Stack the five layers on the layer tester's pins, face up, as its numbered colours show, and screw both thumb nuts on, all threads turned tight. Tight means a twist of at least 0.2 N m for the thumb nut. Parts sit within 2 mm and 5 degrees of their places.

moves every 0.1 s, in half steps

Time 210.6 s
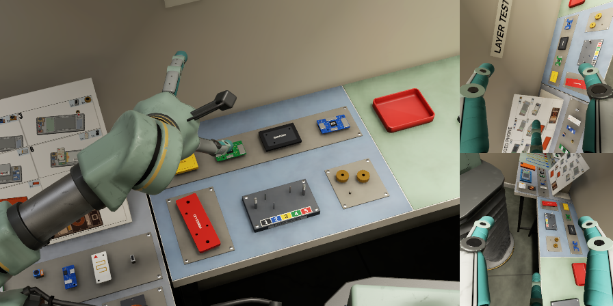C552 R591691397420560495506516598142t500418647i571541647m429541647e676703364 L473673403507563578581542459142t500582647i571459647m429459647e413660322

R500498498 L501498496
B504497500
B514488500
B526478500
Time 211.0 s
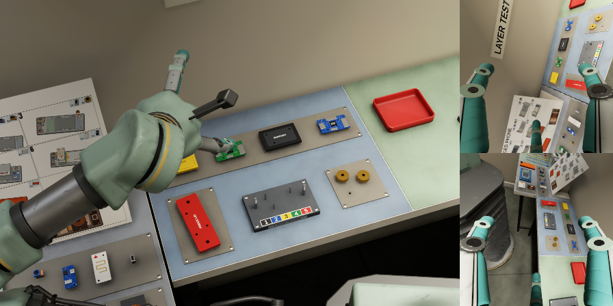C552 R593690399420560495506516599142t500418647i571541647m429541647e678703366 L475673405507562578582541459142t500582647i571459647m429459647e416660324

B533473500
B532474500
B523481500
B510492500
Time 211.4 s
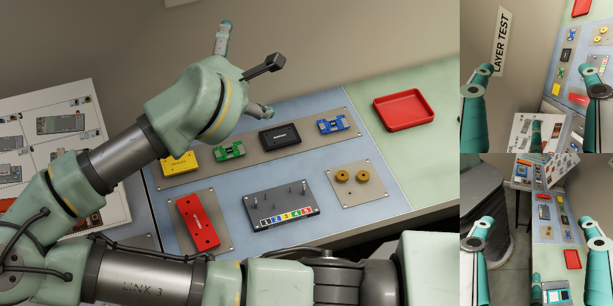C552 R607692413420559494506518598142t500418647i571541647m429541647e690703378 L489673419506564577581542459142t500582647i571459647m429459647e427659336

L482494478
hold
hold
hold
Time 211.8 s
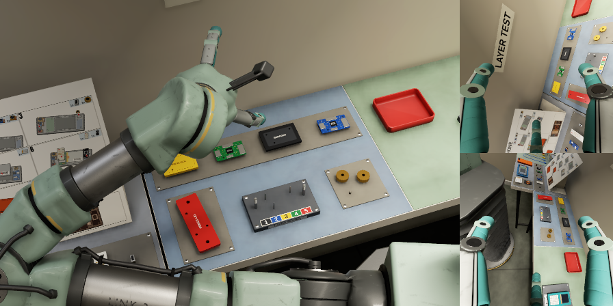C552 R603690409420560495506516599142t500418647i571541647m429541647e690703378 L485673415507562578581541459142t500582647i571459647m429459647e427660336

hold
hold
hold
hold
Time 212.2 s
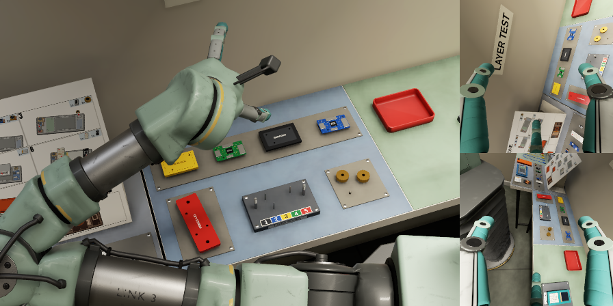C552 R606691411420560495506517598142t500418647i571541647m429541647e690703378 L487673418507563577581542459142t500582647i571459647m429459647e427660336

hold
hold
hold
hold
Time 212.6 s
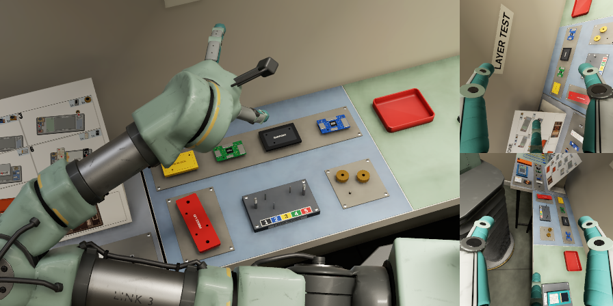C552 R605691411420560495506516598142t500418647i571541647m429541647e690703378 L487673417507563578581542459142t500582647i571459647m429459647e427660336

L500500500t500499500i499500500m501500500
L486516508500498498500t500491500i492505500m508505500
L473540521499494494500t500488500i490506500m510506500
L463576546498482477500t500489500i490506500m510506500e503672578
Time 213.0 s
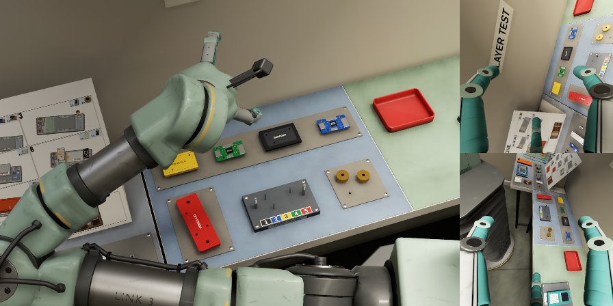C552 R605691411420560495506516598142t500418647i571541647m429541647e690703378 L485676419507563578583540461128t500572647i563464647m437464647e427666339

L463606566496468458500t500492500i491505500m509505500e515694578
L478630569489448439500t500494500i490506500m510506500e528682568
L498636561484432424500t500495500i490506500m510506500e538652556
L524628543481422417500t500495500i490505500m510505500e537610550
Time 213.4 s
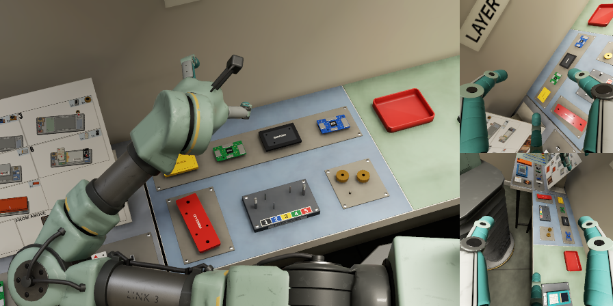C552 R605691411420560495506517598142t500418647i571541647m429541647e690703378 L481696431507565576599507485106t500564647i551470647m449470647e430695350

L541618532478418414500t500493500i496502500m504502500e532570545
L548606524476414416500t500492500i496502500m504502500e526538546
L551598522473412417500t500492500e525522552
L550592524473408419500t500501500i494504500m506504500e529522561
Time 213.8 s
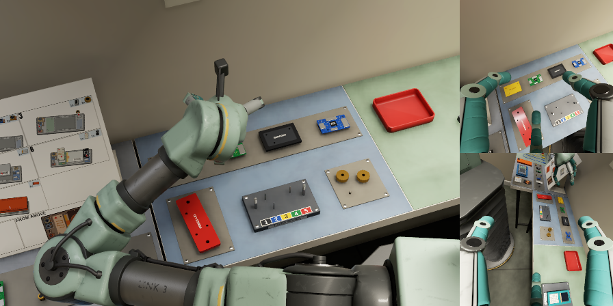C552 R605691411420560495506516598142t500418647i571541647m429541647e690703378 L488712434505571570591468526094t500556647i547473647m453473647e434704358

L550586528472406423500t500490499i480512497m520511497e534518568
L551584530472404425500t500498500i500501500m500501500e537504572
L555580533471402429500t500490499i493504499m506504499e535494574
L560582536472398433500t500502500i510494501m490494501e541488581
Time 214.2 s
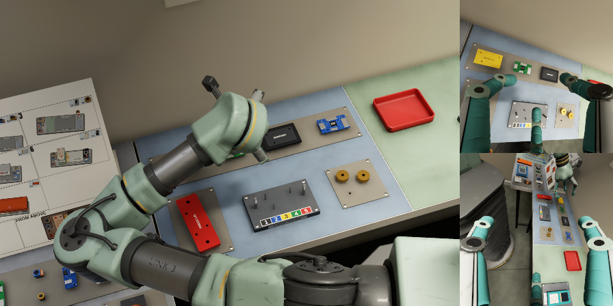C552 R605691411420560495506517598142t500418647i571541647m429541647e690703378 L497728440502581559538445574076t500549646i539478646m461478646e439705368

L567584542471398437500e552492589
L579590554474406446500e567502596
L585594567478418457500e581510599
L577586568485444473500e577514584
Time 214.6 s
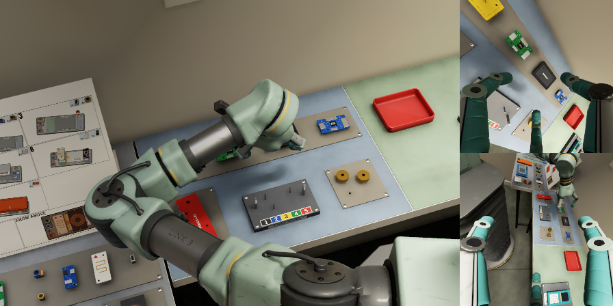C552 R605691411420560495506517598142t500418647i571541647m429541647e690703378 L509743449500588547481454587089t500553647i545474647m455474647e449705383

L561572563e567516564
L540554544e545516539
L523536529e528514522
L510520514
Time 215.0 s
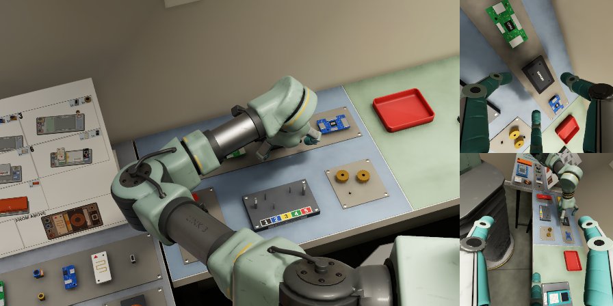C552 R605691411420560495506517598142t500418647i571541647m429541647e690703378 L515752457500589545472456586089t500553647i545474647m454473647e457707391

hold
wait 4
L500498498
hold
L501496496
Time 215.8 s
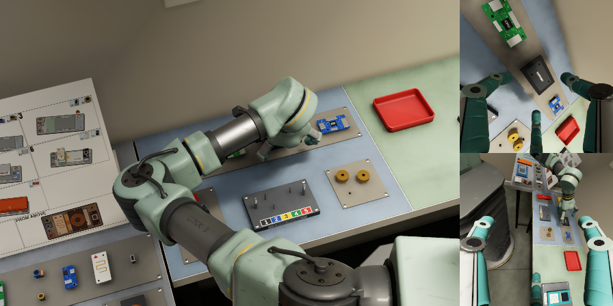C552 R605691411420560495506517598142t500418647i571541647m429541647e690703378 L515753458500589546472456586089t500553647i545474647m454473647e458708391

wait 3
L500496498
hold
hold
Lt500501500i490506500m510506500
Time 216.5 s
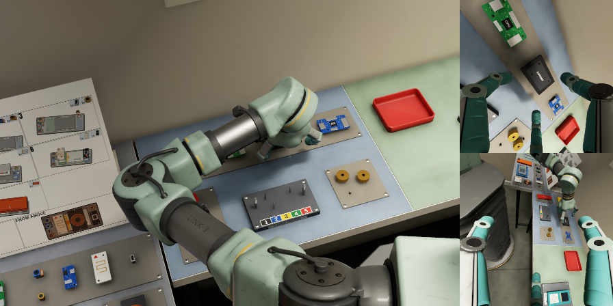C552 R605691411420560495506517598142t500418647i571541647m429541647e690703378 L515753457500589546472456586089t500553647i545474647m455473647e458707391

hold
Lt500501500
Lt500501500
hold
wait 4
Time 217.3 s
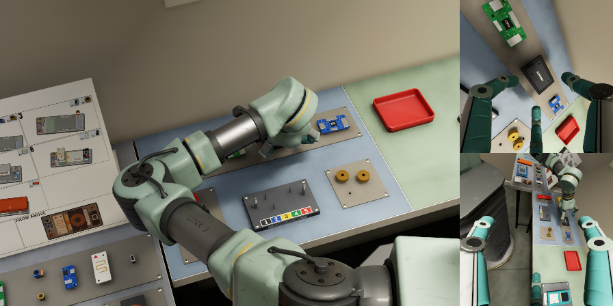C552 R605691411420560495506517598142t500418647i571541647m429541647e690703378 L516753457500589546472456586075t500554647i536479647m464479647e458707391

L499500504485500501500e513484519
L500502512471500501500e526468536
L500506520453500499500e545460553
L501510527443500499500
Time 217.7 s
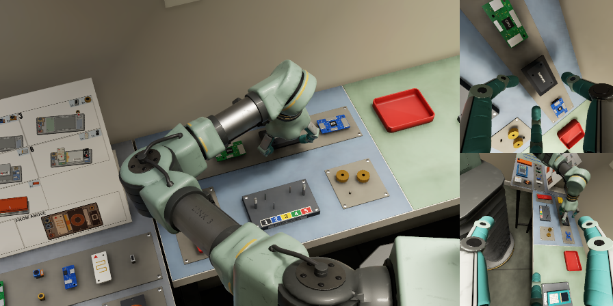C552 R605691411420560495506516598142t500418647i571541647m429541647e690703378 L515754459500595530472471592075t500554647i536479647m464479647e460704395

L501516527441500499500
L502522523445500500500
L501526515462500499500
L501526506478500500500
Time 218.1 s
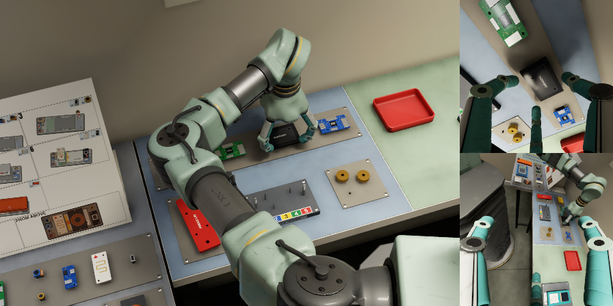C552 R605691411420560495506517598142t500418647i571541647m429541647e690703378 L516758462500600503472498596075t500554647i536480647m464479647e471700404

L500522500
L498514498
L498508498
hold
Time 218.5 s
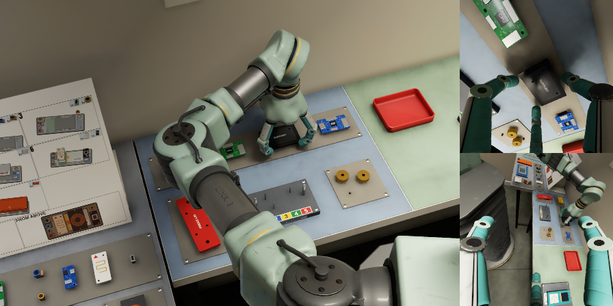C552 R605691411420560495506516598142t500418647i571541647m429541647e690703378 L515761462500600500472500596075t500554647i536480647m464479647e473700405

hold
hold
hold
Lt500483500i492504501m508505501
hold
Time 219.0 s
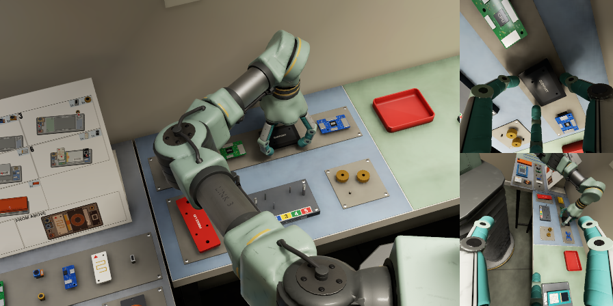C552 R605691411420560495506517598142t500418647i571541647m429541647e690703378 L515761462500600500472500596065t500546647i533481647m467481647e473701405

Lt500484500i492505500m508505500
Lt500489499i491506499m509505499
Lt500488498i491507498m510506498
Lt500487498i491507498m510507498
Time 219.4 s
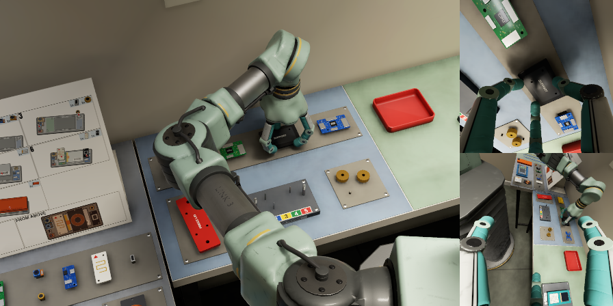C552 R605691411420560495506517598142t500418647i571541647m429541647e690703378 L515761462500600501472499596051t500538647i527483648m474483648e473701405

Lt500485497i493508498m506508498
Lt500483496
Lt500482495
Lt500481494i494509498m505508498
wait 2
L500480488504500499500
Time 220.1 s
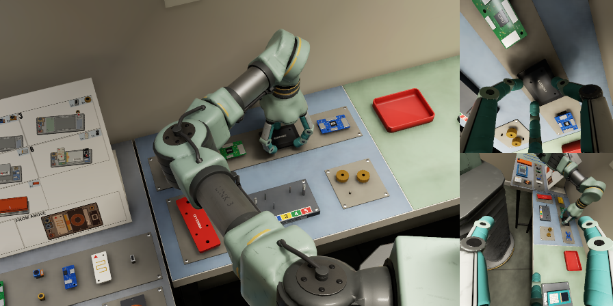C552 R605691411420560495506517598142t500418647i571541647m429541647e690703378 L515761463500600500472499596051t500536647i527482648m475481648e473700405

L498458477512500500500
L497444461531500500500
L494440446547500501500
L494444427559500501500
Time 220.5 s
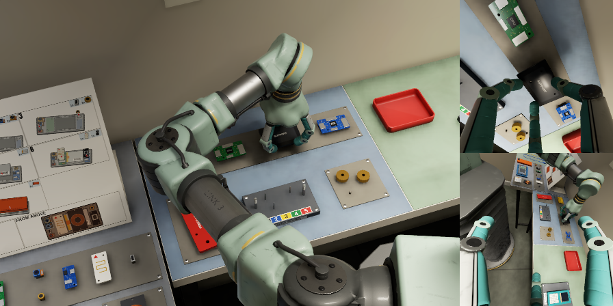C552 R605691411420560495506517598142t500418647i571541647m429541647e690703378 L515754458499599513472487595051t500536647i526481649m475481648e465699401

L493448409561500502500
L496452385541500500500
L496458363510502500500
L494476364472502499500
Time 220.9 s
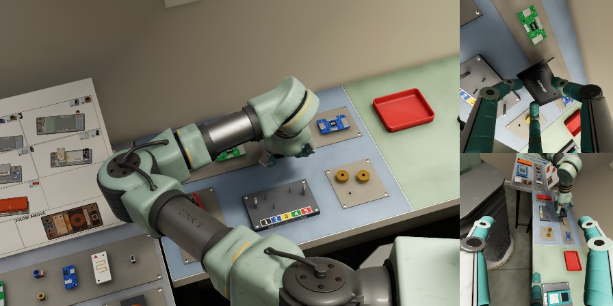C552 R605691411420560495506516598142t500418647i571541647m429541647e690703378 L514747443499593538472464589051t500536647i526481649m475481648e452699390

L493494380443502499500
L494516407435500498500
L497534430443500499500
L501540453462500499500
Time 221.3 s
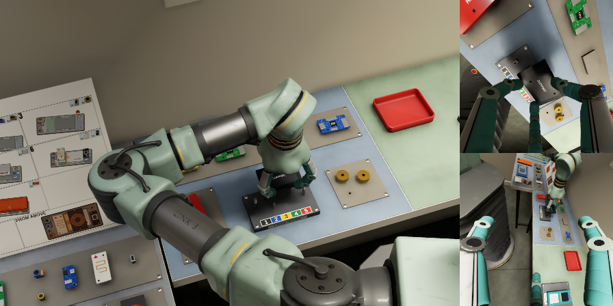C552 R605691411420560495506517598142t500418647i571541647m429541647e690703378 L513748426499600510472491596040t500527645i524486648m476485647e451697389

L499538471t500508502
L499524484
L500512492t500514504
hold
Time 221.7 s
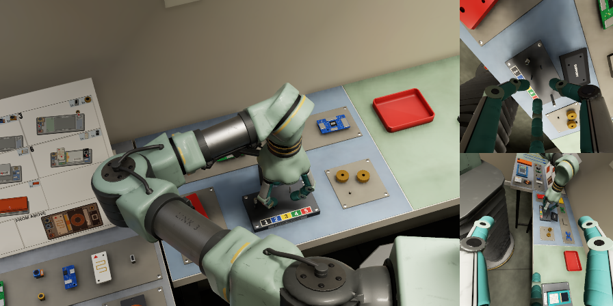C552 R605691411420560495506516598142t500418647i571541647m429541647e690703378 L513754422500600501473499596037t500534646i521491646m479490646e451699388

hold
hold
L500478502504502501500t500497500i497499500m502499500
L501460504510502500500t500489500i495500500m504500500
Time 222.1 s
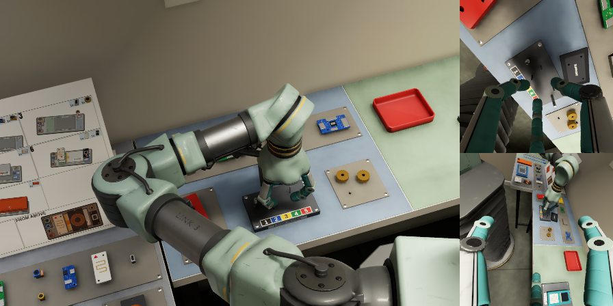C552 R605691411420560495506517598142t500418647i571541647m429541647e690703378 L513753422500600501473499596037t500535647i520491646m479490646e451699388

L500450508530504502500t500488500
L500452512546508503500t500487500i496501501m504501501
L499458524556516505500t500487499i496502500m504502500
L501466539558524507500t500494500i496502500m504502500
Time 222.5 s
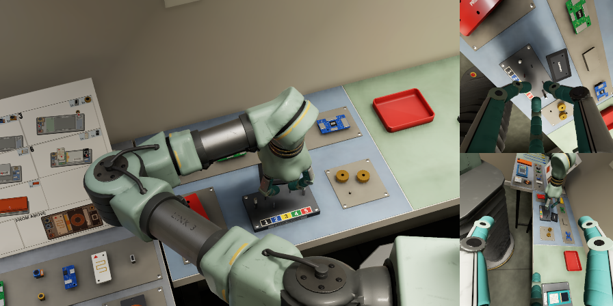C552 R605691411420560495506517598142t500418647i571541647m429541647e690703378 L513746425499598521477479595021t500520647i515491647m484490647e449696387

L500486553545528509500t500495500m504503500
L501506559529526510500t500498499i496502498m504502498
L501518549515518507500t500492496i489506494m510506494
L502520533t500498499i497502499m503502499
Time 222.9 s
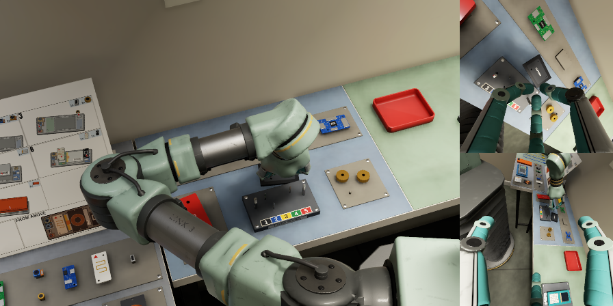C552 R605691411420560495506517598142t500418647i571541647m429541647e690703378 L513746434498592540491460591009t500514645i510494645m489494645e448696386

L501514515t500495498i493504497m507504497
L499506504502502500500t500492497i491505495m509505495
Lt500502502i505497503m496497503
hold
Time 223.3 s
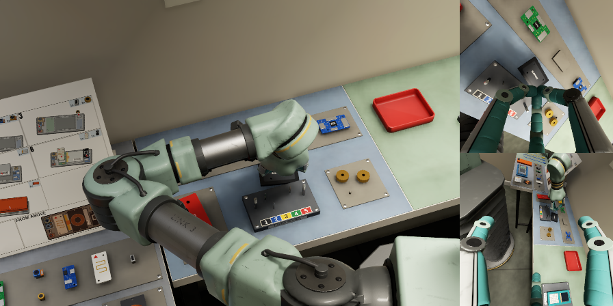C552 R605691411420560495506517598142t500418647i571541647m429541647e690703378 L513748436499591541493459591000t500509644i506497644m493497643e448697386

L500498498i506496503
hold
L500498500498500502500
L501504506488500500500
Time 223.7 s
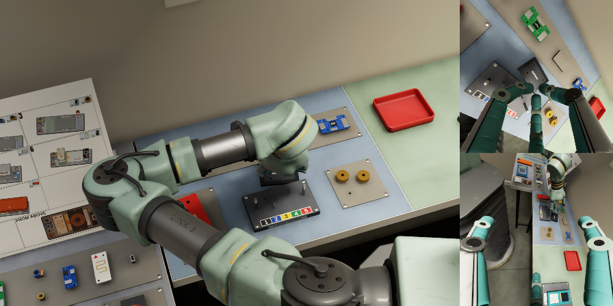C552 R605691411420560495506517598142t500418647i571541647m429541647e690703378 L513748436499591541493459591011t500513646i512493647m488493647e448697386

L501510515476500499500
L500518522464500499500
L499524528455500500500
L500530531451500499500
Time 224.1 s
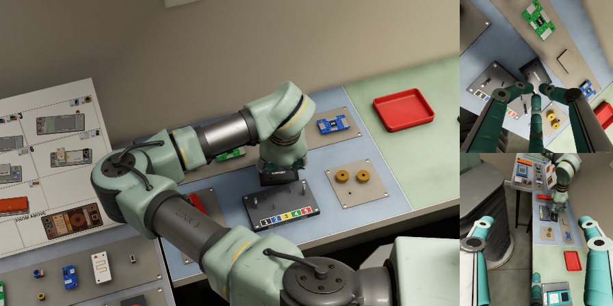C552 R605691411420560495506516598142t500418647i571541647m429541647e690703378 L513751439499597525493475596011t500514646i512493647m488493647e452697390

L501536529454500497500
L500544520462500499500
L501546515474500499500
L501542506
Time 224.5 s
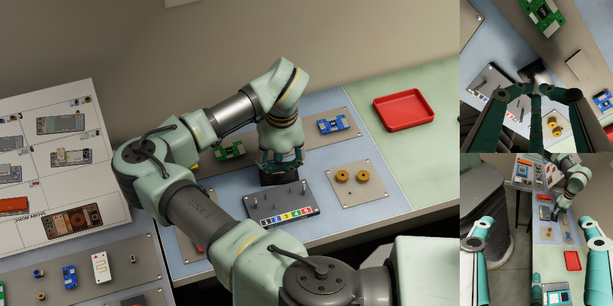C552 R605691411420560495506517598142t500418647i571541647m429541647e690703378 L513758443500600503493497600011t500514646i512493647m488493647e459698396

L500534502494500499500
L500524500
L498516498
L500510498
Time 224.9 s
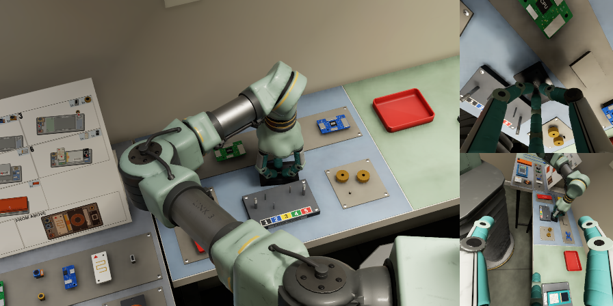C552 R605691411420560495506516598142t500418647i571541647m429541647e690703378 L513763443500600500493500600011t500514646i512493647m488493647e460701396

L500506498
hold
L500502498
L502502500
L506502501t500501500m499501500
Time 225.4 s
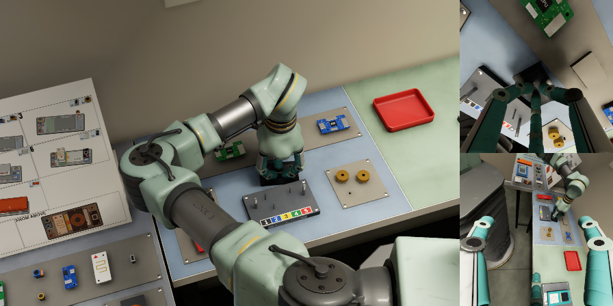C552 R605691411420560495506516598142t500418647i571541647m429541647e690703378 L513763443500600500493500600011t500513646i512493646m489493647e460701396

L519502506
L531502508
L539502510
L541502510t500501501m498500501
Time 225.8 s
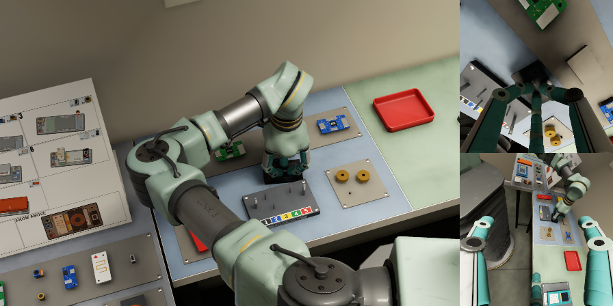C552 R605691411420560495506517598142t500418647i571541647m429541647e690703378 L516764445500600500493500600011t500514646i512493646m489494646e463702398

L541502510m498499501
L539502510
L527502505t500502501i500499501
L516500501m498499501
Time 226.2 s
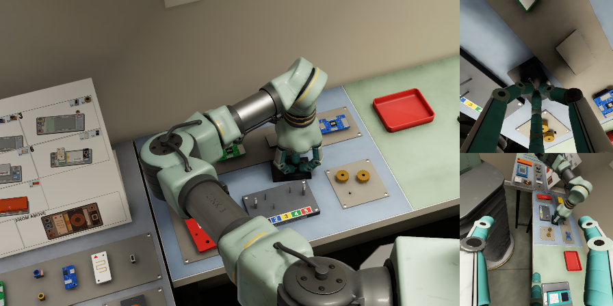C552 R605691411420560495506517598142t500418647i571541647m429541647e690703378 L522763447500600500493500600011t500513646i512493646m488494646e468702402

L506496499
L502492498t500502501i501499501m498499501
L500490498
Lm500499500
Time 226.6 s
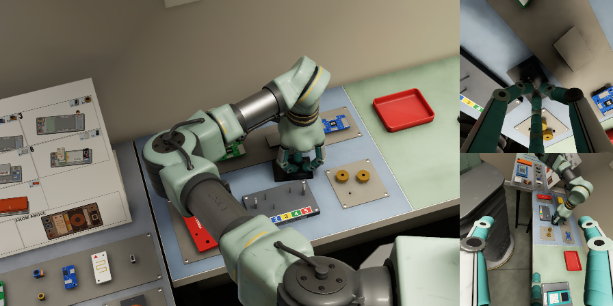C552 R605691411420560495506517598142t500418647i571541647m429541647e690703378 L523763447500600500493500600013t500515647i512493647m487493647e468702402

Lt500499499i500500499m501500499
hold
hold
hold
L499488494508500500500t500505500i504498500m496498500
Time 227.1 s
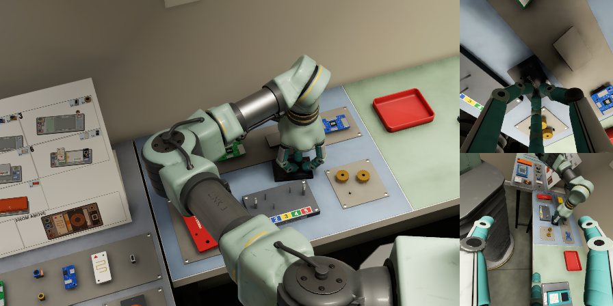C552 R605691411420560495506516598142t500418647i571541647m429541647e690703378 L523762447500600500493500600012t500514646i512493646m488493646e468702402

L498480489518500499500t500513500i512494500m489494500
L497474483535500499500t500521500i518490500m482490500
L496470477549500497500t500525500i523487500m477487500
L498464469558500497500t500523500i521488500m479488500
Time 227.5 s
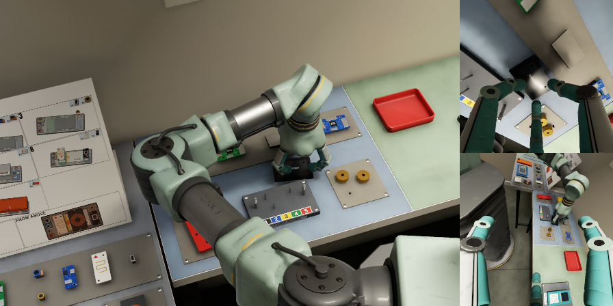C552 R605691411420560495506517598142t500418647i571541647m429541647e690703378 L523759445500599515493485599049t500534647i527484646m473484646e463702398

L497458463558500497500
L498450457541500498500
L499448455
L497454461511500498500
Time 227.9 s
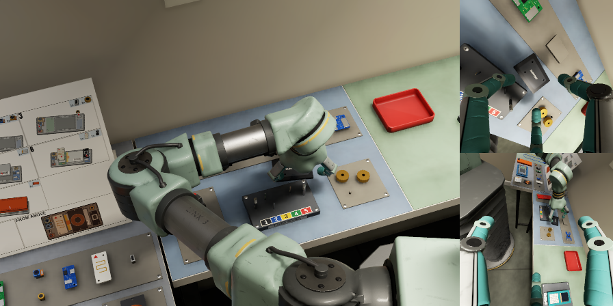C552 R605691411420560495506516598142t500418647i571541647m429541647e690703378 L522752440502592540493460592079t500548646i541476646m459476646e456701392

L497468471
L498482481
hold
hold
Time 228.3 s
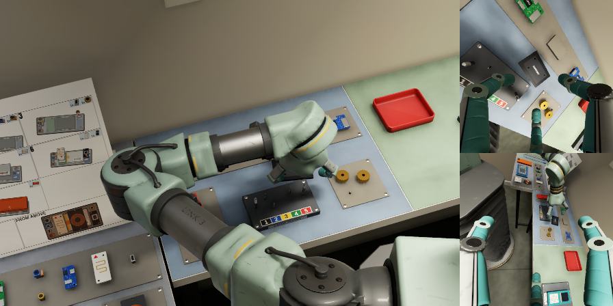C552 R605691411420560495506517598142t500418647i571541647m429541647e690703378 L522749437502591542493459591080t500549646i541476646m459476646e454699391

hold
hold
Li491505500m509505500
hold
hold
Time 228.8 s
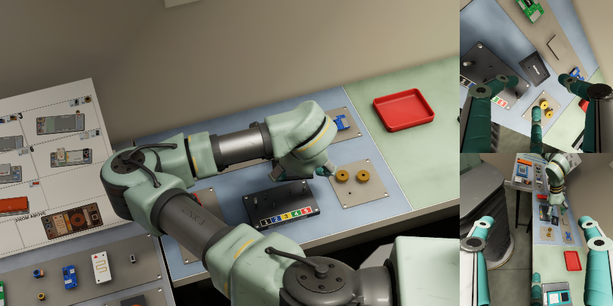C552 R605691411420560495506517598142t500418647i571541647m429541647e690703378 L522748436502591541493459591070t500549646i535480646m465480646e454699391

hold
hold
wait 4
L499502506487500502500
L497510514475500501500
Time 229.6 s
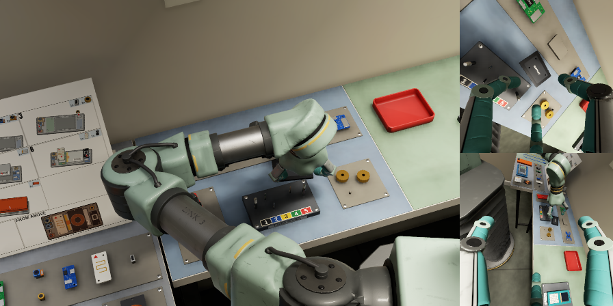C552 R605691411420560495506516598142t500418647i571541647m429541647e690703378 L522749437502592539493462592067t500549646i533481646m467481646e454699391

L498518522463500503500
L497524526455500501500
L497532528453500503500
L495538526453500503500
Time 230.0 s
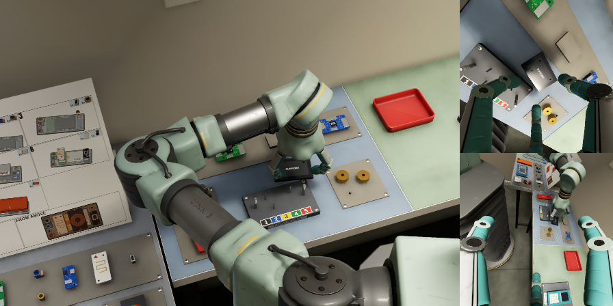C552 R605691411420560495506517598142t500418647i571541647m429541647e690703378 L521754441500599515493485599067t500549646i533481646m467481646e459698396

L496544520463500501500
L497546514473498501500
L497542506
L500534502494500501500
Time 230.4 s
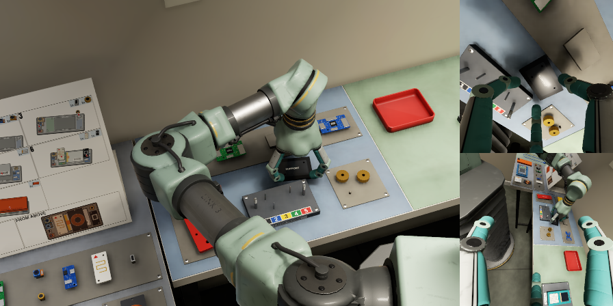C552 R605691411420560495506517598142t500418647i571541647m429541647e690703378 L521761443500600500493500600067t500549646i533481646m467481646e464700400

L498522500
L498514498
L498508498
hold
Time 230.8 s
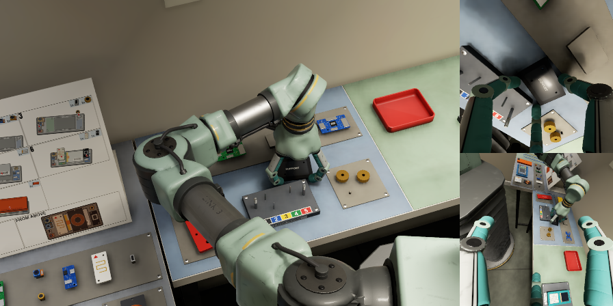C552 R605691411420560495506516598142t500418647i571541647m429541647e690703378 L521764443500600500493500600067t500549646i533481646m467481646e465702400

hold
hold
Li493504500m507504500
Lt500486500i493504501m507504501
Li493504501m507504501
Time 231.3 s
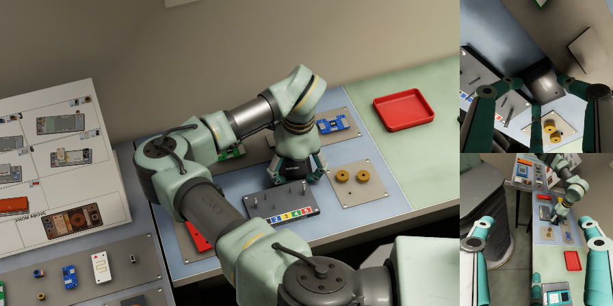C552 R605691411420560495506517598142t500418647i571541647m429541647e690703378 L521764443500600500493500600056t500543647i528484647m472484647e465702400

Lt500485499i493504500m507504500
L500498498t500485499i492505500m508505500
Lt500484498i492507499m508507499
Lt500483497i494507499m507507499
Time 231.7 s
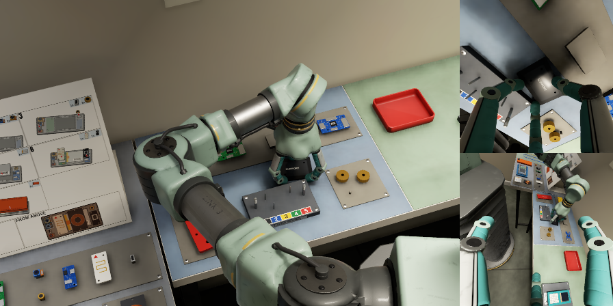C552 R605691411420560495506517598142t500418647i571541647m429541647e690703378 L521764443500600500493500600050t500537648i525482649m475482649e465702400

Lt500482495i495508498m506508498
Lt500483494m505508498
Lt500484494i496508498
hold
hold
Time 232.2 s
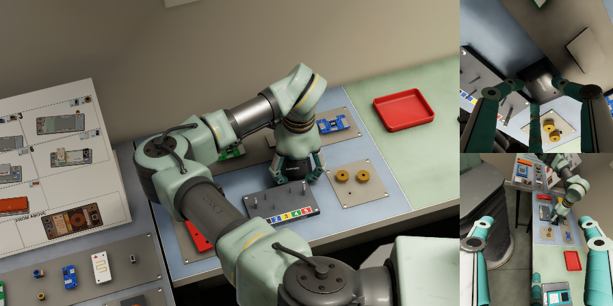C552 R605691411420560495506517598142t500418647i571541647m429541647e690703378 L521764443500600500493500600050t500537647i525482649m475482649e465702400

hold
L499478494
L498456489504500499500
L494432480523496498500e469482482
L490424469543494498500
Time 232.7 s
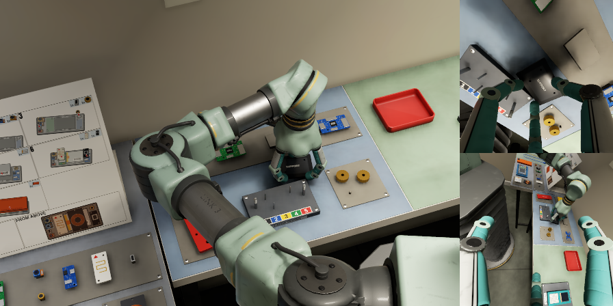C552 R605691411420560495506517598142t500418647i571541647m429541647e690703378 L521759442500600503492497600050t500536647i525481649m475481649e463700399

L486428457558490497500
L484438446560486495500
L479450431536480495500
L477464420505476495500
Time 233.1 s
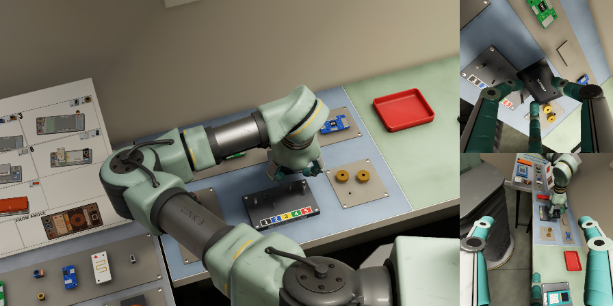C552 R605691411420560495506516598142t500418647i571541647m429541647e690703378 L518748435500595532485468594050t500536647i525481649m475481649e453698390

L475484428470476496500
L480504443450480496500
L485520460445486498500
L491532472454492497500
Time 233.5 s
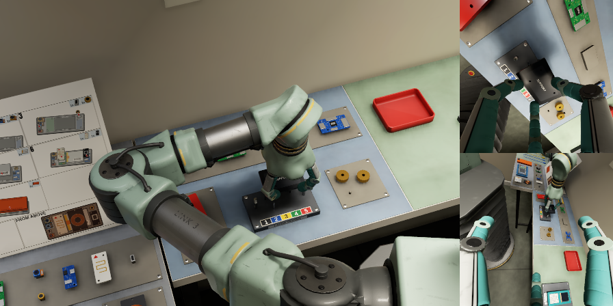C552 R605691411420560495506517598142t500418647i571541647m429541647e690703378 L515748425499599513474487596050t500536647i525481649m475481649e451697389

L496534481470496498500
L496530487
L498518491
hold
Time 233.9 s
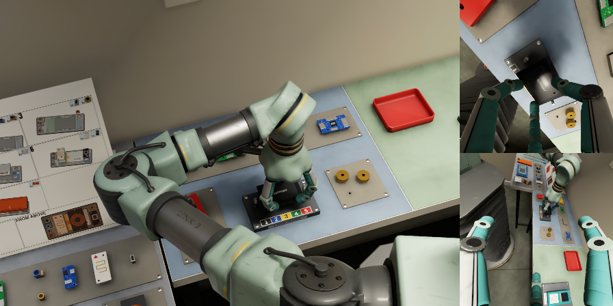C552 R605691411420560495506517598142t500418647i571541647m429541647e690703378 L514753422500600500472500596050t500536647i525481649m475481649e452699389

hold
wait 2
L502498500
L502500500
L502502500
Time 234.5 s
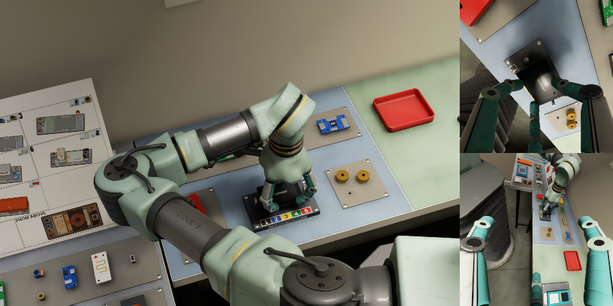C552 R605691411420560495506517598142t500418647i571541647m429541647e690703378 L514754422500600500472500596050t500536647i525481649m475481649e452699389

L500506498
L500510498
L500514498
L500518498
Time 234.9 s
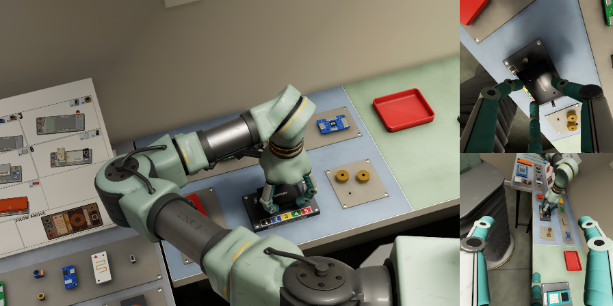C552 R605691411420560495506517598142t500418647i571541647m429541647e690703378 L514756422500600500472500596050t500536647i525481649m475481649e452700389

L500520498
L500520498
L500518498
L500514498
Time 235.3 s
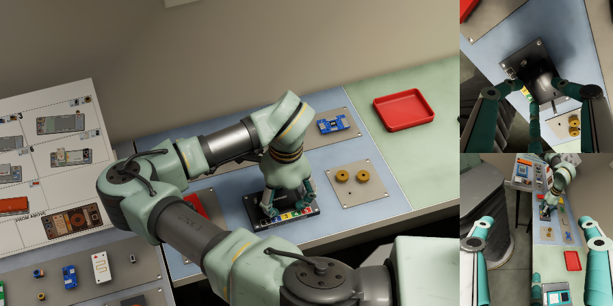C552 R605691411420560495506517598142t500418647i571541647m429541647e690703378 L514759422500600500472500596050t500536647i525481649m475481649e452702388

L500508498
hold
L500502498
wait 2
Lt500499500i498505499m502505499
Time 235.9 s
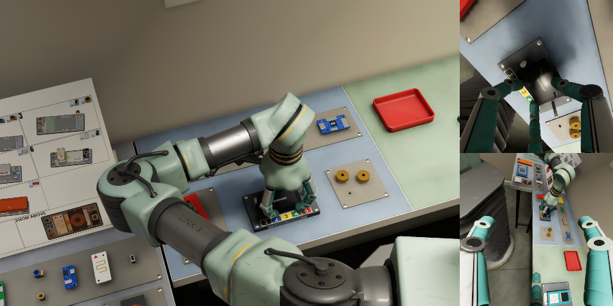C552 R605691411420560495506516598142t500418647i571541647m429541647e690703378 L514760422500600500472500596050t500536647i525481649m475481649e452703388

Lt500501500i499500500m500500501
Lt500502500i501499500m499499500
Lt500503500i503498500m497498500
Lt500504500i505497500m495497500
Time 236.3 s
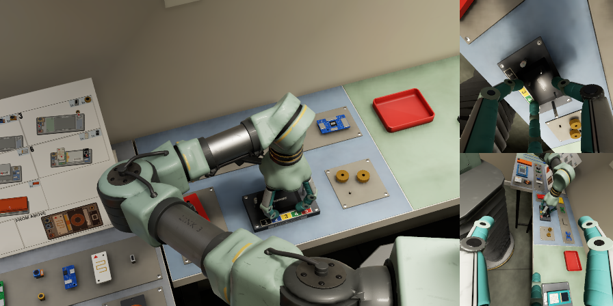C552 R605691411420560495506517598142t500418647i571541647m429541647e690703378 L514760422500600500472500596051t500538647i526481649m475481649e453703388

Lt500509500i511495499m488495499
Lt500517500i516494498m483493498
Lt500518500i512497498m488497498
Lt500509500i506499499
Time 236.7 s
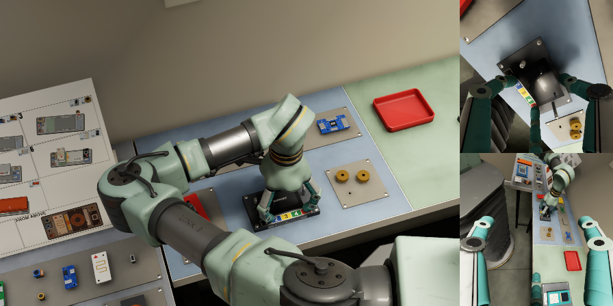C552 R605691411420560495506517598142t500418647i571541647m429541647e690703378 L514761422500600500472500596076t500549647i537476648m463476648e452703388

Lt500498500i501501499m499502499
Lt500492500
Lt500492500
hold
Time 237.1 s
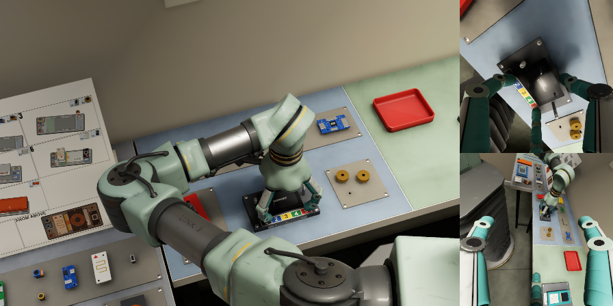C552 R605691411420560495506517598142t500418647i571541647m429541647e690703378 L514761422500600500472500596079t500550647i540477647m460477647e452703388

hold
L500496498t500499500
hold
L500494498
L500492498
L502478500
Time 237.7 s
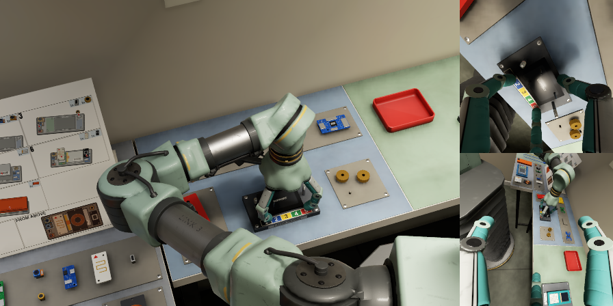C552 R605691411420560495506517598142t500418647i571541647m429541647e690703378 L514760422500600500472500596077t500546647i540477646m460477647e452703388

L504454503
L513430515512500500500
L528410534533500500500
L545414560553502498500
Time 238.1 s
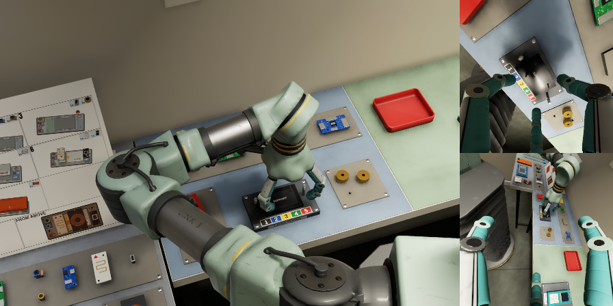C552 R605691411420560495506517598142t500418647i571541647m429541647e690703378 L516752425500600506472495596077t500546647i540477646m460477647e453699390

L562432581568502495500
L574462600562504494500e539502538
L584490616547506491500e560502550
L587512627530506492500e573506557
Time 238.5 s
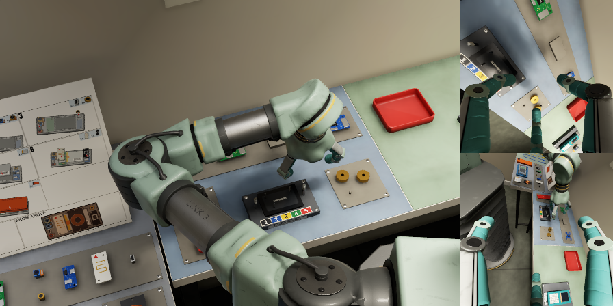C552 R605691411420560495506516598142t500418647i571541647m429541647e690703378 L524744438502594535473467590077t500546647i540477646m460477647e459697396

L589532631520506492500e583516557
L580542621514504492500e586522551
L566546600e576520541
L547542574505502497500e559516530
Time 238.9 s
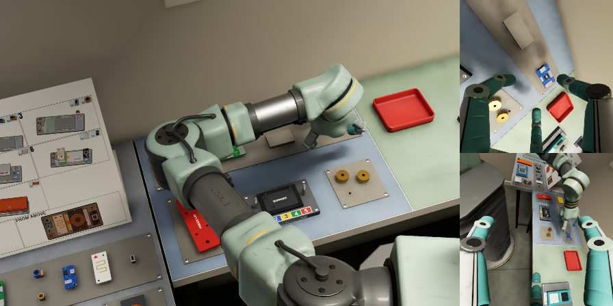C552 R605691411420560495506517598142t500418647i571541647m429541647e690703378 L540749461507589545474458587077t500546647i540477646m460477647e471699405

L529534548
L515524527
hold
hold
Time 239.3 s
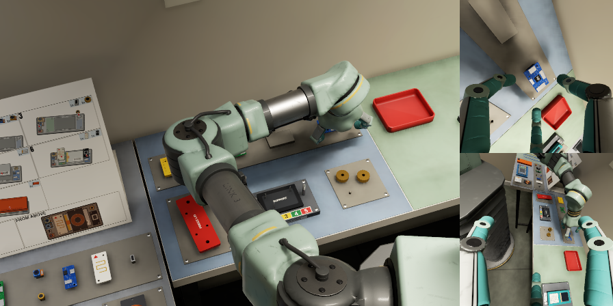C552 R605691411420560495506517598142t500418647i571541647m429541647e690703378 L543754467508589546474458587077t500546647i540477646m460477647e476701407

hold
hold
L499498504489500502500t500496500i496502500m504502500
L500500508477500504500t500495500i496503500
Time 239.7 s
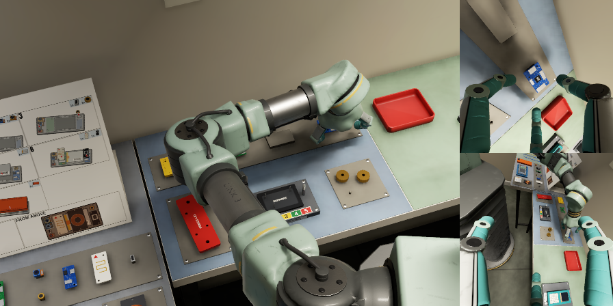C552 R605691411420560495506516598142t500418647i571541647m429541647e690703378 L543755468508589545474458587076t500546647i540477646m460477647e477701407

L503502515464500507500t500495500i496503500m504502500
L505506517456500508500t500495500i496503500m504502500
L505506517451500509500t500499500i499501500m502501500
L505508517451502509500t500493498i492505498m509505498
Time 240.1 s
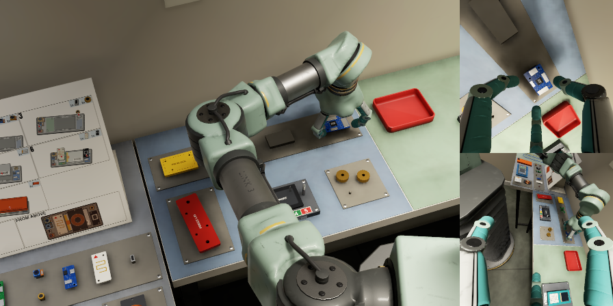C552 R605691411420560495506517598142t500418647i571541647m429541647e690703378 L544756470504598521476481595065t500540647i535480647m465480647e486697412

L505514515455502510500t500498500i498501500m503502500
L504522513462500507500t500494499i493504499m507504499
L503526507475500505500t500501501i501499501m498499501
L500524502
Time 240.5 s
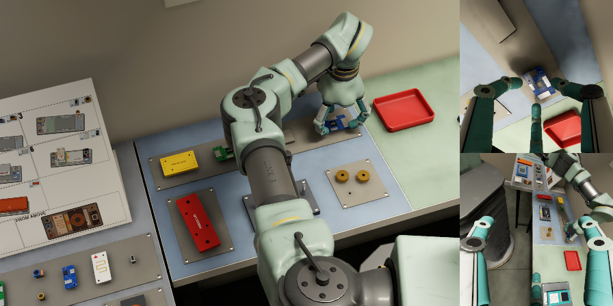C552 R605691411420560495506517598142t500418647i571541647m429541647e690703378 L545760472500600501476499597055t500536646i531483646m469482646e499694417

L498516500
L496512497
hold
L498502498
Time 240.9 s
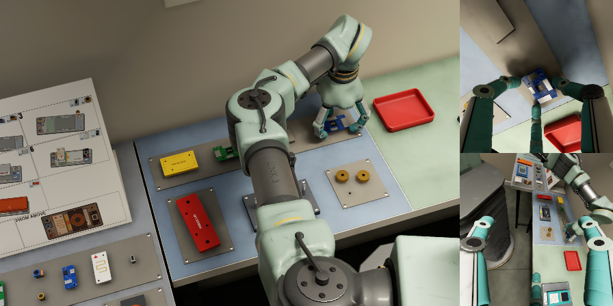C552 R605691411420560495506516598142t500418647i571541647m429541647e690703378 L544762472499600500477500597059t500537647i532482647m467481647e501695417

hold
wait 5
L497496495
hold
hold
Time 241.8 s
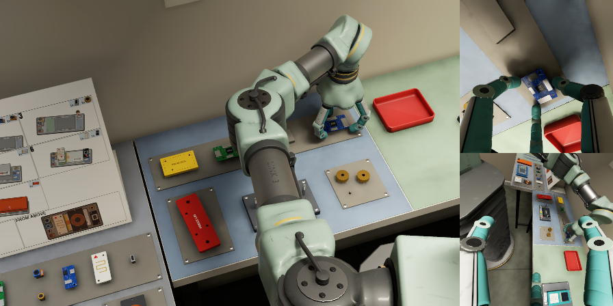C552 R605691411420560495506517598142t500418647i571541647m429541647e690703378 L544763472499600500477500597059t500537647i532482647m467481647e501695417

hold
hold
Lt500490501i492504500m508505500
hold
Lt500489500i492504500m508505500
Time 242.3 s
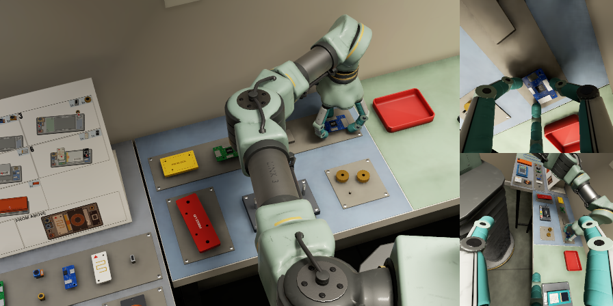C552 R605691411420560495506517598142t500418647i571541647m429541647e690703378 L544762472499600500477500597052t500533647i529483647m470483647e501695417

Lt500487499i493504500m507504500
Lt500486498i493506500m508505499
Lt500485497i493508499m508506499
Lt500482495i492511497m509509497
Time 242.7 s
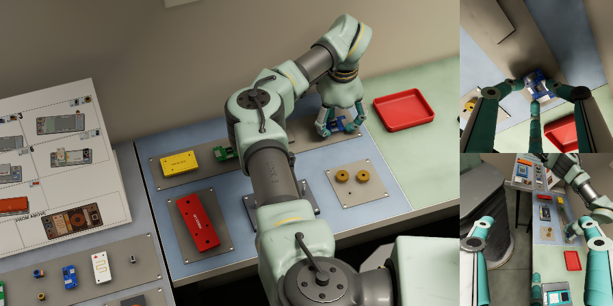C552 R605691411420560495506516598142t500418647i571541647m429541647e690703378 L544762472500600500477500597038t500523648i524484648m476484648e501695417

Lt500482492i492512495m509511495
Lt500480491m505513496
hold
hold
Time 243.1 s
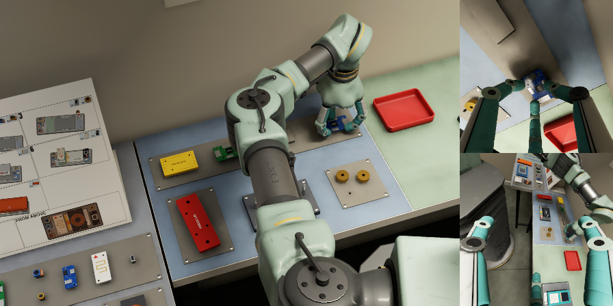C552 R605691411420560495506517598142t500418647i571541647m429541647e690703378 L544762472499600501477499597037t500523648i524483648m477484648e501695417

L492484486502500498500
L484464477509500498500
L474452464521498496500
L468448453536498495500
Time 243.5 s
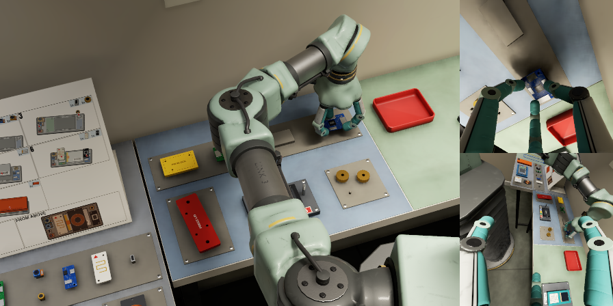C552 R606691411420560495506517598142t500418647i571541647m429541647e690703378 L543758470500600505476495597037t500523648i524483648m477484648e494693415

L462454442546498493500
L457458428553498492500
L448458412551498491500
L435460392540498493500
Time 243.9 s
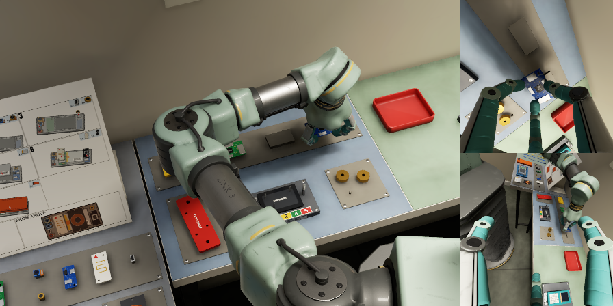C552 R605691411420560495506516598142t500418647i571541647m429541647e690703378 L535751459504594534474468591037t500523648i524483648m477484648e473694407

L424462375521496498500
L416470366495496503500
L416482368470496506500
L420498379446496508500
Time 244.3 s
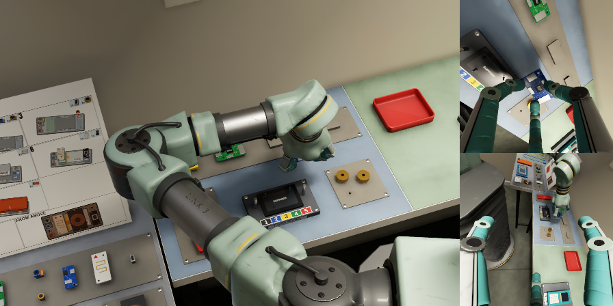C552 R605691411420560495506516598142t500418647i571541647m429541647e690703378 L522746439502594533472469591037t500523648i524483648m477484648e456691395

L431514395436498506500
L447530416440498503500
L463538440455498501500
L477538461
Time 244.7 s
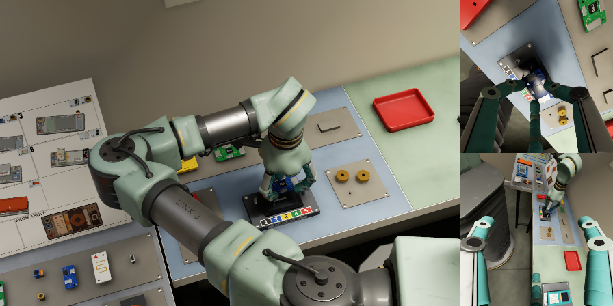C552 R605691411420560495506517598142t500418647i571541647m429541647e690703378 L513752425500600504471496596037t500523648i524483648m477484648e451690391

L488528479488500500500
L496516489
L499506496
hold
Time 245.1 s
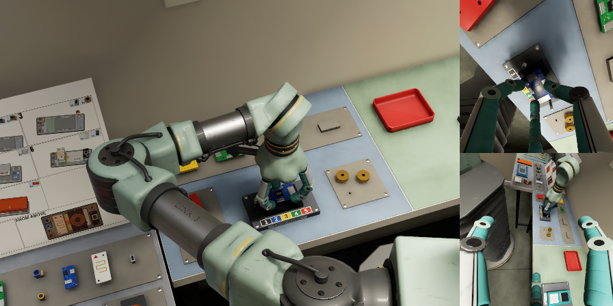C552 R605691411420560495506516598142t500418647i571541647m429541647e690703378 L512755423500600500471500596037t500523648i524483648m477484648e450692390

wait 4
L502496498
hold
hold
L502498498
hold
hold
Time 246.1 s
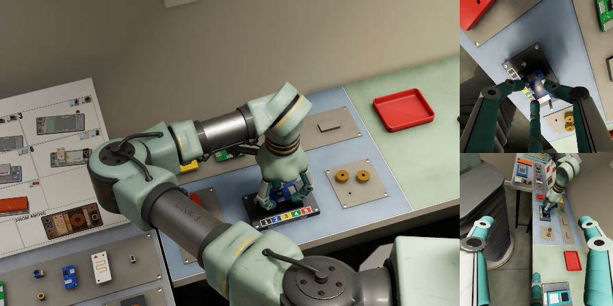C552 R605691411420560495506517598142t500418647i571541647m429541647e690703378 L512755424500600500471500596037t500523648i524483648m477484648e451692390

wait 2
L500498498500502500500
L500502498
L500506498
L500512498
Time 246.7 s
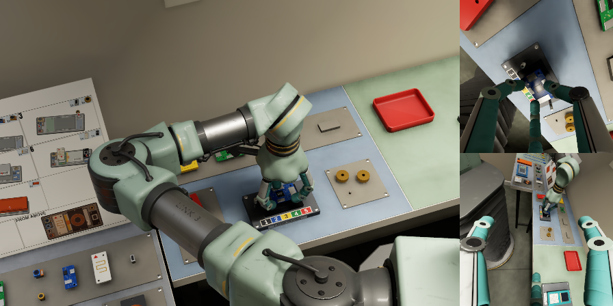C552 R605691411420560495506517598142t500418647i571541647m429541647e690703378 L512755424500600500472500596037t500523648i524483648m477484648e451692390

L500516498
L498518498
L498518498
L500514498
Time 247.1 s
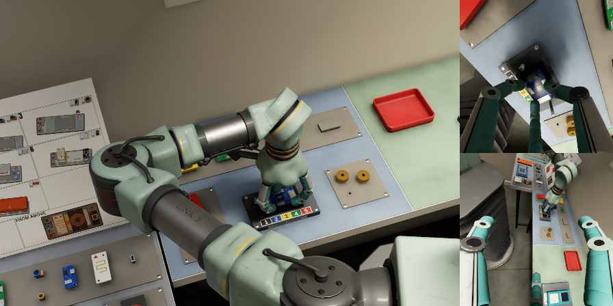C552 R605691411420560495506517598142t500418647i571541647m429541647e690703378 L512758424500600500472500596037t500523648i524483648m477484648e451694390

L500510498
hold
hold
Lt500497497
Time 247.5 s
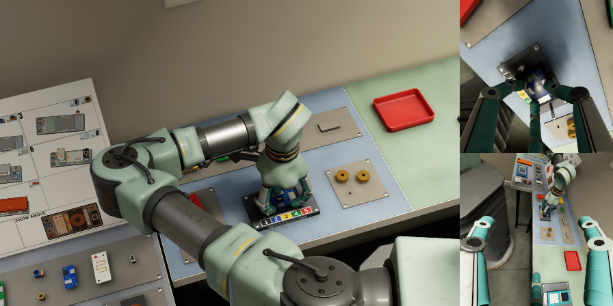C552 R605691411420560495506516598142t500418647i571541647m429541647e690703378 L512760424500600500472500596037t500523648i524483648m477484648e451694390

Lt500496496
Lt500494495i495509497
Lt500489495
Lt500490496i495505498m505507497
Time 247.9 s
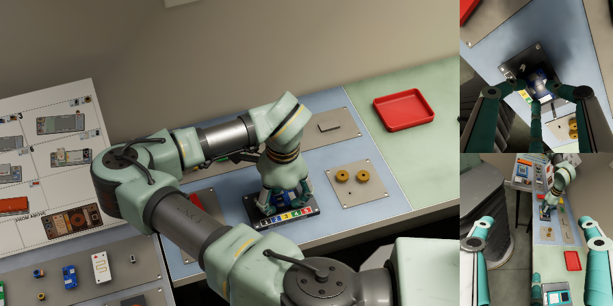C552 R605691411420560495506516598142t500418647i571541647m429541647e690703378 L513760423500600500472500596037t500526646i524486647m477486647e451695389

Lt500496499i498502499m501503499
Lt500501500i501500500m499500500
Lt500503500i502499500m498499500
Lt500505500i504499500m496499500
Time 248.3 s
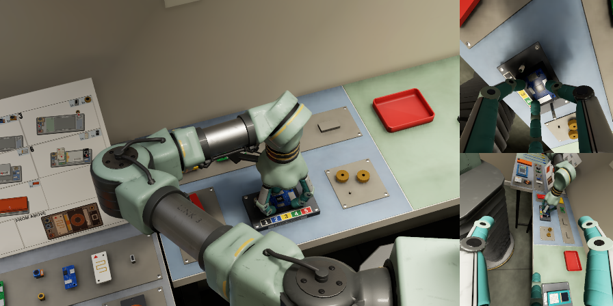C552 R605691411420560495506517598142t500418647i571541647m429541647e690703378 L512760423500600500472500596039t500526646i524484647m477484647e451695390

Lt500506501i505498500m495498500
Lt500513501i512495500m487495500
Lt500514500i516493499m483493499
Li516493499m484493499
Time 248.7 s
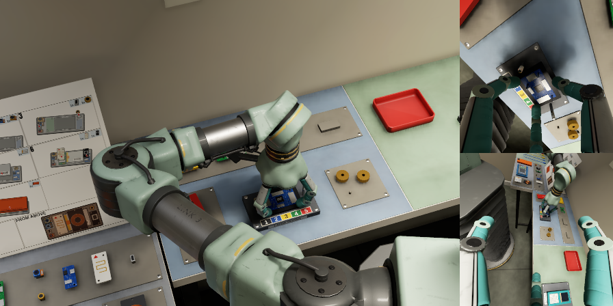C552 R605691411420560495506517598142t500418647i571541647m429541647e690703378 L512760424500600500472500596060t500538647i533481647m467481647e451695390

Li511495499m489495499
L501496496t500501500i501500500m499500500
Li496502500m504502500
L500494498i495502500
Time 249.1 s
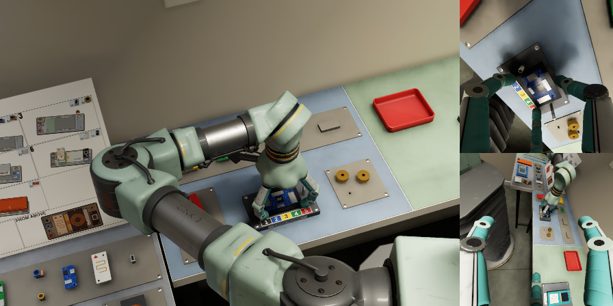C552 R605691411420560495506517598142t500418647i571541647m429541647e690703378 L512760423500600500472500596073t500543647i540478646m461478646e451695389

L500492498
L500486498i498501500
L496466499
L489444502504500501500
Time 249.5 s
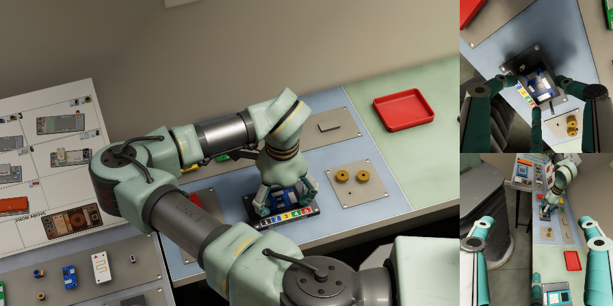C552 R605691411420560495506517598142t500418647i571541647m429541647e690703378 L512758423500600500472500596070t500543647i537479646m462479646e451694389

L468420508520500504500
L442408517540500506500
L413420526557500511500
L390444534564500516500
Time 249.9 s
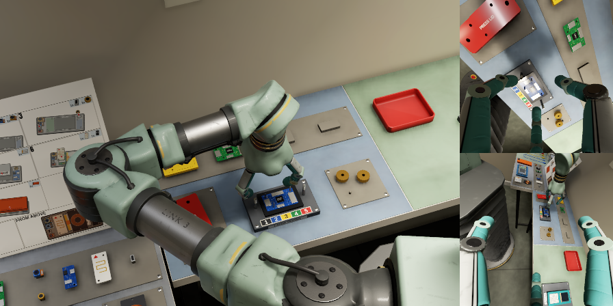C552 R605691411420560495506517598142t500418647i571541647m429541647e690703378 L502744427496598521473478594070t500543647i537479646m462479646e444687383

L374474543550498518500
L362500551531498518500
L357522556517496518500
L358536558511496518500
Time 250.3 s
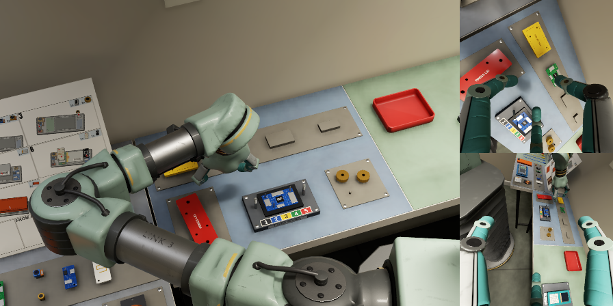C552 R605691411420560495506517598142t500418647i571541647m429541647e690703378 L481744436487591539475459588070t500543647i537479646m462479646e435685369

L376542549507498516500
L401542540504498511500
L433536528
L460526519
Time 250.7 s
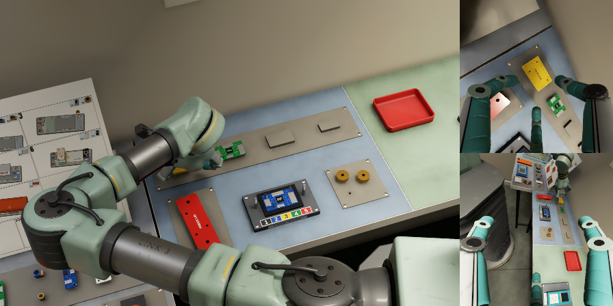C552 R605691411420560495506517598142t500418647i571541647m429541647e690703378 L466751442481590540476456587070t500543647i537479646m462479646e433686364

L482514509
L493506503
L500500500
hold
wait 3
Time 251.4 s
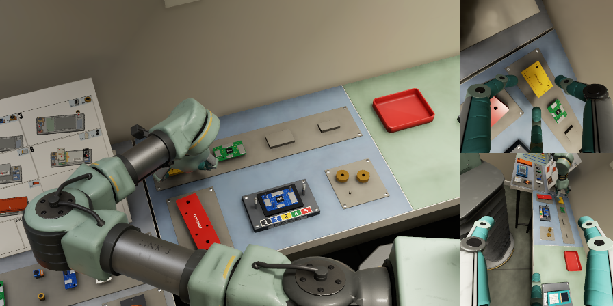C552 R605691411420560495506517598142t500418647i571541647m429541647e690703378 L463753444481589540476456586070t500543647i537479646m462479646e433687364

L502496498
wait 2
L499498504487500493500
L496502509474500489500
L493506517459500482500
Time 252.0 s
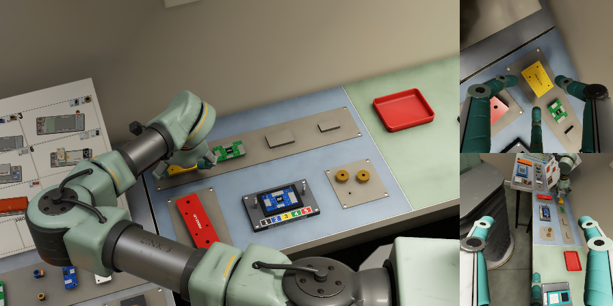C552 R605691411420560495506516598142t500418647i571541647m429541647e690703378 L463753445484593533474464590070t500543647i537479646m462479646e434687366

L492510521450500476500
L494516521448502474500
L496524520450502476500
L500528512465502483500
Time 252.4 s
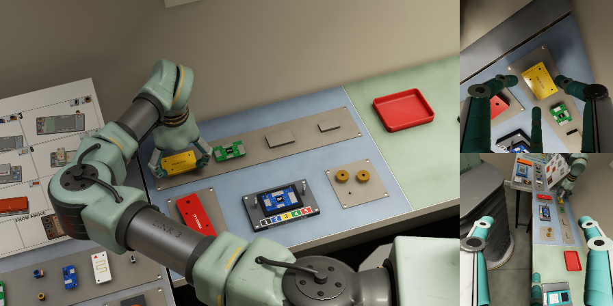C552 R605691411420560495506517598142t500418647i571541647m429541647e690703378 L462757448497600505472494596070t500543647i537479646m462479646e440687376

L501526506
L500520500
L501514496
hold
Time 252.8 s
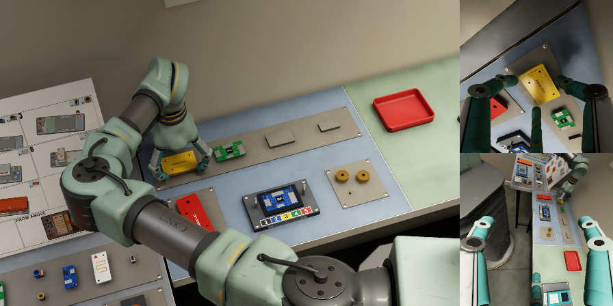C552 R605691411420560495506516598142t500418647i571541647m429541647e690703378 L462761448500600500472500596070t500543647i537479646m462479646e443689381

hold
hold
hold
Lt500490500i492504501m508504501
Lt500488500i493504501m507504501
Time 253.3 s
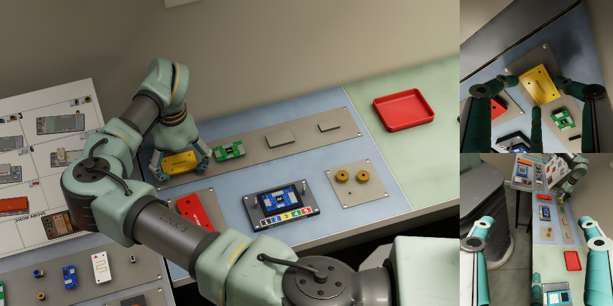C552 R605691411420560495506517598142t500418647i571541647m429541647e690703378 L462761448500600500472500596067t500541647i536479646m464479646e443689381

Li493504501m507504501
Lt500492499i492505500m508505500
Lt500489499i492505500m508505500
L500500498t500488498i492506499m508505499
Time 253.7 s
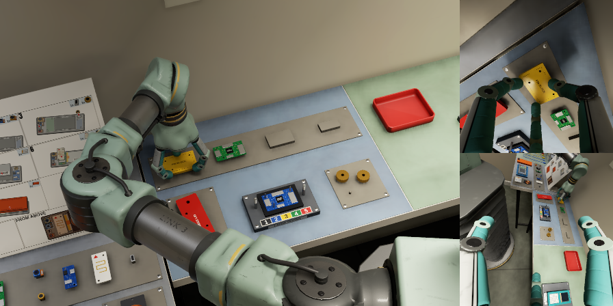C552 R605691411420560495506516598142t500418647i571541647m429541647e690703378 L462761448500600501472499596048t500530647i528482648m472482648e443689381

Li497505500m504505500
Lt500490497i498505499m501505499
Li499506500m499505500
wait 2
L510482492502500500500
L521462486507500503500
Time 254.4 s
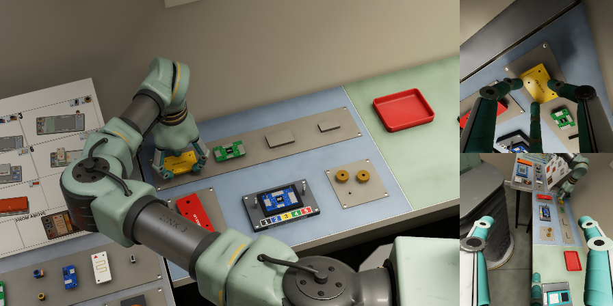C552 R605691411420560495506517598142t500418647i571541647m429541647e690703378 L462760448499600501473499596047t500529647i527482649m473482648e443689381

L541444477524500511500
L557436466542498516500
L576440456553500518500
L591444448556500517500e472484456
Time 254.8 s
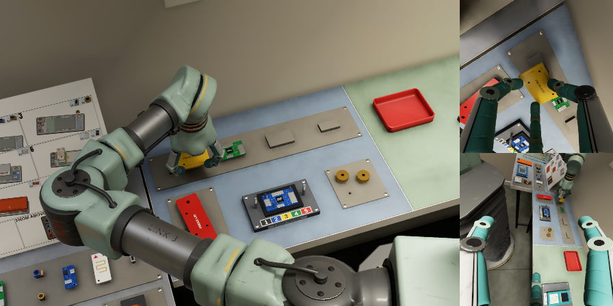C552 R605691411420560495506516598142t500418647i571541647m429541647e690703378 L471751443490597522473476593047t500529647i527482649m473482648e438686373

L611450440545502509500
L629454435529502497500
L638464431504502489500
L640476429481500484500
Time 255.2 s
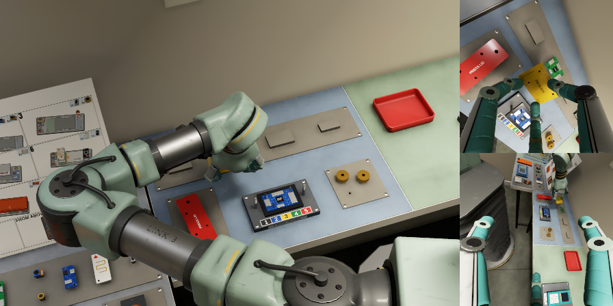C552 R605691411420560495506517598142t500418647i571541647m429541647e690703378 L488745435490592537474462589047t500529647i527482649m473482648e437685373

L633494436456500483500
L619512444440500484500
L596530455443500489500
L572544467457500492500
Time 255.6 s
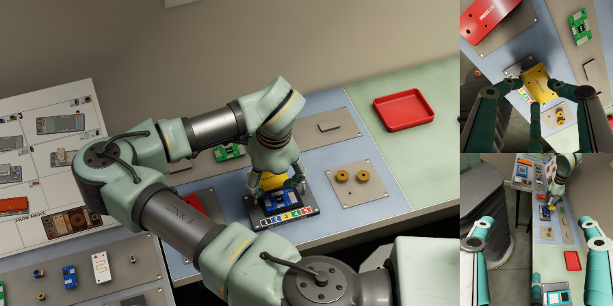C552 R605691411420560495506517598142t500418647i571541647m429541647e690703378 L509747425498600508471492595047t500529647i527482649m473482648e447687386

L543546476474500495500
L521538484
L508522491
L503510494498502500500
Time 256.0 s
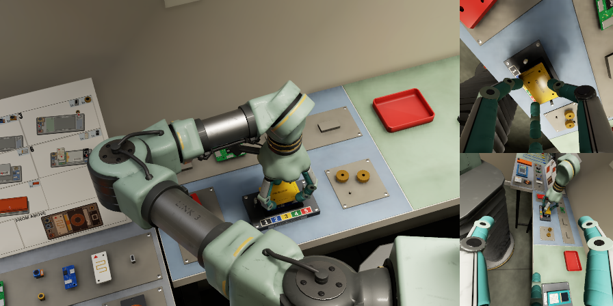C552 R605691411420560495506516598142t500418647i571541647m429541647e690703378 L513753423500600500471500596047t500529647i527482649m473482648e451691390

hold
hold
L500498500500500500500
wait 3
L500498498
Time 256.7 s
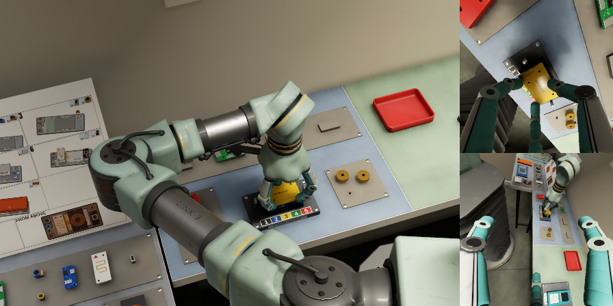C552 R605691411420560495506517598142t500418647i571541647m429541647e690703378 L513754423500600500472500596047t500529647i527482649m473482648e451691390

L500502498
L500504498
L500510498
L500512498
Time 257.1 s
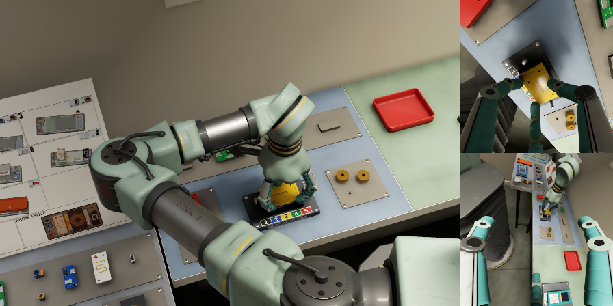C552 R605691411420560495506517598142t500418647i571541647m429541647e690703378 L513755423500600500472500596047t500529647i527482649m473482648e451692390

L500516498
L500516498
L500512498
L500508498
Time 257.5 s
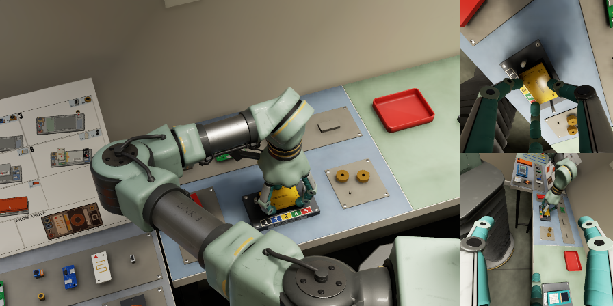C552 R605691411420560495506517598142t500418647i571541647m429541647e690703378 L513758423500600500472500596047t500529647i527482649m473482648e451693390

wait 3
Lt500501500i500503500m500503500
Lt500499500i500500501m501500500
L500498498t500502500i501499500m499499500
Lt500503500i503498500m497498500
L500494498t500505500i504497499m495497500
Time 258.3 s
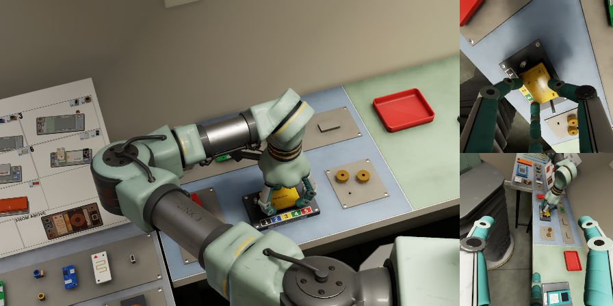C552 R605691411420560495506517598142t500418647i571541647m429541647e690703378 L513758423500600500472500596049t500531647i528481649m472481648e451694390

L498488500t500508500i507496499m493497499
L495468503502500500500t500514499i509496498m491497498
L490446508508500502500t500509499i507498498m494498498
L480436519530500502500t500504499i504500498m497499499
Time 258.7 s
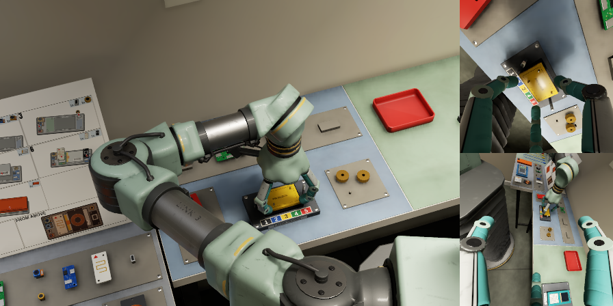C552 R605691411420560495506517598142t500418647i571541647m429541647e690703378 L513754424500600501472499596069t500543647i536478647m464478647e451692390

L465438532552500504500i501501499m499500500
L447454551562500508500t500499500m500501500
L431472570561500510500
L417496590547500511500
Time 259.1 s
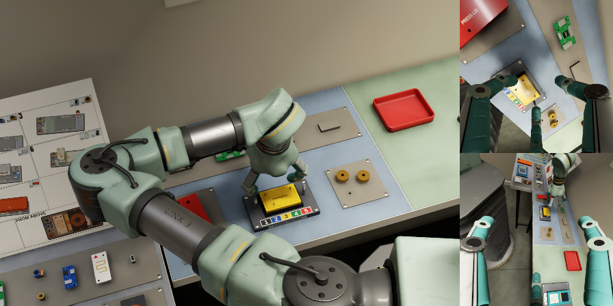C552 R605691411420560495506516598142t500418647i571541647m429541647e690703378 L505746432496595530473471592070t500543646i537478646m463478647e444688383

L411518601532498512500
L419532594518498512500
L432536577511500508500
L455532552
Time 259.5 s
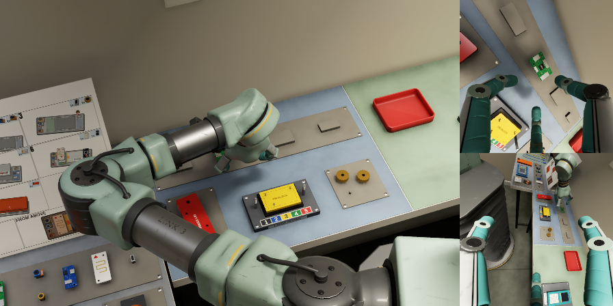C552 R605691411420560495506517598142t500418647i571541647m429541647e690703378 L492750447491590542474457586070t500543646i537479646m463479647e442690380

L473524534
L487514516
hold
hold
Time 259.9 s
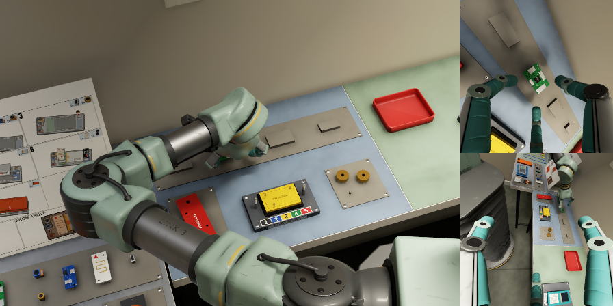C552 R605691411420560495506516598142t500418647i571541647m429541647e690703378 L489754452490590544475456586070t500543646i537478646m463479647e442692379

hold
hold
L499502504486498497500t500495500i496502500m504502500e511490518
L498504510471498494500
L497506518455498491500t500499500i499500500m501500500
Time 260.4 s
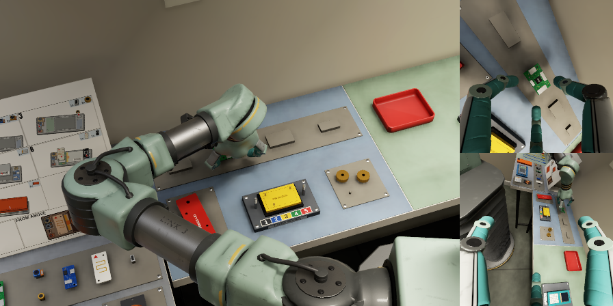C552 R605691411420560495506516598142t500418647i571541647m429541647e690703378 L488755452491592538474461588064t500539646i535480646m465480647e443691381

L498510522445500487500t500495499i493504499m507504499
L498516522443500487500t500499500i498501500m501501500
L500522520448500486500t500495499i494504499m506504499
L501526515463500491500t500501500i501499500m499499500
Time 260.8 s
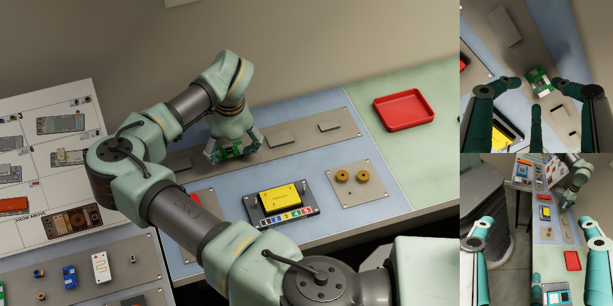C552 R605691411420560495506517598142t500418647i571541647m429541647e690703378 L488758455497600509472490596057t500537646i531482646m469482646e451689391

L501526506
L500522500t500502501
L500514498
L500508498
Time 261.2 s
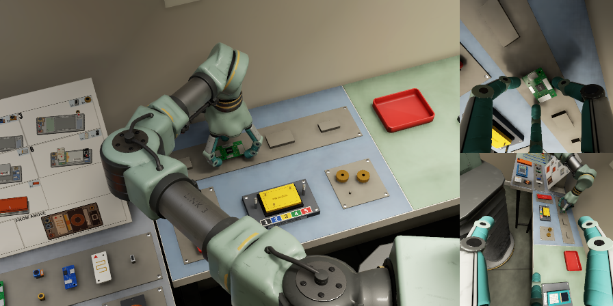C552 R605691411420560495506516598142t500418647i571541647m429541647e690703378 L488762456500600500472500596059t500538647i532481646m468481646e455691394

hold
hold
hold
hold
Lt500489501i494504501m507505501
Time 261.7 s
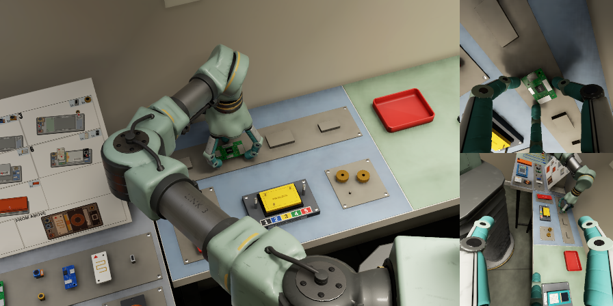C552 R605691411420560495506517598142t500418647i571541647m429541647e690703378 L488763456499600500472499596059t500538647i532481646m468481646e455691394

hold
Lt500489500i493504500m507505500
Lt500487498i492505500m508505499
Lt500485497i493506499m509506498
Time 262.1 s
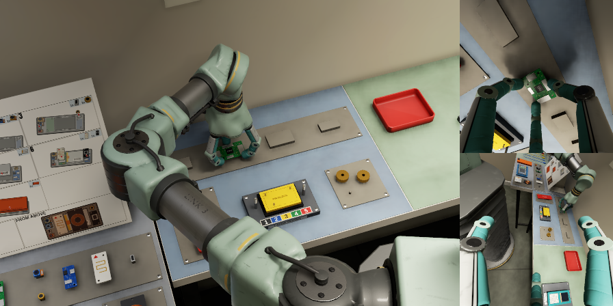C552 R605691411420560495506516598142t500418647i571541647m429541647e690703378 L488762456499600501472499596044t500529648i526483647m474484647e455691394

Lt500484496i494507499m508508498
Lt500483495i493510498m508510497
Lt500483494i494510498m507512496
Lt500482493m507515495
hold
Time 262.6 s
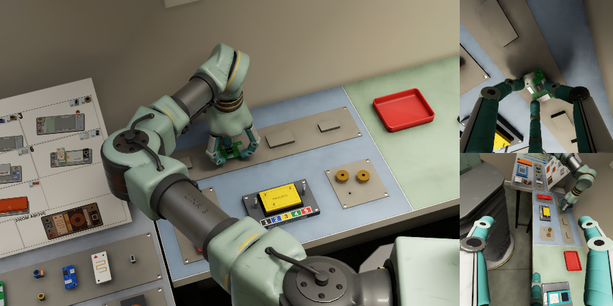C552 R605691411420560495506516598142t500418647i571541647m429541647e690703378 L488762456499600501472499596038t500523648i525483648m477484648e455691394

hold
L504482489502500498500
L512462480510500502500
L521444465529500506500
L532440451547500509500
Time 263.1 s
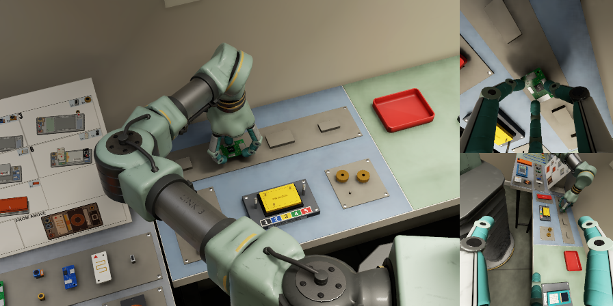C552 R605691411420560495506517598142t500418647i571541647m429541647e690703378 L489758454498600506472493596038t500523648i524484648m476484647e452689392

L543442435559500509500
L556446421560500507500
L574452402538500501500
L587460388507502493500
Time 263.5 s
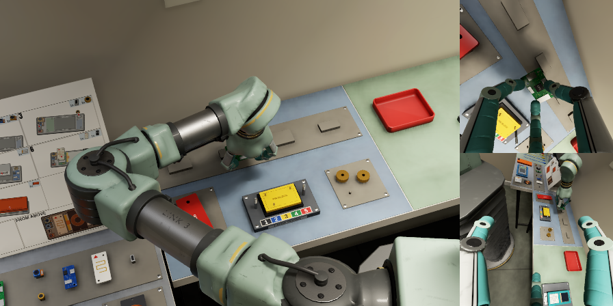C552 R605691411420560495506516598142t500418647i571541647m429541647e690703378 L497749444493593536473464589038t500523648i524484648m476484647e444688383

L584478394471502490500
L573496408443500489500
L556518429436500492500
L545534446444500493500
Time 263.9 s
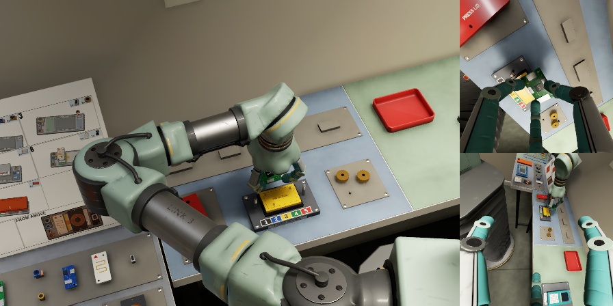C552 R605691411420560495506517598142t500418647i571541647m429541647e690703378 L509748428498599516472484595038t500523648i524484648m476484647e448688387

L529538465464502495500
L517536477
L506524489
L503512494498500500500
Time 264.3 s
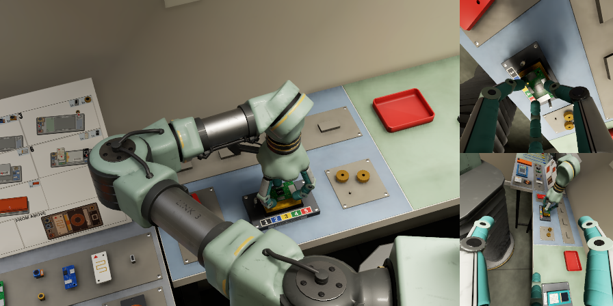C552 R605691411420560495506517598142t500418647i571541647m429541647e690703378 L513754424500600500472500596038t500523648i524484648m476484647e451691390

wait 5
L498498498
hold
hold
hold
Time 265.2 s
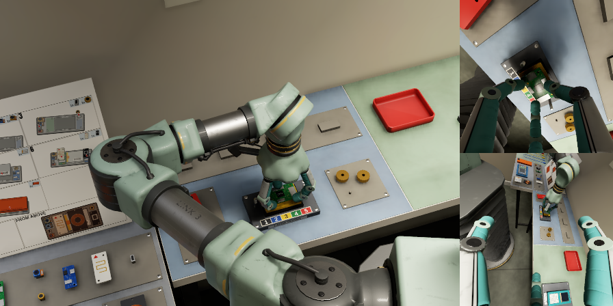C552 R605691411420560495506517598142t500418647i571541647m429541647e690703378 L513755424500600500472500596038t500523648i524484648m476484647e451691390

hold
L499498496
L499502496
L501506496
L500508498
L500510498
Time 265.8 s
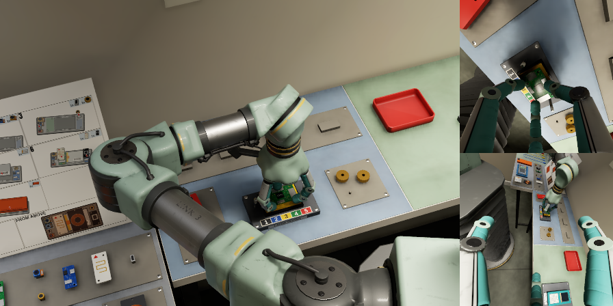C552 R605691411420560495506517598142t500418647i571541647m429541647e690703378 L513756423500600500472500596038t500523648i524484648m476484647e451692390

L500510498
hold
hold
hold
Lt500499499i497505499m504506498
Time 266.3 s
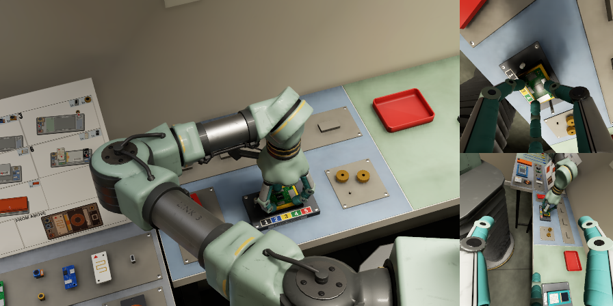C552 R605691411420560495506516598142t500418647i571541647m429541647e690703378 L513757423500600500472500596038t500523648i524484648m476484647e451692390

Lt500499500i499500500m500500501
Lt500501500i501499500m499499500
Lt500503500i503498500m497498500
Lt500504500i505497500m496497500
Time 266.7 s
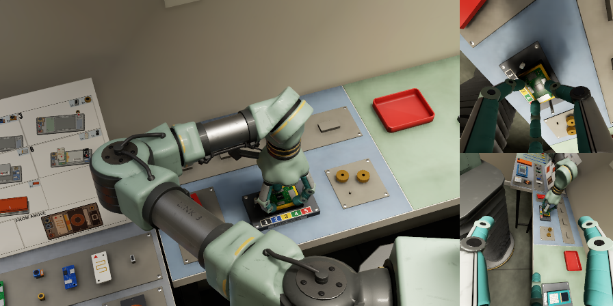C552 R605691411420560495506517598142t500418647i571541647m429541647e690703378 L513757423500600500472500596040t500524648i525483648m475483648e451692390

Lt500512499i508496499m493497499
Lt500521499i515493499m487494499
Lt500522498i516493498m488495499
Lt500510499i515494498
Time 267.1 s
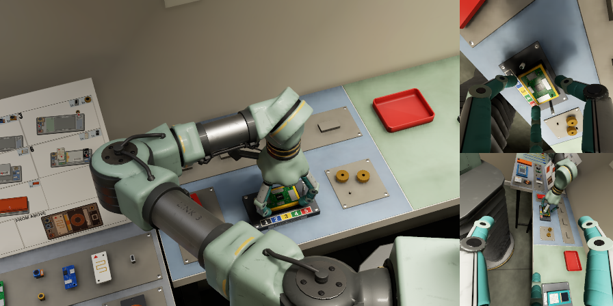C552 R605691411420560495506517598142t500418647i571541647m429541647e690703378 L513758423500600500472500596073t500545646i539477647m463478647e451693390

Lt500501500i502500499m496499500
Lt500496501i496503500m501501500
Li493504501
L500494498t500498500
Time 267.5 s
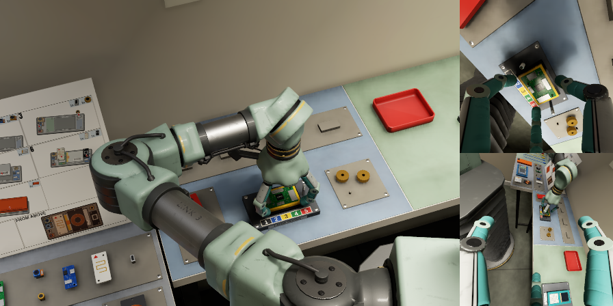C552 R605691411420560495506517598142t500418647i571541647m429541647e690703378 L513758423500600500472500596070t500543647i538478646m463478647e451693390

L500492498
L494480497502498500500
L487464493508494502500
L474452487520476500500
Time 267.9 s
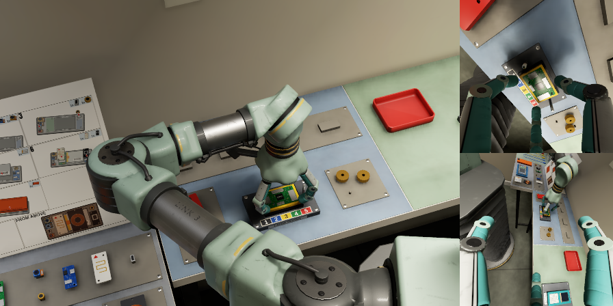C552 R605691411420560495506517598142t500418647i571541647m429541647e690703378 L512754423500600502470498595068t500542647i536479647m463479647e450691389

L457452478539452499500
L443460471551428498500
L435470467554412492500
L432480471545404486500
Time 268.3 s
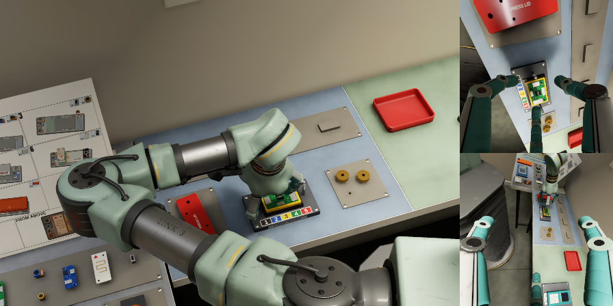C552 R605691411420560495506516598142t500418647i571541647m429541647e690703378 L504749420496597524442478579068t500542647i536479647m463479647e442690379

L429486476532398480500
L427492480521394476500
L425498479513392474500
L423502475512390472500e469482437
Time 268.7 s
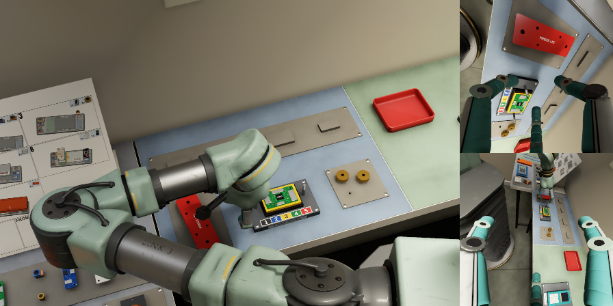C552 R605691411420560495506517598142t500418647i571541647m429541647e690703378 L491748417490593534405481524068t500542647i536479647m463479647e435690367

L422506471511390474500
L426510471513398476500
L434514473512414478500
L447516480509438483500
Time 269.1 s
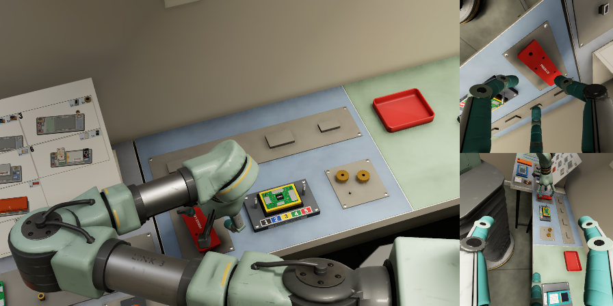C552 R605691411420560495506516598142t500418647i571541647m429541647e690703378 L479750412484593534405494470068t500542647i536479647m463479647e430687356

L461518488506462489500
L477516493
L488510498
hold
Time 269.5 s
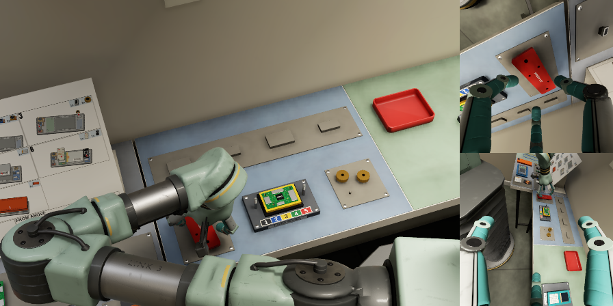C552 R605691411420560495506517598142t500418647i571541647m429541647e690703378 L475752412483593533409498459068t500542647i536479647m463479647e429685352

hold
hold
L500500502489500496500
L497504507478500490500
L495508515465500483500
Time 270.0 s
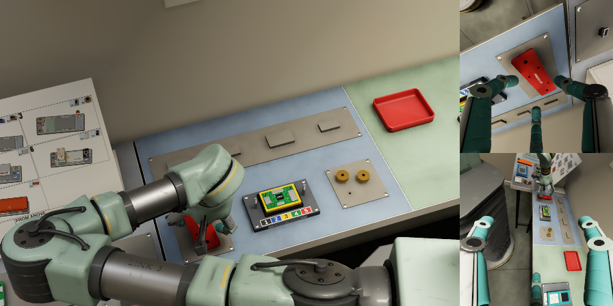C552 R605691411420560495506516598142t500418647i571541647m429541647e690703378 L475753412485595529409498459068t500542647i536479647m463479647e429685352

L494512519457500478500
L495520517457500478500
L495526515461500478500
L498528510474500485500
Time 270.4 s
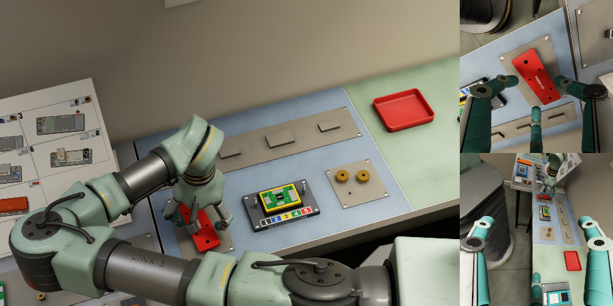C552 R605691411420560495506517598142t500418647i571541647m429541647e690703378 L474757414496600506409499459068t500542647i536479647m463479647e431687357

L499526504
L500520498
L500514498
hold
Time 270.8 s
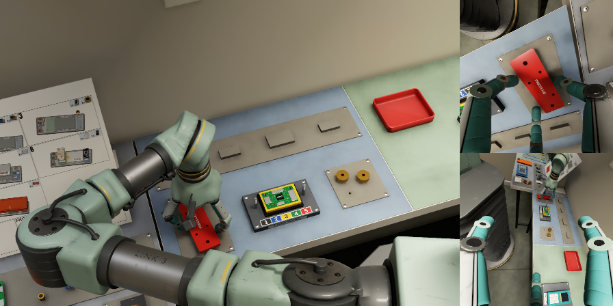C552 R605691411420560495506516598142t500418647i571541647m429541647e690703378 L474761415500600500409500459068t500542647i536479647m463479647e431689359

hold
hold
hold
Lt500489500i492505500m509505500
Lt500487500m508505500
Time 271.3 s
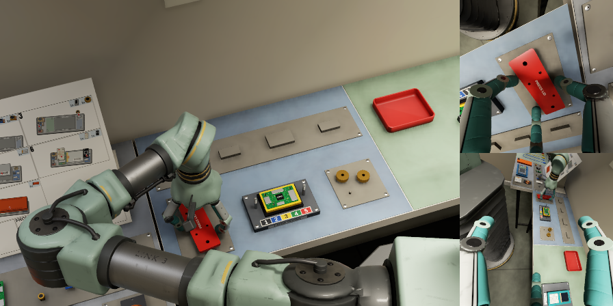C552 R605691411420560495506517598142t500418647i571541647m429541647e690703378 L474761415500600500409500459065t500540647i535480647m464479647e432689359

Lt500488500i492505500m508505500
Lt500490500i492505500m508505500
Lt500486498i492505500m507506500
Lt500485497i492506500m507507500
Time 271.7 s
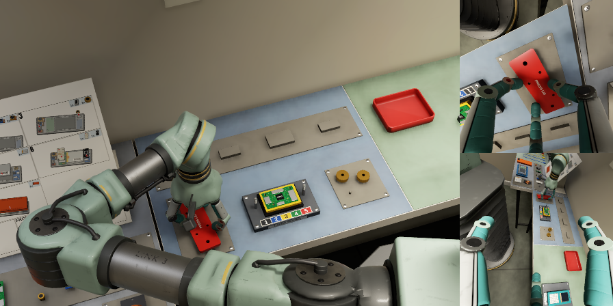C552 R605691411420560495506516598142t500418647i571541647m429541647e690703378 L474761415500600501409500459046t500529647i527483648m472482648e432689359

Lt500486496i493506499m508509498
Lt500487495m508510497
Lt500488494i495507498
hold
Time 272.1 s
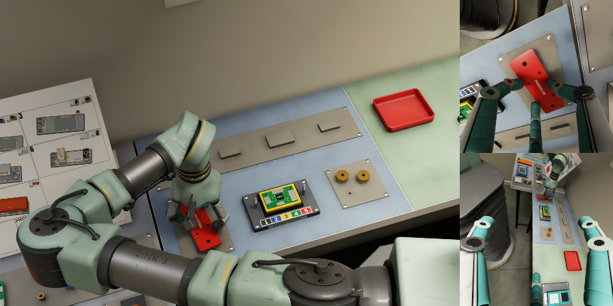C552 R605691411420560495506516598142t500418647i571541647m429541647e690703378 L474761415500600501409500459045t500528647i526482648m473482648e432689359

hold
hold
hold
L511480498504506503500
L522458500511516506500
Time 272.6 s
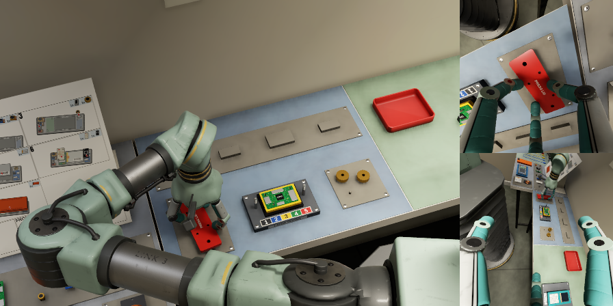C552 R605691411420560495506517598142t500418647i571541647m429541647e690703378 L474760415500600501408500460045t500528646i526482648m473482648e432689359

L542438504527540517500
L560432505542564526500
L574438506546588533500
L582446508540602534500
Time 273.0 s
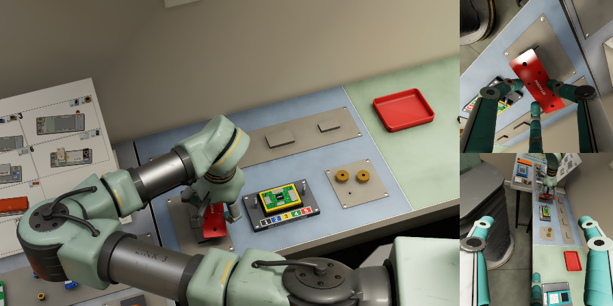C552 R605691411420560495506516598142t500418647i571541647m429541647e690703378 L483750417490597524401491494045t500528646i526482648m473482648e432688361

L584458510524610533500
L585464514508614532500e528500565
L584474516492614529500e538494577
L584480516479614524500
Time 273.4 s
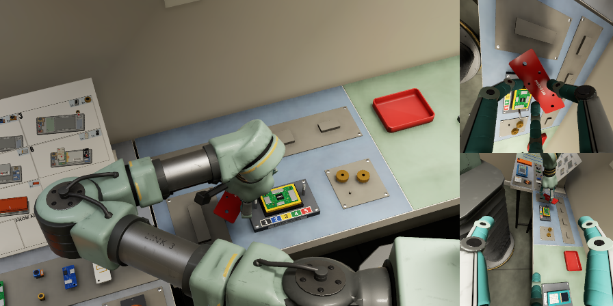C552 R605691411420560495506517598142t500418647i571541647m429541647e690703378 L495745419492594534414476545045t500528646i526482648m473482648e436688370

L582490516462612517500
L578498517449604511500
L568510515446586506500
L559520513453566501500
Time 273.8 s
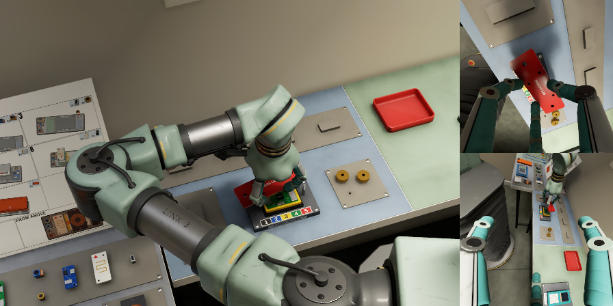C552 R605691411420560495506517598142t500418647i571541647m429541647e690703378 L509746422499599510460490591045t500528646i526482648m473482648e445687384

L539526508469542500500
L524526503
L510518500
hold
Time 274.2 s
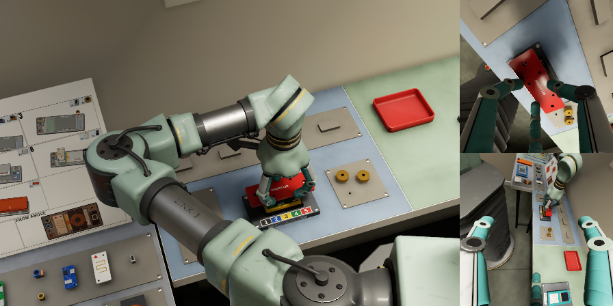C552 R605691411420560495506517598142t500418647i571541647m429541647e690703378 L513750423500600500473500596045t500528646i526482648m473482648e450688390

hold
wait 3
L500498498
L501502496
L501506496
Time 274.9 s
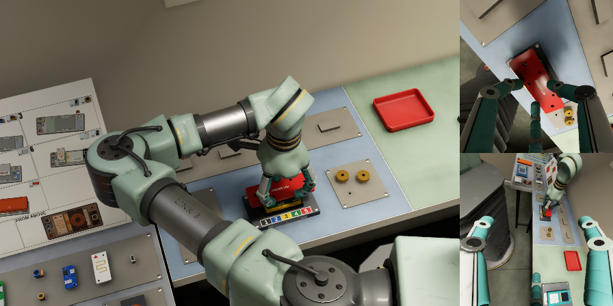C552 R605691411420560495506517598142t500418647i571541647m429541647e690703378 L513751423500600500473500596045t500528646i526482648m473482648e450689390

L500512498
L500516498
L500520498
L500520498
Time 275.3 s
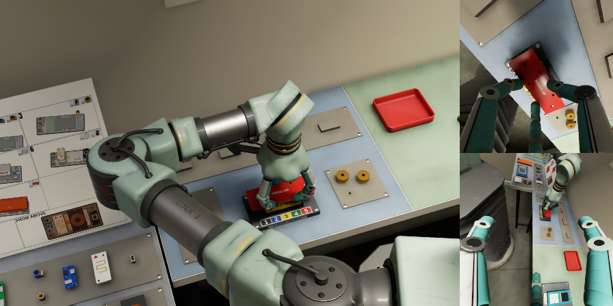C552 R605691411420560495506517598142t500418647i571541647m429541647e690703378 L513753423500600500473500596045t500528646i526482648m473482648e451690390

L500516498
hold
hold
hold
hold
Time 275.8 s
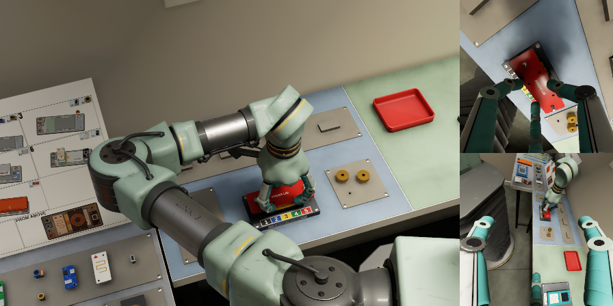C552 R605691411420560495506516598142t500418647i571541647m429541647e690703378 L513756423500600500473500596045t500528646i526482648m473482648e451691390

hold
L500500498498500500500t500500501i497503499m504505499
Lt500501500i500501500m501500500
Lt500501500i501499500m499499500
Lt500502499i504497500m497498500
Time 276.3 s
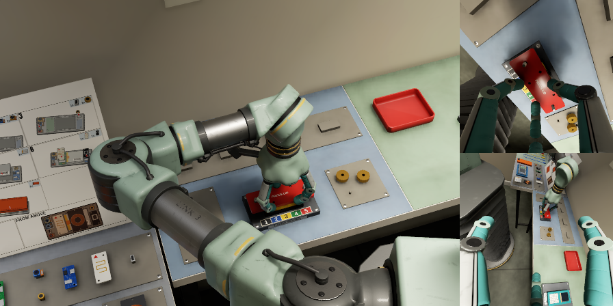C552 R605691411420560495506516598142t500418647i571541647m429541647e690703378 L513756423500600500473500596045t500529647i526483648m474483648e451691390

L500498498t500504500i505497500m495497500
Lt500509500i508496499m492496499
Lt500510501i505499499m495499499
Lt500509501i502501499m498500499
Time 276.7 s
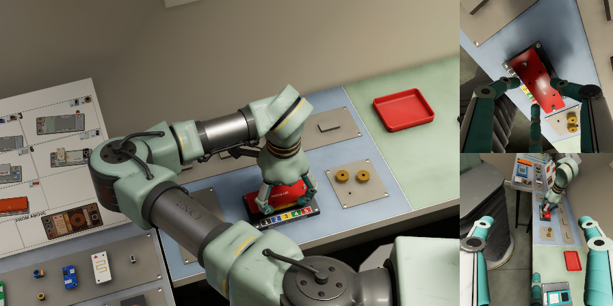C552 R605691411420560495506517598142t500418647i571541647m429541647e690703378 L513756423500600500473500596060t500536646i533479648m467479648e451691390

Lt500502500i500502499m500502499
Lt500498500
hold
hold
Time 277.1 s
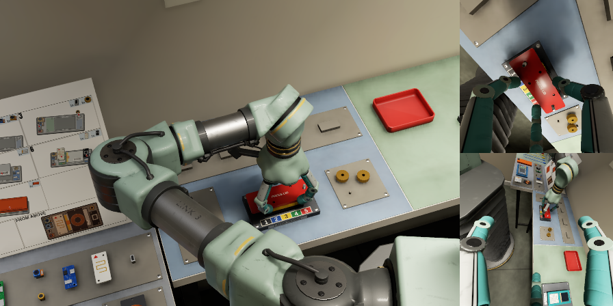C552 R605691411420560495506517598142t500418647i571541647m429541647e690703378 L513756423500600499473500596059t500537647i532481647m467481647e451691390

L500496498
L500492498
L502480498504500501500m501500500
L510462500508502500500
L522452502522510500500
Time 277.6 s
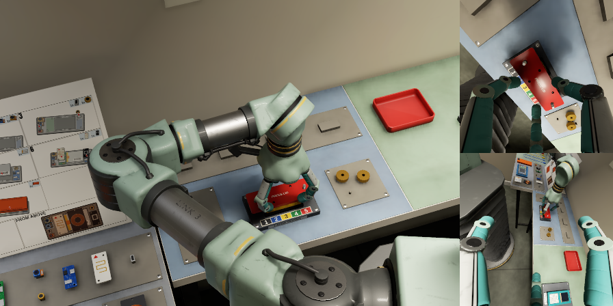C552 R605691411420560495506517598142t500418647i571541647m429541647e690703378 L513754423500600501473499596058t500537647i532481647m468481647e451690390

L536452503540520502500
L555458509555534502500
L575468512558550503500
L597482523550566506500
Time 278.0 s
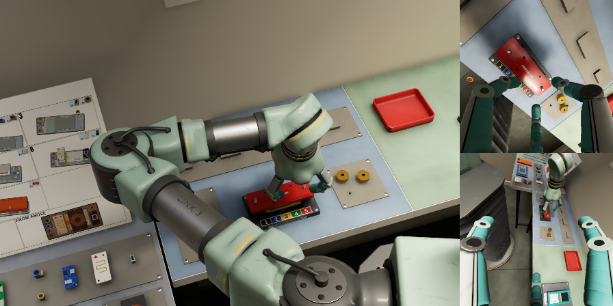C552 R605691411420560495506516598142t500418647i571541647m429541647e690703378 L521747425501597526488475596058t500537647i532481647m468481647e452688392

L614498532535578511500
L615514538522576512500
L597528537514560513500
L568532529509540508500
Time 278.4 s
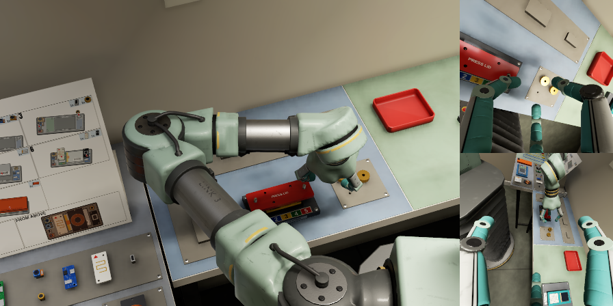C552 R605691411420560495506517598142t500418647i571541647m429541647e690703378 L538748431508592539528460588058t500537647i532481647m468481647e464689402

L541530520
L520522510
L507512503
hold
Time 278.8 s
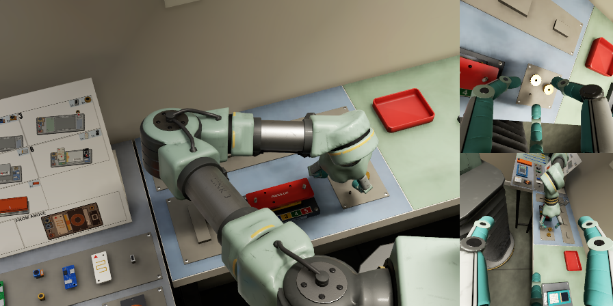C552 R605691411420560495506516598142t500418647i571541647m429541647e690703378 L543753434510591540536459584058t500537647i532481647m468481647e468692404

hold
hold
L501502506487498504500t500495500i496502500m504502500e514488511
L502506513472496507500i491505500m504503500
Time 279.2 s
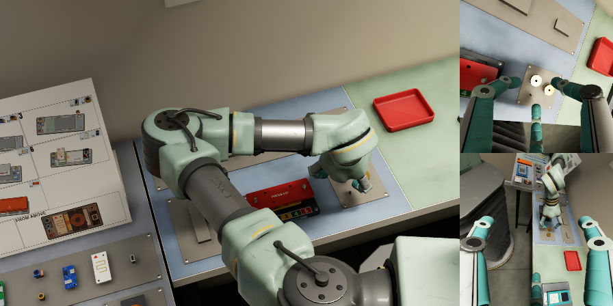C552 R605691411420560495506516598142t500418647i571541647m429541647e690703378 L543753435509592537536462585054t500535647i531482647m470482647e468692405

L506512522457494510500t500494500i496503500m504503500
L508518524447492512500t500494500i495503500m504503500
L508528524447492512500t500495500i497502500m505503500
L506534520451492509500t500497499i495503499m504502499
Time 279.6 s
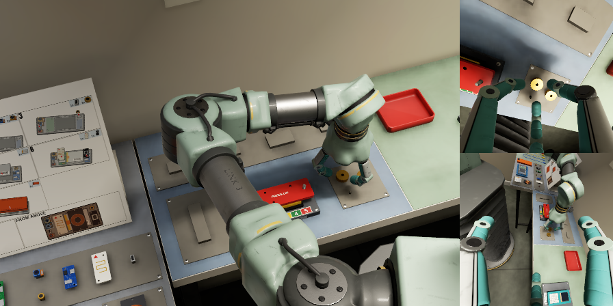C552 R605691411420560495506517598142t500418647i571541647m429541647e690703378 L544757438502599511534489593041t500528647i525486647m475486647e476690409

L506536513468494506500t500491497i487507496m512507496
L501534504t500499500i499500500m501501500
L500524500i502499501
L498516498498500500500
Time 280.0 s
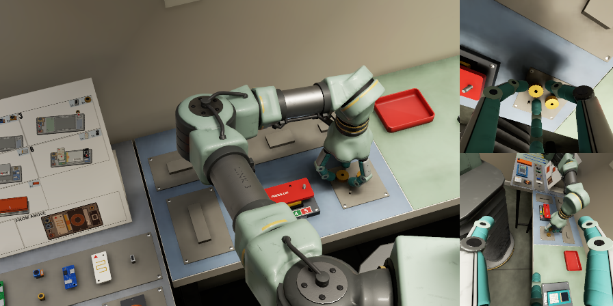C552 R605691411420560495506516598142t500418647i571541647m429541647e690703378 L545763439500600500532500595035t500526646i522487646m478488646e481692411

hold
Lm499499500
hold
hold
Lt500496500i496502500m503502500
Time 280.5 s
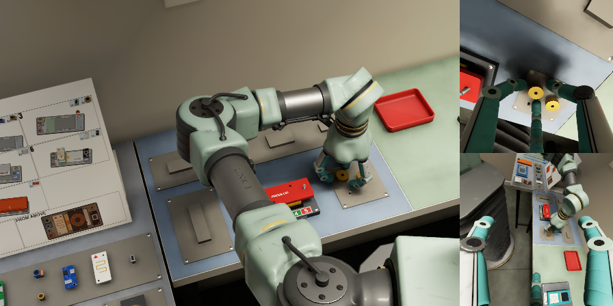C552 R605691411420560495506517598142t500418647i571541647m429541647e690703378 L545763439500600500532500595037t500526647i523487647m477487646e481693411

Lt500495500i495503500m504502500
Lt500495500
Lt500495500i495503500m504502500
Lm504502500
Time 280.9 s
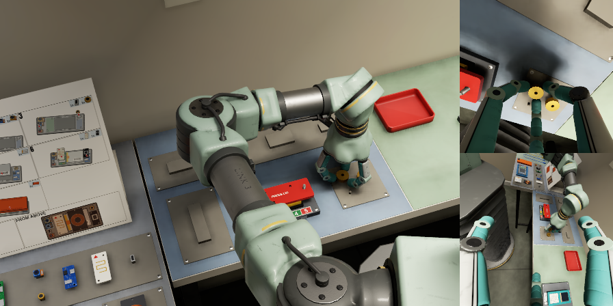C552 R605691411420560495506517598142t500418647i571541647m429541647e690703378 L545763439500600500532500595026t500520647i518490647m481489646e481693411

Lt500499500i499500500m502501500
Lt500496498i494503497m505503498
Lt500493497i490506495m508505496
Lm509505496
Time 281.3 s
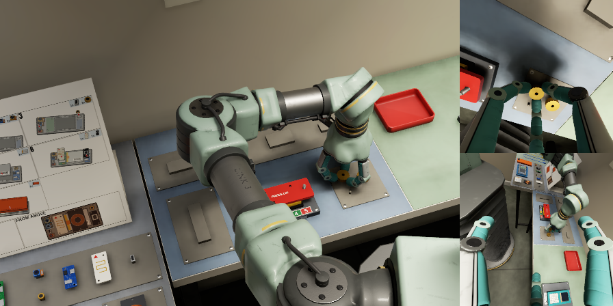C552 R605691411420560495506517598142t500418647i571541647m429541647e690703378 L545763439500600500532500595021t500519646i516491646m483490646e481693411

L498494498t500493497
L498486498
L493466495502496500500m508504496
L483446491509488498500
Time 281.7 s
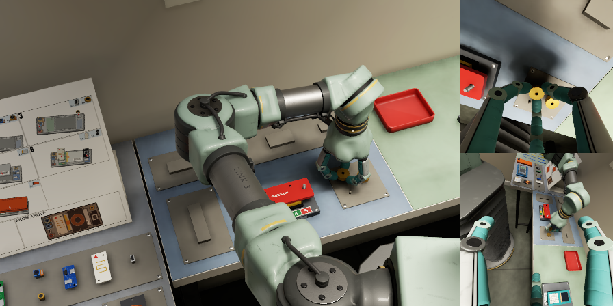C552 R605691411420560495506517598142t500418647i571541647m429541647e690703378 L545762439500600500532500595021t500518646i515491646m483491646e481692411

L465436483524464492500
L448434476540440485500t500493497i491506495m509504496
L435442469547418479500t500492497
L431454466546406474500i490507494m510505495
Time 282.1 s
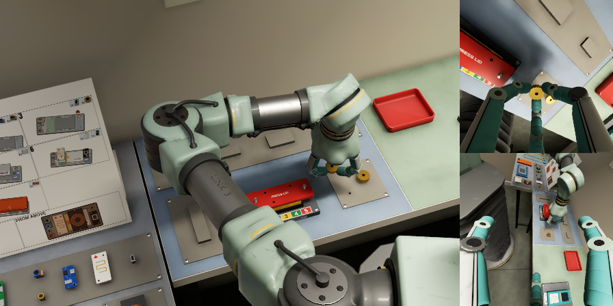C552 R605691411420560495506517598142t500418647i571541647m429541647e690703378 L536751436504598521499479598020t500518646i515491646m484491646e469690405

L431462466538398471500t500490496i488507494m511506494
L433470469527394466500
L432474471515392464500t500491496
L430480470505390464500i489507494m511506495
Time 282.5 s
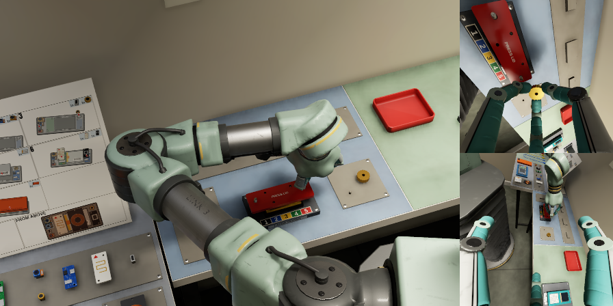C552 R605691411420560495506517598142t500418647i571541647m429541647e690703378 L527747432504593537449470581020t500518646i515491646m484491645e456693395

L430484470497390465500
L430488470490390466500
L430492472481390470500
L432496473471392472500t500492496i490507495m510505495
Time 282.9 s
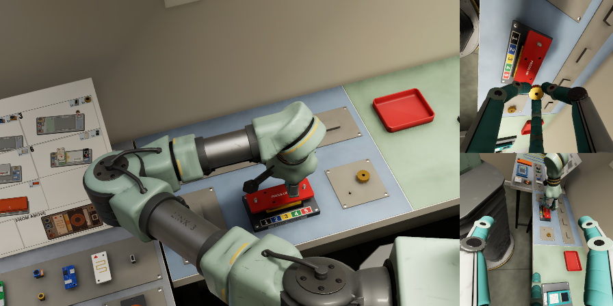C552 R605691411420560495506517598142t500418647i571541647m429541647e690703378 L514745427499594533405489530020t500518646i515491646m484491645e449696387

L432502475462394476500
L433508477453400481500
L439516478454416485500
L449524482461434490500t500491496i488507494m511506495
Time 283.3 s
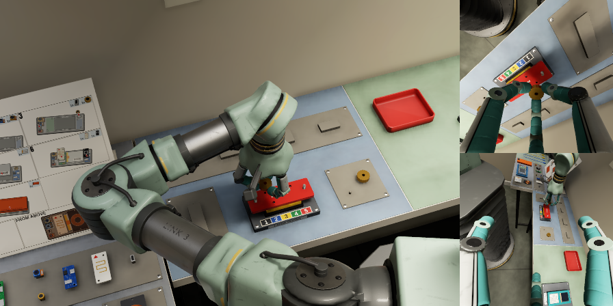C552 R605691411420560495506517598142t500418647i571541647m429541647e690703378 L504747423499600508402501478020t500518646i515491646m484490645e445697382

L464526485474460495500
L478524490
L489518492
hold
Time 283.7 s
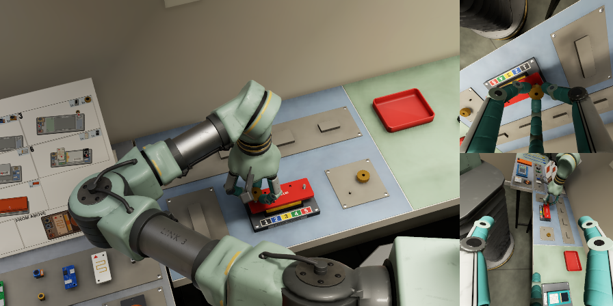C552 R605691411420560495506517598142t500418647i571541647m429541647e690703378 L500751421500600500406500466020t500518646i515491646m484490646e444699380

hold
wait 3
L503498496
L503502496
L503506496
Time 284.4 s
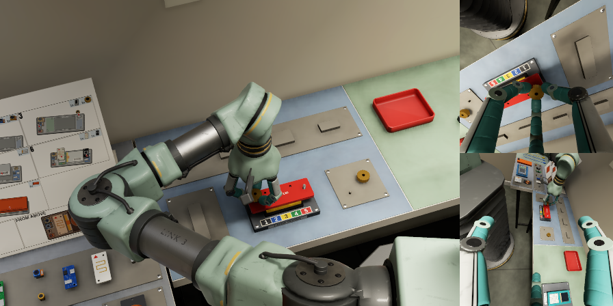C552 R605691411420560495506517598142t500418647i571541647m429541647e690703378 L500752421500600500406500466020t500518646i515491646m484490646e444699379

L500508498
L500508498
L500506498
L500504498500506500500
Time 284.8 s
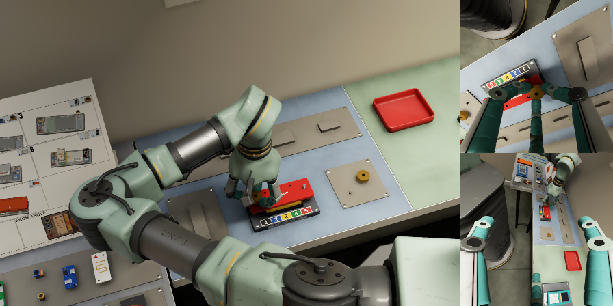C552 R605691411420560495506517598142t500418647i571541647m429541647e690703378 L500754421500600500406500466020t500518646i515491646m484490646e444700379

L500502498500548500500
L500500498500596498500
L500498498500634498500
L500498498500652498500
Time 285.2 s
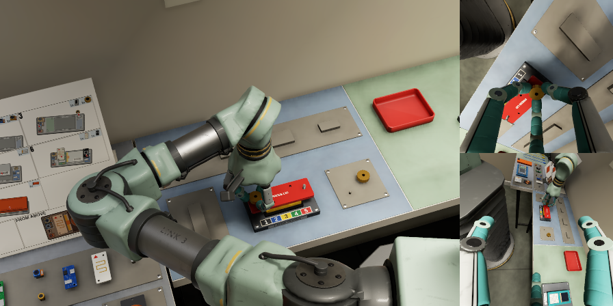C552 R605691411420560495506516598142t500418647i571541647m429541647e690703378 L500754421500600500401500516020t500518646i515491646m483491646e444698379

L500498498500660500500
L500498498500662500500
L500498498500662500500
L500498498500662500500
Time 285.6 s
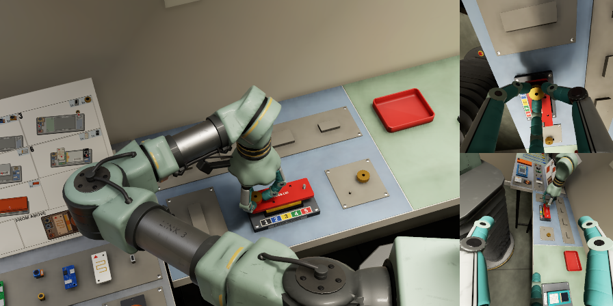C552 R605691411420560495506517598142t500418647i571541647m429541647e690703378 L500754421500600500449500586020t500518646i515491646m483491646e443694380

L500498498500662500500i490508494
L500498498500662500500
L501498496500662498500
L501498496500664498500
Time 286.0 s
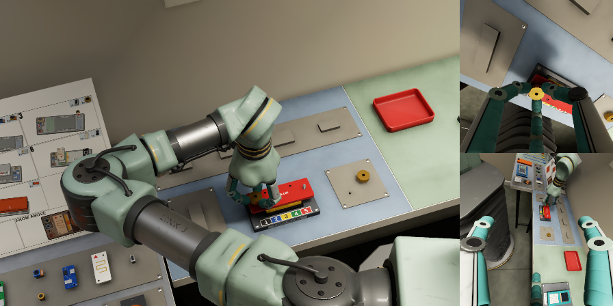C552 R605691411420560495506517598142t500418647i571541647m429541647e690703378 L500754421500600500535500594020t500518646i515491646m483491646e443689381

L501498496500664500500e502472509
L501498496500662500500
L501498496500662500500
L500498498500662500500
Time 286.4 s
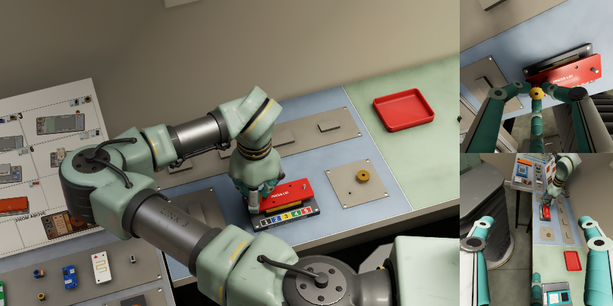C552 R605691411420560495506517598142t500418647i571541647m429541647e690703378 L500754421500600500595500531020t500518646i515491646m484491645e443685382

L500498498500662500500
L501498496500662500500
L500498498500662500500
L501498496500664500500
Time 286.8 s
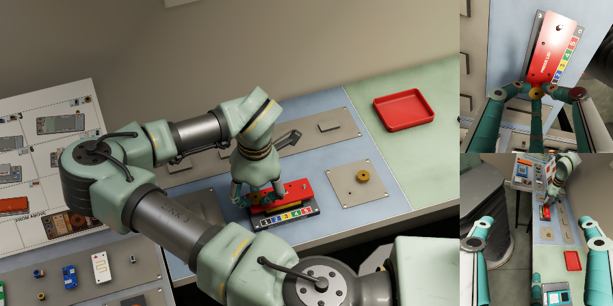C552 R605691411420560495506517598142t500418647i571541647m429541647e690703378 L500754421500600500590500456020t500518646i515491646m484491645e443682382

L500498498498664500500
L498498498500654500500
L498498498500612500500
L498498498500566500500
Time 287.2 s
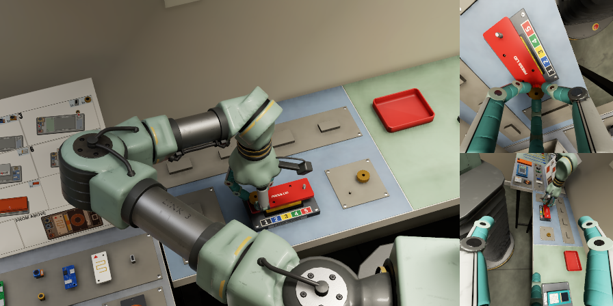C552 R605691411420560495506517598142t500418647i571541647m429541647e690703378 L500754421500600500524500403020t500518646i516491646m484491645e443679383

hold
hold
hold
hold
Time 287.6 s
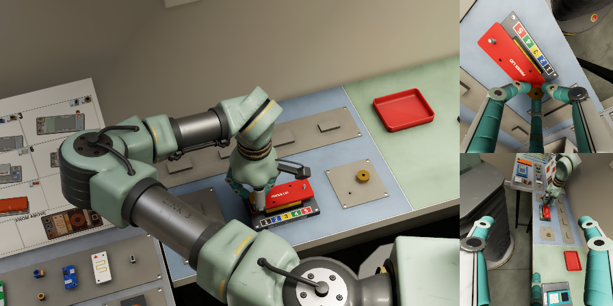C552 R605691411420560495506517598142t500418647i571541647m429541647e690703378 L500754421500600500516500401020t500518646i516491646m484491645e443678383

L500498498500490500500t500493497i491506496m508504496
L500498498500476500500t500498499i497502499m503501499
L500498498500436500500t500501500i501500500m499500500
L500500498500396500500t500502500i502499500m498499500e502508502
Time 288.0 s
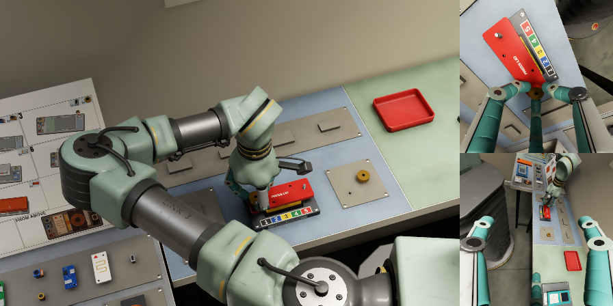C552 R605691411420560495506516598142t500418647i571541647m429541647e690703378 L500754421500600500534500406023t500519646i517491646m483490646e443679383

L500500498500364500500t500503500i502498500m497499500
L500500500500350500500t500504500i503497500m496499500
L500500500500344500500m498499500
L500500500500342502500i503498500m498499500
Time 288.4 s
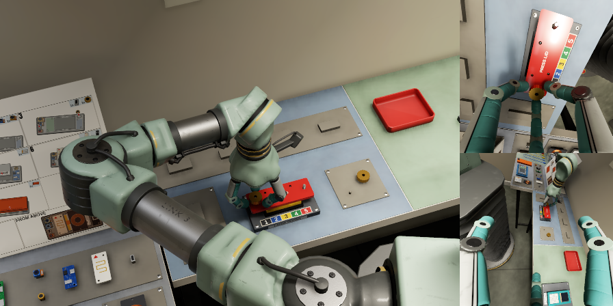C552 R605691411420560495506517598142t500418647i571541647m429541647e690703378 L500755421500600500592499460030t500523646i520488646m480488646e443681382

L500498498500342502500t500502500
L500498498502342502500m498499500
L500498498502342500500m498499501
L500498498502342500500
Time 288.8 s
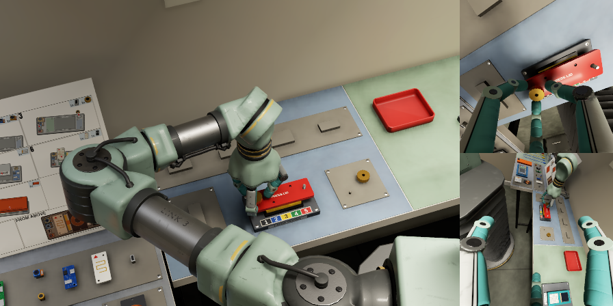C552 R605691411420560495506517598142t500418647i571541647m429541647e690703378 L500755422500600500590500544034t500525646i522488646m478487646e443685382

L500498498500340500500
L500498498500340500500
L500498498500340500500t500501501
L500496498500342500500
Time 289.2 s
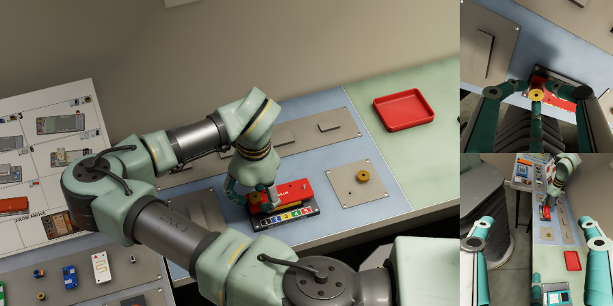C552 R605691411420560495506517598142t500418647i571541647m429541647e690703378 L500755422500600500524500597035t500525646i522488646m478487647e443689381

L502496498500342502500
L503496496500342502500
L500498498500342502500
L500498498500342500500
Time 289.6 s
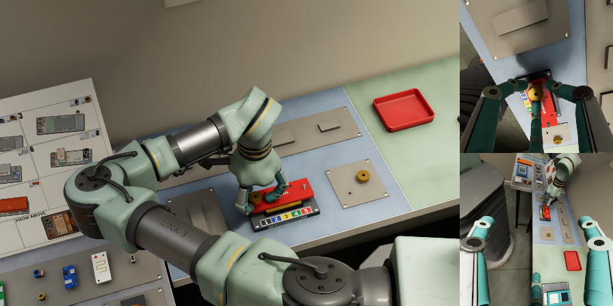C552 R605691411420560495506517598142t500418647i571541647m429541647e690703378 L500755422500600500441500581035t500526647i522488646m478487647e443693380

L500498498500342500500e504524499
L500498498500342500500
L501498496500342500500
L500498498500348502500
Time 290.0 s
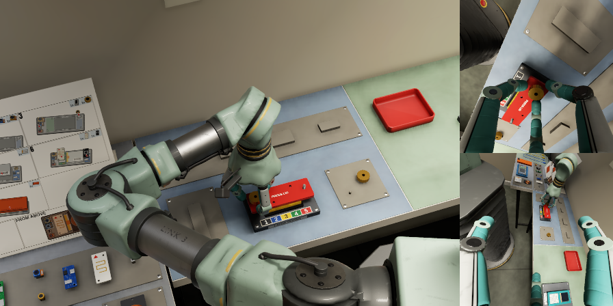C552 R605691411420560495506517598142t500418647i571541647m429541647e690703378 L500755421500600500400500508035t500526647i522488646m478487647e444698379

L500498498500388502500
hold
hold
hold
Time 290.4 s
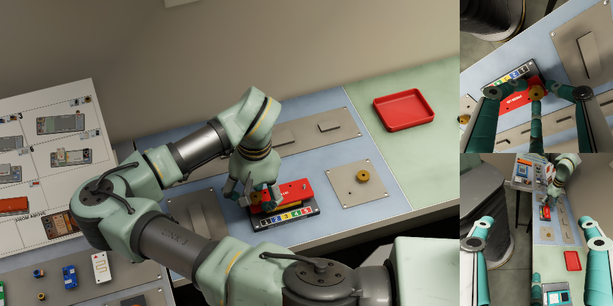C552 R605691411420560495506517598142t500418647i571541647m429541647e690703378 L500755421500600500405500470035t500526647i522488646m478487647e444700379

hold
hold
Lt500495500i497502500m504502500
Lt500494500i496502500m504503500
Lt500494500i496502500m505503500
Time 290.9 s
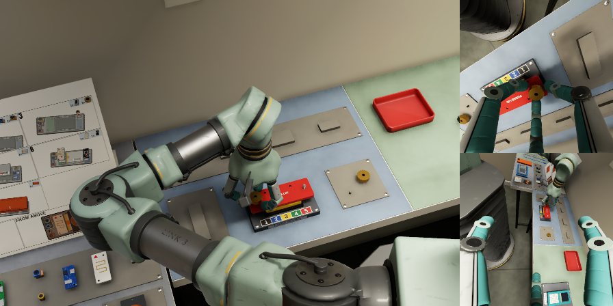C552 R605691411420560495506517598142t500418647i571541647m429541647e690703378 L500755422500600500405500470029t500522647i520489647m480488647e444700379

Lt500498500i498501500m502501500
Lt500494497i493504497m507504497
Lt500489495i488507494m512507494
L500496498500506500500t500491496i490506495m510506495
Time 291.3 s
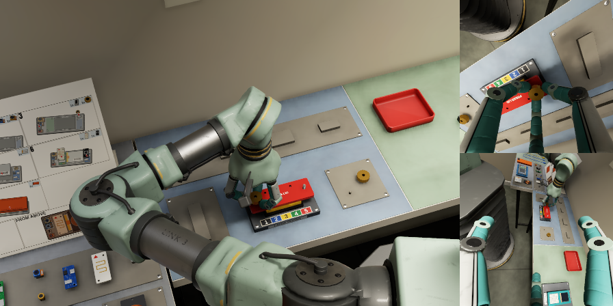C552 R605691411420560495506517598142t500418647i571541647m429541647e690703378 L500755421500600500405500470021t500518646i517490646m484491646e444700379

L500496498500546500500t500491496i489506495m510506495
L500496498500590498500t500493497i491505496m508504496
L500496498500626498500
L500496498500642498500i492506496
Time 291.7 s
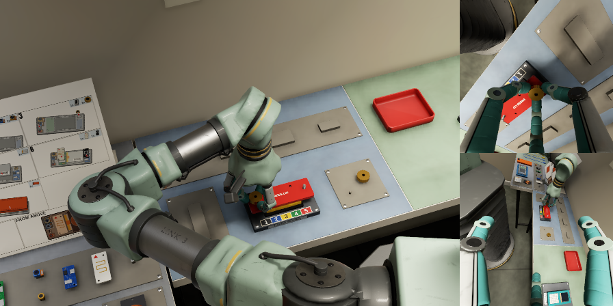C552 R605691411420560495506517598142t500418647i571541647m429541647e690703378 L500755421500600500400500507020t500518646i516490646m484491646e444698379

L500496498502648500500
L500496498502650500500
L500496498500650500500
L500496498500652500500
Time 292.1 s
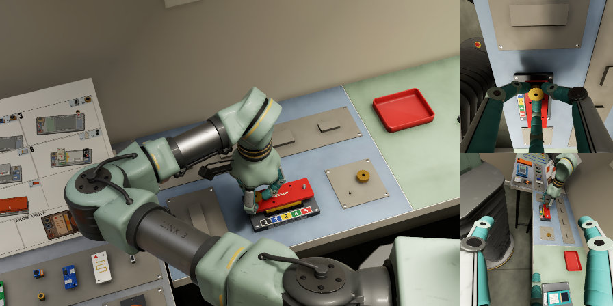C552 R605691411420560495506517598142t500418647i571541647m429541647e690703378 L500755421500600500437500578021t500518646i516490646m484491646e443694380

L500496498500652500500
L500496498500652498500
L500496498500652498500t500492497i491508495m511505495
L500496498500650500500t500491496i490509494m512506494
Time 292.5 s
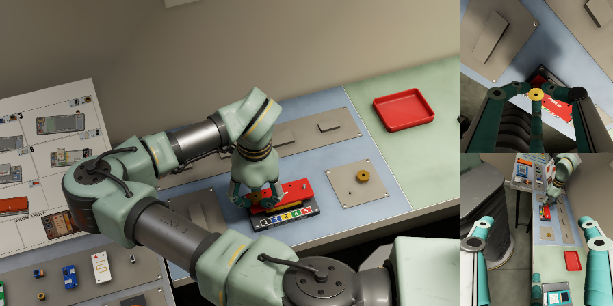C552 R605691411420560495506517598142t500418647i571541647m429541647e690703378 L500755421500600500515500599020t500518646i516490646m484491646e443690381

L500496498500650500500i489509494m513506494
L500496498500652500500m512506494
L500496498500652500500t500492497i491508495m511505495
L500496500500652498500t500491496m512505494
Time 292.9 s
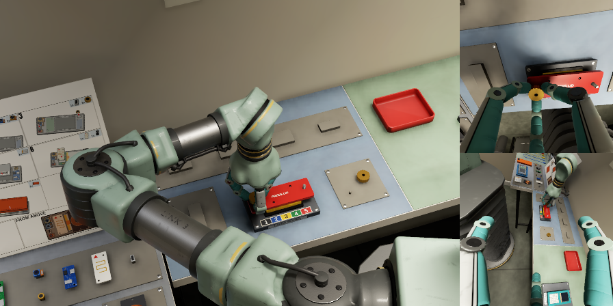C552 R605691411420560495506517598142t500418647i571541647m429541647e690703378 L500755421500600500583500556020t500518646i516490646m484491646e443687382

L500496500500652498500e504472509
L500496500500652500500t500492496m511505495
L500496500500650500500
L500496500500650500500
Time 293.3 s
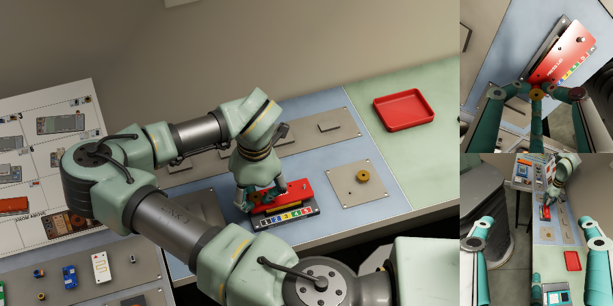C552 R605691411420560495506516598142t500418647i571541647m429541647e690703378 L500755421500600500597500476020t500518646i516491646m484491646e443682383

L500496500500652498500
L500494500500652498500
L500494498500652498500t500490496m512505494
L502496498500644500500
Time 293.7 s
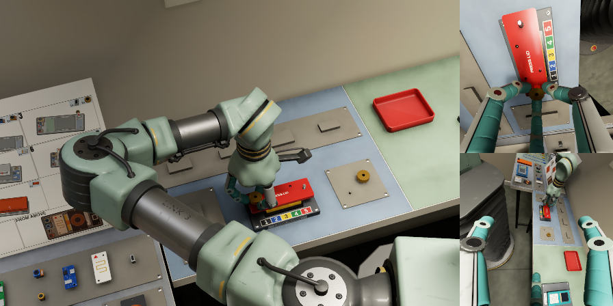C552 R605691411420560495506517598142t500418647i571541647m429541647e690703378 L500755421500600500548500412020t500519646i516491646m484492646e443679383

L502496498500606500500
Lt500491497i492506496m509503496
L500494498500526500500t500493497i494505497m507502497
Lm508503497
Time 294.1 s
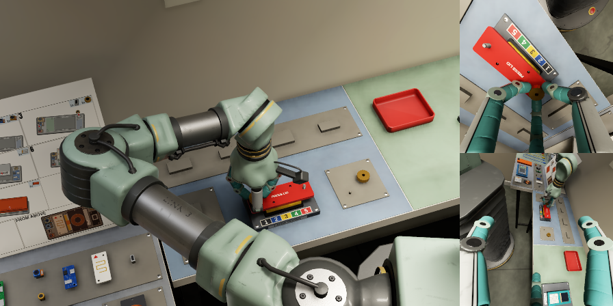C552 R605691411420560495506517598142t500418647i571541647m429541647e690703378 L500755421500600500505500400020t500519647i516491646m484491646e444678384

Lt500494497i495505497m506502497
hold
L500496498502498500500t500496498i497503498m504501498
L502496498502492500500t500498499i499501499m502500499
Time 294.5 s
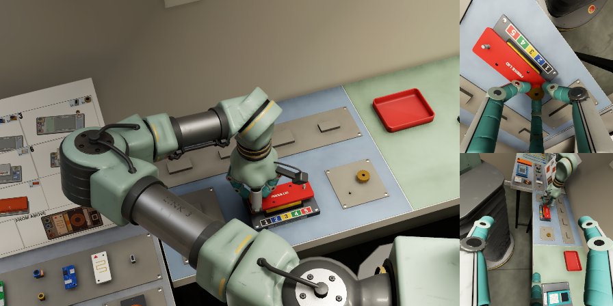C552 R605691411420560495506517598142t500418647i571541647m429541647e690703378 L500755421500600500504500400021t500519646i517491646m484491646e444677384

L502496498500478500500t500501500i500499500m499500500
L502496498500436500500t500502500i502499500m498499500
L500496498500394500500t500503500i503498500m497498500
L500498498500362500500t500504500i504498500m496498500
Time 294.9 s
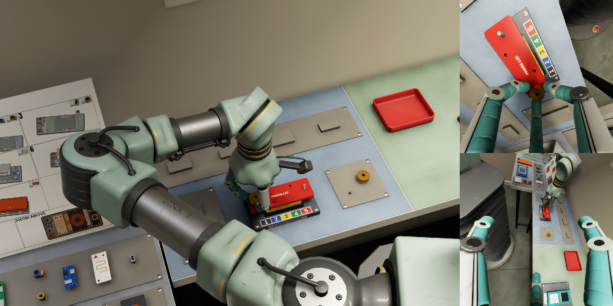C552 R605691411420560495506517598142t500418647i571541647m429541647e690703378 L500755422500600500540500408027t500522647i519490646m481490646e444679383

L500498498500346500500t500504500i503498500m496498500
L500498498500340500500
L501498496500338500500i501499501e502518500
L500498498500338502500
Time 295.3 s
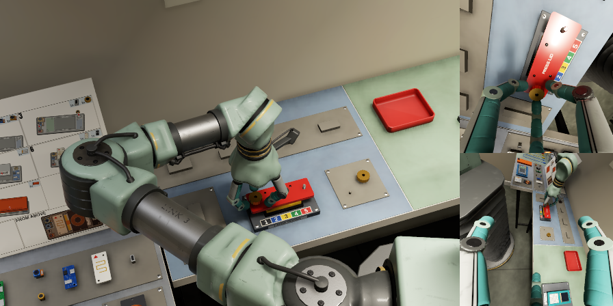C552 R605691411420560495506517598142t500418647i571541647m429541647e690703378 L500755422500600500596500471034t500526647i521488646m478488646e443682382

L500498498500338502500m500499501
L500498498500338500500
L501496496500338500500
L500496498502338500500
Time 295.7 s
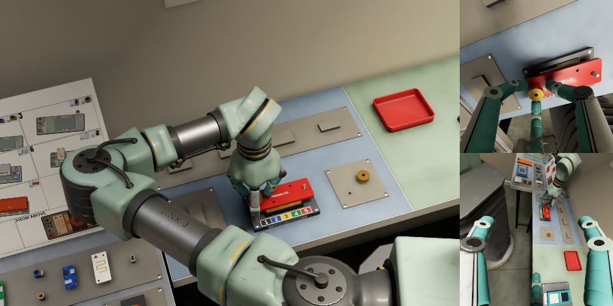C552 R605691411420560495506517598142t500418647i571541647m429541647e690703378 L500755422500600500583500556035t500526647i522488647m478487647e443685382

L501496496500338502500
L500498498500338502500
L500498498500338500500
L500498498500336500500
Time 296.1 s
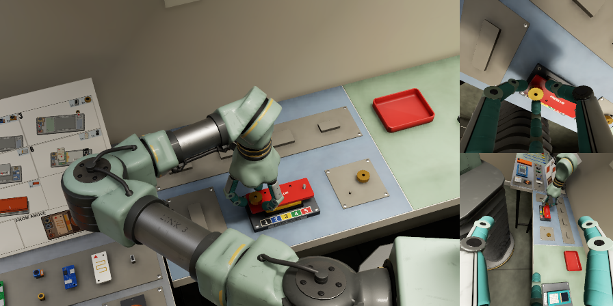C552 R605691411420560495506517598142t500418647i571541647m429541647e690703378 L500755422500600500509500600034t500526647i522488647m478487647e443690381

L500498498500336500500
L500498498500338502500
L500498498500338502500
L500498498500338502500
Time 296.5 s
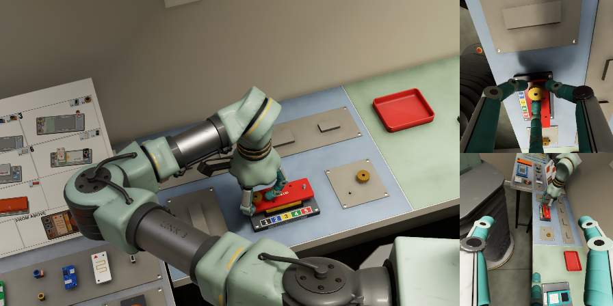C552 R605691411420560495506517598142t500418647i571541647m429541647e690703378 L500755422500600500428500569034t500526647i522488647m478487647e443694380

L500498498500338500500
L500498498500338500500
L500496498500346500500e506524499
L500496498500386502500
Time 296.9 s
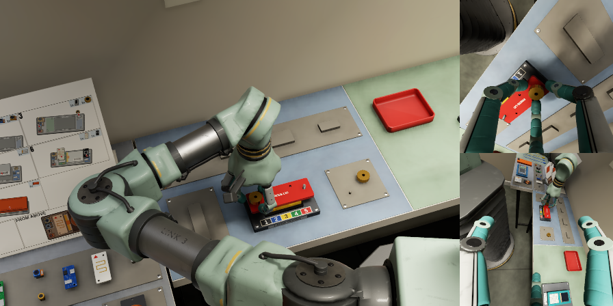C552 R605691411420560495506517598142t500418647i571541647m429541647e690703378 L500755421500600500401500490034t500526647i522488647m478487647e444699379

hold
L500498498500472500500
hold
hold
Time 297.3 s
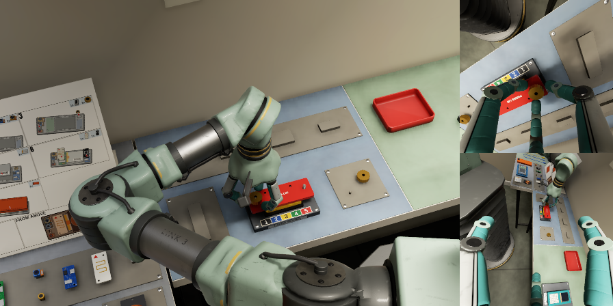C552 R605691411420560495506517598142t500418647i571541647m429541647e690703378 L500755422500600500404500471034t500526647i522488647m478487647e444700379

hold
Lt500496500i495502500m504503500
Lt500495500i495503500m505503500
Lt500495500i495503500m505503500
Lt500499500i498501499m502501499
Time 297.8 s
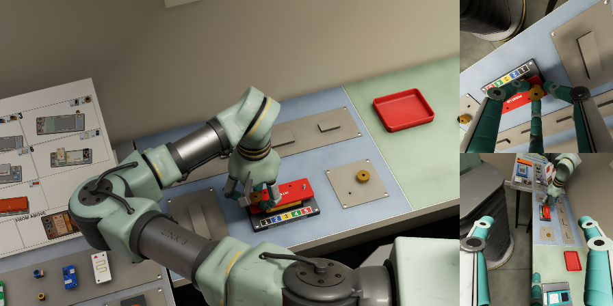C552 R605691411420560495506517598142t500418647i571541647m429541647e690703378 L500755422500600500404500471026t500521647i518490647m482489647e444700379

Lt500495498i493504496m507504497
Lt500493497i490506495m509505495
L500496498502508500500t500496498i493504497m506503497
L500496498502546500500t500495498i491505496m507504497
L500496498500590500500t500494497i489506495m509505496
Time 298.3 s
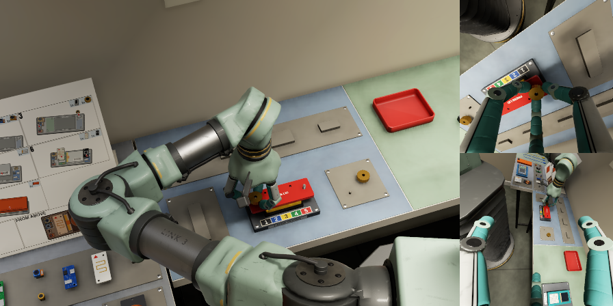C552 R605691411420560495506517598142t500418647i571541647m429541647e690703378 L500755421500600500403500477022t500519646i516490646m484491646e444700379

L500496498500626500500t500492497i488508494m510506495
L500496498500642500500i489508494m511505495
L500496498500648500500t500493497i490508494
L500496500500650500500m511504495
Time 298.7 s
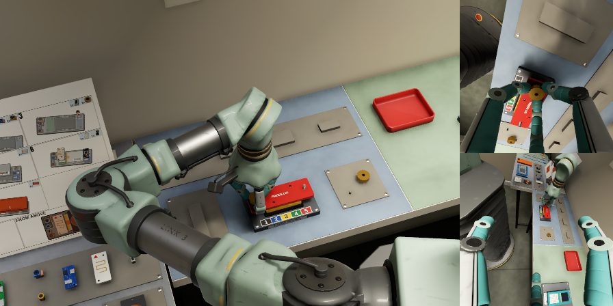C552 R605691411420560495506516598142t500418647i571541647m429541647e690703378 L500755421500600500411500546021t500519646i515490646m484492646e443696380

L500496500500652500500t500494497i491508495m511503495
L500496500500652498500
L500496498500652498500t500492497i489510494m513505494
L500496498500652498500t500491496i486511492m515506492
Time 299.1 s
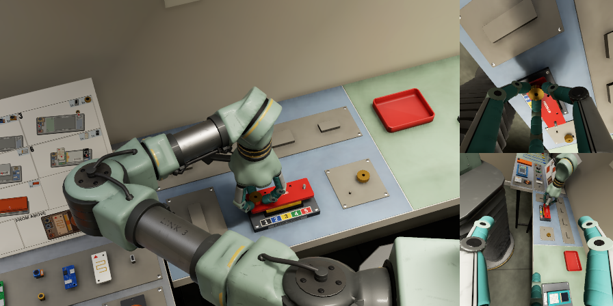C552 R605691411420560495506517598142t500418647i571541647m429541647e690703378 L500755421500600500465500594021t500519645i516490646m484491646e443692381

L500496498500652500500t500490495i485511491m516507491
L500496500500652500500m515507492
L500494500500650500500t500491496i486510492
L500494500500650498500
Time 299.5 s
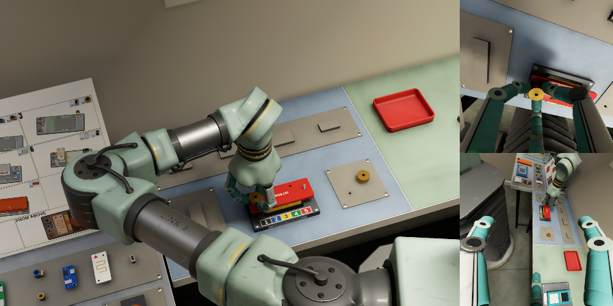C552 R605691411420560495506517598142t500418647i571541647m429541647e690703378 L500755421500600499554501584020t500518645i515490646m484491646e443688382

L500494498500652498500t500490495i486511491m516507491
L502496498500652498500
L502496498500652498500
L502494498500652498500e504472509
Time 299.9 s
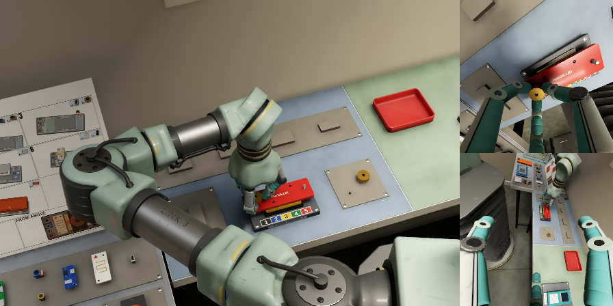C552 R605691411420560495506517598142t500418647i571541647m429541647e690703378 L500755421500600500599500517020t500518645i515491646m484492646e443685382

L502494498500652500500i485512491m518506491
L502494498500652500500t500489495
L502494498500650500500
L500494498500650498500
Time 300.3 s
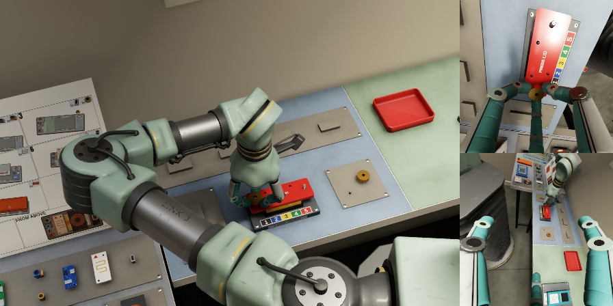C552 R605691411420560495506517598142t500418647i571541647m429541647e690703378 L500755421500600500579500438020t500519645i515491646m484491646e443681383

L500494498500652498500
L500494498500644500500
L502494498500606500500
Lt500491496i487509492m514505493
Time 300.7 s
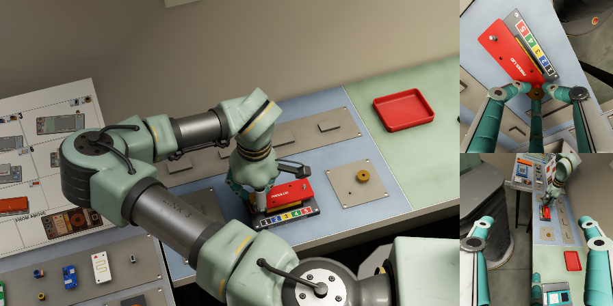C552 R605691411420560495506517598142t500418647i571541647m429541647e690703378 L500755421500600500514500401020t500519646i516492646m485491645e444678383

L500494498500526500500t500493497i490507494m511503495
Lt500492496i488508493m512504494
Lt500493497i490507494m511503495
hold
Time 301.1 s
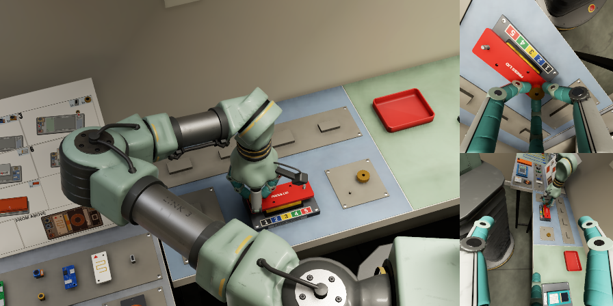C552 R605691411420560495506517598142t500418647i571541647m429541647e690703378 L500755422500600500502500400021t500519646i516491646m485491646e444677384

L502496498500498500500t500495498i492506496m508503497
L502496498500492500500t500498499i497502499m503501499
L502496498500478500500t500501500i501500500m499500500
L500496498500438500500t500502500i502499500m498499500
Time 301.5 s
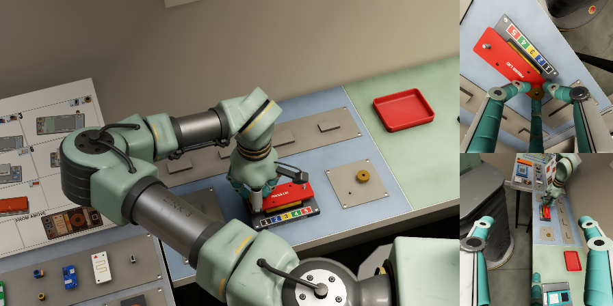C552 R605691411420560495506517598142t500418647i571541647m429541647e690703378 L500755422500600500505500400022t500520646i516491646m484491646e444677384

L500496498500394500500t500503500i503498500m498498500
L501496496500360500500t500503500i503498500m498498500
L501498496500346500500t500502500
L501498496500340502500i503498500m497499500
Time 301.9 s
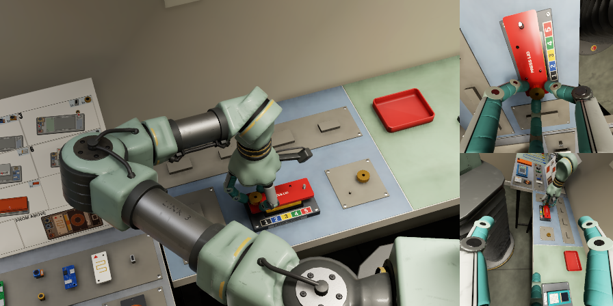C552 R605691411420560495506517598142t500418647i571541647m429541647e690703378 L500755422500600500565500424029t500524646i520489646m481489646e443680383

L500498498500338502500t500501500m497499500
L500498498500338502500e500516500
L500498498502338500500
L500498498502338500500
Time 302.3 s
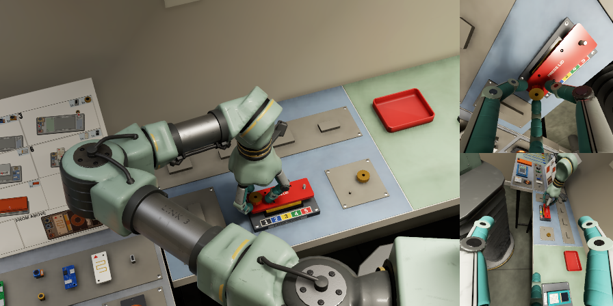C552 R605691411420560495506517598142t500418647i571541647m429541647e690703378 L500755422500600500600500503033t500525646i522488646m479488646e443683382

L500498498500336500500
L500498498500336500500
L500498498500336500500
L500496498500338502500
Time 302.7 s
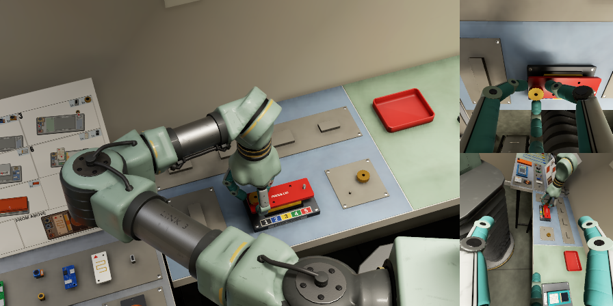C552 R605691411420560495506516598142t500418647i571541647m429541647e690703378 L500755422500600500569500573034t500525646i522488646m479488646e443687381

L500496498500338502500
L500496498500338502500
L500498498500338500500
L500498498500338500500
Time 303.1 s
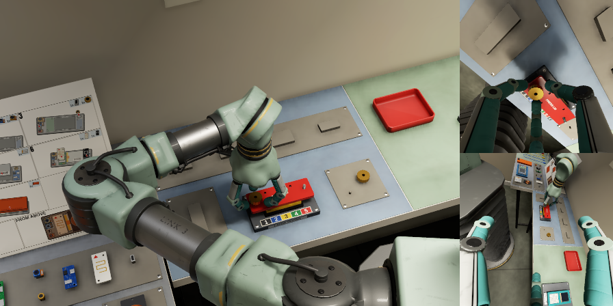C552 R605691411420560495506517598142t500418647i571541647m429541647e690703378 L500755422500600500476500597034t500525646i522488646m479488646e443692381

L501498496500338500500
L501498496500336502500
L502498498500336502500
L502498498500338502500
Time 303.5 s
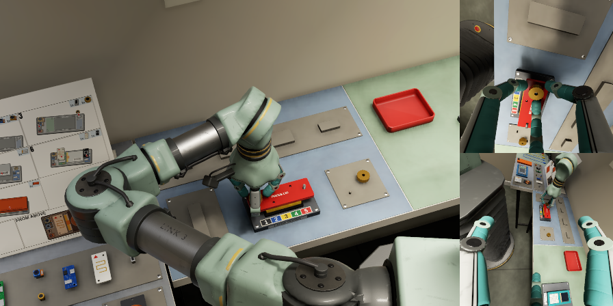C552 R605691411420560495506517598142t500418647i571541647m429541647e690703378 L500755421500600500409500542034t500525646i522488646m479488646e443696380

L500498498500346500500
L500498498500388500500
L500498498500434500500
hold
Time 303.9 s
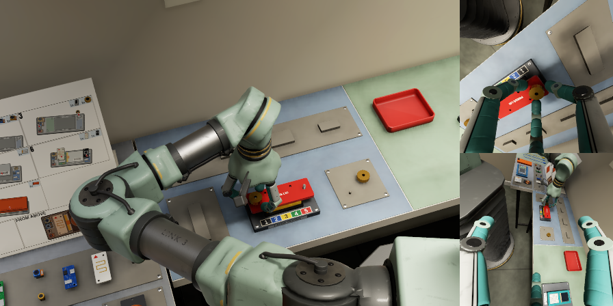C552 R605691411420560495506517598142t500418647i571541647m429541647e690703378 L500755421500600500403500475034t500525646i522488646m479488646e444700379

L500496498
hold
hold
Lt500497500i497502500m503502500
Lt500496500i496502500m504502500
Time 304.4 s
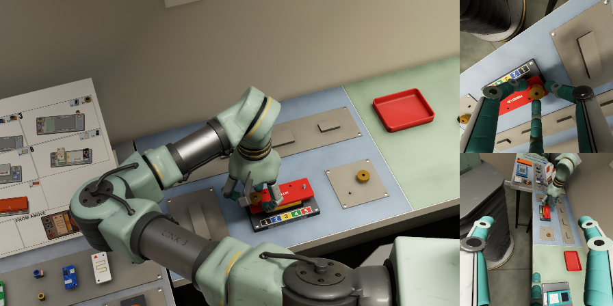C552 R605691411420560495506517598142t500418647i571541647m429541647e690703378 L500755421500600500404500471033t500524646i522488646m479488646e444701379

Li496502500
Lt500496500i496502500m504502500
Lt500498499i496502498m504502498
Lt500490496i487507494m513507494
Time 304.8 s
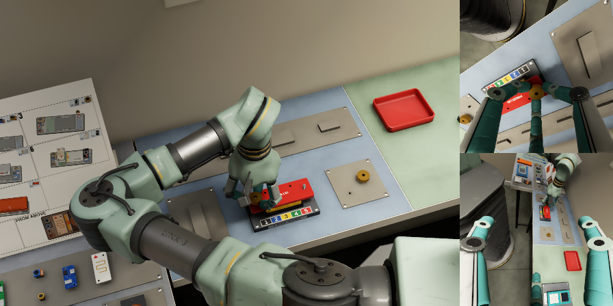C552 R605691411420560495506517598142t500418647i571541647m429541647e690703378 L500755421500600500404500471023t500520646i517490646m484490646e444701379

L500498498502508500500t500484492i480511488m519511488
L500498498502546500500t500484492i480512488m520512488
L500496498502590500500
L500496498500626500500t500486493m518510489
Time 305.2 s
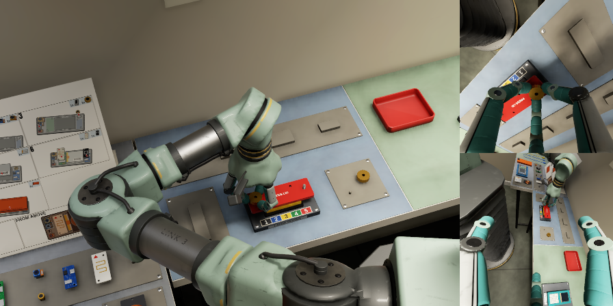C552 R605691411420560495506517598142t500418647i571541647m429541647e690703378 L500755421500600500400500499019t500518645i515491645m485492645e444700379

L500496498500642500500i482511489
L500496500500648500500e498464510
L500496500500650500500
L500496500500652500500
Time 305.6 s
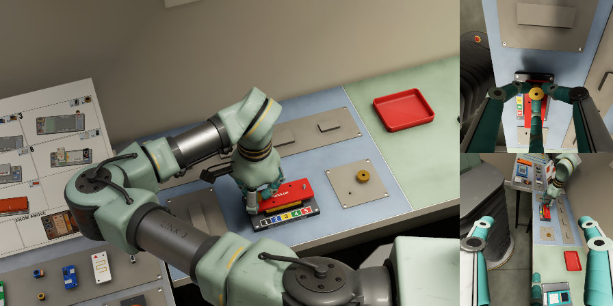C552 R605691411420560495506516598142t500418647i571541647m429541647e690703378 L500755421500600500430500572019t500518645i515491645m485491645e443694380

L500496500500652500500
L500496500500652498500
L500496500500650498500
L500496500500650498500
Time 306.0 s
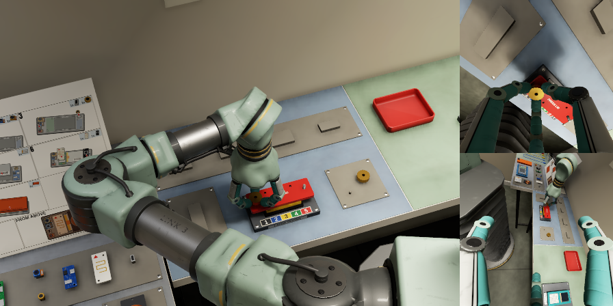C552 R605691411420560495506516598142t500418647i571541647m429541647e690703378 L500755421500600499506500600019t500518645i515491645m485491645e443690381

L500496500502652500500
L500496500502652500500
L500494500500652500500
L500494500500652500500
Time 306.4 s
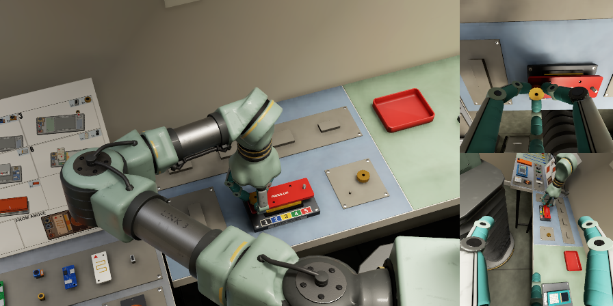C552 R605691411420560495506517598142t500418647i571541647m429541647e690703378 L500755421500600500578500563019t500518645i515491645m484491645e443687382

L500496500500652498500
L500496500500652498500i483513489m519510489
L500494498500652498500
L502494498500650500500
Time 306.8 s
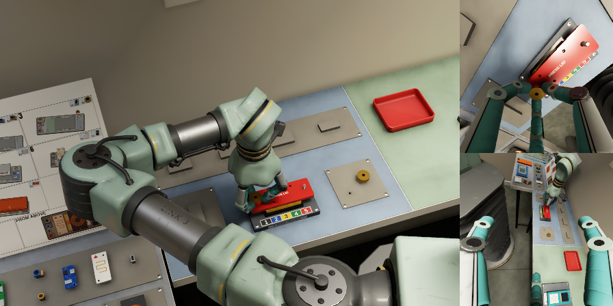C552 R605691411420560495506517598142t500418647i571541647m429541647e690703378 L500755421500600500599500485019t500518645i515492645m485491645e443683382

L502496498500650500500
L502496498500652500500
L500494498500652500500
L500494498500652500500e506472511
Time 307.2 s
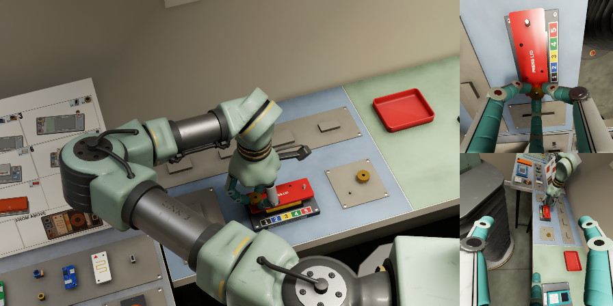C552 R605691411420560495506517598142t500418647i571541647m429541647e690703378 L500755421500600500556500417019t500518645i515492645m485491645e443680383

L500494498500644500500
L500494498500606500500
hold
hold
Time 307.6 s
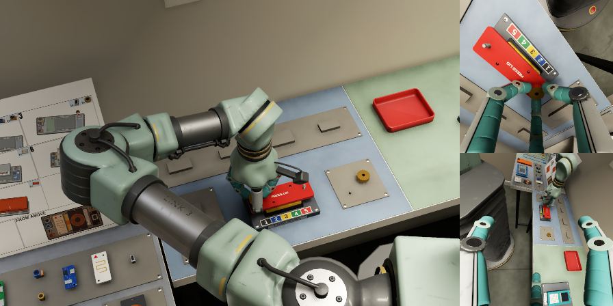C552 R605691411420560495506517598142t500418647i571541647m429541647e690703378 L500755421500600500506500400019t500518645i516492645m485491645e444677384

L500496498500508500500i482510489m517510490
hold
hold
L500494498500492500500t500489495i487508493m513508493
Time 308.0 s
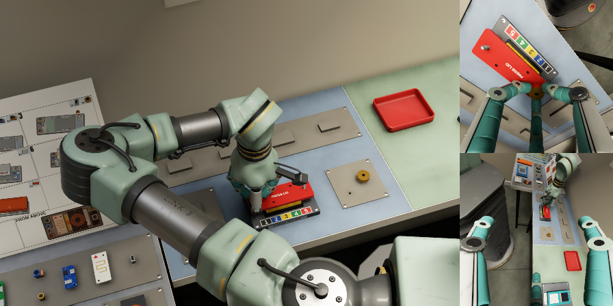C552 R605691411420560495506517598142t500418647i571541647m429541647e690703378 L500755421500600500502500400019t500518645i515492645m485491645e444677384

L500494498500478500500t500496499i495503498m505503498
L500494498500436500500t500501500i501500500m499500500
L500496498500394500500t500502500i502499500m498499500
L500496498500362500500t500503500i502498500m497499500
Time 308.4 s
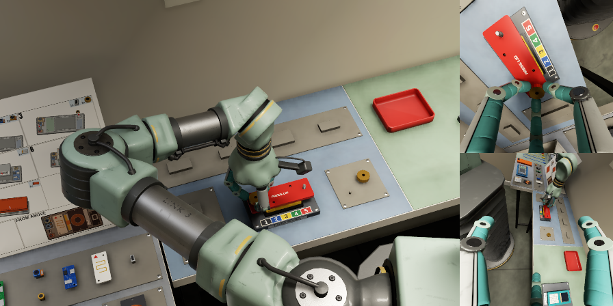C552 R605691411420560495506516598142t500418647i571541647m429541647e690703378 L500755422500600500538500408024t500521646i518491646m483490646e444678383

L500498498500346500500
L500498498500340500500
L500498498500338502500t500501500i502498500m498499500
L501498496500338502500t500502500i503498500m497498500
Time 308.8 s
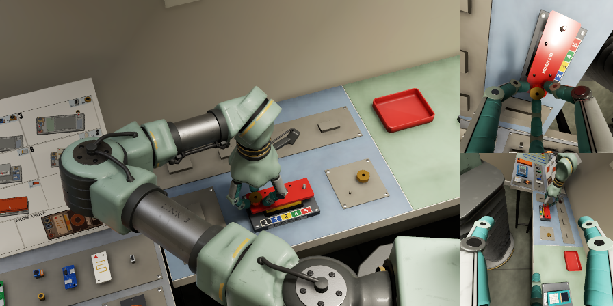C552 R605691411420560495506517598142t500418647i571541647m429541647e690703378 L500755422500600500591500459027t500523646i519490646m482489646e443682382

L501498496500338502500
L503498496502338500500m498499501
L500498498502338500500t500501501i501499501
L500498498502338500500m499499501e504518501
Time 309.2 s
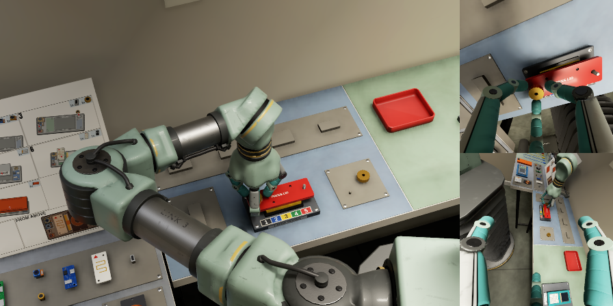C552 R605691411420560495506517598142t500418647i571541647m429541647e690703378 L500755421500600500589500545033t500524646i521488646m479488646e443686382

L500498498500336500500
L500496498500336500500
L500496498500336500500
L500496498500338502500
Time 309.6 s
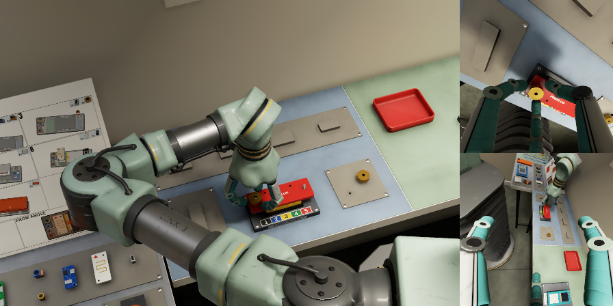C552 R605691411420560495506516598142t500418647i571541647m429541647e690703378 L500755421500600500509500600034t500525647i522487647m478487647e443689381

L500498498500338502500
L500498498500338500500
L500498498500338500500
L502498498500338500500
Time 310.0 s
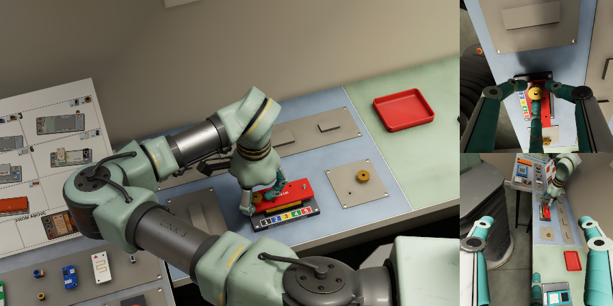C552 R605691411420560495506517598142t500418647i571541647m429541647e690703378 L500755422500600500429500570034t500525647i522487647m478487647e443693380

L502498498500338500500
L500498498500338502500
L500498498500346502500
L500498498500386500500
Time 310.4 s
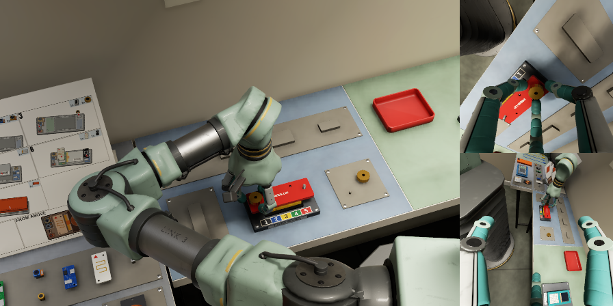C552 R605691411420560495506517598142t500418647i571541647m429541647e690703378 L500755422500600500400500491034t500525647i522487647m478487647e444698379

L500498498500434500500
hold
hold
hold
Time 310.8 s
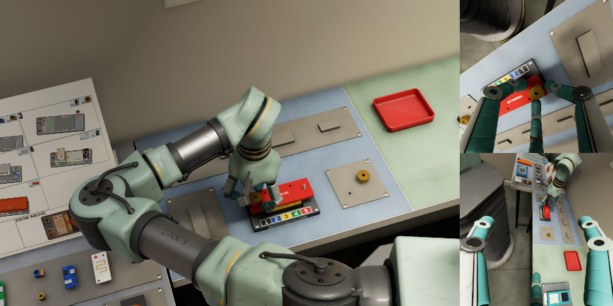C552 R605691411420560495506517598142t500418647i571541647m429541647e690703378 L500755422500600500404500472034t500525647i522487647m478487647e444700379

hold
Lt500495500i496502500m504502500
Lt500494500i495503500m504503500
Lt500494500i495503500m505503500
Lt500497499i496502499m503502499
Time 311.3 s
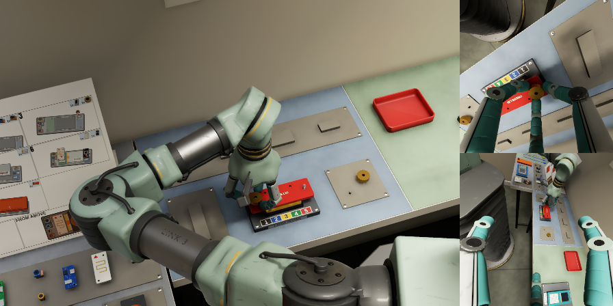C552 R605691411420560495506517598142t500418647i571541647m429541647e690703378 L500755422500600500404500472025t500520647i518490647m482489647e444700379

L501496496500508500500t500493497i491505496m509505496
L500496498500546500500m507504496
L500496498500590500500t500495498i495503497m504503498
L500496498500626500500i495504497m505502498
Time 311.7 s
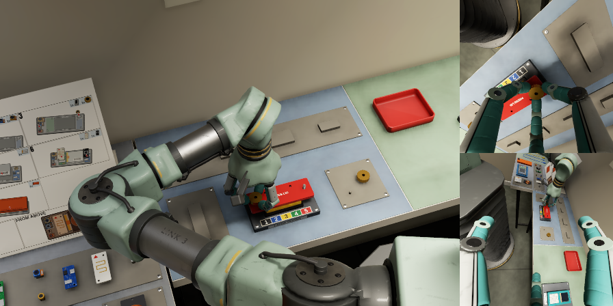C552 R605691411420560495506517598142t500418647i571541647m429541647e690703378 L500755421500600499400500492021t500519646i516490646m484491646e444699379

L500496498502642498500
L500496498500648498500
L500496498500650500500t500495498
L500496498500650500500i495506497m506503497
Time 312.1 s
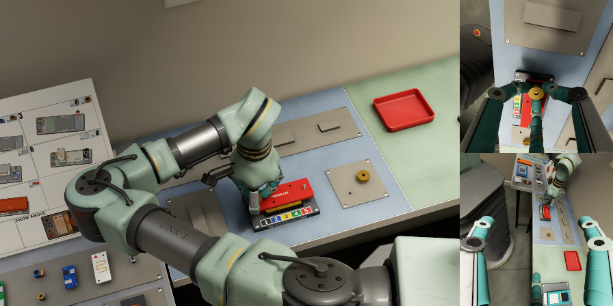C552 R605691411420560495506517598142t500418647i571541647m429541647e690703378 L500755421500600500424500565021t500519646i516490646m484491646e443695380

L500496498500652500500m506502498
L500496498500652498500
L500496498500652498500m506502497
L500496498500652498500t500494498i494506497m507503497
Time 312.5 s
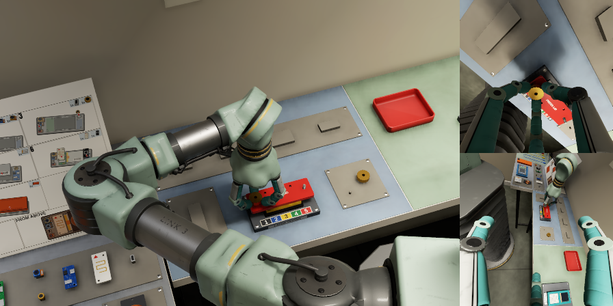C552 R605691411420560495506517598142t500418647i571541647m429541647e690703378 L500755421500600500497500600021t500518646i516490646m484491646e443691381

L500496498500652500500t500494497i493506496m508504496
L500496498502650500500t500493497e502472509
L500496498502650500500t500494497
L500496498500652500500
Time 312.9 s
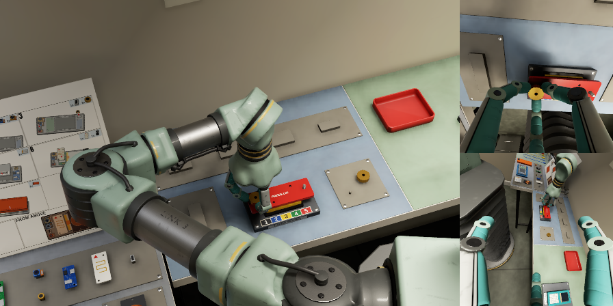C552 R605691411420560495506517598142t500418647i571541647m429541647e690703378 L500755421500600500571500570021t500518646i516490646m484491646e443687382

L500496500500652500500t500493497i493507496m509504496
L500496500500652500500
L500494500500652498500i492507496m510504496
L500494500500652498500
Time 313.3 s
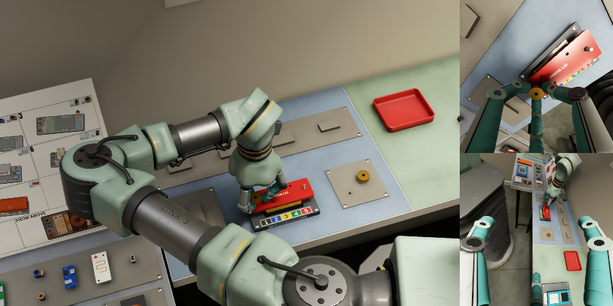C552 R605691411420560495506516598142t500418647i571541647m429541647e690703378 L500755421500600500600500494021t500518646i516490646m484491646e443683382

L500494500500652500500m510504495
L500496498500650500500i493507496
L500496498500650500500
L502494498500652500500t500493497i494506496m508503496
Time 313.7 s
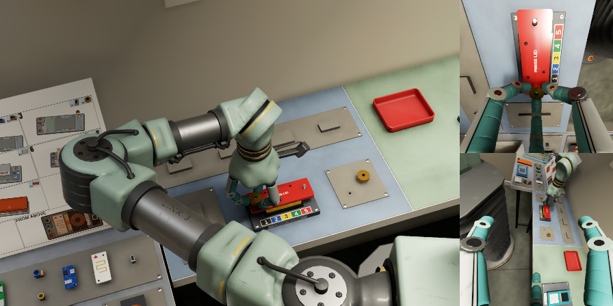C552 R605691411420560495506517598142t500418647i571541647m429541647e690703378 L500755421500600500563500423020t500519646i516491646m484491646e443680383

L502494498500644500500
L502494498500606500500
hold
L500494498500526500500t500495498i496504498m505502498
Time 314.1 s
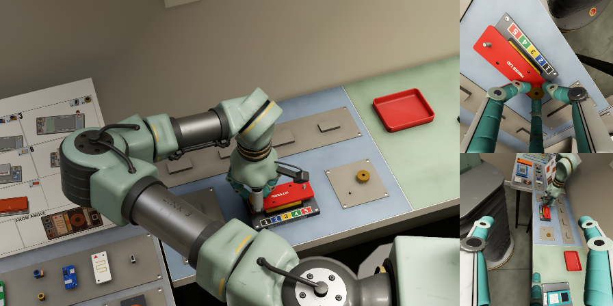C552 R605691411420560495506517598142t500418647i571541647m429541647e690703378 L500755421500600500505500400021t500519646i516491646m484491646e444678384

Lm506502497
hold
L500496498
Lt500496498i497503498m504502498
Lt500499499i499501499m501501499
Lt500501500i501500500m499500500
Lt500502500i502499500m498499500
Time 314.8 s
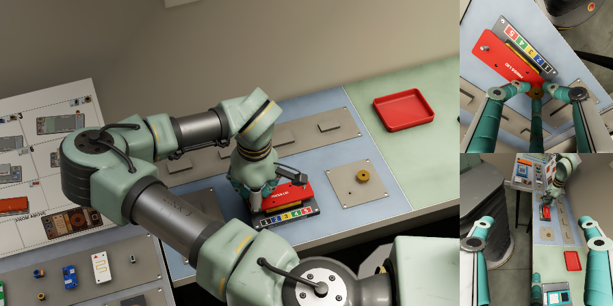C552 R605691411420560495506517598142t500418647i571541647m429541647e690703378 L500755421500600500501500400024t500520647i518490646m483491646e444677384

Lt500503500i503498500m497498500
L500496498t500504500i504498500m496497500
Lt500505500i505497500m495497500
Lt500504500m496497501
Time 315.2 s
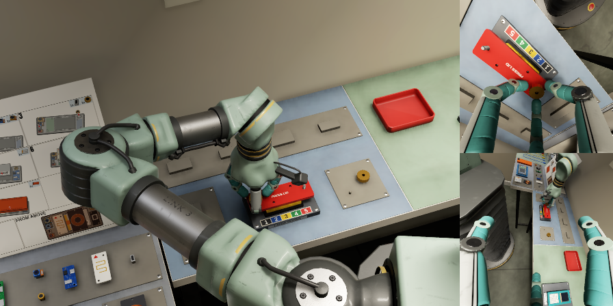C552 R605691411420560495506517598142t500418647i571541647m429541647e690703378 L500755422500600500501500400033t500525647i522488646m479488646e444677384

hold
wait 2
L500494498
L502486498
L506464499m499500500
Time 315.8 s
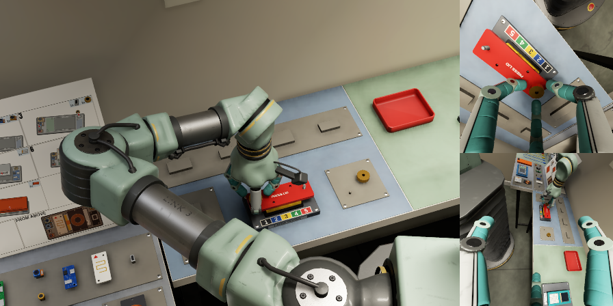C552 R605691411420560495506517598142t500418647i571541647m429541647e690703378 L500754422500600500501500400037t500527647i523487646m477487647e444677384

L514440501504494499500
L540420504523474498500e509466508
L568416507544448496500
L590434509555424490500
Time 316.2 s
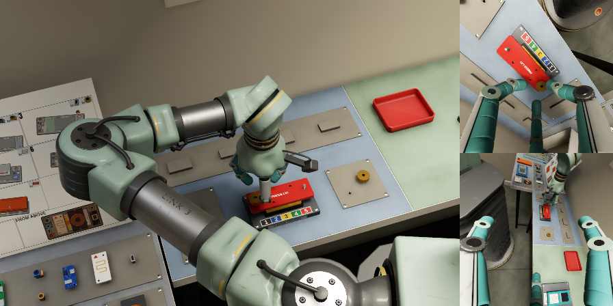C552 R605691411420560495506517598142t500418647i571541647m429541647e690703378 L505744423500600509512509401037t500527647i523487646m477487647e444673384

L599458513555408478500
L607484517541398465500
L610504519528392452500
L614518522513388445500
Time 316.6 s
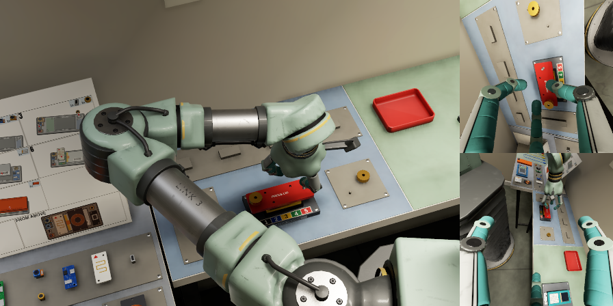C552 R605691411420560495506517598142t500418647i571541647m429541647e690703378 L521740426501594534562526426037t500527647i523487646m476487647e452676393

L616530522503388442500
L617540525498388438500
L617548525494392438500
L607552525492406446500
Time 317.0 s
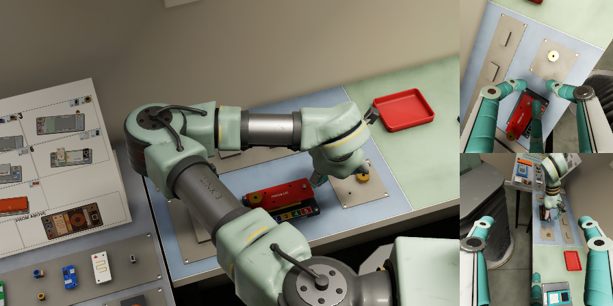C552 R605691411420560495506517598142t500418647i571541647m429541647e690703378 L540746431509592538597500477038t500527647i523487646m476487647e465689403

L592552522494424458500
L566544519495452473500
L544534513499474485500
hold
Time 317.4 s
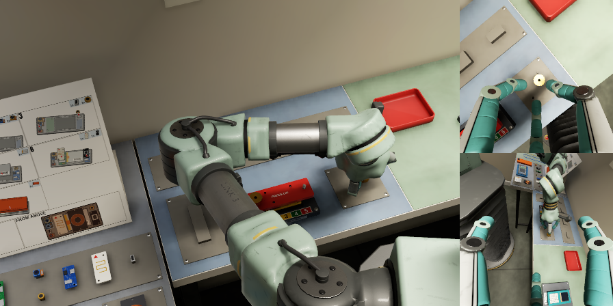C552 R605691411420560495506517598142t500418647i571541647m429541647e690703378 L553753435513591539598481510038t500527647i523487646m476487647e475700406

L510508502
hold
hold
hold
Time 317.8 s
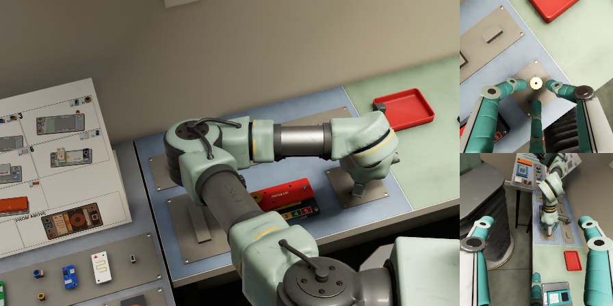C552 R605691411420560495506516598142t500418647i571541647m429541647e690703378 L554755435514591540597480512038t500527647i523487646m476487647e476701407

L502500502490484500500e514478513
L503502507480468500500
L504502511467448500500
L504506513460438498500
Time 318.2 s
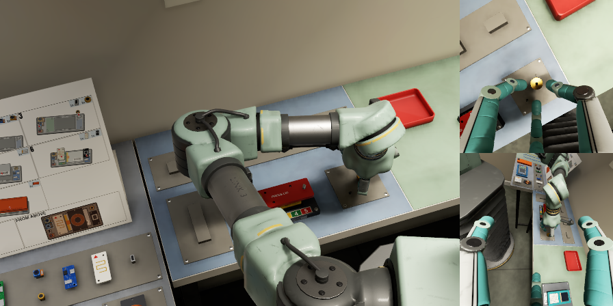C552 R605691411420560495506516598142t500418647i571541647m429541647e690703378 L554756436507595531593483531038t500527647i523487646m476487647e479699409

L505508515455430500500
L505512515455430500500
L506518513457434500500
L504526509464444499500
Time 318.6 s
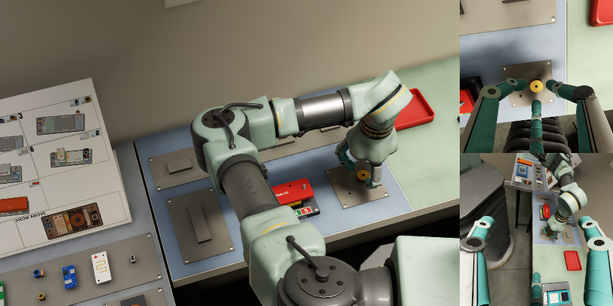C552 R605691411420560495506517598142t500418647i571541647m429541647e690703378 L555758438501600508575494566038t500527647i523487646m476487647e487700412

L503528507476462499500
L500526502
L498520500
L498512498
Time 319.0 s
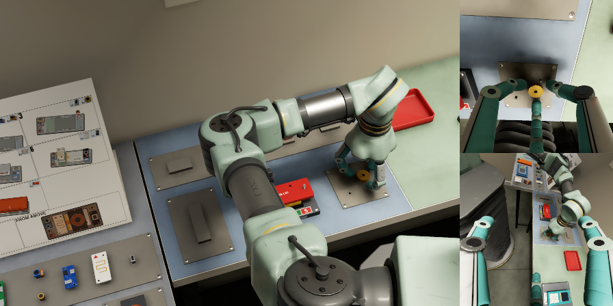C552 R605691411420560495506517598142t500418647i571541647m429541647e690703378 L555763439500600500566500575038t500527647i523487646m476487647e490704412

hold
hold
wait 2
Lt500495500i496502500m505502500
L498498498
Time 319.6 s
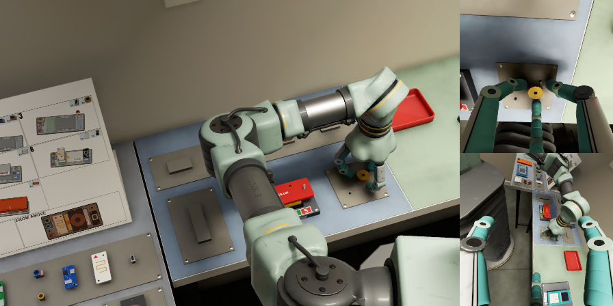C552 R605691411420560495506517598142t500418647i571541647m429541647e690703378 L555763439500600500566500575036t500526647i523487646m477487647e490704412

Lt500495500i496502500
Lt500495500i496502500m504503500
Li496502500m504502500
Lt500497499i496502499m504503499
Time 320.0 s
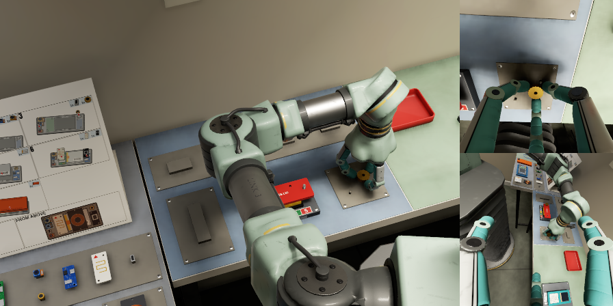C552 R605691411420560495506517598142t500418647i571541647m429541647e690703378 L555763439500600500566500575026t500520647i519489646m482489647e490704412

Lt500492496i490505495m510506495
hold
L498496498t500493497i491505496
L498490498t500493498i490506496m510505496
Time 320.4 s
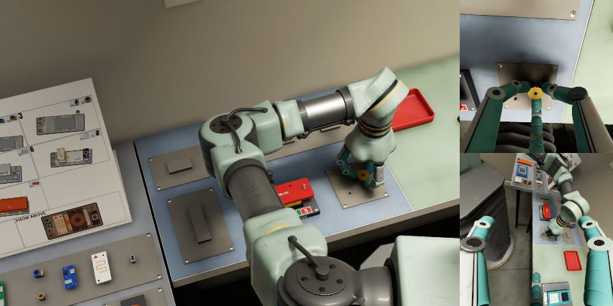C552 R605691411420560495506517598142t500418647i571541647m429541647e690703378 L555763439500600500566500575021t500518646i517490646m484491646e490704412

L494476497502496500500t500492497i489506495m511505495
L489458496507488497500
L479446492516470493500t500493497i490506496m510505496
L468442486529444485500t500494497i491505496m509505496e437488480
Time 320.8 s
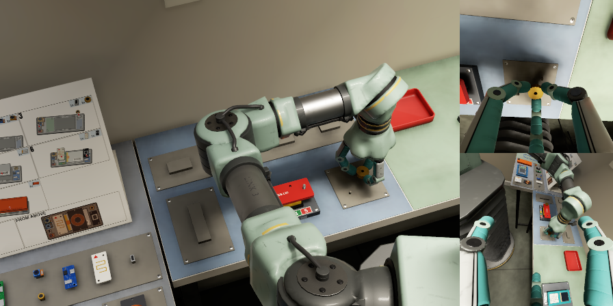C552 R605691411420560495506517598142t500418647i571541647m429541647e690703378 L554759438501600503561497579021t500518646i517490646m484491646e487702411

L461448482539422477500t500494498i492505497m508504497e420490470
L457456479543408470500t500495498i492504497m507504497e417488466
L457464479537400464500e425482467
L457470479528396461500i492504496e435488467
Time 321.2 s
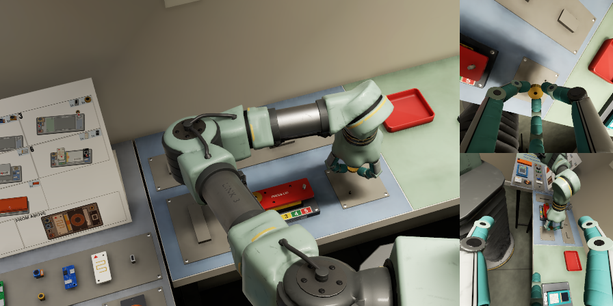C552 R605691411420560495506517598142t500418647i571541647m429541647e690703378 L548751437508596527518472594021t500518646i517490647m484491646e475700406

L459474482516394460500m508504496e448486474
L458478484506392460500m507503497e458494476
L458480484498392459500e465492479
L458482484492392460500e467496479
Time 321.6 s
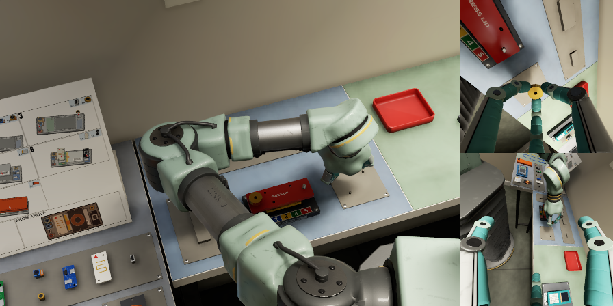C552 R605691411420560495506517598142t500418647i571541647m429541647e690703378 L541748434509592539457468585021t500518646i517490646m484491646e467698402

L458486484487392461500e469500480
L458488486483392464500e475508481
L458490486475392469500e484504487
L460494488468392474500e487500491
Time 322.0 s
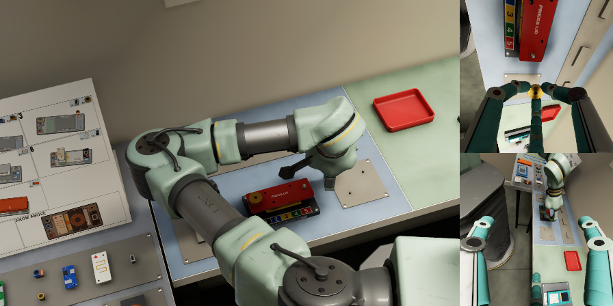C552 R605691411420560495506517598142t500418647i571541647m429541647e690703378 L535746432506593535412488547021t500518646i517490646m484491646e463698399

L460498488459394480500e494498497
L459502490454396485500
L463508489453406491500
L465516489458422496500
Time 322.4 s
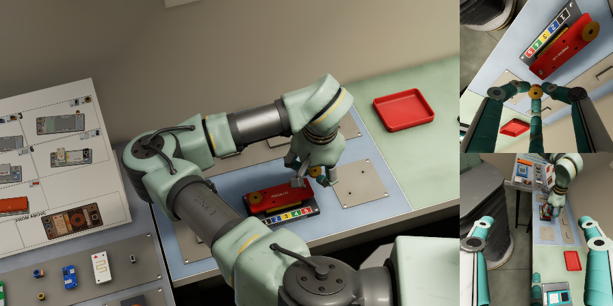C552 R605691411420560495506516598142t500418647i571541647m429541647e690703378 L529747430502598517400502498021t500518646i517490646m484491646e462699398

L473522491468444498500
L481524492482468501500
L489520494
L494512497
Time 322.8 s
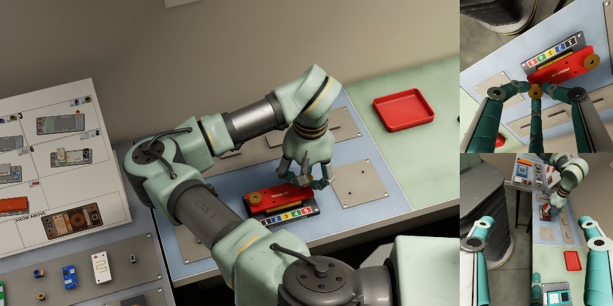C552 R605691411420560495506517598142t500418647i571541647m429541647e690703378 L524751429500600500405500468021t500518646i517490646m484491646e462701398

L496506497500498500500
hold
hold
L500496498
hold
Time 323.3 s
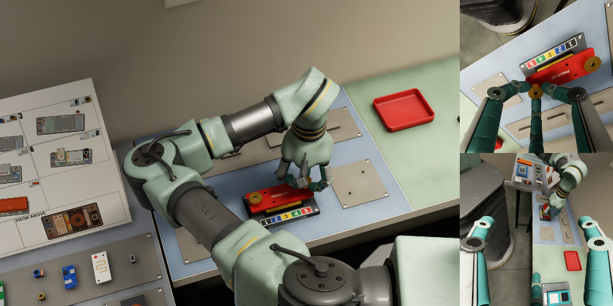C552 R605691411420560495506517598142t500418647i571541647m429541647e690703378 L524752429500600500406500467021t500518646i517490646m484491646e462702397

L500496498
L498498498
L498500500
L498504498
L498506498
L498506498
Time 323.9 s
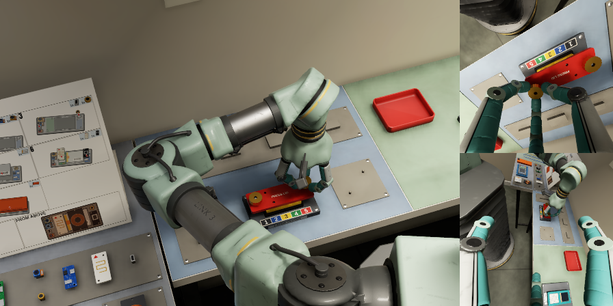C552 R605691411420560495506517598142t500418647i571541647m429541647e690703378 L524753429500600500406500467021t500518646i517490646m484491646e462702397

L500506498
L500506498
L500504498500524500500
L500502498500570500500
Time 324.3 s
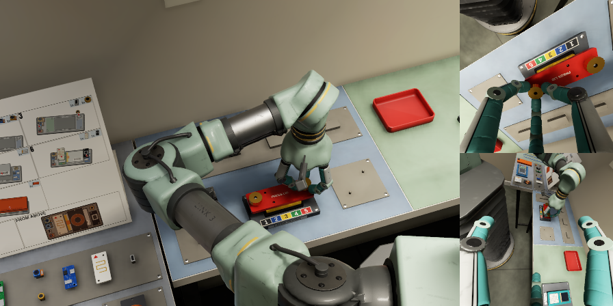C552 R605691411420560495506517598142t500418647i571541647m429541647e690703378 L524754429500600500405500469021t500518646i517490646m484491646e462703397

L500498498500612500500
L500498498500638500500
L498498498500646500500t500497499i495504498m506502498
L498498498500650500500
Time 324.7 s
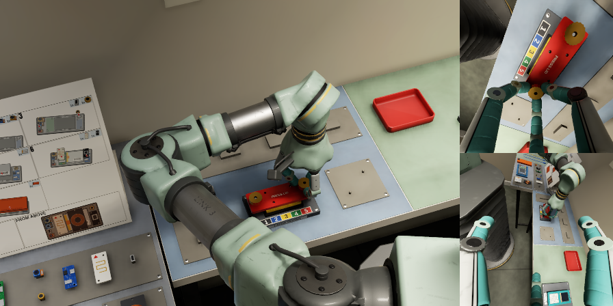C552 R605691411420560495506517598142t500418647i571541647m429541647e690703378 L524754429500600500406500534021t500518646i517490646m483491647e461698398

L498498498500652500500
L498498498500652500500m507502497
L498498498500652500500m507501497
L498498498500652500500
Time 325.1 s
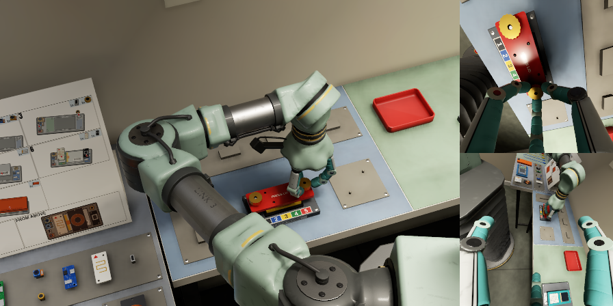C552 R605691411420560495506517598142t500418647i571541647m429541647e690703378 L524754429500600500453500588022t500518646i517490646m483491647e460691399

L498498498500652500500t500496498i495505497m508502497
L498498498500654500500
L498498498498654500500t500495498m509502496
L498498498498654500500t500494498i494505497m510503496
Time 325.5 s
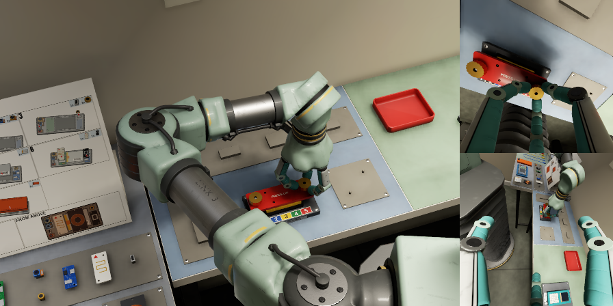C552 R605691411420560495506517598142t500418647i571541647m429541647e690703378 L524754429500600500544500590022t500518646i516490646m483491646e460686400

L498498500500652500500t500493497i493506496m512503495
L496498499500652498500t500492497
L496498499500652498500
L498498500500652500500
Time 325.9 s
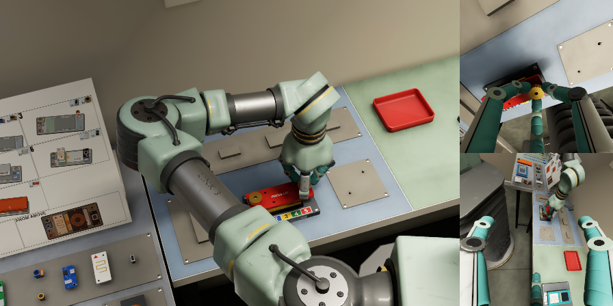C552 R605691411420560495506516598142t500418647i571541647m429541647e690703378 L524754428500600500596500528021t500518647i516491646m484491646e461680401

L498498500500652500500t500493497
L498496500500652500500
L498496500500654500500i494505497m510503496
L498498500500654498500
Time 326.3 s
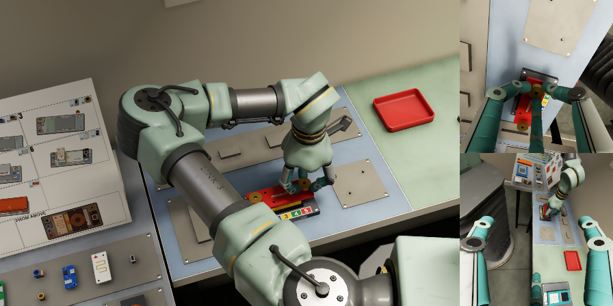C552 R605691411420560495506517598142t500418647i571541647m429541647e690703378 L524754428500600500585500447021t500519647i517491646m484491646e462675402

L498498500500654498500
L498498500500652498500
L498496500502628500500
L500496500502584500500
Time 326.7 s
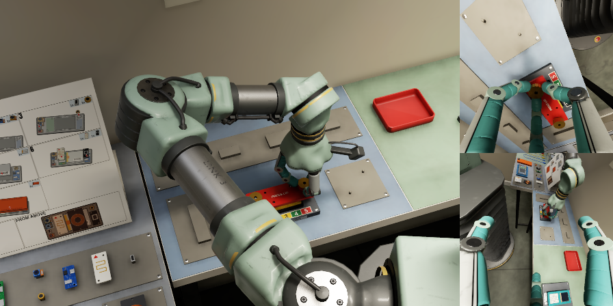C552 R605691411420560495506517598142t500418647i571541647m429541647e690703378 L524754428500600500520500402021t500519647i518492646m485491646e463671402

Li491505497m508502497
hold
hold
Li492504496m507503497
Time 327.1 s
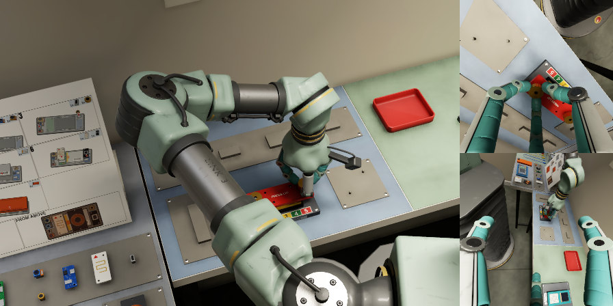C552 R605691411420560495506517598142t500418647i571541647m429541647e690703378 L524754428500600500502500400021t500519647i517491647m484491646e463670402

Lt500494497i493504496
L498498500500496500500t500497499i496502499m503501499
L498498500500488500500t500499500i500500501m501500500
L498498500500460500500t500501500i501499500m499499500
L500500498500418500500t500502500i502499500m498498500
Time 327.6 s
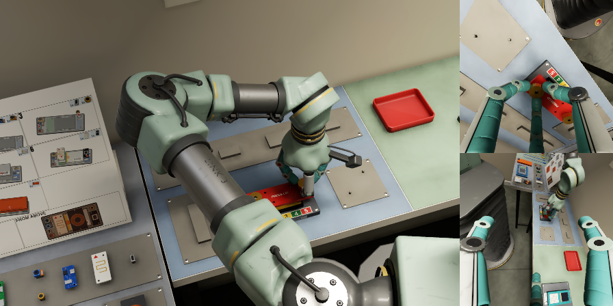C552 R605691411420560495506516598142t500418647i571541647m429541647e690703378 L524754429500600500508500400024t500520647i519491647m484491647e463670402

L500500498500380500500t500503499i503498499m497498499
L502500498500358500500t500505499i504497500m495497500
L501500496500350500500t500504500i503497500
L501500496500348500500
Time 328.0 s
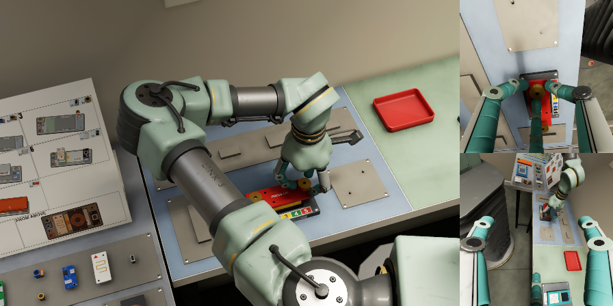C552 R605691411420560495506517598142t500418647i571541647m429541647e690703378 L524754429500600500570500429033t500525646i522489647m480488646e462675402

L501500496500346500500i500499500
L500500498500346500500
L500498498500344502500
L500498498500346502500
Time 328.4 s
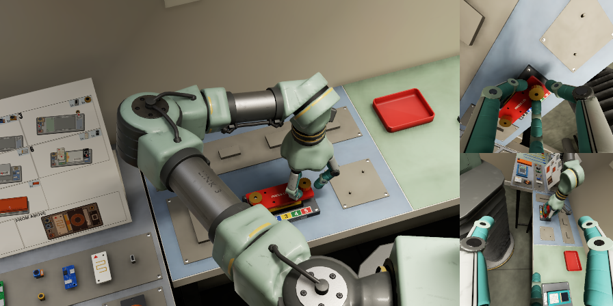C552 R605691411420560495506516598142t500418647i571541647m429541647e690703378 L524755429500600500600500506035t500526647i522487647m478488646e461680401

L500498498500346500500
L500498498500346500500
L498498498500344500500
L498498498500344502500
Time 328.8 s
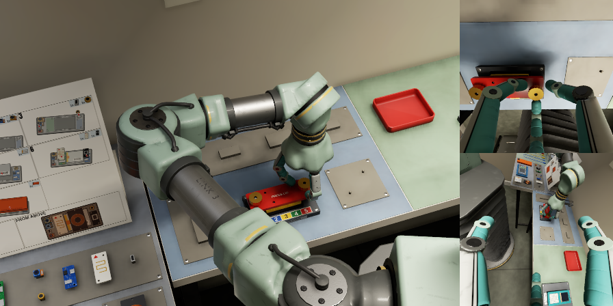C552 R605691411420560495506517598142t500418647i571541647m429541647e690703378 L524755429500600500562500579035t500526647i522487647m478488646e460686400

L498498498500344502500
L500498498500346502500
L501498496500346500500
L500498498502346500500
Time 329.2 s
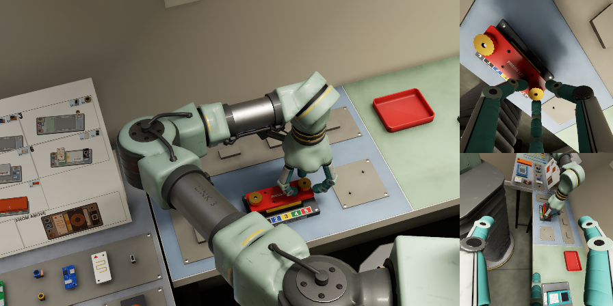C552 R605691411420560495506517598142t500418647i571541647m429541647e690703378 L524755429500600500482501598035t500526647i522487647m478488646e460691399

L500498498502346500500
L500498498500346502500
L501498496500344500500
L500498498500344500500e505534495
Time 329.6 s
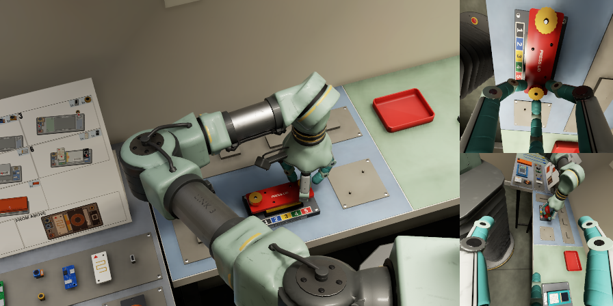C552 R605691411420560495506517598142t500418647i571541647m429541647e690703378 L524755429500600500414500551035t500526647i522487647m478488646e461698398

L500498498500370500500
L500496498500416500500
hold
hold
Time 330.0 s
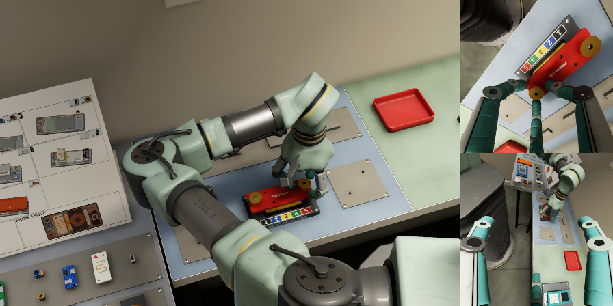C552 R605691411420560495506517598142t500418647i571541647m429541647e690703378 L524755429500600500400500499035t500526647i522487647m478488646e461701397

hold
hold
hold
Lt500494500i495502500m504502500
L498498498
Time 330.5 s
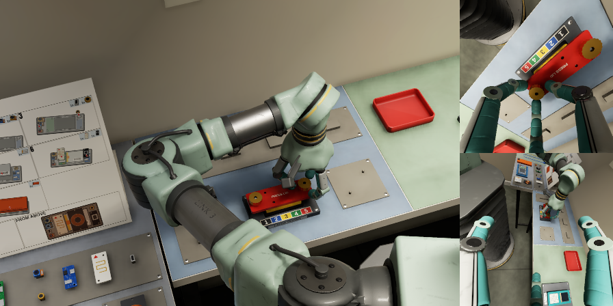C552 R605691411420560495506517598142t500418647i571541647m429541647e690703378 L524755428500600500400500495031t500523647i520488647m480488647e461701397

Lt500494500i495503500m504502500
Lt500498499i498501499m501501499
Lt500494498i493504497m507504497
Lt500492496i490506495m510506495
L500498498500524500500t500494498i493504497m507504498
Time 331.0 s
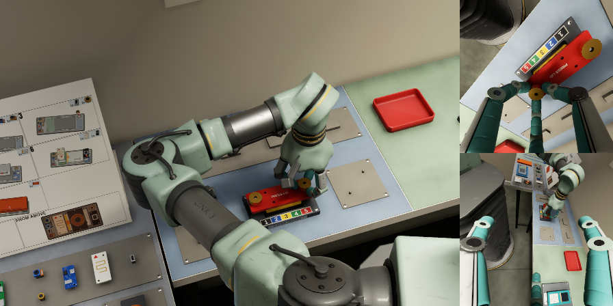C552 R605691411420560495506517598142t500418647i571541647m429541647e690703378 L524755428500600500400500496022t500519646i516490646m484491646e461701397

L500496498500570500500t500493497i492505496m508505497
L500496498500612500500t500492497i490506495m509505496
L500496500500638500500i491507495m510505495
L500496500500648500500m510504495
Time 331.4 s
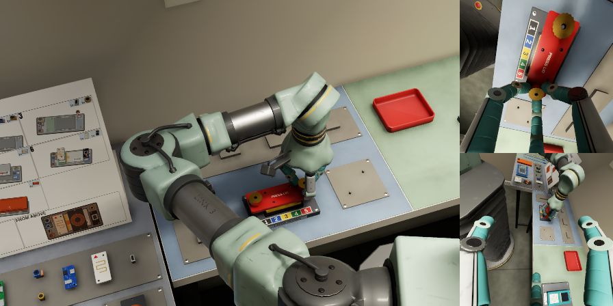C552 R605691411420560495506517598142t500418647i571541647m429541647e690703378 L524755428500600500414500551021t500518646i516490646m483492646e461697398

L500496500500652500500
L500496498500654498500
L500496498500654498500t500491496i490508495m512505495
L500496498500654498500i490508494m512505494
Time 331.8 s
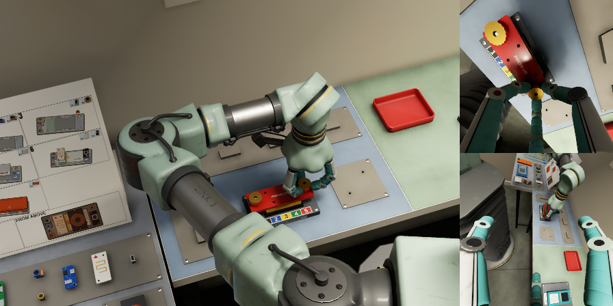C552 R605691411420560495506517598142t500418647i571541647m429541647e690703378 L524755429500600500481500598021t500518646i516490646m484491646e460691399

L500496498500654500500
L498496498500654500500t500492496
L500496498500654500500
L498496498500654498500
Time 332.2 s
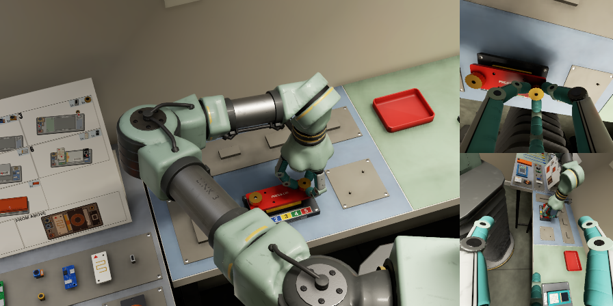C552 R605691411420560495506517598142t500418647i571541647m429541647e690703378 L524755428500600500561500579020t500518646i516490646m484491646e461685400

L500496498500654498500
L500496498500654498500t500490496i489509494m513506494
L500496500500654500500m514506493
L500496500500654500500
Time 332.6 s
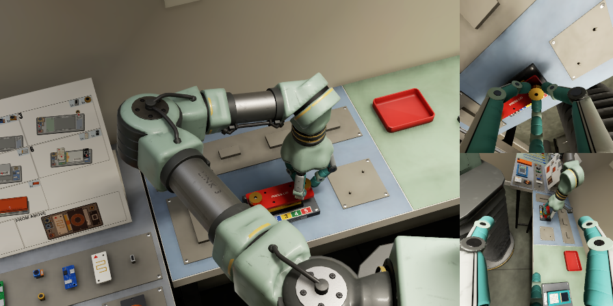C552 R605691411420560495506517598142t500418647i571541647m429541647e690703378 L524755428500600500598500518020t500518646i515490646m484491646e461680401

L500496498500654500500
L498496498500654498500
L498496498500654498500t500491496i491508495m513505494
L498496500500654498500
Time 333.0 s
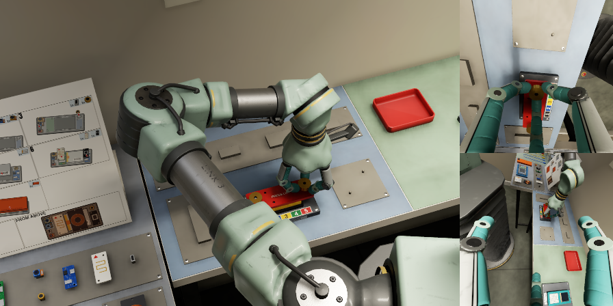C552 R605691411420560495506517598142t500418647i571541647m429541647e690703378 L524755428500600500572500430020t500518646i516491646m484491646e462675402

L500496500500654500500m512505494
L500496500502654500500
L500496498500654500500t500492496i491507495m511504495
L500496498500630500500
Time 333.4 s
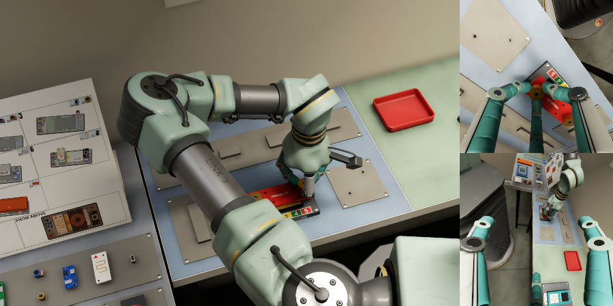C552 R605691411420560495506517598142t500418647i571541647m429541647e690703378 L524755428500600500496500400021t500519646i516491646m484491645e464670403

L500496498500586500500t500491496
Lm511505494
Lt500490496i489508495m512505494
Lt500490495i489508494
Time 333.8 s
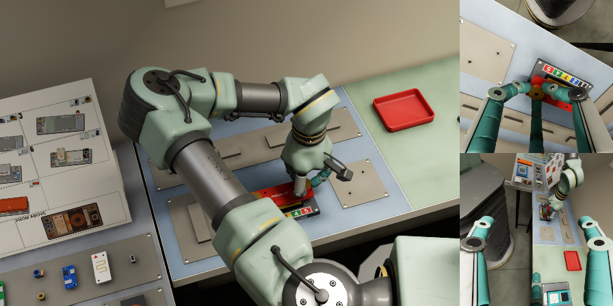C552 R605691411420560495506517598142t500418647i571541647m429541647e690703378 L524755428500600500469500405020t500519646i516491646m484491645e464669403

hold
hold
L500496498500492500500t500495498i495504497m506503497
L500496498500478500500t500500501i500500501m501500500
L500496498500440500500t500502500i501499500m499499500
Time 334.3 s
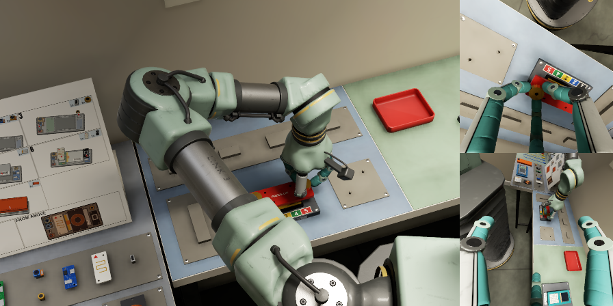C552 R605691411420560495506517598142t500418647i571541647m429541647e690703378 L524755429500600500475500403023t500520647i517491647m483491646e464669403

L500496498500400500500t500502500i502499500m498499500
L498496498500370500500t500503499i503498499m497498499
L498498498500356500500t500503500m497499500
L498498498500350500500t500503500i503498500
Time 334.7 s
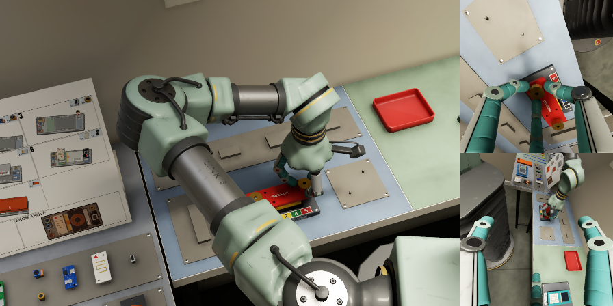C552 R605691411420560495506517598142t500418647i571541647m429541647e690703378 L524755429500600500542500409029t500523646i520489646m481489645e463672402

L500498498500350500500t500502500m498499501
L500498498500348500500i502499501m498499501
L498498498500348502500t500501500
L498498498500348502500i501499500
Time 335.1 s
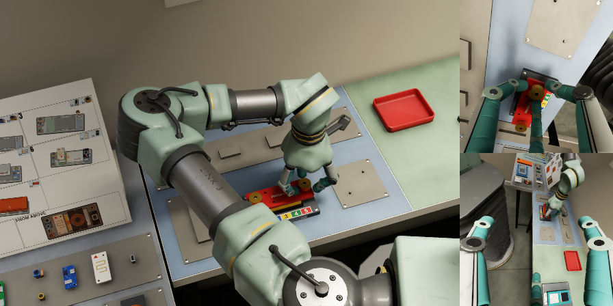C552 R605691411420560495506517598142t500418647i571541647m429541647e690703378 L524755429500600500595500470033t500525646i522488647m479488646e462677401

L500498498500350502500m499499500
L500498498502350500500
L500498498502350500500
L501498496502348500500
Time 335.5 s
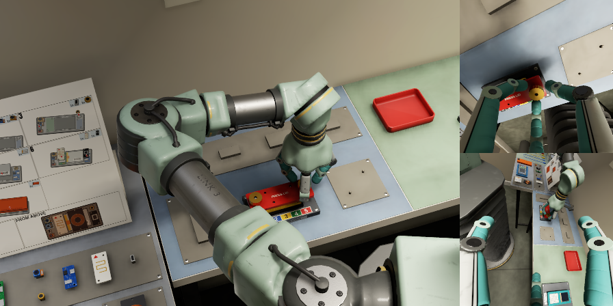C552 R605691411420560495506517598142t500418647i571541647m429541647e690703378 L524755429500600500587500550034t500525646i522488646m478487646e461682401

L500496498500348500500
L498498498500348500500
L498498498500348500500e499528496
L498498498500348500500
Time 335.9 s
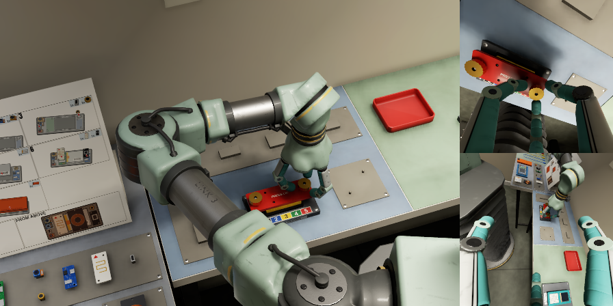C552 R605691411420560495506517598142t500418647i571541647m429541647e690703378 L524755429500600500522500598034t500525646i522488646m478487646e460688400

L500496498500348500500
L500498498500350500500
L500498498500350502500
L500498498500350502500
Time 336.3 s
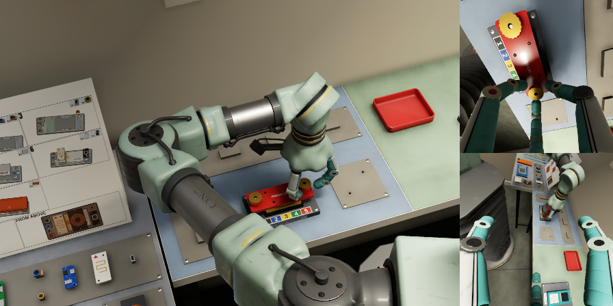C552 R605691411420560495506517598142t500418647i571541647m429541647e690703378 L524755429500600500443500582034t500525646i522487646m478487646e460693399

L500498498500348500500
L500498498500348500500
L500498498500356500500
L500498498500394500500
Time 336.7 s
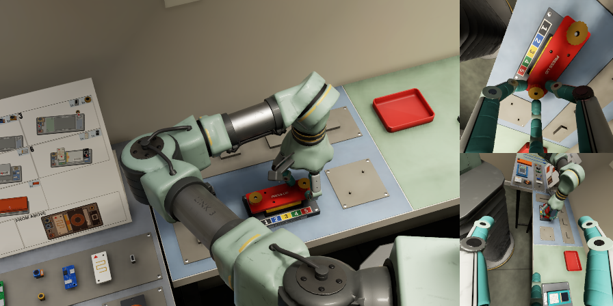C552 R605691411420560495506517598142t500418647i571541647m429541647e690703378 L524755429500600500401500515034t500525646i522487646m478487646e461699398

hold
hold
hold
L500496498500498500500
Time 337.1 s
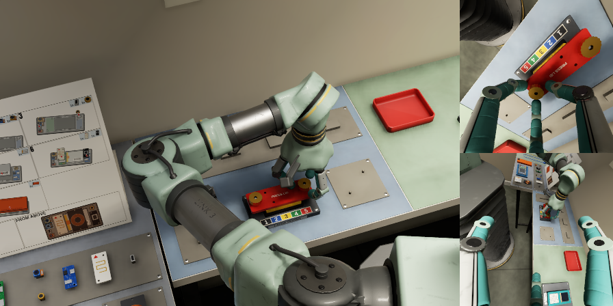C552 R605691411420560495506517598142t500418647i571541647m429541647e690703378 L524755429500600500400500498034t500525646i522487646m478487646e461701397

hold
Lt500496500i497502500m503502500
L498498498i496502500m504502500
Lt500495500m504502500
Lt500496500i496502500m504502500
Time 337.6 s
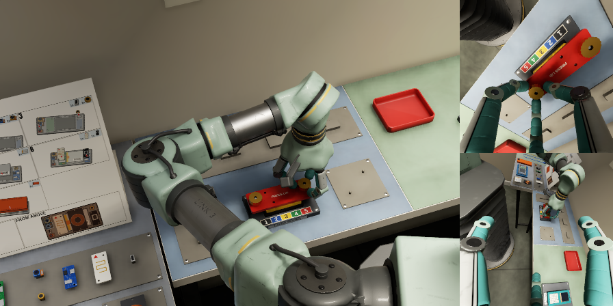C552 R605691411420560495506517598142t500418647i571541647m429541647e690703378 L524755429500600500400500497028t500522646i519489646m481489646e461701397

Lt500498499i497502499m503502499
Lt500491496i488507494m512507494
L500498498500508500500t500490495i487508493m513508493
L500496498500546500500m512507494
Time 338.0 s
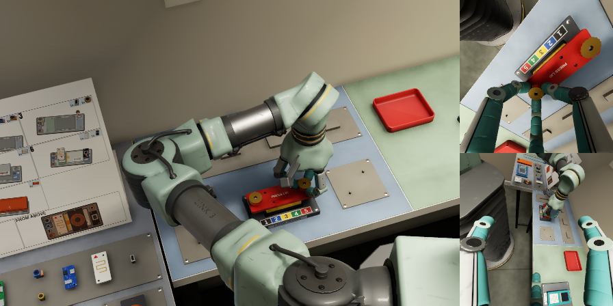C552 R605691411420560495506517598142t500418647i571541647m429541647e690703378 L524755429500600500400500498020t500518645i516491645m484491645e461701397

L500496498500592500500t500491496i488507494
L500496498500628500500m512506494
L500496498500646500500
L500496498500652498500
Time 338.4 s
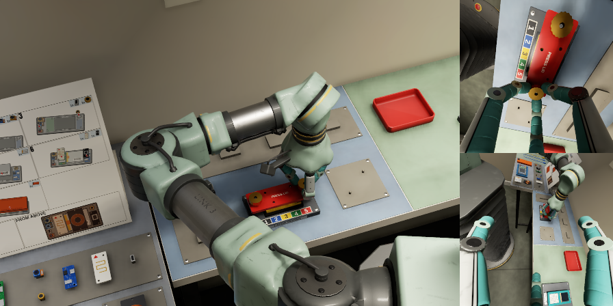C552 R605691411420560495506517598142t500418647i571541647m429541647e690703378 L524755429500600500415500553020t500518645i516490645m484492645e461696398

L498496498500652498500
L498496498500654498500t500490496i488508494m513506494
L498496498500654500500t500489495i486510492m515507492
L498496498500654500500t500487494i484511491m517508490
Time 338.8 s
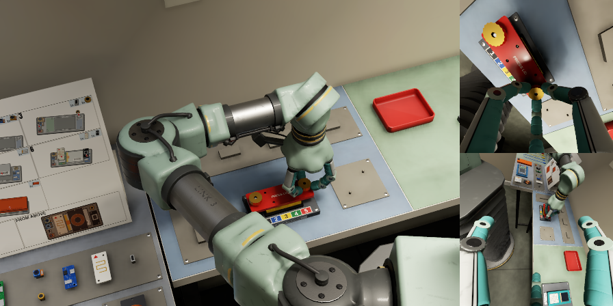C552 R605691411420560495506517598142t500418647i571541647m429541647e690703378 L524755429500600500473500596020t500518645i516490645m484491646e460690399

L500496498500654500500m518509490
L500496498500654498500i485510491
L498496498500654498500t500488494m517508491
L498496498500654498500
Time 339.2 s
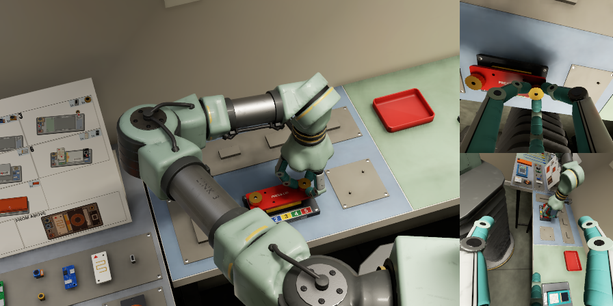C552 R605691411420560495506517598142t500418647i571541647m429541647e690703378 L524755428500600500563500578019t500518645i515491645m484491645e461684400

L498496498500654500500t500488495i486510492m516508492
L498496500500654500500
L498496500500654500500
L500496500500654498500t500488495i487509493m515507492
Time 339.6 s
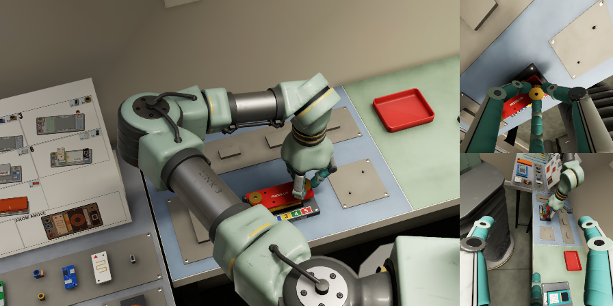C552 R605691411420560495506517598142t500418647i571541647m429541647e690703378 L524755428500600500600500505020t500518646i516491645m484492646e461679401

L500496500500654498500t500489495i488508493m515506492
L500496500500654498500t500490495i488508494m514506493
L500496500500654500500i489508494m513506493
L500496498500654500500m513505494
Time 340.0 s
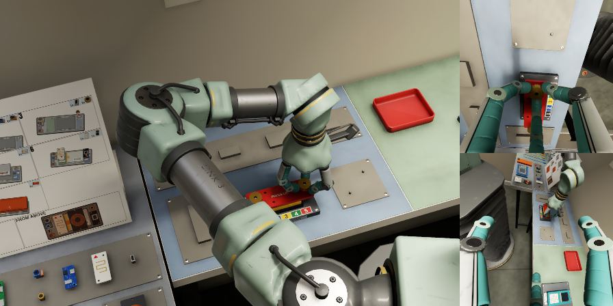C552 R605691411420560495506517598142t500418647i571541647m429541647e690703378 L524755428500600500570500429020t500518646i516491646m484492646e462674402

L500496498500654500500i489507494m512505494
L500496498500654498500
L500496498500648498500
L500496498500608500500m513506493
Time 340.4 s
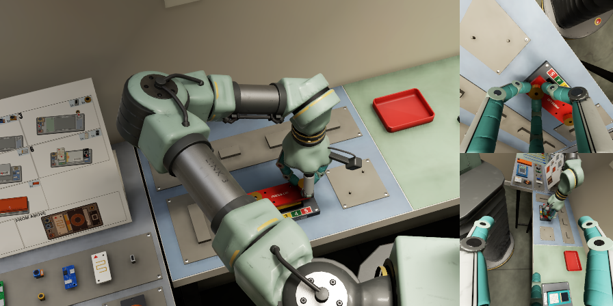C552 R605691411420560495506517598142t500418647i571541647m429541647e690703378 L524755428500600500494500400020t500518646i516491646m484491646e464670403

L500496498500562500500
Lt500492497i490507495m511505495
Lt500493497i493505496m509504496
hold
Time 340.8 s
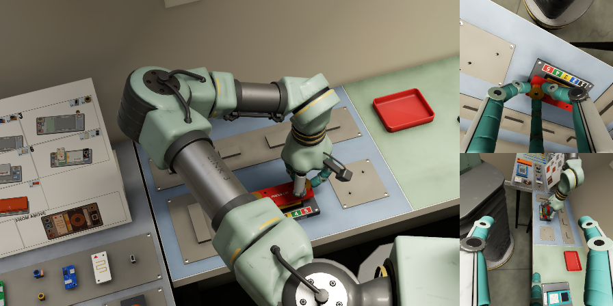C552 R605691411420560495506517598142t500418647i571541647m429541647e690703378 L524755428500600500467500405020t500518646i516491646m484491646e464668403

hold
L500496498502492500500t500495498i494504497m506503497
L500496498502478500500t500498499i498501499m502501499
L500496498500440500500t500501500i501500500m499500500
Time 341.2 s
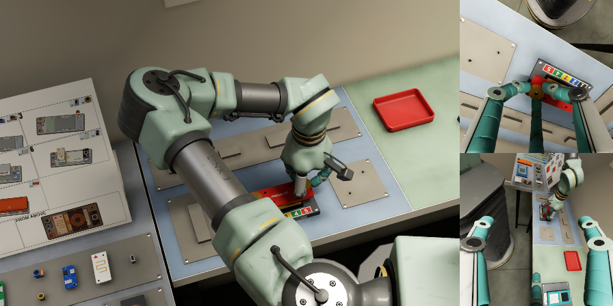C552 R605691411420560495506517598142t500418647i571541647m429541647e690703378 L524755428500600500474500404022t500519646i517491646m484491646e464668403

L500496498500400500500t500502500i502499500m498499500
L500496498500370500500t500503500i502498500m497499500
L498498498500356500500t500503500i503497500m497499500
L498498498500350500500t500503500i502498500
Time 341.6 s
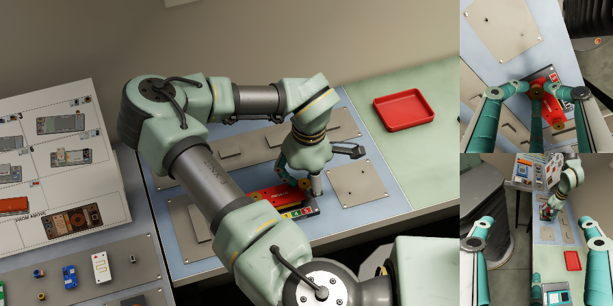C552 R605691411420560495506517598142t500418647i571541647m429541647e690703378 L524755429500600500531500405027t500522646i519490646m481490646e463672402

L498498498500350500500i502499500m497498500
L498498498500348500500t500502500i502499500
L500498498500348500500
L500498498500348500500
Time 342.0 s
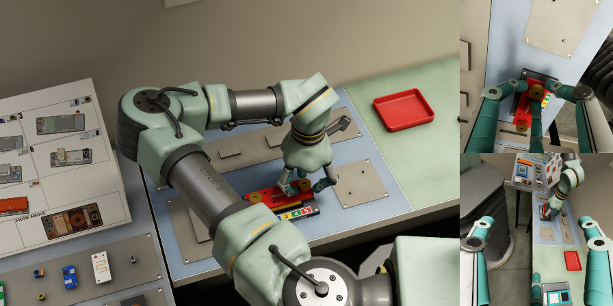C552 R605691411420560495506517598142t500418647i571541647m429541647e690703378 L524755429501600500595499468033t500525646i521488646m479488646e462677401

L500498498500348502500i501499501
L500498498500348502500
L500498498500348502500e502526500
L500498498500348500500
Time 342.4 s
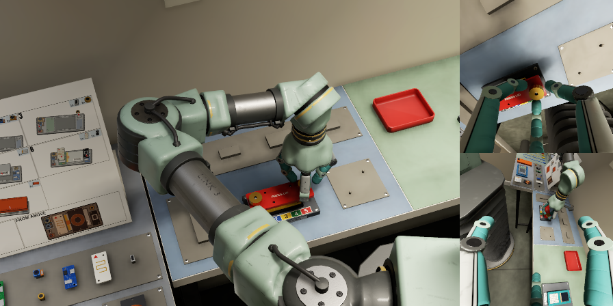C552 R605691411420560495506516598142t500418647i571541647m429541647e690703378 L524755429500600500587500549034t500525646i522487647m478488646e461682401

L498496498502348500500
L499498496500348500500
L498496498500348500500
L500498498500348500500
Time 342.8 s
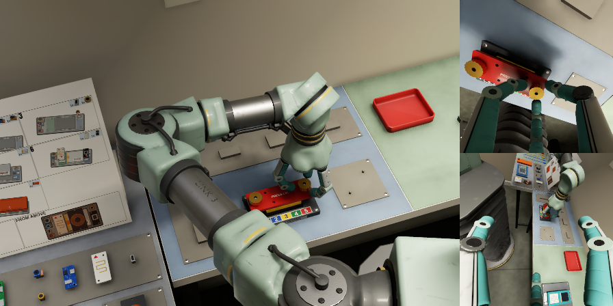C552 R605691411420560495506517598142t500418647i571541647m429541647e690703378 L524755428501600500522500597034t500525646i522487647m478488646e460687400

L500498498500348502500
L500498498500348502500
L500498498500348502500
L500498498500348500500
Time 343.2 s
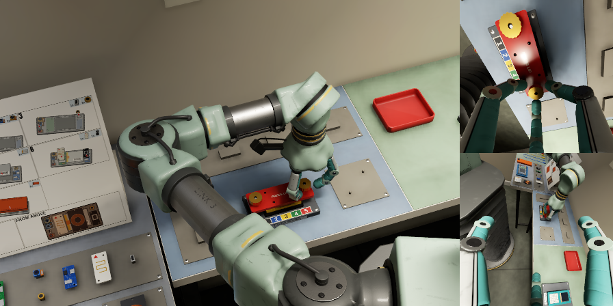C552 R605691411420560495506517598142t500418647i571541647m429541647e690703378 L524755429500600500443500582034t500525646i522487647m478488646e460692399

L500498498500348500500
L498498498500348500500
L498498498500356500500
L500498498500394502500
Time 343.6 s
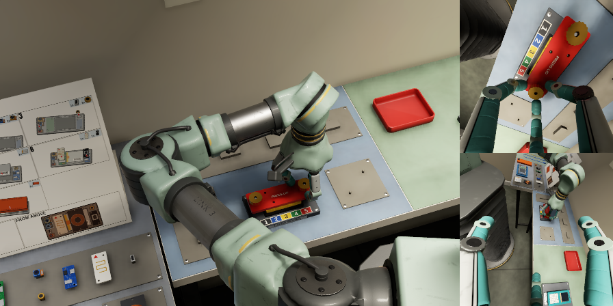C552 R605691411420560495506517598142t500418647i571541647m429541647e690703378 L524755429500600500401500515034t500525646i522487647m478488646e461699397

hold
hold
L500498498500492500500
hold
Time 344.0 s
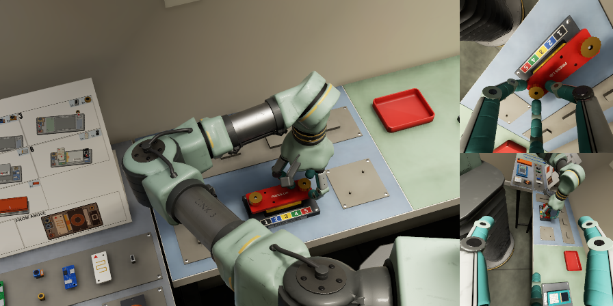C552 R605691411420560495506517598142t500418647i571541647m429541647e690703378 L524755429500600500400500497034t500525646i522487647m478488646e461701397

hold
Lt500497501i496502500m503501501
Lt500496501i495503500m503502501
Lt500495500m504502500
Lt500498499i499501499m501501499
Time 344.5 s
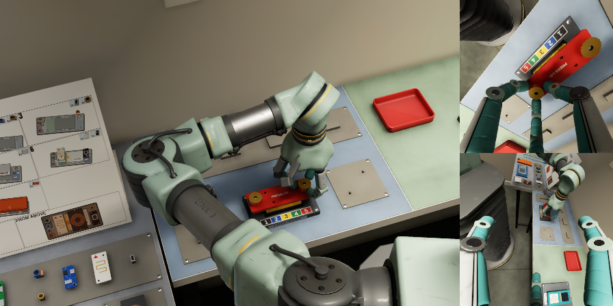C552 R605691411420560495506517598142t500418647i571541647m429541647e690703378 L524755429500600500400500497027t500521647i519489647m481489647e461701397

Lt500493498i492504497m508504497
Lt500488495i486508493m514508493
L498496498500508500500t500487494i484509492m515509492
L498496498500546500500t500489495i486508493m513508494
L498496498500592500500t500491496i488508494m512506495
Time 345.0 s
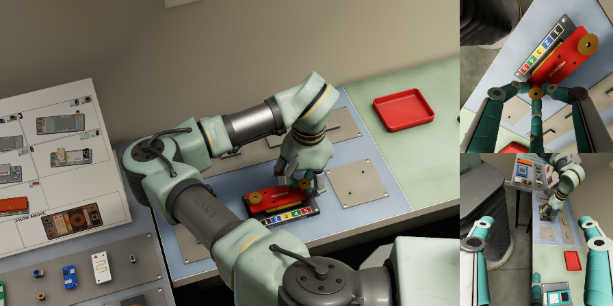C552 R605691411420560495506517598142t500418647i571541647m429541647e690703378 L524755429500600499400500504021t500518646i516490646m484491645e461700397

L500496498502628498500
L500496498500646498500t500492497i490508495m512505495
L500496498500650498500t500493497i491508495m511504495
L500496498500652500500i492507495
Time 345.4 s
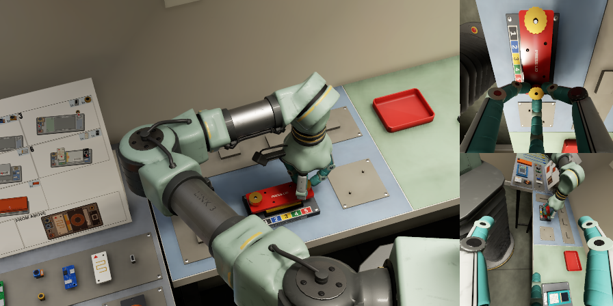C552 R605691411420560495506516598142t500418647i571541647m429541647e690703378 L524755428500600500428500570021t500518646i516490646m483492646e460695398

L498496498500654500500i491508495
L498496498500654500500t500494497i493506496m509503496
L498496500500654498500t500493497i492507496m510504496
L498496500500654498500t500492496i491508495m512504494
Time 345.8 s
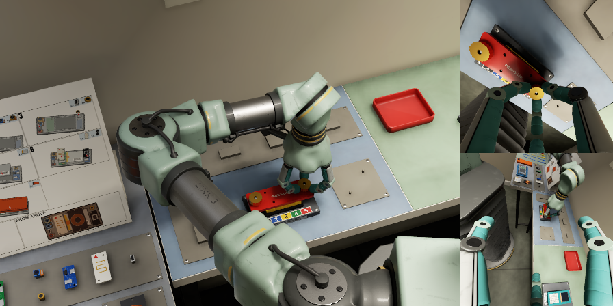C552 R605691411420560495506517598142t500418647i571541647m429541647e690703378 L524755428500600500515500599021t500518646i516490646m483491646e460688400

L498496500500654498500t500491496i490508494m513505494
L500496498502654500500
L500496498502654500500
L500496498500654500500i490509494
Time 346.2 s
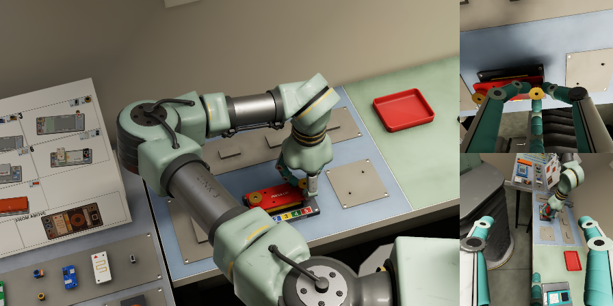C552 R605691411420560495506517598142t500418647i571541647m429541647e690703378 L524755428500600500584500555021t500518646i515491646m484491646e461683400

L498496498500654500500
L498496498500654500500
L498496498500654498500
L500496500500654500500
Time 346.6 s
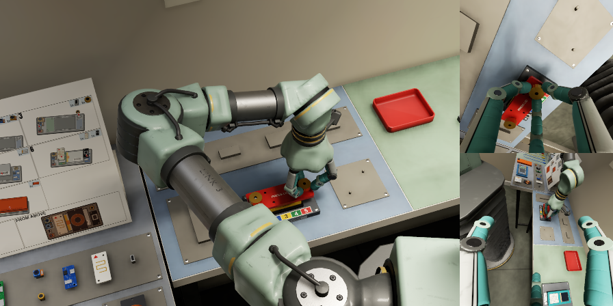C552 R605691411420560495506517598142t500418647i571541647m429541647e690703378 L524755428500600500596500474020t500519646i516491646m484491646e461678401

L500496500500654500500
L500496498500654500500
L500496498500654500500
L498496498500654500500
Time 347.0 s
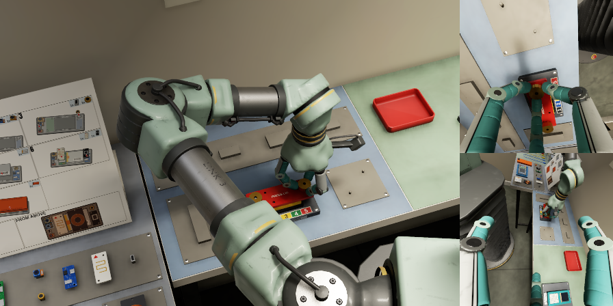C552 R605691411420560495506517598142t500418647i571541647m429541647e690703378 L524755428500600500544500410020t500519646i516491646m484491646e463673402

L498496498500654500500
L498496498500648500500
L498496498500608500500
L498496498500562500500
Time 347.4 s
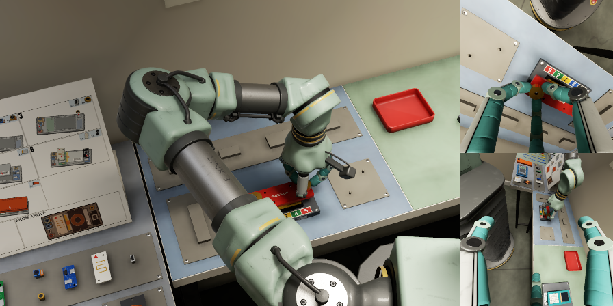C552 R605691411420560495506517598142t500418647i571541647m429541647e690703378 L524755428500600500478500402021t500519646i516491646m484491646e464669403

hold
hold
hold
hold
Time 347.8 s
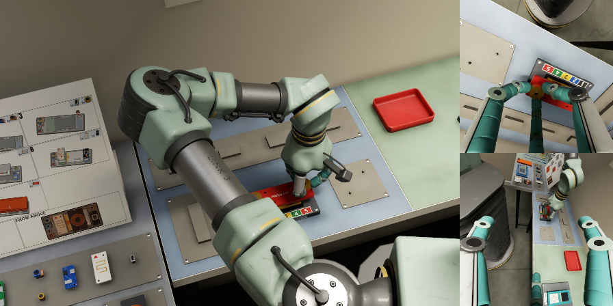C552 R605691411420560495506517598142t500418647i571541647m429541647e690703378 L524755428500600500467500406021t500519646i516491646m484491646e464668403

L500496498500492500500t500493497i492506496m509504496
L500496498500478500500t500498499i497502499m503501499
L500496498500440500500t500501500i501500500m499500500
L498496498500402500500t500502500i502499500m498499500
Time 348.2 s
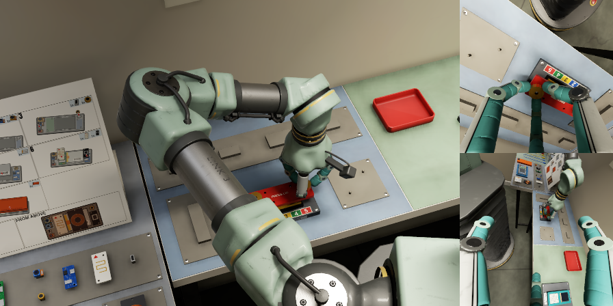C552 R605691411420560495506517598142t500418647i571541647m429541647e690703378 L524755428500600500485500401024t500520646i518491646m483490646e464669403

L498496498500370500500t500503500i502498500m497499500
L498498498500356500500t500504500i503498500m497498500
L500498498500350500500t500503500
L500498498500350500500t500502500i502498500m497498500
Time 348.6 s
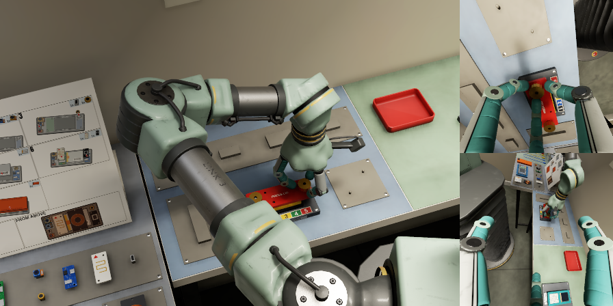C552 R605691411420560495506517598142t500418647i571541647m429541647e690703378 L524755429500600500558500419030t500524646i521489646m480489646e463673402

L500498498500348500500t500501500
L498498498500348500500t500501500e496526499
L498498498500348500500i501499500
L500498498502350500500
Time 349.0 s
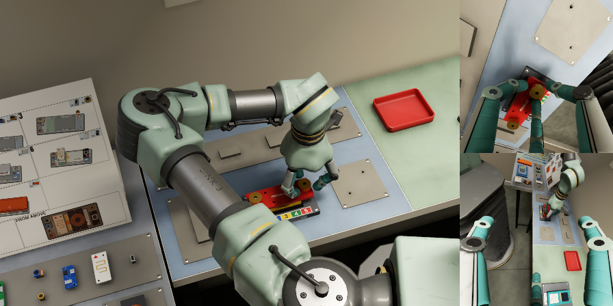C552 R605691411420560495506517598142t500418647i571541647m429541647e690703378 L524755429500600500599500488033t500525646i522488646m479488646e461677401

L500498498500348502500
L500498498500348500500
L500498498500348500500
L500498498500348500500
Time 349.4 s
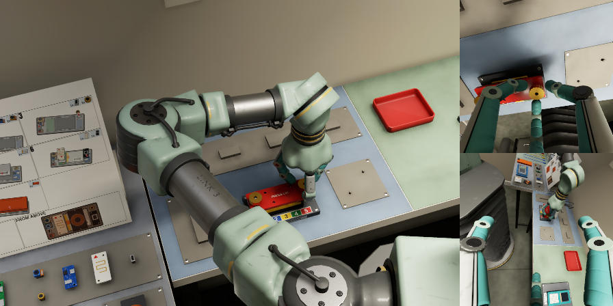C552 R605691411420560495506517598142t500418647i571541647m429541647e690703378 L524755429500600500575500566034t500525646i522487646m479488646e461682400

L500496498500348502500
L498496498500348502500
L498498498500348502500
L500498498500348500500
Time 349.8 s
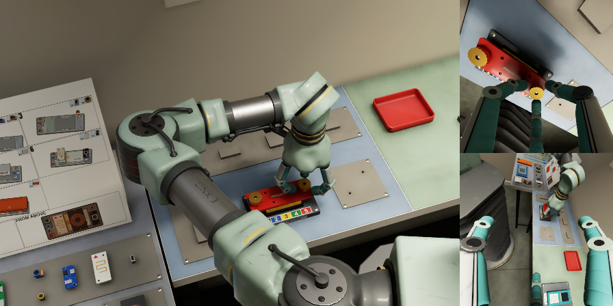C552 R605691411420560495506517598142t500418647i571541647m429541647e690703378 L524755429500600500502500600034t500525646i522487646m479488646e460688400

L500498498502350500500
L500498498500350500500
L501498496500348500500
L500498498500348500500
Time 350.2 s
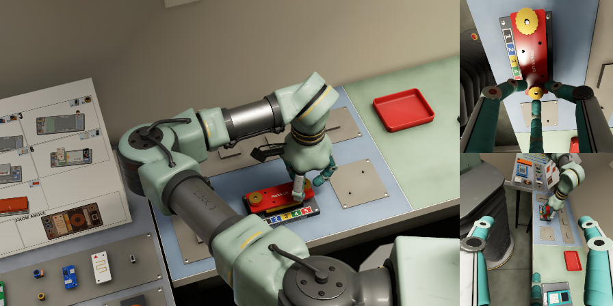C552 R605691411420560495506517598142t500418647i571541647m429541647e690703378 L524755429501600500428500569034t500525646i522487646m479488646e460694398

L500498498500348502500
L500498498500356502500
L500498498500394500500
L498498498500440500500
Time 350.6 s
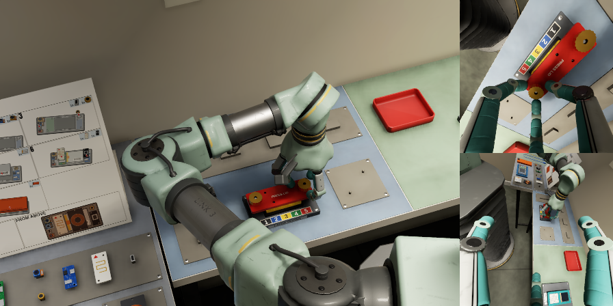C552 R605691411420560495506517598142t500418647i571541647m429541647e690703378 L524755429500600500400500504034t500525646i522487646m479488646e461700397

hold
hold
hold
hold
Lt500496500i497502500m503502500
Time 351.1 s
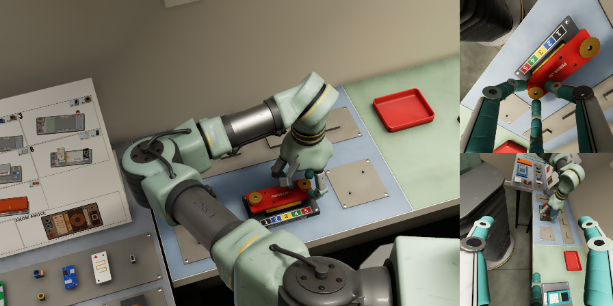C552 R605691411420560495506517598142t500418647i571541647m429541647e690703378 L524755429500600500400500498034t500525646i522487646m479488646e461700397

Li496502500m504502500
L502496498t500495500
Lt500496500i496502500m504502500
Lt500497499i496502499m504502499
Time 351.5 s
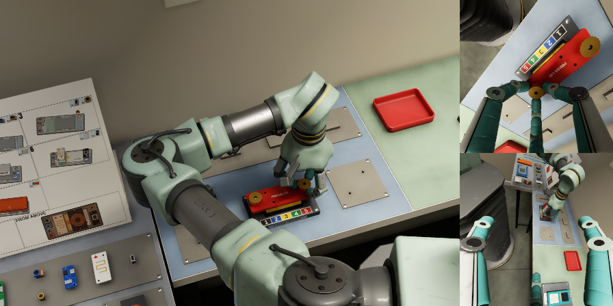C552 R605691411420560495506517598142t500418647i571541647m429541647e690703378 L524755429500600500400500498023t500519646i518490646m483490646e461700397

L500498498t500490496i487507494m512507494
L500498498500508500500t500486493i483510490m517510490
L500498498500546500500t500488494i484509491m515509491
L500496498500592500500t500489495i486508493m514508493
L500496498500628500500
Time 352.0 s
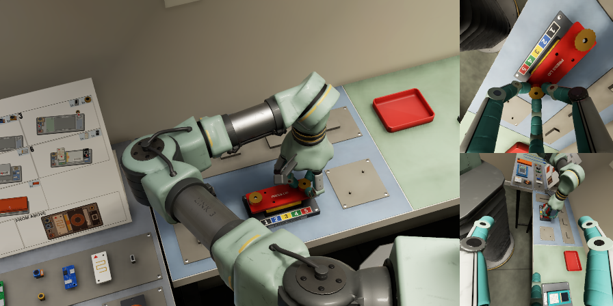C552 R605691411420560495506517598142t500418647i571541647m429541647e690703378 L524755429500600500402500518020t500518646i515490645m485492645e461699398

L500496498500644500500i486509493
L500496498500650498500i486509492
L498496498500652498500
L498496498500654498500t500490495i488509493m513507493
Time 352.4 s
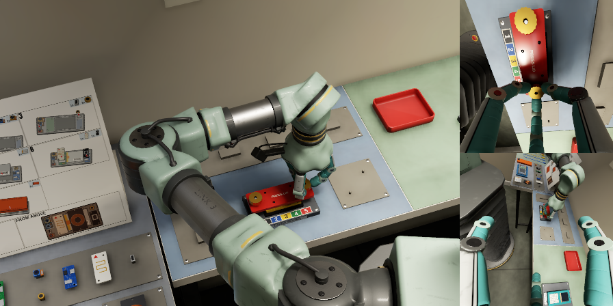C552 R605691411420560495506517598142t500418647i571541647m429541647e690703378 L524755428500600500445500583020t500518646i515490646m484492646e460693399

L498496498500654500500m513506493
L500496500500654500500
L500496500500654500500t500490496
L500496500500654498500
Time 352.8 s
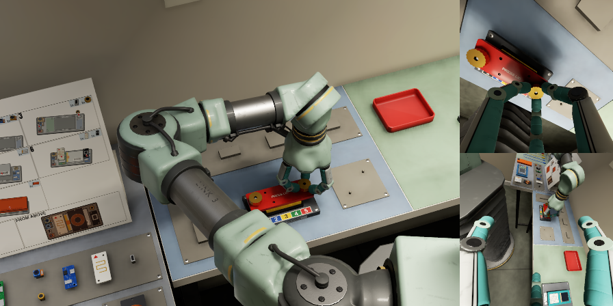C552 R605691411420560495506517598142t500418647i571541647m429541647e690703378 L524755428500600500516500599020t500518645i516491646m484491646e461687400

L498496498500654498500
L498496498500654498500
L498496498500654500500t500491496i489508494
L500496500500654500500i490508494m512506494
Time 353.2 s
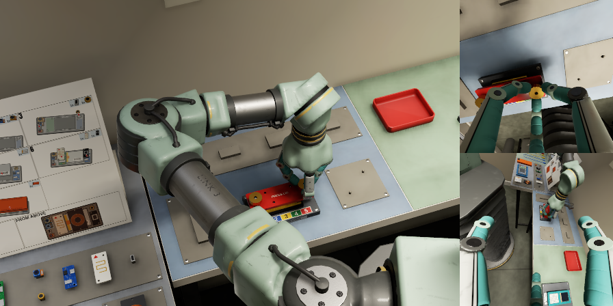C552 R605691411420560495506517598142t500418647i571541647m429541647e690703378 L524755428500600500589500545020t500518646i515491646m484491646e461682401

L500496500500654500500t500491496
L500496500500654498500t500492496
L500496500500654498500i491507495
L500496500500654498500
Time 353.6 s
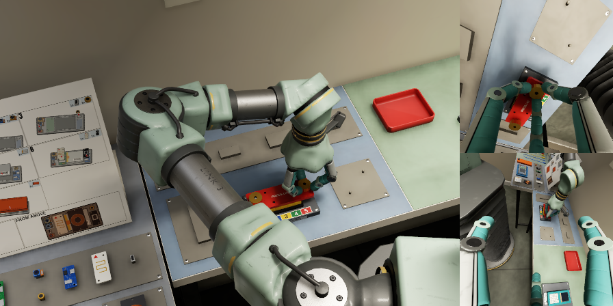C552 R605691411420560495506517598142t500418647i571541647m429541647e690703378 L524755428500600500593500463020t500518646i516491646m484492646e462677402

L500496500500656500500
L500496498500656500500t500490495i490508494
L500496498500654500500
L500496498500654498500
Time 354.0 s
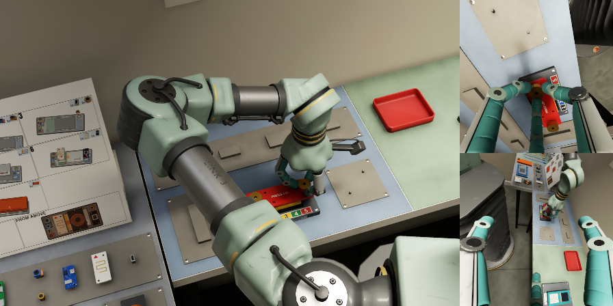C552 R605691411420560495506517598142t500418647i571541647m429541647e690703378 L524755428500600500533500406020t500518646i516491646m484492646e463672402

L500496498500646498500t500489495i488508493m514506493
L500496498500608500500
L500496498500562500500t500488495
Lm514507493
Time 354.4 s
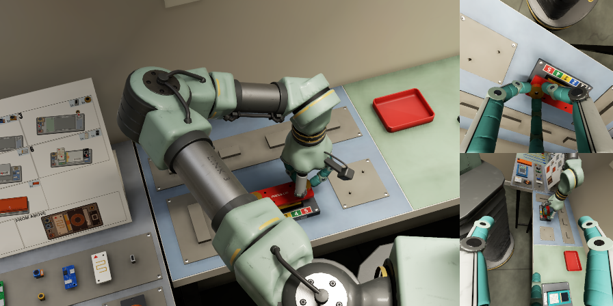C552 R605691411420560495506517598142t500418647i571541647m429541647e690703378 L524755428500600500470500405020t500518646i516491646m485491646e465668403

hold
hold
Lt500490495m513506493
Lt500492496i491506495m509505495
L500496498500492500500t500497499i497502499m503502499
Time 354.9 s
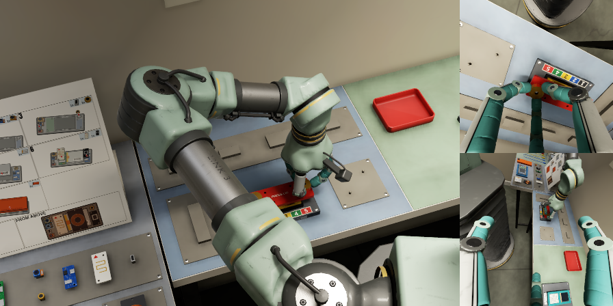C552 R605691411420560495506517598142t500418647i571541647m429541647e690703378 L524755429500600500466500406020t500519646i516491646m485492646e465668403

L500496498500478500500t500501500i501500500m499500500
L500496498500438500500t500502500i502499500m498499500
L498496498500398500500t500503500i503498500m497498500
L498498498500368500500t500503500i503498500m497498500
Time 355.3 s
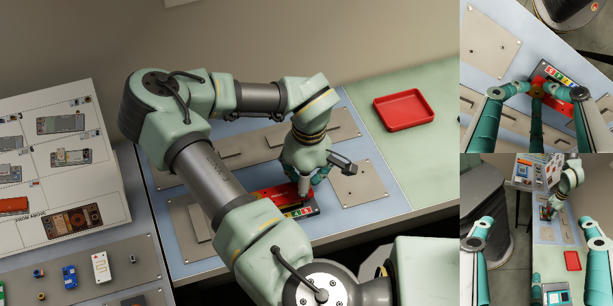C552 R605691411420560495506517598142t500418647i571541647m429541647e690703378 L524755429500600500492500400025t500521646i518491646m482490646e464669403

L498498498500354500500e498524500
L500498498502348500500t500502500i502498500m498498500
L500498498500344502500t500502500m498499500
L500498498500344502500i501498500m498499500
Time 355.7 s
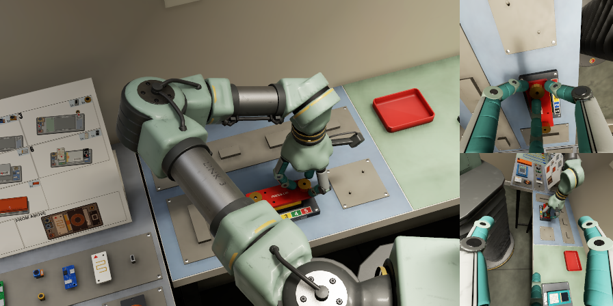C552 R605691411420560495506517598142t500418647i571541647m429541647e690703378 L524755429500600500567500426031t500524646i521488646m480488646e463673402

L500498498500344500500
L498498498502344500500
L499498496500344500500
L498498498500344500500
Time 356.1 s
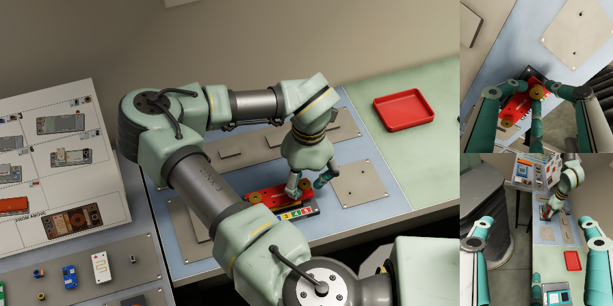C552 R605691411420560495506517598142t500418647i571541647m429541647e690703378 L524755429500600500600500502034t500525646i521487646m478488646e461678401

L500498498500346500500i501500500
L500498498500346500500
L500498498500344502500
L500498498500344502500
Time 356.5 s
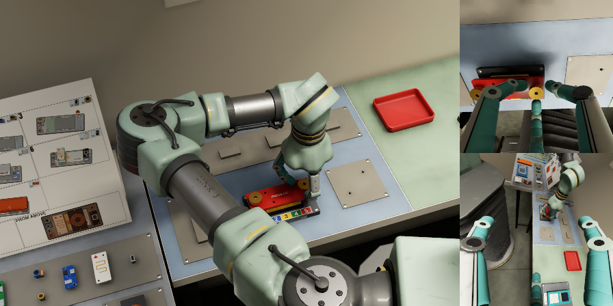C552 R605691411420560495506517598142t500418647i571541647m429541647e690703378 L524755429501600500572500569034t500525646i522487646m478488646e461684400

L500496498500352502500
L500496498500392500500
L498498498500438500500
L498498498
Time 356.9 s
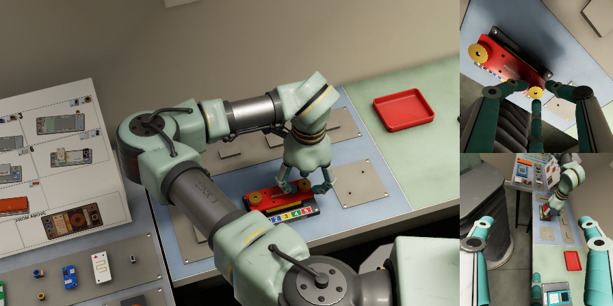C552 R605691411420560495506517598142t500418647i571541647m429541647e690703378 L524755429500600500507500600034t500525646i522487646m478488646e460688400

hold
hold
hold
Lt500496500i497501500m503501500
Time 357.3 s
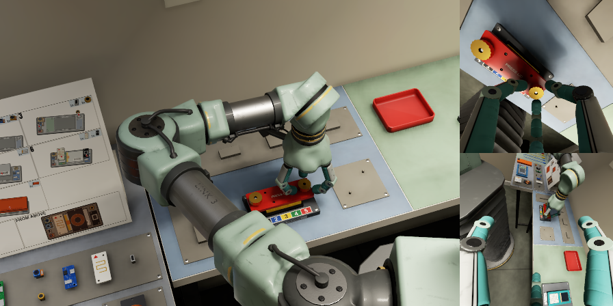C552 R605691411420560495506517598142t500418647i571541647m429541647e690703378 L524755429500600500500500600034t500525646i522487646m478488646e460689399

Lt500490500i491505500m509505500
Lt500497499i497502499m503502499
Lt500488495i485509493m515509493
Lt500479488i475515483m526515482
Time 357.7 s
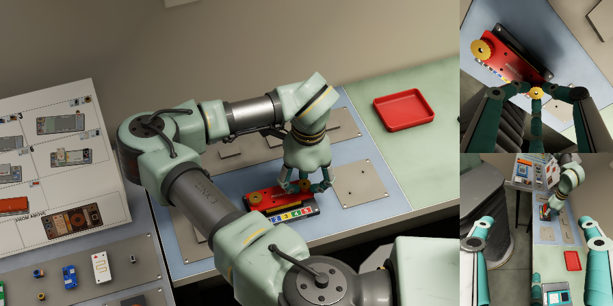C552 R605691411420560495506517598142t500418647i571541647m429541647e690703378 L524755429500600500501500600023t500519646i517490645m483490646e460689399

Lt500473484i468518476m533519475
Lt500479489i475515483m527515482
Lt500483491i479513487m523513486
hold
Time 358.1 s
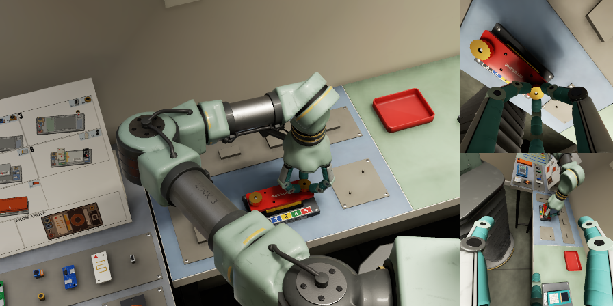C552 R605691411420560495506517598142t500418647i571541647m429541647e690703378 L524755429500600500501500600019t500517645i515491645m484491645e460689399

Lm523513485
L500496498502506500500
L500496498502532500500
L500496498500566500500
L500496498500590500500
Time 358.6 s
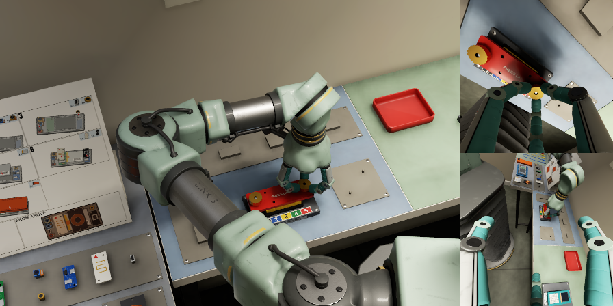C552 R605691411420560495506517598142t500418647i571541647m429541647e690703378 L524755429500600500515500599019t500517645i515491645m484491645e460688400

L500496498500602500500
L500496498500606500500
L500496498500608500500
L498496498500610500500
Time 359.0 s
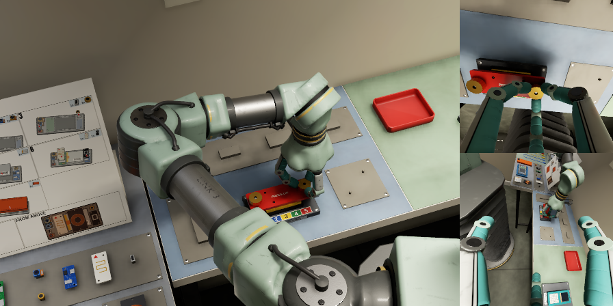C552 R605691411420560495506517598142t500418647i571541647m429541647e690703378 L524755429500600500566500575019t500517645i516491645m484491645e461684400

L498496498500604498500
L498496498500576498500
L498496498500544500500t500482490i477513484m524515483
Lt500483491i478512486m523514485
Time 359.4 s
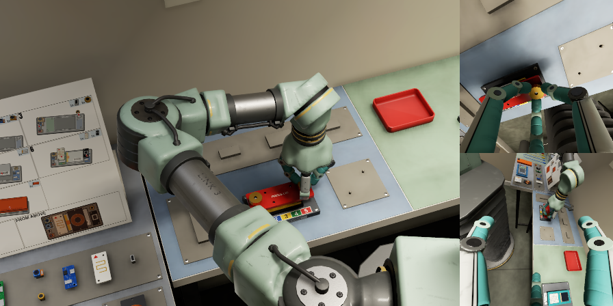C552 R605691411420560495506517598142t500418647i571541647m429541647e690703378 L524755429500600500592500538019t500517645i515491645m484491645e461681401

Lt500481490i477513485m525514484
Lt500479488i475515482m528515480
Lt500476486i472517479m531517477
L500496498500504500500t500475485i471518477m532517475
L500496498500532500500
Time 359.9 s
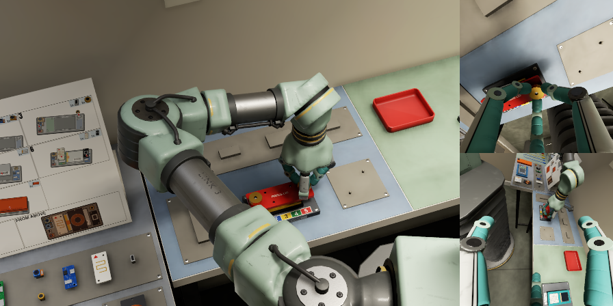C552 R605691411420560495506517598142t500418647i571541647m429541647e690703378 L524755429500600500594500535019t500517645i514491645m484492645e461681401

L500496498500566500500
L500496498500592498500
L498496498500598498500
L498496498500574500500i474521478m534514475
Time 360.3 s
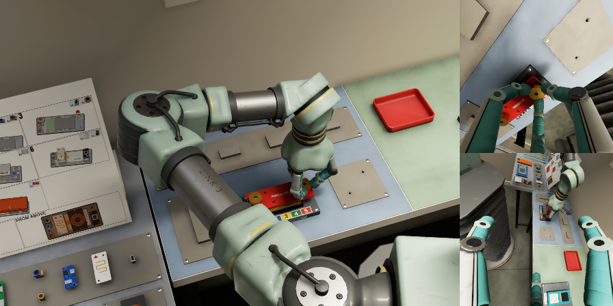C552 R605691411420560495506517598142t500418647i571541647m429541647e690703378 L524755429500600500600500496019t500517645i513489644m482496645e462679401

L498494498500544500500t500481489i480519484m531508482
Li482520485m532504482
Lt499478487i479523481m535505479
Lt499475485i477525478m538506475
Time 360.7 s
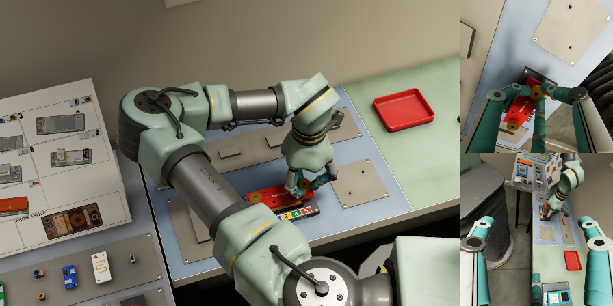C552 R605691411420560495506517598142t500418647i571541647m429541647e690703378 L524755429500600500597500477019t500517645i512488644m482497645e462677401

L498496498t499475485i477526478
L498496498500502500500t499475485
L498496498502516500500t499475485
L498496498502528500500
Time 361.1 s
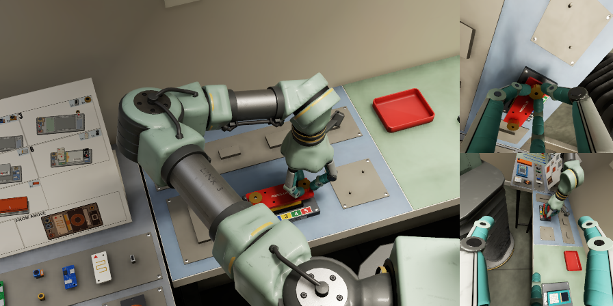C552 R605691411420560495506517598142t500418647i571541647m429541647e690703378 L524755428500600500597500475018t500517645i513489645m483495645e462677401

L498496498500528500500
Lt499475485i476526477m537508475
hold
hold
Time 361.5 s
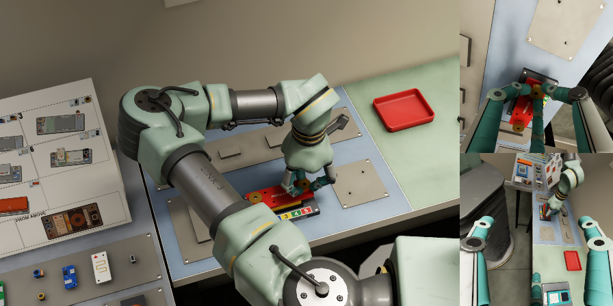C552 R605691411420560495506517598142t500418647i571541647m429541647e690703378 L524755428500600500593500464018t500517645i513489645m483494645e462677401

hold
Lt499475485i476526477m537508475
L500496500502506500500
L500496500502526500500
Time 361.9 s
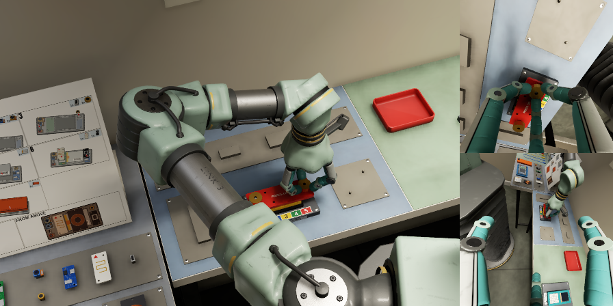C552 R605691411420560495506517598142t500418647i571541647m429541647e690703378 L524755428500600500593500464018t500517645i515491645m486490645e462677401

L500496500500548500500t499475485i475525477m533513476
L500496500500546500500
Lt499475485i472521477m530516477
hold
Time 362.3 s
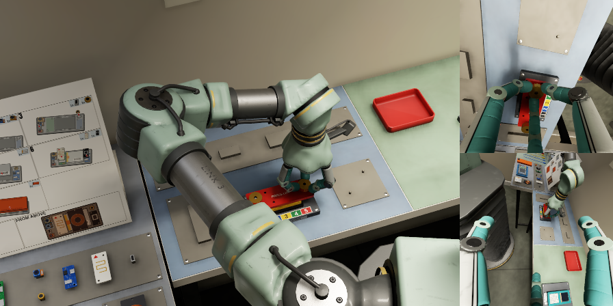C552 R605691411420560495506516598142t500418647i571541647m429541647e690703378 L524755428500600500584500446018t500517645i516494645m488489645e462675402

hold
Lt499475484m530516476
hold
L500496500500506500500
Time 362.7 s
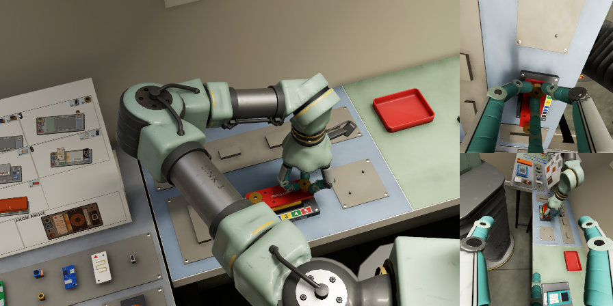C552 R605691411420560495506517598142t500418647i571541647m429541647e690703378 L524755428500600500583500444018t500518645i516494645m487489645e462675402

L500496500500528500500t499474484i472520477m530517476
L500496500500548500500
L500496498502546500500
L500496498
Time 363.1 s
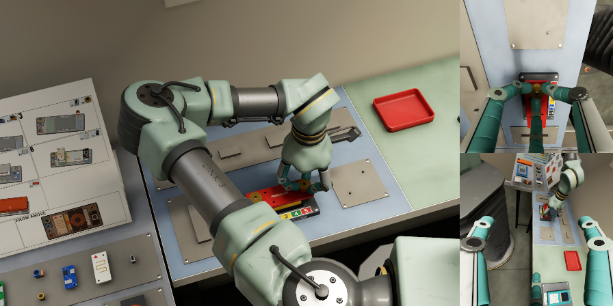C552 R605691411420560495506517598142t500418647i571541647m429541647e690703378 L524755429500600500570500429018t500518645i515492645m485492645e463674402

hold
L500496498500506500500
hold
hold
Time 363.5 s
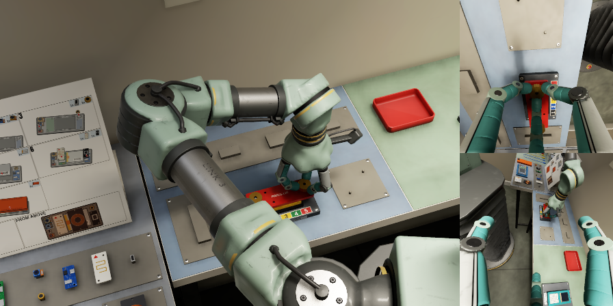C552 R605691411420560495506517598142t500418647i571541647m429541647e690703378 L524755429500600500568500427018t500518645i514492645m485492645e463674402

L500496498500528500500
L500496498500550500500
L500496498500548500500
L500496498500532500500t499474485i475523478
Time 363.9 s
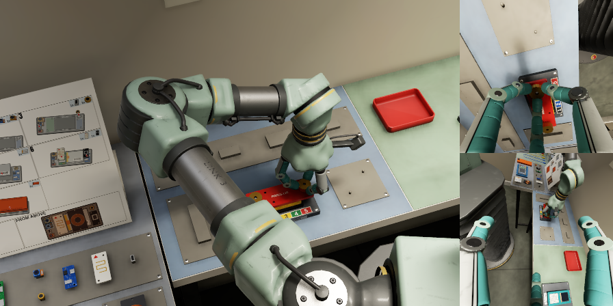C552 R605691411420560495506517598142t500418647i571541647m429541647e690703378 L524755429500600500552500415018t500518645i513491645m484493645e463673402

hold
L498496498
Lt499474484i477524478m534513475
hold
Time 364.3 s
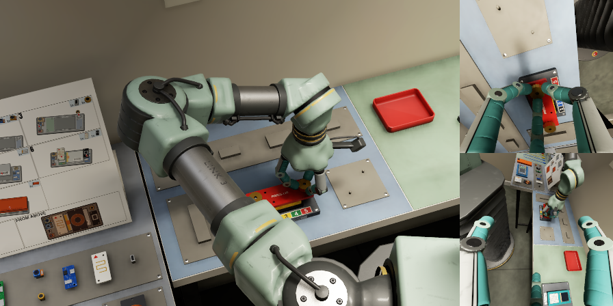C552 R605691411420560495506517598142t500418647i571541647m429541647e690703378 L524755429500600500549500413018t500518645i513491645m484493645e463673402

Lt499480489i480517484m526512483
Lt500493497i493507496m510504496
Lt500501500i501500500m499500500
Lt500502500i502499500m499499500
Lt500503500i503499500m498498500
Lt500503500i503499500m497498500
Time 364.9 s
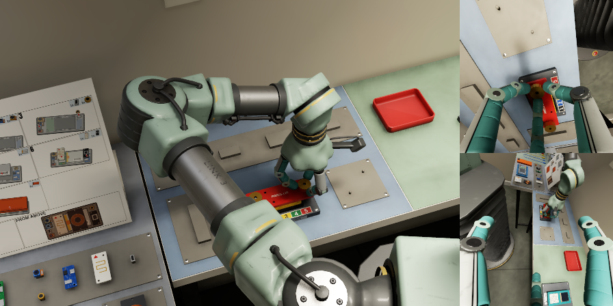C552 R605691411420560495506516598142t500418647i571541647m429541647e690703378 L524755429500600500549500413024t500521646i515489645m481492646e463672402

Lt500506500i507498500m496496500
L500496498t500504501i507498501m496496501
Lm498496501
Lt500501500i503499501
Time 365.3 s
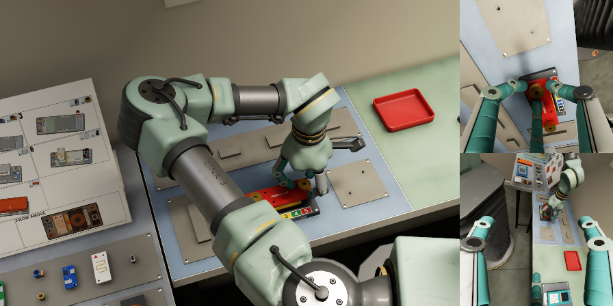C552 R605691411420560495506517598142t500418647i571541647m429541647e690703378 L524755429500600500549500413035t500526647i522487646m477488646e463672402

Lt500501500m499498500
L500494498m499499500
L498488498
L496466497502496498500
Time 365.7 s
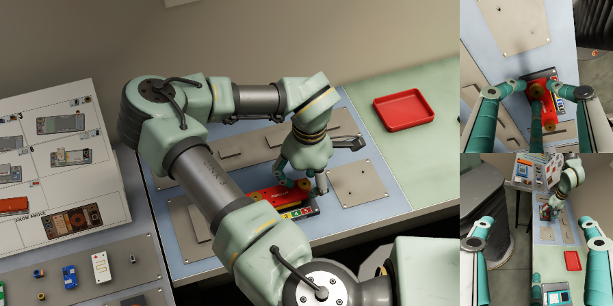C552 R605691411420560495506517598142t500418647i571541647m429541647e690703378 L524754429500600500549500413037t500527646i523486646m477487646e463672402

L491442494504488499500
L480426490515458497500
L470424486525426495500
L462438485531400490500
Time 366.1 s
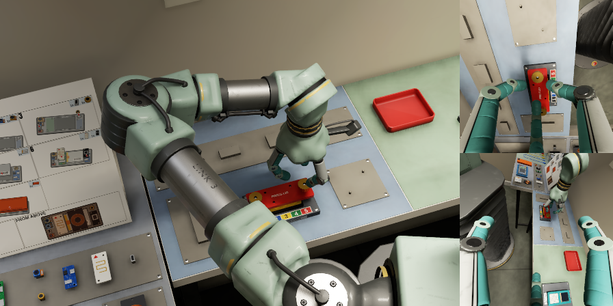C552 R605691411420560495506517598142t500418647i571541647m429541647e690703378 L521743428501600509569506428037t500527646i523486646m477487646e458668398

L462454485529386485500
L462470485524380482500e455508459
L464480487516378479500
L464488487508378477500
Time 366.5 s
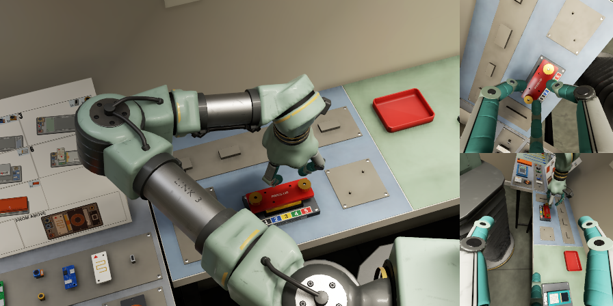C552 R605691411420560495506517598142t500418647i571541647m429541647e690703378 L515738426500598522599503485037t500527646i523486646m477487646e450669391

L464494487505378476500
L464500487501378476500
L464506487496378477500
L464512487490378478500
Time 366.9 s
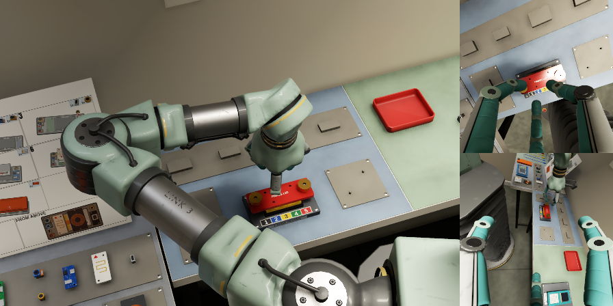C552 R605691411420560495506517598142t500418647i571541647m429541647e690703378 L509739424499598521586490550037t500527646i523486646m477487646e446673386

L463520489484378479500
L463530489477380483500
L463542491472384486500
L467558492473406491500
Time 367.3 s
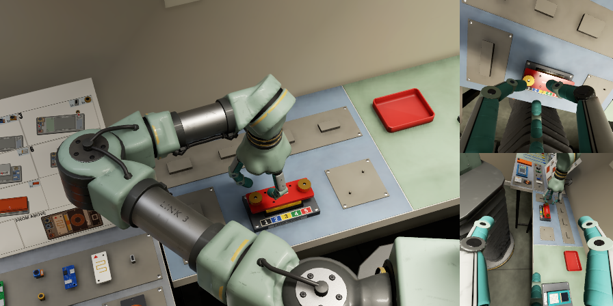C552 R605691411420560495506516598142t500418647i571541647m429541647e690703378 L503744422499600507537494593037t500527646i523486646m477487646e443678383

L473568493479432494500
L483560493489462496500
L489546494
L495526495
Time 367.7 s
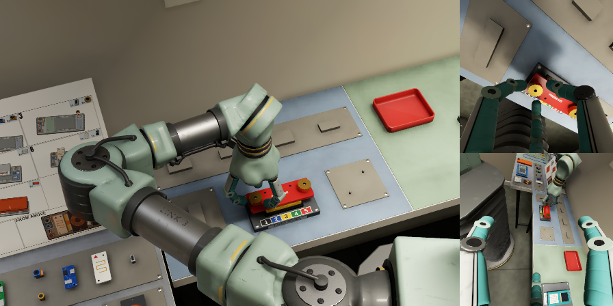C552 R605691411420560495506517598142t500418647i571541647m429541647e690703378 L500754422500600500515500599037t500527646i523486646m477487646e443684382

L498512498500498500500
hold
hold
hold
Lt500496500i497502500m503502500
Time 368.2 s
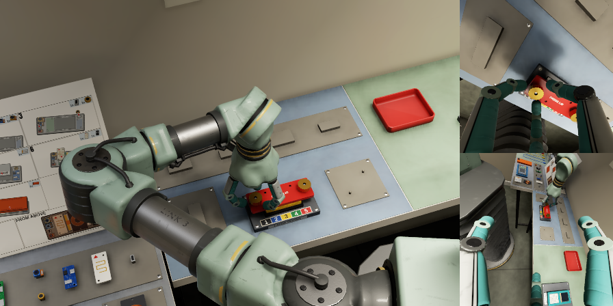C552 R605691411420560495506517598142t500418647i571541647m429541647e690703378 L500755422500600500515500599037t500527646i523486646m477487646e443685382

Lt500488500i491506500m510506500
Lt500488500i490506500
Lt500497499i496502499m504502499
Lt500490494i486508492m515508491
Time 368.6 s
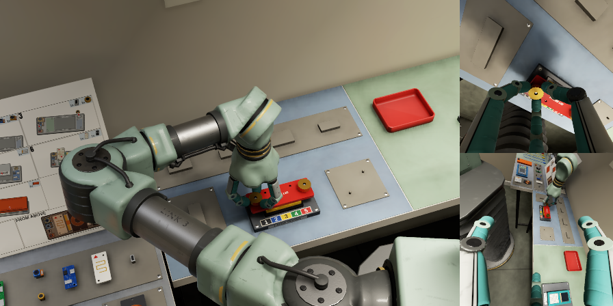C552 R605691411420560495506517598142t500418647i571541647m429541647e690703378 L500755422500600500515500599023t500519647i517490647m483490647e443685382

Lt500481489i476514483m525514483
Lt500477487i472516480m529516480
Lt500477487i471517479m530516479
Lt500475485i469519476m533518475
hold
L502496498500504500500
L502496498500530500500e503486507
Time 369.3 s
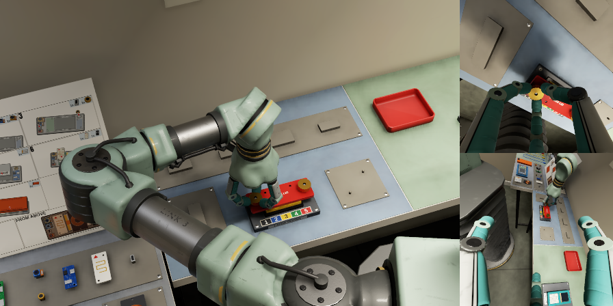C552 R605691411420560495506517598142t500418647i571541647m429541647e690703378 L500755422500600500515500599018t500517645i515491645m484492645e443685382

L502494498500558500500
L502494498500582500500
L502494498500594500500
L502496498500598500500
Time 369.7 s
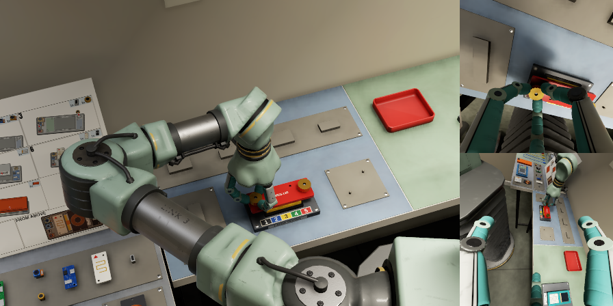C552 R605691411420560495506517598142t500418647i571541647m429541647e690703378 L500755422500600500549500587018t500517645i514490645m483493645e443682382

L501494496500598500500i471521476m534516475
L501494496500598500500
L501494496500598500500
L501496496500598500500
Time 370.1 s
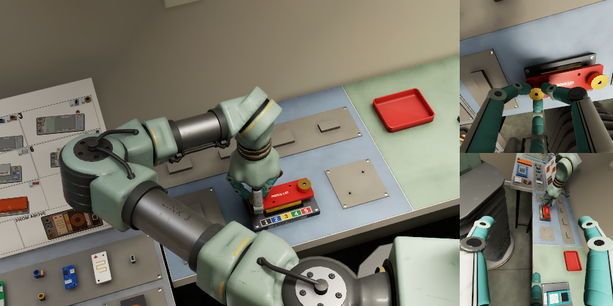C552 R605691411420560495506517598142t500418647i571541647m429541647e690703378 L500755422500600500587500549019t500517645i513490645m483493645e443680383

L501496496500594500500t500475484i473522476m535514474
L501494496500570500500
hold
hold
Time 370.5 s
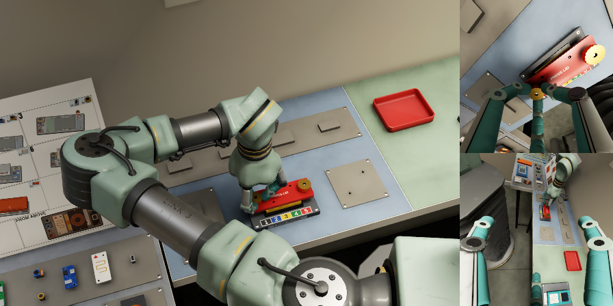C552 R605691411420560495506517598142t500418647i571541647m429541647e690703378 L500755422500600500599500510019t500517645i513490645m483493645e444679383

hold
Li473523476m536513474
hold
L500494498500504500500
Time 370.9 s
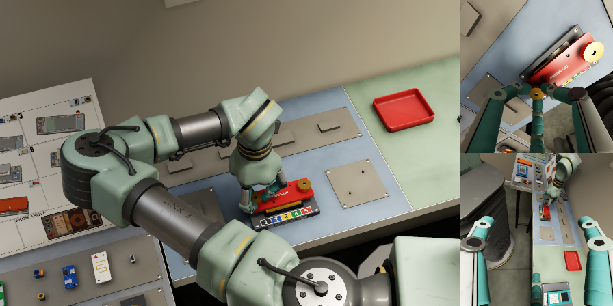C552 R605691411420560495506517598142t500418647i571541647m429541647e690703378 L500755422500600500600500508019t500517645i514490645m483493645e444679383

L500494498500524500500
L500494498500548500500
L500494498500564500500
L500494498500570500500t499475484i473524476
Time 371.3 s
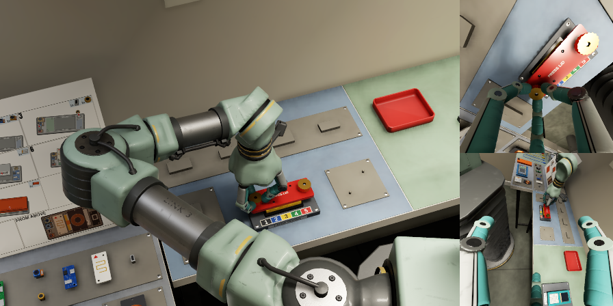C552 R605691411420560495506517598142t500418647i571541647m429541647e690703378 L500755422500600499599500489019t500517645i514491645m483493645e444678384

L498494498502552500500
L498494498502532500500
Lt499475485i471516478m536512474
hold
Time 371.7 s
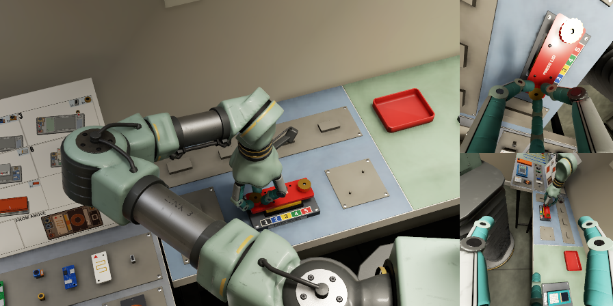C552 R605691411420560495506517598142t500418647i571541647m429541647e690703378 L500755421500600500594500467018t500516645i516497644m483492645e444677384

Lt499475485i470513478m536513474
hold
L498496498500502500500
L498496498500516500500t499475485i469513478
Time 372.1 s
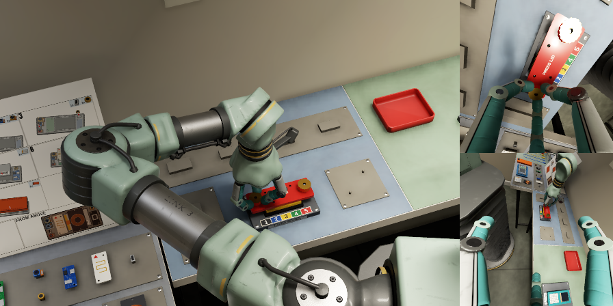C552 R605691411420560495506517598142t500418647i571541647m429541647e690703378 L501755421500600500594500466018t500516645i516497645m483492646e444677384

L498494498500528500500
L496494497500528500500
hold
hold
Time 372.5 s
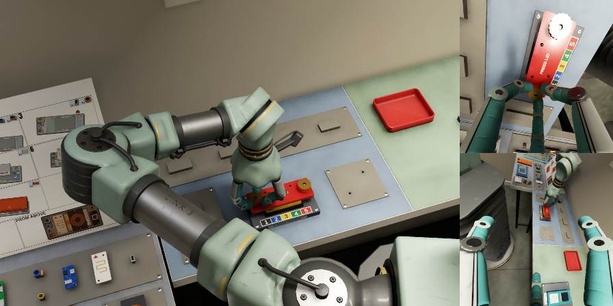C552 R605691411420560495506517598142t500418647i571541647m429541647e690703378 L501755421500600500589500454018t500516645i515494645m482494646e444677384

L496496499t499476485i469514477
Lt499476485m538512473
hold
L496496499500504500500
L496496499500526500500
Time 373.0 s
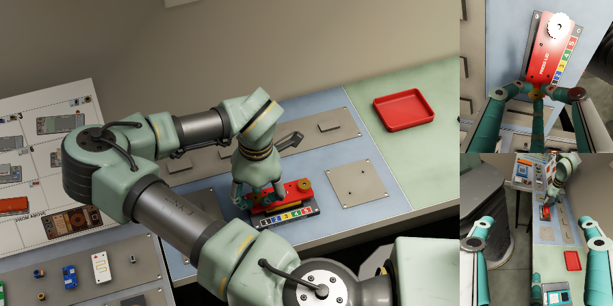C552 R605691411420560495506517598142t500418647i571541647m429541647e690703378 L501755421500600500588500453018t500516645i515494645m482494646e444677384

Re498498502 L496496499500546500500e503486505
L496496499500544500500t499476486i469515476m539510473
hold
Lt499477486i470519476m540507472
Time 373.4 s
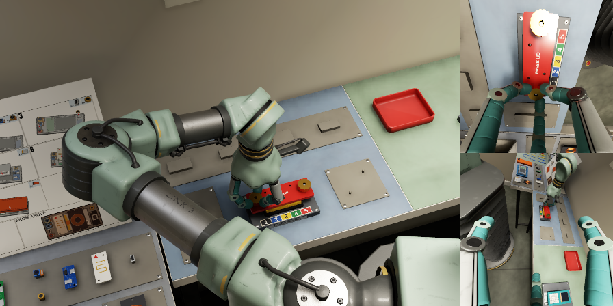C552 R605691411420560495506517598142t500418647i571541647m429541647e690703378 L501755421500600500576500435018t500515645i514490645m481496645e444675384

Lt499478487
Lt499478487m541506473
Lt499478487i471521475m541505473
L496496499502504500500t499478487
L496496499502516500500t498478487i471522475m541504472
L496496499500528500500t498478487m542504472
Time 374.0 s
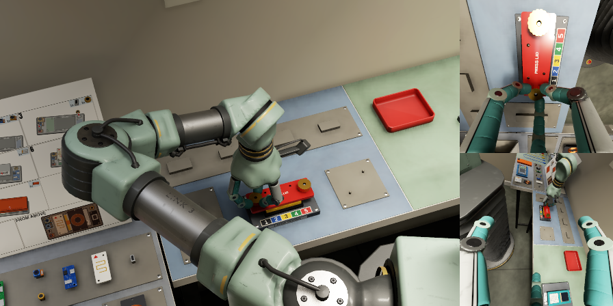C552 R605691411420560495506517598142t500418647i571541647m429541647e690703378 L501755421500600500574500433018t500515645i514490645m481496645e444675384

L496496499500526500500t498479487
L496496499500518500500t498478487
Lt498478487m541506472
Lt498478487i471523475
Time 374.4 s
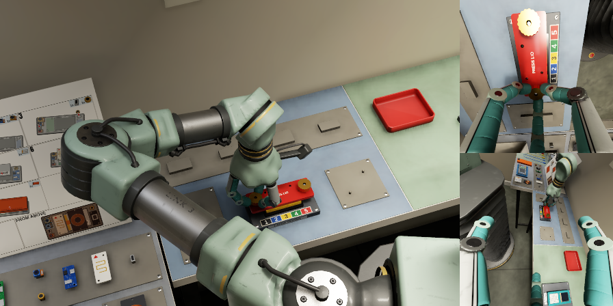C552 R605691411420560495506517598142t500418647i571541647m429541647e690703378 L501755421500600500566500425018t500516645i514490645m482493646e444675384

Lt498478487m541506472
Lt498478487i472523475m541506472
L496496499500506500500t498478487m541506472
L498496500500526500500t498478487
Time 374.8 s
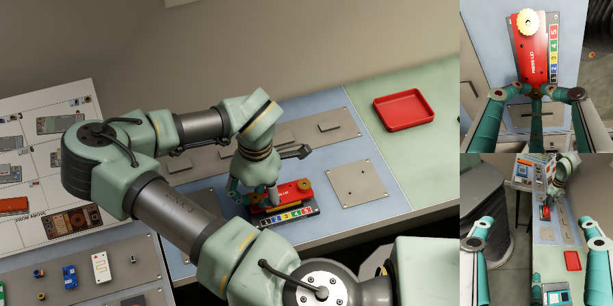C552 R605691411420560495506517598142t500418647i571541647m429541647e690703378 L501755421500600500566500425018t500516645i515491645m484490646e444675384

L498496500500546500500t498478486i470522474m540509471
L498496500500546500500t498477486i470520474m538512471
Lt498477486i470520475m537514472
Lt498474485i472512480m506520492
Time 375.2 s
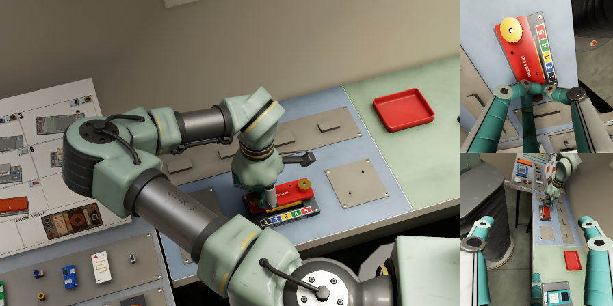C552 R605691411420560495506517598142t500418647i571541647m429541647e690703378 L502755421500600499549499413012t500514644i510506639m513490630e445674385

Lt500478487i477500488m498516500
L491498504502500500500t500479488i478500489m497515500
Lt500479488i479499490
Lt500481491i482498494m500510499
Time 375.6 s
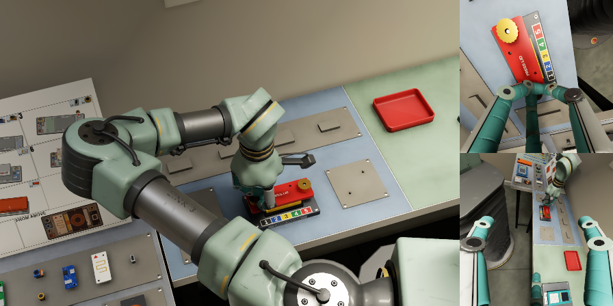C552 R606691411420560495506516598142t500418647i571541647m429541647e690703378 L501755421500600499546499411007t500513645i508509639m508496635e445674385

Lt500482492i486498496m499506501
L491500504t500490495i493494500m493502505
Lt500509500i508485505m478493508
Lt500519500i520478506m468488509
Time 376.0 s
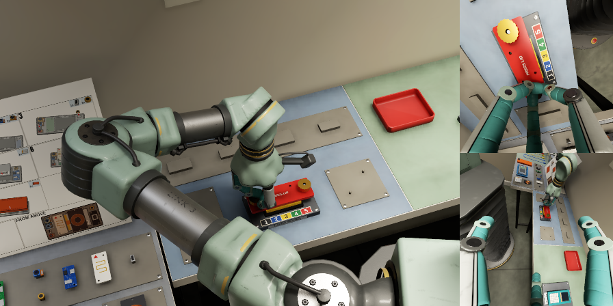C552 R606691411420560495506516598142t500418647i571541647m429541647e690703378 L501754421500600500546499411005t500514647i508508640m504496638e445673384

Lt500520500i524476506m465486508
Li523476505m465484508
Lt500505500i510489501m466485507
Li501496500m468485507
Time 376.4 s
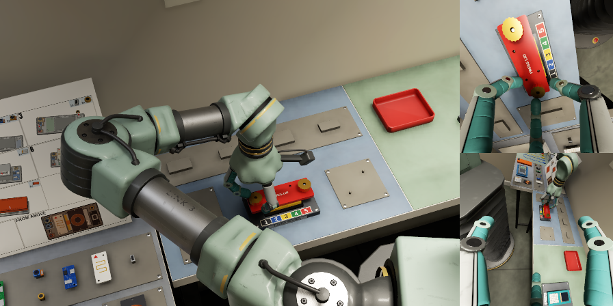C552 R605691411420560495506517598142t500418647i571541647m429541647e690703378 L501754422500600500546500411049t500533647i532483647m476486644e445673385

L496504497i497501500m486493503
L498494498i497502500m505502500
L500486498m512505500
L503468496502500500500
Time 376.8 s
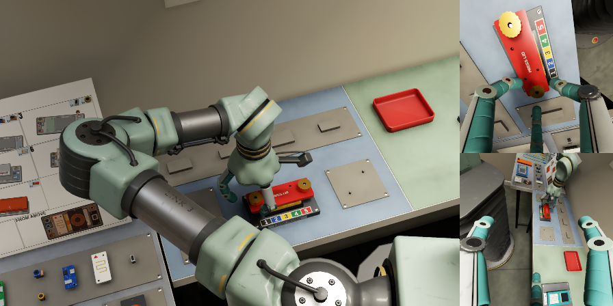C552 R605691411420560495506517598142t500418647i571541647m429541647e690703378 L500755422500600500547500412057t500533647i529483647m463480647e444673384

L503450496508500502500
L501434494526500505500
L500424490543500508500
L502416488555500511500
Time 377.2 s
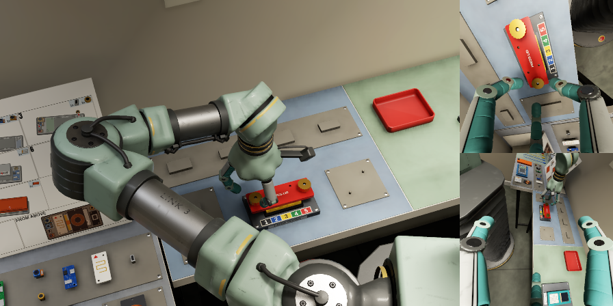C552 R605691411420560495506517598142t500418647i571541647m429541647e690703378 L500746421498599510547510412051t500533647i529484647m471483647e442670381

L503410486557500509500
L504410489542500506500
L503418493522500502500
L502442498506500501500
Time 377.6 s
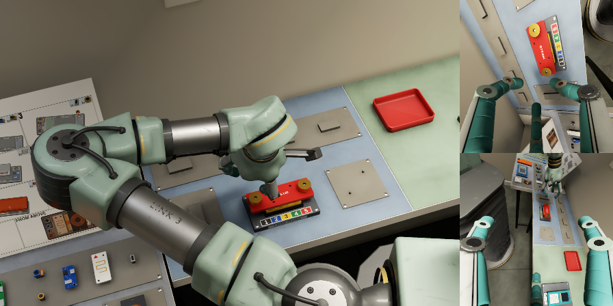C552 R605691411420560495506516598142t500418647i571541647m429541647e690703378 L500732420494594535546534418051t500533647i529484647m471483647e439666375

L500468502
L500486502
hold
hold
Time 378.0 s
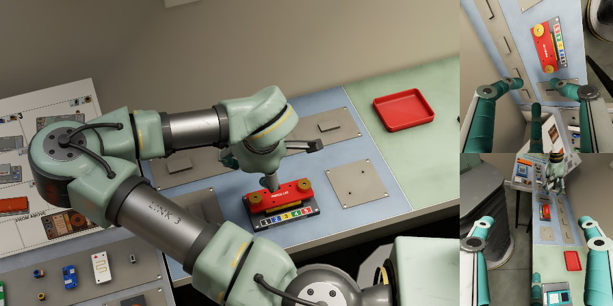C552 R605691411420560495506517598142t500418647i571541647m429541647e690703378 L500728421494594535546534418051t500533647i529484647m471483647e439664375

hold
hold
hold
hold
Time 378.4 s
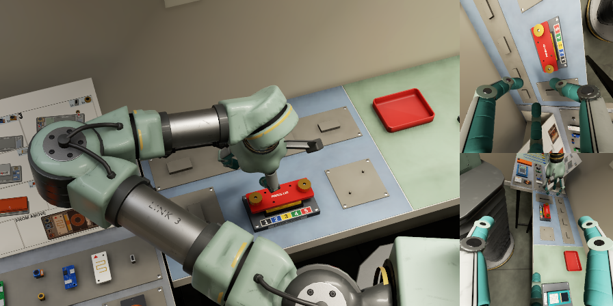C552 R605691411420560495506516598142t500418647i571541647m429541647e690703378 L500728421494594535546534418051t500533647i529484647m471483647e439664375

hold
hold
hold
hold
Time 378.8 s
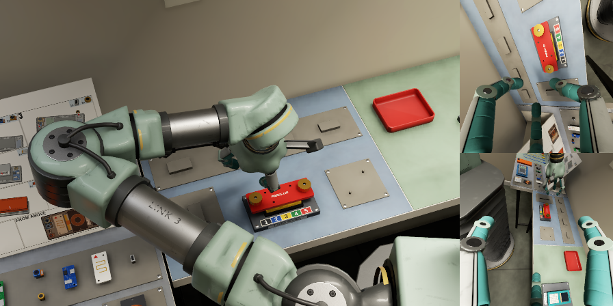C552 R605691411420560495506517598142t500418647i571541647m429541647e690703378 L500728421494594535546534418051t500533647i529484647m471483647e439664375

done
